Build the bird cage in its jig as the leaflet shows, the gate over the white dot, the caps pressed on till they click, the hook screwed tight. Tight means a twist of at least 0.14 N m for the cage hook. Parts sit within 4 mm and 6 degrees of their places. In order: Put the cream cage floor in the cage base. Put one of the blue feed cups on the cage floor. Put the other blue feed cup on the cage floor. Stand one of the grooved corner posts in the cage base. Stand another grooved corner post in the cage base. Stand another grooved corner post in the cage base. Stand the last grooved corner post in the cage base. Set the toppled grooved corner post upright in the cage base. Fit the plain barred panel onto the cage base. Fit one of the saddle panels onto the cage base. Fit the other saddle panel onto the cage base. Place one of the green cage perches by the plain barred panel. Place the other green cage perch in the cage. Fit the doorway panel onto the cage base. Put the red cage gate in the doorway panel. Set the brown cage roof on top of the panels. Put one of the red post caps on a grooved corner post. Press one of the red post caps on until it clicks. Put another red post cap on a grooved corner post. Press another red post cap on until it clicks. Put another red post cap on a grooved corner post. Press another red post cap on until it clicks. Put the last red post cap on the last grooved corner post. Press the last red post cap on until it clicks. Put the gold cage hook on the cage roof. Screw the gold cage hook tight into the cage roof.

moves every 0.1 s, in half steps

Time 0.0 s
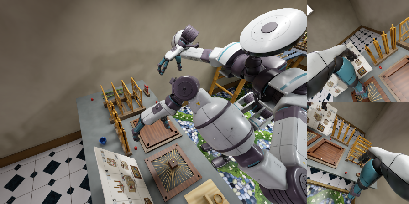C543 R534625467500600500405500468119t521486652i530630654m506630655e559635570 L503628343500600500595500533119t522514652i530370654m506370654e610625288

hold
R500496500 L500496500
R500484500e500488500 L500484500e493510512
R502470500e502474500 L500468500e486510520
R502456500e504460499 L502454501e485500524
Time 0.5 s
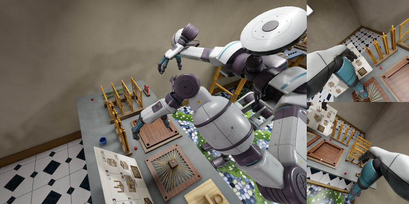C543 R534622467500600500405500468119t521486652i530630654m506630655e559633570 L503625343500600500595500532119t522514652i530370654m506370654e608626290

R502448501e501456496 L502446500e487486522
R500440500e498452492 L500438502e487476522
R500444500500500502500e499454494 L500444500498500500500e490472519
R500450500e501456498 L500452500e493472516
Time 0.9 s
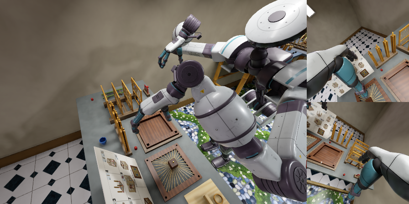C543 R534611467499600500405499468119t521486652i530630654m506630655e559623569 L503613343500600500595500532119t522514652i530370654m506370654e606622294

R500456500e504458499 L500456500e495472514
R500456500e504458499 L500456500e495470514
R500456500e504458499 L498454500e495468514
R500452500e504456499 L498454500e495468514
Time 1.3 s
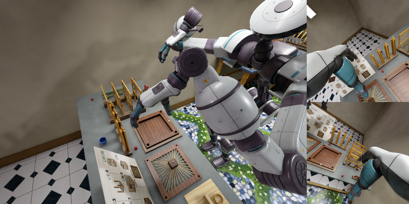C543 R534601467499600500405499468119t521486652i530630654m506630655e559615568 L503604343500600500595500532119t522514652i530370654m506370654e605616297

R500452500e504454499 L500452500e495468515
R500452500e504454501 L500452500e497468515
R500454500e506456501 L500456500e496472517
R498458500e509456502 L500460500e498474517
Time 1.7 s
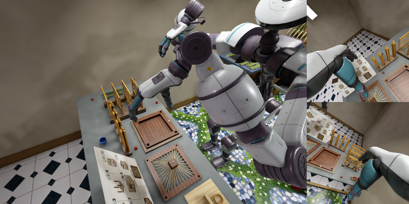C543 R535592467499600500405499468119t521486652i530630654m506630655e560606568 L503594343500600500595500532119t522514652i530370654m506370654e604609301

R498468500e514460507 L500472500e500480518
R498484499500500498500e512476505 Le498496519
R500498498e504492501 L498500500
L498506500500500498500
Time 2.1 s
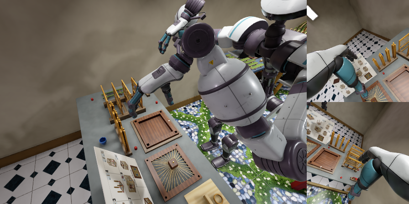C543 R534588467500600500405500468119t521486652i530630654m506630655e562600569 L503591343500600500595500532119t522514652i530370654m506370654e604608304

hold
L500494500500500500500
hold
hold
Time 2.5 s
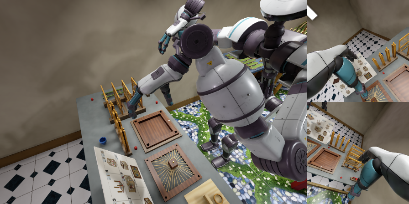C543 R534588467500600500405500468119t521486652i530630654m506630655e561601569 L503591343500600500595500532119t522514652i530370654m506370654e604608304

hold
Li502500500m501500500
Li503500500m502500500
Li503500500m503500500
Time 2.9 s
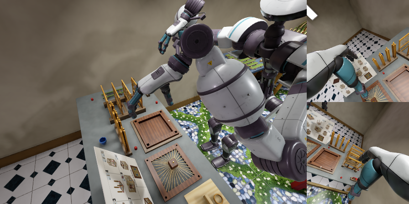C543 R534588467500600500405500468119t521486652i530630654m506630655e561601569 L503591343500600500595500532119t522514652i532371654m507370654e604608304

hold
hold
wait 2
L507508494t500499500i500504501m500501500e515496486
L517522486500498500500t500496501i500507501m500505500e534494469
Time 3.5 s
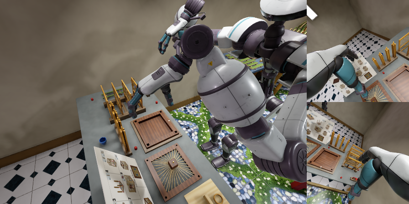C543 R534588467500600500405500468119t521486652i530630654m506630655e562600569 L504592342500600500595500533119t522513652i533373654m509370654e604608303

L532542470t500493501i500510501m500508500e554510458
L546560460500498500500t500491501i500510500m500510500e568534457
L560578449500496500500t500490501i500510500m500510500e586550455
R500498500 L566588441t499489500i501510500m500511500
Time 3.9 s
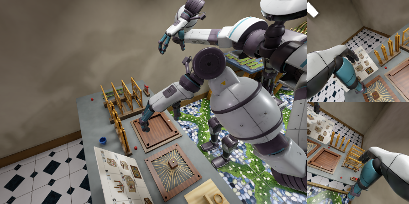C543 R534588467500600500405500468119t521486652i530630654m506630655e562600569 L513605334500600499594500535097t522502654i533387655m509383654e617613295

L572596438502496500500t499489500i501510500m500511500
L574596437502494500500t500490500i500510500m500511500
L572596438500494500500t500490500i500510500m500511500
L570596438500496500500t500490500i500511500m500511500
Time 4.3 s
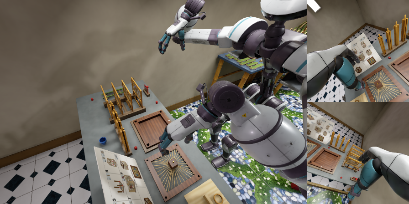C543 R534588467500600500405500468119t521486652i530630654m506630655e562600569 L528624321499600499593501538070t521488654i534400655m509397654e640623286

L572596438500496498500t500491500i500511500m500511500e626518466
L572596438500494498500t500491500i500511500m500511500e626506468
L572596438t500491500i500511500m500511500
L572596438500496500500t500490500i500506500m500510500
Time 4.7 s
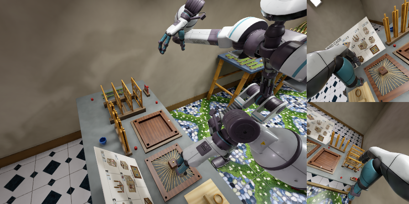C543 R534588467500600500405500468119t521486652i530630654m506630655e562600569 L542644309500600499591500540044t521477654i534414655m509411655e665625280

L572594438500496500500t500490500i500505500m500505500
L572596438500494500500t500491500m500505500
L572596438500494500500t501495499i499506499m500504499
L570594438t500500499i500501500m500501500
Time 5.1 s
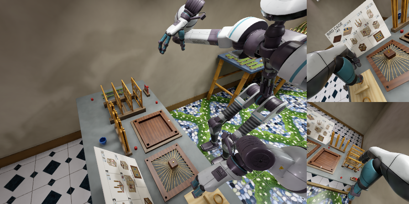C543 R534588467500600500405500468119t521486652i530630654m506630655e562600569 L556663296500600499590500544029t522468653i533419655m509418654e689621277

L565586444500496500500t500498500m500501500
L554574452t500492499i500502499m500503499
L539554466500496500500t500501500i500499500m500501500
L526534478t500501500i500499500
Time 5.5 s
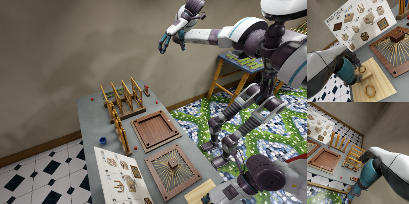C543 R534588467500600500405500468119t521486652i530630654m506630655e562600569 L566676288500600499589500546026t521465653i533419654m509419654e702613276

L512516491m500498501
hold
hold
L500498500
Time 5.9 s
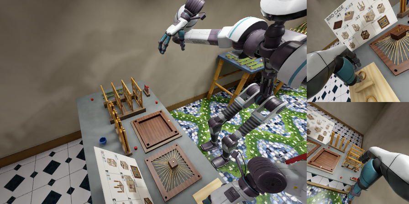C543 R534588467500600500405500468119t521486652i530630654m506630655e562600569 L567678287500600499589500546029t521467653i534418655m509418655e704612276

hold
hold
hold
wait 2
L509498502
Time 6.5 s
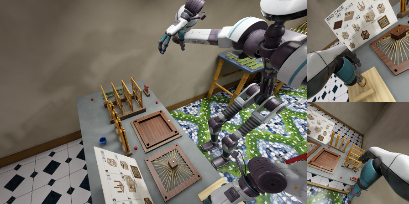C543 R534588467500600500405500468119t521486652i530630654m506630655e562600569 L567677287500600499589500546029t521467653i534418655m509418655e704612276

L521496503
L544494504
L561496506500498502500
L570500508
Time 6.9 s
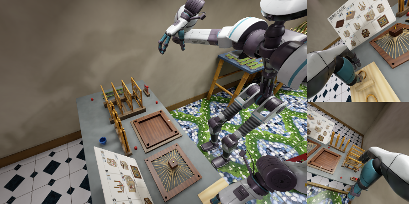C543 R534588467500600500405500468119t521486652i530630654m506630655e562600569 L577677288499600499588501547029t521467653i534418655m509418655e710601274

L563506508502498500500
L544508504
L525508502
L510506500
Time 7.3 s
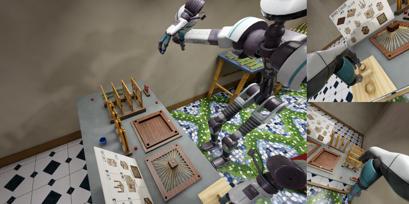C543 R534588467500600500405500468119t521486652i530630654m506630655e562600569 L585678289499600499588501547029t521467653i534418655m509418655e714585273

hold
hold
hold
hold
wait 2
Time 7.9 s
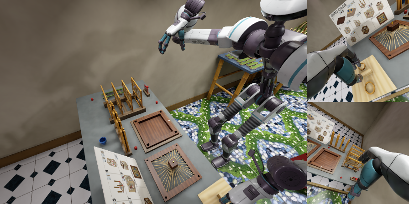C543 R534588467500600500405500468119t521486652i530630654m506630655e562600569 L585678289500600499588501547029t521467653i534418655m509418655e714585273

L498522500t500497500i500503500m500504500
L498542500t500495500i500505500m500505500
L499554502500498500500i500505500m500505500
L498544499t500496500i500505500m500505500
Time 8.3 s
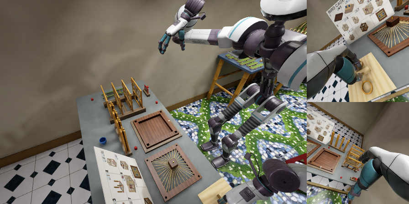C543 R534588467500600500405500468119t521486652i530630654m506630655e562600569 L585686289500600500588500548020t522462653i534423655m509423655e714591274

L498532500t500497500i500505500m500505500
L498520500t500502500i500505500m500505500
L500510500i500505500m500505500
L500506500i500506500m500505500
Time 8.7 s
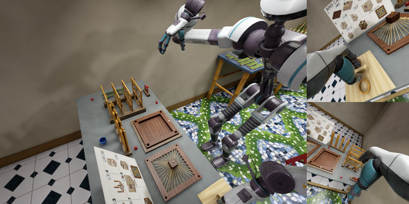C543 R534588467500600500405500468119t521486652i530630654m506630655e562600569 L584690289500600499588501548015t521464653i534429655m509429655e714596274

L500504500t500501500i500506500m500501500
Li500506499
Lt501492498i499503498m500504498
Lt501484496i498505497m500508496
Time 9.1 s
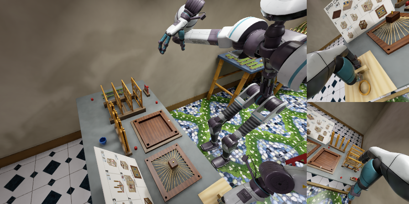C543 R534588467500600500405500468119t521486652i530630654m506630655e562600569 L584690289500600499588501548011t521463653i534432654m509431654e714597274

Lt502478493i498508496m499510495
Lt502480494i498510496
Lm499509496
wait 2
L500488500
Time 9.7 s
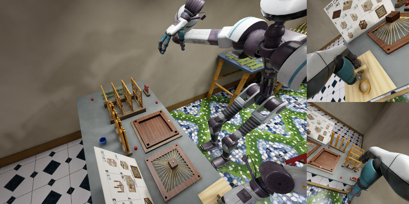C543 R534588467500600500405500468119t521486652i530630654m506630655e562600569 L584690289500600499588501548009t521461652i534432654m509432654e714597274

L497474505500502500500
L487456515500508500500
L476446530500514500500
L461438552500522500500
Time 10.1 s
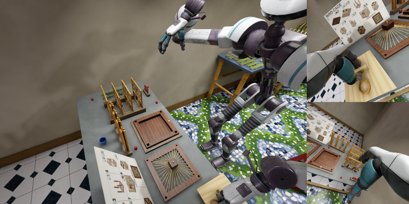C543 R534588467500600500405500468119t521486652i530630654m506630655e562600569 L581681293499600499591501542009t521461652i534432654m509432654e713595274

L449438572500530500500
L438442585500536500500
L431448590500540500500
L428452593502540500500
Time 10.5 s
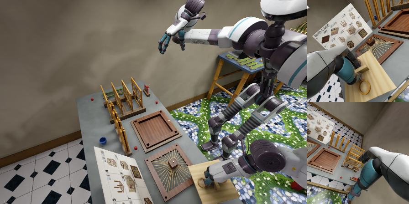C543 R534588467500600500405500468119t521486652i530630654m506630655e562600569 L569670310499600499598501518009t521461652i534432654m509432654e706609275

L428454595502540500500
L428460595500542500500
L428470597500542500500
L427482598502542500500
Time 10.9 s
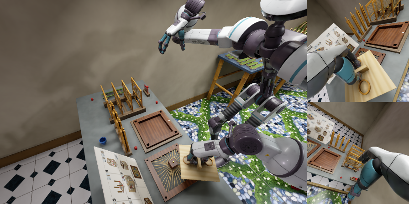C543 R534588467500600500405500468119t521486652i530630654m506630655e562600569 L555663329499600499599500489009t521461652i534432654m509432654e687626279

L423490600502542500500
L424498602500544500500e383548534
L424498602500544502500e384538538
L424498602502544501500
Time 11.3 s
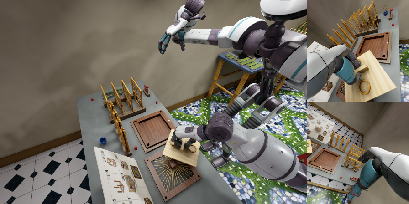C543 R534588467500600500405500468119t521486652i530630654m506630655e562600569 L539662350499600499592500460009t521461652i534432654m509432654e663636286

L424500602502544500500
L425506602500544500500
L425512600500542500500
L427522598500542500500
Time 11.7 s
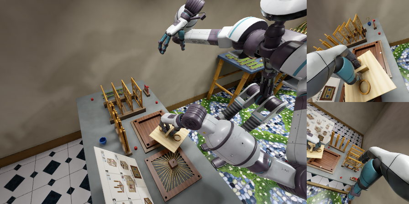C543 R534588467500600500405500468119t521486652i530630654m506630655e562600569 L524664370500600500575500434009t521461652i534432654m509432654e639641297

L427530598502542500500
L430538595502540501500
L433542590500538502500
L445544573500532502500
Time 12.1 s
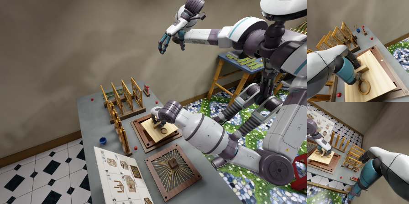C543 R534588467500600500405500468119t521486652i530630654m506630655e562600569 L510672389500600500554500416009t521461652i534432654m509432654e619644311

L460542555500524502500
L476536530500512502500
L489528515500506500500
hold
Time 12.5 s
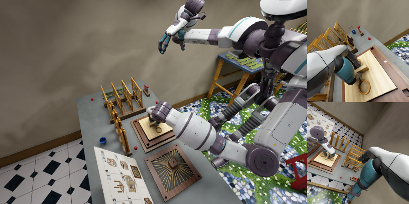C543 R534588467500600500405500468119t521486652i530630654m506630655e562600569 L506679395500600500546500411009t521461652i534432654m509432654e612646319

hold
L500500500
hold
hold
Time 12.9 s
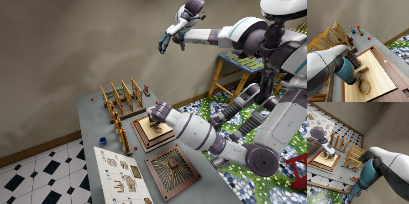C543 R534588467500600500405500468119t521486652i530630654m506630655e562600569 L506679395500600500546500411009t521461652i534432654m509432654e612646320

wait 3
L502504500501500504500t501481494i498509497m499510495
L504508499501500506500
hold
hold
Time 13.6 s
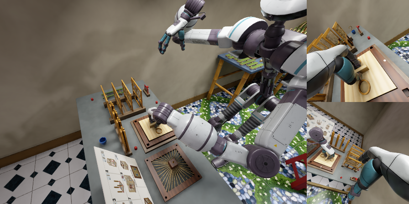C543 R534588467500600500405500468119t521486652i530630654m506630655e562600569 L506681395498600501546502411009t521461652i534432654m509432654e614647319

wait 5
L500500500
L500502502
L500506502
L500508502
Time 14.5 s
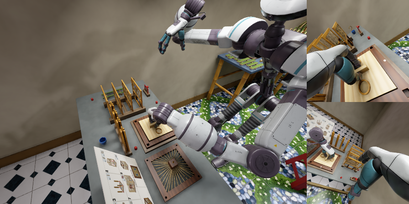C543 R534588467500600500405500468119t521486652i530630654m506630655e562600569 L506681395498600501546502411009t521461652i534432654m509432654e614647319

L500510500
L500510500
L500510500
L500510500
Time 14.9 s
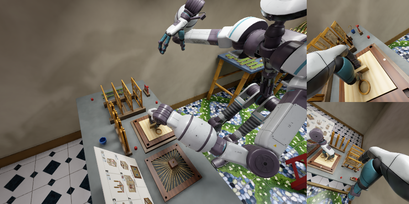C543 R534588467500600500405500468119t521486652i530630654m506630655e562600569 L506683395498600501546502411009t521461652i534432654m509432654e615648320

L500508500
hold
hold
hold
L500506500
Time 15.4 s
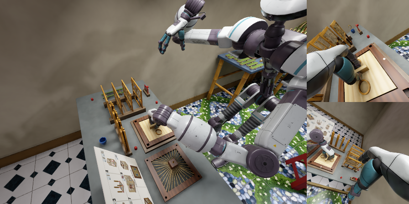C543 R534588467500600500405500468119t521486652i530630654m506630655e562600569 L506684395498600501546502411009t521461652i534432654m509432654e615649320

L502514500
L502520500
L502518500e505502497
L500510500
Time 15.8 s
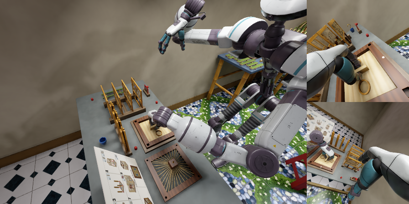C543 R534588467500600500405500468119t521486652i530630654m506630655e562600569 L507688395498600501546502411009t521461652i534432654m509432654e616650320

hold
L500500500
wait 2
Lt501490498i499504499m500505498
Lt501500500i500501500m500501500
L500498500t500501500i500499500m500499500
L500498500
L500496500t500500499i500499500m500499500
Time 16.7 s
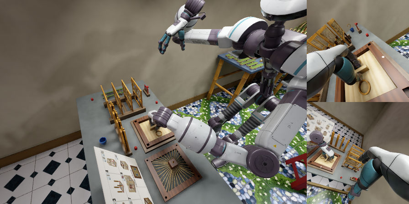C543 R534588467500600500405500468119t521486652i530630654m506630655e562600569 L507688395498600501546502411013t521464653i534431655m509430654e616649320

Li500499500m500499500
L500496500t500504500i500495500m500495500
Lt500508501i500488500m500488500
hold
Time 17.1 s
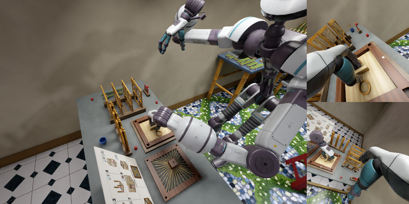C543 R534588467500600500405500468119t521486652i530630654m506630655e562600569 L507687395498600501546502411026t521469653i534423655m509422654e615649320

Lt500503500i500492500
Lt500501500
Li500495500m500499500
L500500500t500501501
Lt500499501
Lt500499500i500498501m500501500
L500500500t500494499i500502500m500503499
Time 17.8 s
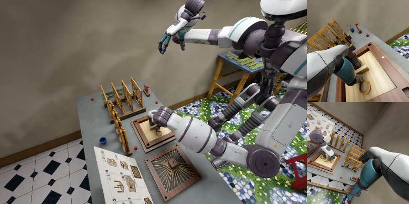C543 R534588467500600500405500468119t521486652i530630654m506630655e562600569 L507687395498600501546502411029t522468653i533419654m509418654e616649320

Lt501490498i500504500m500505499
Lt500500501i501498500m500499500
Lt500503501i500497501m500497501
hold
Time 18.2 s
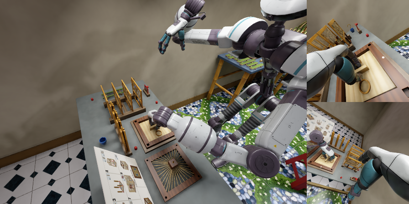C543 R534588467500600500405500468119t521486652i530630654m506630655e562600569 L507687395498600501546502411026t522465653i534419654m509419654e616649320

Ri502500500m501500500
Ri503500500m502500500
Ri503500500m503500500
Li501499500
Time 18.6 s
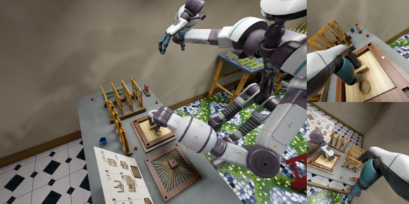C543 R534588467500600500405500468119t521486652i533629654m508630655e562600569 L507687395498600501546502411028t522466653i533418655m509418655e616649319

hold
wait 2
R489512505t500501500i500496501m500498500e514492517 L500486500
R476526512500502500500t500505501i500492501m500495500e528494530 L501468498i500499500
R457552527500506500500t500508501i500490501m500492500 L510442489500496502500
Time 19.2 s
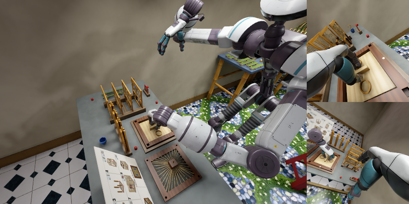C543 R532590468500600500405500468118t521488652i533625655m509628654e564599572 L507684395498600501546502411028t522466653i534417655m509418655e615648319

R440572535500508500500t500510501i500490500m500490500 L524426478500490500500
R426592542500510500500t500510501i500490500m500489500 L546416458500482500500i500501500
R416600547499510502500t500510500i500490500m500489500 L562414442500476498500
R411608550499512502500t500511500i501490500m500489500 L577420426500472498500
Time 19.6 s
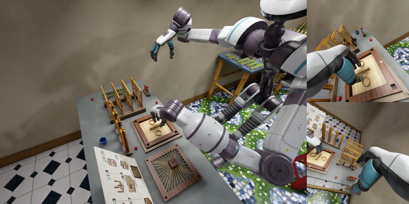C543 R518607476501600500403501474092t522501654i533611655m509615654e576602581 L514668387497600500556502417028t522466653i534418655m509418655e622644309

R409608550500512502500t500511500i501490500m500489500 L586424420501470498500
R409608550500512502500t500510500i500490500m500489500 L589428417501466498500
R409608548501510504500t500510500i500496500m500490500e526508516 L589428415501466498500
R409608548499510504500t500508500i500496500m500495500 L589428415501466496500
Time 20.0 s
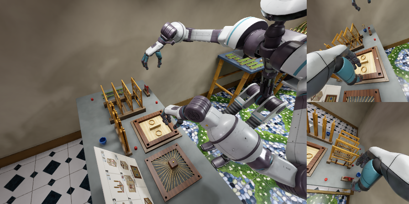C543 R500628485501600500402501481066t522514653i534600655m509601655e583604586 L532653371497600500573502432028t522466653i534418655m509418655e640638295

R409608550499512504500t500503500m500496500 L589428415501466496500e597446432
R411608550500512502500t500498500i500499500m501500500 L589426417500466498500
R411608548500512502500t500503499i500497499m500496499 L589426415500468498500
R411608548500510502500t500501500i500499500m500499500 L589428415501468496500
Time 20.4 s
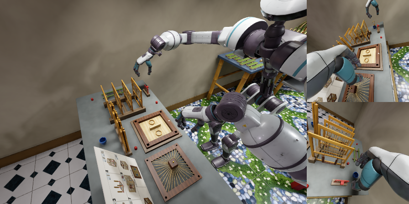C543 R482649495501600500401501489060t522517653i534597655m509598654e584610585 L549638354497600500587502450028t522466653i534418655m509418655e660627282

R414608545501510504500t500503500i500498500m500498500 L589426415501466496500
R431606537501510504500t499500500i500501500m500501500 L589426415501466496500
R449598527m500501500 L589428417500466498500
R471574515501504504500e499526488 L582432423500470498500
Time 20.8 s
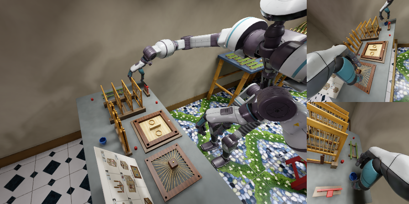C543 R468670503500600500400500495058t521519653i534597655m509597654e582620580 L567624338499600500596501472028t522466653i534418655m509418655e683610273

R487552507 L573442433501474498500
R497524503 L552456451501480498500
R498510500 L533472467500486498500
L513488485500494498500
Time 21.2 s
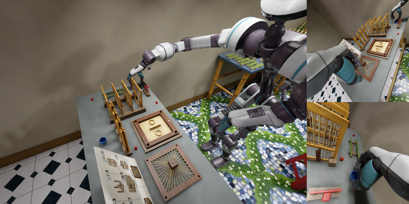C543 R466676504499600500400499496058t521519653i534597654m509597654e582622579 L578614327499600500599501486028t522466653i534418655m509418655e701593271

R498502499
L500502498
hold
hold
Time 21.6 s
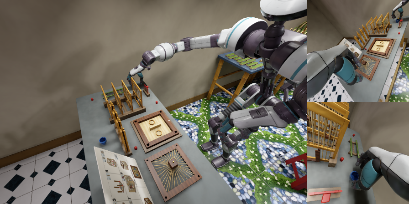C543 R466677504499600500400499496058t521519653i534597654m509597654e582622579 L579614326500600500599500487028t522466653i534418655m509418655e702592271

hold
hold
hold
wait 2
R499520502t500502500i500498500m500499500
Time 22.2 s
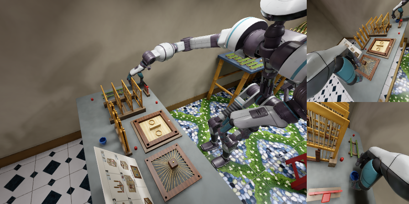C543 R466676504499600500400499496058t521519653i534597654m509597654e582622579 L579614326500600500599500487028t522466653i534418655m509418655e702592271

R497540503498500499500t500505500i500495500m500495500
R497552503
R497544503t500504500i500495500m500495500
R500532500t500504500i500495500m500495500
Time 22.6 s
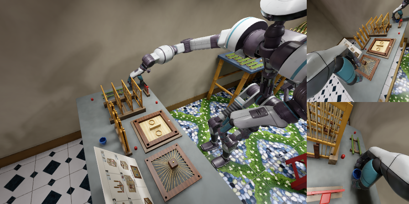C543 R465685505500600499400500496049t521523653i534592654m509592654e583625578 L579614326500600500599500487028t522466653i534418655m509418655e702592271

R500522502i500495500m500495500
R500512502t500504500i500495500m500495500
R500508500t500504500i500495500m500495500
Rt500504500i500495500m500496500
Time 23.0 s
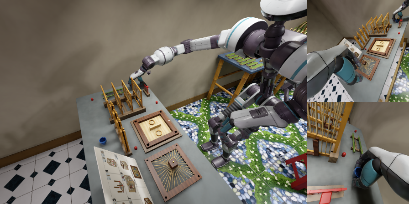C543 R465688505499600499400499496038t521527653i534586654m509586654e583626577 L579614326500600500599500487028t522466653i534418655m509418655e702592271

Rt500499500i500495500m500499500
Rt500501500i499500500
Rt501506499i499499499m500498499
Rt501510498i499498499m500496499
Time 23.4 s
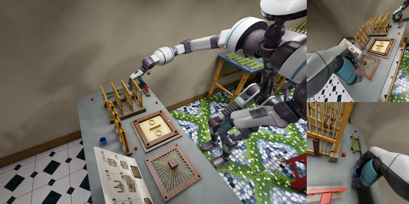C543 R465688505499600499400499496037t521527653i533584654m509585654e583626577 L579614326500600500599500487028t522466653i534418655m509418655e702592271

Rt501508498m500497499
Rt500508499i500497500m500496499
R500494500t500507499
R500482500i500496499
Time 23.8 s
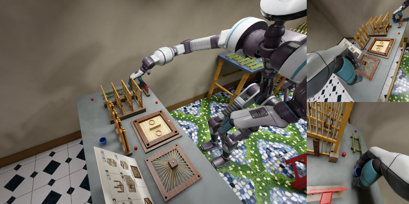C543 R465688505499600499400499496035t521529653i534584655m509585654e583626577 L579614326500600500599500487028t522466653i534418655m509418655e702592271

R501460496
R504434489
R508410480
R511392469e482470500
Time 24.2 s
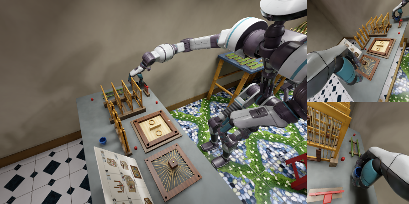C543 R466676503499600499400499496035t521529653i534583654m509585654e582623578 L579614326500600500599500487028t522466653i534418655m509418655e702592271

R513384460e476470495
R514380456t501509498
R516384453t501510498i499496499m500495498
R517388451500498498500t501511498i499495499
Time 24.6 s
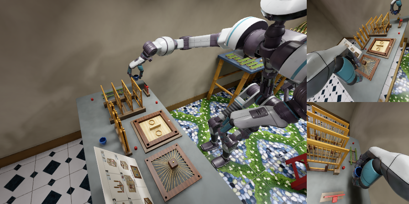C543 R469653494499600499400499496035t521529653i534584654m509585654e577618577 L579614326500600500599500487028t522466653i534418655m509418655e702592271

R519396442m500494498
R525410430
R529430415501498498500
R534450401502496500500e447510441
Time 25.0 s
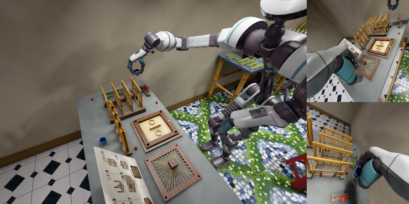C543 R474635481499600499400499495034t521529653i534583654m509585654e569618569 L579614326500600500599500487028t522466653i534418655m509418655e702592271

R538466390500496500500e447514434
R541478386500496500500e448520428
R542486383e448524420
R544492383500496498500
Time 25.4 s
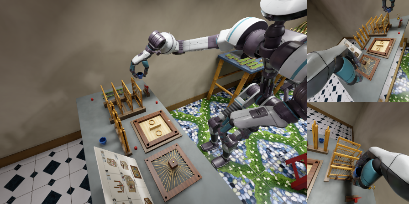C543 R482630459499600499400499492034t521529653i534583654m509585654e558622555 L579614326500600500599500487028t522466653i534418655m509418655e702592271

R542498383
R543506385500496500500
R540522390
R536542401500496500500e479528427
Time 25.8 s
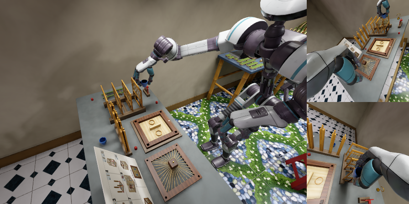C543 R490631436499600499400499490034t521529653i534583654m509585654e550627537 L579614326500600500599500487028t522466653i534418655m509418655e702592271

R531566415e492534442
R528588428e506544455
R528602434500498498500e515552459
R526608436t500510498e518554463
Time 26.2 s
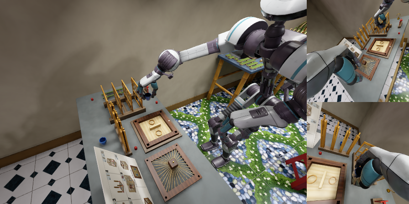C543 R496647420500600499401500489034t521529653i534583654m509585654e550636527 L579614326500600500599500487028t522466653i534418655m509418655e702592271

R525610439500498500500t500511498e521552466
R521612442e523552468
R519606450499498502500e523546474
R514598464
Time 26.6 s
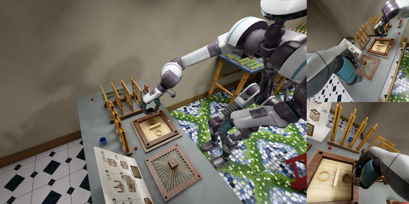C543 R500669409501600500401500488034t521529653i534583654m509585654e554646520 L579614326500600500599500487028t522466653i534418655m509418655e702592271

R509578477
R504554491
R501530498
R500512500
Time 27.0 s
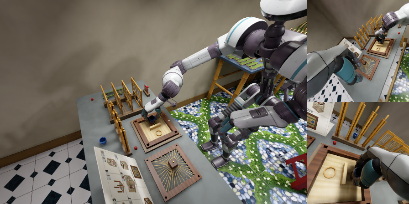C543 R501681406500600499401500487034t521529653i534583654m509585654e558651519 L579614326500600500599500487028t522466653i534418655m509418655e702592271

R500502500
hold
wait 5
R498502500
R497506503
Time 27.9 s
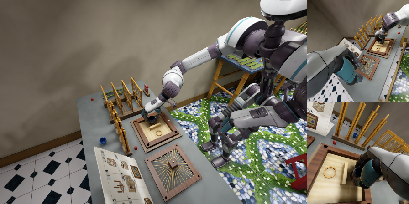C543 R501681406500600499401500487034t521529653i534583654m509585654e558651519 L579614326500600500599500487028t522466653i534418655m509418655e702592271

R499510502
R500512500
R500512498
R500512500
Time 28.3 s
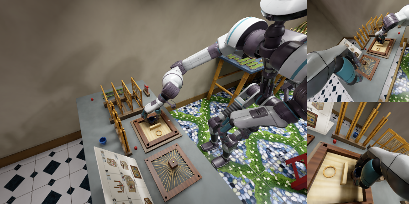C543 R501684406500600499401500487034t521529653i534583654m509585654e558652519 L579614326500600500599500487028t522466653i534418655m509418655e702592271

R500512500
R500510500
R500504500
R500500500
hold
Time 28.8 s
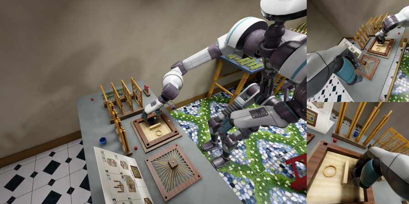C543 R501685406500600499401500487034t521529653i533583654m509585654e559652519 L579614326500600500599500487028t522466653i534418655m509418655e702592271

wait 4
R500500500t501510498m499494499
R500498500t501504500i500498500m500497500
Rt500499500i500501500m501500500
R500498500m500501500
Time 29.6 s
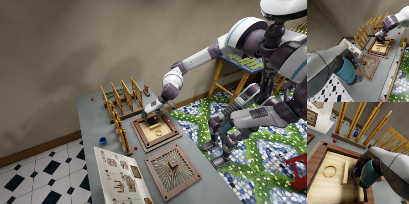C543 R501685406500600499401500487036t521528653i534584655m509585655e559652519 L579614326500600500599500487028t522466653i534418655m509418655e702592271

R500498500i500501500
Rt500500499i500501500m500501500
Rt500498500i500502500m500502499
Rt500494500i500507500m500507499
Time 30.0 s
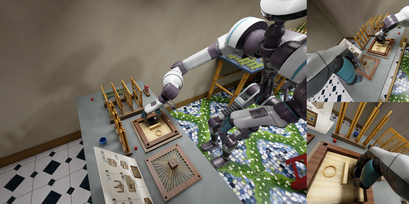C543 R501685406500600499401500487039t521527653i534585654m509587654e559652519 L579614326500600500599500487028t522466653i534418655m509418655e702592271

Ri500507500
Rt500497500m500505500
Ri500502500m500501501
R500490500i500501500
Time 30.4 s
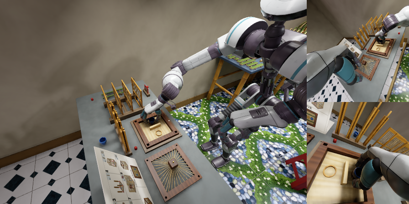C543 R500685406500600499401500487050t521522653i534592654m509593654e559652519 L579614326500600500599500487028t522466653i534418655m509418655e702592271

R500474500
R500444500
R500414500
R500390500e466460487
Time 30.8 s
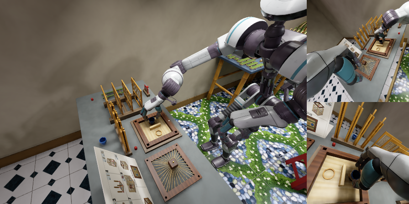C543 R501675406500600499401499487050t521522653i534593655m509593655e557650518 L579614326500600500599500487028t522466653i534418655m509418655e702592271

R500380500e461452483
R498378500e460450479
R500378498e461452474
R498380499e461450472
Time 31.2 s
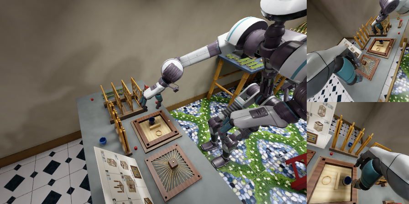C543 R501651406499600499401499487050t521522653i534593655m509593655e549640515 L579614326500600500599500487028t522466653i534418655m509418655e702592271

R500382500e462448470
R498398500e469454472
R500424500e476464479
R500456500
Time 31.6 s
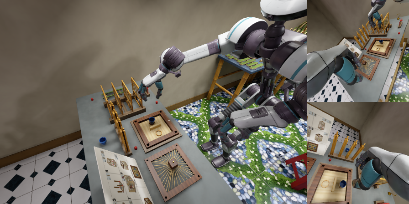C543 R501630406500600499401499487050t521522653i534593655m509593655e543631510 L579614326500600500599500487028t522466653i534418655m509418655e702592271

hold
hold
hold
hold
hold
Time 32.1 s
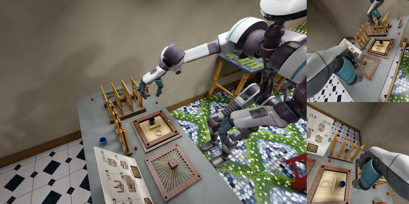C543 R501628406500600499401500487050t521522653i534593655m509593655e542630509 L579614326500600500599500487028t522466653i534418655m509418655e702592271

B504496502
B510490506
B517482511
B524476515
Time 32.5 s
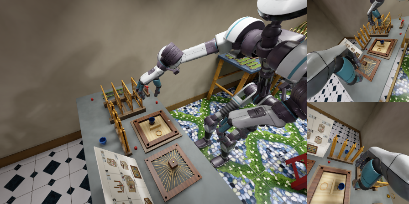C543 R496628405499600499401499485050t521522653i534593655m509593655e537630509 L576614327499600500599501489028t522466653i534418655m509418655e701592274

B530470518
B534467521
B536465523
B536464523
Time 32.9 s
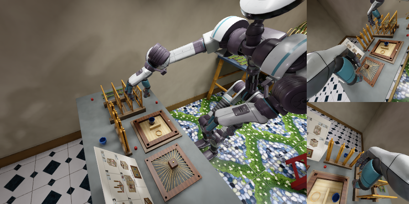C543 R481628402500600499402500480050t521522653i534593655m509593655e517630508 L565614329500600500600500495028t522466653i534418655m509418655e694592282

B534465522
B531468519
B527473517
B522479513
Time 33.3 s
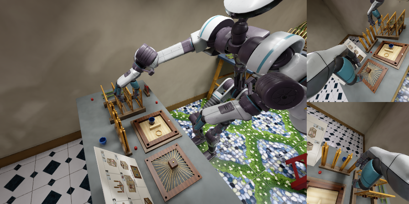C543 R468628399500600499403500474050t521522653i534593655m509593655e497630507 L555614331500600500600500500028t522466653i534418655m509418655e686592291

R503498497 B515486509
B507493504
hold
hold
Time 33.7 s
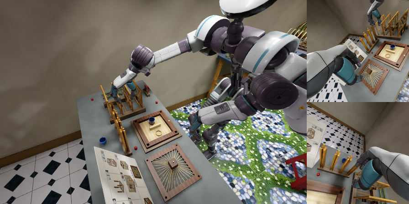C543 R465628398500600499404500473050t521522653i534593655m509593655e491630506 L554614331500600500600500501028t522466653i534418655m509418655e683592294

hold
hold
hold
hold
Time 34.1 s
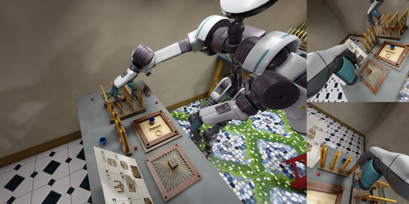C543 R465628398500600499404500473050t521522653i534593655m509593655e491630506 L554614331500600500600500501028t522466653i534418655m509418655e684592294

hold
hold
Re495490505
Re486466518
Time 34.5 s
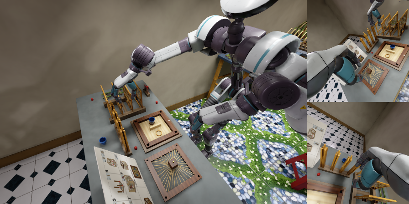C543 R465628398500600499404500473050t521522653i534593655m509593655e491630507 L554614331500600500600500501028t522466653i534418655m509418655e684592294

Re478444530
Re475432533
Re477430532
Re478430530
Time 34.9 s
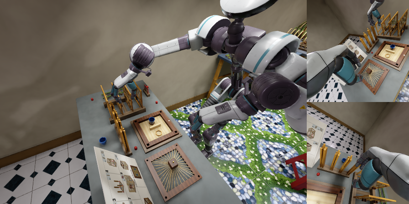C543 R465628398499600499404499474050t521522653i534593655m509593655e486618512 L554614331500600500600500501028t522466653i534418655m509418655e684592294

Re482430527
Re483430525
Re487428522
R500500500e489428521
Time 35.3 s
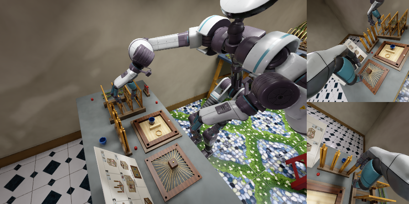C543 R465628398500600499404499474050t521522653i534593655m509593655e483603517 L554614331500600500600500501028t522466653i534418655m509418655e684592294

Re490426519
Re492428516
Re493428514
Re495428514
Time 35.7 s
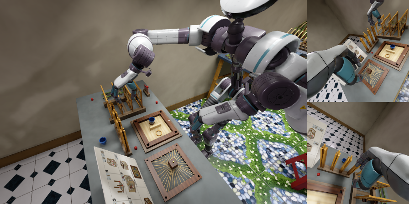C543 R465628398500600499404499474050t521522653i534593655m509593655e481589520 L554614331500600500600500501028t522466653i534418655m509418655e684592294

Re497428507
R500498502e500428508
Re501430506
Re503430503
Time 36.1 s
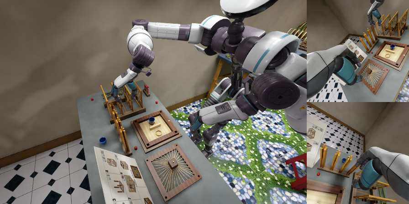C543 R465628398500600499404499474050t521522653i534593655m509593655e481574521 L554614331500600500600500501028t522466653i534418655m509418655e684592294

Re505424497
Re507422496
Re509426494
Re511432493
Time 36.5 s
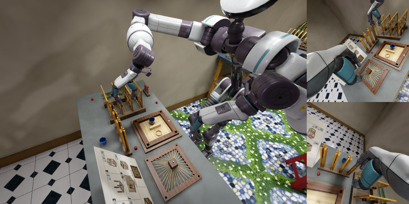C543 R465628398500600499404499474050t521522653i534593655m509593655e482560521 L554614331500600500600500501028t522466653i534418655m509418655e684592294

R498498500e514424489
Re515426486
Re517426486
Re520424481
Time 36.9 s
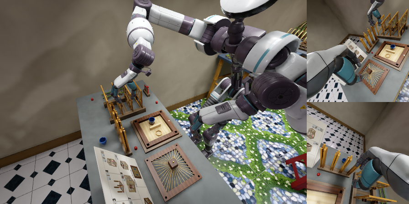C543 R465628398500600499404499473050t521522653i534593655m509593655e485545518 L554614331500600500600500501028t522466653i534418655m509418655e684592294

Re522428478
Re525424476
R500498502e522440478
Re513466487
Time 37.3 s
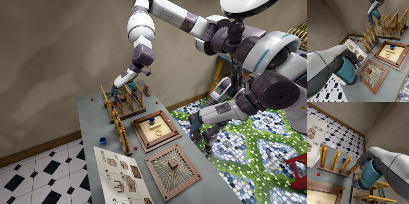C543 R465628398500600498404499474050t521522653i534593655m509593655e490531514 L554614331500600500600500501028t522466653i534418655m509418655e684592294

hold
R498502500
hold
hold
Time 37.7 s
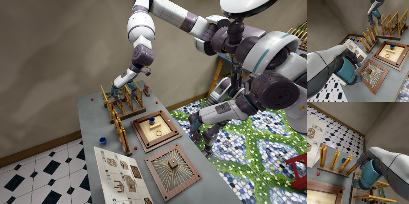C543 R465628398500600499404500474050t521522653i534593655m509593655e490530513 L554614331500600500600500501028t522466653i534418655m509418655e684592294

R500490498502496500500t501499500i500502500m500502500e499504504
R495482495500492500500t501497500i500504500m500504500e495516514
R482474486500478500500i500504500m500504500e492526527
R470474478500464500500e492526529
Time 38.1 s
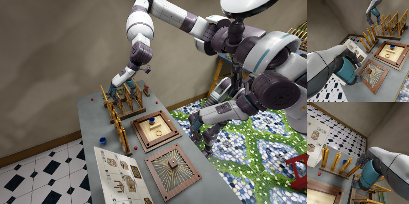C543 R463624396500600499407500464056t522520653i534597654m509597655e489532516 L554614331500600500600500501028t522466653i534418655m509418655e684592294

R455476467500446500500e494524526
R447480459500432500500e494522518
R445488458500430500500
R447492459498434500500
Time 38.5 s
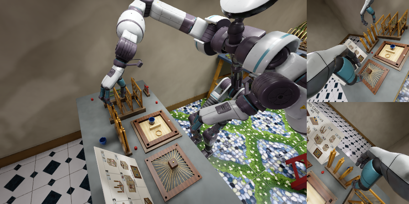C543 R453621389500600501431501427057t522519653i534597654m509597655e488537518 L554614331500600500600500501028t522466653i534418655m509418655e684592294

R450498463498438499500
R450502464496440499500
R450504463496440501500e474584475
R450518463496440501500e471602464
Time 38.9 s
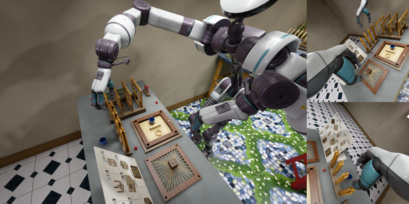C543 R444621381500600500467500406057t522519653i534597654m509597655e484549515 L554614331500600500600500501028t522466653i534418655m509418655e684592294

R452536462498440500500
R452558464500442500500
R457582465500446500500
R462608470500452500500e493600417
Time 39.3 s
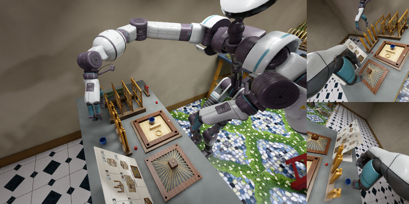C543 R435633375500600500506500400057t522519653i534597654m509597655e480569502 L554614331500600500600500501028t522466653i534418655m509418655e684592294

R467624475500458500500e501594419
R472630476498462500500e506590414
R472632478499464502500e516588410
R477628481500470502500e521584407
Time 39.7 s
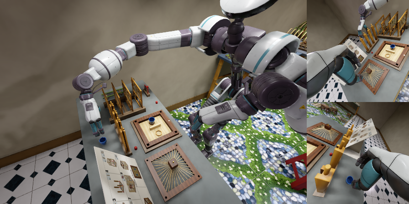C543 R428659370501600499532499405057t522519653i534597654m509597655e481588485 L554614331500600500600500501028t522466653i534418655m509418655e683592294

R480612484500476502500e526570412
R487590489500484502500
R492562494501490504500
R498534499
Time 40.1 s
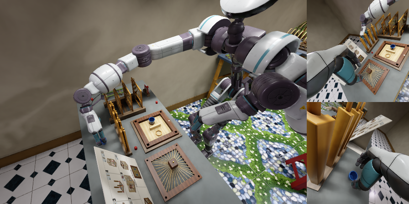C543 R426676368500600499542499409057t522519653i534597654m509597655e486601470 L554614330500600500600500501028t522466653i534418655m509418655e683592294

R498512500
hold
hold
hold
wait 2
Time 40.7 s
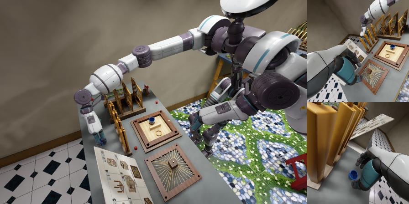C543 R426677368500600499542500409057t522519653i534597654m509597655e486601470 L554614331500600500600500501028t522466653i534418655m509418655e684592294

hold
R502520500t500504500i500497500m500496500
R504540499501498498500t500506500i500495500m500495500
R506552499i500495500m500495500
R501542498t500504500i500495500m500495500
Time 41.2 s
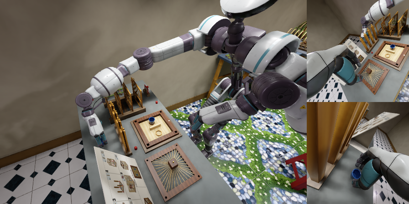C543 R427683368501600500543500410048t522524653i534593655m509592655e488605466 L554614331500600500600500501028t522466653i534418655m509418655e684592294

R502530500500500500500i500495500m500495500
R500520500t500503500i500495500m500495500
R500510500t499503500i500495500m500495500
R500506498t499503500i500495500m500495500
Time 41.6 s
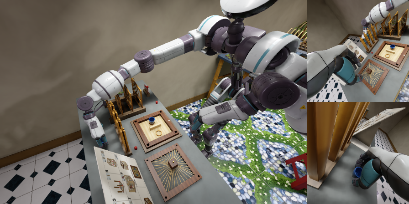C543 R427688368501600500543499410039t522527653i534587655m509586655e489608464 L554614331500600500600500501028t522466653i534418655m509418655e684592294

R500504500t500503500i500495500m500495500
Rt500498500i500495500m500500499
Rt500504500i500499500m500498499
Rt501509498i499498499m500496498
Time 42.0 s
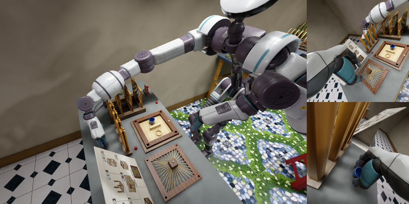C543 R427688368501600500543500410037t521526653i534583655m509584654e489608464 L554614331500600500600500501028t522466653i534418655m509418655e684592294

Rt501512498m500495499
Rt501508499m500496499
Rt500508499i500496499m500495499
R500494500
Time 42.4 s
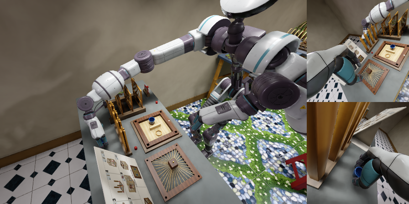C543 R427688368501600500543500410035t522529653i534584654m509584654e489608464 L554614331500600500600500501028t522466653i534418655m509418655e684592294

R500482500
R500458500t500509498e486470518
R500430500
R504402501500502500500t500510498i499496499m499494498
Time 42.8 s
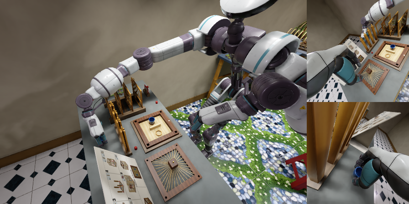C543 R427681368500600500543500410035t522529653i534583654m509584655e487603467 L554614331500600500600500501028t522466653i534418655m509418655e684592294

R513386501500506498500t500511498i499495499
R519376504500508498500e474430564
R526374506500510498500e477424567
R530374507500512500500e481424566
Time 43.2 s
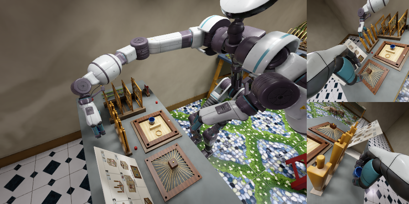C543 R430657369500600500538500408034t522529653i534583654m509584654e482590480 L554614331500600500600500501028t522466653i534418655m509418655e684592294

R532374507498514499500e486428561
R534374506498514499500e490428554
R536378506500514498500e494430545
R545390508500516498500e497432548
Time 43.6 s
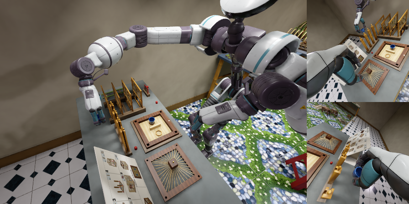C543 R437632370500600500529500404034t522529653i534583654m509584654e480575491 L554614331500600500600500501028t522466653i534418655m509418655e684592294

R556408509500522498500e502432561
R575432513500530500500
R597462518500538500500
R610492521500542498500e510438576
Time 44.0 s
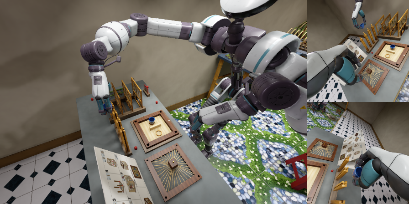C543 R452618372500600500509500400034t521529653i534583654m509584654e481561504 L554614331500600500600500501028t522466653i534418655m509418655e684592294

R612514521498544499500e515436562
R607536518498542499500e516438541
R601564517500540498500
R592578515500536498500
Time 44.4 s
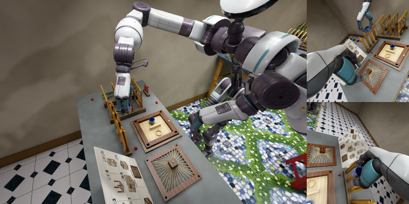C543 R473625376500600499479499402034t521529653i534583654m508584654e484549514 L554614331500600500600500501028t522466653i534418655m509418655e684592294

R586590517500534498500
R584598517501532498500
R584600515501532498500
R583600513500532500500e484556467
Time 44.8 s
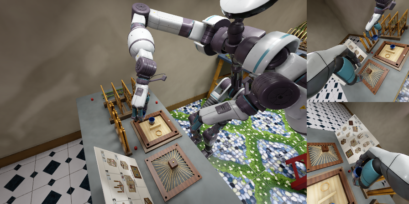C543 R490644379501600500458500409034t521529653i534583654m508584654e482554511 L554614331500600500600500501028t522466653i534418655m509418655e683592294

R581600514500534500500e486568460
R579600512500532500500e487576456 Le500498500
R575602513500530500500e490588451
R562596510500524502500e494578450
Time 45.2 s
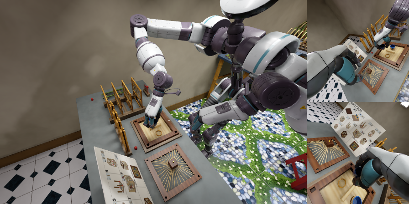C543 R506663381500600499439500421034t522529653i534583654m508584654e480569503 L554614331500600500600500501028t522466653i534418655m509418655e684592294

R547596509500518500500e498578457
R528578506500512500500e499560471
R513556503e501544485
R504530499
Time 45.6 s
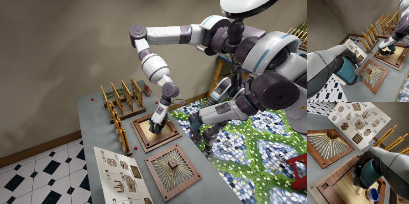C543 R512679383500600499431499427034t522529653i534583654m508584654e479581497 L554614331500600500600500501028t522466653i534418655m509418655e684592294

R500514500
hold
hold
hold
Rt499511498
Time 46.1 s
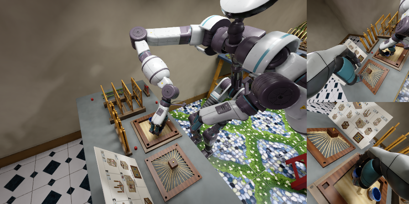C543 R512681383500600499431499427034t521529653i534583654m508584654e480583497 L554614331500600500600500501028t522466653i534418655m509418655e684592294

hold
hold
R499500502
R497504505
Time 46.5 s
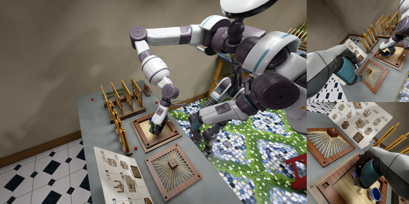C543 R512681383500600499431499427034t521529653i534583654m508584654e480583497 L554614331500600500600500501028t522466653i534418655m509418655e684592294

R497506505
R499510502
R498510500
R500512500
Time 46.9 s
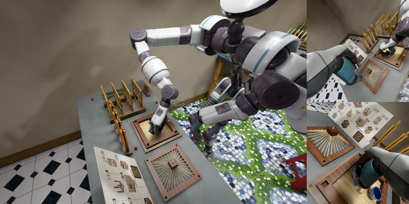C543 R512683383500600499431500427034t521529653i534583654m508584654e480584498 L554614331500600500600500501028t522466653i534418655m509418655e684592294

R500512500
R500512500
R500510500
R500498500
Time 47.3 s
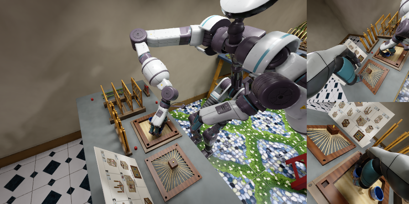C543 R512685383500600499432500427034t521529653i534583654m508584654e480586497 L554614331500600500600500501028t522466653i534418655m509418655e684592294

hold
hold
hold
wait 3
R500502502
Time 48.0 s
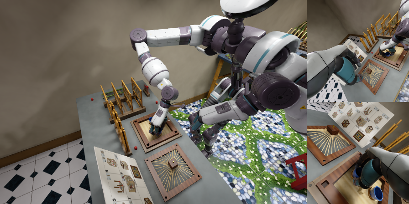C543 R512684383500600499431499427034t521529653i534583654m508584654e480585498 L554614331500600500600500501028t522466653i534418655m509418655e684592294

R500504502
R500506500
R500508500
hold
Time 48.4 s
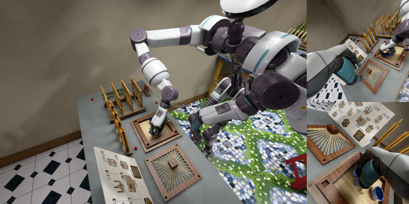C543 R512685383500600499432499427034t521529653i534583654m508584654e480586498 L554614331500600500600500501028t522466653i534418655m509418655e684592294

hold
R500500500
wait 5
Rt501507499i499497499m500496499
R500498500t500502500i500499500m500499500
Rt500499500i500501500m500501500
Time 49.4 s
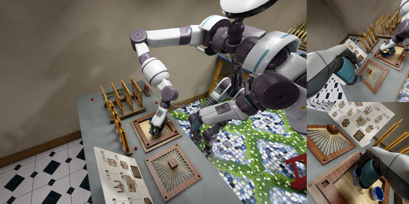C543 R512685383500600499431499427036t521528653i534584654m509585655e480586498 L554614331500600500600500501028t522466653i534418655m509418655e684592294

R500498500
R500498500t500499500i500501500m500501500
Ri500501500m500501500
Rt500497500i500504500m500504500
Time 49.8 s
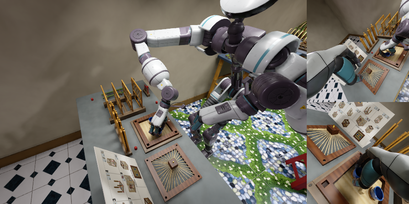C543 R512685383500600499431499427039t521527653i534585655m509586655e480586498 L554614331500600500600500501028t522466653i534418655m509418655e684592294

Rt500494500i500508500m500507500
Rt500495500
Rt501498500
hold
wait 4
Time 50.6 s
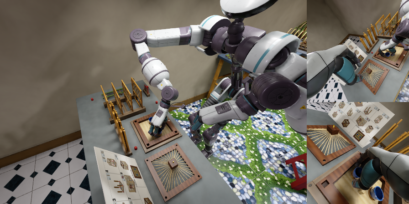C543 R512685383500600499431499427050t521522653i534593655m509593655e480586498 L554614331500600500600500501028t522466653i534418655m509418655e684592294

R500486500
R500472500
R498462500
R500466502
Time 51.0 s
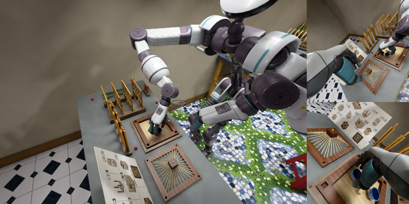C543 R512679383500600499431499427050t521522653i534593655m509593655e479584499 L554614331500600500600500501028t522466653i534418655m509418655e684592294

R500478502
hold
hold
hold
Rt500499500i500502500
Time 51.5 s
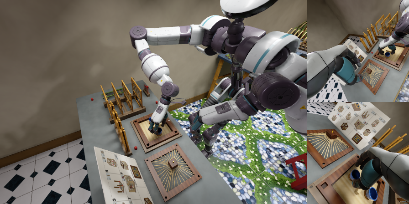C543 R512678384500600499431499427050t521522653i534593655m509593655e479582499 L554614331500600500600500501028t522466653i534418655m509418655e684592294

Rt500492501i498511502m499488494
Rt500480502i495522502m498473475
Rt500470500i492526500m499465453
Rt501476498i492520497m501476448
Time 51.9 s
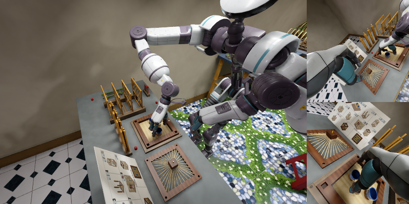C543 R512678384500600499431499427071t521497654i527619656m507559617e479582499 L554614331500600500600500501028t522466653i534418655m509418655e684592294

Rt500484497i493515496m501490470
Rt500492498m501497489
Rm501500495
Ri499500500
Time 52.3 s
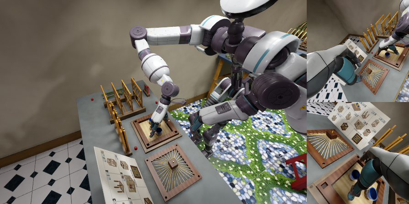C543 R512678384500600499431499427085t521486652i522630653m509554594e479582499 L554614331500600500600500501028t522466653i534418655m509418655e684592294

R498494499t500507501i499496501e500488498
R494482499t500511501i499493502
R483462498500504500500t500511501i500491502
R469442499502508500500t500510500i500490501e499460515
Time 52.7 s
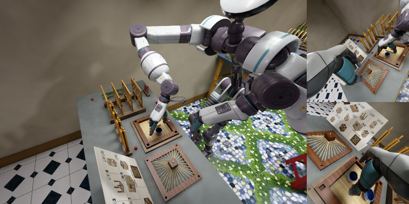C543 R510673383500600499430499428069t522498653i521621655m509555593e479579500 L554614331500600500600500501028t522466653i534418655m509418655e684592294

R450422497502510500500t500509500i500490500e502440516
R431406496500512500500t500510500i500490500e505430521
R421400496500514500500t500511500i500490500e506430527
R417396495500516500500t500511500i500490500
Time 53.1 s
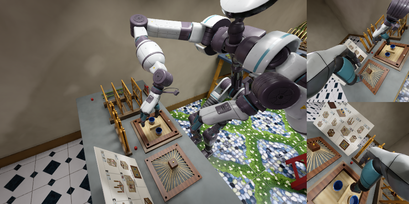C543 R496654383500600499424500435050t522511653i521607655m509555593e480566505 L554614331500600500600500501028t522466653i534418655m509418655e684592294

R417398495502518500500t500511500i500490500
R417398495502518500500t500510500i500490500e508446517
R414402494500516502500t500509500i500490500e511446510
R412406494500516502500t500509500i501490500e511448510
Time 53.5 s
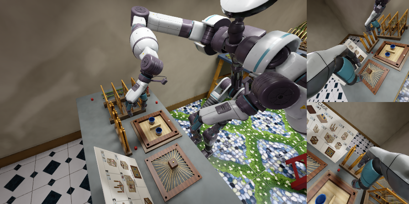C543 R479634382500600499417500444031t522523653i521595655m509555593e482556509 L554614331500600500600500501028t522466653i534418655m509418655e684591294

R408422495500518502500t500501500i500497500e508464500
R402442494500520500500t500505499i501493499m500500498e505478495
R402468492500520500500t500499500i500497500m500500501e501492487
R408494495500518502500t500503500m500500501e498506482
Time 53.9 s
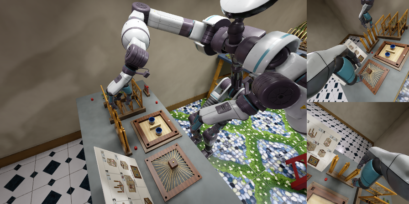C543 R460623381501600500410501455025t522526653i522588655m509554592e483550508 L554614331500600500600500501028t522466653i534418655m509418655e684592294

R429514496500514502500t500502500i500496500m500500501e496512484
R450520497500510502500t500500501i500499500
R473514498t500501500
Ri500502500
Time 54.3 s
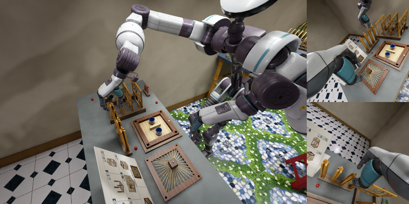C543 R451627381501600500408501461023t522527653i522587655m509554593e482553505 L554614331500600500600500501028t522466653i534418655m509418655e684592294

Rt500501500
hold
hold
hold
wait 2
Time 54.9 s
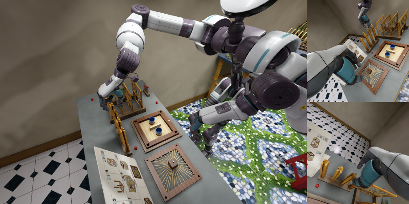C543 R451627381500600500408500461023t522528654i522588655m509554593e482553505 L554614331500600500600500501028t522466653i534418655m509418655e684592294

R500530500t500504500i500496500
R500560500t500506500i501495500
R500578500i501494500e493536496
R498566500t500505500i501495500e495528497
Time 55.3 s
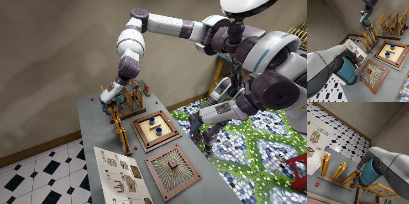C543 R451638381500600500408500461015t522533654i523583655m509554593e481558504 L554614331500600500600500501028t522466653i534418655m509418655e684592294

R500548500t499504500i500495500e497520495
R502530500t499504500i500495500e498512500
R502520500t500505500i500495500
R500512500t500505500i500495500
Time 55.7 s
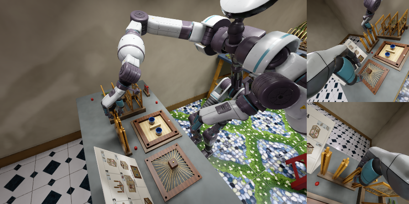C543 R451643381500600500408500461008t521538654i523578655m509554593e481561503 L554614331500600500600500501028t522466653i534418655m509418655e684592294

Rt500501500i500499500
Rt501506498i501493498m500500499
R500500500500498500500t501513496i502487496m500499496
Rt502517495i503484495
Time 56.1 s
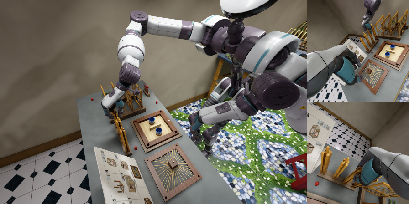C543 R451644381500600500408500460005t521539653i524576655m509554590e481561503 L554614331500600500600500501028t522466653i534418655m509418655e684592294

R500500500m500500496
Rt502517495i503483495m500500496
Rm500500496
R500492500m500500496
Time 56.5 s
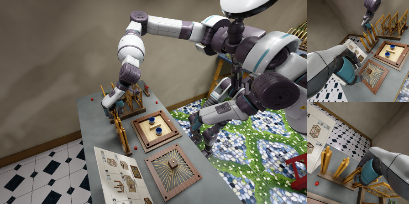C543 R451644381500600500408500460005t521540653i524576655m509554585e481561504 L554614331500600500600500501028t522466653i534418655m509418655e684592294

R500480500
R505462505m500500496
R514446515e503472522
R531442534500502500500m500500497e508466541
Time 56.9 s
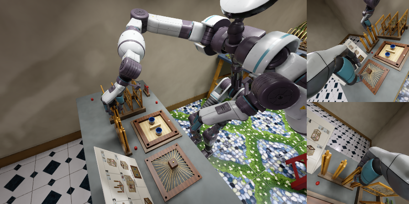C543 R453636382500600500408500460005t521540653i524576655m509554581e481558506 L554614331500600500600500501028t522466653i534418655m509418655e684592294

R548450556m500501498e510466559
R565470573e511478571
R571488584e512488577
R568504580e512496569
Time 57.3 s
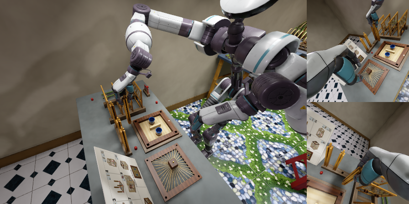C543 R466631397499600499408499461005t521540653i524576655m509555580e483554519 L554614331500600500600500501028t522466653i534418655m509418655e684592294

R556514565e509502557
R539524544e506506534
R522528524503500497500e501508514
R508522508e499508502
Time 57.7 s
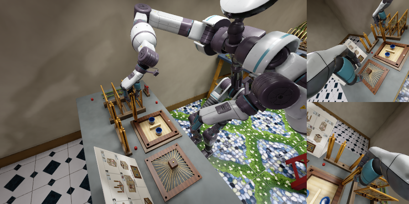C543 R473635405500600500408500461005t521540653i524576655m509555580e485555528 L554614331500600500600500501028t522466653i534418655m509418655e684592294

R502510501
hold
hold
hold
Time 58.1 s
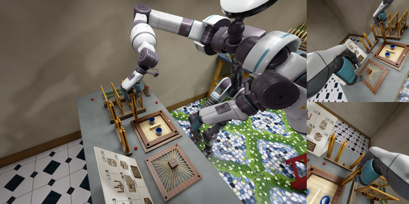C543 R473636405500600501408501461005t521540653i524576655m509555580e485555527 L554614331500600500600500501028t522466653i534418655m509418655e684592294

hold
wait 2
R502504500497504503500t504517495m500501499
R502506501495506505500
R502506501
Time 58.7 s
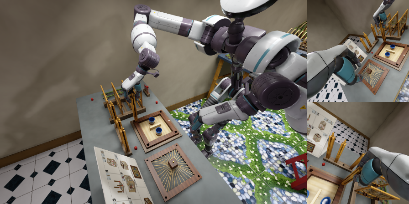C543 R473636405499600499407498463006t522540653i524576655m509556579e484556527 L554614331500600500600500501028t522466653i534418655m509418655e684592294

R500502500499502502500
hold
R500500500
hold
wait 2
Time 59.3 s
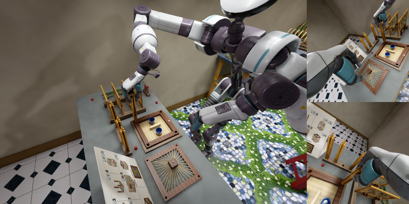C543 R473637405498600498407497463006t522540653i524576655m509556579e484556527 L554614331500600500600500501028t522466653i534418655m509418655e684592294

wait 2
R499500502
R497504505
R497506505
R499508504
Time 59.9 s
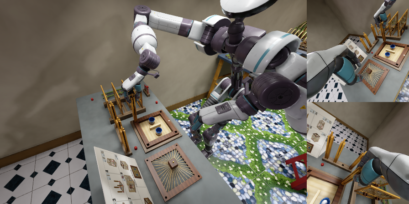C543 R473637406498600498407497463006t522540653i524576655m509556579e484557528 L554614331500600500600500501028t522466653i534418655m509418655e684592294

R500506502
R500508500
R500508498
R500500500
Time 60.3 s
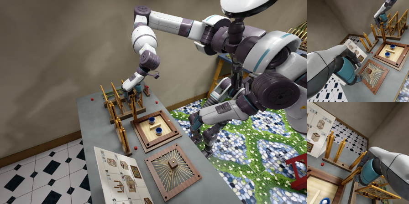C543 R473638405497600498407497463006t522540653i524576655m509556579e484558528 L554614331500600500600500501028t522466653i534418655m509418655e684592294

hold
hold
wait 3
R500500500
R500494500
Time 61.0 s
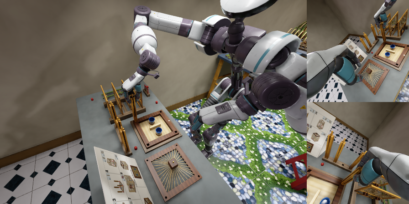C543 R473638406498600498407497463006t522540653i524576655m509556579e484558528 L554614331500600500600500501028t522466653i534418655m509418655e684592294

R500488500t502516495i502483494
hold
hold
R500500500
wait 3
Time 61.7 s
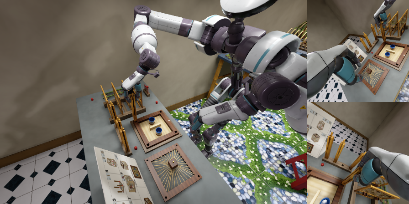C543 R473637406498600498407497463006t522539653i524575655m509556579e484557528 L554614331500600500600500501028t522466653i534418655m509418655e684592294

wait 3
R501502498
R503506497500498500500
R501508498
R500508500
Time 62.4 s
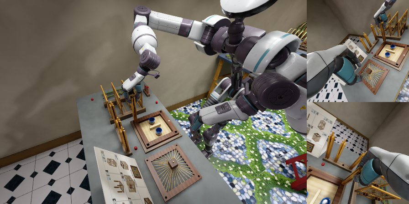C543 R473638405498600498407497463006t522539653i524575655m509556579e484558528 L554614331500600500600500501028t522466653i534418655m509418655e684592294

R500508500
R500508500
R500508500
R500508500
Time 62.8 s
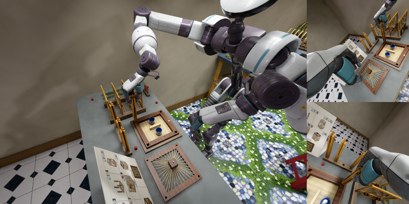C543 R473639405498600498407497463006t522539653i524575655m509556579e484558528 L554614331500600500600500501028t522466653i534418655m509418655e684592294

hold
hold
hold
R500508500
R500516500
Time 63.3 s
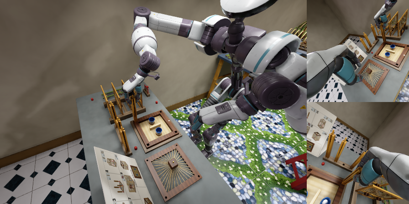C543 R473640405498600498407497463006t522539653i524575655m509556579e484559528 L554614331500600500600500501028t522466653i534418655m509418655e684592294

R500520500
R500518498
hold
R500506500e500496498
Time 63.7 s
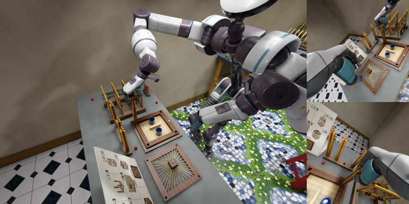C543 R473643405498600498407497463006t522539653i524575655m509556579e483561527 L554614331500600500600500501028t522466653i534418655m509418655e684592294

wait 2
R500502500
Rt501508498i501492498
R500500500t501500500i500499500
R500498500t500499500i500501500
R500498500
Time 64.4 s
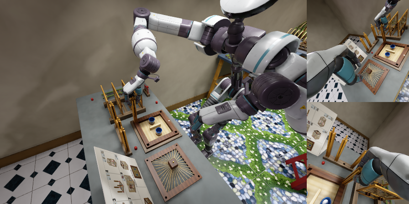C543 R473643405498600498407497463009t522538653i524577655m509556579e484560527 L554614331500600500600500501028t522466653i534418655m509418655e684592294

R500498500t500499500i500501500
hold
R500498500t500495500i499505500m500500501
Rt500492500i498509499m500501504
Rt500491500i499510499m500500506
Rt500495500m500498509
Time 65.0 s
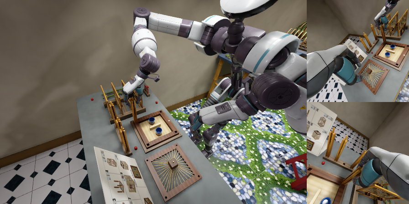C543 R473643405498600498407497463021t521530653i522586655m509556582e484560527 L554614331500600500600500501028t522466653i534418655m509418655e684592294

Rm500498509
R500498500
R500486500m499500504
R500468500
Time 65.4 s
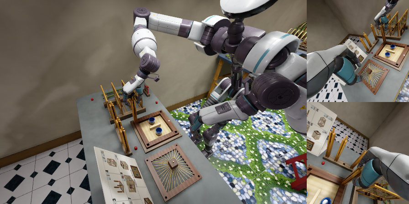C543 R473642405498600498407497463023t521528653i522589654m509554591e484560527 L554614331500600500600500501028t522466653i534418655m509418655e684592294

R500440498e507468504
R498418492m500500501e509458502
R496410474e507452484
R494424450e501458459
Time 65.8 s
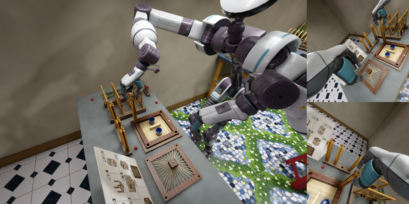C543 R473628404498600498407497463023t521528653i523589654m508554593e485553527 L554614331500600500600500501028t522466653i534418655m509418655e684592294

R490446414502500500500e493466419
R486474388501500498500e490480389
R486494370e490492373
R485500366502498500500e495500368
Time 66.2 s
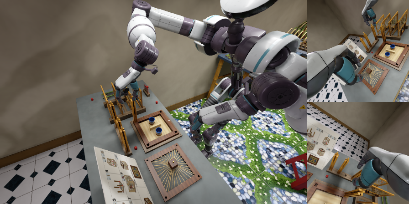C543 R470620383499600499407499463023t521528653i523589654m508554593e484548508 L554614331500600500600500501028t522466653i534418655m509418655e683592294

R485506366e500508370
R487510374500498500500e506514377
R487518394e509518397
R489524418e508522420
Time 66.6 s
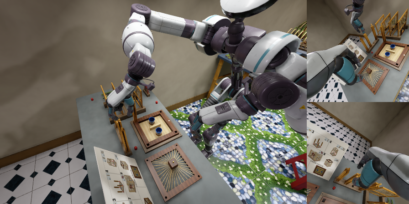C543 R467622358500600501408501461023t521528653i523589654m508554593e484550483 L554614331500600500600500501028t522466653i534418655m509418655e683592294

R492526450e505518452
R496522476
hold
R500506500498500500500
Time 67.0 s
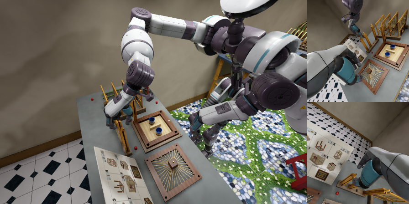C543 R466627351500600500408500462023t521528653i523589654m508554593e485553476 L554614331500600500600500501028t522466653i534418655m509418655e684592294

hold
hold
hold
hold
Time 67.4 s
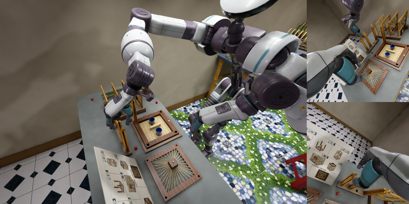C543 R466627351500600500408500462023t521528653i523589654m508554593e485553476 L554614331500600500600500501028t522466653i534418655m509418655e684592294

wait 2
R499528502500498500500t500504500i500498500
R499558502t500505500i500496500
R499576502500496500500t500505500e493538497
R498564500t500505500i500496500e496528499
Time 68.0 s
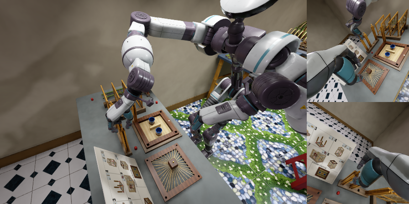C543 R466636352500600500408500460017t521532653i523586654m508554593e484558476 L554614331500600500600500501028t522466653i534418655m509418655e684592294

R500548500t500504500i500497500e497522497
R502534501t500504500i500496500e498518499
R502520500t500504500i500496500
R500508500t500504500i500496500
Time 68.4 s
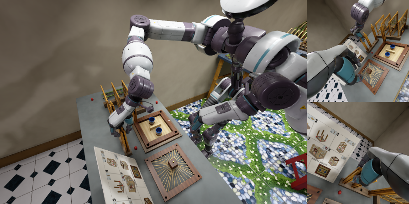C543 R466643352500600500409500460010t522537653i523582655m508554593e483561475 L554614331500600500600500501028t522466653i534418655m509418655e684592294

Rt500504500i501496500
Rt500504500i501496500
R500500500t500500499i500501500
Rt500506498i500495499m500500498
Rt501512496i501489497m500499496
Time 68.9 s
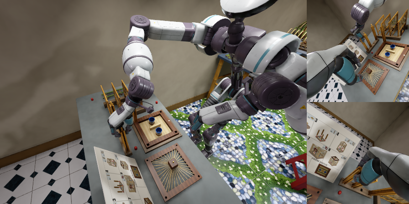C543 R466644352500600500409499460006t522541653i523579655m508554592e483562475 L554614331500600500600500501028t522466653i534418655m509418655e684592294

Rt501516495i502484495
Rm500500496
R500492500m500500496
R500480500m500500496
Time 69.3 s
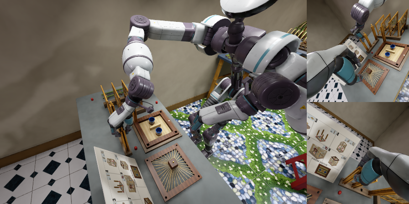C543 R466643352500600500409499460004t521542653i523578654m508554587e483562475 L554614331500600500600500501028t522466653i534418655m509418655e684592294

R502462501500496500500m500500496
R507448503500488498500t502515496m500500496e500472518
R518444506500474498500e499470529
R529454510500456500500m500500496e495478548
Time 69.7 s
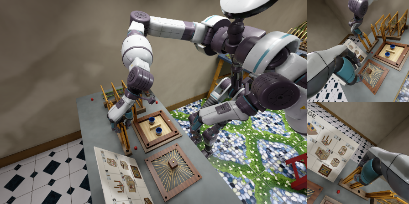C543 R469633352500600500414500449004t521542653i523578654m509554582e483557479 L554614331500600500600500501028t522466653i534418655m509418655e684592294

R540468513500440500500e491490560
R545484516500428500500e490504562
R552496519500422498500m500502499e490512562
R553498516500418498500
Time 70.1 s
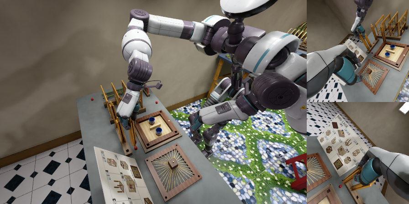C543 R478630356499600500449500414004t522542653i523578654m509555579e482556490 L554614331500600500600500501028t522466653i534418655m509418655e684592294

R551498517500418498500
R551498517499420496500
R549500517499422496500
R549504515499424496500e494550508
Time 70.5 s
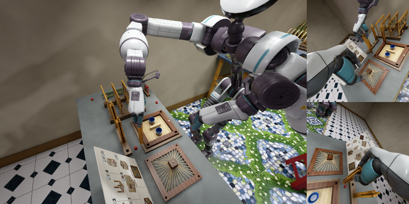C543 R488630359499600500502500400005t522542653i523578654m509556579e480563497 L554614331500600500600500501028t522466653i534418655m509418655e684592294

R544512514500430498500e495554495
R537520510500442498500e496552493
R527526508501458498500e497546488
R515526505501476498500e499528488
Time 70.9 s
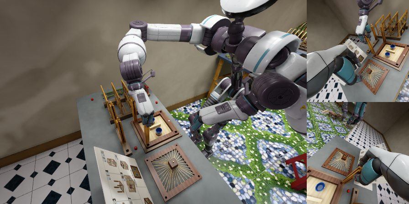C543 R495633361499600499537500407005t522542653i523578654m509556579e480572496 L554614331500600500600500501028t522466653i534418655m509418655e684592294

R509520502501490498500
hold
hold
hold
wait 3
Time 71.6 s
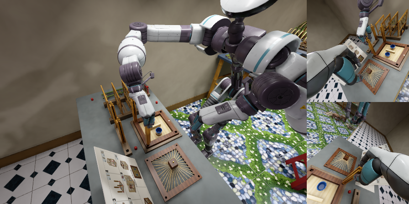C543 R496635361500600500539500408005t522542653i523578654m509556579e480574496 L554614331500600500600500501028t522466653i534418655m509418655e684591294

R500502500
R498506500
R498510500500498500500
R498510500
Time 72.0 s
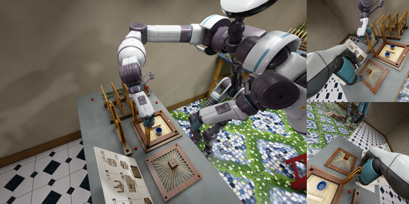C543 R495637361500600500540500408005t522542653i523578654m509556579e480575496 L554614331500600500600500501028t522466653i534418655m509418655e684591294

R500510500
R500510500
R502510500
R500510500
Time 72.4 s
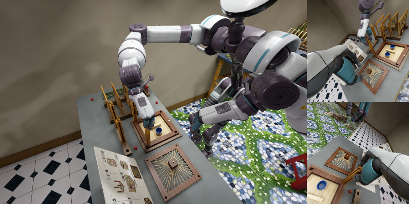C543 R495639361500600500540500408005t522542653i523578654m509556579e480576495 L554614331500600500600500501028t522466653i534418655m509418655e684591294

R500508500
hold
hold
hold
R500506500
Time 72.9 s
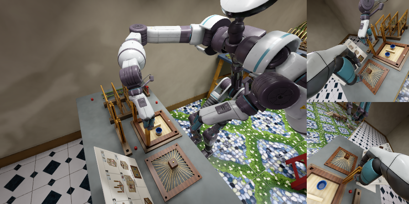C543 R495640361500600500540500408005t522542653i523578654m509556579e480577495 L554614331500600500600500501028t522466653i534418655m509418655e684591294

R500512500
R500518500
R500516500
R500510500
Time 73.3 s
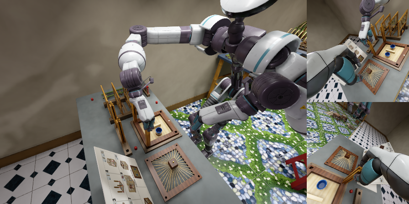C543 R495643361500600500540500408005t522542653i523578654m509556579e480578495 L554614331500600500600500501028t522466653i534418655m509418655e684592294

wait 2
Rt502511497i502489497
R500498500t501504499i501496499
Rt500499500i500501500
R500496500
Rt500499500
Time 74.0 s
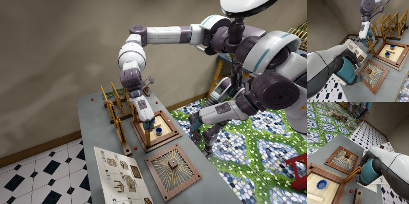C543 R495643361500600500540500408007t522540653i523580655m509556579e480578495 L554614331500600500600500501028t522466653i534418655m509418655e684592294

Rt500499500i500501500
Rt500497500i499503500
Rt500491500i499507500m500499503
Rt500489500i499509500m500500507
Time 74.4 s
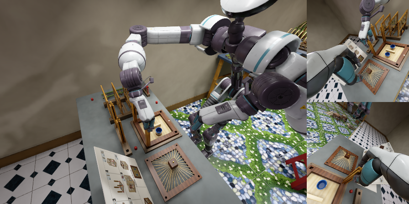C543 R495642361500600500540500408013t521536653i523583655m509556580e480578495 L554614331500600500600500501028t522466653i534418655m509418655e684591294

Ri499506500m500500507
Ri500502500m500500508
Ri500499500m500499506
R500488500m500499505
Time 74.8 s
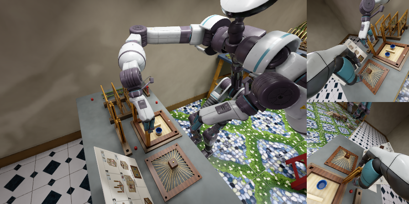C543 R495642361500600500540500408023t521528653i522589655m509555590e480578495 L554614331500600500600500501028t522466653i534418655m509418655e684591294

R500472500e500482500
R498444500m500500502e500466502
R493420504e501458504
R477410516e501458514
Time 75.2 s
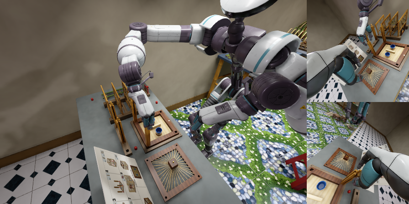C543 R495632361500600500540500408023t521528653i522588655m509554593e480573496 L554614331500600500600500501028t522466653i534418655m509418655e684592294

R455418529
R425444549
R400470565e499502549
R384494575e500510551
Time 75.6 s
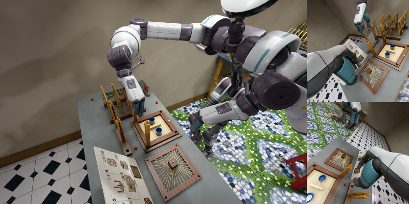C543 R482620370500600499540500408023t521528653i522588655m509554593e480570504 L554614331500600500600500501028t522466653i534418655m509418655e684591294

R380500576e501512549
R381506578502500500500e502518543
R381508578e502518536
R393516569e502516526
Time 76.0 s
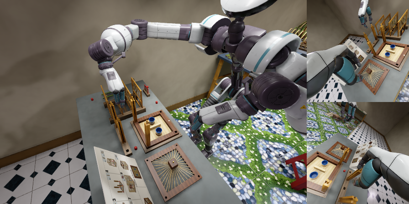C543 R458620386501600499540499409023t521528653i522588655m509554593e480573513 L554614331500600500600500501028t522466653i534418655m509418655e684591294

R411524556e499516515
R441530537e500516508
R466528522
R486516510
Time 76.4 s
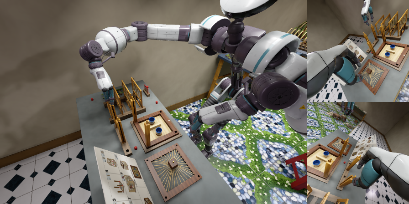C543 R445625394501600500540499409023t521528653i522588655m509554593e480576516 L554614331500600500600500501028t522466653i534418655m509418655e684592294

hold
hold
hold
hold
R500500498500498500500
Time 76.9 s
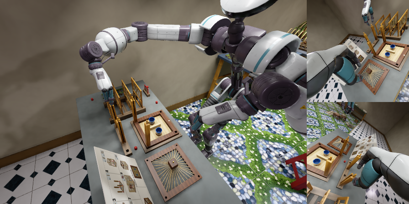C543 R444626395500600500540500408023t521528653i522588655m509554593e480577516 L554614331500600500600500501028t522466653i534418655m509418655e684592294

hold
R500500500
hold
hold
R500530502t500503500i500497500
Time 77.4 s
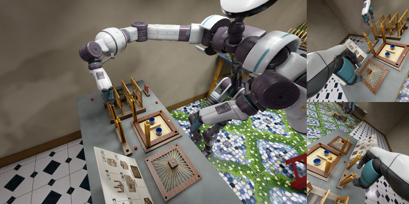C543 R444626395500600500541500409023t521528653i522588655m509554593e480577516 L554614331500600500600500501028t522466653i534418655m509418655e684592294

R500558502500502500500t500504500i500496500
R500576502t500504500i500496500e501530504
R499566502t500504500i501496500e501522504
R500548502t500503500i501496500
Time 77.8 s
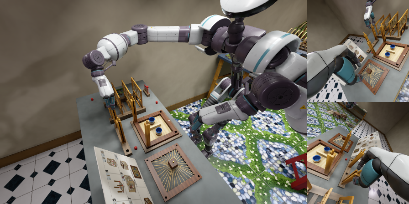C543 R444638395500600500540500409016t522532653i523584655m509554593e480582516 L554614331500600500600500501028t522466653i534418655m509418655e684592294

R502534501t500503500i501496500
R500516500t500503500i500496500
R500510500t500503500i500496500
Rt500504500i500496500
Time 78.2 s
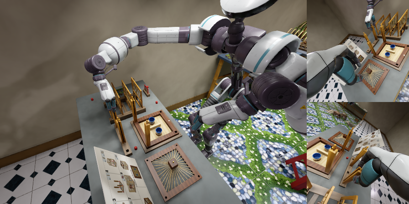C543 R444643395500600500540500408010t522536653i523579655m509554593e481584516 L554614331500600500600500501028t522466653i534418655m509418655e684592294

Ri500496500
Rt499504500i500495500
Rt500503499i501497499
Rt501509497i502491497m500500497
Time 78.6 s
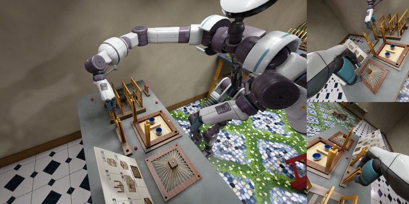C543 R444643395500600500540500408007t521538653i524576655m509554593e480584516 L554614331500600500600500501028t522466653i534418655m509418655e684592294

Rt502515495i503486495m500499496
Rt502515495i502485495
R500492500t502515496m500500496
R500476500m500500496
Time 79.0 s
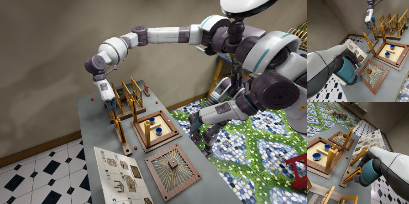C543 R444643395500600500540500408005t522539652i524576654m509554588e480584516 L554614331500600500600500501028t522466653i534418655m509418655e684592294

R500448500m500500496
R500420500m500500496e498460499
R500398500e500448500
R500388500m500500496e501446498
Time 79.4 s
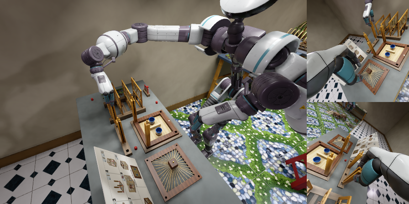C543 R444629395500600500540500409005t522539653i524576654m509554583e480578517 L554614331500600500600500501028t522466653i534418655m509418655e684592294

R500384498e500450492
R500386498m500501497e502450491
R500388500e501450485
R498380499e505440486
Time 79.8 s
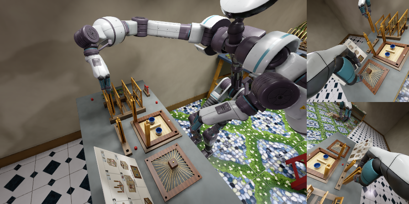C543 R444606395500600500540500409005t522539653i524576654m509555580e481567515 L554614331500600500600500501028t522466653i534418655m509418655e684592294

R500390500m500501499
R500390498
R500408500
R500432500e505466485
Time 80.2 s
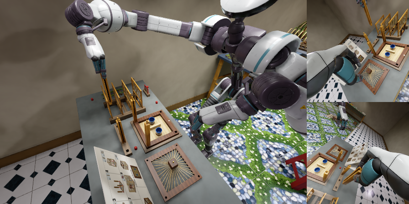C543 R444585395500600500540500409006t522539653i524576654m509556579e481558512 L554614331500600500600500501028t522466653i534418655m509418655e684592294

R500462500e504476493
R500482498
hold
hold
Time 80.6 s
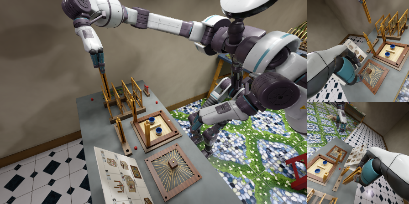C543 R444580395500600500540500409006t522539653i524576654m509556579e482555510 L554614331500600500600500501028t522466653i534418655m509418655e684592294

hold
hold
B493504500
B482511500
R504498501 B469520500
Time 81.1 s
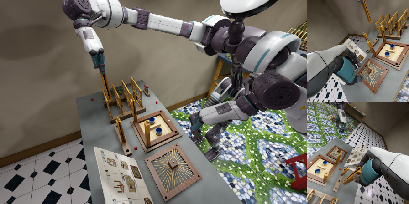C543 R446581395501600500540500409006t522539653i524576654m509556579e485555510 L555615331501600500600499501028t522466653i534418655m509418655e687592293

B458527500
B449532501
B445535501
B446535501
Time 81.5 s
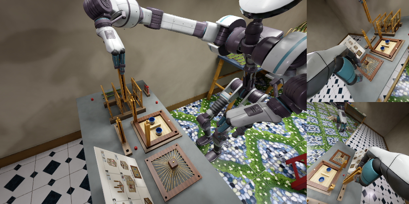C543 R470580393500600500541500409006t522539653i524576654m509556579e507555508 L580614328500600500600500501028t522466653i534418655m509418655e709592292

B450532500
B457527500
B468520500
B481512500
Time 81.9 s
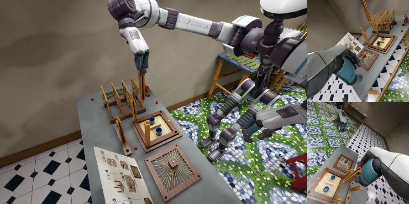C543 R492579391500600500541500409006t522539653i524576654m509556579e528555506 L602614326499600500600501501028t522466653i534418655m509418655e731592290

hold
hold
hold
hold
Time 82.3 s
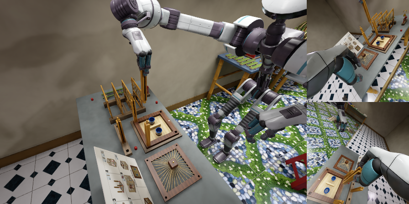C543 R492580391501600500541500409006t522539653i524576654m509556579e530555506 L602614326500600500600500501028t522466653i534418655m509418655e732592290

hold
hold
hold
hold
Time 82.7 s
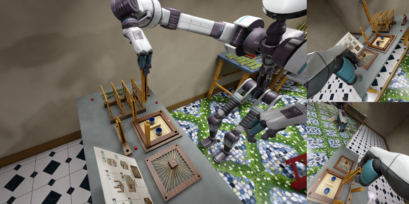C543 R493579390500600500541500409006t522539653i524576654m509556579e530555506 L603614326500600500600500501028t522466653i534418655m509418655e732592290

hold
hold
R506508507500508500500
R514520515500520500500
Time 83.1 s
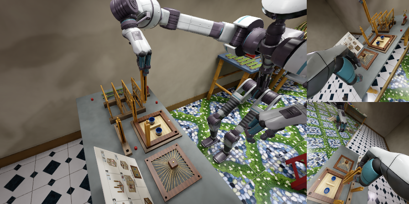C543 R493580391500600500539500408006t522539653i524576654m509556579e530555507 L602614326500600500600500501028t522466653i534418655m509418655e732592290

R522542534500538500500
R528558549498554500500e517510615
R535574562498570500500e528506635
R542582566498578500500e535500629
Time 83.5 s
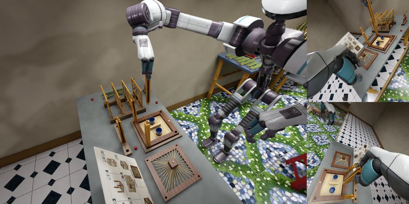C543 R498592399500600501505501400006t522539653i524576654m509556579e533557527 L602614326500600500600500501028t522466653i534418655m509418655e733592290

R546582565498578500500e538500616
R545582561498576500500e537498596
R543582560498574500500e533504577
R542582558500574500500e523532560 Le500500500
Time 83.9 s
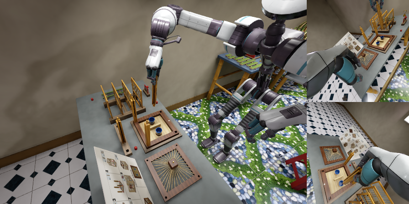C543 R507609412500600500453500411006t522539653i524576654m509556579e541557547 L603614326500600500600500501028t522466653i534418655m509418655e732593289

R541580560500574500500e513544546
R539584561500576502500e508534527
R536586555500568502500
R531580542502556501500t503515496
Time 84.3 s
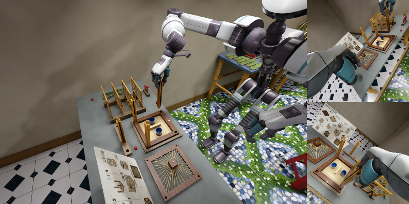C543 R514625423500600499416499445006t522539653i524576654m509556579e543565554 L602614327500600500600500501028t522466653i534418655m509418655e732592290

R519560526502536500500
R510548516502520500500
R504526507502508500500
hold
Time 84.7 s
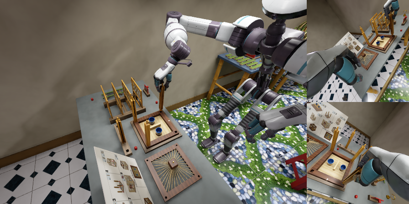C543 R517635427500600499408500461006t522539653i524576654m509556579e542569554 L602614326500600500600500501028t522466653i534418655m509418655e732592290

hold
R500500498
hold
hold
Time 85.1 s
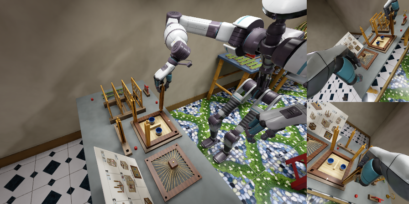C543 R517635427500600500408500461006t522539653i524576654m509556579e542569553 L603614326500600500600500501028t522466653i534418655m509418655e732592290

hold
R498500500499504496500
R498502499498506492500
R495504497497508488500
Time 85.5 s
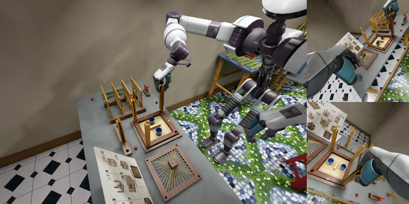C543 R517636427503600499407503464006t522539653i524576654m509556579e542569553 L603614326500600500600500501028t522466653i534418655m509418655e732592290

R495506497497506488500e499494496
R498504499498504492500
hold
R502502501
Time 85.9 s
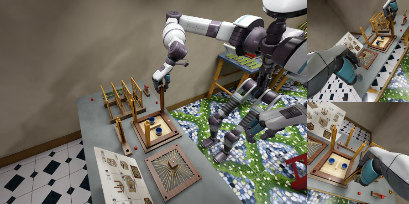C543 R517636427508600498406507466006t522539653i524576654m509556579e542568552 L602614326500600500600500501028t522466653i534418655m509418655e733591290

hold
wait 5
R502502500
R502506500
R502510500
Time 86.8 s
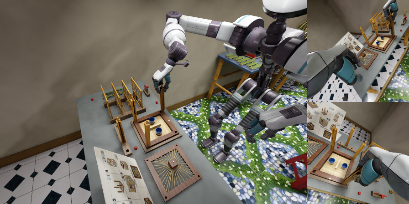C543 R517637427508600498406507466006t522539653i524576654m509556579e542569553 L602614326500600500600500501028t522466653i534418655m509418655e733591290

R502512500
R500512500
R500510500
R500500500
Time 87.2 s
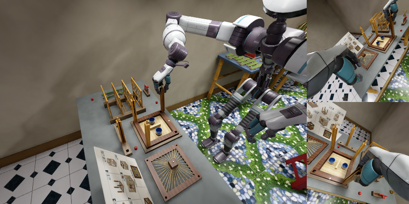C543 R517638427508600498406506466006t522539653i524576654m509556579e542569552 L603614326500600500600500501028t522466653i534418655m509418655e733591290

hold
hold
hold
hold
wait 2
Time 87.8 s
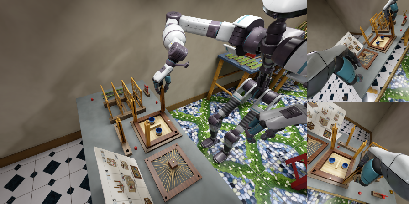C543 R517638427508600498406507466006t522539653i524576654m509556579e542569552 L602614326500600500600500501028t522466653i534418655m509418655e733591290

R500502500
R500504500
R500508500
hold
R500500500
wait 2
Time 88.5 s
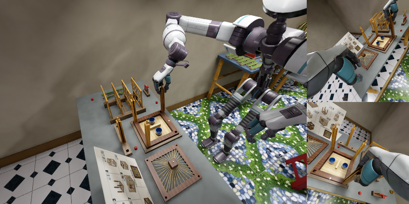C543 R517638427508600498406507466006t522539653i524575654m509556579e542570552 L603614326500600500600500501028t522466653i534418655m509418655e733591290

hold
hold
hold
R498492500
R498486500
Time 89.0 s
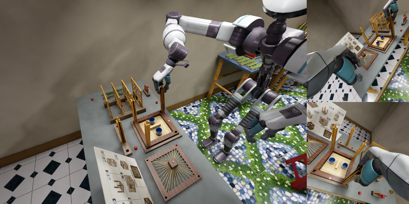C543 R517637427508600498406507466006t522539653i524576654m509556579e542569552 L602614326500600500600500501028t522466653i534418655m509418655e733591290

R500486500
hold
hold
hold
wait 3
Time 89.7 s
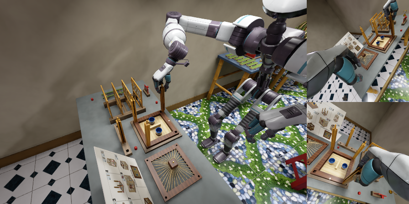C543 R517636427508600498406507466006t522539653i524576654m509556579e542569553 L602614326500600500600500501028t522466653i534418655m509418655e733591290

R498500500499500496500
R496500501498500492500
hold
hold
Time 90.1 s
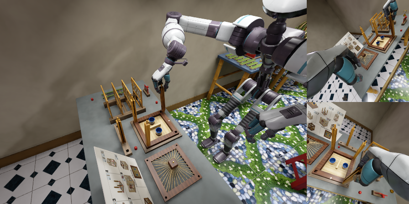C543 R517636427511599497407510466006t522539653i524576654m509556579e542569553 L602614326500600500600500501028t522466653i534418655m509418655e733591290

R500500498498500500500
hold
hold
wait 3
R502500501
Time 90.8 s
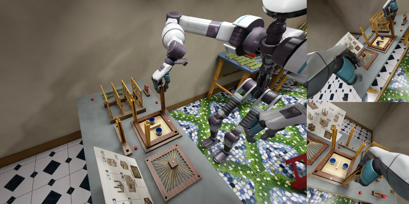C543 R517636426511599496407509466006t522539653i524576654m509556579e542569553 L602614326500600500600500501028t522466653i534418655m509418655e733591290

R505502503
R507506503
R505508503
R500510502
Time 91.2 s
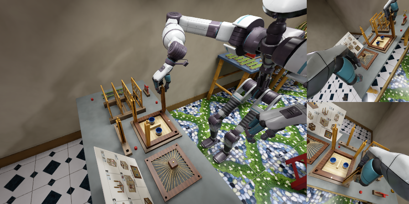C543 R518637427511599496407509466006t522539653i524576654m509556579e542570554 L602614326500600500600500501028t522466653i534418655m509418655e733591290

R498512500
R500510500
R500500500
hold
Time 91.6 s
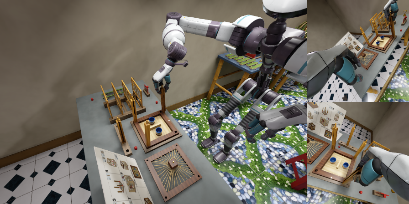C543 R518638427511599496407509466006t522539653i524576654m509556579e542570554 L603614326500600500600500501028t522466653i534418655m509418655e733591290

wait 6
R502504500
R502506500
R500506500
R500508500
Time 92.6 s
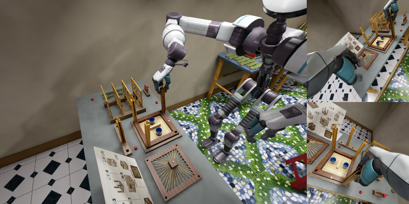C543 R518638427511599496407509466006t522539653i524575654m509556579e542571554 L603614326500600500600500501028t522466653i534418655m509418655e733591290

hold
R500500500
hold
hold
hold
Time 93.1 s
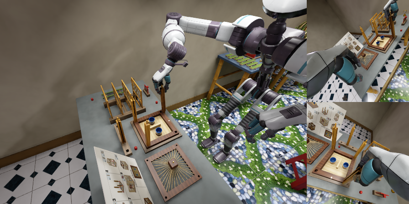C543 R518638427511599496407509466006t522539653i524575654m509556579e542571554 L602614326500600500600500501028t522466653i534418655m509418655e733591290

hold
hold
R500492500
R500484500
hold
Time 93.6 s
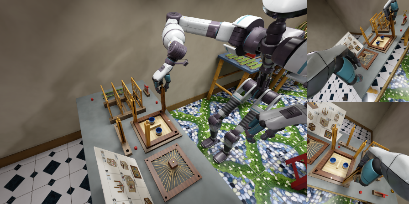C543 R518636427511599496407509466006t522539653i524575654m509556579e542570554 L602614326500600500600500501028t522466653i534418655m509418655e733591290

hold
R500498500
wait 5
R502502500
R506502499
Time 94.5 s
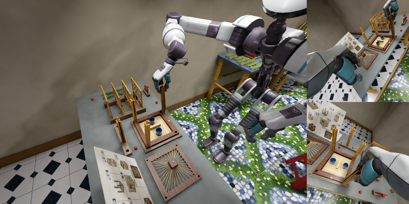C543 R518636427511599496407509466006t522539653i524575654m509556579e542570554 L602614326500600500600500501028t522466653i534418655m509418655e733591290

R508506498
R506508499
R502512500
R500512500
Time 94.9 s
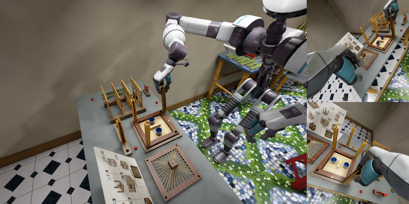C543 R519638427511599496407509466006t522539653i524575654m509556579e542571554 L602614326500600500600500501028t522466653i534418655m509418655e733591290

R500510500
R500506500
hold
hold
hold
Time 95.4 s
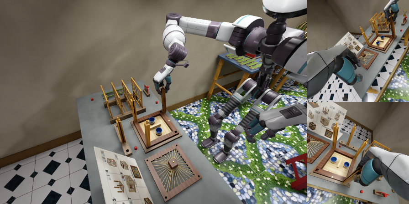C543 R519639427511599496407509466006t522539653i524575654m509556579e542571554 L602614326500600500600500501028t522466653i534418655m509418655e733591290

R496506499
R494512499
R492518500
R492516500
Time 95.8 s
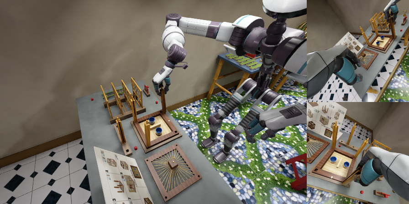C543 R517642427511599496407509466006t522539653i524576654m509556579e542572553 L602614326500600500600500501028t522466653i534418655m509418655e733591290

R494512499
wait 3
R500500500t501507498i501493498
Rt500499500i500499500
R500498500i500501500
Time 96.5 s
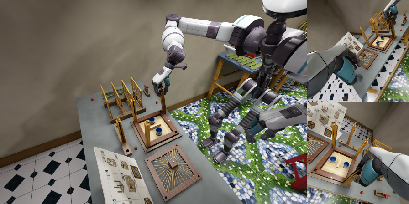C543 R517642427511599496407509466008t522538653i524577655m509556579e542573553 L602614326500600500600500501028t522466653i534418655m509418655e733591290

R500496500
Rt500499500i500501500
hold
Rt500495500i499505500m500500501
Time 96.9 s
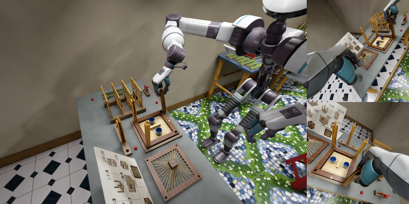C543 R517642427511599496407509466010t522537653i524578655m509556579e542573553 L602614326500600500600500501028t522466653i534418655m509418655e733591290

Rt500491500i499510499m500501504
Ri499509500m500498508
Rm500500507
Rm500500507
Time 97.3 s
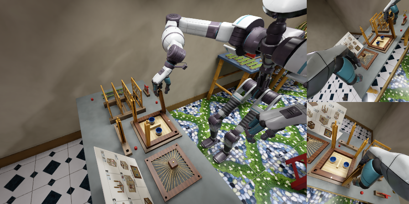C543 R517642427511599496407509466023t522528653i522588655m509555587e542573553 L602614326500600500600500501028t522466653i534418655m509418655e733591290

Rm500500506
R500498500m500499505
R500486500m500500502
R498470500m500500501e501480498
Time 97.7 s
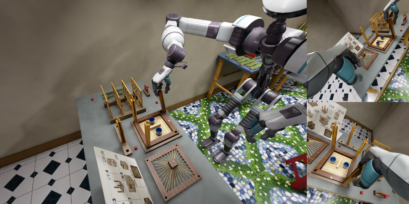C543 R517640427511599496407509466023t522528653i522588655m509555592e542573553 L602614326500600500600500501028t522466653i534418655m509418655e733591290

R498442499500502500500
R492420494500506500500
R480416478498516500500
R462426460498530500500e476462444
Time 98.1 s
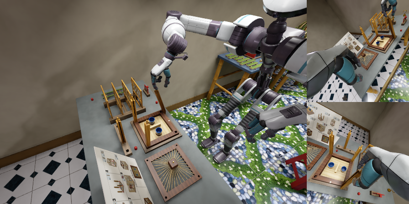C543 R514625424510599494404508473023t522528653i522588655m509554592e541567552 L603614326500600500600500501028t522466653i534418655m509418655e733591290

R440454436496546501500e464466410
R423478419495558503500e458476385 Le502502500
R414496407493566506500e456490367
R411508404493570506500e461496351
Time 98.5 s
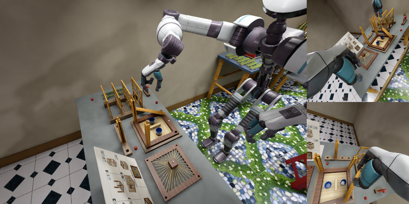C543 R499621408505599486401507512023t522528653i522588655m509554592e534562531 L602614326500600500600500501028t522466653i534418655m509418655e733591290

R409504400494572508500e468498341
R409506402494572510500e477504335
R411510402496572511500e490510326 Le500498500
R413508401497572513500e501514321
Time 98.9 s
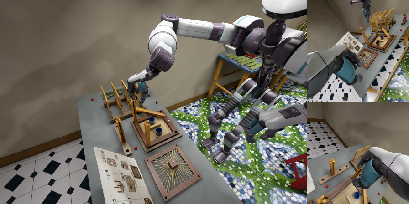C543 R480622389494598483418505558023t522528653i522588655m509554592e529563499 L602614326500600500600500501028t522466653i534418655m509418655e732592290

R418504404497566513500e513512322
R424514413498562511500e526518323
R430512422498556511500
R438516430498550511500
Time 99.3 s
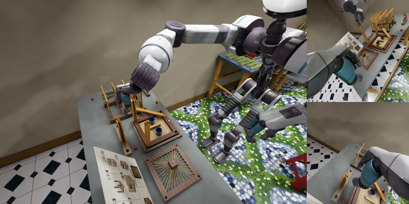C543 R465623372482597487448502586023t522528653i522588655m509554592e533566464 L602614326500600500600500501028t522466653i534418655m509418655e732591290

R453520449500536510500
R472520468500522508500
R487514487499510506500
hold
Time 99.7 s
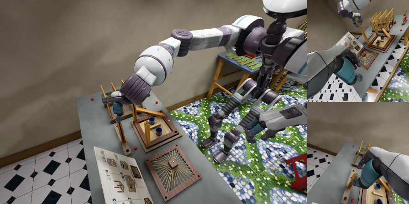C543 R459626366477597489461501592023t522528653i522588655m509554592e540571445 L602614326500600500600500501028t522466653i534418655m509418655e733591290

hold
hold
hold
hold
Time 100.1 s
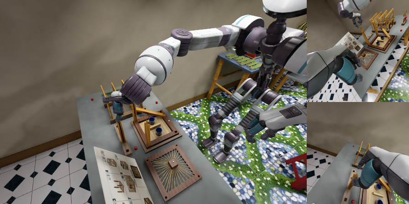C543 R459626366477597489461501592023t522528653i522588655m509554592e540571445 L602614326500600500600500501028t522466653i534418655m509418655e733591290

hold
hold
hold
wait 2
R498528500t499503500i500496500
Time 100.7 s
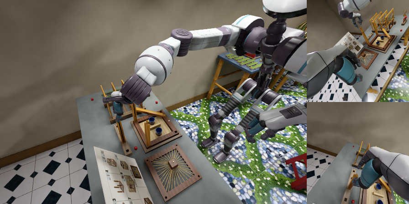C543 R459626366476597489461501592023t522528653i522588655m509554592e540571445 L602614326500600500600500501028t522466653i534418655m509418655e733591290

R498556500502500500500t499504500i500495500
R498574500t500504500i501495500
R498562499t500503500i500495500e503528493
R500546498t500503500i500495500e503516495
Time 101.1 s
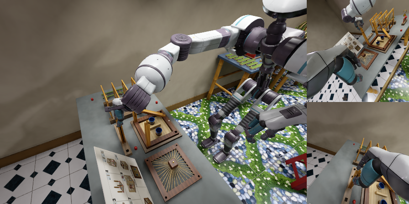C543 R459638367477597490461500592016t521532653i523582655m509554592e540577444 L602614326500600500600500501028t522466653i534418655m509418655e733591290

R502530500t500503500i500495500
R502516500t500503500i501495500
R500512502t500503500i501495500
Rt500503500i501495500
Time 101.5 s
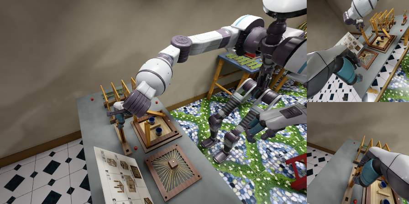C543 R459643366477597490461500592010t521535653i524576655m509554592e540579444 L603614326500600500600500501028t522466653i534418655m509418655e733591290

Rt500501500i500499500
Rt500505499i500494498m500500499
Rt501511497i502489496m500500496
Rt502516496i503484495
Rm500500496
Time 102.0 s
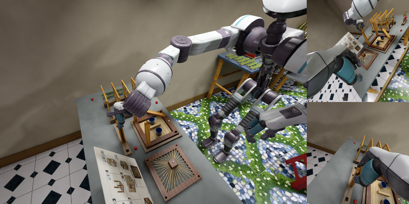C543 R459643367477597490461500592007t521537653i524574655m509555589e540579444 L602614326500600500600500501028t522466653i534418655m509418655e733591290

Rt501516496i502485495m500500496
R500492498m500500496
R500480498m500500496
R504464501500496502500
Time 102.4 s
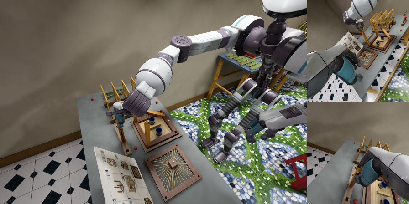C543 R459642366477597490461500592007t521537653i524574655m509555584e540578444 L602614326500600500600500501028t522466653i534418655m509418655e733591290

R511450504500488502500t502515496m500500496
R522444507500474500500
R536448512500458498500m500500497
R549466517500442498500m500501498e460456616
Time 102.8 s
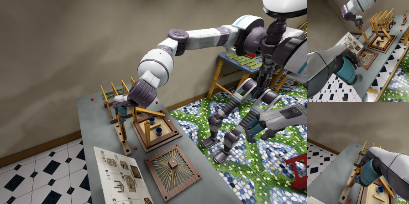C543 R463632367478597487446499584007t521537653i524574655m509555580e535572455 L602614326500600500600500501028t522466653i534418655m509418655e733591290

R560480519500430498500
R568490519500424498500
R572494518499420496500
R570492518499420496500e484486625
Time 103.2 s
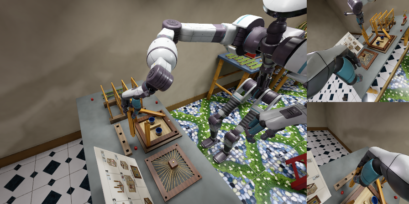C543 R476629370487597478412499548007t521537653i524574655m509556579e529567481 L602614326500600500600500501028t522466653i534418655m509418655e733590290

R568490519499420496500e491486619
R568492517500420498500e497498616
R567490515497418497500e501504607
R568492517497420497500e504504596
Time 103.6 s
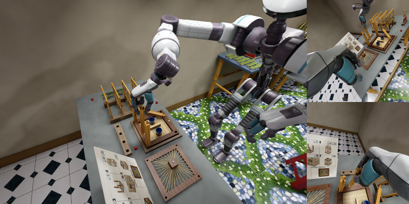C543 R490627373500597476400499495007t521537653i524574655m509556579e529565502 L602614326500600500600500501028t522466653i534418655m509418655e733591290

R566492517497420497500t503516496m500500499e507508589
R567494515500420498500e508510576
R567494513500420498500e508508558
R566496511497420497500e507510546
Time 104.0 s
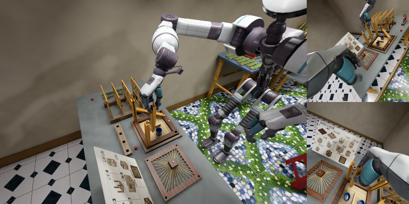C543 R505626376513597481417500444007t521537653i524574655m509556578e530566517 L602614326500600500600500501028t522466653i534418655m509418655e733591290

R566496511497420497500
R566500511499420496500
R567502513499420496500
R568504511499420496500
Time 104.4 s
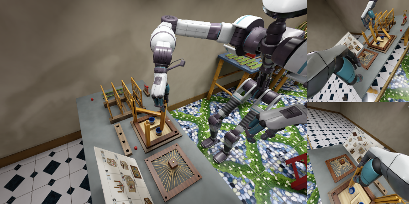C543 R519626379522597491459501409007t521537653i524574655m509556578e531570521 L602614326500600500600500501028t522466653i534418655m509418655e733591290

R568508511499422496500e495542479
R568514509499422496500e493540469
R568518509499424496500
R560528509501432498500
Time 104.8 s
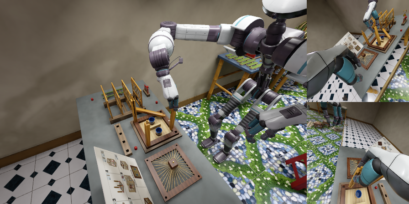C543 R533628382524597503511500401007t521537653i524574655m509556578e529578517 L603614326500600500600500501028t522466653i534418655m509418655e733592290

R548528505501446498500
R531534503501462498500
R519530502501480498500
R506520501501492498500e500504492
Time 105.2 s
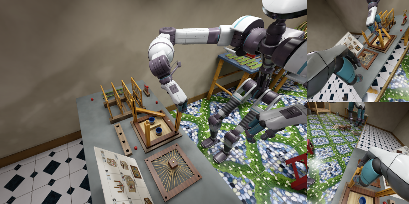C543 R540634383523597510538500408007t521537653i524574655m509556578e529585511 L602614326500600500600500501028t522466653i534418655m509418655e732592290

R502510501e501498496
R500502500
hold
hold
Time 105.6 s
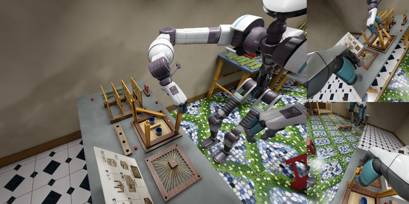C543 R540635383524597510539500408007t521537653i524574655m509556578e529584511 L603614326500600500600500501028t522466653i534418655m509418655e733591290

hold
hold
hold
R500500500
R496504501500498500500
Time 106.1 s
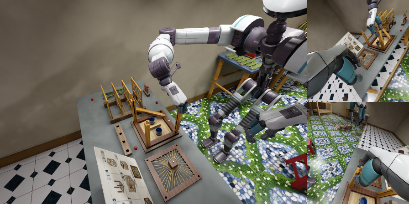C543 R540635383524597510539500408007t521537653i524574655m509556578e529584511 L602614326500600500600500501028t522466653i534418655m509418655e733591290

R496508501
R496510501
R500510500
R500508500
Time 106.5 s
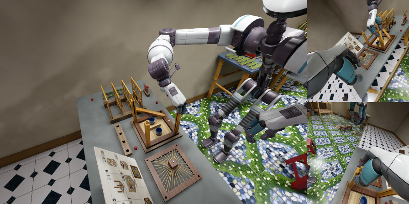C543 R539637383524597511540500408007t521537653i524574655m509556578e529586510 L602614326500600500600500501028t522466653i534418655m509418655e733591290

R502508500
R500512500
R500500500
hold
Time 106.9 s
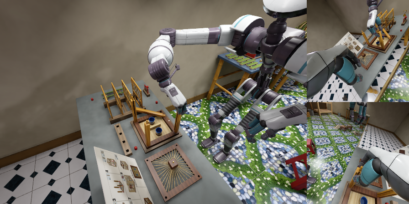C543 R539637383523597511540500408007t522537653i524574655m509556578e529586510 L603614326500600500600500501028t522466653i534418655m509418655e733591290

hold
hold
hold
hold
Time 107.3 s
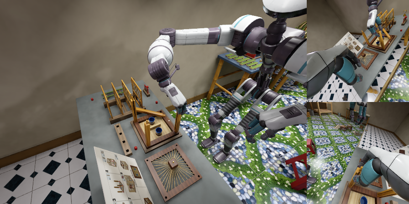C543 R539637383523597511540500408007t522537653i524574655m509556578e529586510 L602614326500600500600500501028t522466653i534418655m509418655e733591290

R500496500
R500490500
hold
hold
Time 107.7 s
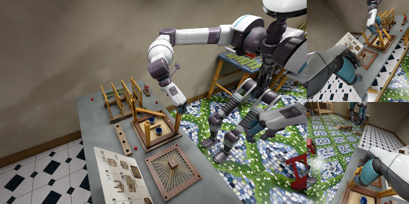C543 R539636383523597511540500408007t522537653i524574655m509556578e529586510 L602614326500600500600500501028t522466653i534418655m509418655e733591290

hold
hold
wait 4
R500502500
R498506500
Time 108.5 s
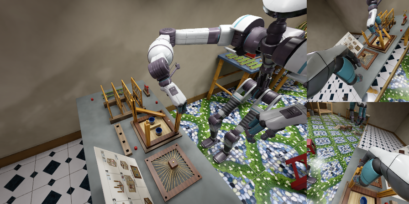C543 R539636383523597511540500408007t522537653i524574655m509556578e529586510 L602614326500600500600500501028t522466653i534418655m509418655e733591290

R498510500
R500512500
R502512500
R500510500
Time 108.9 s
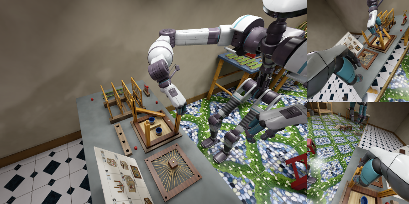C543 R539639383524597511540500408007t522537653i524574655m509556578e529587510 L602614326500600500600500501028t522466653i534418655m509418655e733591290

hold
hold
hold
R502506500
R503512497
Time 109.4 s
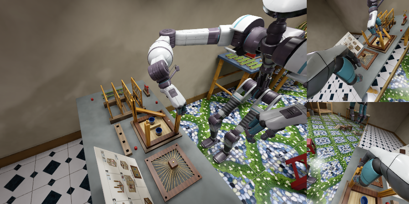C543 R539639383523597511540500408007t522537653i524574655m509556578e529587510 L602614326500600500600500501028t522466653i534418655m509418655e733591290

R503518497
R501516498
R502512500
hold
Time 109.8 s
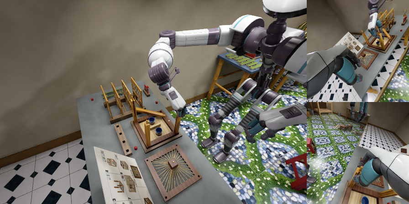C543 R540642383523597511540501408007t522537653i524574655m509556578e529589510 L602614326500600500600500501028t522466653i534418655m509418655e733591290

hold
Rt501508498i501493498
R500500500t501500500i500499500
R500498500t500499500i500501500
hold
R500498500t500499500i500501500
hold
Rt500495500i499505500m500500501
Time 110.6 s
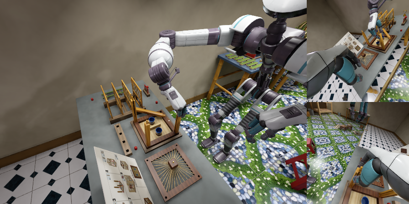C543 R540642383523597511540501408011t522535653i524576655m509556578e529589510 L602614326500600500600500501028t522466653i534418655m509418655e733591290

Rt500492500i499510500m500500502
Rt500492500i499511500m500499509
Rt500496500m500500507
Rt499500500m500500507
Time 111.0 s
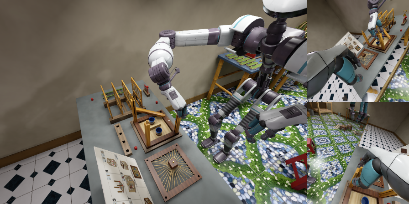C543 R540642383523597511540500408024t522527653i523587655m509555585e529589510 L602614326500600500600500501028t522466653i534418655m509418655e733591290

Rt500501500m499500507
hold
Ri499500500
hold
Rm500500501
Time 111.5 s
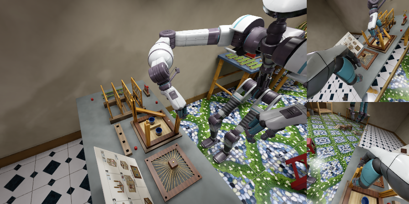C543 R540642383523597511540500408023t521528653i522588655m508555593e529589510 L602614326500600500600500501028t522466653i534418655m509418655e733591290

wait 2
R500486500e499484504
R500466500
R497436503499502502500
R493418506
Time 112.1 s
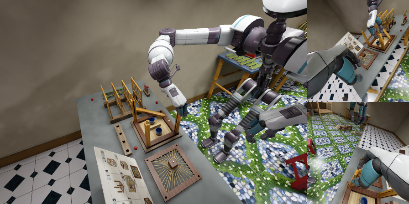C543 R540636383523597510539500408023t521528653i522588655m508555593e529585510 L602614326500600500600500501028t522466653i534418655m509418655e733591290

R478412520497508507500e502452526
R461424534496516511500e506452550
R443462553496524517500e512464577
R431506566494530520500e517488590
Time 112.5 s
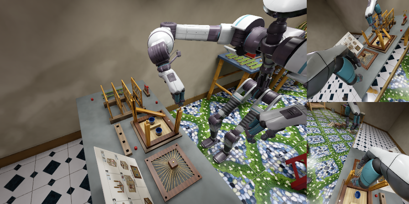C543 R533622389517598506530501405023t521528653i522588655m508555593e530577519 L603614326500600500600500501028t522466653i534418655m509418655e733591290

R426544569493532522500e522502593
R427574567495530524500e525514587
R430592562497528523500e524522575
R432596559497528523500e524526568
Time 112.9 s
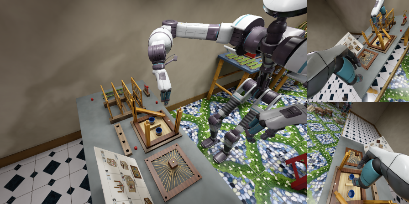C543 R517634402502600501509501400023t522528653i522588655m508555593e535578537 L602614326500600500600500501028t522466653i534418655m509418655e733590290

R434602561499528523500e523526560
R434600559500528525500e523526552
R434600559502528524500e521528544
R437598556501528522500e519532537
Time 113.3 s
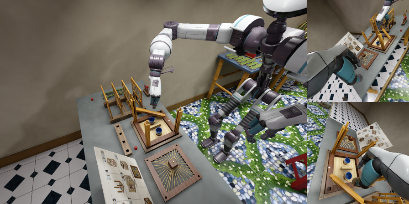C543 R503653414487599502489501401023t522528653i522588655m508555593e539584547 L602614326500600500600500501028t522466653i534418655m509418655e733590290

R444592550503524520500e515532527
R452578542502520518500e510526516
R468556528501514514500
R481536517502508510500
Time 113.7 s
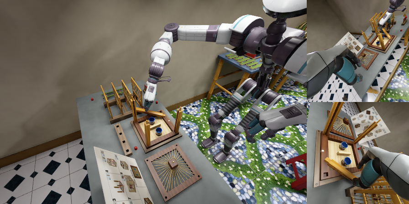C543 R493669423477597506475500403023t522528653i522588655m508555593e541589551 L602614326500600500600500501028t522466653i534418655m509418655e733591290

R491516506501504506500
hold
hold
hold
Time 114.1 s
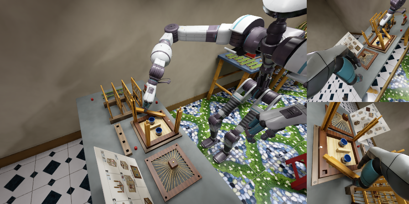C543 R492671424475596507473500404023t522528653i522588655m508555593e542590551 L602614326500600500600500501028t522466653i534418655m509418655e733591290

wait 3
R496516501
R490532502500498498500
R489542505
R488538503
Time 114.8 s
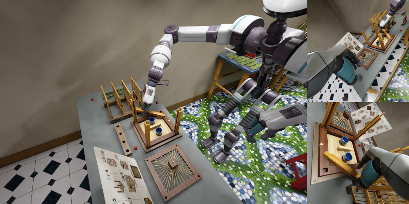C543 R490676424475597507474500404023t522528653i522588655m508555593e541592550 L603614326500600500600500501028t522466653i534418655m509418655e733591290

R492532502
R494524501
R496516501
R498512500
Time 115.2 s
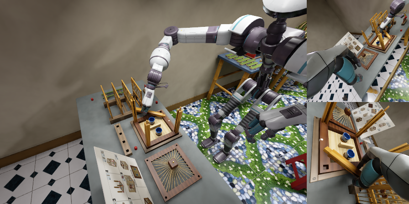C543 R489681424475597507474500404023t522528653i522588655m508555593e541595549 L602614326500600500600500501028t522466653i534418655m509418655e733591290

hold
hold
hold
Rt500502500i501497500
Rt500505500i501493500
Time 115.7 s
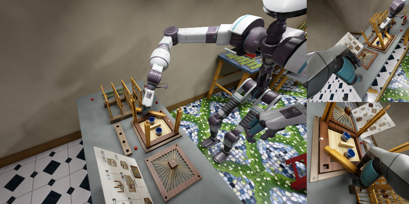C543 R489682424475597507474500404022t522529653i523587655m508555593e541595549 L602614326500600500600500501028t522466653i534418655m509418655e733591290

Rt500505500
Rt500505500i501493500
Rt500504500i501494500
Rt500504500i501494500
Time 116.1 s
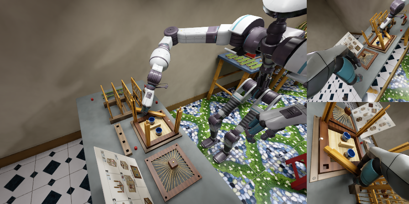C543 R489682424475597507474500404012t522535653i524578655m508555593e541595549 L602614326500600500600500501028t522466653i534418655m509418655e733591290

Rt499504500i500494500
Rt499505500i500494500
Rt500501499i500497499
Rt501504499i501495498m500500498
Rt501506498i501493497m500499496
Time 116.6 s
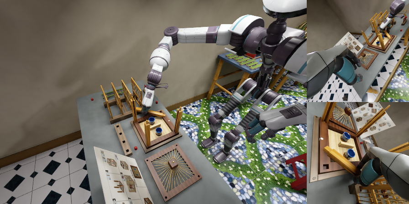C543 R489682424475597507474500404009t521536653i524575655m508555593e541595549 L602614326500600500600500501028t522466653i534418655m509418655e733591290

Rt501507498
Ri501494499m500500496
Rt500506499m500500496
Rt500506499m500500496
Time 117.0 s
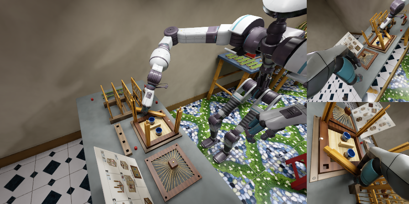C543 R489682424475597507474500404008t522537653i524575655m508554587e541595549 L602614326500600500600500501028t522466653i534418655m509418655e733591290

Rm500500496
R504500499
R510500498m501500497
R519500495m500501497
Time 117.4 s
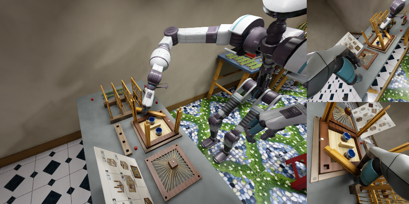C543 R490682424475597507474500404008t522537653i524575655m509554583e541595549 L602614326500600500600500501028t522466653i534418655m509418655e733591290

R529500493
R535500492e500498500
R535500492
R538502489500502498500
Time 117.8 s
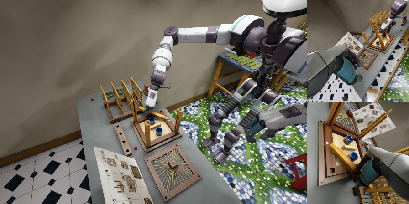C543 R495682423475597507473500404008t523536653i524575656m508555581e542595550 L602614326500600500600500501028t522466653i534418655m509418655e733591290

R535504490501508498500
R531504493502514500500
R528506495502522500500
R528506497500526500500
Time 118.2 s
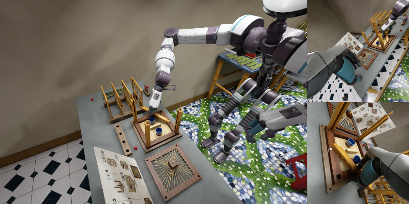C543 R501682421476597509464500407008t522538653i523577656m508555581e542598549 L602614326500600500600500501028t522466653i534418655m509418655e733591290

R529506499500530500500
R529508499500526500500t500502500i502489497
R525508500502522500500t500502500
R517506502502514500500
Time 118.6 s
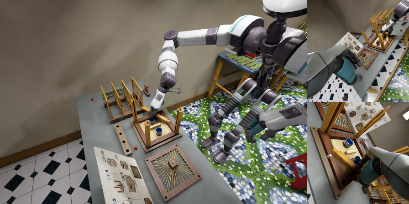C543 R505682421477597513448499415007t522542652i522583657m508555581e542602548 L602614326500600500600500501028t522466653i534418655m509418655e733591290

hold
hold
hold
hold
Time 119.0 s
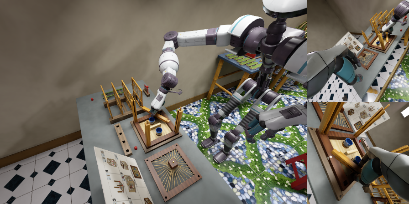C543 R505682420477596514445499416006t522543652i522583657m508555581e542603547 L602614326500600500600500501028t522466653i534418655m509418655e733591290

R500498502500500500500
hold
R502500501
hold
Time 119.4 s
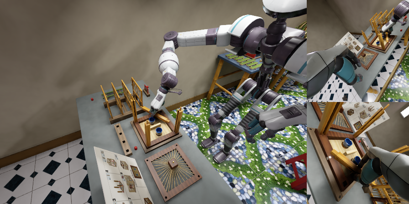C543 R505682420477596513445498417005t522543652i523581657m508555581e542603547 L602614326500600500600500501028t522466653i534418655m509418655e733591290

hold
R502500501t500502499i502485496
R500500498501500498500t501507497i503480494
R499500496t501511496i504477493
R499500496501498498500m500500499
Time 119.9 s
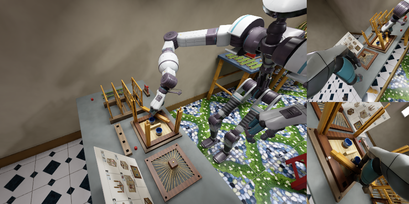C543 R504682420478597514445499417005t522542652i523579656m508555581e541603546 L602614326500600500600500501028t522466653i534418655m509418655e733591290

R500500498502498500500m500500498
Rt501513496
hold
Ri502481494
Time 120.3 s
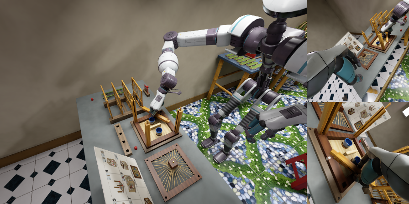C543 R504682419478596515445500416005t522541652i524578656m508555579e541603545 L602614326500600500600500501028t522466653i534418655m509418655e733591290

hold
hold
R500496500
R500492500
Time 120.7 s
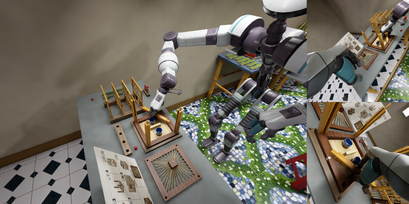C543 R504682419478596515445500416005t522541652i523578656m508555579e541603545 L602614326500600500600500501028t522466653i534418655m509418655e733591290

R500488500
R500488500
R500490500
hold
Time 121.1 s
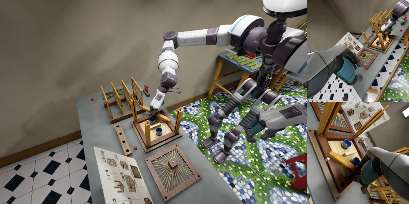C543 R504680419478596515446500416005t522541652i523577656m508555579e541602545 L602614326500600500600500501028t522466653i534418655m509418655e733591290

hold
hold
R505498497
R512498491
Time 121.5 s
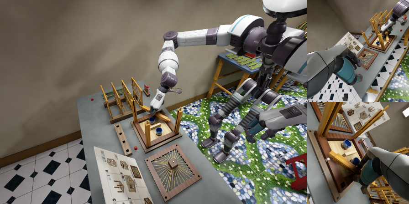C543 R505679419478596514446500416005t522541652i523577656m508555579e541602545 L602614326500600500600500501028t522466653i534418655m509418655e733591290

R522498487
R525500486500500498500
R523502493497502495500
R516508500494502491500
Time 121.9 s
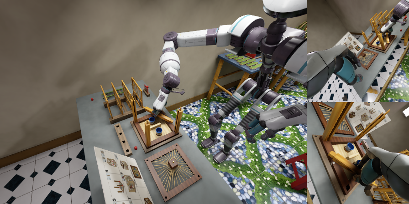C543 R509680417480597513445500417005t522541652i523577656m508555579e541603544 L602614326500600500600500501028t522466653i534418655m509418655e733591290

R512512505494502491500
R507514504494502493500
R503514503
R500512502
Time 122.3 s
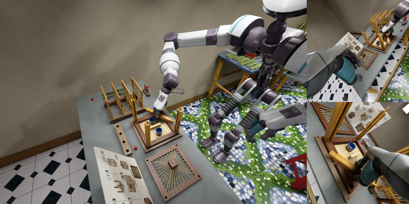C543 R511682417484598510444500417005t522541652i523577656m508555579e542604546 L602614326500600500600500501028t522466653i534418655m509418655e733591290

hold
hold
hold
Rt501510497i502486496
Rt501503499i501495499
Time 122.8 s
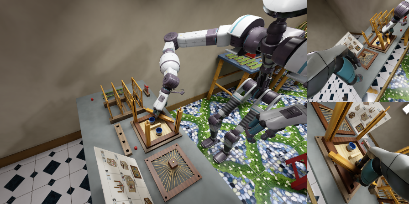C543 R511682417484598510444500417005t521541652i523577656m508555579e542605546 L603614326500600500600500501028t522466653i534418655m509418655e733591290

R498502500t500499500i500501500
hold
Rt500499500
Rt500498500i500500499
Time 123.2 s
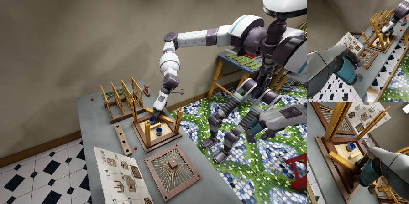C543 R511683417484598511444500417007t522540652i523580656m508555579e542605546 L603614326500600500600500501028t522466653i534418655m509418655e733591290

Rt500496500i500502499
R497502503t500490501i499507499m500499503
R491500506t500488501m500500505e499490504
R479500515t499486502i499503500m500501509
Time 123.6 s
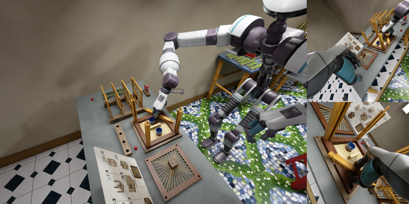C543 R510682418484598510444500417017t522533652i523586655m508555583e542604546 L603614326500600500600500501028t522466653i534418655m509418655e733591290

R461502528t498487502m500500508
R447502535500498498500t499492501m500501505
R441504537i500499500m500500503
R441506537t500501500m500500503
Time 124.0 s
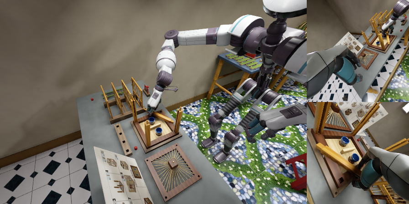C543 R500682424485598510445500417027t521523654i523585655m509555590e543601550 L603614326500600500600500501028t522466653i534418655m509418655e733591290

R450506530t500506500
R464506523t500508500m500500502
R482504510m500499502
R495500503500498500500e498490500
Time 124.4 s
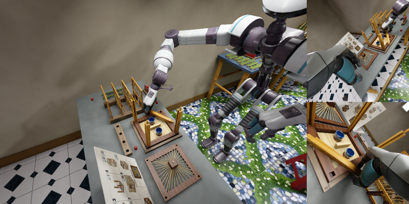C543 R494683428485598510445500417019t521531654i523585655m509554593e544601552 L602614326500600500600500501028t522466653i534418655m509418655e733591290

R500498500m500500501
hold
Rt500501500i500499500
R497502495t500505500i500495500
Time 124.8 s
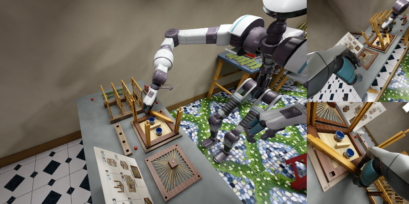C543 R494683428485598510446500416018t521531654i523584655m509554593e544599552 L602614326500600500600500501028t522466653i534418655m509418655e733591290

R493502489t500506500i501495500
R493502489500500502500t500506500i501494500
Rt500505500i501494500
Rt500505500i500495500
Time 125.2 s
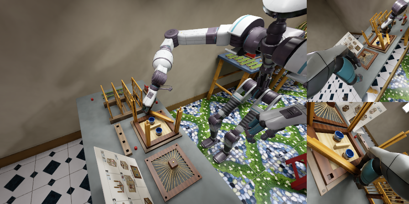C543 R493683426484598510445500416008t521538654i524578655m509554593e543600551 L602614326500600500600500501028t522466653i534418655m509418655e733591290

Rt500501500i500499500
Rt500504499i500496499m500500498
Rt501506498i501493498m500499496
hold
Rt500508498i501492498m500500496
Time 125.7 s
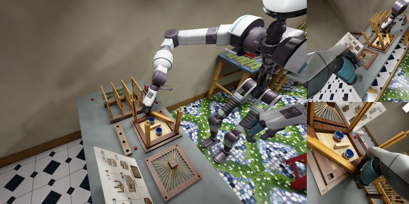C543 R493683427484598510446500416006t521539653i523577655m509554590e543600551 L602614326500600500600500501028t522466653i534418655m509418655e733591290

Rm500500496
R502496500m500500496
R502486500500500498500t501507498m500500496
R502470500497500497500
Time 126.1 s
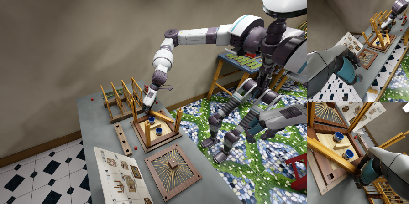C543 R493681426485598510446500416006t521539653i523577655m509554584e543600551 L602614326500600500600500501028t522466653i534418655m509418655e733591290

R502452500497500497500m500500496
R505436497497500497500
R511426493497500495500
R514424490496500493500m500501499e497466505
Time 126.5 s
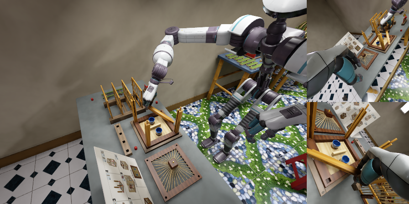C543 R495669426488599507446499416006t521539653i524576655m509554581e543596553 L602614326500600500600500501028t522466653i534418655m509418655e733591290

R516426488496500493500
R519426485496500493500
R527430483496500493500
R529430483496500493500
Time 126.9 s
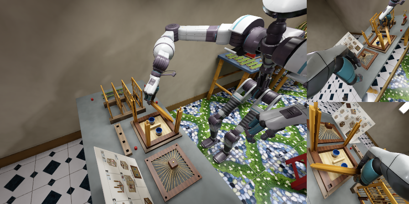C543 R500654422492600504446499416006t521539653i524576655m509555581e543590554 L602614326500600500600500501028t522466653i534418655m509418655e733591290

R534436480496500493500
R536438477497500495500e494476491
R541444474497500495500e493478487
R546448470496500493500e490478486
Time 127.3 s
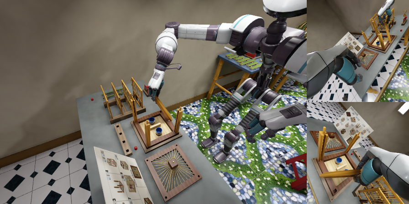C543 R508642418496600502446499416006t521539653i524576655m509555581e542586553 L602614326500600500600500501028t522466653i534418655m509418655e733590290

R550454470496500493500
R552458469499500494500
R554464467499500496500
R558472466499500496500
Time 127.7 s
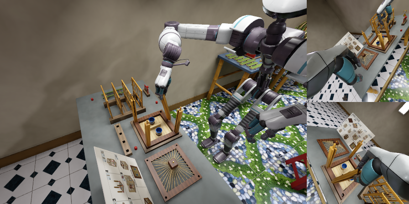C543 R519635411499600500445500416006t521539653i524576655m509555581e540583549 L602614326500600500600500501028t522466653i534418655m509418655e733591290

R557476464
R550472470
R538462477e490480476
R522454487e493474489
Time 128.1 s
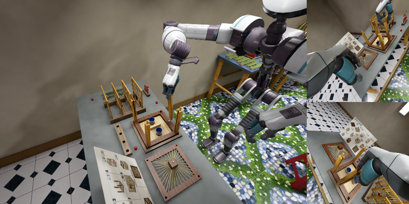C543 R527628405500600500445500416006t521539653i524576655m509555581e537582543 L602614326500600500600500501028t522466653i534418655m509418655e733591290

R509456494
R504474499
R498482500
R500496500
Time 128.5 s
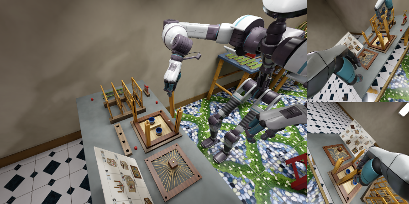C543 R528623405500600500446500416006t521539653i524576655m509555581e537578542 L602614326500600500600500501028t522466653i534418655m509418655e733591290

hold
hold
hold
Rt502511498i502489497
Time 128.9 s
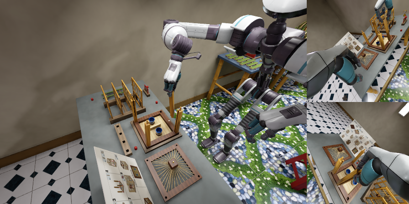C543 R528623405500600500446500416006t521539653i524576655m509555581e537578542 L602614326500600500600500501028t522466653i534418655m509418655e733591290

Rt502517496i503484495
Rt502518495i503483494m500500499
hold
Rm500501498
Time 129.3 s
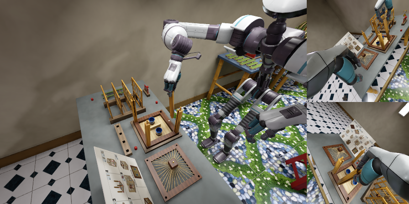C543 R528623405500600500446500416005t521540653i524576655m509555580e537578542 L602614326500600500600500501028t522466653i534418655m509418655e733591290

hold
hold
R499500502498490500500
R496500507498480500500
R493502514499462502500
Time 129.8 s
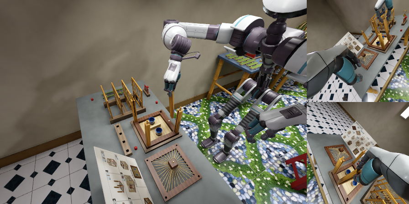C543 R528623406500600500451499413006t521540653i524576655m509556579e537579544 L602614326500600500600500501028t522466653i534418655m509418655e733591290

R492502518499444502500
R489502523499432502500
R487500524499426502500e508508517
R488502526499424502500e503510505
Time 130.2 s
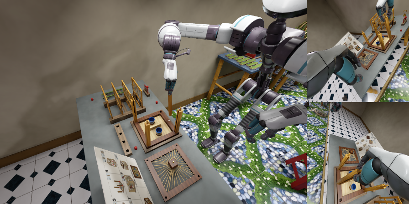C543 R526623410497600499492498400006t521540653i524576655m509556579e539581548 L602614326500600500600500501028t522466653i534418655m509418655e733591290

R488504526499420502500e498518492
R488504526498418500500e491522478
R486502526498416500500e485518464
R486504528498416500500
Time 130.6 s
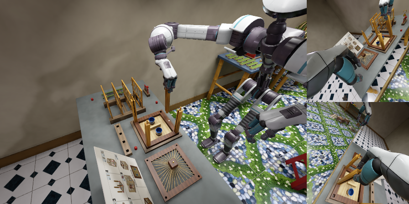C543 R524624415497600495546497411006t521540653i524576655m509556579e538585546 L603614326500600500600500501028t522466653i534418655m509418655e733591290

R488500526498416500500
R488504528500416500500
R488502526500416500500e479508437
R488504526500414500500e478498431
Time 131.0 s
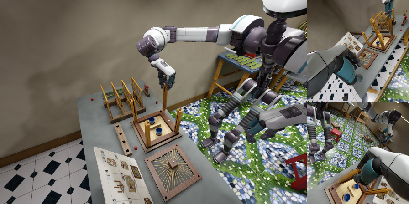C543 R522624420500600491587496451006t521540653i524576655m509556579e535588536 L602614326500600500600500501028t522466653i534418655m509418655e733591290

R488504526500414500500e480498433
R488504526500416500500e482500434
R488504526500420500500e486494442
R489512521500430500500e487470454
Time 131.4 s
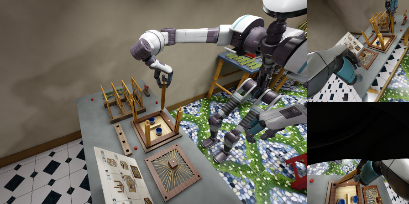C543 R519625425505599489600496507006t521540653i524576655m509556579e532588524 L602614326500600500600500501028t522466653i534418655m509418655e733591290

R492520516502444500500e490454465
R495524512502464500500e493458479
R497522507502480501500e498474490
R499518504e499488496
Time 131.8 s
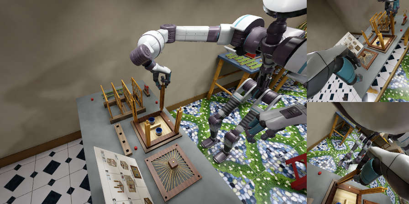C543 R518630428509599491594495534006t521540653i524576655m509556579e530581520 L603614326500600500600500501028t522466653i534418655m509418655e733591290

hold
hold
Rt503517495
hold
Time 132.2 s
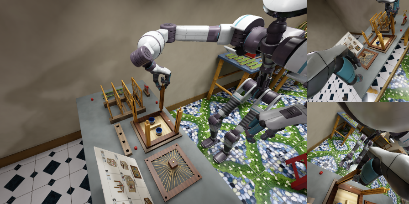C543 R518631428508599491594495535006t521540653i524576655m509556579e530580520 L602614326500600500600500501028t522466653i534418655m509418655e733590290

hold
hold
hold
hold
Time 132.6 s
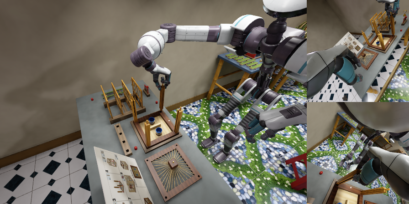C543 R518631428508599492594495535006t522540653i524576655m509556579e530580520 L602614326500600500600500501028t522466653i534418655m509418655e733590290

R496504499498498499500e500496500
R493508496495498497500e500492498
hold
R498502499
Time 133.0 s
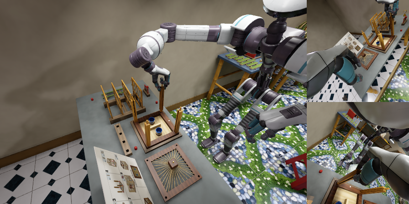C543 R517632427509599489593495536006t522540653i524576655m509556579e530579519 L602614326500600500600500501028t522466653i534418655m509418655e733590290

hold
hold
hold
hold
hold
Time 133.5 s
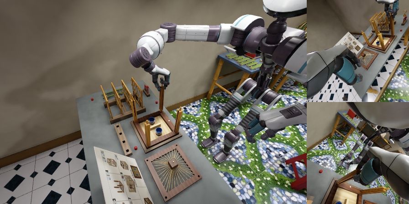C543 R517632428509599489593495536006t522540653i524576655m509556579e530579520 L602614326500600500600500501028t522466653i534418655m509418655e733590290

R500502500
hold
R498506499
R498506499
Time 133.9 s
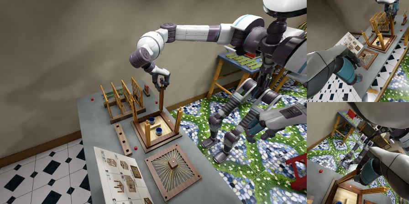C543 R517633427509599490593495536006t522540653i524576655m509556579e530580519 L602614326500600500600500501028t522466653i534418655m509418655e733590290

R500508500
R500508500
R500510500
R500508500
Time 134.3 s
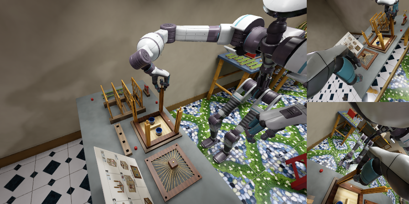C543 R517635427509599490593495536006t522540653i524576655m509556579e530581519 L602614326500600500600500501028t522466653i534418655m509418655e733590290

R500506500
hold
hold
hold
R502506500
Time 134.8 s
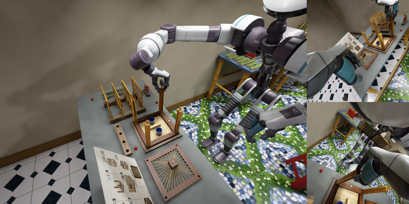C543 R517635427509599490593495536006t522540653i524576655m509556579e530581519 L602614326500600500600500501028t522466653i534418655m509418655e733590290

R502512500
R502518501
R502516500
R502510500
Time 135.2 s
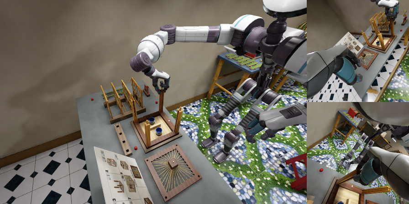C543 R517638427509599489593495536006t522540653i524576655m509556579e530583519 L602614326500600500600500501028t522466653i534418655m509418655e733590290

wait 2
Rt503513496i502487496
R500500500t501504499i501496499
R500498500t500499500i500501500
hold
R500498500t500499500
Ri500501500
Rt500497500i499503500
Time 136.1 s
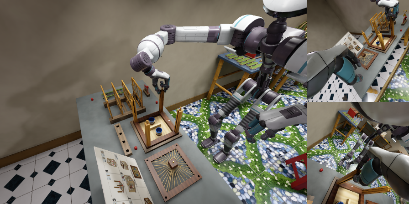C543 R517638427509599490593495536009t521537654i524578655m509556579e530583519 L602614326500600500600500501028t522466653i534418655m509418655e733590290

Rt500493500i499507500m500499504
Rt500490500i498509500m500498508
Rm500498509
Rt500496500m500500509
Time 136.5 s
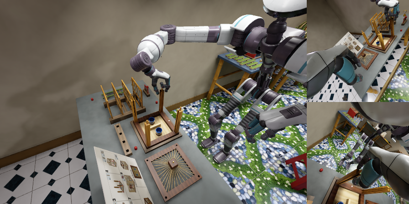C543 R517638427509599490593495536022t521528654i522588655m509554587e530583519 L602614326500600500600500501028t522466653i534418655m509418655e733590290

Rm500500503
Rm500500503
Rm500500503
hold
hold
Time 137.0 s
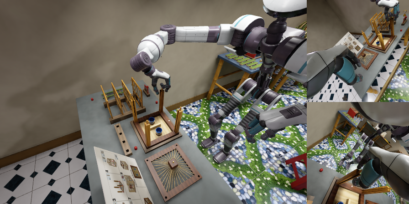C543 R517638427509599490593495536023t521527654i522588655m509554593e530583519 L602614326500600500600500501028t522466653i534418655m509418655e733590290

Ri500501500
Rt500493501i501510501m499502506
Rt500479502i501523502m498512535
Rt501471501i509534500m497542556
Rt501471498i509528498m500567550
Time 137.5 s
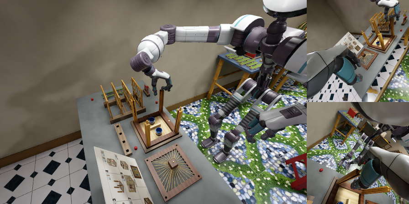C543 R517638427509599490593495536061t521508656i525612657m507566630e530583519 L602614326500600500600500501028t522466653i534418655m509418655e733590290

Rt500478496i508517496m502554525
Ri504507498m503532504
Rm502516499
hold
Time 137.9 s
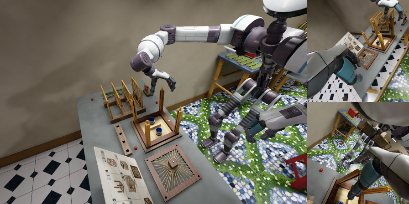C543 R517638427509599490593495536119t521487652i533630654m509625654e530583519 L602614326500600500600500501028t522466653i534418655m509418655e733590290

R500496500t500502500i501495501m500496500
R500484500t500505501i500492501m500488500e501486504
R498464500t500508501i500490500m500488500e498478500
R494438501500506500500t500509501i500490500m500490500e499470502
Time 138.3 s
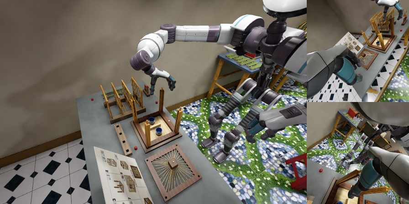C543 R517635427509599489593495536108t521491653i533621655m509618654e530580520 L602614326500600500600500501028t522466653i534418655m509418655e733591290

R486424501500514500500t500510500i500490499m500490500e502468508
R465422500500532502500t500511500i500490500m500489500e503466512
R449444502502548501500t500511500i500490500m500489500e504476518
R431470502502564500500t500511500i500490500m500489500e506490525
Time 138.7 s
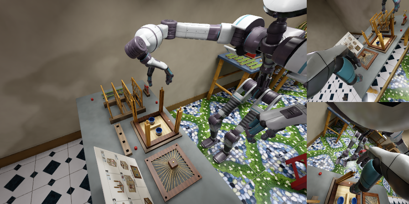C543 R512621428506599489599496517081t522505653i533608654m509605654e530575522 L603614326500600500600500501028t522466653i534418655m509418655e733591290

R418488503502574500500t500511500i500489500m500489500e507494531
R413504504504582499500t500511500i500489500m500489500e508500533
R413512504504584501500t500511500i500489500m500489500e508504535
R412510500502582501500t500510500i500489500m500490500e511502537
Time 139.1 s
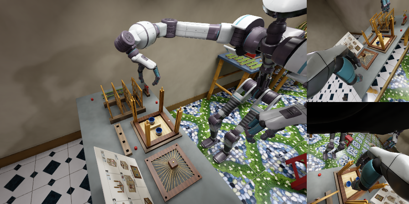C543 R495620428501600490593495463053t521518653i533594654m509591654e532574527 L602614326500600500600500501028t522466653i534418655m509418655e733590290

R412516502502582501500t500510500i500489500m500490500e508502533
R412518502502584501500t500510500i500489500m500495500e508502533
R410516503502584501500t500510500i500495500m500495500e510500533
R408514503500584502500t500506500i500499500m500499500e509496531
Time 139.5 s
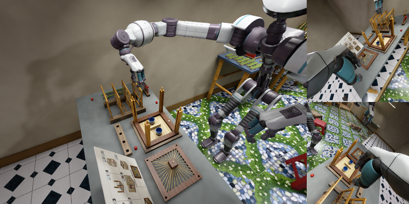C543 R477623429497600494558497419030t521531653i533581655m509582654e533574532 L602614326500600500600500501028t522466653i534418655m509418655e733590290

R410514501500584502500t500502499i500498499m500496499e508496527
R412516500500584500500t499500500i500498500m500499500e507494523
R412514500500582500500t500503500m500499500e505486513
R410514503500582500500t500504500m500499500e503478505
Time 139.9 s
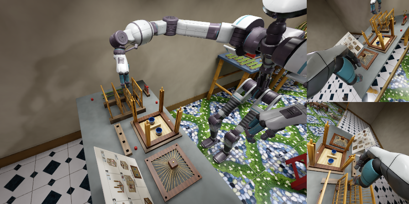C543 R459625429497600498504498400026t521533653i533580654m509579654e534572535 L602614326500600500600500501028t522466653i534418655m509418655e733591290

R410514501500584500500t501511498i500496499m500495499
R410518501500584500500t500501500i500499500m500500501
R412516500500582500500t500503500i500498500m500499500
R412516500500580502500t499496501i500502501m500503501e491468461
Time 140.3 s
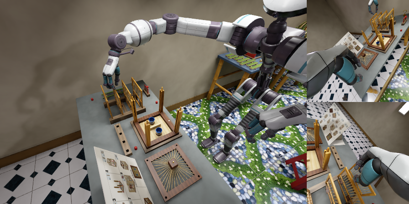C543 R441628430500600500449500414018t522539653i533578654m509578654e533568531 L603614326500600500600500501028t522466653i534418655m509418655e733590290

R416516499500578502500e490466451
R426522501500568502500e489476447
R443526501500554502500t500499500e490486451
R463526501500536502500
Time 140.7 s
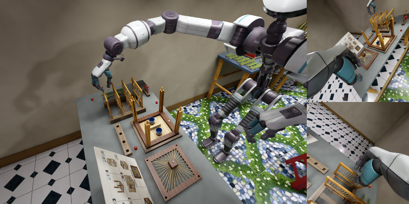C543 R426632430501600499415501447022t521537653i533579655m509579655e531563521 L603614326500600500600500501028t522466653i534418655m509418655e733591290

R480522501500520502500
R492514502
hold
hold
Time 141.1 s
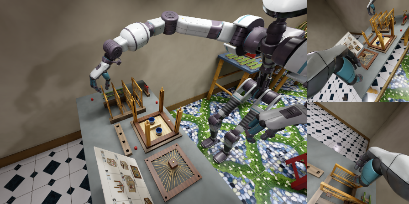C543 R423635430501600499411501455022t521537653i533579655m509579655e530564518 L602614326500600500600500501028t522466653i534418655m509418655e733591290

hold
hold
hold
hold
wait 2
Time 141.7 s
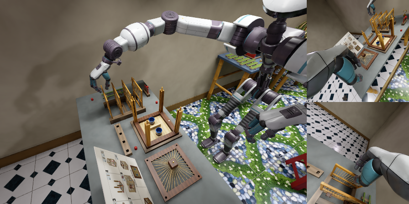C543 R424635430501600500411500454022t521537653i533579655m509579655e531564518 L602614326500600500600500501028t522466653i534418655m509418655e733591290

R500518498t500503501i500495500m500496500
R498534499500502502500t500504501i500494500m500494500
R498544499t500505500i500494500m500494500
R498538499t500507500i500494500m500494500
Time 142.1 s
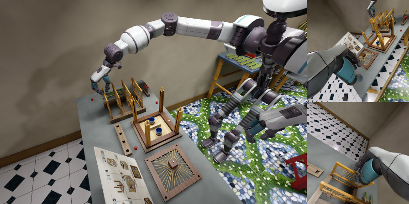C543 R423641430500600500411500455012t521541654i534573655m509573655e530566518 L602614326500600500600500501028t522466653i534418655m509418655e733591290

R500530498t500506500i500494500m500494500
R500518500t500505500i500493500m500494500
R500508500t500506499i500494499m500494499
Rt500506498i499497499m500498499
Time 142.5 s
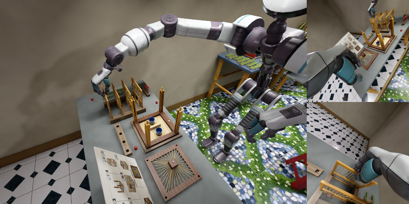C543 R423644430500600500411499455002t521545654i534567655m509568655e530568517 L603614326500600500600500501028t522466653i534418655m509418655e733591290

R500506500t501515495i498495497m499496497
Rt503522492i498491496m499492495
Rt503522492i498489496m499491495
R500504502m499490495
hold
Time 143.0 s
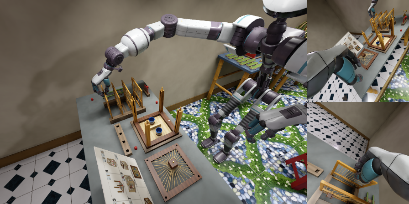C543 R423644430500600500411499455000t521547653i534568655m509568654e530568517 L603614326500600500600500501028t522466653i534418655m509418655e733591290

hold
hold
R500492500
R500476500e502480500
R501446498
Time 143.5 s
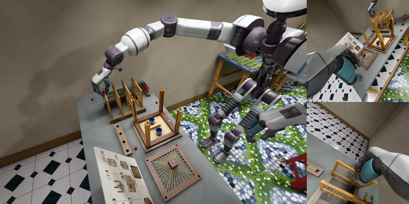C543 R423643430500600500411500455000t521547653i534568655m509568654e530567517 L602614326500600500600500501028t522466653i534418655m509418655e733591290

R508420492
R521402485
R531392474e508446506
R543392463e511438502
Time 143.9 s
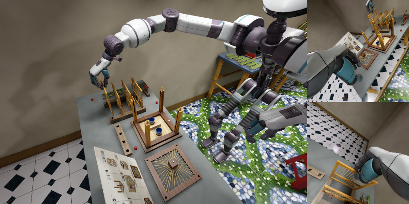C543 R427625427499600499411499455000t521547653i534568655m509568654e531559519 L602614326500600500600500501028t522466653i534418655m509418655e733590290

R553398455e512438499
R558402449e511446495
R558398449e512444491
R560402449e514444489
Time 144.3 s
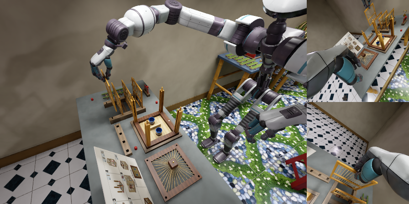C543 R437605418499600500411499455000t521547653i534568655m509568654e534547519 L602614326500600500600500501028t522466653i534418655m509418655e733591290

R562404448
R569416443
R575426437
R582440429e512454471
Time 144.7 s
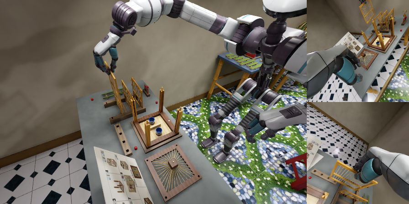C543 R451588406499600499411499455000t521547653i534568655m509568654e536537516 L602614326500600500600500501028t522466653i534418655m509418655e733591290

R585450426e513454468
R591454423e514454464
R589460425e512464464
R584476431i497489495m499491496e510470463
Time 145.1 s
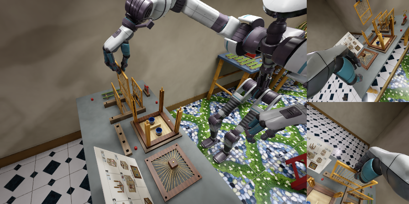C543 R469578391499600500411499455000t521547653i534568655m509568654e539529509 L603614326500600500600500501028t522466653i534418655m509418655e733591290

R572496440e507480468
R553522455e502492475
R534540471e496506484
R515544486e495512495
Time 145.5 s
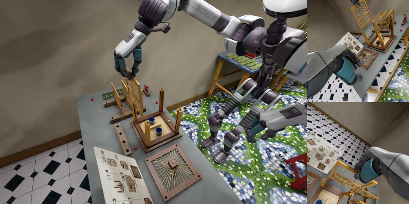C543 R480581381499600500411499455000t521547653i533568655m509568654e539526504 L603614326500600500600500501028t522466653i534418655m509418655e733591290

R505536497e494514501
R500520500e497508503
Re499504502
hold
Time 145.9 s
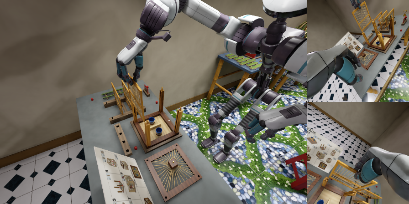C543 R481586381500600500411500455000t521547653i533568655m509568654e538528504 L602614326500600500600500501028t522466653i534418655m509418655e733590290

hold
hold
hold
hold
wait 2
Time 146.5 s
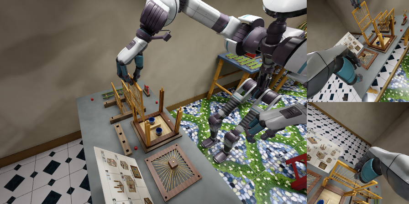C543 R481586381500600500411500455000t521547653i533568655m509568654e538528503 L602614326500600500600500501028t522466653i534418655m509418655e733591290

R504502501499500502500
R507502504499500504500
R514504507
R518502508
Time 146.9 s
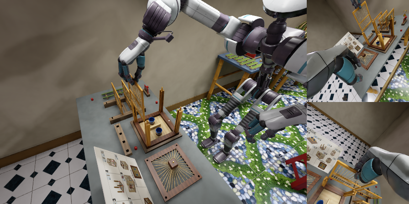C543 R483586382498600499411498455000t521547653i533568655m509568654e539528505 L602614326500600500600500501028t522466653i534418655m509418655e733591290

R518504508
R512502507
R507502504
R502500501
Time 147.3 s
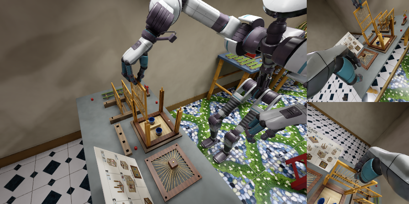C543 R485587383498600499411497455000t521547653i533568655m509568654e539528507 L602614326500600500600500501028t522466653i534418655m509418655e733591290

hold
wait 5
R498502499
R498506499e501496498
R498508499
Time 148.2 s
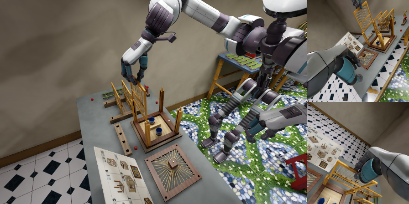C543 R485587383498600499411498455000t521547653i533568655m509568654e539528507 L602614326500600500600500501028t522466653i534418655m509418655e733591290

R500506500
R500508500
R500508500
R500510500
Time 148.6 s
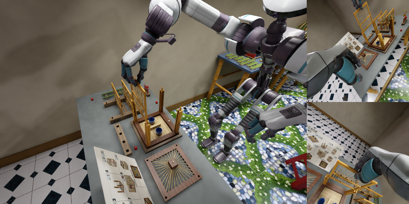C543 R485589383498600499411498455000t521547653i533568655m509568654e539528507 L602614326500600500600500501028t522466653i534418655m509418655e733591290

hold
hold
hold
R500518500
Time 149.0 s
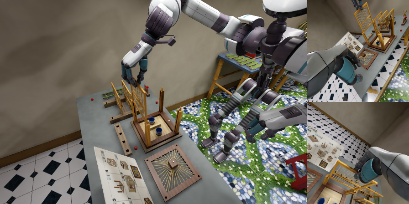C543 R485590383498600499411498455000t521547653i533568655m509568654e539528507 L602614326500600500600500501028t522466653i534418655m509418655e733591290

R500540500500502502500
R500576502e489526498
R502600501e487532497
R502620501e482546492
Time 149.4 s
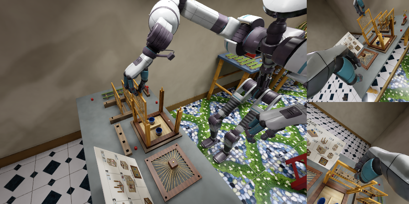C543 R485606383497600500410497456000t521547653i533568655m509568654e537533506 L602614326500600500600500501028t522466653i534418655m509418655e733591290

R502620500e482548492
R502624500e481554490
R502618500e483552488
R502602501e487542489
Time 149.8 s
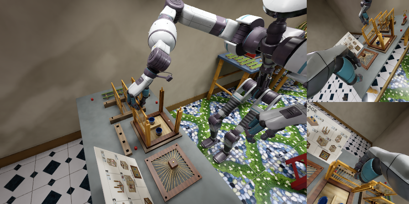C543 R485630383497600500410497456000t521547653i533568655m509568654e533543504 L602614326500600500600500501028t522466653i534418655m509418655e733591290

R502576501
R502544501
R502524501
hold
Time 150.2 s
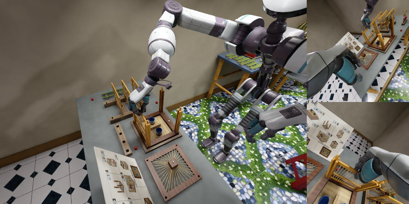C543 R485638383497600500410497456000t521547653i533568655m509568654e532548503 L602614326500600500600500501028t522466653i534418655m509418655e733590290

R500502500
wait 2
Rt501510497i499494498m500495498
R500500500t501500500i500499500m500499500
R500498500t500499500i500501500m500501500
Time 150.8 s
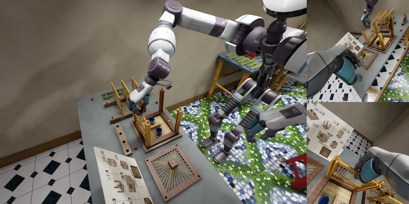C543 R485638383497600500410497456003t521546654i533568655m509569655e531548503 L603614326500600500600500501028t522466653i534418655m509418655e733590290

hold
R500498500t500500499i500501500m500501500
R500496500i500501500m500501500
Rt500496500i500505500m500505500
Rt500491500i500509499m500509499
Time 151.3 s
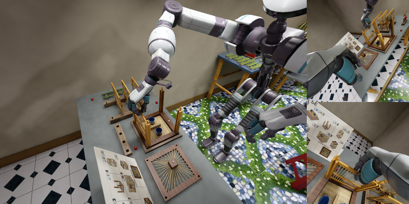C543 R485637383497600500410497456007t521544653i533571655m509571655e532548503 L602614326500600500600500501028t522466653i534418655m509418655e733590290

Ri500508500
Rt501495500i501505500m500505500
Rt501499500
R500492500
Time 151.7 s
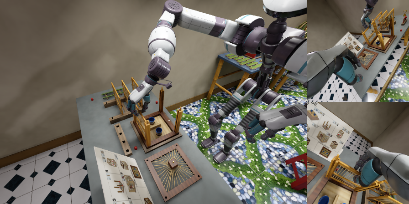C543 R485637383497600500410497456022t521536653i534579655m509579654e532548503 L602614326500600500600500501028t522466653i534418655m509418655e733590290

R500478500
R495458505e506478509
R487440515e509472520
R471432536e510472535
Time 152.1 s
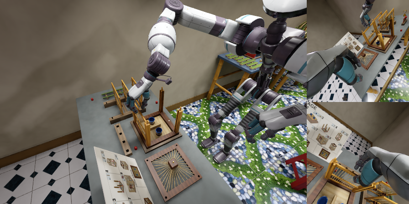C543 R484630384497600500410497456022t522537653i534579655m509579654e533545505 L602614326500600500600500501028t522466653i534418655m509418655e733591290

R456432556e513474554
R439446574e511488563
R426464587500500498500e510500569
R422488597e507512566
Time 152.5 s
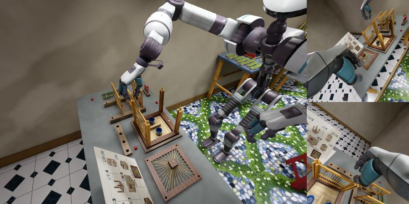C543 R473619397497600500410497456022t522537653i534579655m509579654e535542517 L603614326500600500600500501028t522466653i534418655m509418655e733591290

R420502597500500498500e507520564
R422518597501500498500e506528558
R422530597501498498500e504532550
R422540597e502536545
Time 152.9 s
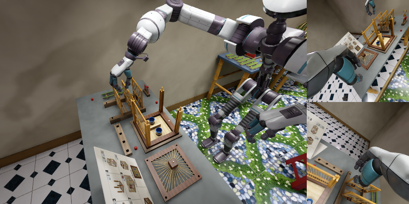C543 R458622417499600500411499455022t522537653i534579655m509579654e536547528 L603614326500600500600500501028t522466653i534418655m509418655e733591290

R420546597500500498500e504536542
R429548589500500498500e502536533
R439544574
R459540551
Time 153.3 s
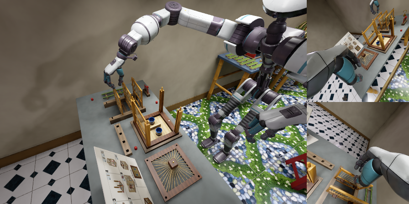C543 R444631435501600500411500455022t522537653i534579655m509579654e536554535 L602614326500600500600500501028t522466653i534418655m509418655e733591290

R474528531
R489516513
hold
R500502500
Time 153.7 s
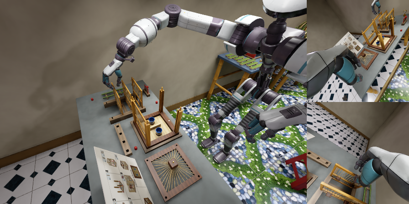C543 R440635439500600500411500455022t522537653i534579655m509579654e536557537 L602614326500600500600500501028t522466653i534418655m509418655e733591290

hold
hold
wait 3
R500516498t500503500i500496500m500497500
R498534499t500505500i500495500m500495500
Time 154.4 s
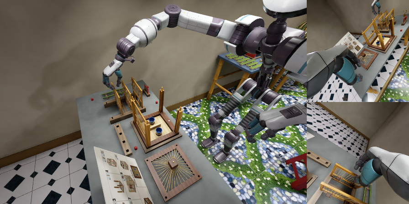C543 R440637439500600500411500455019t522538653i534577655m509578654e536557536 L603614326500600500600500501028t522466653i534418655m509418655e733591290

R498544499i500495500m500495500e496512491
R498538499t500504500i500495500m500495500
R500526498t500503500i500495500m500495500
R500518500t500503500i500494500m500495500
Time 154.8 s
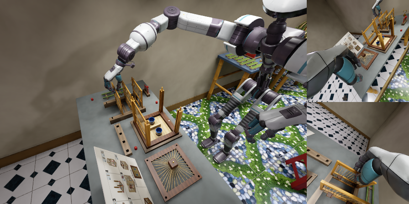C543 R440644438500600500411500455008t522543653i534571655m509571655e535560535 L602614326500600500600500501028t522466653i534418655m509418655e733591290

R500510500t500504500i500494500m500495500
R500506500i500494500m500495500
Rt499500500i499498500m500499500
Rt500508497i498496498m500498498
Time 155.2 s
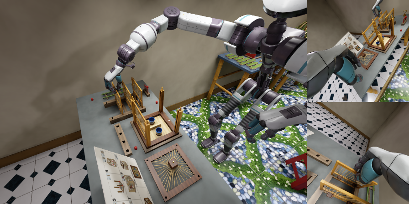C543 R440645438500600500411500455004t521543654i534567656m509568655e535560535 L603614326500600500600500501028t522466653i534418655m509418655e733591290

Rt502516494i498493496m499495496
Rt502521492i498490495m499492495
Rt502519493
R500500500i498489496
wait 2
R500488500
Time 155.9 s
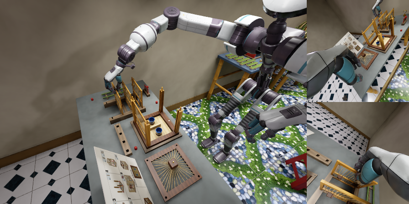C543 R440645438500600500411500455001t522546652i534567655m509567653e535561535 L602614326500600500600500501028t522466653i534418655m509418655e733591290

R500470500
R501440498500498500500e508476508
R505416495500496500500e507464504
R510392491500494500500e510458508
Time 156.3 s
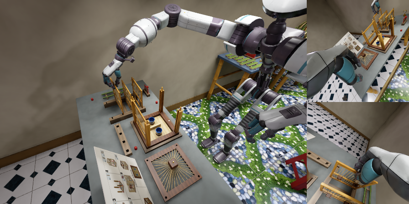C543 R440632438500600500412500453001t521546652i534566655m509568653e536557536 L602614326500600500600500501028t522466653i534418655m509418655e733591290

R516380488500490500500e513458511
R521376483500488500500e512458507
R526378479501484498500e510458500
R527376475501484498500e512458497
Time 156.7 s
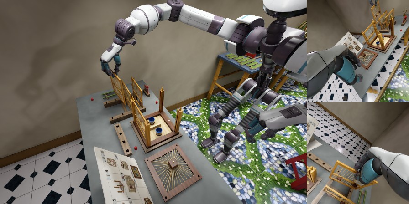C543 R445608434500600500416500445000t521546652i534566655m509568653e539548538 L602614326500600500600500501028t522466653i534418655m509418655e733590290

R529376475500484500500e509462496
R529376475500482500500e508462492
R533380474500480498500e510460489
R542398468501476498500
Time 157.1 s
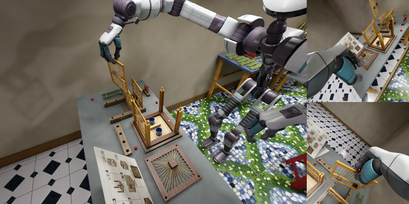C543 R451584429500600499424500435000t521546652i534566655m509568653e541540536 L603614326500600500600500501028t522466653i534418655m509418655e733590290

R552422459502470500500
R567450445500460500500
R581474434500452498500e494500483
R592492427500446498500e491506480
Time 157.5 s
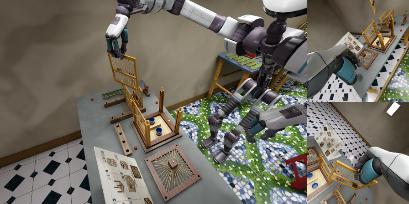C543 R465574418500600500446500416000t521546652i534566655m509568653e540538534 L602614326500600500600500501028t522466653i534418655m509418655e733591290

R598498421500442498500e487508470
R602504418500440498500e483516463
R604502418500440498500e484512457
R604504418501440498500e481516447
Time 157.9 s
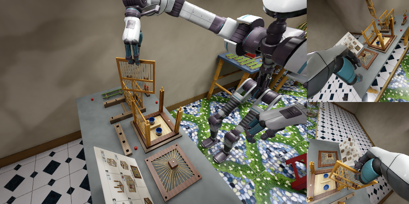C543 R486574402499600500484500401000t521546652i534566655m509568654e538540527 L602614326500600500600500501028t522466653i534418655m509418655e733591290

R604502418500440498500t503519494i497489496m500492497e481512439
R602504418499440496500e481514430
R600506421499440496500e482516424
R591512425501446498500e484518424
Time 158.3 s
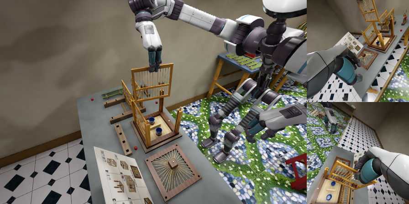C543 R506574386499600500525500403000t522547653i534567655m510568654e534542515 L602614326500600500600500501028t522466653i534418655m509418655e733591290

R581526436501454498500e485522429
R559540453501466498500e488528449
R538550470500476498500e490526467
R517546486
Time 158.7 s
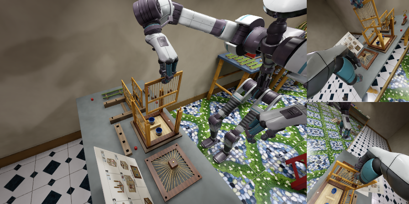C543 R516582377500600500545501411000t522547653i534567655m510568654e532546504 L602614326500600500600500501028t522466653i534418655m509418655e733591290

R507538496500496498500
R500522500
hold
hold
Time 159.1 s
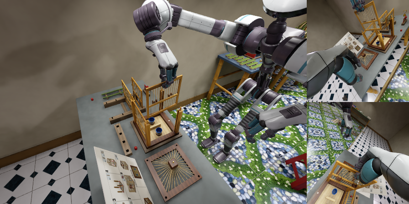C543 R517586377500600500546500411000t522547653i534567655m510568654e531549504 L602614326500600500600500501028t522466653i534418655m509418655e733590290

hold
hold
hold
Rt504518493i497489495m498491495
hold
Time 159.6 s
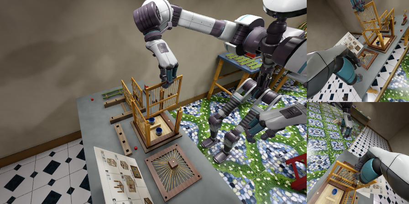C543 R517586377500600500546500411000t522547653i534566655m510568654e531549504 L602614326500600500600500501028t522466653i534418655m509418655e733590290

hold
hold
hold
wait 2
R501500498496502501500
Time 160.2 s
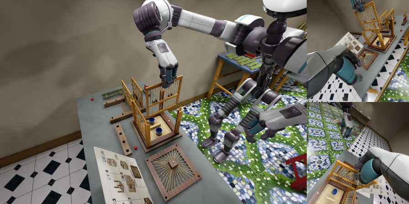C543 R517586377500600500546500411000t522546652i534567654m509568654e531549504 L602614326500600500600500501028t522466653i534418655m509418655e733590290

R503502493494506499500
R505504488494506499500
R508504482494504499500
R510504481
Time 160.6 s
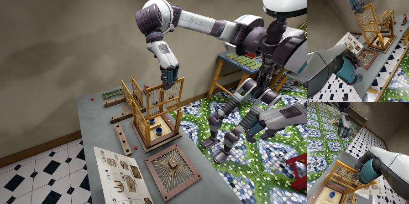C543 R518587374500600496543496410000t522546652i534567654m509568654e531550505 L602614326500600500600500501028t522466653i534418655m509418655e733590290

R508502484
hold
R501500498
hold
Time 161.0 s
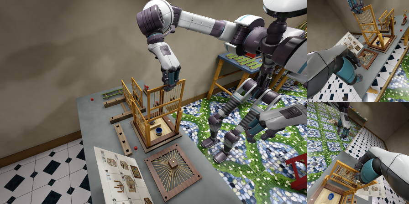C543 R519587372500600496543496410000t522546652i534567654m509568654e531551503 L602614326500600500600500501028t522466653i534418655m509418655e733590290

hold
hold
hold
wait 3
R501502498
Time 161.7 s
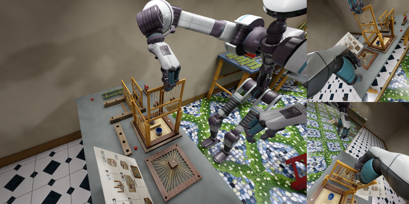C543 R519587372500600496543496410000t522546652i534567654m509568654e531551503 L602614326500600500600500501028t522466653i534418655m509418655e733590290

R501504496
R501508496
R500510498e500498500
R500512500 Le500502500
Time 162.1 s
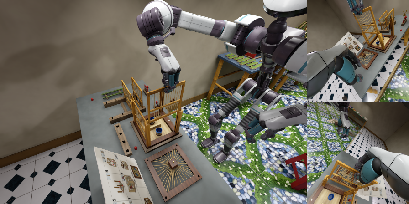C543 R519589372500600496543496410000t522546652i534567654m509568654e531551503 L602614326500600500600500501028t522466653i534418655m509418655e733590290

R500510502
hold
hold
hold
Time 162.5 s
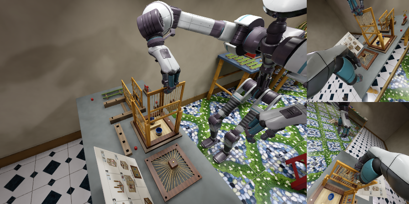C543 R519590372500600496543496410000t522546652i534567654m509568654e531552503 L602614326500600500600500501028t522466653i534418655m509418655e733591290

hold
R500514500e500498500
R500530500
R498558500
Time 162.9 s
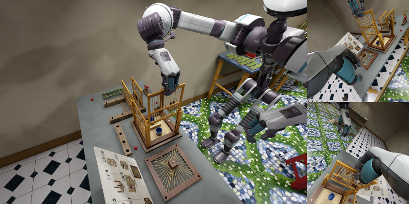C543 R519594372500600496543496410000t522546652i534567654m509568654e531552504 L603614326500600500600500501028t522466653i534418655m509418655e733590290

R498582500e494536508
R498598500e494540510
R500602500500502500500
R500602500
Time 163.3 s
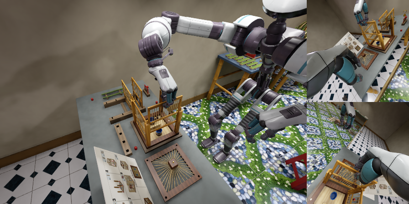C543 R518613372500600496542496409000t522546652i534567654m509568654e529560505 L602614326500600500600500501028t522466653i534418655m509418655e733591290

R500604502e495548503
R500602502e496544499
R500592502e496544501
R502576500e498538499 Le500498500
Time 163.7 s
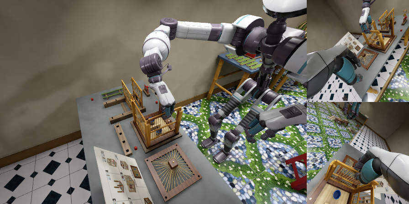C543 R518633372501600496542496409000t522546652i534567654m509568654e528570505 L602614326500600500600500501028t522466653i534418655m509418655e733591290

R500556500e498530500
R500526500m500492497e500512498
R500520502e500510500
R500502500
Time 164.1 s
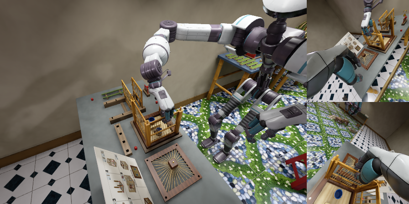C543 R518638372500600496542496409000t522546652i534566654m509568654e528574505 L603614326500600500600500501028t522466653i534418655m509418655e733591290

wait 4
Rt502509497i498494498m499496498
R500502500t501500500i500499500m500499500
Rt500499500i500501500m500501500
R500500500
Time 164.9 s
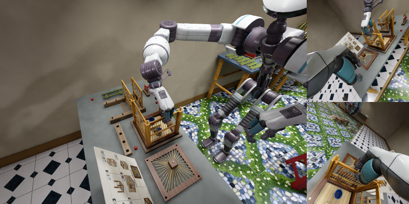C543 R518638372500600496542496409003t522544653i534567655m509568654e528574505 L603614326500600500600500501028t522466653i534418655m509418655e733591290

R500498500i500501500m500501500
R500496500t500500499i500502500m500502500
R500496500t500496500i500506500m500506500
Rt500490500i500511500m500510500
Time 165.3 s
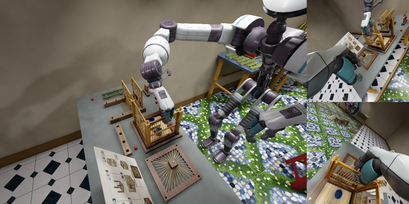C543 R518638372500600496542496409007t522543652i534570655m509571654e528573505 L602614326500600500600500501028t522466653i534418655m509418655e733591290

Rt500492501
Rt500496501i500505500m500504500
Rt500501500
R500492500
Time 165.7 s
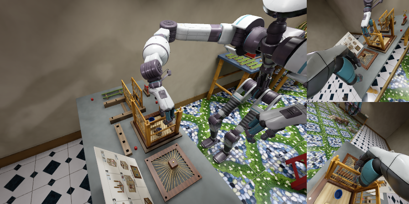C543 R518638372500600496542496409023t522536653i534579655m510579654e528573505 L602614326500600500600500501028t522466653i534418655m509418655e733591290

R500476500t500501500
R494456508500504498500
R483442523500512498500e505462528
R464440546502526500500
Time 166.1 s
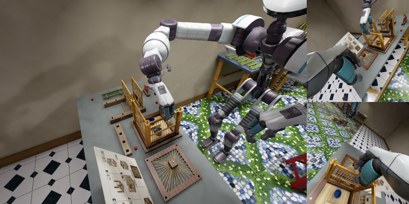C543 R517631374501600496539496408022t522537653i534579655m510579654e529570507 L602614326500600500600500501028t522466653i534418655m509418655e733590290

R442446569502540500500
R425466592502552500500e518460594
R414476605502560500500e525462605
R411482609502564500500e528464602
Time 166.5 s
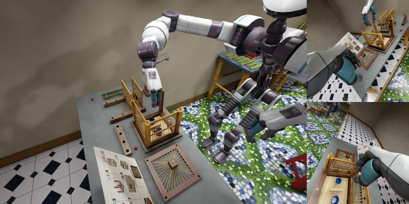C543 R503623390500600497506497400022t522537653i534579655m510579654e532561524 L602614326500600500600500501028t522466653i534418655m509418655e733591290

R411484609502564500500e532466593
R409488610502564500500e531470581
R410498608502564501500e531474571
R410508608502564501500e529482563
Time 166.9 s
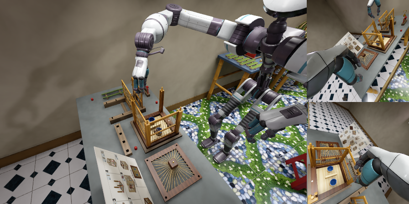C543 R486620412500600498462498407022t522537653i534579655m510579654e539555542 L603614326500600500600500501028t522466653i534418655m509418655e733590290

R412522605502562501500e525492554
R412532605502562500500e518502541
R412540605504562499500e514510534
R420546597504556499500e509510522
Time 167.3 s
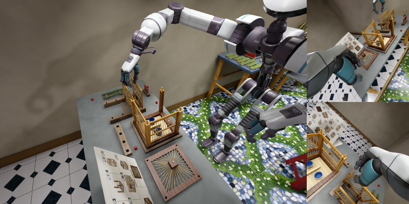C543 R468626434501600499427500432022t522537653i534579655m510579654e543555551 L603614326500600500600500501028t522466653i534418655m509418655e733590290

R431546582502548501500e506514517
R450540557502534501500e502512508
R469532534502522501500e498510500
R485520516502510501500e497502495
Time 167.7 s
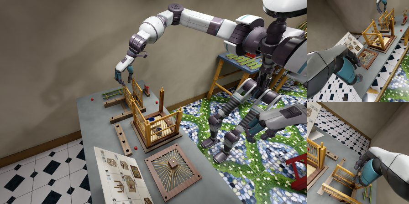C543 R457634447501600499412500453022t522537653i534579655m510579654e544558553 L602614326500600500600500501028t522466653i534418655m509418655e733591290

R495510505502504501500
hold
hold
hold
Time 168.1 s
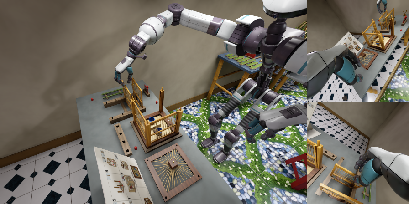C543 R457635448500600500411500455022t522537653i534579655m510579654e543558553 L602614326500600500600500501028t522466653i534418655m509418655e733591290

hold
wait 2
R500516498t500503500i500496500m500496500
R499534496t500505500i500495500m500495500
R499544496i500495500m500495500
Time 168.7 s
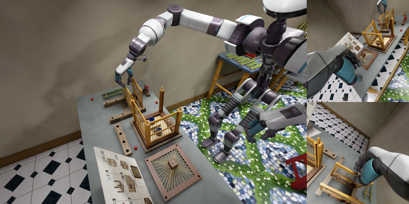C543 R457639447501600500411501455014t522540653i534575655m510575654e543559552 L603614326500600500600500501028t522466653i534418655m509418655e733591290

R497538497499500502500t500505500i500495500m500495500
R498526499t500504500i500495500m500495500
R502518500t500504500i500494500m500495500
R502508500500500500500t500504500i499494500m500495500
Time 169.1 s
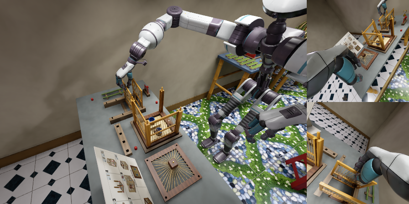C543 R456644447499600500411499455004t522545653i534569655m510569655e542561552 L602614326500600500600500501028t522466653i534418655m509418655e733591290

R500506500t499502500i499494500m499495500
Rt500507497i499497498m499497498
Rt501516494i498494496m499495496
Rt503523491i498492495m499493495
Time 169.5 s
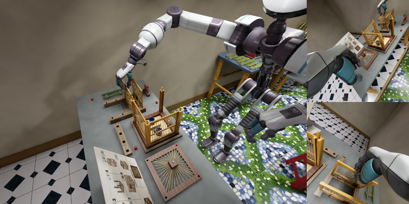C543 R456645447500600500411500455001t521546653i533568654m509568654e542562552 L602614326500600500600500501028t522466653i534418655m509418655e733591290

R500502500t502520493i498491496m499492496
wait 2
R500488500
R500472500e505482503
R502444500500502500500
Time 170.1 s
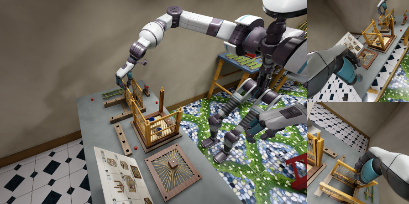C543 R456643447500600500411500455001t521547652i533568654m509568654e542561552 L602614326500600500600500501028t522466653i534418655m509418655e733591290

R503420497500504500500
R511398493500510500500e510466506
R514384490500518500500e507454496
R519376485500524500500e508446492
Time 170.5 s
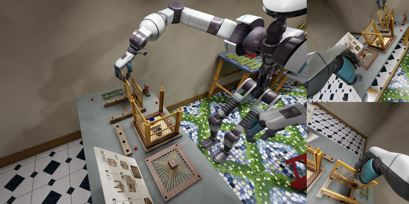C543 R458624446499600499408499461001t521547652i533568654m509568654e544554553 L602614326500600500600500501028t522466653i534418655m509418655e733591290

R523376482500528500500e507442484
R528378479501532498500e505442476
R528380479501536498500e503440469
R533388476502540500500e501440459
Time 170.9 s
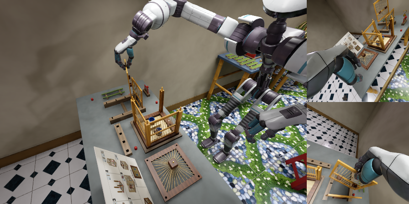C543 R463600442500600499402500481001t521547652i533568654m509568654e545543549 L603614326500600500600500501028t522466653i534418655m509418655e733591290

R539398472502546500500e498438449
R547418466502558500500e489456437
R554432460502568500500
R559450455504574499500
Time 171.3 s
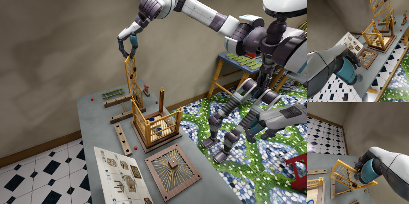C543 R472583437500600498402500519001t521547652i533568654m509568654e544533539 L603614326500600500600500501028t522466653i534418655m509418655e733591290

R563456452504576499500
R565468454504578499500e498438387
R566478456502578500500e502442387
R560494459504572499500e500462395
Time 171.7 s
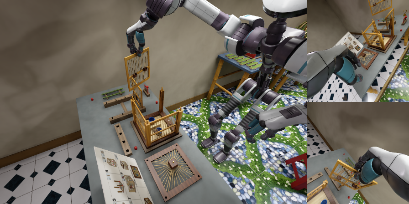C543 R485576428499600499425500566001t521547652i533568654m509568654e543522519 L602614326500600500600500501028t522466653i534418655m509418655e733591290

R553514463503564497500e495486409
R537536473503548497500e496494431
R523546482501532498500e496500456
R513546493501516498500e494508477
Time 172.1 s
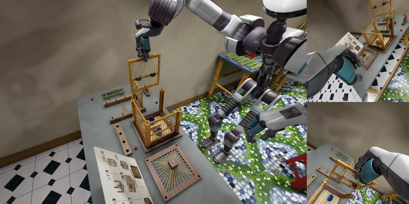C543 R493581422500600500452500588001t521547652i533568654m509568654e542520505 L602614326500600500600500501028t522466653i534418655m509418655e733591290

R506538499
R502522500
hold
R500500500
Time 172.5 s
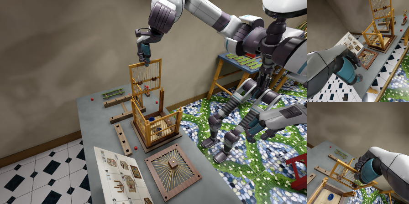C543 R494586421500600500454500589001t521547652i533568654m509568654e541522504 L602614326500600500600500501028t522466653i534418655m509418655e733591290

hold
hold
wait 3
R501500494502502501500
R501500485
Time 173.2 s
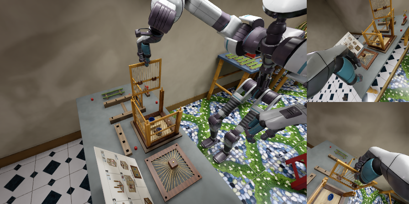C543 R494586421500600501454500589001t521547652i533568654m509568654e541522503 L602614326500600500600500501028t522466653i534418655m509418655e733591290

R503502479504502499500e503490470
R507504476e507484468
R507502478e512478471
R508504484e511480479
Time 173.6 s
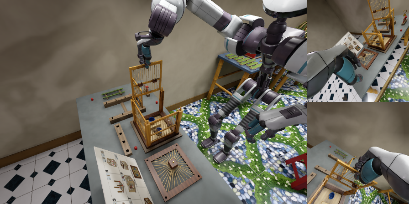C543 R495587417501600502455498589001t521547652i533568654m509568654e542520497 L602614326500600500600500501028t522466653i534418655m509418655e733591290

R504500493500500502500
hold
hold
hold
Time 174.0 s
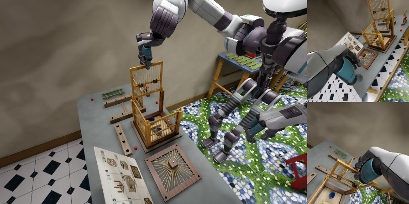C543 R495587416500600503455498589001t521547652i533568654m509568654e543518496 L602614326500600500600500501028t522466653i534418655m509418655e733591290

hold
hold
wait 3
R500500502
R502504501
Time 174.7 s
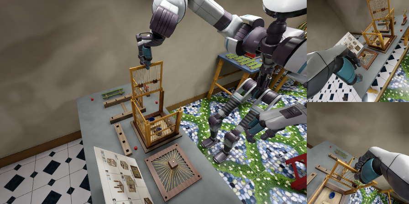C543 R495587416500600503455498589001t521547652i533568654m509568654e543518496 L602614326500600500600500501028t522466653i534418655m509418655e733591290

R502506501
R502510501
R500512500
R500512500
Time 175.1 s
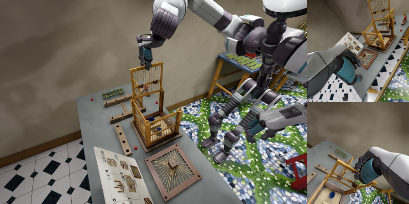C543 R496589416500600503455498589001t521547652i533568654m509568654e543519496 L602614326500600500600500501028t522466653i534418655m509418655e733591290

hold
R500502500
hold
hold
R500518500t501518494i498490497m500491496
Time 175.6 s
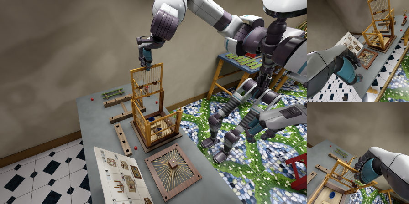C543 R496590416500600503455498589001t521547652i534568654m509568654e543519496 L602614326500600500600500501028t522466653i534418655m509418655e733591290

R500540500
R498576500e485530495
R498600500e481538490
R500618500e477550489
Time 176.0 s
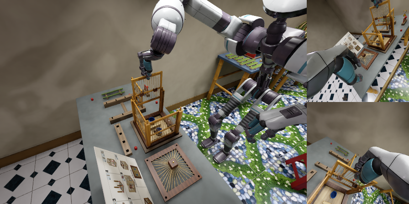C543 R495606416500600503455497589001t521547653i534568655m510568654e540525495 L602614326500600500600500501028t522466653i534418655m509418655e733591290

R502620500e477552489
R500620500e476556487
R500618500500498498500e478558485
R500602500e482550486
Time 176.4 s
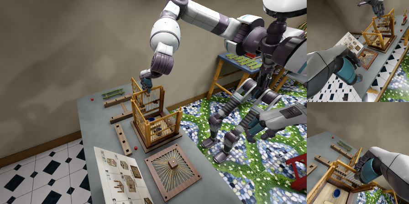C543 R495630416501600503455498589001t521547653i534568655m510568654e535536492 L602614326500600500600500501028t522466653i534418655m509418655e733591290

R502576500500500500500
R502542500
R502522501
R500506502
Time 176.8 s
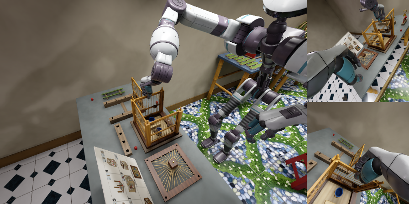C543 R495638416500600503455497589001t521547653i534568655m510568654e533541491 L602614326500600500600500501028t522466653i534418655m509418655e733590290

hold
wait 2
Rt501509497i499495498m499495498
R502500500t500499500i500499500m500499500
Ri500501500m500501500
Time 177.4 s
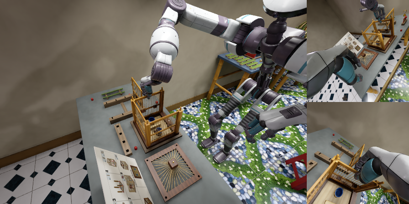C543 R495638416500600503455497589002t522546653i534568655m510568654e533541491 L602614326500600500600500501028t522466653i534418655m509418655e733590290

R500498500
R500498500t500500499i500501500m500501500
R500496500t500499500i500501500m500501500
Rt500496500i500505500m500506500
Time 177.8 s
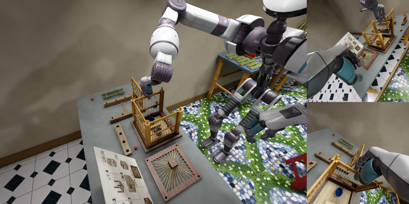C543 R495638416500600503455497589005t522544653i534570655m510570655e533541491 L602614326500600500600500501028t522466653i534418655m509418655e733590290

Rt500491500i500510499m500509499
Rt500492500i500509500m500508500
Rt500496500i500505500m499504500
hold
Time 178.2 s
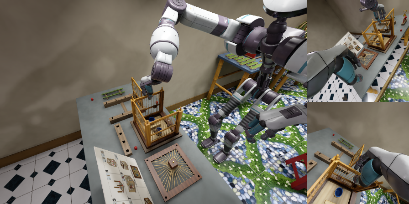C543 R495637416500600503455497589022t521536653i534579655m510579654e534541491 L602614326500600500600500501028t522466653i534418655m509418655e733590290

R500496500t500499500i500502500m500502500
R500484500t500496500i500504500m500505500
R497466503
R484450512e509474519
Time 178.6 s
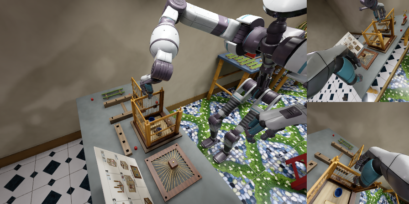C543 R495635416500600503455497589029t521533653i534582655m509583654e534540492 L602614326500600500600500501028t522466653i534418655m509418655e733590290

R469444526e509472529
R448458547e506482542
R427482565e500500551
R413520576498500500500e493520549
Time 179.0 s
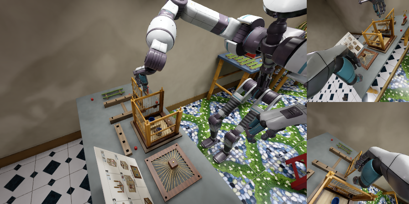C543 R486626425501600503455498589030t521533653i534583655m509584654e535537499 L603614326500600500600500501028t522466653i534418655m509418655e733591290

R406544580e491532547
R406564580498500500500e489540542
R408572579e486554536
R409574577499500502500e485570543
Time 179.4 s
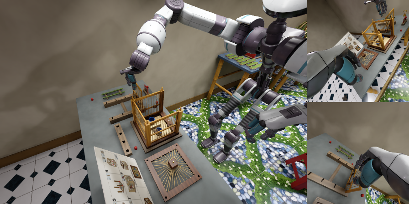C543 R467637440501600502455499589030t521533653i534583655m509584654e533544507 L602614326500600500600500501028t522466653i534418655m509418655e733590290

R410578579
R410578579e488582538 Le502502500
R410578579499500502500e490578527
R410580579e494570520
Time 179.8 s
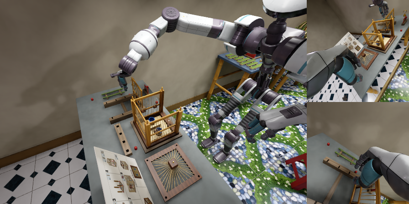C543 R450652456502600501455500590030t521533653i534583655m509584654e530560514 L602614326500600500600500501028t522466653i534418655m509418655e733591290

R407576577e494558501
R409576577497500505500e492558494
R411574575e495560487
R420570568e495560479
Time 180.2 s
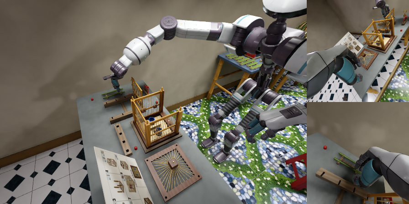C543 R431667472502600500456501590030t521533653i534583655m509584654e529572512 L602614326500600500600500501028t522466653i534418655m509418655e733591290

R431562557
R453548538
R472530521
R487514507
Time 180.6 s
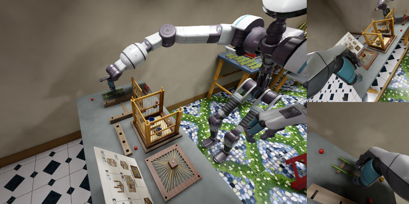C543 R421677481501600500456501590030t521533653i534583655m509584654e528582508 L602614326500600500600500501028t522466653i534418655m509418655e733591290

hold
hold
hold
hold
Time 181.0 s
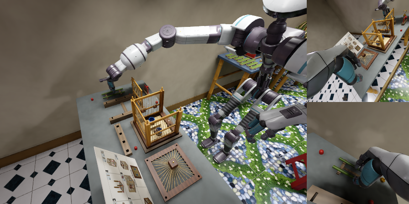C543 R420678481500600500456500590030t521533653i534583655m509584654e528583507 L602614326500600500600500501028t522466653i534418655m509418655e733591290

hold
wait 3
R499520496500498498500t500503500i500496500m500497500
R499538494t500505500i500495500m500496500
R499550494i500495500m500496500
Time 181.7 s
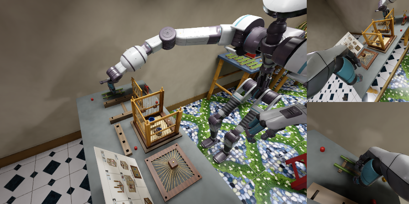C543 R420683481501600500455501589023t521536653i534579655m509581654e528585506 L603614326500600500600500501028t522466653i534418655m509418655e733591290

R497542497t500503500i500495500m500496500
R500532498t500503500i500495500m500496500
R501522498i500494500m500496500
R500510500t500503500i500494500m500496500
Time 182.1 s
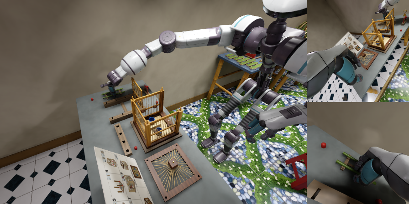C543 R420689480501600500455501589015t522539653i534573655m509576654e529590503 L602614326500600500600500501028t522466653i534418655m509418655e733591290

R500506500t500503500i500499499m500496500
Rt500503500i500500499m500495500
R500502498500498500500t500503500m500495500
R500500500t500503500m500501500
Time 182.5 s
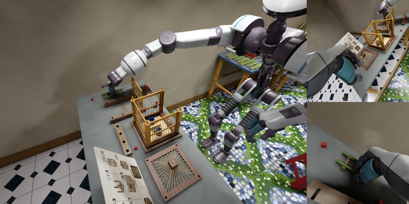C543 R420689480501600500454501589010t522542653i534573654m509572655e529591503 L602614326500600500600500501028t522466653i534418655m509418655e733591290

Rt500504500
Rt500502500i499499500m500497499
Rt500507498i499495499m499492498
Rt501513495i498492497m499490496
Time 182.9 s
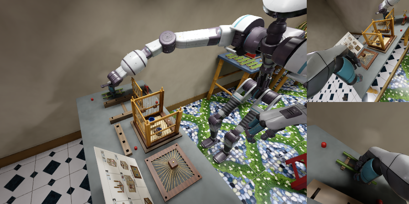C543 R420689480501600500454501589008t522544653i534572654m509572655e529591503 L602614326500600500600500501028t522466653i534418655m509418655e733591290

Rt501514495m499491496
Rt501515495i499492498m500490496
Ri499493498
hold
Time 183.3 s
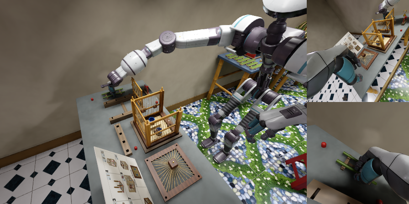C543 R420689480501600500454501589006t522544653i533571654m510571655e529591503 L602614326500600500600500501028t522466653i534418655m509418655e733591290

hold
R501486498e498484500
R503470495e497472507
R509440488500496502500e496450526
R520422479505492503500e501436539
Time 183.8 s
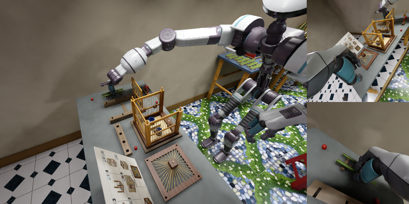C543 R421684479500600500453500588006t522544653i533571654m510571655e528586505 L602614326500600500600500501028t522466653i534418655m509418655e733591290

R531400466507486504500e505430554
R541392455507484504500e507434554
R546388450508482506500e507432548
R547388448510480506500e508428533
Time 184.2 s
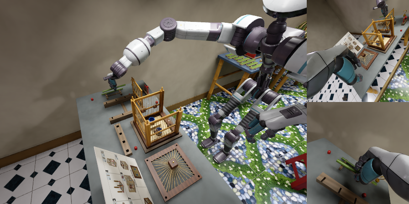C543 R428663471495600505444493583006t522544653i533571654m510570655e529572516 L602614326500600500600500501028t522466653i534418655m509418655e733591290

R551392445512478505500e510428524
R551392445512478505500e510432518
R556400440510478506500e510440514
R560414434510476508500e511444510 Le502498500
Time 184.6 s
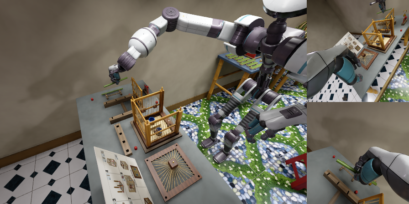C543 R438641461488599511433484573006t522544653i533571654m510570655e532558520 L602614326500600500600500501028t522466653i534418655m509418655e733591290

R571432426512470509500e511448504
R577446418513466513500e510454498
R584456410512466516500e508460492
R587464407512464516500e506464480
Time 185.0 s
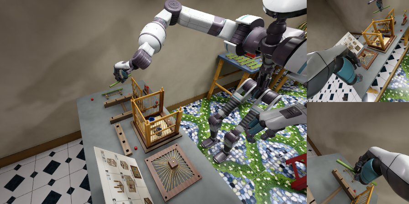C543 R452629445476596515421471555006t522544653i533571654m510570655e534548520 L602614326500600500600500501028t522466653i534418655m509418655e733591290

R589466409512464516500e505466476
R587466409510464518500e504468474
R588472411509464519500e503474469
R590482411507464519500e501478463
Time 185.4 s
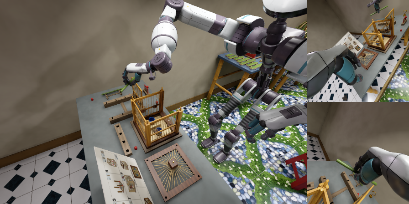C543 R469622427460590515415457531006t522544653i533571654m510570655e534542515 L603614326500600500600500501028t522466653i534418655m509418655e733591290

R588490411505464519500e501482459
R588500411503464520500e499488451
R588514413503462520500e496500448
R586520414501464520500e494504442
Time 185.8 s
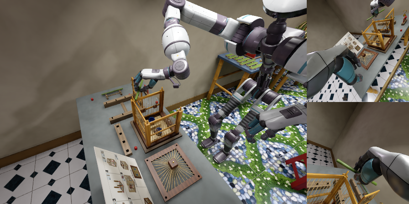C543 R486621408444583505417444508006t522544653i533571654m510570655e534539505 L603614326500600500600500501028t522466653i534418655m509418655e733591290

R580524421500466518500e496506439
R568522431500470516500e492526450
R550516449499478513500e487546478
R532512470498486509500
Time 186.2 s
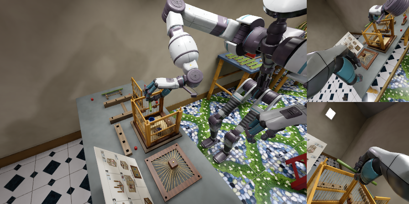C543 R500625393435576493425435491006t522544653i533571654m510570655e533544496 L603614326500600500600500501028t522466653i534418655m509418655e733591290

R514506489
hold
hold
hold
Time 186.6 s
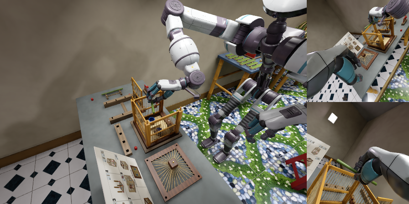C543 R502626392434574491426433490006t522544653i533571654m510570655e532546495 L602614326500600500600500501028t522466653i534418655m509418655e733591290

hold
hold
hold
R500512498
R500526498502498500500
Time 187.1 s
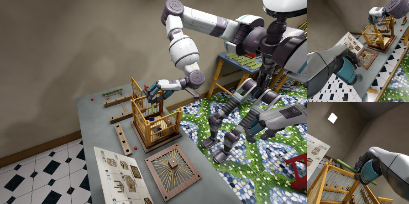C543 R501626392434574491426433490006t522544653i533571654m510570655e532547495 L602614326500600500600500501028t522466653i534418655m509418655e733591290

R500552498e494530483
R498568500
R498582500502498501500e486570493
R494580499502494501500e485580508
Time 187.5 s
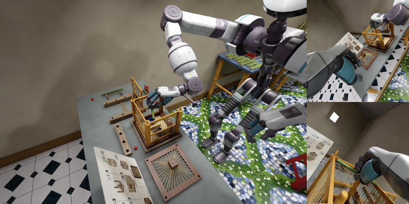C543 R501638392434575491426433488006t522544653i533571654m510570655e530556493 L603614326500600500600500501028t522466653i534418655m509418655e733590290

R491568498502484500500e489572531
R489558498500474500500e492558553
R487540499498466500500e497550575
R488546503498464500500e500554578
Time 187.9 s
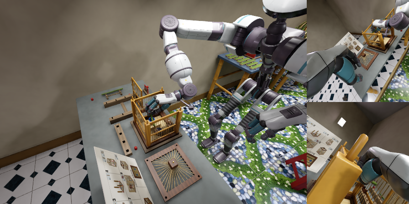C543 R499651391436575483429434476006t522544653i533571654m510570655e528569501 L602614326500600500600500501028t522466653i534418655m509418655e733591290

R488540501498468500500e503554573
R492540500498476500500i499494498m498491496e504556561
R496532499498486500500e503542538
R498520499498492500500
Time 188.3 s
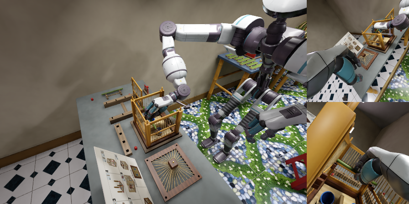C543 R498659390439574473434433465006t522544653i533571654m509570655e529579512 L602614326500600500600500501028t522466653i534418655m509418655e733591290

R500508498
hold
hold
hold
hold
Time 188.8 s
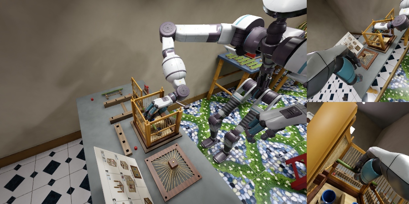C543 R497660390439574471435433465006t522544653i533571654m508570655e529579512 L602614326500600500600500501028t522466653i534418655m509418655e733591290

hold
hold
R498506499t500507498i500497499m500496498
R498512499t499500500i500499500m500499500
R497516497t500499500i500501500m500501500
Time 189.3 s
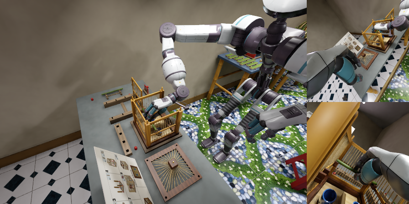C543 R497661390439574471435433465008t521543653i534572655m508571655e529580512 L602614326500600500600500501028t522466653i534418655m509418655e733591290

R497514497
Rt500500499i500501500m500501500
Rt500499500i500502500m500501500
Rt500495500i500505500m500505500
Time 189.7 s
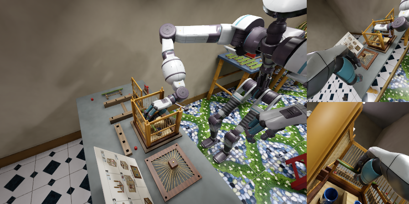C543 R497663389439574471435433465012t521541653i534574654m508573655e529582512 L602614326500600500600500501028t522466653i534418655m509418655e733591290

Rt500491500i500507500m500509499
Rt500493500i500506500
Rt500497500
hold
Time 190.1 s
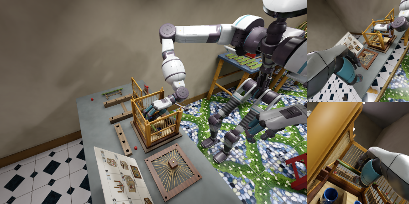C543 R497663389439574471435433465026t521534653i534581654m508581654e529582512 L602614326500600500600500501028t522466653i534418655m509418655e733591290

R504496501t500499500i500503500m501502500
R510486506
R514462509500502500500e500474510
R516436515500502498500e503456520
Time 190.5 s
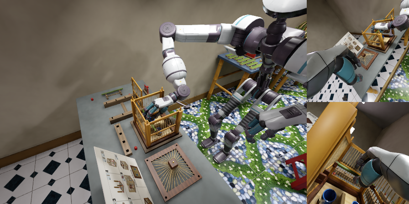C543 R499658391439574471435433465029t521533653i534583654m509583654e529580513 L602614326500600500600500501028t522466653i534418655m509418655e733591290

R509408519501506498500e505444530
R494390526503510495500e509436539
R479380532503514493500e512426542
R465380541504520491500e515424546
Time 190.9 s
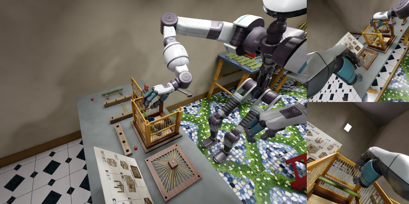C543 R497636397440577476430436469029t521533653i534583654m509583654e531567520 L603614326500600500600500501028t522466653i534418655m509418655e733590290

R451398553505526488500e516434541
R437416564505532486500e516448539
R426450577504538483500e515466536 Le502498500
R417478585504540481500e511482530
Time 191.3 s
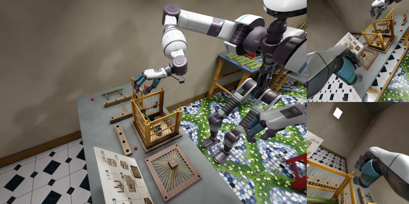C543 R485622411445583491418445485029t521533653i534583654m509583654e534556529 L603614326500600500600500501028t522466653i534418655m509418655e733590290

R414514590504542481500e505500521 Le496506499
R413534591502544481500e501512514
R415556592502544481500e497522507
R413558591498544482500e497520505
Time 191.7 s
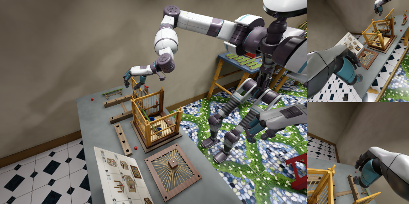C543 R468629430457590506410457510029t521533653i534583654m509583654e535558533 L602614326500600500600500501028t522466653i534418655m509418655e733590290

R416566590498542482500e496530501
R414566590496542482500e496530501
R414564590494542483500e496534499
R415570592494542483500e494534493
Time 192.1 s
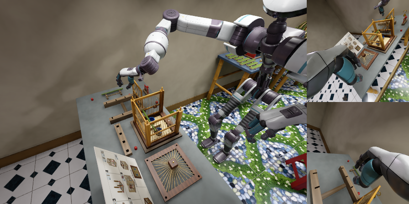C543 R452643448473595512412470538029t521533653i534583654m509583654e534564533 L603614326500600500600500501028t522466653i534418655m509418655e733590290

R417572594492542483500e494538491
R415570592490542486500e492538483
R415570592489542488500e491542478
R415572594489542488500e492546475
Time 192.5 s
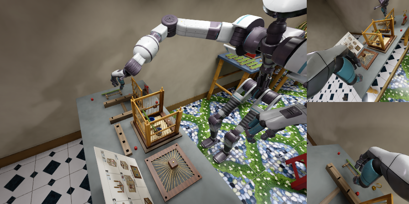C543 R436657467487599511425483563029t521533653i534583654m509583654e533572530 L603614326500600500600500501028t522466653i534418655m509418655e733590290

R416570596487542489500e490548467
R416570596487542489500e489552455
R423568590488538491500e490556449
R431564580488534493500e490562441
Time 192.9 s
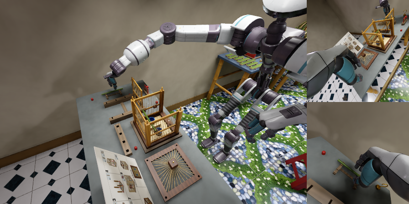C543 R421671485499600503444496583029t521533653i534583654m509583654e531582522 L602614326500600500600500501028t522466653i534418655m509418655e733590290

R447552562491526496500e493552444
R465538541496518499500
R480520521499510502500
hold
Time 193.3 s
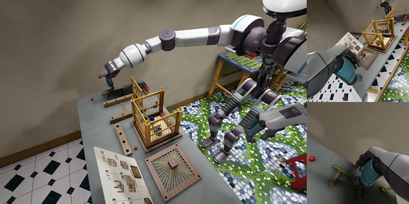C543 R415678493501600499455501589029t521533653i534583654m509583654e530590512 L602614326500600500600500501028t522466653i534418655m509418655e733590290

R499502502
hold
hold
hold
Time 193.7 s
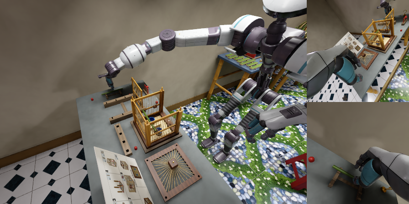C543 R415678493500600499454500589029t521533653i534583654m509583654e530591512 L602614326500600500600500501028t522466653i534418655m509418655e733590290

hold
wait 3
R499520496t500503500i500497500m500497500
R496540493t500504500i500496500m500495500
R496552493i500496500
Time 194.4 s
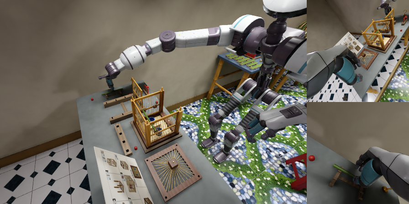C543 R415681492500600499454501589025t521535653i534581654m509580654e530593510 L603614326500600500600500501028t522466653i534418655m509418655e733590290

R497544495t500503500i500495500m500495500
R500530498t500503500i500495500m500495500
R500520498500500500500i500495500m500495500
R500510500t500503500i500495500m500495500
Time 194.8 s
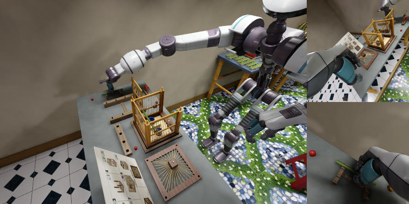C543 R414688492500600499454501589015t521539653i534575655m509574654e530598506 L602614326500600500600500501028t522466653i534418655m509418655e733590290

R500506500t500503500i500495500m500495500
Rt500503500i500495500m500495500
R500502500t500503501i500495500m500501500
Rt500502499i500498499m499498499
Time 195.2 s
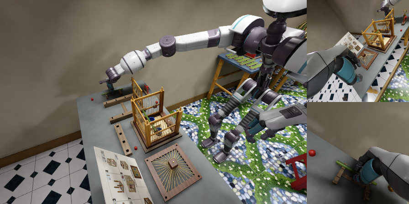C543 R414689492500600499455500589009t522541653i534571655m510571655e530599505 L602614326500600500600500501028t522466653i534418655m509418655e733590290

Rt501508497i499496498m499495497
Rt501514495i498494497m499492496
Rt501515495i498493497m499492496
R502498500i498492497
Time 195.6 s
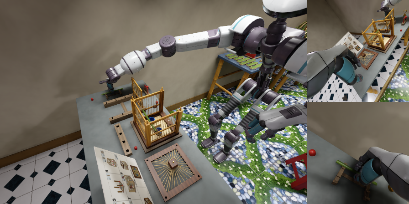C543 R414689492500600500454501589007t521543652i533570654m509570654e530599505 L602614326500600500600500501028t522466653i534418655m509418655e733590290

R502488500
R505472497500498500500t502513496m500492497
R513450487500494500500e498454542
R523430476502488501500e500436560
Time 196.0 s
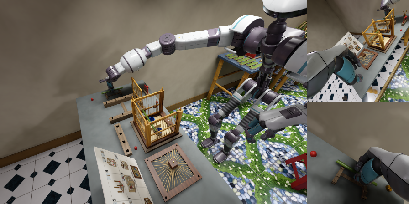C543 R415684491500600500453500588007t522543652i533570654m509570654e530594510 L602614326500600500600500501028t522466653i534418655m509418655e733590290

R539414464503480503500e505426581
R554408452503472503500e511424590
R563406446502466501500
R566406441504466501500
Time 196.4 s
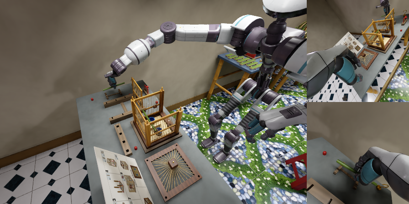C543 R425666482496600502438496578007t522543652i533570654m509570654e531580526 L602614326500600500600500501028t522466653i534418655m509418655e733590290

R566406439504466501500
R565406437503464503500e516448552
R564406440502464501500e516448543
R568408439502464501500e518454541
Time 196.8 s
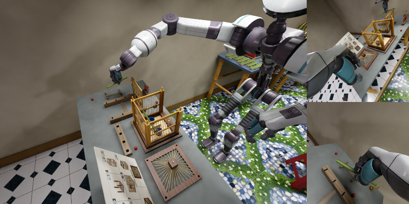C543 R437648470492600504421491561007t522543652i533570654m509570654e535569537 L602614326500600500600500501028t522466653i534418655m509418655e733590290

R571416436505462503500e516458533
R575428433505460503500e516468531
R579440428503458505500e515474529
R585450424501454506500e513482528
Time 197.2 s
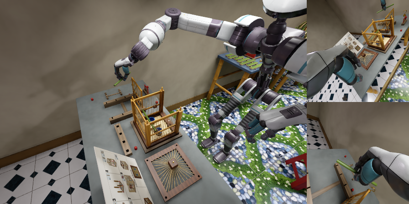C543 R452633457487599505408487538007t522543652i533570654m509570654e538562544 L602614326500600500600500501028t522466653i534418655m509418655e733590290

R590462419501452506500e514482525
R592468419501450506500e510486518
R593474416499450506500e507492513
R593480416499450506500t500514496i499493498m499493497e507494513 Le500502500
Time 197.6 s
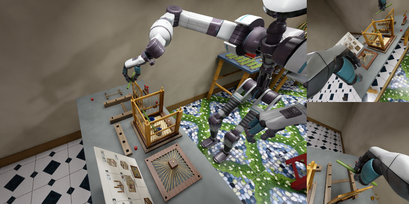C543 R470626441481598501402481505007t522543652i533570654m509569654e541559548 L602614326500600500600500501028t522466653i534418655m509418655e733590290

R595488416497448507500e504500509
R595496416497448507500e501504506
R595494416496448507500e500500502 Le502500500
R595502416496448507500e498504499
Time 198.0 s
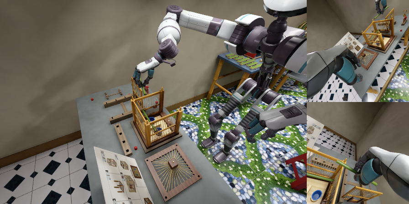C543 R488623423476597493407475472007t521543652i533570654m509570654e541559548 L602614326500600500600500501028t522466653i534418655m509418655e733590290

R597504415496448507500e494508493
R595502416494448508500e493508489
R587506424493452506500e493506487
R575510435495458503500e492508485
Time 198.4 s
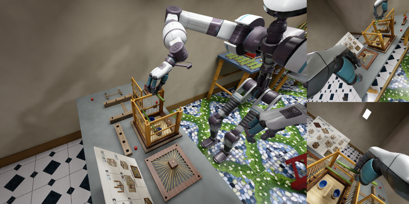C543 R507624407475595482424469443007t521543653i533570654m509570654e540560546 L603614326500600500600500501028t522466653i534418655m509418655e733590290

R554506450495468503500e493506487
R535506467496478501500
R515504484
hold
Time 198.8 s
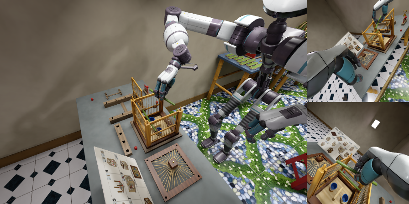C543 R515625399476594476435467432007t521543653i533570654m509570654e538561544 L602614326500600500600500501028t522466653i534418655m509418655e733591290

R500500498
hold
hold
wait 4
R500512500
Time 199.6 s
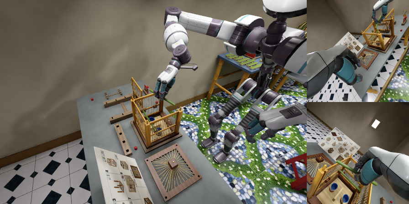C543 R515625399477594476434467432007t521543653i533570654m509570654e538561544 L602614326500600500600500501028t522466653i534418655m509418655e733591290

R500528500
R500554500
R500570500e492536494
R500582500500502502500e490538486
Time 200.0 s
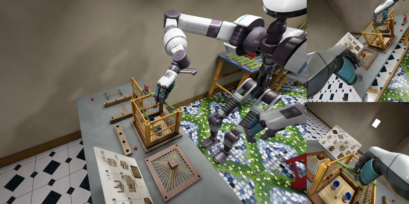C543 R515634399477594476434467432007t521543653i533570654m509570654e537566543 L603614326500600500600500501028t522466653i534418655m509418655e733591290

R502578500500508502500
R506564499500518502500
R509558502500526500500
R511544502500532500500e484534459
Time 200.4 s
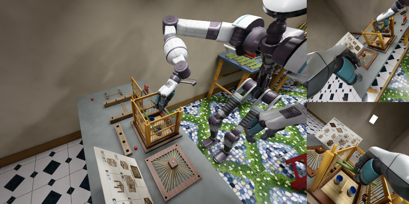C543 R515648399474594479428467439007t521543653i533570654m509570654e535575538 L602614326500600500600500501028t522466653i534418655m509418655e733591290

R509542502500534500500e484530450
R508542500500528502500e486530450
R506540501500522502500e489528463
R502532501
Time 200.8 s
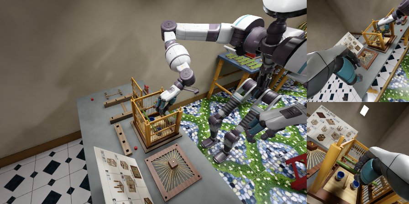C543 R517657400470594484417466455007t521543653i533570654m509570654e532581529 L602614326500600500600500501028t522466653i534418655m509418655e733591290

R502520501502506501500
R500510500
hold
R500500500500500500500
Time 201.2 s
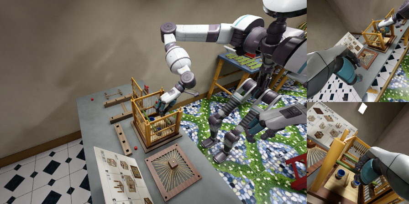C543 R517659400469594485417466457007t521543653i533570654m509570654e532583527 L602614326500600500600500501028t522466653i534418655m509418655e733591290

R500500500
hold
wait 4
R500504500t500507498i500496499m500497499
R498510499t499500500i500499500m500499500
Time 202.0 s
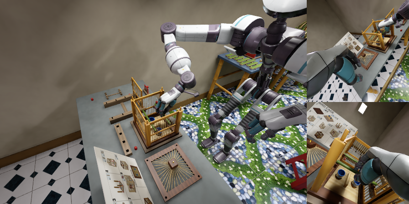C543 R517660400470594485417466457007t521543653i533570655m509570654e532583527 L602614326500600500600500501028t522466653i534418655m509418655e733591290

R497514497t500499500i500501500m500501500
R497514497
Rt500500499i500502500m500501500
Rt500499500m500501500
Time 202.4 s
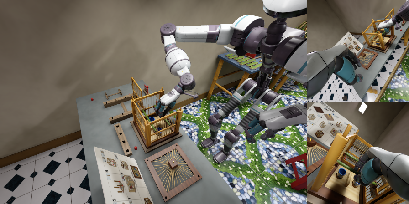C543 R516662399470594485416466457010t521541653i534572655m509571655e532585527 L602614326500600500600500501028t522466653i534418655m509418655e733591290

R500500500t500495500i500505500m500506500
Rt500492501i500509500m500510500
Rt500494501
Rt500498500
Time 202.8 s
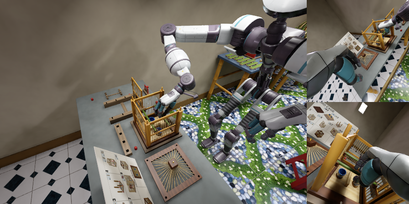C543 R516662399470594485417466457025t521534653i534580655m509580655e532585527 L602614326500600500600500501028t522466653i534418655m509418655e733591290

Rm500501500
R502494500t501503500i500498500m500498500
R505484503
R506464507e500474510
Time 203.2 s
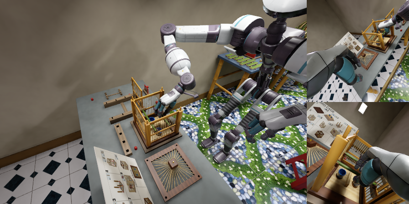C543 R517661399470594485417466456023t521536653i534580655m509580655e532584527 L602614326500600500600500501028t522466653i534418655m509418655e733591290

R503440512t500501500e503460520
R496414519501500498500e508448533
R484396528503502495500e513438546
R471392542504502493500e520434559
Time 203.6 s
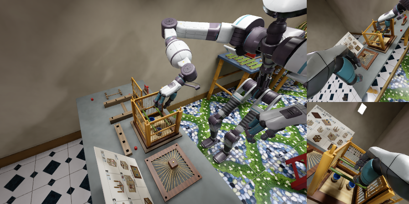C543 R516646403471595486416467457022t521537653i534579655m509579655e533575533 L602614326500600500600500501028t522466653i534418655m509418655e733591290

R457394551504500491500e529438569
R447406562505500488500e534448582
R438424570505500488500e537460580 Le500500500
R433454580507500486500e538478575
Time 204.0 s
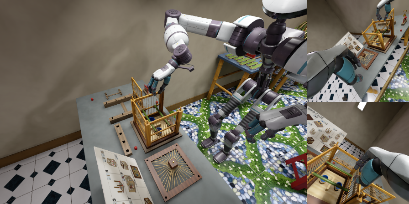C543 R507628415477597489414475456022t521537653i534579655m509579655e540565548 L603614326500600500600500501028t522466653i534418655m509418655e733592290

R423476584507500486500e538490573
R419506593508502484500e534506566
R416516596507502484500e533510560
R414522596507500484500e529508553
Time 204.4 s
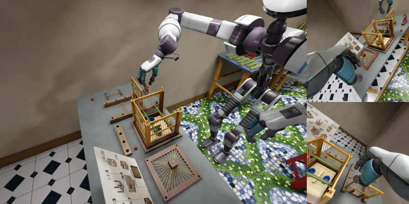C543 R492626433488599494412486455022t521537653i534579655m509579655e547564561 L602614326500600500600500501028t522466653i534418655m509418655e733591290

R416528598507500486500e524510542
R423528590507500486500e520508530
R434530577507502488500e511506520
R451528555504500493500
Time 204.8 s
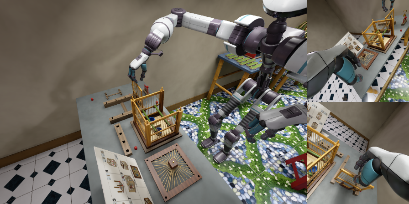C543 R477632452498600499411498455022t521537653i534579655m509579655e552566568 L602614326500600500600500501028t522466653i534418655m509418655e733591290

R471524534503500495500
R485514516
R495506505
hold
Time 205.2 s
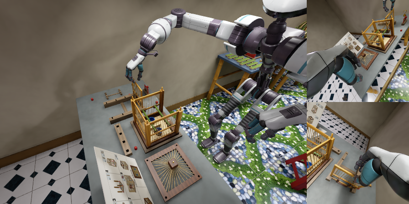C543 R473635456501600500411500454022t521537653i534579655m509579655e552567569 L602614326500600500600500501028t522466653i534418655m509418655e733591290

hold
hold
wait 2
R501518498t500503500i500496500m500496500
R501534498t500505500i500494500m500494500
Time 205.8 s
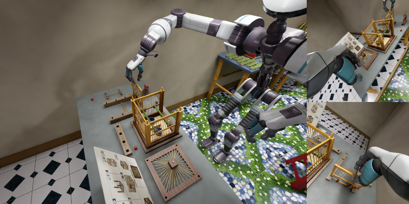C543 R474637456500600500411500455018t522538653i534577655m509577655e552567569 L603614326500600500600500501028t522466653i534418655m509418655e733591290

R501544498500500502500i500494500
R500536498t500505500i500494500m500494500
R502530500t500504500i500494500m500494500
R500518500t500504500i500494500m500494500
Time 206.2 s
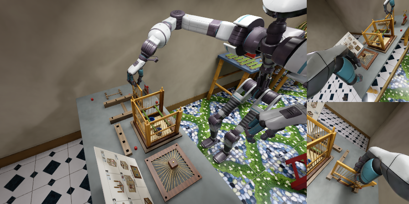C543 R473644456499600500411500455005t522544653i534569655m509570655e551570568 L602614326500600500600500501028t522466653i534418655m509418655e733591290

R500510500t500505500i500494500m500494500
R500506500t500501499i500498499m500499499
Rt501509497i499495497m500496497
Rt502516494i498492496m499493496
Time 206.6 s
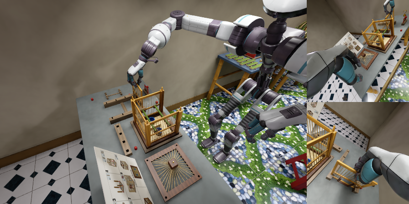C543 R473645456499600500411499455002t522545653i534567655m509568654e551570568 L602614326500600500600500501028t522466653i534418655m509418655e733591290

Rt502521493i497489496m499491496
Rt502520493m499491496
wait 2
R500488502
R500470500e503486503
R501436498e505476505
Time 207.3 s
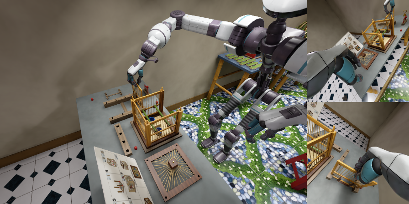C543 R473643456499600500411500455001t522546653i533567655m509567654e551570568 L602614326500600500600500501028t522466653i534418655m509418655e733591290

R508406492e503470503
R515388486e504466499
R520380479e501466496
R524372472e500458492
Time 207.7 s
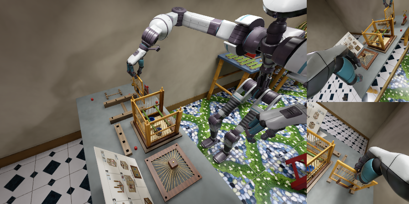C543 R476622454499600499411499455000t521546653i533567655m509567654e552563568 L603614326500600500600500501028t522466653i534418655m509418655e733591290

R528374469e496454484
R531372466e493454477
R534372463e492452473
R540386460e491452469
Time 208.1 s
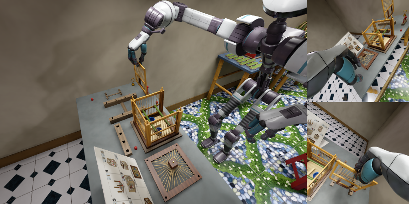C543 R482597447499600500411499454000t521546653i533567655m509567654e551555565 L602614326500600500600500501028t522466653i534418655m509418655e733591290

R546398452e490452465
R559422439e486454458
R573444425e482458451
R583464415e481458447
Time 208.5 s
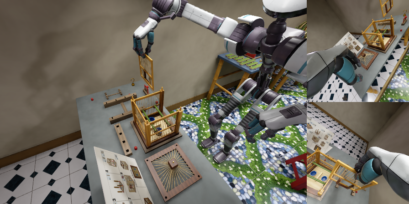C543 R493581436499600500411499454000t521546653i533567655m509567654e549546557 L602614326500600500600500501028t522466653i534418655m509418655e733591290

R589478409e479458437
R593482406e480456431
R593484406e480456425
R586494414e482462426
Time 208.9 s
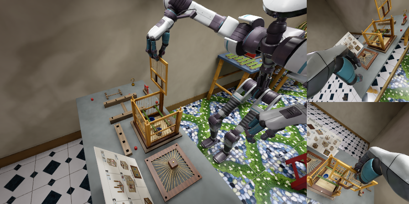C543 R512576417499600500411499455000t521546653i533567655m509567654e545537544 L602614326500600500600500501028t522466653i534418655m509418655e733591290

R578508422e485468428
R558528443
R538544462
R519546483
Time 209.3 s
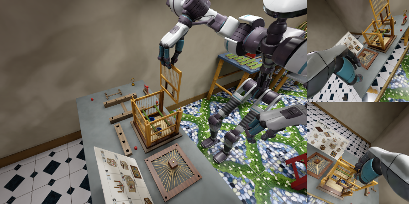C543 R524581404499600500411499455000t521546653i533567655m509567654e542533532 L603614326500600500600500501028t522466653i534418655m509418655e733591290

R507540494
R500520500
hold
R500500500
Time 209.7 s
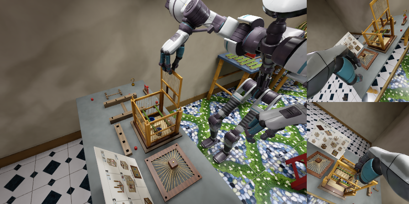C543 R525586404499600500411499455000t521546653i533567655m509567654e541535531 L602614326500600500600500501028t522466653i534418655m509418655e733591290

hold
hold
hold
hold
hold
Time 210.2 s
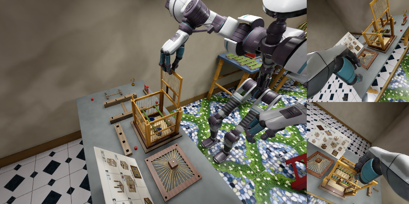C543 R525586404499600500411499454000t521546653i533567655m509567654e541536531 L602614326500600500600500501028t522466653i534418655m509418655e733591290

R504498501497500503500
R509500502495502505500
R514502505496502507500e504496509
R518504508e505494511
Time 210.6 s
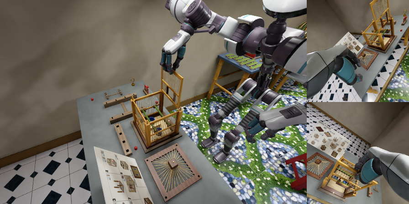C543 R526587404496600498411496455000t521546653i533567655m509567654e541536533 L602614326500600500600500501028t522466653i534418655m509418655e733591290

R518502508e504494509
R516502507
R509500504
hold
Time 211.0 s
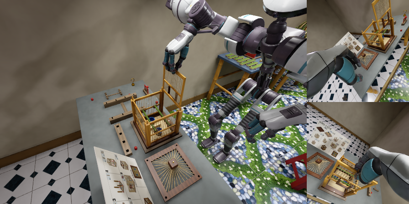C543 R529587405495600497411495455000t521546653i533567655m509567654e542535534 L603614326500600500600500501028t522466653i534418655m509418655e733591290

hold
hold
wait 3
R498500500
R496502499
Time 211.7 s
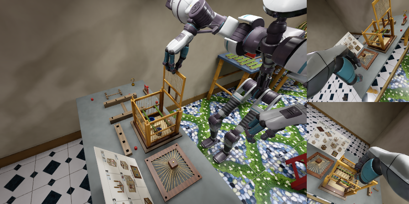C543 R529587405495600498411495455000t521546653i533567655m509567654e542535534 L602614326500600500600500501028t522466653i534418655m509418655e733591290

R496506499
R498508499
R500508500
R500508500
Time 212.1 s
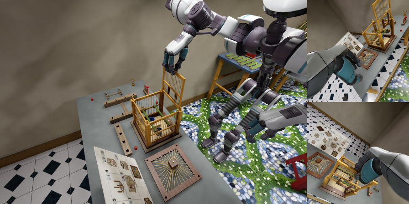C543 R528588405496600498411495455000t521546653i533567655m509567654e541536534 L602614326500600500600500501028t522466653i534418655m509418655e733591290

R500510500
R500510500
R500508500
hold
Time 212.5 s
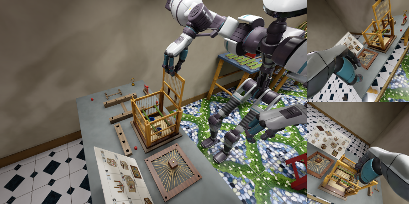C543 R528590405495600498411495455000t521546653i533567655m509567654e541537534 L602614326500600500600500501028t522466653i534418655m509418655e733591290

hold
hold
R500516500
R500540500
R500576502e489530498
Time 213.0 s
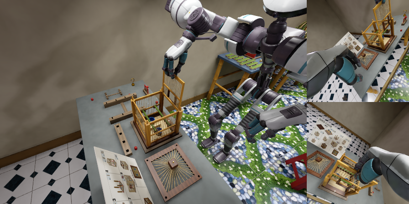C543 R528595405495600498411495455000t521546653i533567655m509567654e540538533 L603614326500600500600500501028t522466653i534418655m509418655e733591290

R500600500e486536495
R502616501500498502500e484546492
R502620500e481552490
R504622501e481558490
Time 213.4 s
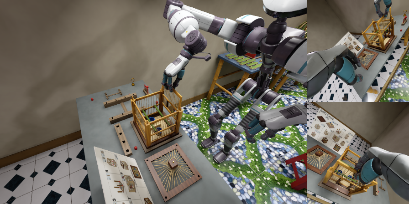C543 R528618405495600498411494455000t521546653i533567655m509567654e537547532 L602614326500600500600500501028t522466653i534418655m509418655e733591290

R502618501e483558488
R502600501e486552491
R502576500e489538490
R502544500e494522493
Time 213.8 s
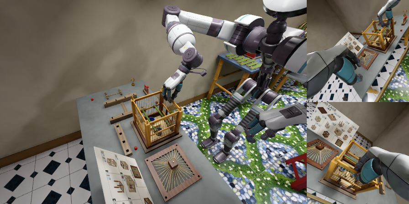C543 R529637405495600498411494455000t521546653i533567655m509567654e534557530 L602614326500600500600500501028t522466653i534418655m509418655e733590290

R500524500
hold
hold
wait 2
Rt502510497i499495498m499495498
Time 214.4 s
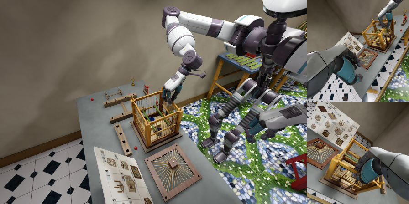C543 R529638405494600498411494455001t521546653i533567655m509567654e534558529 L602614326500600500600500501028t522466653i534418655m509418655e733591290

R500500500t501500500i500499500m500499500
R500498500t500499500i500501500m500501500
hold
R500496500t500500499i500501500m500501500
Rt500499500i500501500m500501500
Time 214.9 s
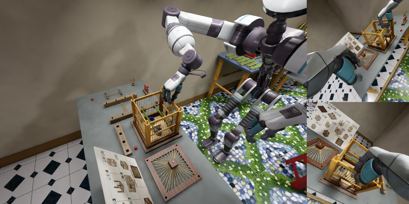C543 R529638405495600498411494455005t522544653i534569655m509569655e534558529 L602614326500600500600500501028t522466653i534418655m509418655e733591290

Rt500496500i500506500m500505500
Rt500491500i500511499m500510499
Ri500509499
Rt500496500i500505500
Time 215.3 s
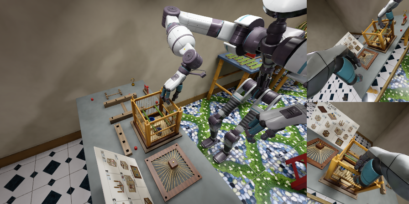C543 R529638405494600498411494455022t521536653i533579654m509579654e534558529 L602614326500600500600500501028t522466653i534418655m509418655e733591290

hold
Rt500501500
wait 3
Lt500502501i500497501m500501499
Lt499511502i498486503m499510493
Lt500524502i497471502m498525471
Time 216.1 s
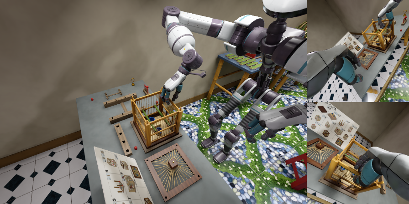C543 R529638405494600498411494455022t521537653i534579655m509579654e534558529 L602614326500600500600500501032t521469654i534413656m509421652e733591290

Lt500537500i493463499m499526453
Lt500536497i490469496m501515452
Lt500524496i493482496m501503470
Li494493497m501500487
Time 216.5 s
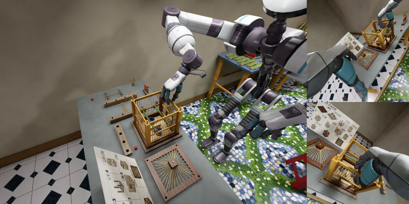C543 R529638405494600498411494455022t521537653i534579655m509579654e534558529 L602614326500600500600500501081t521510653i524373654m508446597e733591290

Lm500500496
Lm500500498
R500492500 L496502507t500496501i500502501
R500482500 L490506519498504500500t500492502i500505501
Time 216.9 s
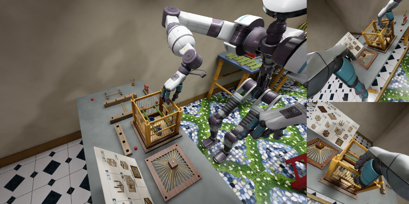C543 R529637405495600498411494455022t521537653i534579655m509579654e534558529 L602614327500600500600500501082t521513652i521375654m508446593e732591290

R497464507500498500500 L476514539494508501500t500490501i500508500
R490450519500492500500e516474541 L461520563490512500500t500489500i500510500
R479438540500486498500 L447528589488516501500t500490500i500510500
R468434563500478498500 L437532607484520502500t500490500i500510500
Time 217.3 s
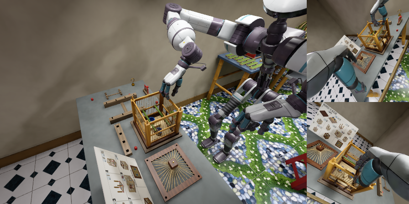C543 R527628409495600498413494450022t521537653i534579655m509579654e537554536 L596618337499600495600501494062t521499653i521387655m508446593e716605288

R457440586501470498500 L431536617484520502500t500490500i500510500
R448448601501464498500e565510635 L430536619482520502500t500489500i500510500
R444458610501460496500e572520631 L430536619482522502500t500490500i500510500
R442462612501458496500e573526618 L431536617482522502500t500490500i500511500
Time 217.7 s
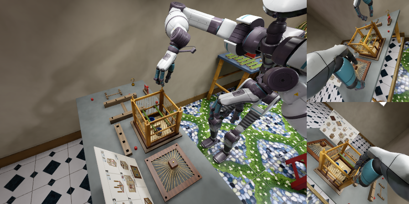C543 R518618427497600498427496431022t521537653i533579655m509579654e549556561 L582625360496599484598501479043t521486653i521400655m508446593e684622293

R440466613501458498500e570534605 L433538615484522504500t500491500i501511500
R438468613501458498500e564534588 L433536615485522506500t500491500i501511500
R441470615501458498500e555530567 L433538615485522506500t500491500i500505500
R441470615501458498500e545526551 L433538617485522506500t500500499
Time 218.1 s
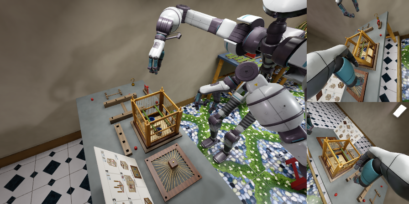C543 R507611450498600499450498413022t521537653i533579655m509579654e562562579 L568632383490596474594500465026t521475654i522412655m508446593e656631304

R443474608503460497500e533520537 L433538615485520508500t501496499i501507499m500500499
R449476596503466497500e522514524 L433538615485522508500t500499500i500502500m500499500
R462480575503472497500 L433538615486522510500t500496500i500502500
R473488552503482497500 L432538613486522510500t500496500m500500501e412512572
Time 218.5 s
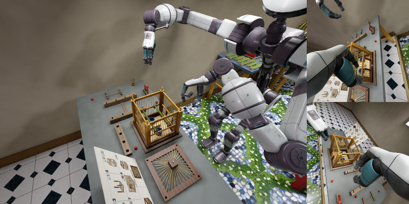C543 R497606469499600499473499404022t521537653i533579655m509579654e567565585 L554640406481592466587500452022t522473653i523415655m508446592e635635319

R486494528501490498500 L434538612488522509500t500496499i501505499m500501500e419508573
R493498512 L434538610488522511500t501489498i502512497m500500496e427506573
R499500502502498500500 L434540612488522511500t500499500i500499500m500499500e434510577
L434540612488522511500t500499500i499500500m500500501e438508578
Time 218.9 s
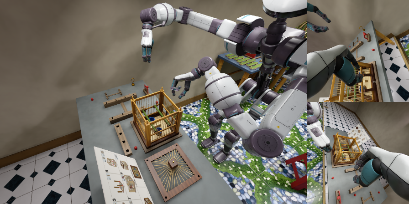C543 R496605473500600500478500402022t521537653i533579655m509579654e568566586 L541647428471587461580499439011t522465652i524422653m509446590e618636334

L434538612490522511500t499504502i499493502e440504578
L432540613491522512500t499503501m500500501e446502576
L432540613491522512500
L434540612491524512500
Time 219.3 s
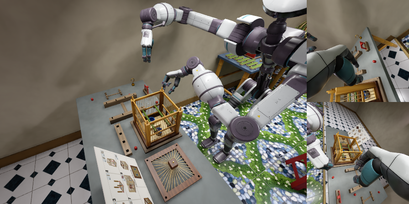C543 R496605473500600501478501402022t521537653i533579655m509579654e567565585 L527655451459581458570499429018t521469653i523415655m509446593e606636352

L434540610491524514500
L433540608491524514500e460492575
L434540610493522514500e448458568
L433540608493522514500e451454569
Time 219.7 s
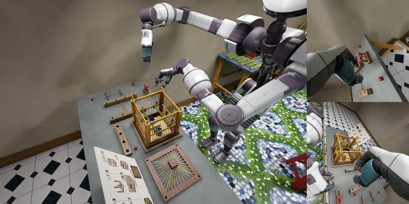C543 R496605473500600501478501402022t521537653i533579655m509579654e567565585 L513662474446574460558499419019t521469653i523415655m509446593e597633368

L437538599495522514500
L447540587496520511500e488516573
L459534563498514509500e497522556
L474526537499510504500e500516535
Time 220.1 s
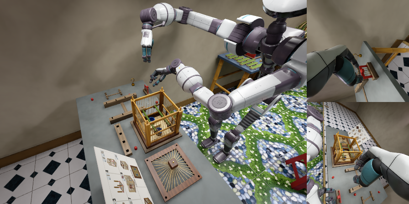C543 R496605473500600501478501402022t521537653i533579655m509579654e567566585 L502669493436567464548499412019t521469653i523415655m509446593e592632383

L485514516
L495508503
hold
L499502496500500502500
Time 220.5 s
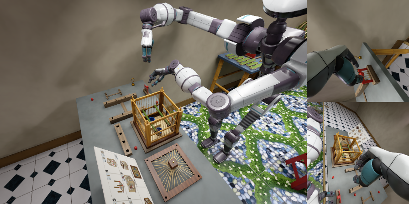C543 R496605473500600500478501402022t521537653i533579655m509579654e567565585 L501671495434567465546499411019t521469653i523415655m509446593e592633386

hold
hold
hold
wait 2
L486512493t500495500i500504500
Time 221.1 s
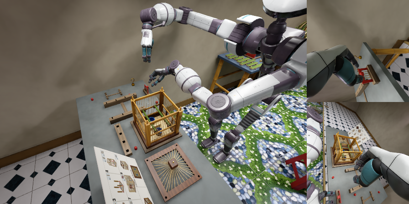C543 R496605473500600500478500402022t521537653i533579655m509579654e567565585 L500671495434566465546499411019t521469653i523415655m509446593e592633385

L474522488500502500500t500494500i500506500
L470528485t500494500i500506500
L472524486t500495500i501506500
L481518490t500496500i501506500
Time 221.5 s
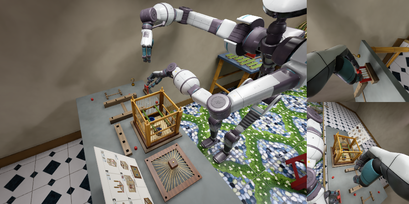C543 R496605473500600500478501402022t521537653i533579655m509579654e567566585 L495676492434566465546499411009t521463653i523422655m509446593e592634385

L488512493t500496500i501506500
L493506496t500496500i501506500
L495504497t500498500i500502500
L498502499t501495498i501507497m500500499
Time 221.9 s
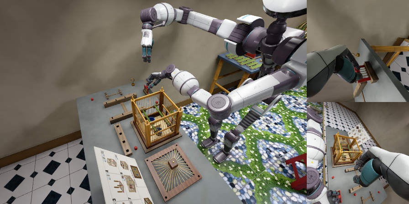C543 R496605473500600500478500402022t521537653i533579655m509579654e567565585 L494677491433566466546499411004t521460654i524426656m509446593e593634385

Lt501488496i502512495m500501496
Lt502484495i503517494
Lt501485495m500500496
Lm500500496
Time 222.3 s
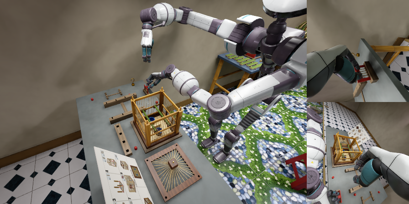C543 R496605473500600500478500402022t521537653i533579655m509579654e567565585 L493677491433566465546499411001t522458653i524428655m509446589e593634385

Lm500500496
Lm500500496
L500494500
L500482500m500500496
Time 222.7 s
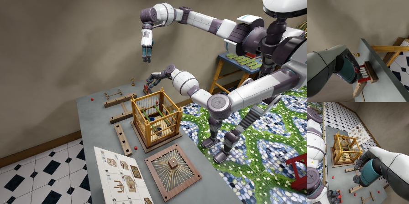C543 R496605473500600500478500402022t521537653i533579655m509579654e567566585 L493677491433566466546500411001t522458653i525428655m509446584e593634385

L503462495e490476486
L511444485m500500497
L525436465m500499498
L540440445498500499500
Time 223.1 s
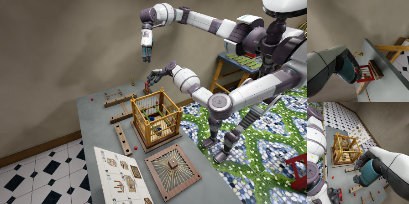C543 R495605473500600500478500402022t521537653i533579655m509579654e567565585 L496668488433566466545500411001t521458652i525428655m509446580e591630380

L555454421496500499500m500499498e516482412
L566468406496500501500e527486399
L572476397496498501500e536490393
L576478396494498499500e543492393
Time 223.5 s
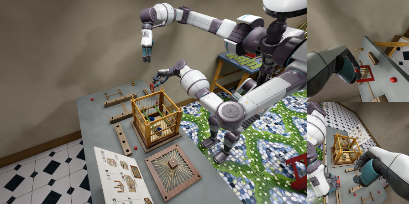C543 R496605473500600500478500402022t521537653i533579655m509579654e567565585 L508660471433565465545498411002t520458652i525428655m509445578e597627360

L576478396494498499500e547490396
L574478396494498499500e552486399
L574480396t504485496e557484400
L576480396494498499500e561482401
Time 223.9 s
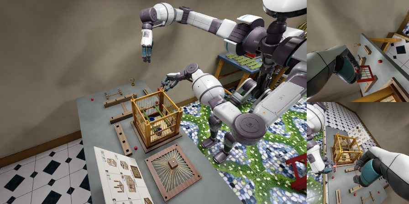C543 R496605473500600500478500402022t521537653i533579655m509579654e567565585 L523655450432563462545495411002t520458652i525428655m509445578e607625340

L576480396494498499500e568480404
L576478396494498499500e574474406
L570480397496498499500e577472410
L558486400496498499500e579472416
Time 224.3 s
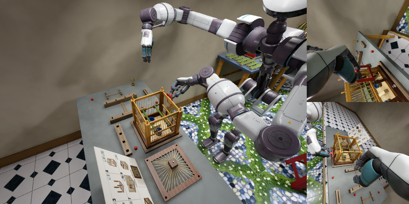C543 R496605473500600500478500402022t521537653i533579655m509579654e567565585 L538651429432562460546493411002t521458653i525428655m509445578e622620320

L534492410496498499500
L507498424
L487506446
L477510464t503490497i501511496
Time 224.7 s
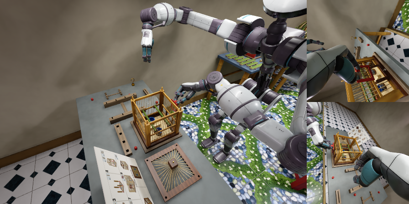C543 R496605473500600500478500402022t521537653i533579655m509579654e567566585 L541650414432561459546491412002t521458653i525428655m509445578e634617309

L479508482t503494499i500506498
hold
L496500499498500500500
L500500500t501493498
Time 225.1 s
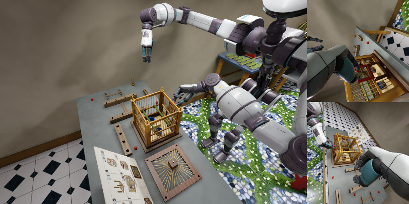C543 R496605473500600500478500402022t521537653i533579655m509579654e567566585 L538651412433561458546491412003t523460653i524428655m509445578e634616308

hold
hold
hold
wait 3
L498500499
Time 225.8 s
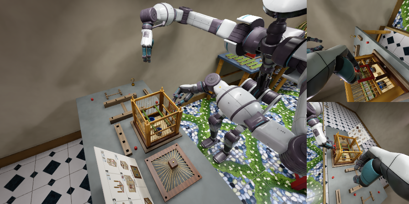C543 R496605473500600500478500402022t521537653i533579655m509579654e567565585 L538651412432561458546490412003t522459653i524427655m509445578e634616309

L495500497
L490500494500502498500
L488500495
L488500495
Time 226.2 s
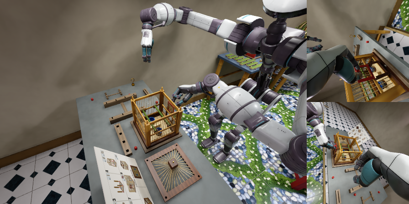C543 R496605473500600500478500402022t521537653i533579655m509579654e567565585 L536651411433561458545490411003t522459653i524427655m509445578e634615308

L488500495
L488500495
L492502500
L495504505
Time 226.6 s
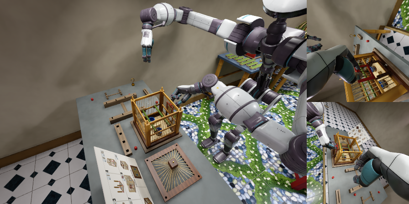C543 R496605473500600500478500402022t521537653i533579655m509579654e567565585 L534651410433561459545490411003t522459653i524427655m509445578e634615308

L499506504e497500503
L500508500502500501500e504502499
L503510497505500503500
L505510495507500504500
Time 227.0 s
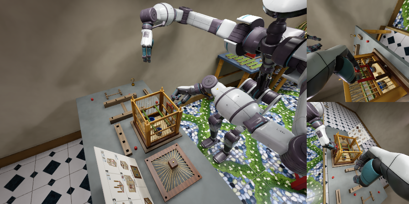C543 R496605473500600500478500402022t521537653i533579655m509579654e567565585 L535653410432561460546492411003t522459653i524428655m509445578e634616308

L503506495
hold
hold
hold
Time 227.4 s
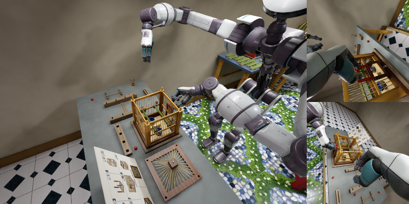C543 R496605473500600500478500402022t521537653i533579655m509579654e567565585 L535654410431561461546494411003t522459653i524427655m509445578e636617308

hold
hold
hold
L501510498505500497500
L501520496509500496500
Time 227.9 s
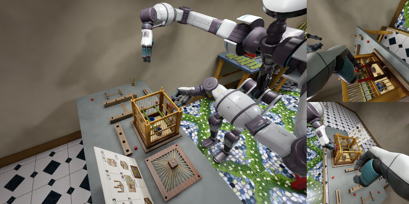C543 R496605473500600500478500402022t521537653i533579655m509579654e567565585 L535655410432563462546495411003t522459653i524427655m509445578e637618307

L500532492513502493500
L500540492515502492500
L500544492511500493500
L501544496507500496500
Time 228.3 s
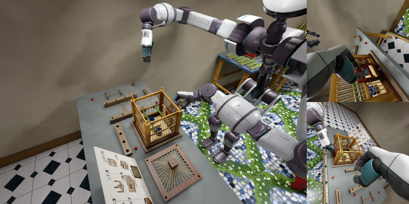C543 R496605473500600500478500402022t521537653i533579655m509579654e567566585 L535663409435568467545500411003t522459653i524427655m509445578e641621306

L502538500
L500532500e509512502
L500522500t500494498i501507498
L500512500
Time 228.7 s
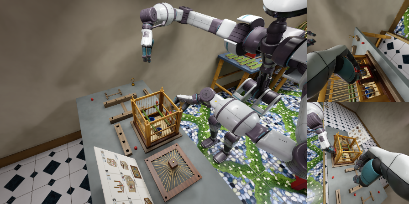C543 R496605473500600500478500402022t521537653i533579655m509579654e567565585 L535668408435569468545501411003t522459653i524427655m509445578e643624307

L500506500
hold
Lt501492499i501508498
Lt501491498i501510497
Lt501489497i502511496
Lt501495498i501506498
L500504500t500501500i500499500
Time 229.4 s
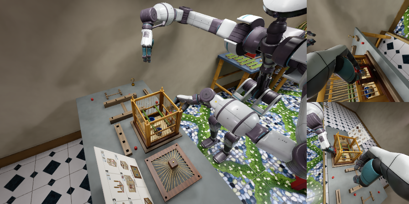C543 R496605473500600500478500402022t521537653i533579655m509579654e567565585 L535669409435569468545501411003t521460653i524428655m509445578e643624307

hold
L502502501t500501500i500499500
L502498501t500501500i500499500
L505496503t500501500i500499500
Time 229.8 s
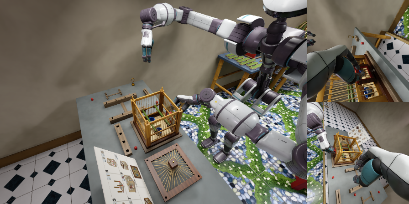C543 R496605473500600500478500402022t521537653i533579655m509579654e567565585 L536669409435569468545501411006t521461653i524426655m509445578e643625307

L505496503t500505500i499495500m500500501
Lt500506500i499493500m500500502
Lt500504500m500501508
Lm500501506
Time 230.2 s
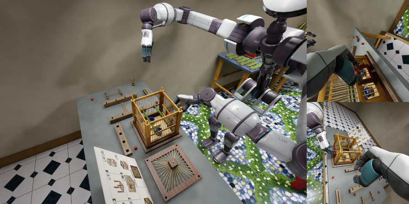C543 R496605473500600500478500402022t521537653i533579655m509579654e567565585 L536669409435569468545501411014t521466653i523419655m509446583e644625307

Lt501499500m500501509
L502498500m500500506
L509490504m500500506
L519474510
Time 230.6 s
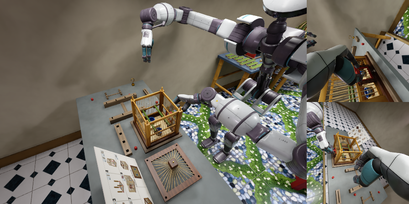C543 R496605473500600500478500402022t521537653i533579655m509579654e567565585 L537667410435569468545501411013t522466653i523418655m509446591e644625307

L526448514m500500502
L528422514
L521402509e478444487
L509390504e472430486
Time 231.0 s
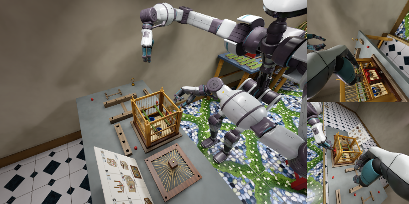C543 R496605473500600500478500402022t521537653i533579655m509579654e567565585 L542651412435569468545501411013t522466653i523418655m509446592e642619305

L500382500e469422489
L498382500e471424490
L498386500e473424492
L500394502e476428495
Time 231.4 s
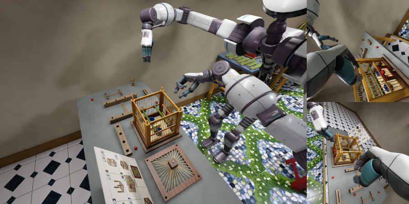C543 R496605473500600500478501402022t521537653i533579655m509579654e567565585 L542628412435569468545501410013t522466653i523418655m509446592e636603303

L500416502
L500442500
L500474500
L498490499
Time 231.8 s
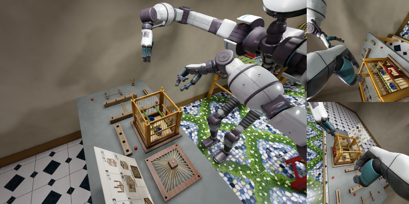C543 R496605473500600500478500402022t521537653i533579655m509579654e567565585 L542618412435569468545501411013t522466653i523418655m509446592e634595303

hold
hold
hold
B503502500
B512507500
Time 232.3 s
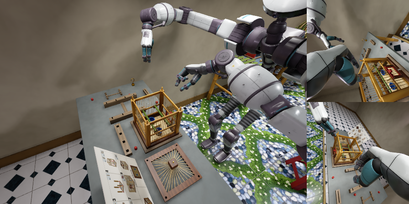C543 R496605473500600500478500402022t521537653i533579655m509579654e567565585 L542618412435569468545501411013t522466653i523418655m509446592e633595303

L500500498 B525515500
B538522500
B548529500
B554532500
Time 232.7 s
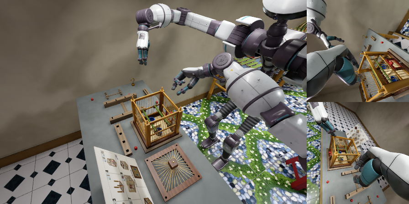C543 R488605460500600500478500402022t521537653i533579655m509579654e559565572 L534618399435569468545501411013t522466653i523418655m509446592e625595290

B555533500
B553531500
B547528499
B537523499
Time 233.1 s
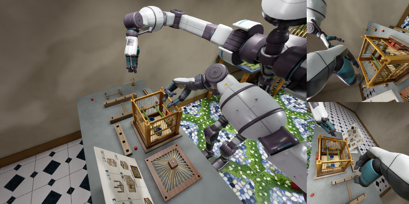C543 R474605438500600501478501402022t521537653i533579655m509579654e546565551 L520618377435569468545501411013t522466653i523418655m509446592e612595269

B525515500
B512507500
hold
hold
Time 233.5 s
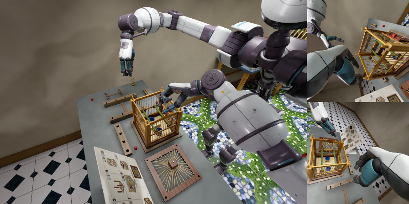C543 R470605431500600501478501402022t521537653i533579655m509579654e542565544 L516618370435569469545501410013t522466653i523418655m509446592e608595262

hold
hold
hold
hold
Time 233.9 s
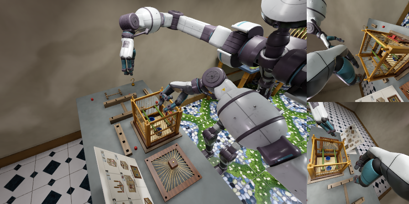C543 R470605433500600500478500402022t521537653i533579655m509579654e542565545 L517618371435569468545501411013t522466653i523418655m509446592e608595262

hold
hold
hold
hold
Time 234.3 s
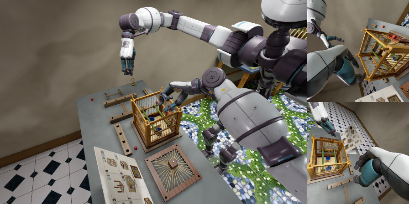C543 R470605433500600500478500403022t521537653i533579655m509579654e542565545 L517618372435569468545501411013t522466653i523418655m509446592e608595262

Lt500501500i500498500m500500501
Lt499510502i500487502m499500509
Lt499525503i503472502m498484539
Lt500539500i507463500m498452556
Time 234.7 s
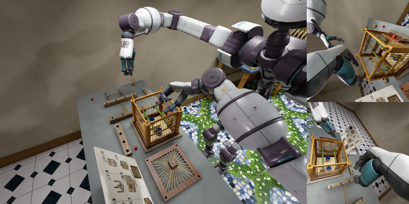C543 R470605432500600500478500402022t521537653i533579655m509579654e542565545 L517618371435569468545501411031t521476655i524404657m508445608e608595262

Lt501533498i506469497m500436548
Lt501524496i508480497m502443522
Lm502467503
Lm502485499
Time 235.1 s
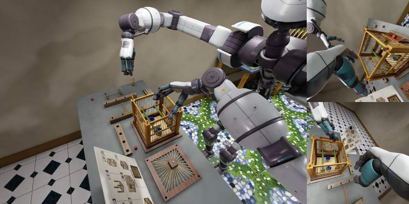C543 R470605432500600500478500402022t521537653i533579655m509579654e542565545 L517618371435569468545501411118t522512652i533371654m508376655e608595262

Lm501494499
L501500496501500498500t500493501i500503500m500503500
L505504485504500493500t500489501i500506500m500508500
L508512465508500484500t500488501i500508500m500511500
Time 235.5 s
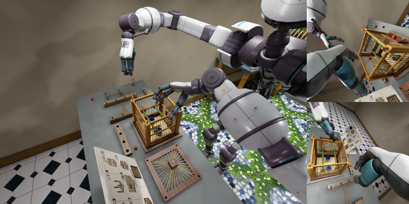C543 R470605433500600500478500403022t521537653i533579655m509579654e542565545 L517618370436571469545501411111t522507653i533376656m509375654e609595261

L514522439514500472500t499489500i500508499m500511500
L519534415519498460500t499490500i500508499m500511500
L522552400524498453500t500489500i500509500m500511500
L523572398523498451500t500489500i500510500m500511500
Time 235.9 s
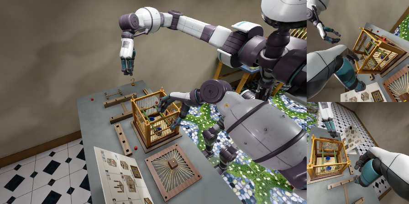C543 R470605433500600500478500402022t521537653i533579655m509579654e542565545 L521626356455587478545500411085t521493653i533388654m509389654e622593254

L519592407522500456500t500489500i500511500m500511500e566518476
L518604418519500460500t500490500i500511500m500511500e552528486
L515616426518498465500t500497500i500510500m500505500e541538492
L514616431517498467500t500498500i500505500m500505500e533544498
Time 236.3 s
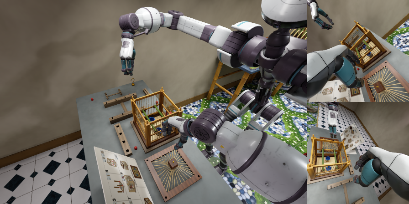C543 R470605433500600500478500403022t521537653i533579655m509579654e542565545 L526646339481598491546500411060t521481653i533401655m509402655e634598250

L512608440513498470500t500498500i500504500e521542501
L511590450511500477500t500499500i500501500m500502500e515532503
L509568467507500484500t500501500
L504538481504500491500t500501500
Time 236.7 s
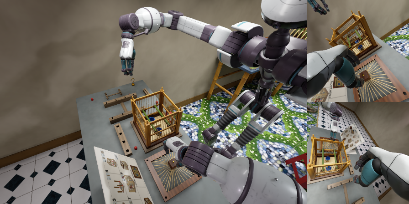C543 R470605432500600500478500402022t521537653i533579655m509579654e542565545 L529665329498600499546500411057t521481653i533404655m509404655e637605251

L503518493t500494500i500503500m500503500
Lt500498500i500501500m500501500
hold
Li500499500
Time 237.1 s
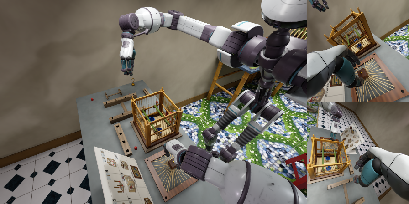C543 R470605433500600500478500402022t521537653i533579655m509579654e542565545 L529667329500600500546500411054t521479653i533405655m509405654e637606251

hold
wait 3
L498518500t500497500i500503500m500502500
L498538500500498500500t500495500i500505500m500505500
L498548500t500495500i500505500m500505500
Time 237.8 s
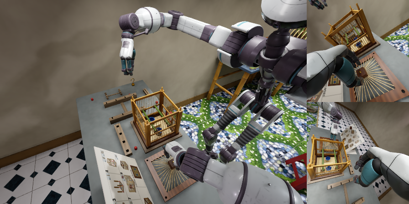C543 R470605433500600500478500403022t521537653i533579655m509579654e542565545 L529672329500600500547500412047t521476653i533409655m509408654e637608252

L500542500t500495500i500505500m500505500
L500530500500500500500t500496500i500505500m500505500
L500522500t500496500i500505500m500505500
L498512500t500496500i500505500m500505500
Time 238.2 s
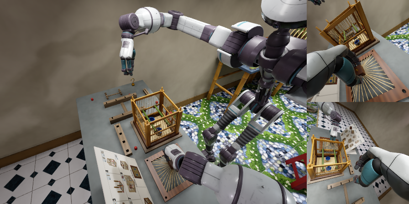C543 R470605433500600500478500402022t521537653i533579655m509579654e542565545 L529677329500600500547500412037t521471653i534414655m509414655e637611253

L500508500t500496500i500499500m500499500
Lt500499500i500501500m500501500
Lt501491498i500505499m500505498
Lt501483496i499511498m500510497
Lt502477494i499513497m499512496
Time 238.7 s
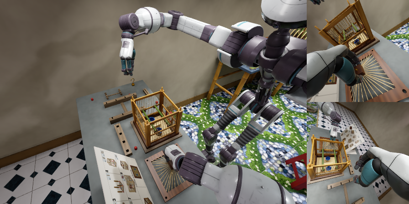C543 R470605433500600500478500402022t521537653i533579655m509579654e542565545 L529678329500600500547500412033t522469653i534416655m509416654e637612253

hold
Lt502477494i498513497m499512496
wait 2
L500488500
L500472500
L498444500e496470493
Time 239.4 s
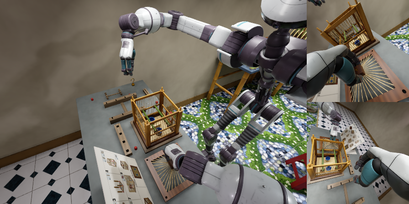C543 R470605432500600500478500402022t521537653i533579655m509579654e542565545 L529675329500600500547500412032t521469653i533417655m509416654e637611253

L499420502e494460491
L497396507e491452490
L498382511e488452493
L496374511e482448494
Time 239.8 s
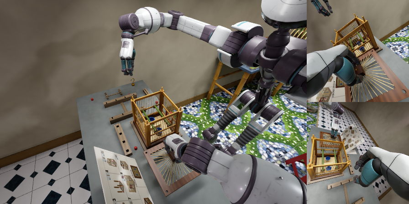C543 R470605433500600500478500402022t521537653i533579655m509579654e542565545 L529654330500600500547500412032t521469653i533417655m509416654e636602251

L495370514e481448496
L495372514e479446497
L495372514e475444500
L495376515e472446503
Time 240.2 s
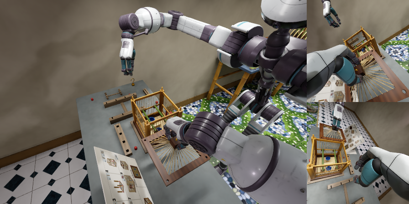C543 R470605432500600501478501402022t521537653i533579655m509579654e542565545 L528629333500600499547500412032t521469653i533417655m509416654e632592250

L493378522e465448508
L486392538e458452512
L480414556e442458522
L472442581e429468529
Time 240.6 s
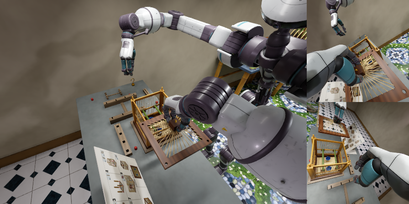C543 R470605432500600501478501402022t521537653i533579655m509579654e542565545 L525609341500600499547500412032t521469653i533417655m509417654e624582252

L464462599500502500500e420474537
L461486612e414482545
L458494617e412486552
L459500621e409490559
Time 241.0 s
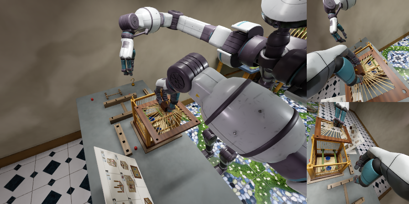C543 R470605433500600501478501403022t521537653i533579655m509579654e542565545 L517606364501600499546499411032t521469653i533417655m509417654e607578261

L459500621e412490562
L460502616e417490565
L462506610e425492565
L468514590e441498555
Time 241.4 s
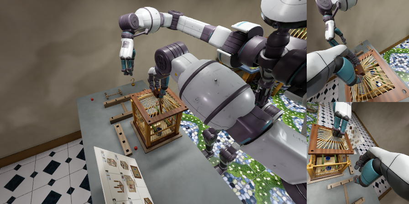C543 R470605433500600501478501402022t521537653i533579655m509579654e542565545 L509607386501600499546499411032t521469653i533417655m509416654e589575275

L477520569e458506541
L486524538e478512522
L494522518e492512508
L499512502
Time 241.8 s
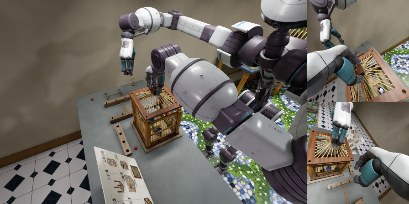C543 R470605433500600500478500402022t521537653i533579655m509579654e542565545 L507611394500600499546499411032t521469653i533417655m509417654e583577281

hold
hold
L500498502500502502500
hold
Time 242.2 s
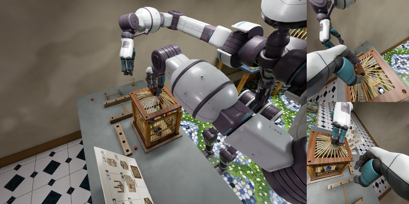C543 R470605433500600500478500402022t521537653i533579655m509579654e542565545 L507611394499600499545500411032t521469653i533417655m509417654e583577281

hold
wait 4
L502500500
L504504501
L504508501
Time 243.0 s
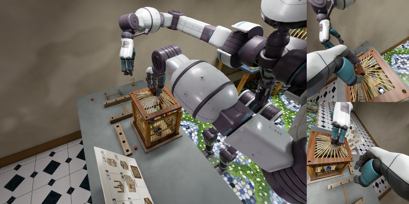C543 R470605433500600500478500402022t521537653i533579655m509579654e542565545 L507612394499600500545500411032t521469653i533417655m509417654e583578281

L502510501
L500510500
L500508500m500510497
L500508500
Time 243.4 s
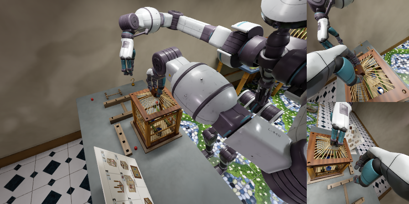C543 R470605433500600500478500402022t521537653i533579655m509579654e542565545 L507614394499600500545500411033t521469653i533417655m509416654e584579281

L500508500
L500510500
L500508500
L502508500
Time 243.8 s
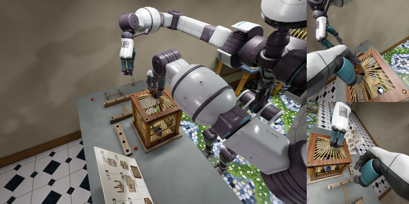C543 R470605433500600500478500402022t521537653i533579655m509579654e542565545 L507616394499600500545500411033t521469653i533417655m509416654e584580281

hold
hold
hold
L500504500
L500512500
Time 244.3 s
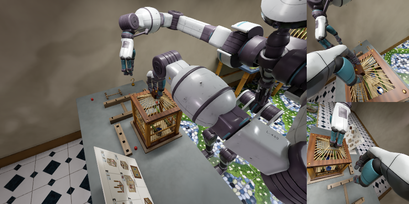C543 R470605433500600500478500402022t521537653i533579655m509579654e542565545 L507617394499600500545500411033t521469653i533417655m509416654e584581280

L500518500
L500516500
L500510500
hold
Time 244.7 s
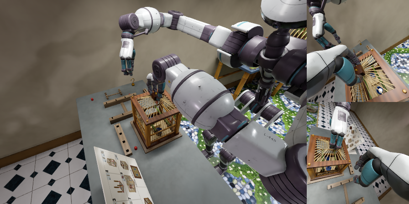C543 R470605432500600500478500402022t521537653i533579655m509579654e542565545 L507620394499600500545500411033t521469653i533417655m509416655e584583280

hold
Lt501482495i499509497m499508497
L500498500t500494499i500503499m500503499
L500496500t500501500i500499500m500499500
hold
L500494500i500499500m500499500
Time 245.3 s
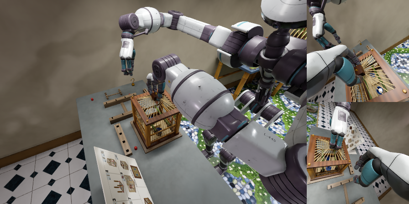C543 R470605433500600500478500402022t521537653i533579655m509579654e542565545 L507620394499600500545500411036t521471653i533415655m509415655e584583280

Lt500501500i500499500m500499500
L500496500t500503500i500497500m500497500
Lt500506500i500493500m500494500
Lt500508500i500491500m500491500
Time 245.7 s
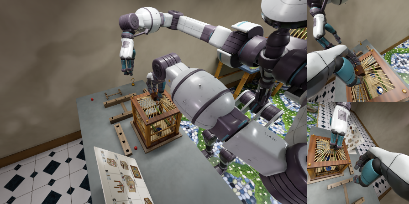C543 R470605433500600500478500402022t521537653i533579655m509579654e542565545 L507619394499600500545500411043t521474653i533411655m509411655e584582280

Lt500506500
Lt500503500
Lt500496500i500502500m500502500
L500490500t500493500i500506500m500506500e500486500
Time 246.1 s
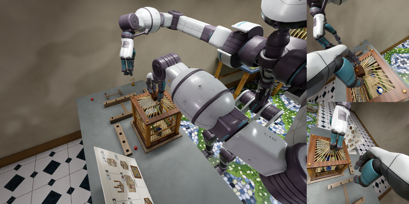C543 R470605433500600500478500402022t521537653i533579655m509579654e542565545 L507619394499600500545500411053t521479653i533405655m509405655e584582280

L500474500
L492454492t500495500i500506500m500506500
L483444479t500496500i500506500m500506500
L465454457500498500500t500496500
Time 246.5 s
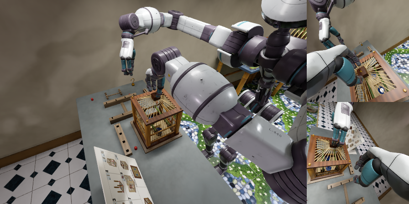C543 R470605433500600500478500402022t521537653i533579655m509579654e542565545 L506611392499600500545500411038t521471653i533413655m509413655e584578280

L448480436t500496499i500503499m500502499e505494495
L431516418500498498500t500500499i500501500m500501500e505512495
L423544407500498500500t500499500e505528495
L425568409500496500500e503542497
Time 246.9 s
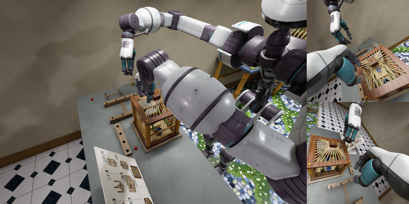C543 R470605433500600500478500403022t521537653i533579655m509579654e542565545 L493612378500600500546500411033t521469653i533416655m509416655e585580279

L431582416e504546499
L440596430e501548504
L452612444e501556506
L466626459e504564507
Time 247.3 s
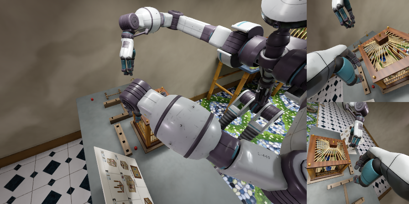C543 R470605433500600500478500403022t521537653i533579655m509579654e542565545 L481631363500600500547500412032t521468653i533416655m509416655e585590280

L475636471e506568509
L483642479e507570511
L486646483e506572515
L489636486e506568517
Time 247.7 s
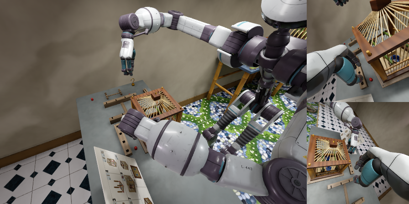C543 R470605432500600500478501402022t521537653i533579655m509579654e542565545 L477659358500600500547500412032t521468653i533416655m509416655e586604283

L489622490500498502500e503562520
L494596493e504546516
L497566495
L498532499
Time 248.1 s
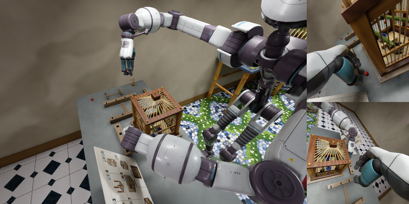C543 R470605432500600500478500402022t521537653i533579655m509579654e542565545 L475679356500600500548500412032t521468653i533416655m509416655e587614286

L500512500498500500500
hold
hold
hold
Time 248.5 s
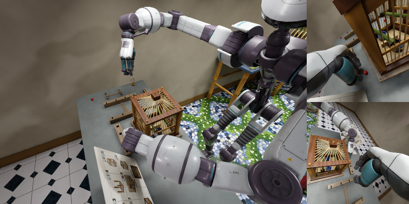C543 R470605433500600500478500402022t521537653i533579655m509579654e542565545 L475680356500600500548500412032t521468653i533416655m509416655e587614286

hold
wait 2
L505520505t500497500i500505500m500504500
L510538508t500495500i500506500m500506500
L512550509i500507500m500506500
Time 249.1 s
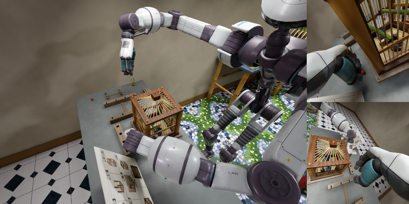C543 R470605433500600500478500402022t521537653i533579655m509579654e542565545 L477685357500600500548500412024t522465653i533421655m509420655e587616287

L510540506t500496500i500507500m500506500
L507532504t500496500i500507500m500506500
L507522503t500496500i500507499m500506499
L502512501t500496500i500507499m500506499
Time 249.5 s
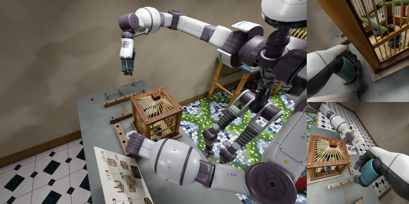C543 R470605433500600500478500402022t521537653i533579655m509579654e542565545 L478691358500600500548500412012t522460653i534429655m509428654e588620288

L502506501t500495500i500506500m500506500
Lt500499500i500501500m500499500
Lt501493498i499502499m500501499
Lt501487496i499504497m499504497
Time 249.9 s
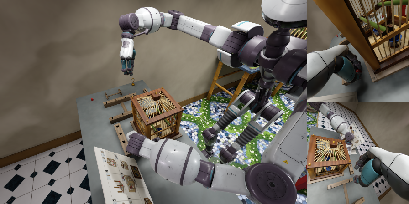C543 R470605433500600500478500402022t521537653i533579655m509579654e542565545 L478691358500600500548500412009t521459653i534431655m509429654e589621288

Lt502483495i498507497m499507497
Lt502485495m499507497
Li498509497m500507497
hold
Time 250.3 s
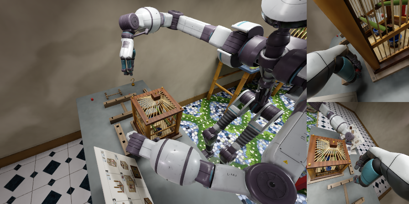C543 R470605433500600500478500402022t521537653i533579655m509579654e542565545 L478691358500600500548500412006t521456652i534431655m509430654e589621288

L500494500e499490496
L500480500e498484492
L500454500e497474486
L500426500e498464482
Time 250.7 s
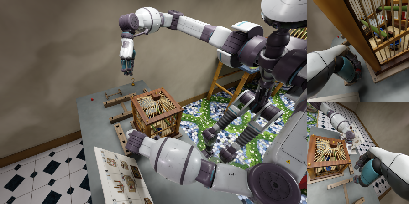C543 R470605432500600500478500402022t521537653i533579655m509579654e542565545 L478686358500600500548500412006t521456652i534431655m509430654e588618286

L502398500e497450478
L504378499e497440478
L506372501e497436478
L507366503e494436483
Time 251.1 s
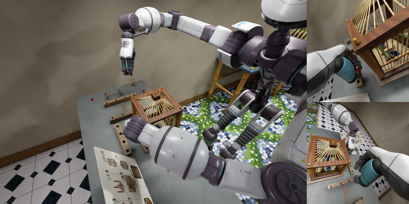C543 R470605432500600500478500402022t521537653i533579655m509579654e542565545 L479662358499600499548500412006t521456652i534431655m509430654e588607281

L509368502e498434482
L513370501e498434484
L519374502500502500500e502438483
L528380504e505442485
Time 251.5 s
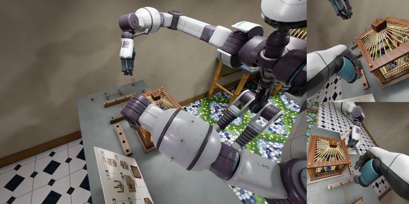C543 R470605433500600500478500402022t521537653i533579655m509579654e542565545 L482636359499600499548500412006t522456652i534431655m509430654e588594278

L538398505500504498500e512450481
L551418506e519460477
L557454507501504498500e527480473
L553486508
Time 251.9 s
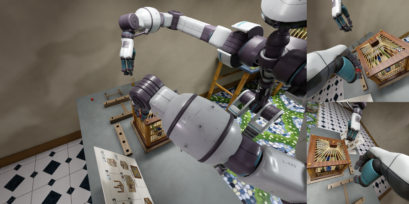C543 R470605433500600500478500402022t521537653i533579655m509579654e542565545 L492621360499600499546500411006t522456652i534431655m509430654e592586273

L540514505
L523526503
L508520500
L502512501
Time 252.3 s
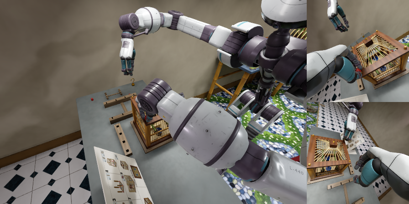C543 R470605432500600500478500403022t521537653i533579655m509579654e542565545 L496625360500600500545500411006t522456652i534431655m509430654e595588270

hold
hold
hold
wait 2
L500506500
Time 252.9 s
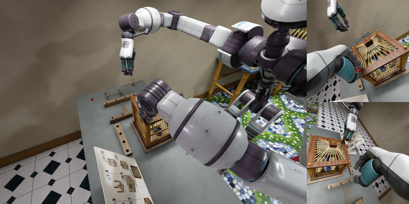C543 R470605432500600500478500402022t521537653i533579655m509579654e542565545 L497626360500600500545500411006t522456652i534431655m509430654e595588270

L502510501
L502510501
L500508500
L500510500
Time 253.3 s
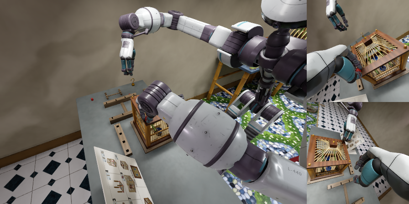C543 R470605433500600500478500402022t521537653i533579655m509579654e542565545 L497627361500600500545500411006t522456652i534431655m509430654e595589270

L500510500
L500506500
L500502500
hold
hold
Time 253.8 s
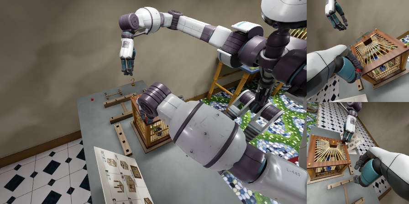C543 R470605433500600500478500402022t521537653i533579655m509579654e542565545 L497629361500600500545500411006t522456652i534431654m509430654e596590270

hold
L500502500t501493498i499505498m500504498
L500506500t500499500i500501500m500501500
L500508500t500501500i500499500m500499500
L500508500
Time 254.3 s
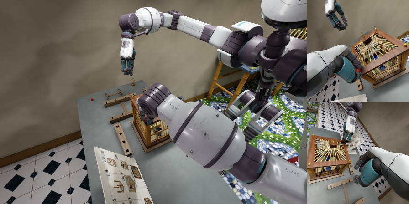C543 R470605433500600500478500402022t521537653i533579655m509579654e542565545 L497630361500600500545500411008t521458653i534430655m509429654e596590270

Lt500500499i500499500m500499500
L500498500t500501500i500499500m500498500
L500490500t500505500i500494500m500494500
L500482500t500508500i500488500m500490500
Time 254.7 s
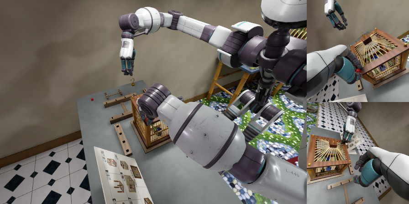C543 R470605433500600500478500402022t521537653i533579655m509579654e542565545 L497629361500600500545500411013t521460653i534428655m509426654e596590270

L500474500t500506500i500492499m500493500e500480498
L500468498t500502501i500496500
L500476482
L500490467t500498500
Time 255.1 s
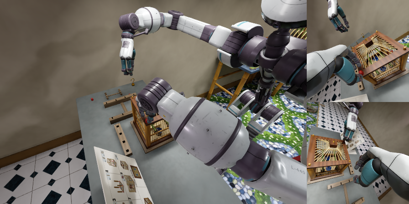C543 R470605433500600500478500402022t521537653i533579655m509579654e542565545 L497624360500600500545500411026t521465653i534419655m509419654e596587270

L500500465
L501502477
L500510490
L500516498
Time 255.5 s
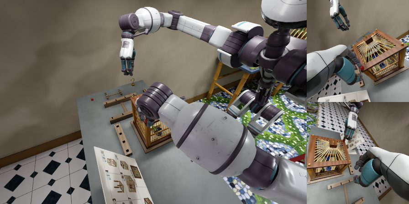C543 R470605432500600500478501402022t521537653i533579655m509579654e542565545 L497625354500600500546500411024t521464653i534419655m509419654e598588268

L500520502
L500524500
L500524498i500498501
hold
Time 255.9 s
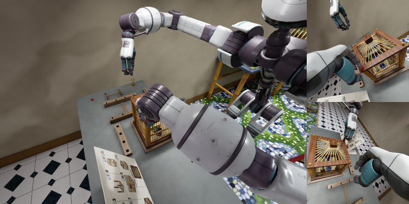C543 R471605433500600500478500403022t521537653i533579655m509579654e542565545 L497625355499600501546501411023t521464653i533423653m509419654e598589268

Li500496502
Li500495502
hold
R492506500500502500500t500496501i500504500m500504501 L500514498i501494502
R481514505500506500500t500495501i500505500m500505501 L499500496i501494502
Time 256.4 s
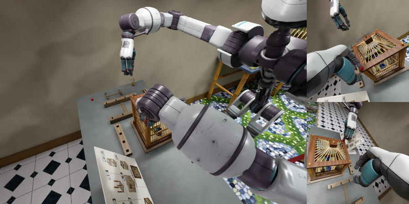C543 R470605433500600500477500403026t521535653i533581655m509581655e542565545 L497625355499600501546501411023t521464653i533421654m509419654e598589268

R460530514500514500500t500496500m500504500 L510478489496496499500i501494502e510474489
R438546525500524500500 L526452479496490499500
R420560535500532500500 L553436463498480500500i500501499
R409572540500538500500 L581440444500468500500i500503499
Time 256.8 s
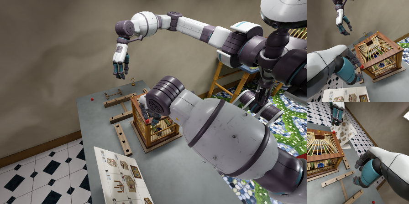C543 R457615438501600500460501408032t521532653i534584655m509584654e541567544 L504616349500600499554500416025t521464653i534417655m509419654e603584264

R399578542500542502500 L601452425500460500500i500503499e623466428
R395582541501544504500 L610460416500456500500e641466428
R393582542501544504500e478502478 L613466414502454500500e646470439
R394586546500544502500e473502472 L616470415501452498500e650476448
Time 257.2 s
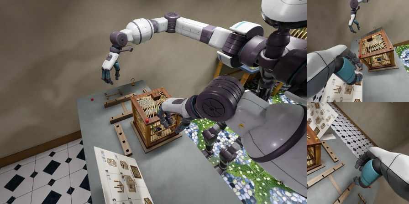C543 R436631447502600500435501424032t521532653i533584655m509584654e537569540 L526608333499600499577500436024t521464653i534419655m509419654e630578250

R394582546501544504500 L616466415500452498500e654476457
R394584546501542504500 L616468415500454498500e651478470
R393582542501542504500 L616466415500454498500e652480481
R393582544501544504500 L615466413501454498500e654484490
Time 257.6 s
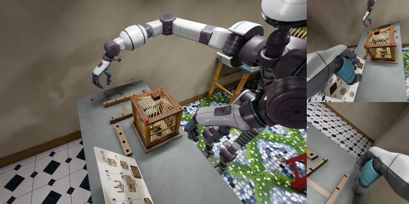C543 R415647456502600499416501446032t521532653i533584655m509584654e530569532 L549602316499600499594500465024t521464653i534419655m509419654e661573243

R393584544501544504500 L610470416501456498500e646488500
R393584544503544503500 L601472423500458498500
R393582542503542503500 L580476440500466498500
R395584541503542503500 L553484457500476498500
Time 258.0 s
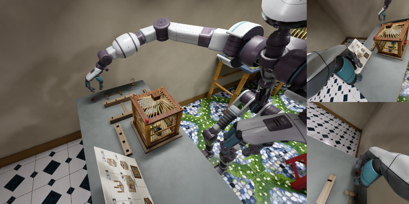C543 R394663465502600499404502473032t521532653i534584655m509584654e519575517 L568596302499600500600501491024t521464653i534419655m509419654e689572244

R402580540501540504500 L529492475500488498500
R413576533501534504500
R436562523503526503500
R458544514503516503500e478536433
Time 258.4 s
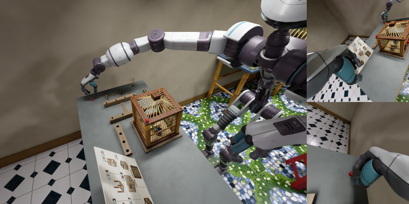C543 R379677471502600499400502494032t521532653i534584655m509584654e511586499 L570596300500600500600500494024t521464653i534419655m509419654e694572245

R479524507503510503500
R491510504
L502498500
hold
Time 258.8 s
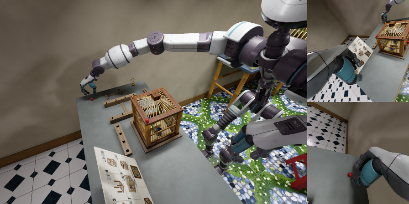C543 R377679472500600500400500497032t521532653i533584655m509584654e509589493 L570595299500600500600500494024t521464653i534419655m509419654e693572245

hold
hold
hold
hold
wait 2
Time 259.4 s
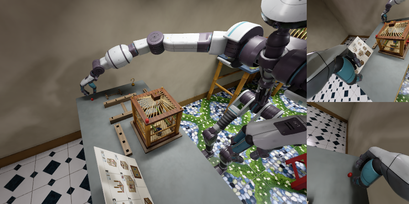C543 R377679472500600500400500497032t521532653i533584655m509584654e509589493 L570596299500600500600500494024t521464653i534419655m509419654e693572245

R501520494t500504500i500496500m500497500
R501538487500498500500t500505500i500494500m500495500
R502550483t500505500i500494500
R499542486t500504500i500494500m500495500
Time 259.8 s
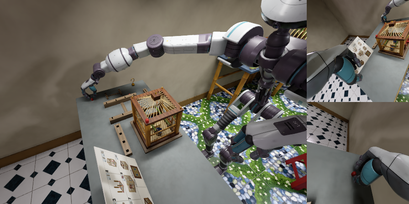C543 R377686469500600500400500496022t521537653i534578655m509580654e509593491 L570596299500600499600500494024t521464653i534419655m509419654e693572245

R500532490t500503500i500494500m500495500
R501520494t500503500i500494500m500495500
R501512496t500503500i500494499m500495500
R500506498t500504500i500494499m500495500
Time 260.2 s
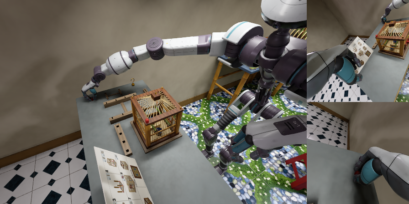C543 R377690468500600500400500496012t521540653i534571655m509573654e508596488 L570595299500600499600500494024t521464653i534419655m509419654e693572245

Rt500504500i500494500m500495500
Rt500501500i500501500m499500500
Rt501507498i499499499m499498499
Rt502513496i499496498m499495497
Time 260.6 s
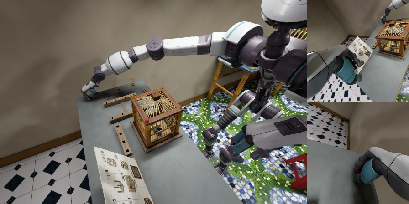C543 R377690468500600500400500496008t521542653i533570654m509572654e508597488 L570596299500600500600500494024t521464653i534419655m509419654e693572245

Rt502516495i499493498m500493497
Ri499493497m500494497
Rt501514496i498492497m500493497
R500496500
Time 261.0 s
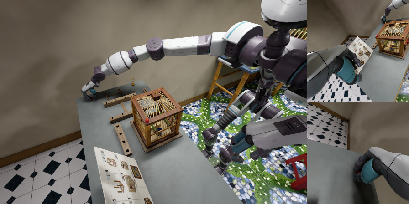C543 R377690468500600500400500496005t521544652i534569654m509571654e508597488 L570596299500600500600500494024t521464653i534419655m509419654e693572245

R502484500
R511464493500498500500
R525442484500494500500e511436555
R548428470498488500500e516420576
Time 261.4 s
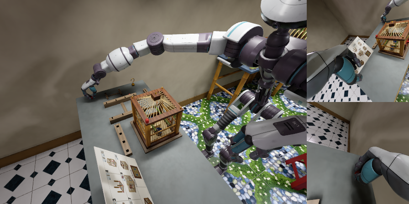C543 R380682466500600500400500494006t521544653i534569654m509571654e509590494 L570596299500600500600500494024t521464653i534419655m509419654e693572245

R570422457498482500500e527414588
R588426446500478500500e536422590
R594428439500474498500e538438581
R596430436499474496500e537452571
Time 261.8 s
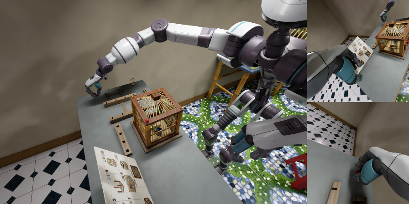C543 R397667455498600500402499478006t521544653i534569654m509571654e516574511 L570595299500600500600500494024t521464653i534419655m509419654e694572245

R598430436499474496500e538462565
R600430437499474496500e537468559
R598428438500474498500e532470550
R598430436500474498500e529476543
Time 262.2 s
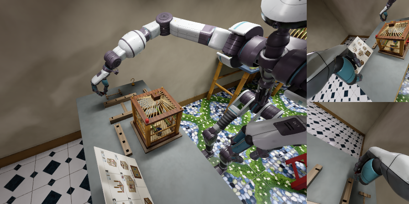C543 R416654442498600500408499462006t521544653i534569654m509571654e523567523 L570596299500600500600500494024t521464653i534419655m509419654e693572245

R598428436499474496500e529478536
R598430436499474496500
R598432436499474496500
R596430436500474498500
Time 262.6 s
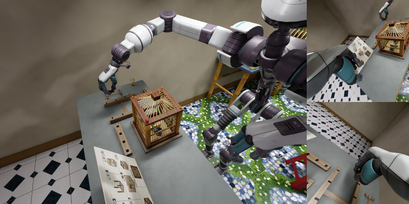C543 R436640430499600500416499446006t521544653i534569654m509571654e529564530 L570596299500600500600500494024t521464653i534419655m509419654e693572245

R596428436501474498500e513482513 L500500500
R598428436501474498500e513476511
R600430435499474496500e507478503
R598438436499474496500e504484501
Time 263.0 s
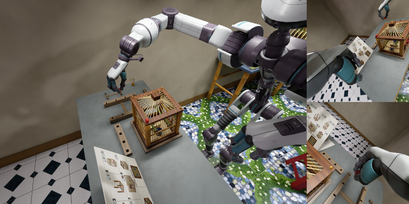C543 R455626417499600500426499433006t521544653i534569654m509571654e532560533 L570596299500600500600500494024t521464653i534419655m509419654e693572245

R594448437500474498500e501482498
R585470443501478498500e496484493
R571496452501482498500e494490491
R550516468500486498500
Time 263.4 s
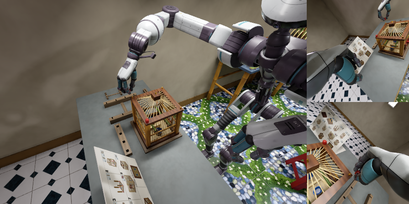C543 R471621406499600501436500423006t521544653i534569654m509571654e532557532 L570596299500600500600500494024t521464653i534419655m509419654e693572245

R526526481
R509520494500496498500
hold
hold
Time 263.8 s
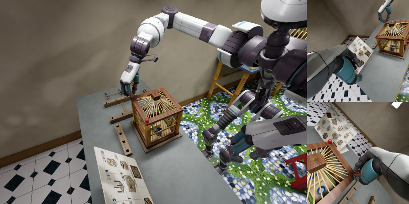C543 R473625405500600501439500421006t521544653i534569654m509571654e531558531 L570596299500600499600500494024t521464653i534419655m509419654e693572245

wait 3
R500500500
hold
hold
R502502500
R504506499
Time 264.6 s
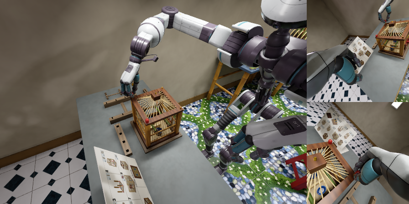C543 R474625405500600501439500421006t521544653i534569654m509571654e531558531 L570596299500600500600500494024t521464653i534419655m509419654e693572245

R504510499
R502510500
R500510500
R500508500
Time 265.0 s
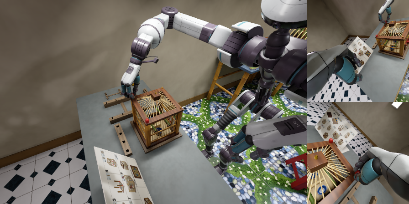C543 R474627405500600501439500421006t521544653i534569654m509571654e531559531 L570596299500600500600500494024t521464653i534419655m509419654e693572245

R500506500
hold
hold
hold
R500502500t501507498i499496499m500497499
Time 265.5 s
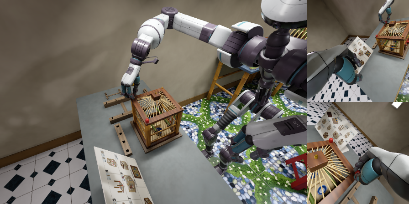C543 R474627405500600501439500421006t521544653i534569654m509571654e531559531 L570596299500600500600500494024t521464653i534419655m509419654e693572245

R500506500t500499500i500499500m500499500
R500508500i500501500m500501500
R500508500
R500504500t500500499i500501500m500501500
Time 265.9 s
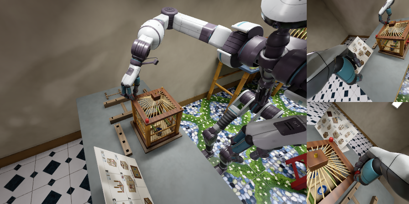C543 R474629405500600501439500421009t521542653i534571655m509572654e531559531 L570596299500600500600500494024t521464653i534419655m509419654e693572245

R500498500t500499500i500501500m500501500
R500490500t500495500i500506500m500506500
R500484500t500492501i500511500m500509500
R500476500t500494501i500509500
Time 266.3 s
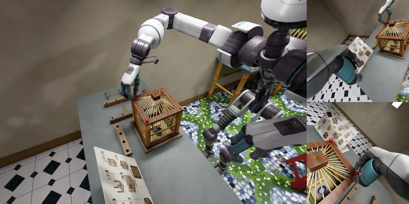C543 R474627405500600501439500421023t521536653i534579655m509579654e531559531 L570596299500600500600500494024t521464653i534419655m509419654e693572245

R501472504t500498500i500504500m500503500
R500478518e514492515
R502488533
R502498534
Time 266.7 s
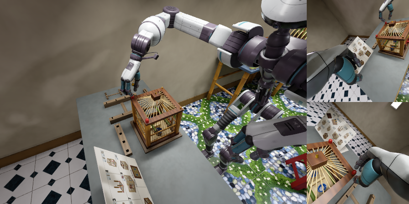C543 R474623409499600500439500421025t521535653i534580655m509581654e533558534 L570596299500600500600500494024t521464653i534419655m509419654e693572245

R502504524
R500512510
R500516502
R500520498
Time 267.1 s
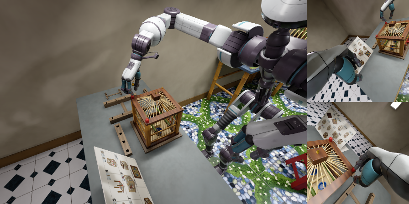C543 R474624411499600500439499421024t521535653i534578654m509581654e535560537 L570596299500600500600500494024t521464653i534419655m509419654e693572245

R500524500
R500524502
Ri500504502
R499522502
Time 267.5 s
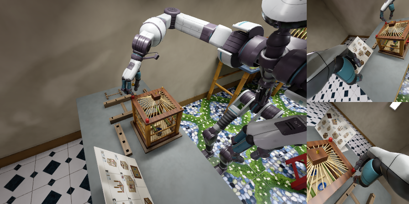C543 R475624411499600499439498421023t521536653i533577653m509581654e535561537 L570596299500600500600500494024t521464653i534419655m509419654e693572245

Ri501506502
Ri501506502
Ri501507502
hold
R499516502i501507502
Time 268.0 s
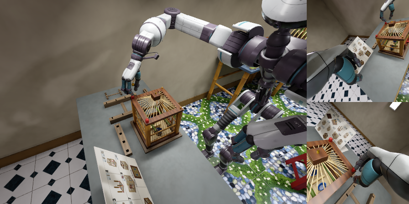C543 R474624411499600499439498421024t521536653i533579654m509581654e535561537 L570596299500600500600500494024t521464653i534419655m509419654e693572245

R500506502
R499486502i501507502
R498460500
R498444499i500500501
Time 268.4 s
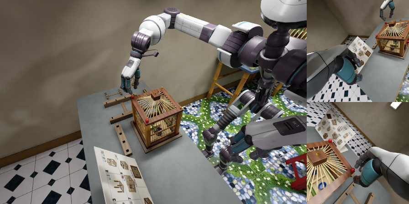C543 R474619411500600500439500421027t521536653i534586656m509581654e535560537 L570596299500600500600500494024t521464653i534419655m509419654e693572245

R501450498i500496499e502482500
R502470500i499495498e501482498
R500488500e502488501
Re500498500
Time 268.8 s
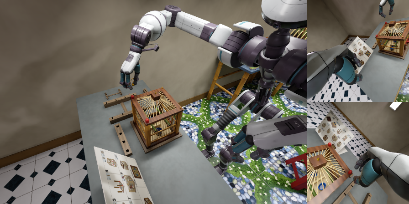C543 R475614411499600500439500421025t521535653i533580654m509581654e536557537 L570596299500600500600500494024t521464653i534419655m509419654e693572245

hold
hold
hold
B500503497
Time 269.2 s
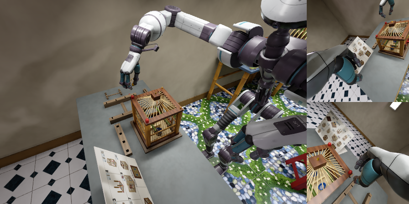C543 R474614411500600500439500421025t521535653i533580654m509581654e535557536 L570596299500600500600500494024t521464653i534419655m509419654e693572245

B501508492
B503513485
B504519480
B505524474
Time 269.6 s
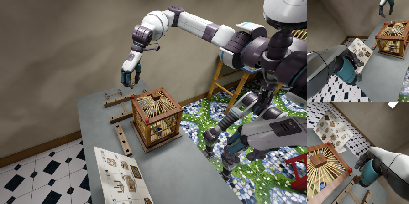C543 R476614414500600500435500424025t521535653i533580654m509581654e541557536 L566595298500600499599500490024t521464653i534419655m509419654e689572239

B506529469
B508533465
B508536462
B509537460
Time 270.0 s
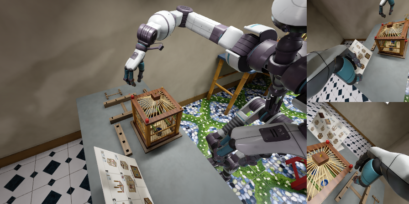C543 R480614419500600500428500431025t521535653i533580654m509581654e556557535 L558596295500600499598500480024t521464653i534419655m509419654e675572225

B509538458
B509539458
B509539458
B508538459
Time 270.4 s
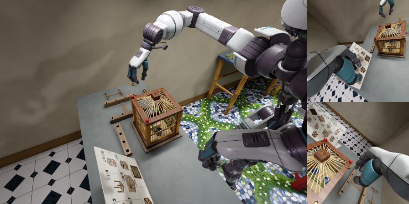C543 R485614425500600500420500439025t521535653i533580654m509581654e574558531 L548596292500600500595500469024t521464653i534419655m509419654e656572209

B508535461
B507532465
B507528470
B505524474
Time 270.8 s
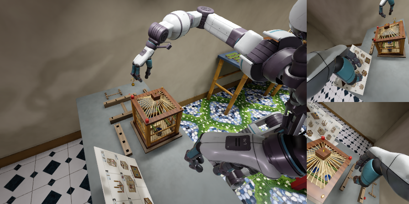C543 R489614429500600501415500447025t521535653i533580654m509581654e589558526 L540596291500600500592500460024t521464653i534419655m509419654e638572198

B504519479
R500500502 B502514485
B502508492
hold
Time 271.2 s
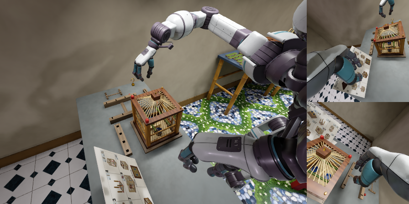C543 R491614430500600501413500450025t521535653i533580654m509581654e595557523 L537596291500600500590500457024t521464653i534419655m509419654e630572193

hold
hold
hold
hold
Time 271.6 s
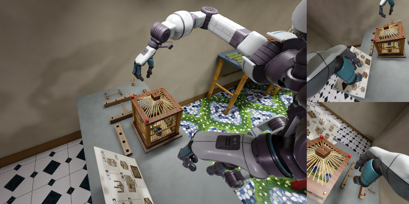C543 R491614431500600501413500450025t521535653i533580654m509581654e595557524 L537596291500600499590500457024t521464653i534419655m509419654e630572193

hold
hold
hold
hold
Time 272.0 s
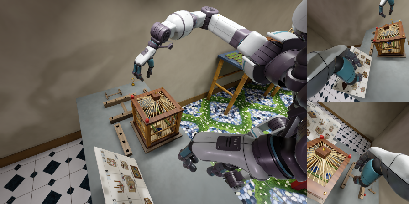C543 R491614431500600501413500450025t521535653i533580654m509581654e595557523 L537596291500600500590500457024t521464653i534419655m509419654e630572193

R504514507500498500500t500496500i500504500m500504500
R510532514500494500500
R518564531500490500500m500503500
R523588544500484500500
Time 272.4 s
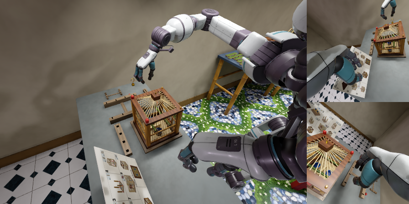C543 R493622435500600501416500446032t521532653i533584654m509584654e598561525 L537596291500600500590500457024t521464653i534419655m509419654e630572193

R529612555498480500500e544546522
R533622560498478500500e549544523
R533628562498478500500e546542520
R533628562500478498500
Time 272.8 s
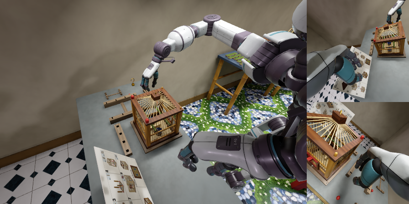C543 R500647446500600500425500434032t521531653i533584654m509584654e607570530 L537596291500600500590500457024t521464653i534419655m509419654e630572193

R533628562500478498500
R533626562500478500500
R531618554500480500500
R525602545500484500500
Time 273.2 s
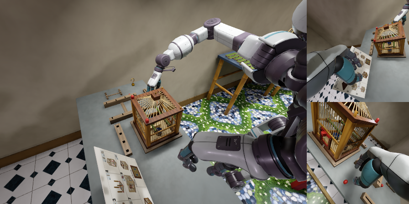C543 R506671458500600500435500424032t521531653i533584654m509584654e612577531 L537596291500600500590500457024t521464653i534419655m509419654e630572193

R518574531500490500500
R510546518500494500500
R504520507
hold
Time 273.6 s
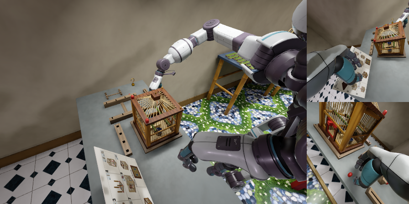C543 R508680461500600500438500421032t521531653i533584654m509584654e612579531 L537596291500600500590500457024t521464653i534419655m509419654e630572193

hold
hold
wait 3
R505520495t501504500i500498500m500497500
R510538489t501505500i500497500m500495500
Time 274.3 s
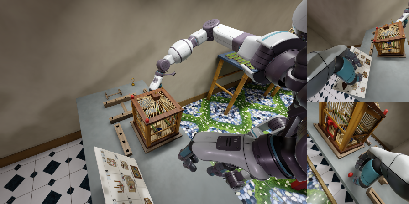C543 R509682461500600500438500421029t521533653i533583654m509583654e611579531 L537596291500600500590500457024t521464653i534419655m509419654e630572193

R514548489
R510542491t500504500i500497500m500495500
R509532494i500497500m500495500e498514499
R505522497t500503500i500497500m500495500e498514499
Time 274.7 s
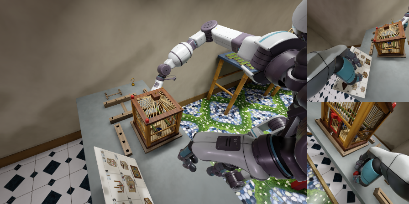C543 R510689459500600500438500421020t522538653i533579654m509576654e609581530 L537596291500600500590500457024t521464653i534419655m509419654e630572193

R504512499t500503500i500497500m500495500e500506500
R501506498t500503500i500497500m500495500
R501504498t500504500i500497500m500495500
Rt500504500i500496500m500495500
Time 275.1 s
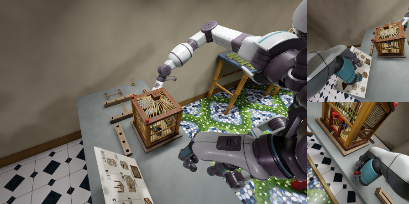C543 R511690459500600500438500421013t521540653i533576654m509570655e609581530 L537596291500600500590500457024t521464653i534419655m509419654e630572193

R500504500498498500500t501505500m500495500
Rt500506500i500496501m500495500
Rt500502500i500496501
Rt501505499i500499500m500498499
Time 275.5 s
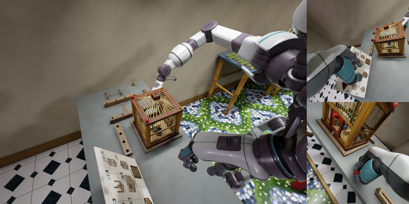C543 R511690459500600500439500421009t521540654i534573656m509566655e609581530 L537596291500600500590500457024t521464653i534419655m509419654e630572193

Rt501512496i499497497m499496497
Rt502518494i499495497m499494496
Rt502518494i499493497m499494497
Ri499491497
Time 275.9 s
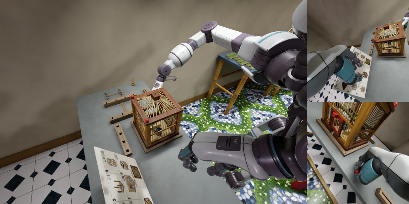C543 R511690459500600499439500421002t521546652i534574654m508562652e609582530 L537596291500600500590500457024t521464653i534419655m509419654e630572193

Rm500498500
Rt503513496m500499500
hold
hold
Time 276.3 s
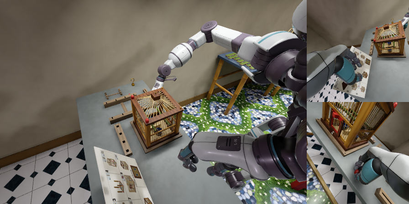C543 R511690459500600499439499421001t520546652i535574654m508561653e609582530 L537596291500600500590500457024t521464653i534419655m509419654e630572193

R500490500
R501474498
R501444496502498500500i497488496
R504418491500496500500
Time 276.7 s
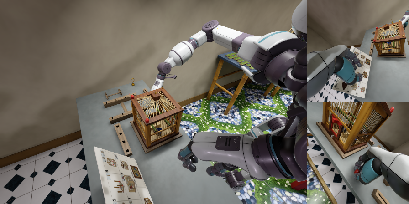C543 R511683458500600500440500420001t520546652i534574654m508561653e611581531 L537596291500600500590500457024t521464653i534419655m509419654e630572193

R507394484500494500500
R509382477500490500500
R508374473500488500500
R510372471500488498500
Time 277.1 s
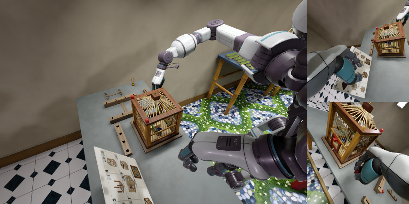C543 R513659454499600500445499417001t520546652i534574655m508561652e618579533 L537596291500600500590500457024t521464653i534419655m509419654e630572193

R510372471500488498500
R510372471500488498500
R513376466500486498500
R516380461500482498500t504513496i497487495m501500500e483476496
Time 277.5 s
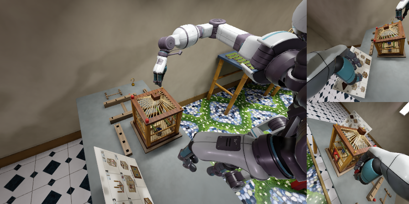C543 R515634448499600500452499412001t520546652i534574655m508561652e619576533 L537596291500600500590500457024t521464653i534419655m509419654e630572193

R520396446500476498500e470472493 Le501494498
R524414429500470498500e454472488
R536448409500462498500i498489496e442474483 Le500504498
R541466394500454498500e430470475
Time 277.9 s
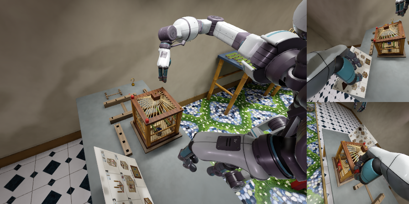C543 R521619433499600500473500404001t521546652i534575654m509562653e612571531 L537596291500600500590500457024t521464653i534419655m509419654e630572193

R546486382500450498500i498487496m500501501e416470468
R547496378500446498500i497486495e406468461
R549500375500446498500
R549500377500446498500
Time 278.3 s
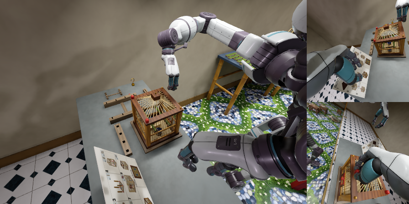C543 R530618409499600500509500400001t521547652i534575655m509562653e595565524 L537596291500600499590500457024t521464653i534419655m509419654e630572193

R550506379499448496500e393476437
R547508384498450499500e395478430
R539518402498458499500e411486437
R530526427498468499500e433496450
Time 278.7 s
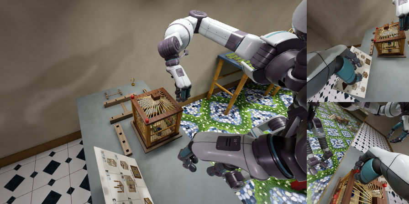C543 R539620388500600500540500408001t521547652i534575655m509562653e574561511 L537596291500600499590500457024t521464653i534419655m509419654e630572193

R519530459500482498500
R510526481498492499500
R503516495
hold
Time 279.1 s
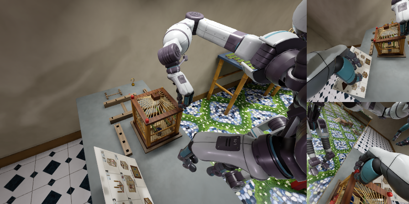C543 R541625384501600500546499411001t521547652i534575655m509562653e568562507 L537596291500600500590500457024t521464653i534419655m509419654e630572193

R500500500500500500500
hold
hold
hold
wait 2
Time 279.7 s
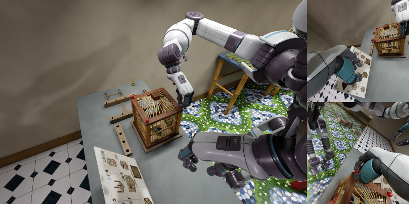C543 R541625384501600500546499411001t521547652i534575655m509562653e568562507 L537596291500600500590500457024t521464653i534419655m509419654e630572193

R493502504
R489502505
R491502504t504512497m500501501
hold
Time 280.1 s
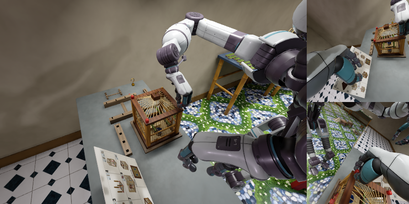C543 R539625384501600500546499411001t521546653i534575655m509562653e568562507 L537596291500600500590500457024t521464653i534419655m509419654e630572193

R498500500
hold
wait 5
R502502500
R502506500
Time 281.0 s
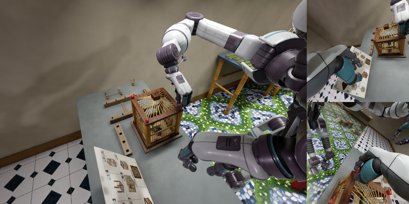C543 R539625384501600500546499411001t521547653i534575655m509562654e568562507 L537596291500600500590500457024t521464653i534419655m509419654e630572193

R502508500
R500510500
R500510500
hold
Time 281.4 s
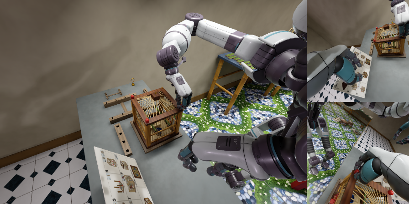C543 R539627384501600500546499411001t521547653i534575655m509562654e568563507 L537596291500600500590500457024t521464653i534419655m509419654e630572193

hold
hold
R500502500t503509497i498489496
R500506500t501503499i499496499
R500508500t500499500i500501500
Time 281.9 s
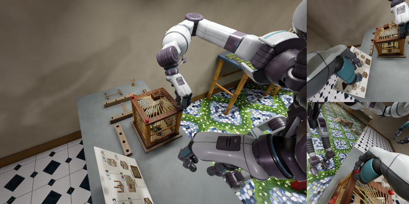C543 R539628384501600500546499411003t521546653i535575655m509562654e568563507 L537596291500600500590500457024t521464653i534419655m509419654e630572193

R500508500m500501500
Rt500499500m500502500
R500500500t500499500i499500500
R500492500t500497500i500502500m500505501
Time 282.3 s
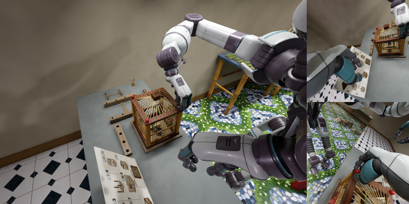C543 R539628384501600500546499411005t521544653i534578655m509563653e568564507 L537596291500600500590500457024t521464653i534419655m509419654e630572193

R500484500t500493500i499507499m500512501
R500476500t501492500i499509499m500515500e500486500
R498472500i499506500m500517500e504482501
R487478507i500501500m500508500
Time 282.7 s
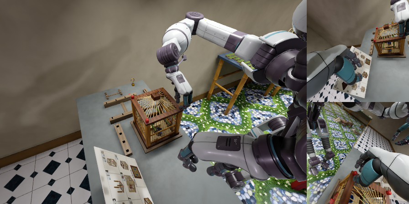C543 R539624384501600499546499411026t521536653i533586654m509581654e568562507 L537596291500600500590500457024t521464653i534419655m509419654e630572193

R477490514i500498500m500502501
R477500516i500497500
R484504510i500497500
R493510504i500497500
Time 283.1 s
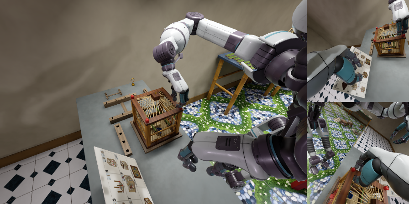C543 R535624387501600499546499411025t522536653i533582654m509580654e569562507 L537596291500600500590500457024t521464653i534419655m509419654e630572193

R500516500
R502520500i500499500
R500526502i500500501
hold
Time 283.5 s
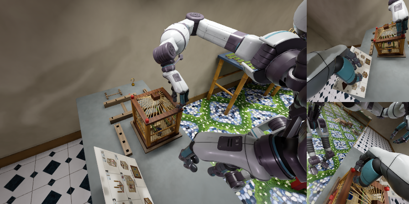C543 R535624386502600499546498411022t522536653i533577653m509580654e569563507 L537595291500600500590500457024t521464653i534419655m509419654e630572193

Ri501503502
hold
Ri501505502
Ri501506503
R497516505t500496500i501511503m500504500
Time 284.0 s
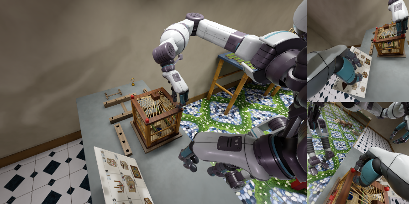C543 R535624386502600498545498411022t522536653i533577653m509580654e569563507 L537596291500600500590500457024t521464653i534419655m509419654e630572193

R497502505i501513503
R490480511503504503500i501512502e509484504 Le500498500
R481454523503512503500i501509501e522476513
R463432544502522501500i500500499e537476526
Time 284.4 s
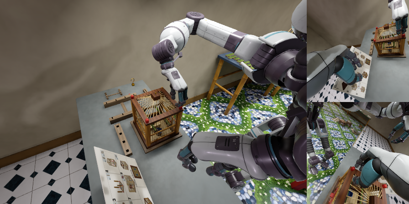C543 R533620389501600499542499409034t521532653i534590656m509584654e571561509 L536596291500600500590500457024t521464653i534419655m509419654e630572193

R446430566500532502500i499495499e549482534
R430442585500542502500
R420458595500548500500i500496499
R415482600502550500500
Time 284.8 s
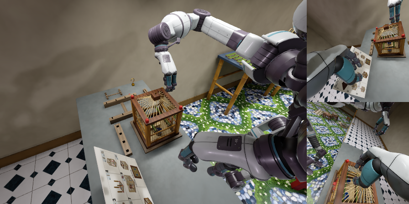C543 R521608404501600499517499401032t521532653i534585655m509584654e581560516 L537596291500600500590500457024t521464653i534419655m509419654e630572193

R413502601502550500500e551510533
R416528598502548501500e541512525
R420548595500548502500e539518524
R423566592500546502500
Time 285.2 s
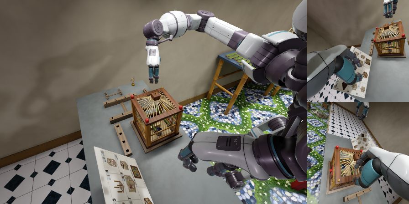C543 R504612424501600499483499401032t521532653i534584654m509584654e590563521 L537596291500600500590500457024t521464653i534419655m509419654e630572193

R423578590500546502500
R424588588502544501500
R426590585502544501500
R428590585503544503500e508518506
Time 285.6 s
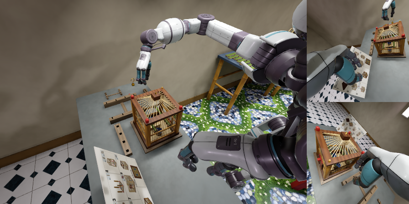C543 R489628442502600499454500411032t521532653i534584654m509584654e593568524 L537596291500600500590500457024t521464653i534419655m509419654e630572193

R428592585503544503500e498514500
R430592585503542503500e491514496
R430592585500542502500e484516493
R428592585501542504500e479518491
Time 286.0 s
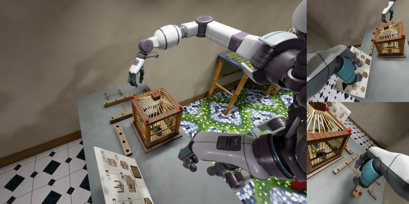C543 R475645459501600499430500429032t521532653i534584654m509584654e592571523 L537595291500600500590500457024t521464653i534419655m509419654e630572193

R428594585502542501500e472520486
R429592583503542503500e465514482
R431594580503542503500
R438590570503538503500
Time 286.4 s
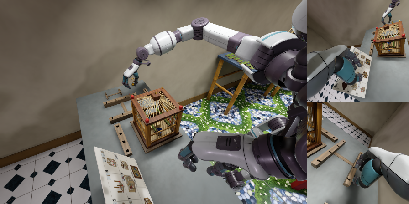C543 R460663476501600499412500452032t521532653i534584654m509584654e585574520 L537595291500600499590500457024t521464653i534419655m509419654e630572193

R450586557502530501500
R464572539503520503500
R480554521503512503500
R494532508
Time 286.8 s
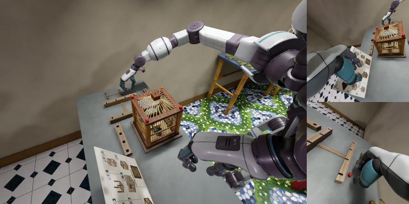C543 R453678486501600499406501467032t521532653i534584654m509584654e579579516 L537596291500600499590500457024t521464653i534419655m509419654e630572193

hold
hold
hold
hold
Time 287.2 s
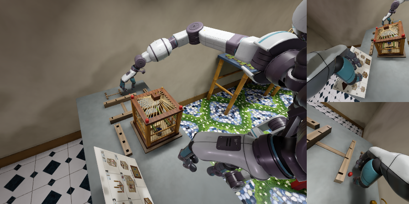C543 R453679486500600500405500468032t521532653i534584654m509584654e578580516 L537596291500600500590500457024t521464653i534419655m509419654e630572193

hold
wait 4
R501518494498500499500t500502500i500498500m500497500e495502495
R501536487t500503500i500496500m500495500e488510491
R503546485t500503500e485514489
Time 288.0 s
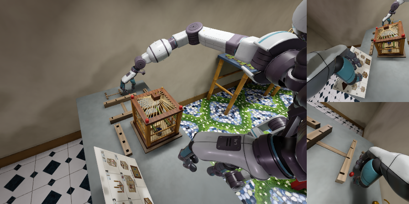C543 R453682484501600499405500468028t522533653i534582654m509582654e577581515 L537596291500600500590500457024t521464653i534419655m509419654e630572193

R503540487t500503500i500496500m500495500e490514492
R504530491t500503500i500496500m500495500e495510495
R503520493t500503500i500496500m500495500e497506497
R501510496t500503500i500496500m500495500e498506499
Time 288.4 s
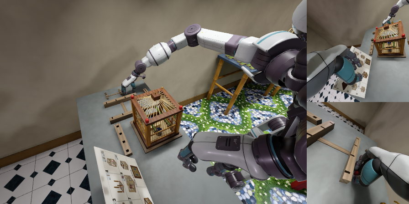C543 R453689482501600499405500468019t522537653i534577654m509576655e575583513 L537596291500600500590500457024t521464653i534419655m509419654e630572193

R500506498t500503500i500496500m500495500e498502499
Rt500503500i500496500m500495500
Rt499503500i500496500m500495500
Rt499504500i500495500m500495500
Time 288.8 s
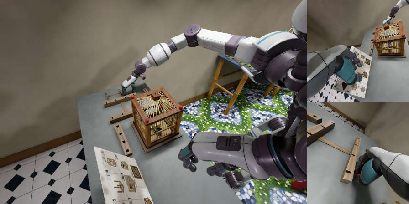C543 R453690482501600499405500468010t522540653i534572655m509570655e575583513 L537596291500600500590500457024t521464653i534419655m509419654e630572193

Rt500499500i500495500m500498500
Rt501505498i499498499m500498498
Rt502512497i498497498m500496497
Rt502515496i498496498m500495497
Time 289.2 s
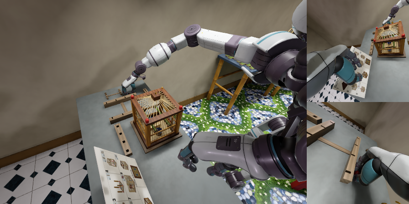C543 R453690482500600499405500468007t522541653i534571654m509568654e575583513 L537596291500600500590500457024t521464653i534419655m509419654e630572193

Rt501510497i499496498m500496498
Ri499494498
Rt501510497m500495498
hold
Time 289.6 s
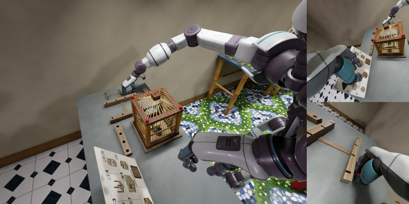C543 R453690482500600499405500468007t522542652i534571654m509568654e575583513 L537596291500600500590500457024t521464653i534419655m509419654e630572193

hold
R500488500
R501470498t501511497
R503444495498498500500i499494498
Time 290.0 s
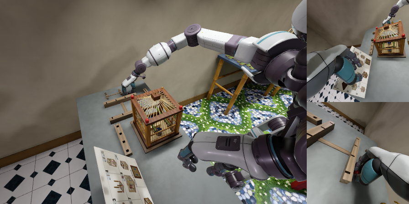C543 R453687482501600499405500468007t522542652i534571654m509568654e576582514 L537596291500600500590500457024t521464653i534419655m509419654e630572193

R508424492m499494498e527468518
R523410482500494500500t501512497e537460524
R538404468500490500500t501513496i498493498m499493497e541460527
R559412453500484498500t501514496i498492498e555468532
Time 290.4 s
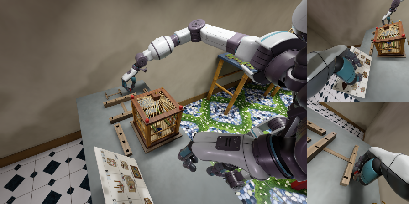C543 R457671478500600499407499464006t522543653i534571654m509567654e582575518 L537596291500600500590500457024t521464653i534419655m509419654e630572193

R571418442500482498500e557472532
R577426434500480498500i499492497
R579428434500480498500
R579426434500480498500
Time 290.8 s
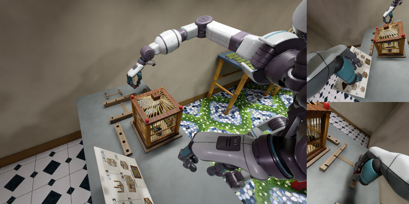C543 R472655466500600499412499452006t522543653i534570654m509567654e594571524 L537596291500600500590500457024t521464653i534419655m509419654e630572193

R581424434500480498500
R580424432500478498500
R580426432500478498500
R578426432499478496500
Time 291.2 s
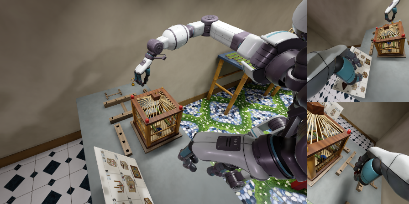C543 R488640453499600500420499440006t522543653i534570654m509567654e603571528 L537596291500600500590500457024t521464653i534419655m509419654e630572193

R578428432499480496500e528488506
R580428432500480498500
R580432432500478498500
R581446434499478496500
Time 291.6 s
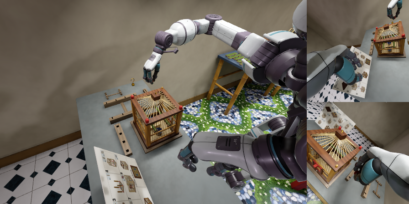C543 R504626439499600500429500430006t522543653i534570654m509567654e609569530 L537596291500600500590500457024t521464653i534419655m509419654e630571193

R574462437499480496500
R562490448500484498500
R545510463500488498500
R526524478
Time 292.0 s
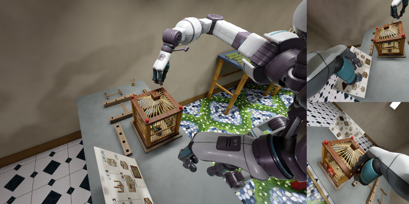C543 R516622429500600501437500422006t522543653i534570654m509567654e610569531 L537596291500600500590500457024t521464653i534419655m509419654e630571193

R512524491500496498500
R503516497
hold
hold
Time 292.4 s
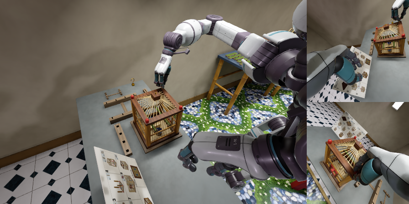C543 R518625427500600500438500421006t522543653i534570654m509567654e610570531 L537596291500600500590500457024t521464653i534419655m509419654e630571193

hold
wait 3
R500502502
R500504502
R500506502
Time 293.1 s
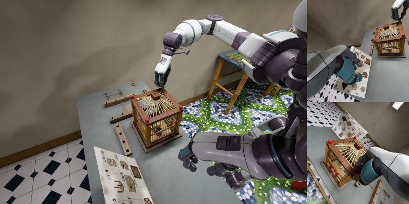C543 R518625428500600500439500421006t522543653i534570654m509567654e610570531 L537596291500600500590500457024t521464653i534419655m509419654e630571193

R498508500
R500510500
R500510500
hold
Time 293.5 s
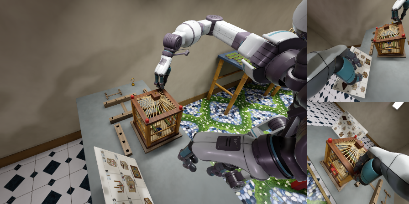C543 R518627428500600500438501421006t522543653i534570654m509567654e610570531 L537596291500600500590500457024t521464653i534419655m509419654e630571193

hold
R500500500
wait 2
R500502500t501507498i499496499m500497499
R500506500t499500500i500499500m500499500
R500508500t500499500i500501500m500501500
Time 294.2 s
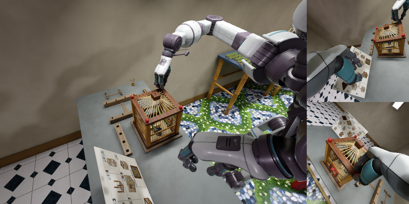C543 R518628428500600500438500421007t522542653i534571655m509568655e610570531 L537596291500600500590500457024t521464653i534419655m509419654e630571193

R500508500
Rt500500499i500501500m500501500
R500498500t500499500i500501500m500501500
R500490500t500495500i500506500m500506500
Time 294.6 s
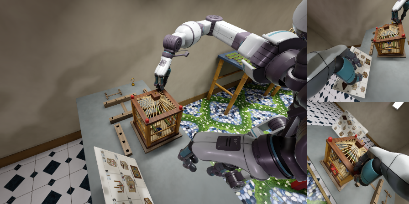C543 R518629428500600500438501421010t521540653i535572655m509569655e610571531 L537596291500600500590500457024t521464653i534419655m509419654e630571193

R500484500t500492500i500509499m500513499
R500476500t500494501i499507500
R500472502t500498500m500506500
R502476518t500501500
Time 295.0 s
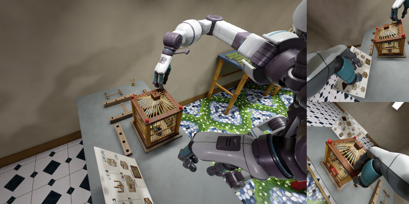C543 R518624428500600500438500421027t521533653i534581654m509581654e610570531 L537596291500600500590500457024t521464653i534419655m509419654e630571193

R505488532t500502500
R508498533m500499500
R505504521
R500512510
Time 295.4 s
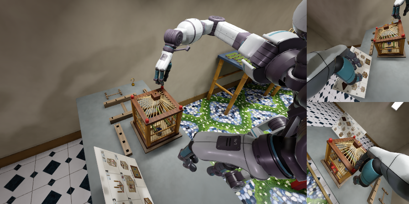C543 R519623433500600500439500421025t521535653i534581655m509580654e615572532 L537596291500600500590500457024t521464653i534419655m509419654e630571193

R499518502
R500520500
R500524500
R500524502
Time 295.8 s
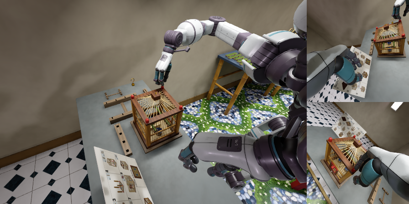C543 R519624433500600499438499421023t521535653i533577653m509580654e616572532 L537596291500600500590500457024t521464653i534419655m509419654e630571193

Ri501504502
Ri501505502
Ri501506502
Ri501507503
R499514504t500497500i501512503m500504500
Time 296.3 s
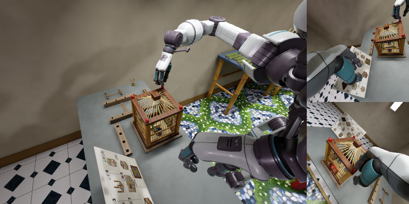C543 R519624433499600499438498421023t521535653i533577653m509580654e616572532 L537596291500600500590500457024t521464653i534419655m509419654e630571193

R499502504503500497500t500493500i501517502m500508500
R492488510t500490500i501521501m500510500
R482470521502502500500t500490500i501521500m500509500
R468466540502506500500i500508500
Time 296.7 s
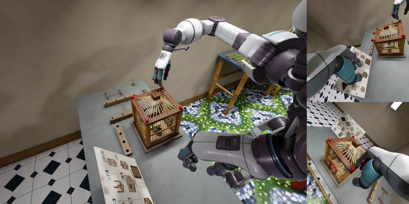C543 R517622436500600499438500422048t521526653i534599655m509590654e616572532 L537596291500600500590500457024t521464653i534419655m509419654e630572193

R456482564502508500500t500497500i499496499
R440510584502510500500i499492500e504496501 Le500500498
R430536597500512500500
R425552602500512500500
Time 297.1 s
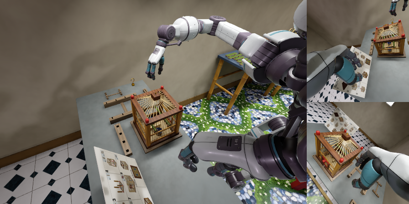C543 R507622451500600499433500426050t521523653i533594655m509593654e616572532 L537595291500600500590500457024t521464653i534419655m509419654e630571193

R426562604500512500500
R426560604502512501500
R425558602502512501500e476498493 Le500500498
R425558602502512501500e470496493
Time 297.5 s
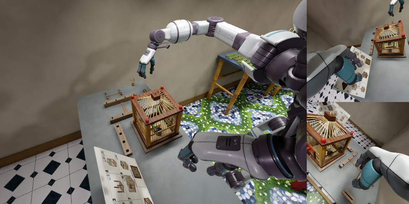C543 R492634471501600499427500431050t521523653i533594655m509593654e613573532 L537596291500600500590500457024t521464653i534419655m509419654e630572193

R426558604500512502500e465496490
R426560604502514501500e458496487
R424560604502514501500
R425560602502512501500
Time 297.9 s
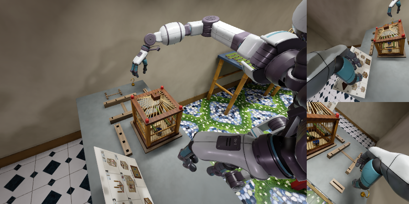C543 R477645492501600499422500438050t521523653i533594655m509593654e604572529 L537596291500600500590500457024t521464653i534419655m509419654e630572193

R425560602501512504500
R425560602503512503500e429514470
R427562600502512501500e425520462
R434564587502512501500e427526460
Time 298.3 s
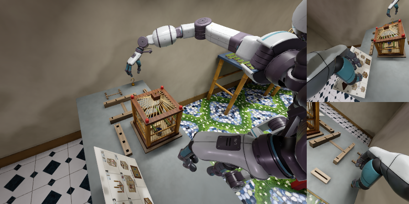C543 R463657513501600499417500444050t521523653i533594655m509593654e590575522 L537596291500600499590500457024t521464653i534419655m509419654e630572193

R449568570502510501500e435534462
R466560547502506501500e449532469
R481546525
R492528508
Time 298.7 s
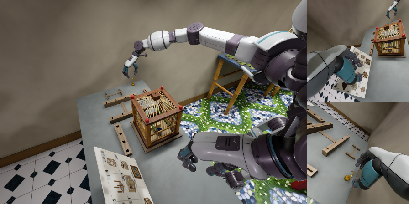C543 R455668523500600498415500448050t521523653i533594655m509593654e579581516 L537596291500600499590500457024t521464653i534419655m509419654e630572193

R500514502
hold
hold
hold
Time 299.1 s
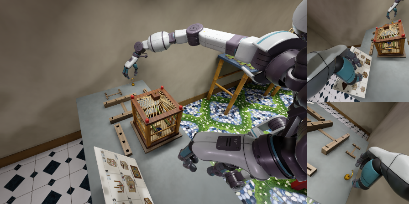C543 R455670524500600499415499448050t521523653i533594655m509593654e579582516 L537596291500600500590500457024t521464653i534419655m509419654e630572193

hold
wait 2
R503536495500502500500t500503500i500495500m500497500
R506570490t500505500i500494500m500495500
R509590488i500494499
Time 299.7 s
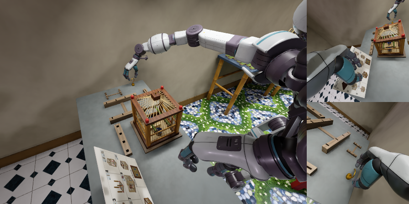C543 R456676523500600499414500449045t521525653i533590655m509590654e578585515 L537596291500600500590500457024t521464653i534419655m509419654e630572193

R505578488t500504500i500494500m500496500e492532492
R506558492t500504500i500495500m500496500
R505538495t500504500i500495500m500496500
R503520495t500504500i500494500m500496500
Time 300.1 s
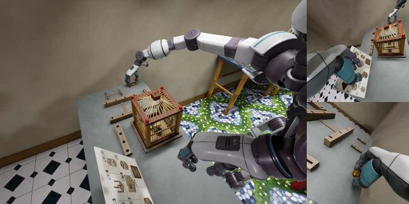C543 R456689521500600499414500449034t521530653i533583655m509585654e577591514 L537596291500600500590500457024t521464653i534419655m509419654e630572193

R501514496t500505500i500495500m500496500e500516498
Rt500505500i500495500m500496500
R500504500t500505500i500494500m500496500
Rt500505500i500494500m500496500
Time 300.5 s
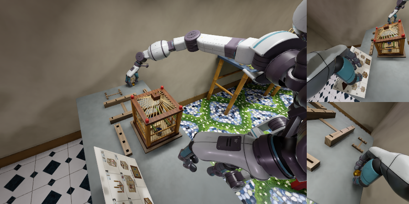C543 R457690521500600499414500449024t521534654i533577655m509580654e577592513 L537596291500600500590500457024t521464653i534419655m509419654e630572193

Rt500506499i500500499m500496500
Rt500502499i500501499m500496500
Rm500495500
Rt501507498i500495499m500498499
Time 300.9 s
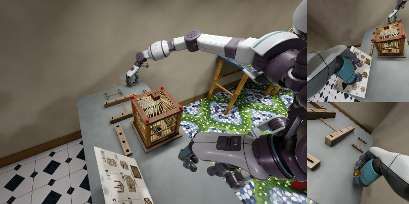C543 R457690521500600499414500449022t521534653i534576654m509576655e577592513 L537596291500600500590500457024t521464653i534419655m509419654e630572193

Rt501515497i499492499m500497498
Rt502520495i499491498m500495497
Rm500494497
Rm499493497
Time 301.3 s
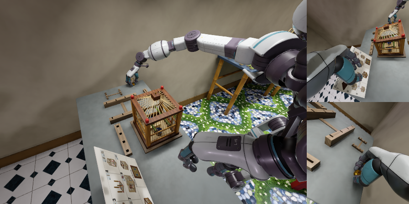C543 R457690521500600499414500449017t521537653i534574655m509576654e577592514 L537596291500600500590500457024t521464653i534419655m509419654e630572193

Rt502516496i498492497
R500502500
R500492498
R501476496500496500500
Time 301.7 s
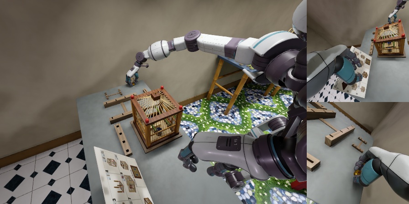C543 R457690521500600499414500449017t521538653i534575654m508576654e577592514 L537596291500600500590500457024t521464653i534419655m509419654e630572193

R506452482500488500500
R516434463500478500500
R526422438498462500500
R534420418498450500500e516464515
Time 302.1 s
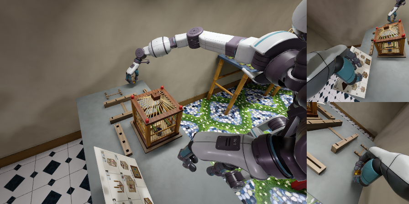C543 R459678514500600500423499437017t521538653i533575654m508576654e581587517 L537596291500600500590500457024t521464653i534419655m509419654e630572193

R537420405500440498500
R540424398500436498500
R539426396499436496500
R541426396497436497500e484476492
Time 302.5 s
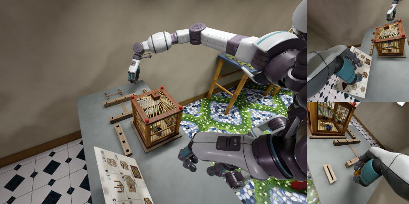C543 R467663494499600500455500411017t521538653i533575654m508576654e583581518 L537596291500600500590500457024t521464653i534419655m509419654e630572193

R541424394499436496500e478472487
R541424396500434498500e474474484
R541424396500434498500e471476480
R541426396499434496500e465476475
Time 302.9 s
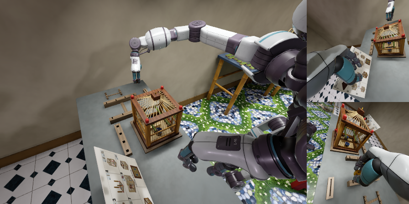C543 R475649474499600500498500400017t521538653i533575654m508576654e579576516 L537596291500600500590500457024t521464653i534419655m509419654e630572193

R541426396499436496500e458472471
R541428396499436496500
R541426394499436496500
R541426394499436496500e453472460
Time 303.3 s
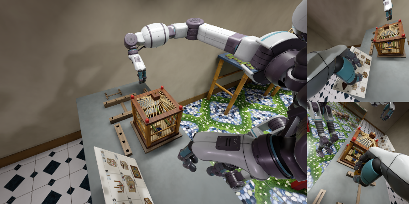C543 R483634453499600500541501409017t521538653i533575654m508576654e572571511 L537596291500600500590500457024t521464653i534419655m509419654e630572193

R541428396500436498500e448470455
R541428396500436498500e447468451
R543432393501434498500t501515496i499490497e443468444 Le504496499
R542432391501434496500e442464436
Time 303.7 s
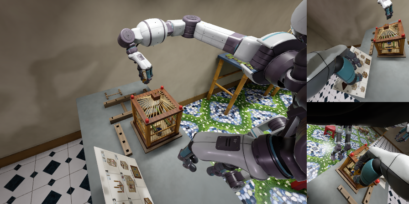C543 R492620433499600500576501435017t521538653i534575654m508576654e563565502 L537596291500600500590500457024t521464653i534419655m509419654e630573193

R542434391500434498500e443466433
R544444391500434498500e442470427
R542452391500434498500e443472423
R543460393500434498500e444474419
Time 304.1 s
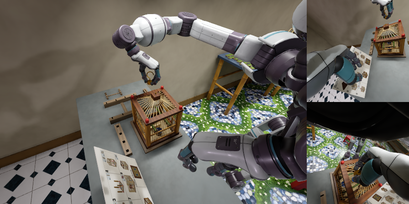C543 R500608412499600500597501476017t521538653i534574654m508576654e552558489 L537596291500600499590500457024t521464653i534419655m509419654e630571193

R538482407501442498500e453476425
R531496423502452500500e466466436
R521506450500470500500e479468454
R514508472500482498500
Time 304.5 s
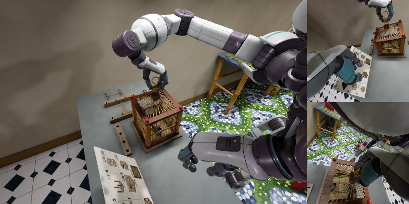C543 R506606395499600500600501509017t521538653i534574654m508576654e544552476 L537596291500600500590500457024t521464653i534419655m509419654e630571193

hold
R500502498
hold
hold
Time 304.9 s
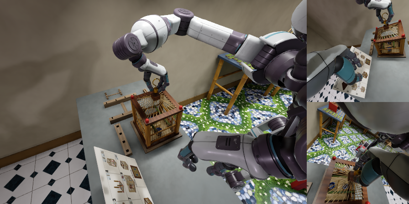C543 R507608394500600500599500512017t521538653i534574654m508576654e543553474 L537596291500600500590500457024t521464653i534419655m509419654e630572193

hold
hold
hold
hold
hold
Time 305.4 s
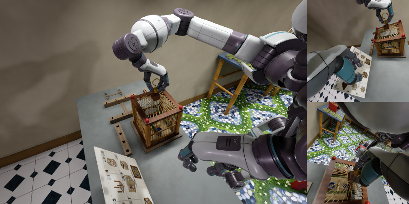C543 R507608394500600500599500512017t521538653i534574654m508576654e543553474 L537596291500600500590500457024t521464653i534419655m509419654e630572193

R500504502
R501510504
R501512504
R500510502
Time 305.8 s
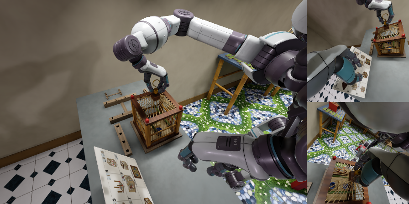C543 R507609395500600500599500512017t521538653i534574654m508576654e543554475 L537596291500600500590500457024t521464653i534419655m509419654e630572193

R500508500
R500508500
R500506500t502515496i497490496
hold
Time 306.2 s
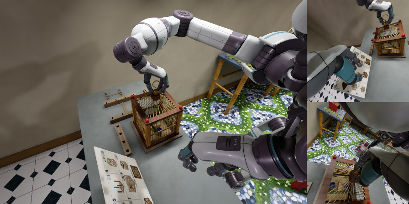C543 R507611395500600500599500512017t521538653i534574654m508576654e543554475 L537596291500600500590500457024t521464653i534419655m509419654e630572193

hold
hold
R500504500500520500500e507498511
R500508500500544500500
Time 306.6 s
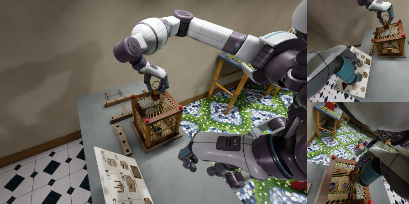C543 R507611395500600501600500504017t521538653i533574654m508576654e544554476 L537596291500600500590500457024t521464653i534419655m509419654e630572193

R500508502500578502500e533504554
R502504501498606500500e551504578
R500502502498624500500
R500500502498628500500e582500602
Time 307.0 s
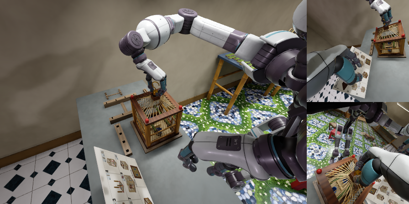C543 R507612395500600502578501437017t520537653i533573654m508576654e552555488 L537595291500600500590500457024t521464653i534419655m509419654e630571193

R500502502498626500500e587496597
R500502500497622503500
R500502500497612503500e586490578
R500500500495600503500
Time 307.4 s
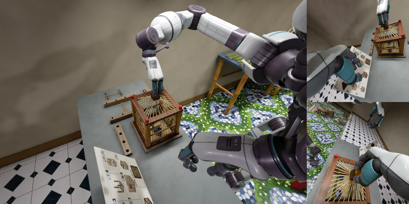C543 R507612394501600502508502400017t520537653i533573654m508576654e568553505 L537596291500600500590500457024t521464653i534419655m509419654e630572193

R500500500497590503500e564470543
R500502500497582503500
R500500500499576502500
R500500500499572502500
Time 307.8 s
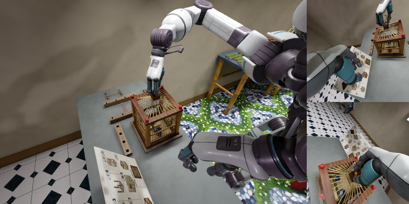C543 R507612394501600500454501411017t520537653i533573654m508576654e579547511 L537596291500600500590500457024t521464653i534419655m509419654e630572193

R500500500499570502500e518488508
R500502498499568502500e506512509
R500502500500570502500e491532504
R498502500500574502500e475534491
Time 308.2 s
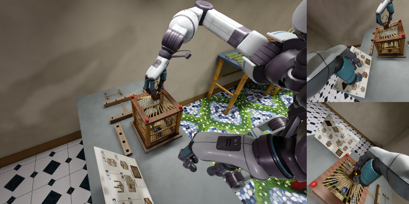C543 R507612394500600499418500443017t520537653i533573654m508576654e580548513 L537596291500600500590500457024t521464653i534419655m509419654e630572193

R498500500502582501500e459538481
R498500499502588501500
R498502499502594500500
R498500499502596501500
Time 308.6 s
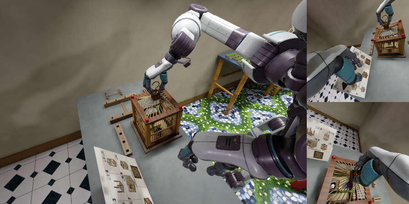C543 R507612394501600498400501500017t520537653i533573654m508576654e571552507 L537596291500600499590500457024t521464653i534419655m509419654e630572193

R500500500502570501500
R500500500502534501500
hold
hold
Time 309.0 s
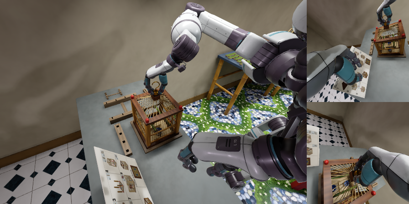C543 R507612394500600499403500523017t520537653i533573654m508576654e564549500 L537596291500600500590500457024t521464653i534419655m509419654e630572193

hold
R500500500502496500500t503514497i499492498m501495499
R502500501502490500500t501506499i500497499m500498499
R503500503500474500500t499500500i499500500m499500500e524502521
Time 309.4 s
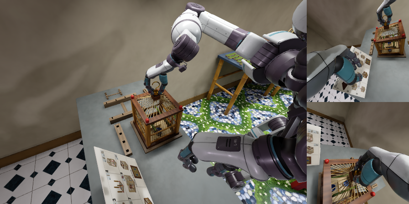C543 R507612394500600500402500519018t521536653i534574654m509576654e564549500 L537596291500600500590500457024t521464653i534419655m509419654e630572193

R503498503500458500500t499500500i499501500m499501500
R503498503500436500500t499499500m500501500
R501498504500420498500i500500499m500501499e558522556
R499498504498412499500t500498499i500501499m500503499
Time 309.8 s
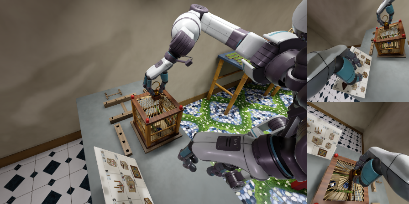C543 R507612395500600501404501473022t520535654i533577654m508578653e573552508 L537596291500600500590500457024t521464653i534419655m509419654e630572193

R499496502498414500500t500495499i500505499m500505500e546520538
R500500502496418501500t501496499i500506500m501505501
R500500500496420499500t501498500i501506500
R498500500498422499500t501501501i501503501
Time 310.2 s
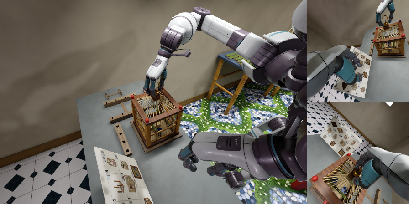C543 R508612395500600501433500425032t521531653i534584654m509583654e579557514 L537596291500600500590500457024t521464653i534419655m509419654e630572193

R496500501498424499500i500501501e491518498
R496500501498424499500t500501500m500501500
R498500499498422499500i500499500
R500502498500418498500e456516469
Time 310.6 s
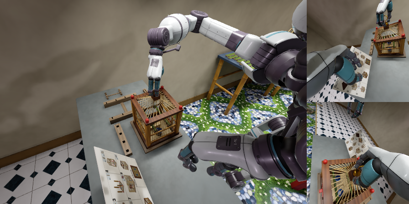C543 R507611395499600500481500402031t521532653i534584655m509584654e576561513 L537596291500600500590500457024t521464653i534419655m509419654e630572193

R498502499500412498500
R498500499500404498500
R497502497501394498500e420516431
R497502497501384498500e409504411
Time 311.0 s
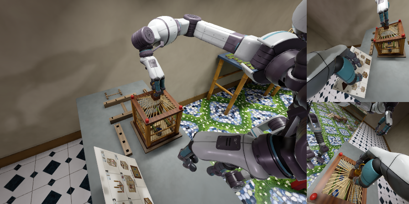C543 R507611395498600499547500412031t521532653i534584655m509584654e564564503 L537596291500600499590500457024t521464653i534419655m509419654e630572193

R499500496503378497500
R499498494503376497500e416488397
R501502494504374499500e424480395
R501504496504374499500e436482402
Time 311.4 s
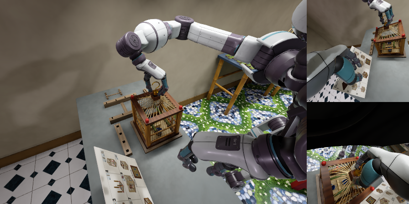C543 R507612395499600498597501477031t521532653i534584655m509584654e548563485 L537596291500600499590500457024t521464653i534419655m509419654e630572193

R501504496504400499500
R500500498504448499500
R500502500504484499500
hold
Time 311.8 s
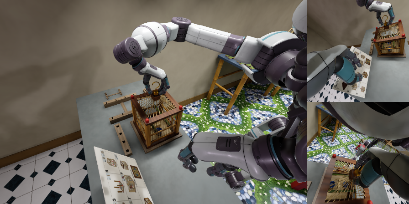C543 R507612394500600499599500511031t521532653i534584655m509584654e542563476 L537596291500600500590500457024t521464653i534419655m509419654e630572193

hold
R500498500502502500500t500501500i500498500m500499500e502486500
R500498500502504500500t500505500i500495500m500496500e504476501
R500498500500506500500i500495500e504476501
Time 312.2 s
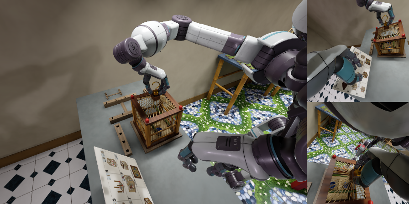C543 R506612394500600500600500510026t521535653i534581655m509582654e542560476 L537596291500600500590500457024t521464653i534419655m509419654e630572193

R500500500500506500500t500504500i500494500m500496500e505482503
R500500500500506500500t500504500i500494500m500496500e505488505
R500500500500506500500t500499500i500499500m500496500
R500500500500514500500t501500500i499498499m501500500
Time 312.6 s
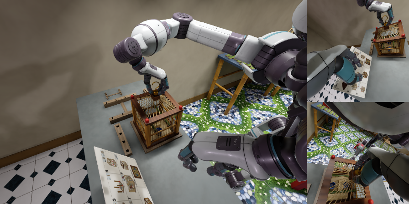C543 R507612394500600500600500505021t521536653i534577655m509578655e543558476 L537596291500600500590500457024t521464653i534419655m509419654e630572193

R500500500500530500500t501506498i499495498m500499499
R500502502500566500500t501512497i499493498m500497498e530500548
R500500502498602500500t501510498i499494499
R501498504498622500500t502510498m500495499
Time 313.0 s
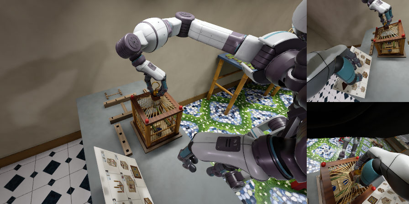C543 R507612394500600501589500455018t521538653i534576655m509578654e548558484 L537596291500600500590500457024t521464653i534419655m509419654e630572193

R501500504498626500500t502512497i499493498m500495498
R501500504498624500500t502513497i499492498m499494498e588506601
R502500501497622503500t503515495i498492497m499494497 Le498504500
R502498501497612503500t503515496e586486578
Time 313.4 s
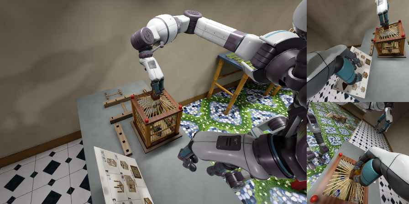C543 R507612395501600502526502403017t521539653i534575654m508577653e564559502 L537596291500600500590500457024t521464653i534419655m509419654e630571193

R502500501497600503500m500494498
R500498500497590503500e565480548
R502498500497584503500
R502498500497578503500e545472526
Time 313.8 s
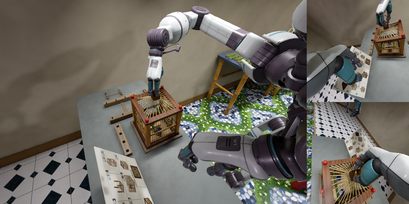C543 R507612395501600500465501406017t521539653i534576654m509577654e576555512 L537596291500600500590500457024t521464653i534419655m509419654e630572193

R502498500499574502500
R502498500500574502500
R502498500500574502500e507490503
R501498498501574504500e491508496
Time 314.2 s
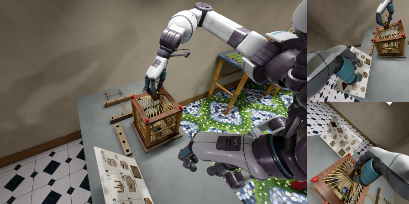C543 R507612395501600499423501436017t521539653i534576654m509577654e580551513 L537596291500600500590500457024t521464653i534419655m509419654e630572193

R500498498501578504500e472526486
R500498498502586501500e455524476
R500498498502594501500e436518456
R499498496502604501500e417514435
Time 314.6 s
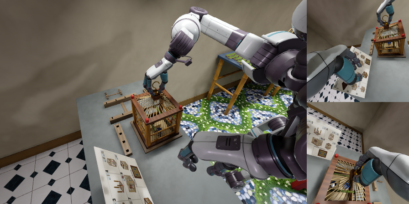C543 R507612395500600499400500491017t521539653i534576654m509577654e573556509 L537596291500600499590500457024t521464653i534419655m509419654e630572193

R499498496502592501500
R500498498502554501500
R500496500504520501500
Rt502512497i499493498m500495498
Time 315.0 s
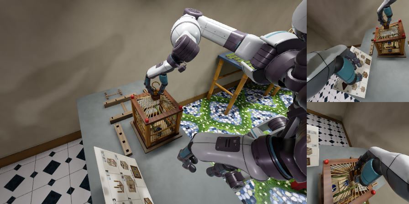C543 R507612394500600499403500525017t521539653i534576654m509577654e563556501 L537596291500600500590500457024t521464653i534419655m509419654e630572193

Rt502509498i499494499m500496499
hold
Rt502510497m500496498
hold
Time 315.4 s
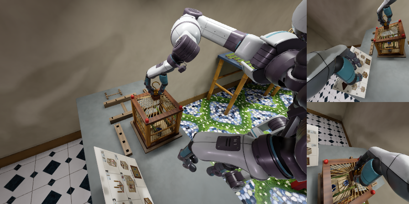C543 R507612394499600500403500524018t521538653i534576655m509577654e562556500 L537596291500600500590500457024t521464653i534419655m509419654e630572193

hold
R500496500
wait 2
R500498500500496500500t502508498i499496499m500497499
R500498502500490500500t501503499i500498499m500499499
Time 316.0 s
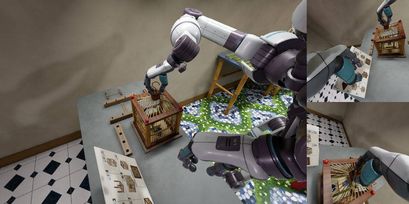C543 R507612394499600500403499523018t521538653i534576655m509578654e562556500 L537596291500600500590500457024t521464653i534419655m509419654e630572193

R501496504500474500500t500499500i500501500m500501500
R500496502500456500500
R500496502500434500500t499500500i500501500m500501500e552508547
R500496502500416498500t499500500i500501500m500501500
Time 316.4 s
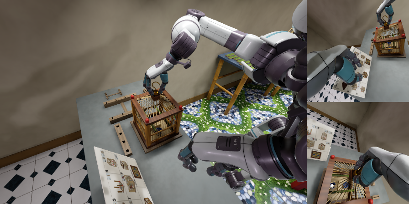C543 R507612394500600501401500488022t521536653i534578655m509579654e568558506 L537596291500600500590500457024t521464653i534419655m509419654e630572193

R501496504498410499500t499498500i500503500m500503500e561518551
R500500502498412499500t500495500i499506500m500505500
R499500502496416501500i499507499
R498502500496418499500t501498500i500504499m500502500e520520516
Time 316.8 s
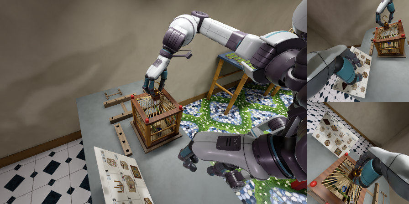C543 R507611395499600501425500434032t521531653i533584655m509584654e577562514 L537596291500600500590500457024t521464653i534419655m509419654e630572193

R498500500498420499500i500501500
R498500500498422499500i500499500
R500504500498420499500i500499500
R498502500498418499500e466518477
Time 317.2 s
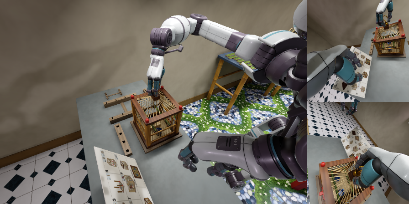C543 R507611395499600500471500404032t521532653i533584655m509584654e576565514 L537596291500600500590500457024t521464653i534419655m509419654e630572193

R498500499500412498500
R498500499501404498500
R497498497501396498500e426514437
R499502496501388496500e415504419
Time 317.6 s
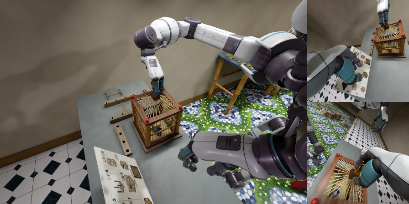C543 R507611395498600500536500407032t521532653i533584655m509584654e565569505 L537596291500600499590500457024t521464653i534419655m509419654e630573193

R499502496501382496500
R499502496501380498500e415494403
R499504496504380499500e421488400
R499502496504380499500e432478403
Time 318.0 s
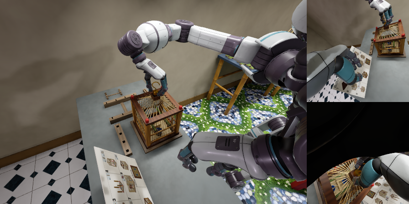C543 R506611395499600498593500463032t521532653i533584655m509584654e550568488 L537596291500600499590500457024t521464653i534419655m509419654e630572193

R501502494504394499500e447462414
R501502496506434499500
R502500500
hold
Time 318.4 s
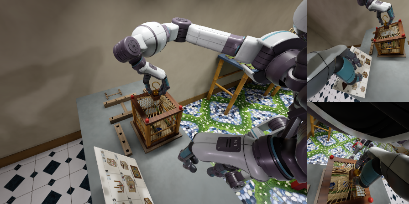C543 R507612394500600500600500501032t521532653i533584655m509584654e543564477 L537596291500600500590500457024t521464653i534419655m509419654e630572193

hold
hold
hold
hold
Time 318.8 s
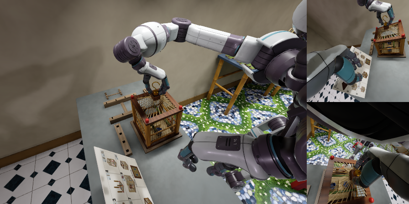C543 R507612394500600500600500501032t521532653i533584655m509584654e543563477 L537596291500600500590500457024t521464653i534419655m509419654e630572193

R501502498
hold
hold
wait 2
R500500500500502500500t500502500i500498500m500498500
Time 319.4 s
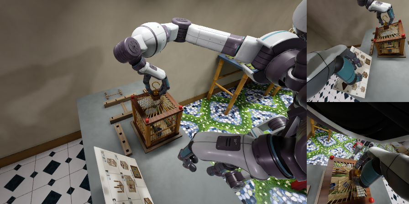C543 R507612394500600501600500501032t521532653i533584655m509584654e543564477 L537596291500600500590500457024t521464653i534419655m509419654e630572193

R499500502500504500500t500505500i500495500m500496500
R499500502500506500500m500496500
Rt500504500i500495500m500496500
R500500500498504500500t500504500i500495500m500496500
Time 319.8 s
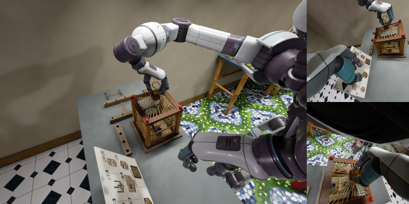C543 R507612395500600501600500498023t522536653i534579655m509580654e543564478 L537596291500600500590500457024t521464653i534419655m509419654e630572193

R500500498498506500500t500504500i500495500m500496500
R500500500500516500500t500502499i500499499m500499499e506492509
R500500500500532500500t501509497i499496498m500497498
R500500502500566500500t501515495i499494497m500495497
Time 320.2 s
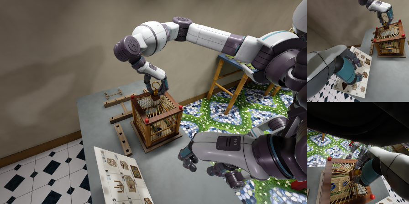C543 R506612394500600501599500487020t521538653i534578654m509578654e545563480 L537596291500600500590500457024t521464653i534419655m509419654e630572193

R500500502498598500500t502515496i499493498m500494498e550504574
R501498504498618500500i499492498m500494498
R503498503498622500500e581498598
R502498501496620501500
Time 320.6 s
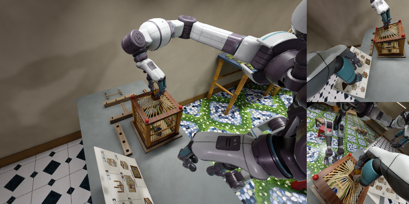C543 R507612395500600502565501424018t521539652i534577654m509578654e556563495 L537596291500600500590500457024t521464653i534419655m509419654e630572193

R502498501496616501500i498493498e589488590
R502500501496608501500
R502498501497598503500e573482559
R502498500497590503500
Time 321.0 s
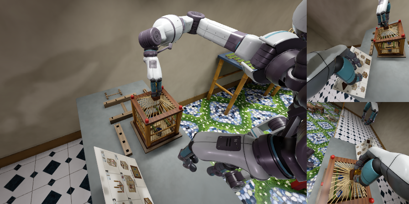C543 R507612395501600501495501400018t521539653i534577654m509578654e571561509 L537596291500600500590500457024t521464653i534419655m509419654e630572193

R502498500497582503500
R501498498499578502500e539474524
R501498498499576502500
R503498497500576502500
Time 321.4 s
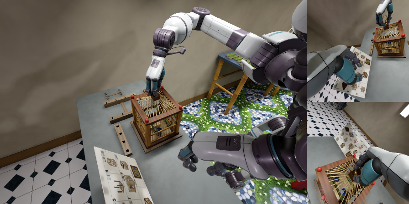C543 R507612395501600500443501418018t521539653i534577654m509578654e579556514 L537596291500600500590500457024t521464653i534419655m509419654e630572193

R501498498500576502500t504514496
R501498498500578502500e487488489
R500498498500582502500e468508479
R501498498502590501500e446516463
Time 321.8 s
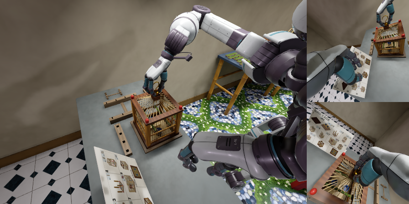C543 R507612394501600499409501459018t522539653i534577654m509578654e577555512 L537596291500600500590500457024t521464653i534419655m509419654e630572193

R500500498502600501500e425518442
R499498496503604503500
R499498496503576503500
R499498496504536501500
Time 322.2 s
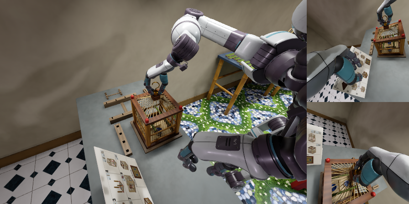C543 R507613394500600498402500521018t522539653i534577654m509577654e564556501 L537596291500600499590500457024t521464653i534419655m509419654e630572193

R500498500
hold
hold
hold
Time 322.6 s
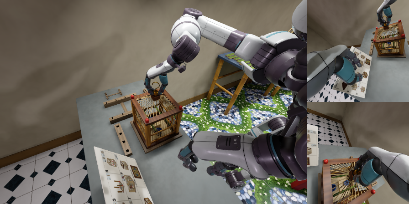C543 R507613394500600499403500525018t522539653i534577654m509577654e562555500 L537596291500600499590500457024t521464653i534419655m509419654e630572193

hold
R500496500
hold
hold
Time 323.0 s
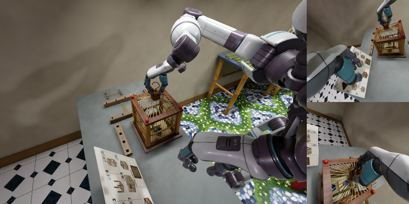C543 R507612394500600500403500525018t522539653i534577654m509578654e562555500 L537596291500600500590500457024t521464653i534419655m509419654e630572193

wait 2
R500498500500498500500t501509498i499496499m500496499
R500496502500490500500t500501500i500499500m500499500
R500496502500476500500t500499500i500501500m500501500
R500496502500458500500e536510539
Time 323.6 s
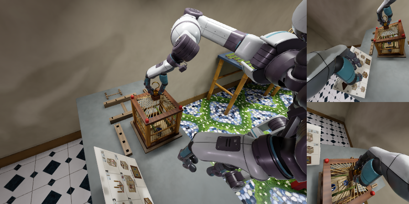C543 R507612394500600500402500517021t522537653i534578655m509578654e564556502 L537596291500600500590500457024t521464653i534419655m509419654e630572193

R500496502500434500500t500500499i500501500m500501500e556504553
R501496504498416500500t500500499m500501500
R501498504498410500500t500497500i500504500m500504500e562522553
R499498502498412499500m500504499
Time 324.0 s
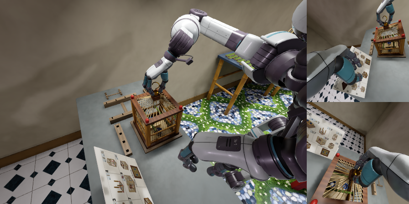C543 R507612395500600501406500466024t522536652i534581655m509580654e574559511 L537596291500600500590500457024t521464653i534419655m509419654e630572193

R498500500498416499500
R498502500496418499500m500501500
R498502500496420499500e508518506 Le500498500
R499500502498422499500t499499500
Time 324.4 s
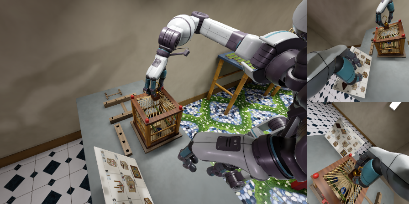C543 R507611395500600501439500421029t522534653i534583655m509583654e578563515 L537596291500600500590500457024t521464653i534419655m509419654e630572193

R498500500498420499500
R498502499500418498500i500501500
R498502499500412498500e450518464
R498502499500404498500
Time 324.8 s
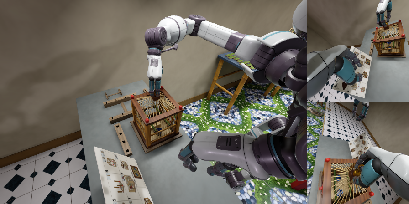C543 R507611395499600500491500400030t521533653i534584655m509583654e572566511 L537596291500600499590500457024t521464653i534419655m509419654e630572193

R498500499500396498500m500501501e428512439
R497500497501388498500
R499500496503384497500t500499500e410504408
R499504494503380497500e413496401
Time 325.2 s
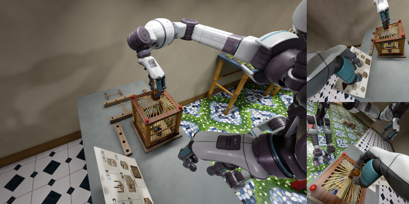C543 R507611395499600499562500421031t521533653i534584655m509584655e557569497 L537596291500600499590500457024t521464653i534419655m509419654e630572193

R499500494503380497500e421482400
R501502494504380499500e429478400
R501504496506394499500e447464414
R501502498506434499500
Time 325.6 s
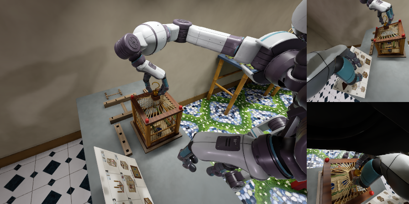C543 R506612394499600498599500489032t521532653i534584655m509584655e545565480 L537596291500600499590500457024t521464653i534419655m509419654e630572193

R502502500504474499500
hold
R500500502502500500500
Ri500499500m500499500
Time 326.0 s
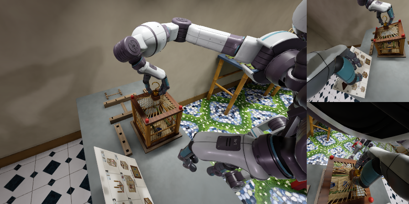C543 R506612394500600500600500500032t521532653i534584655m509584655e543564477 L537596291500600500590500457024t521464653i534419655m509419654e630572193

R500500500t500503501i500495500m500495500
R500502500500504500500t500504501m500494500e503492503
R500502502500506500500t500504500i500494500m500494500e503492503
R500500502500506500500t500506500i500494500m500494500e503494503
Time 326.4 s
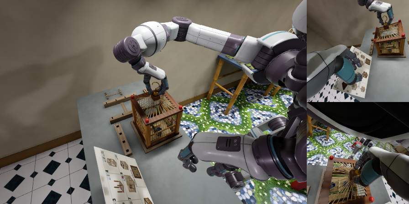C543 R506612394500600500600500498023t521536654i534579655m509579655e543562478 L537596291500600500590500457024t521464653i534419655m509419654e630572193

R500500502500504500500t500506500i500494500m500499500e503502505
R500500500500506500500t500501500i499498500m500498499
R500502500500512500500t501507498i499497499m499495498
R500500500500524500500t501512496i499494498m499492497
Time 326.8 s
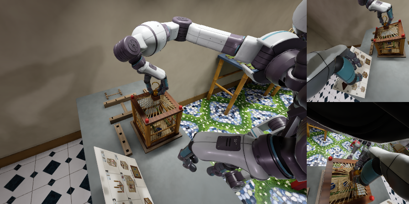C543 R507612394500600500600500493020t521537654i534576655m509578655e544563479 L537596291500600500590500457024t521464653i534419655m509419654e630572193

R499500502500554500500e523504538
R500500502500590500500t501513496i499493498m500492497e544500566
R501500504498614500500t502515496i498492498m500491497
R501498504498622500500t502516495i498492497m500490496e579498598
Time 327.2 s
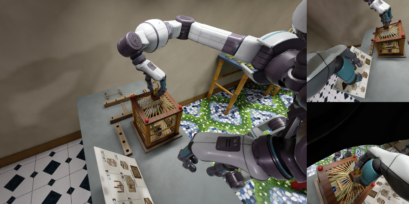C543 R507612394500600502582501443017t521538653i534575655m509577655e551563489 L537596291500600500590500457024t521464653i534419655m509419654e630572193

R501498504496620501500t502518495i498491497
R502498501497618503500e589490590
R502498501497610503500
R502498501497600503500e576482562
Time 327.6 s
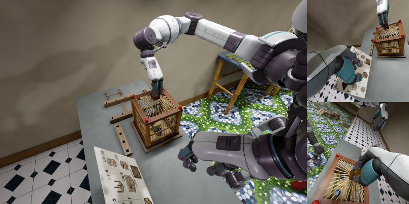C543 R507612395501600502516501401017t521538653i534574655m509576655e567561506 L537595291500600500590500457024t521464653i534419655m509419654e630572193

R502498501496592501500
R502498500499586502500e551478535
R502498500499580502500
R502498500499576502500e530472515
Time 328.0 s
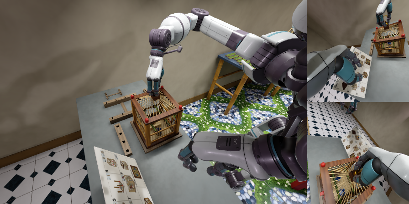C543 R507612395501600501457501410017t521538653i534574655m509576655e577557513 L537595291500600500590500457024t521464653i534419655m509419654e630572193

R502498500499576502500
R501498498500576502500
R501498498500576502500
R501498498500580502500e473504482
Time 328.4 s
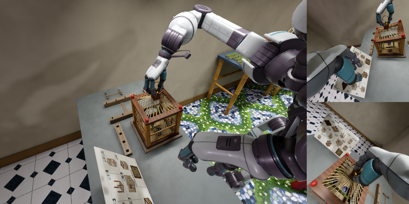C543 R507612395501600499418501443017t521538653i534574655m509576655e579553513 L537596291500600500590500457024t521464653i534419655m509419654e630572193

R501496498502588501500e451516468
R501498498502598501500e431516451
R499496496502606501500
R499496496502588501500
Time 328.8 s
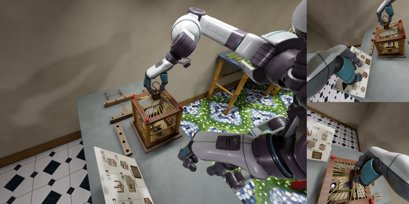C543 R507612395501600498400501505017t521538653i534574655m509576655e568555505 L537595291500600499590500457024t521464653i534419655m509419654e630572193

R499496496504548501500
hold
R502496501
hold
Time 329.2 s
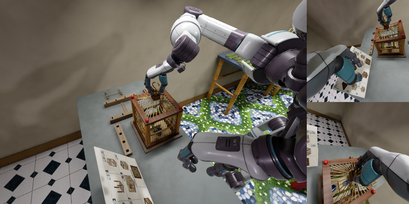C543 R507612394500600499403500526017t521538653i534575655m509576655e562554499 L537596291500600500590500457024t521464653i534419655m509419654e630572193

hold
R502498500500496500500t501510498i499496499m499495499
R502498501500490500500t500501500i500499500m500499500
R501498504500476500500t500499500i500501500m500501500
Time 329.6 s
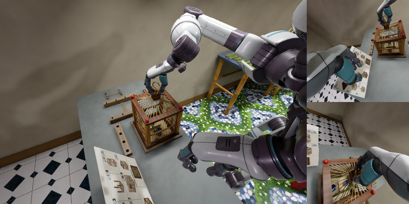C543 R507612394500600500403500523019t521537654i534575655m509577655e563554500 L537596291500600500590500457024t521464653i534419655m509419654e630572193

R501496504500458500500
R501496504500432500500t499500499i500501499m500501499e556514553
R501496504500412500500t500499499m500501499e569502558
R500496502498408500500t500496500i500503500m500505500e570484551
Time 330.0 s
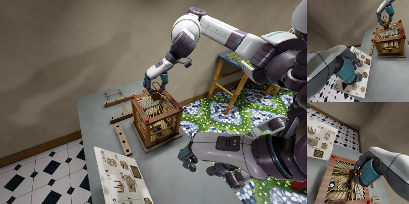C543 R507612395500600501402501481022t521535653i534578655m509578654e572556509 L537596291500600500590500457024t521464653i534419655m509419654e630572193

R500496502496414501500t500494500i499507500m500506500
R500498502496418499500t500497500i499507499
R497502503498422499500e519522518
R494500501498424499500t500501500i500501500
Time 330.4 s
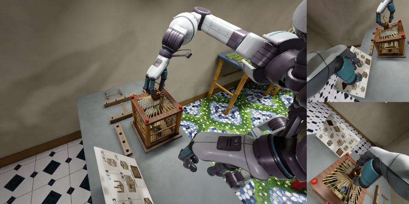C543 R508612395500600501428501431033t521531653i533585654m509584654e579557514 L537596291500600500590500457024t521464653i534419655m509419654e630572193

R496500501498424499500t500501500i500499501
R498502500498422499500
R498500500498422499500e471518482
R498502499500418498500i500499500
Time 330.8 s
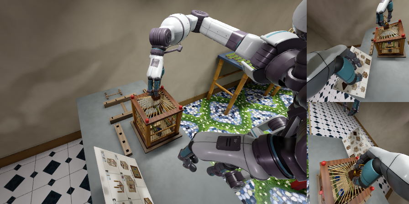C543 R507612395499600500473500404032t521532653i533584655m509584654e576561513 L537596291500600500590500457024t521464653i534419655m509419654e630572193

R498500499500410498500
R498502499501402498500e432516446
R497502497501394498500
R499500496501386498500e412506414
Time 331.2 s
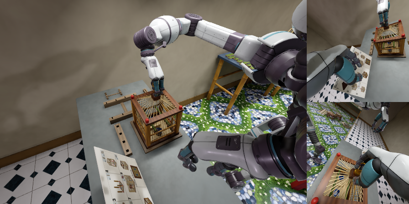C543 R507611395499600500537500407032t521532653i533584655m509584654e564564503 L537596291500600499590500457024t521464653i534419655m509419654e630572193

R499500496501380498500e412504406
R497500497503378497500e417498400
R499504494503378497500e422498397
R499504494504384499500e436482404
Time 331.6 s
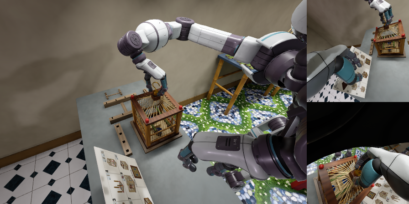C543 R506612395499600498594500465032t521532653i533584655m509584654e548565486 L537596291500600499590500457024t521464653i534419655m509419654e630572193

R501504496504422499500
R502500500506464499500
hold
hold
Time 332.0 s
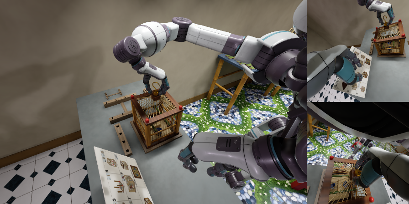C543 R507612395500600500600500500032t521532653i533584655m509584654e543563478 L537596291500600500590500457024t521464653i534419655m509419654e630572193

hold
hold
hold
R500502498
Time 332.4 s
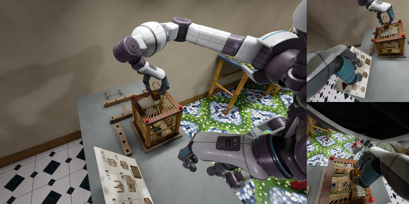C543 R506612395500600500600500499032t521532653i533584655m509584654e543563477 L537596291500600500590500457024t521464653i534419655m509419654e630572193

hold
R500502500
hold
hold
R502500500500502500500t500503500i500496500m500497500
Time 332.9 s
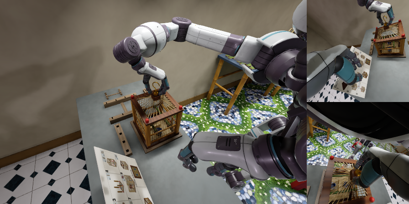C543 R506612395500600501600500499032t521532653i533584655m509584654e543563477 L537596291500600500590500457024t521464653i534419655m509419654e630572193

R502500500500504500500t500504500i500494500m500495500
R500500500500506500500t500504500i500494500m500495500e503492503
R500498500498506500500t500504500i500494500m500495500
R500498500500506500500t500504500i500499500m500495500
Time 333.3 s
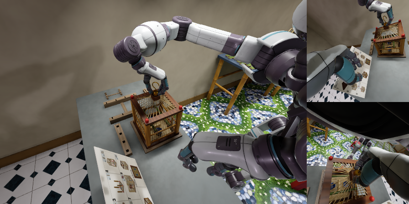C543 R507612394500600500600500496021t522536653i534577655m509578655e544562478 L537596291500600500590500457024t521464653i534419655m509419654e630572193

R500500500500506500500t500499500i500498499m500499500
R500500500500516500500t500506498i500496498m500498498
R500500500500530500500t501512497i499493498m499495497
R500500502500564500500e532504550
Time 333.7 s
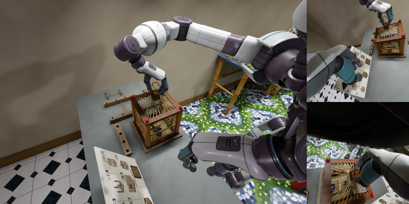C543 R507612394500600501598500481019t521538653i534576654m509578654e545563480 L537596291500600500590500457024t521464653i534419655m509419654e630572193

R500500502498598500500e553500576
R501498504499618502500t502511497i499493498m500494498
R501498504498622500500t502512497e583496600
R503498503496620501500t502514496i499492498m500493498
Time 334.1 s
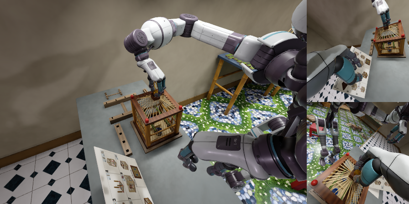C543 R507612395501600502555501416018t521538653i534575654m509577654e557562495 L537595291500600500590500457024t521464653i534419655m509419654e630572193

R502498501496618501500e590488586
R502498501497608503500t503514496
R502498501497596503500
R502498500497588503500e560484543
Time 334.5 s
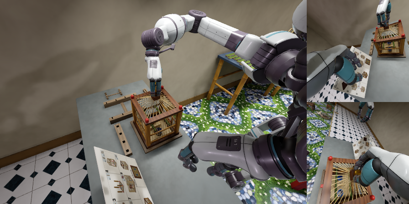C543 R507613395501600501486501401018t521538653i534575655m509577654e572560509 L537596291500600500590500457024t521464653i534419655m509419654e630572193

R502498500499582502500
R502498500499578502500e538472522
R502498500499576502500
R502498500499576502500
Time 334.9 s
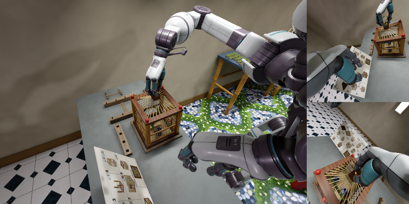C543 R507613395501600499437500423018t521538653i534575655m509577654e579555514 L537596291500600500590500457024t521464653i534419655m509419654e630572193

R501498498500576502500
R501498498502576501500e483498490
R501498498502584501500e461514474
R500500498502592501500
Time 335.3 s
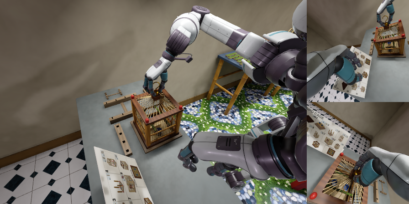C543 R508613395501600499405501468018t521538653i534575655m509577654e577555512 L537596291500600500590500457024t521464653i534419655m509419654e630572193

R500498498502600501500e426504439
R501498496502604501500
R501498496502578501500
hold
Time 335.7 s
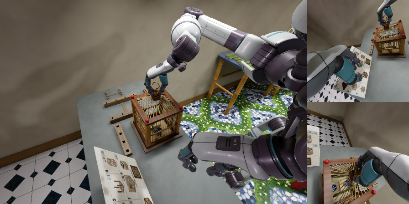C543 R507613394500600498404500526017t521538653i534575655m509577654e563555501 L537596291500600500590500457024t521464653i534419655m509419654e630572193

R500498502504508501500
hold
hold
hold
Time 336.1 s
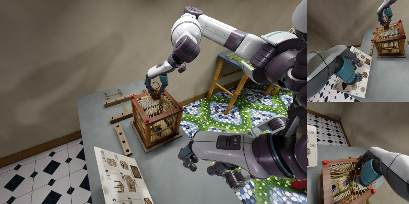C543 R507613394499600499404499527017t521538653i534575655m509577654e562554499 L537596291500600499590500457024t521464653i534419655m509419654e630572193

hold
R500496500
hold
hold
hold
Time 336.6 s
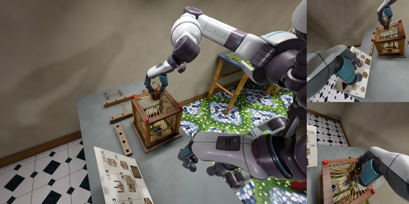C543 R507613394499600500404499527018t521538653i534575655m509577654e562554499 L537596291500600500590500457024t521464653i534419655m509419654e630572193

hold
R500496500500498500500t502509498i499495499m500496499
R500496502500490500500t500501500i500499500m500499500
R500496502500474500500t500499500i500501500m500501500
R500496502500456498500e535510533
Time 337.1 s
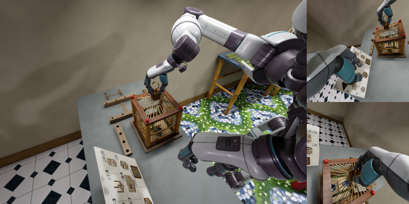C543 R507612394499600500402499519020t522536653i535577655m509578655e564555501 L537596291500600500590500457024t521464653i534419655m509419654e630572193

R500496502500432498500t500500499i500501499m500501499e555504549
R500496502500410500500t500500499m500501500e573482557
R501496504498406500500t500496500i500504500m500504500e574474552
R501496504498412500500t499495500i499507500m500506500
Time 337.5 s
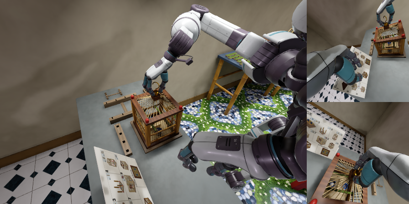C543 R507612395500600501406500466024t522535653i535579655m509580655e575552510 L537595291500600500590500457024t521464653i534419655m509419654e630572193

R500500502496418499500i499507500m500504500e535512527
R496500501496422499500t500499501i499504500
R496500501498424499500i499500500
R498502500498424499500i500498500
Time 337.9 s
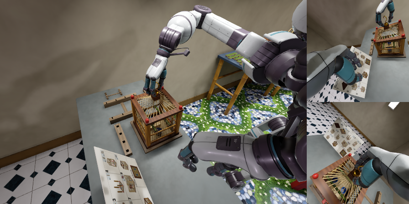C543 R507612395500600501438501422033t521531653i533585655m509584655e580555514 L537596291500600500590500457024t521464653i534419655m509419654e630572193

R498500499498422499500t500501500
R498502499498422499500e466520479
R498502499500418498500
R498502499500410498500
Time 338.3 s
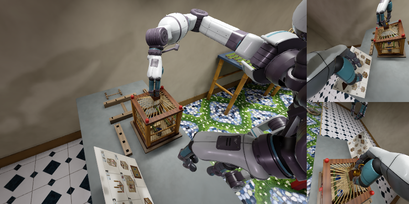C543 R507611395499600500487500401031t521532653i534584655m509584655e574559511 L537595291500600499590500457024t521464653i534419655m509419654e630572193

R500502498501402496500e427520445
R499502496501392496500e419508429
R499500496501384498500
R499500494501380498500e411500404
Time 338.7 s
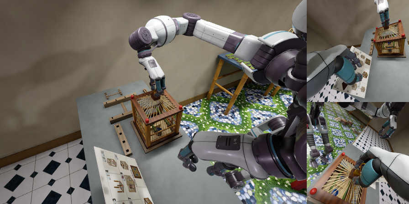C543 R507611395499600499556500417031t521532653i534584655m509584655e560562499 L537596291500600499590500457024t521464653i534419655m509419654e630572193

R499502496503378497500e416488397
R499504496504378499500e427484400
R499504496504386499500e440488410
R501504496504426499500
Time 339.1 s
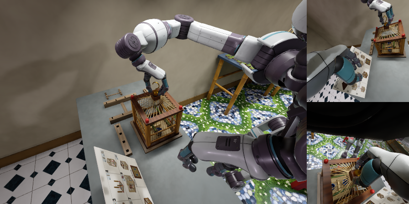C543 R506612395499600498599500484031t521532653i534584655m509584655e546561481 L537596291500600499590500457024t521464653i534419655m509419654e630572193

hold
R500500502504494499500
hold
hold
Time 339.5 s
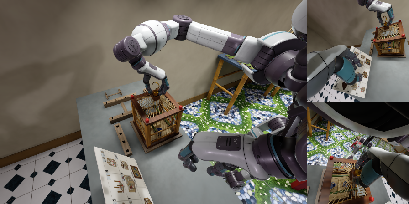C543 R506612395500600500600500498031t521532653i534584655m509584655e544561478 L537596291500600500590500457024t521464653i534419655m509419654e630572193

R501502498502502500500t500504500i500496500m500496500
R501502498500504500500t500506500i500495500m500495500
R502500500500506500500i500495500m500495500
R500500502500506500500t500505500i500495500m500495500
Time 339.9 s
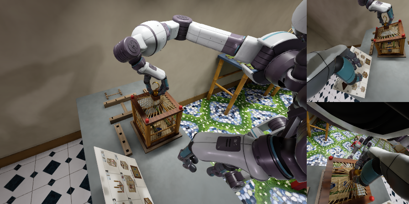C543 R507612394500600500600500496022t521537654i534579655m509579655e544561478 L537596291500600500590500457024t521464653i534419655m509419654e630572193

R500500502500506500500t500500499i500499500m500495500
R500500500500506500500t500502499i500499499m500499499
R500500500500514500500t501509498i499496499m500498499
R500500500500530500500t502515496i499494498m500496497e513496520
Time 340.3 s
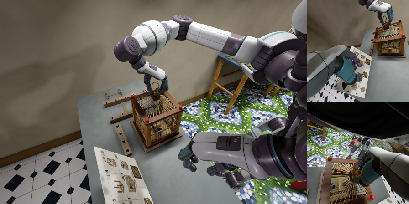C543 R507612394500600500600500490020t521537653i534578654m509578655e544561479 L537596291500600500590500457024t521464653i534419655m509419654e630572193

R500500502500566500500t502513497m500495498
R501498504500600502500t502513497i499494498m499494498e552496574
R501498506498618500500t502514496i499493498
R501498504496622501500t503515496i499492498m499493497e583496600
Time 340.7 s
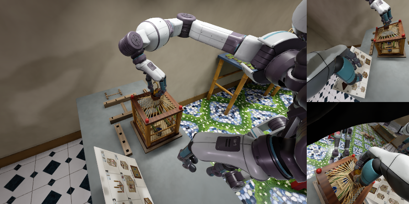C543 R507612395500600502577501436018t520539653i534577654m509577654e553560491 L537596291500600500590500457024t521464653i534419655m509419654e630572193

R502498501496620501500t503516496
R502496501497614503500e590488586
R502498501497604503500
R502498500497596503500e571482555
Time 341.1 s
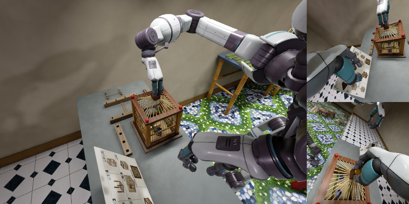C543 R507613395501600501510501400017t520540653i534577654m508577654e569559507 L537596291500600500590500457024t521464653i534419655m509419654e630572193

R502496500497588503500
R502498500497580503500
R502498500499576502500e538474522
R501496498499574502500
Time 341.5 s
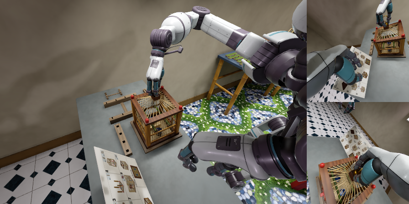C543 R507613395501600500454501411017t521540653i534577654m508577654e578554513 L537596291500600500590500457024t521464653i534419655m509419654e630572193

R501496498500574502500
R501498498500574502500e499490496
R501496498500576502500e488498493
R501498498501582504500e469512481
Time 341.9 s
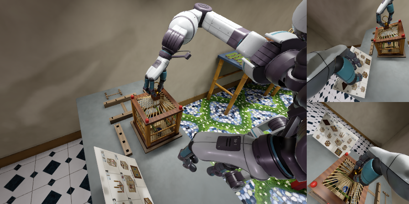C543 R507613395501600499416501446017t520540653i534577655m508577654e579552513 L537596291500600500590500457024t521464653i534419655m509419654e630572193

R501498498503590503500e449512467
R499496496502600501500e425518446
R499496496502606501500e411512427
R499496496502584501500
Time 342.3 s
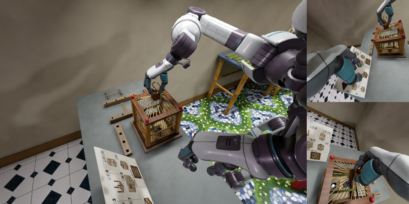C543 R508613395501600498400501509017t521540653i534577655m508577654e567555504 L537596291500600499590500457024t521464653i534419655m509419654e630572193

R499494496505544503500
R500496500504514501500
hold
hold
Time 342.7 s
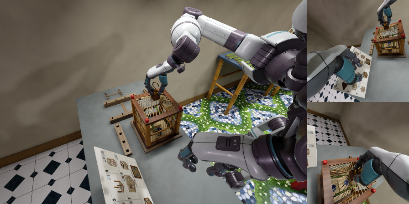C543 R507613394500600499404500529017t521540653i534577655m508577654e562555499 L537596291500600500590500457024t521464653i534419655m509419654e630572193

hold
R500496498500496500500t502508498i499495499m500497499
R500496500500490500500t499500500i500499500m500499500
R500496502500474500500t500499500i500501500m500501500
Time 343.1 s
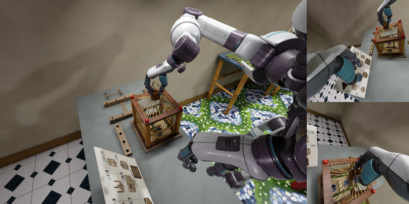C543 R507612394500600500403500526019t521539653i534578655m508578654e562555500 L537596291500600500590500457024t521464653i534419655m509419654e630572193

R501496504500456500500
R501496504500430500500t500500499i500501500m500501500e558506552
R501498504500410500500i500501500m500501500e576482560
R500496502498406500500t500496500i500505500m500505500e574472552
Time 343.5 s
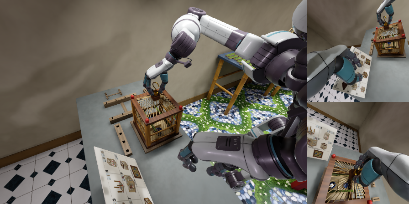C543 R507612395500600501402500482022t521537653i535580655m508579654e572555508 L537596291500600500590500457024t521464653i534419655m509419654e630572193

R500498502498412499500t500494500i499506499m500506500e557488542
R499498502496418499500
R497502503496422499500t501498500i499501500m501501500
R497504503498424499500i500499500
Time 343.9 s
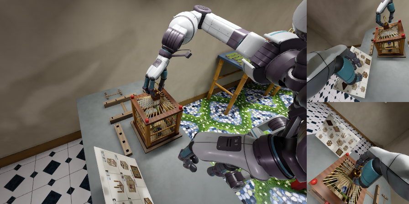C543 R507612395500600501427500431033t521531653i534586654m509584655e580555514 L537596291500600500590500457024t521464653i534419655m509419654e630572193

R498502500498424499500e491520498
R498500500498422499500i500499500
R498500499498422499500
R498502499500418498500e456520471
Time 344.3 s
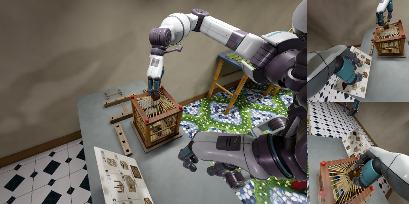C543 R507611395499600500472500404032t521532653i534584654m509584654e576559513 L537596291500600500590500457024t521464653i534419655m509419654e630572193

R500504498500412498500
R498502499500406498500e434512448
R500502498501396498500
R497500497501386498500e412508416
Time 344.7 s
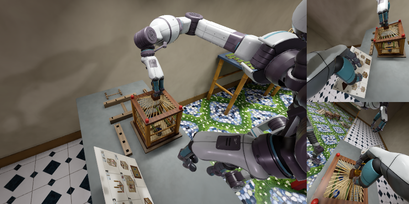C543 R507611395499600499536500407032t522532653i534584654m509584654e565562504 L537595291500600499590500457024t521464653i534419655m509419654e630572193

R499504496503380497500e410506404
R499502496503380497500e416486399
R501504496504380499500e427482402
R501504496504384499500e437484406
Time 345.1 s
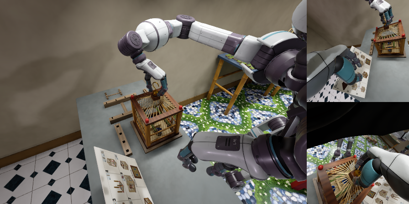C543 R506612395499600498593500462032t522532653i534584654m509584654e549561486 L536595291500600499590500457024t521464653i534419655m509419654e630572193

R501506498506420499500
R500500498506464499500
hold
hold
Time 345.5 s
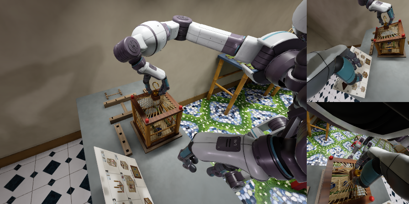C543 R507612394500600500600500497032t522532653i534584654m509584654e544561478 L537596291500600500590500457024t521464653i534419655m509419654e630572193

hold
R500500498500500500500
R500500498t500501500i500499500m500499500
R500500498500502500500t500505500i500496500m500495500
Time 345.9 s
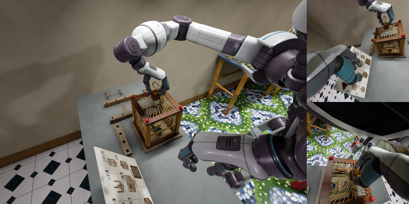C543 R507612394500600500600500497031t522532653i534584654m509584654e544561478 L537596291500600500590500457024t521464653i534419655m509419654e630572193

R500500500500504500500i500496500
R500500500500506500500t500504500i500495500m500495500
R500500500500506500500t500504500i500495500m500495500
R500500500500506500500t500499500i500495500m500499500
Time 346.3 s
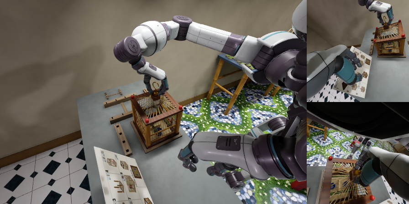C543 R507612394500600500600500494022t522536653i534578655m509578655e544561478 L537596291500600500590500457024t521464653i534419655m509419654e630572193

R500500500500506500500t499500500i500499500m500499500
R500500500500514500500t500506498i500498499m500497498
R500500500500526500500t501513497i499497499m499494498e513498520
R500500502498560500500t501511498m499495498
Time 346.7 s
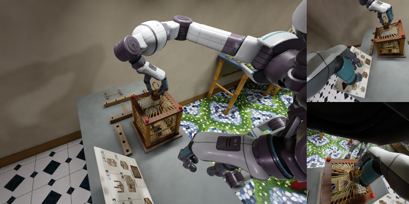C543 R507612394500600501599500484019t521537653i534577654m509577654e545561480 L537596291500600500590500457024t521464653i534419655m509419654e630572193

R500500502498596500500t502511497i499496498m499494498e550496570
R501500506498618500500t502512497i499494498
R501498506498622500500t502513496i499493498m500493497e581496598
R503498503498620500500t502514496
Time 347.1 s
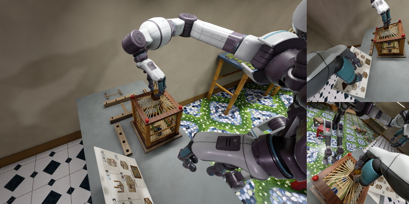C543 R507613395500600502563501422018t521539653i534577654m508577654e557561496 L537596291500600500590500457024t521464653i534419655m509419654e630572193

R502498501496614501500e588488584
R502498500497606503500t502514496
R502498501497596503500
R504498499497588503500e560484543
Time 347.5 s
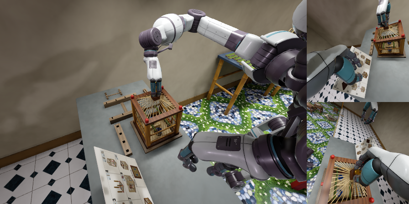C543 R507613395501600502494502400018t521539653i534577654m509577654e572558509 L537596291500600500590500457024t521464653i534419655m509419654e630572193

R502498500497580503500
R502498500499576502500
R502498500499574502500e528474514
R502498500499574502500
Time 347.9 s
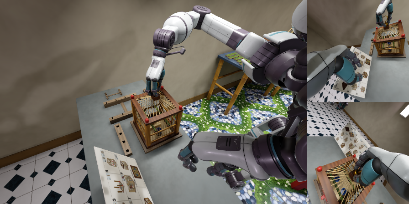C543 R507613395501600500443501418018t521539653i534577654m509577654e579554514 L537596291500600500590500457024t521464653i534419655m509419654e630572193

R501498498500574502500e501484498
R501498498500576502500e485498487
R501498498500582502500e468512479
R500496498500590502500e451514466
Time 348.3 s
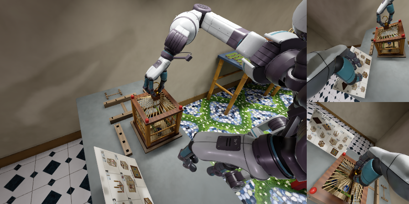C543 R507613395501600499409501458018t521539653i534577654m509577654e577553512 L537595291500600500590500457024t521464653i534419655m509419654e630572193

R500498498502598501500e433506450
R499496496504604501500
R499496496505588503500
R499496496505550503500
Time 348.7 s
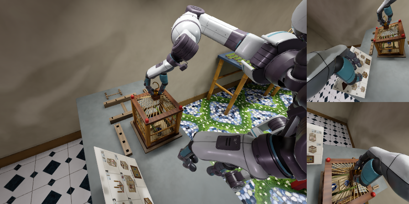C543 R507613394500600498402501522018t521539653i534577654m509577654e564552501 L537596291500600499590500457024t521464653i534419655m509419654e630572193

hold
hold
Rt502512497m500494498
Rt502509497i499495498m500495498
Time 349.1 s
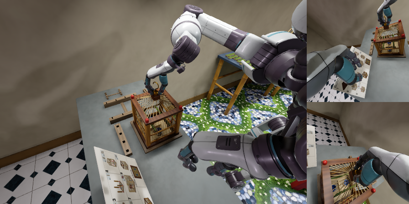C543 R507613394499600499404500529018t521539653i534577654m509577654e562552498 L537596291500600499590500457024t521464653i534419655m509419654e630572193

Rt502508498i499496499m500496499
R500498500500498500500t501503499i499498499m500498499
R500498502500494500500t500501500i500500501m500500499
R501496504500478500500t499500500i500501500m500501500
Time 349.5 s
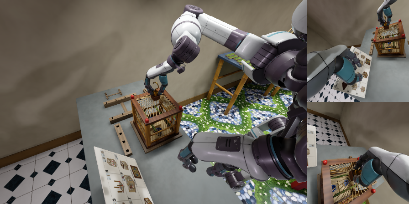C543 R507613394499600500404500527020t521537653i534578655m509578654e562552499 L537596291500600500590500457024t521464653i534419655m509419654e630572193

R500496502500462500500t499500500m500501500e533506535
R500496502500438500500t500500499i500501499m500501500
R500498502500418498500t500498500i500502500m500502500
R501498504498408499500t500496500i500504500m500504500e565526559
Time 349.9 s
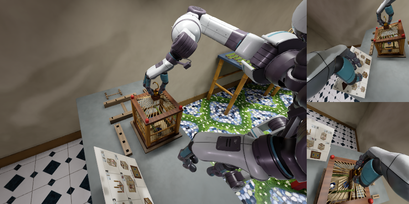C543 R507612394500600501401500489023t521536653i534580654m509580655e570555507 L537596291500600500590500457024t521464653i534419655m509419654e630572193

R499500504498410500500i500504500m500504500
R500498502496414501500t500498500i500502500m500502500e543518535
R500502500496418499500m500501500
R498500500496422499500
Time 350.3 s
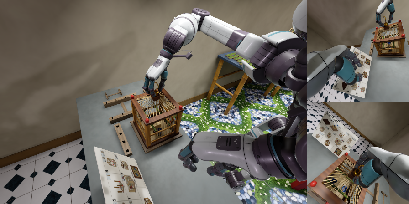C543 R507612395500600501424500434030t521533653i534583655m509583655e579559514 L537596291500600500590500457024t521464653i534419655m509419654e630572193

R498502500498424499500e499518502
R498502500498424499500t500499500
R498500500500420498500
R498502500500418498500e459520473
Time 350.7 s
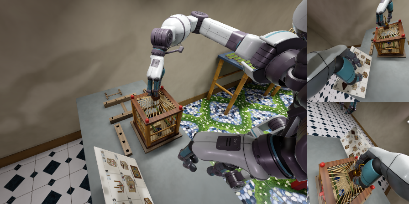C543 R507612395499600501468500405030t521533653i534583655m509584655e576562513 L537596291500600500590500457024t521464653i534419655m509419654e630572193

R498502499500412498500
R498502499499406496500e437516451
R497500497501398496500
R497500497501388498500e412506416
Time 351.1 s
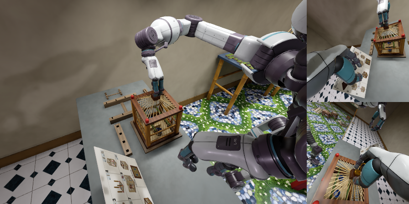C543 R507612395499600500531500405031t521532653i534583655m509584655e565566504 L537596291500600499590500457024t521464653i534419655m509419654e630573193

R499500494501380498500
R499502496501376498500e414486397
R501506496503376497500e422482397
R499502496504376499500
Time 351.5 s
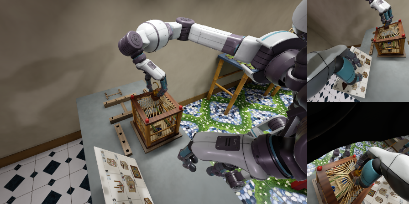C543 R506612395499600498591500459031t521532653i534583655m509584655e549565487 L537596291500600499590500457024t521464653i534419655m509419654e630572193

R501504496504402499500e451496425
R501500496504446499500
R502500500
hold
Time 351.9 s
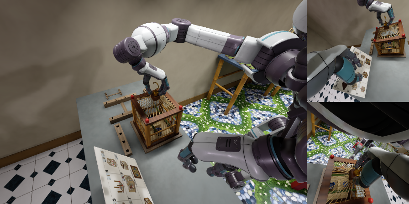C543 R507612394500600499600500503031t521532653i534583655m509584655e543564477 L537596291500600500590500457024t521464653i534419655m509419654e630572193

hold
hold
hold
R500502500
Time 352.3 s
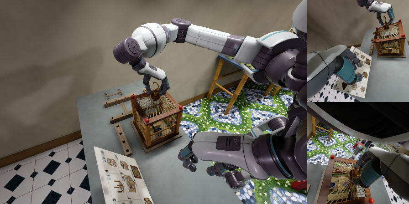C543 R507612394500600500600500503031t521532653i534583655m509584655e543564477 L537596291500600500590500457024t521464653i534419655m509419654e630572193

hold
hold
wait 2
Rt500501500i500498500m500498500
Rt500504500i500495500m500495500
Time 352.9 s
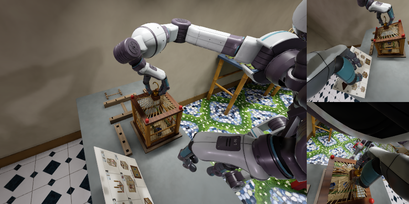C543 R507613394500600500600500503029t521533653i534582655m509582654e543564477 L537596291500600500590500457024t521464653i534419655m509419654e630572193

Rm500495500
Rt500504500i500495500m500495500
Rt500503500i500495500m500495500
Rt500498500i500495500m500495500
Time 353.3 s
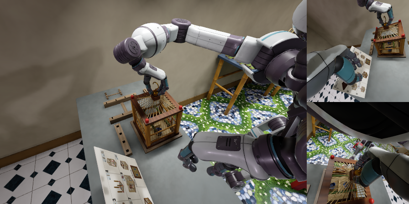C543 R507613394500600500600500503020t521536653i534576655m509577655e543564477 L537596291500600500590500457024t521464653i534419655m509419654e630572193

Rt501503499i499498499m500498499
Rt502515496i498494498m500495497
Rt503526492i498490496m499491495
Rt503527491i498488496m499489495
Ri498487495m499488495
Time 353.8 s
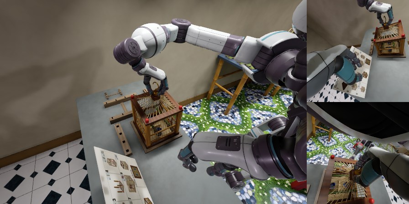C543 R507613394500600500600500503017t521538652i534575654m509576654e543565477 L537596291500600500590500457024t521464653i534419655m509419654e630572193

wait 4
R500498500
R500496500
hold
hold
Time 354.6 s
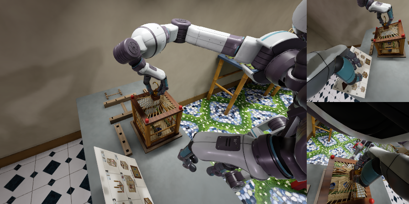C543 R507613394501600500600499503017t522538652i534575654m508575654e543565477 L537596291500600500590500457024t521464653i534419655m509419654e630572193

R500496502500524502500e514470517
R500496502500552502500e527468537
R501496504500582502500
R501496504498600500500
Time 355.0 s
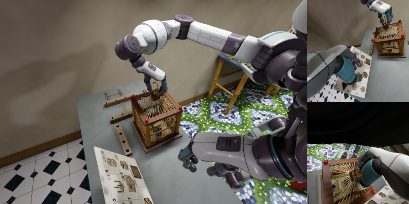C543 R507613394500600501594501465017t517538652i534574654m509576654e547561482 L537596291500600500590500457024t521464653i534419655m509419654e630572193

R500500502500488500500e497500495
hold
hold
hold
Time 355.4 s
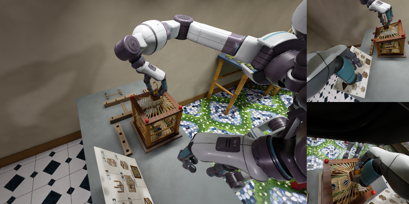C543 R506613394500600501598500478017t522538652i534575654m508575654e546561482 L536596290500600500590500457024t521464653i534419655m509419654e630572193

hold
R501500506500516500500
R500500502500528500500
R500500498500524500500
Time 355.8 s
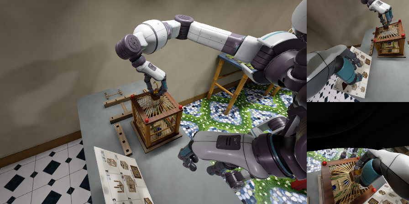C543 R507613395500600502594501467016t520538652i534575654m508575654e547561483 L537596291500600500590500457024t521464653i534419655m509419654e630572193

hold
R500500500
R499500502498502500500
hold
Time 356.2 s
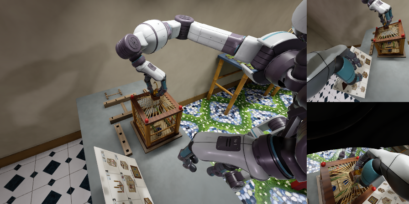C543 R507613395500600501594500465016t520538652i534575654m508575654e548562484 L537596291500600500590500457024t521464653i534419655m509419654e630572193

R500500500
R500500500500506500500e502490501
R500500500500520500500
R500500502500528500500
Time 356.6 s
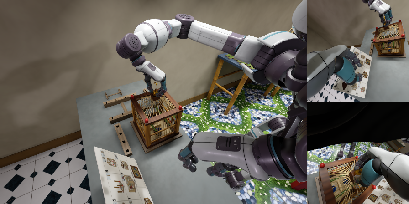C543 R507613394501600501590500457016t520538652i534575654m508575654e549561485 L537596291500600500590500457024t521464653i534419655m509419654e630572193

R501500504500520500500
hold
hold
hold
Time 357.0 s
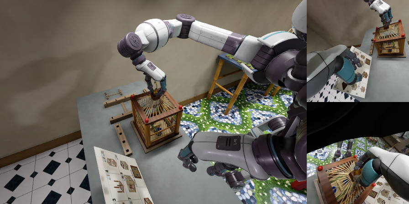C543 R507613395501600501588500452016t520538652i534574654m508575654e550561487 L537596291500600500590500457024t521464653i534419655m509419654e630572193

hold
hold
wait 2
R498502500500516502500
R500502502500528502500
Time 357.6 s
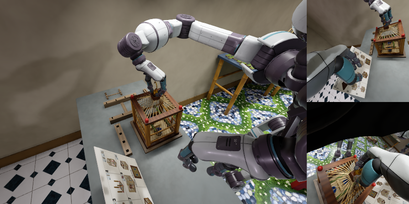C543 R507613395501600501586500449016t520538652i534574654m508575654e550561488 L537596291500600500590500457024t521464653i534419655m509419654e630572193

R501500504500524500500
hold
R498502500500504500500
hold
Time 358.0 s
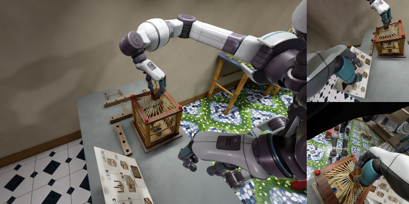C543 R507613395501600501580500441016t520538652i534574654m508575654e552562490 L537596291500600500590500457024t521464653i534419655m509419654e630572193

hold
R500500502500516502500e511490512
R500500502500528502500
R500500502500524502500t505526491
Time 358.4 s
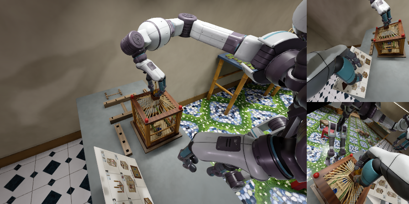C543 R507613395501600501574500433016t520538652i534574654m508575654e554561493 L537596291500600500590500457024t521464653i534419655m509419654e630572193

hold
R498500500
hold
hold
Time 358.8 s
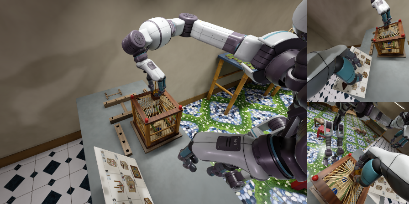C543 R507613395501600501572500430016t520538652i534574654m508575654e555561494 L537596291500600500590500457024t521464653i534419655m509419654e630572193

R500500502500516500500
R500500502500528500500
R500500502500524502500
hold
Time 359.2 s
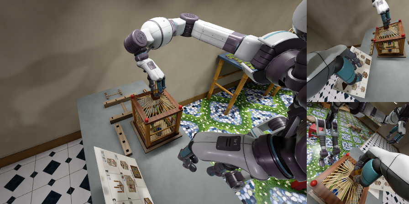C543 R507613395501600500562499422016t520538652i534574654m508575654e557562496 L537596291500600500590500457024t521464653i534419655m509419654e630572193

hold
hold
R500500502502516500500
R501500504502528500500e520494522
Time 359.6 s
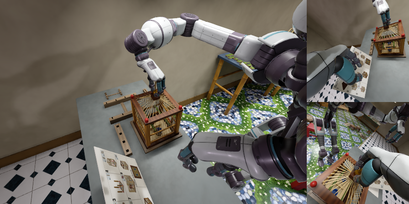C543 R507613395501600501559500419016t520538652i534574654m508575654e558562497 L537596291500600500590500457024t521464653i534419655m509419654e630572193

R501500504500524502500
hold
hold
R498500500500502500500
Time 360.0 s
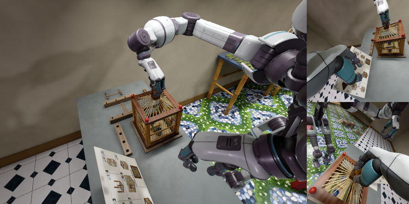C543 R507613395501600500551500414016t520538652i534574654m508575654e561561500 L537596291500600500590500457024t521464653i534419655m509419654e630572193

hold
R500500502502506500500
R502500501502520501500
R500500502502528501500
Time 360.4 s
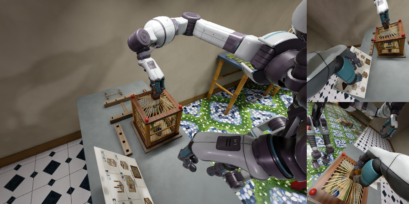C543 R507613395501600500546500411016t520538652i534574654m508575654e562561501 L537596291500600500590500457024t521464653i534419655m509419654e630572193

R500500502500520502500
hold
hold
hold
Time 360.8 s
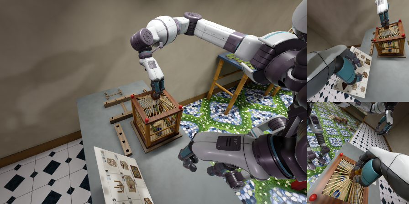C543 R507613395501600500538500408016t520538652i534574654m508575654e564561503 L537596291500600500590500457024t521464653i534419655m509419654e630572193

R502500501500496502500t503516495i499493498m500493497
R503498503499488502500t500503500i500499500m500499500
R503498503500474502500t500499500i500501500m500501500e484496485
R500498502500456502500
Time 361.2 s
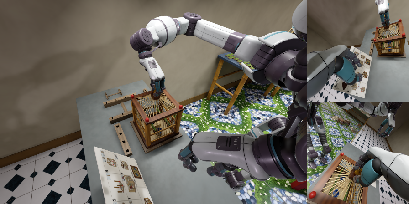C543 R507613396500600499546499411019t520537653i534576654m508577654e563562502 L537596291500600500590500457024t521464653i534419655m509419654e630572193

R500496500502432501500t500500499i500500499m500500499e451492448
R500498498502410500500t500499499i500500499m500500499
R499496496502398500500t500496500i500503500m500503500e431496416
R499498496502396500500t500495501i499506501m500506500
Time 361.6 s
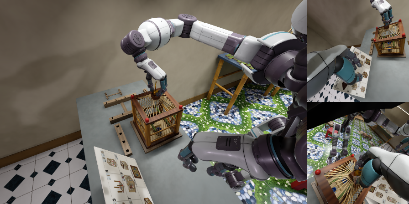C543 R507612396499600498586500450023t520535652i534577653m508579654e552562490 L537596291500600499590500457024t521464653i534419655m509419654e630573193

R499498496504396499500m501507500e443492417
R499502496504396499500t501499501e454458420
R499502494504396501500t501501500m500501500e470408419
R501504496504402501500i500501500m500499500e489382429
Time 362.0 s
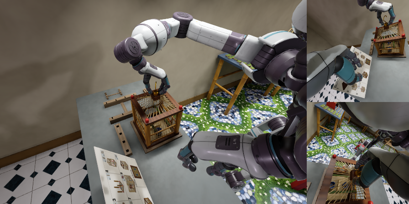C543 R507613395500600498598500519032t521531653i533583654m509585654e543554475 L537596291500600499590500457024t521464653i534419655m509419654e630572193

R501500498504436501500e496416450
hold
R499502504502496501500
hold
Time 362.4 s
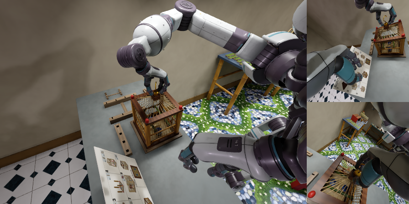C543 R507613395500600500589500546031t521532653i533583654m509584654e543544469 L537596291500600500590500457024t521464653i534419655m509419654e630572193

R500502502500500500500
Rt500503500i500497500m500497500
Rt500504500i500496500m500496500
Rt500504500i500496500m500496500
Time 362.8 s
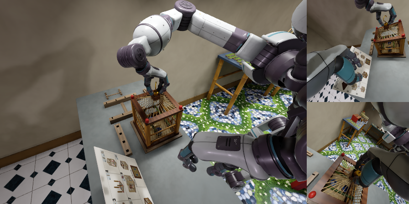C543 R507613395500600500589500546027t521534653i533581654m509582654e543544469 L537596291500600500590500457024t521464653i534419655m509419654e630572193

Rt500499500i500496500m500496500
Ri500496500m500496500
R500500500i500496500m500496500
Ri500495500m500496500
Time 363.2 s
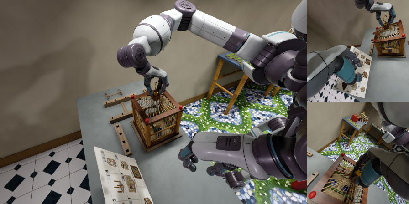C543 R507613395500600500589500546023t521533653i533576655m509577654e543544469 L537596291500600500590500457024t521464653i534419655m509419654e630572193

Ri500495500m500496500
Rt501505499i500498499m500499499
Rt501517496i499495498m500495498
Rt502527492i498490496m499491496
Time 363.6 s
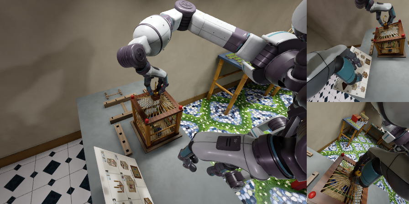C543 R507613395500600500589500545021t522534653i534575655m509575654e543544469 L537596291500600500590500457024t521464653i534419655m509419654e630572193

Rt503528491i498486495m499489495
Ri498484495m499488495
Rm499488495
Rt501527491i497484494
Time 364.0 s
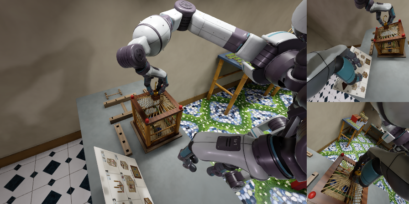C543 R507613395501600500589499545018t523536653i534575655m509574654e543544469 L537596291500600500590500457024t521464653i534419655m509419654e630572193

hold
hold
R500500500499522502500e507496511
R500500500499548502500
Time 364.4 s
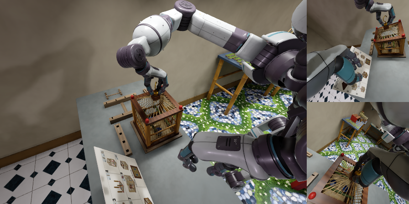C543 R507613395501600500591499541018t523536653i533575655m508574654e543544469 L537596291500600500590500457024t521464653i534419655m509419654e630572193

R499498502498562500500e515500529
R499500504498560500500
R500498502498550500500t500526492i498488496
R500500500498540500500e514502525
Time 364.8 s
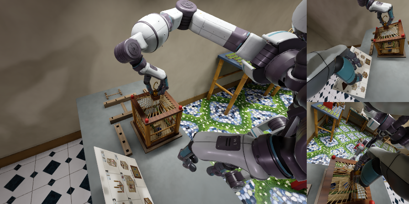C543 R507613395500600500600500502017t521537653i533572654m508575654e546544475 L537596291500600500590500457024t521464653i534419655m509419654e630572193

R500500500498536500500
R500500500498536500500
R500500502498536500500t505526491m500486494
R500500502500532500500e516498523
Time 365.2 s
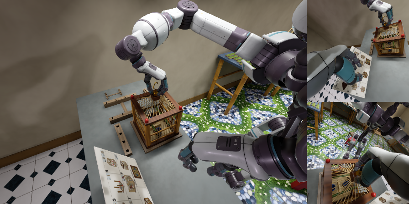C543 R507613395500600500598500478016t516537653i533570654m508577654e549545480 L537596291500600500590500457024t521464653i534419655m509419654e630572193

R500500502500526500500t509527492i498492497
R500500498500518500500
R498500499500514500500t513527492m499484494
R500500500500496500500
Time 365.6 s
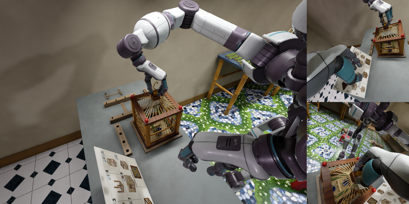C543 R507613395500600499594499466016t512537652i533569653m509577654e551545482 L537596291500600500590500457024t521464653i534419655m509419654e630572193

Rt515527491
hold
Rt515528491
hold
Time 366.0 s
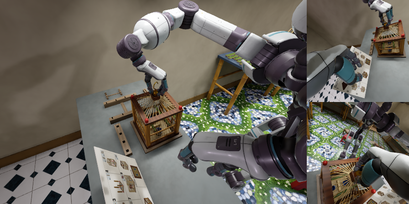C543 R507613395500600498595499470016t514537652i533570654m509577654e550545482 L537596291500600500590500457024t521464653i534419655m509419654e630572193

R498500499502502500500t510517496i499495498m499490496
R497496497504498499500t502503500i500499500m500498500
R497494495506488499500t500499500i500501500m500501500e488488476
R497494495504472501500
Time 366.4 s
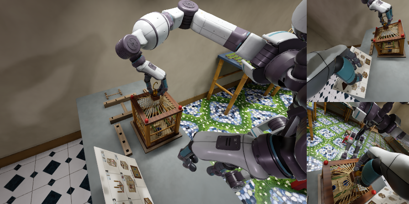C543 R507612395501600500597499476020t515535653i534571654m509578655e549545480 L537596291500600499590500457024t521464653i534419655m509419654e630572193

R499496494502454501500t499500499i500501499m500500499e478490460
R499496496500436500500t499499499m500500499
R501496496502422500500t499496500i499503500m500504500e474494451
R499500496502418500500t503494500i500510500m500507500e476492452
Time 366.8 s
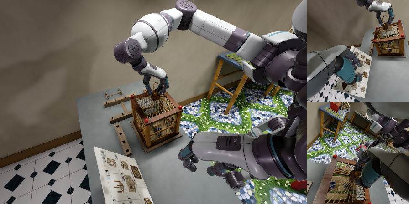C543 R507612394500600500598500521026t514532652i533575654m509581654e545544472 L537596291500600499590500457024t521464653i534419655m509419654e630572193

R501504496502430501500t505497501i500512500m500505500e486478460
R501504498502458500500t505501501i500510500m500502500
Rt504502501i500503501
Rt502502500i500499501m500499500
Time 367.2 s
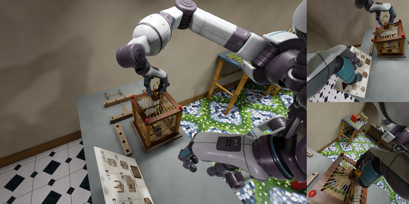C543 R507612394500600501589500545034t520531654i534586655m509584654e543541467 L537596291500600500590500457024t521464653i534419655m509419654e630572193

Rt502501500i500497500
Rt501503500i500499500
Rt501505500i500496500m500496500
Rt500505500i500495500m500495500
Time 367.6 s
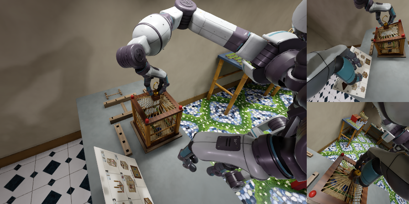C543 R507612394500600501589499545027t521535653i534582655m509582654e543541467 L537596291500600500590500457024t521464653i534419655m509419654e630572193

Rt500505500i500495500m500495500
Rt500500499i500494500m500495500
Rt500499500i500495500m500495500
Ri500494500m500500499
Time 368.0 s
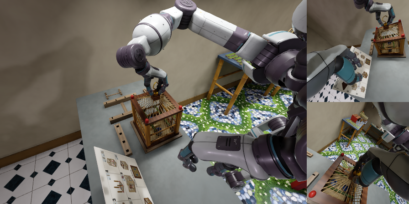C543 R507612394500600501589499545022t521534653i534576655m509577655e543541467 L537596291500600500590500457024t521464653i534419655m509419654e630572193

Rt501510498i499497499m500498499
Rt502522494i499494497m499493497
Rt502525492i498492496m499490496
Rt502519494m499491496
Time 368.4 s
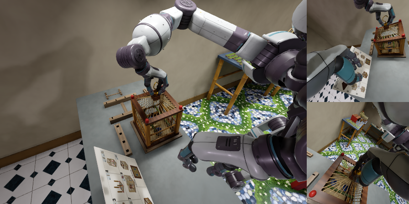C543 R507612394500600501589499545017t522539653i534577654m509577654e543541467 L537596291500600500590500457024t521464653i534419655m509419654e630572193

Rt502519494i498490497m500490496
Rt502519494
Rt502520494
Rt502521494i499489497
Rm499490496
Rt502522493
Rm499489496
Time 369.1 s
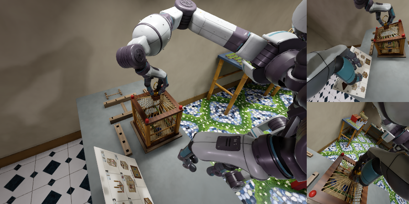C543 R507612394500600501589499545017t521539653i534576655m508576654e543541467 L537596291500600500590500457024t521464653i534419655m509419654e630572193

R500498500t502523492i497489496
Ri497488496
Rt502524492
Rm500488495
Rt502525491
Ri498487495
R500498500500502502500t503526491
R500498500500508502500i498486495m499487495
R500496500500518500500e506494507
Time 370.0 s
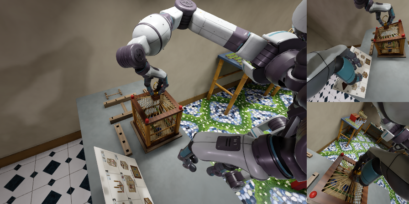C543 R507612394499600501591500542017t521539653i534576654m508576654e543541467 L537596291500600500590500457024t521464653i534419655m509419654e630572193

R500498500500526500500
R500496500500532500500
R500498500500534500500
R500496502498534500500e510498518
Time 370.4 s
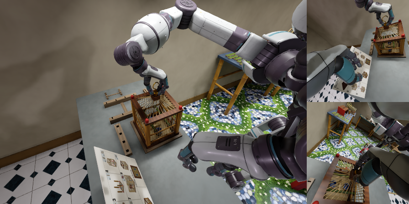C543 R507612394500600502598500521017t521539653i534576654m508576654e544542469 L537596291500600500590500457024t521464653i534419655m509419654e630572193

R502496501498532500500
R500496502498532500500
R500498500500534500500
R500498500500534500500e510498518
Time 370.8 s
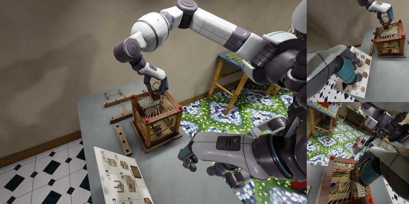C543 R507612394500600501600500498016t520539653i534575654m508576654e546542473 L537596291500600500590500457024t521464653i534419655m509419654e630572193

R500496500500534500500
R500496500498534500500
R502498501498534500500e514504525
R502496501498530500500
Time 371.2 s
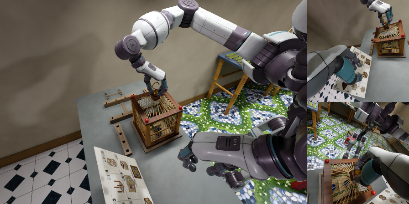C543 R507612394500600501597500475016t518539653i534575654m508577655e548542478 L537596291500600500590500457024t521464653i534419655m509419654e630572193

R502496501500524498500
R500496500500516500500t508526491i497488496m500486494
R500496500500512500500e508492508
R500496500498512500500
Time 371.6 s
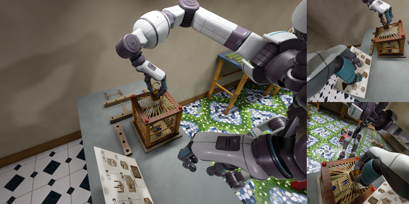C543 R507612394501600501594500465016t517539653i534575654m509577655e550542480 L537596291500600500590500457024t521464653i534419655m509419654e630572193

R502500500500498500500
Rt510526491
hold
hold
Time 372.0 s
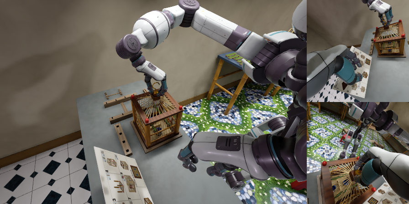C543 R507613394501600501594500467016t519539653i534575654m509577655e550542480 L537596291500600500590500457024t521464653i534419655m509419654e630572193

R500498500500500500500
R500498500500502500500
R500498500500508500500
R500498500500510500500
R500498500500508500500
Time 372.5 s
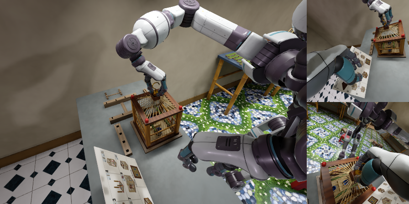C543 R507612394501600501593500464016t519539653i534575654m509577655e550542480 L537596291500600500590500457024t521464653i534419655m509419654e630572193

Rt510527490i497487495m499486493
hold
hold
Rt507518495i498492497m499490496
R502496500t501504499i499498499m500498499
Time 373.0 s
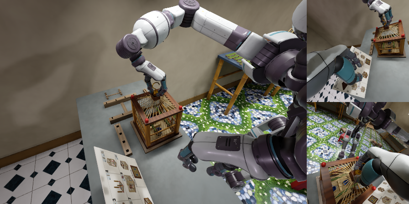C543 R507613394501600501593500463017t519539653i534575654m509577654e550542481 L537596291500600500590500457024t521464653i534419655m509419654e630572193

R502494500t500499500i500501500m500501500
R500494500
R500494500t501500500i500501500
Rt501500500m500501500
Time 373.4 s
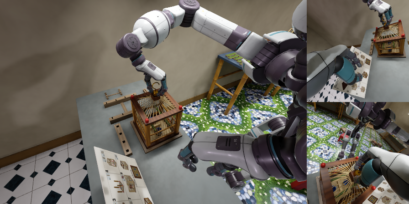C543 R507612394501600501593500463022t519536653i534577654m509579655e551542481 L537596291500600500590500457024t521464653i534419655m509419654e630572193

R500496500t500497500i500503500m500503500
R500496500t501493500i499508500m500507500
Rt502490500i499512500m500509500
Rt502490500i500512500m500510500
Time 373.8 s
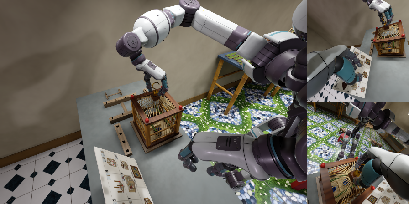C543 R507611394501600501593500463035t520530653i534585654m509586655e551542481 L537596291500600500590500457024t521464653i534419655m509419654e630572193

Ri500507500
hold
hold
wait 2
R500502500
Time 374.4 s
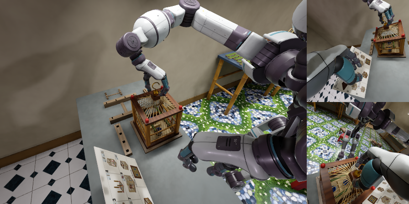C543 R507611394501600501593500463048t521524653i534592654m509592655e551542481 L537596291500600500590500457024t521464653i534419655m509419654e630572193

hold
hold
hold
R500484500t501499500i500502500m500501499
R500466500t501495500i500505500m500505499
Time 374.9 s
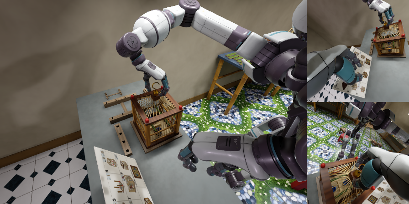C543 R507611394501600501593500463049t521523653i534592654m509593655e551542481 L537596291500600500590500457024t521464653i534419655m509419654e630572193

R500434500t500492500i500508500m500508500e510472498
R501412504500502500500t500490500i500509500m500509500e516462500
R507400519500510500500t500493500e528458514
R512410540500518500500e542470537
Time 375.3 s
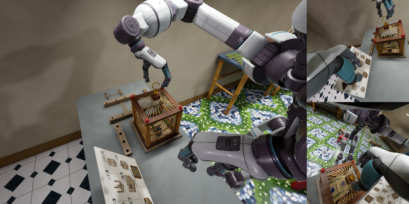C543 R507595396501600501592500461068t521514653i534602654m509602654e554536482 L537596291500600500590500457024t521464653i534419655m509419654e630572193

R520436575500530500500
R527466605500542500500e576530603
R532490626500552500500
R534500634500556500500
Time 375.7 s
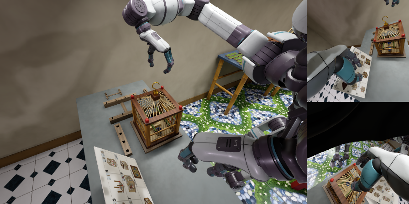C543 R512586414500600501578501438070t521513653i534603654m509603654e569539500 L537596291500600500590500457024t521464653i534419655m509419654e630572193

R536502635498558500500e616572616
R538502635498558500500e619582605
R538504635500558500500e623584592
R536504633500556498500
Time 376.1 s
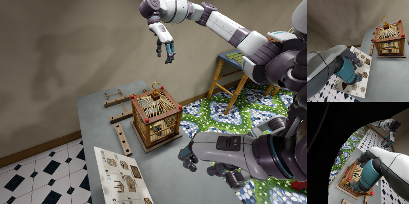C543 R520587441500600500547500412070t521513653i534603654m509603654e593554521 L537596291500600500590500457024t521464653i534419655m509419654e630572193

R531502624500552500500
R530502608500546500500
R522502577500534500500
R513500548500522500500
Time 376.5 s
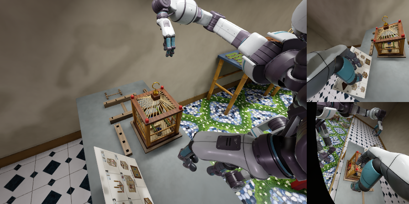C543 R526587463500600499517499401070t521513653i534603654m509603654e613566531 L537595291500600500590500457024t521464653i534419655m509419654e630572193

R503500522
hold
hold
hold
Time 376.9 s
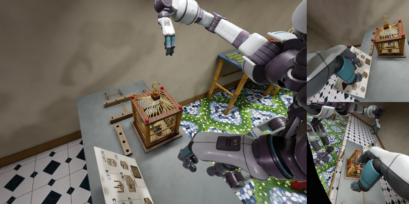C543 R527587466500600500512500401070t521513653i534603654m509603654e615567532 L537596291500600500590500457024t521464653i534419655m509419654e630572193

hold
hold
hold
hold
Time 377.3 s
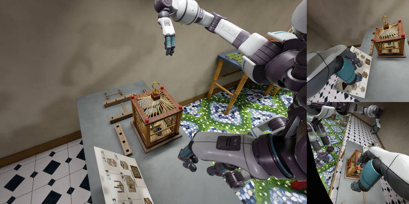C543 R527587466500600500513500401070t521513653i534603654m509603654e615567532 L537596291500600500590500457024t521464653i534419655m509419654e630572193

hold
hold
hold
hold
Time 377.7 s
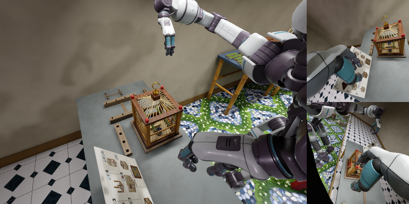C543 R527587466500600500513500401070t521513653i534603654m509603654e615567532 L537596291500600500590500457024t521464653i534419655m509419654e630572193

hold
hold
hold
hold
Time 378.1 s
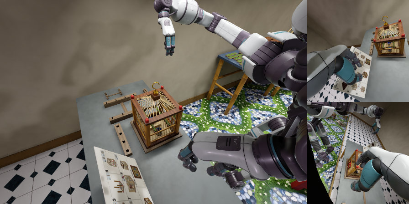C543 R527587466500600500513500401070t521513653i534603654m509603654e615567532 L537596291500600500590500457024t521464653i534419655m509419654e630572193

done
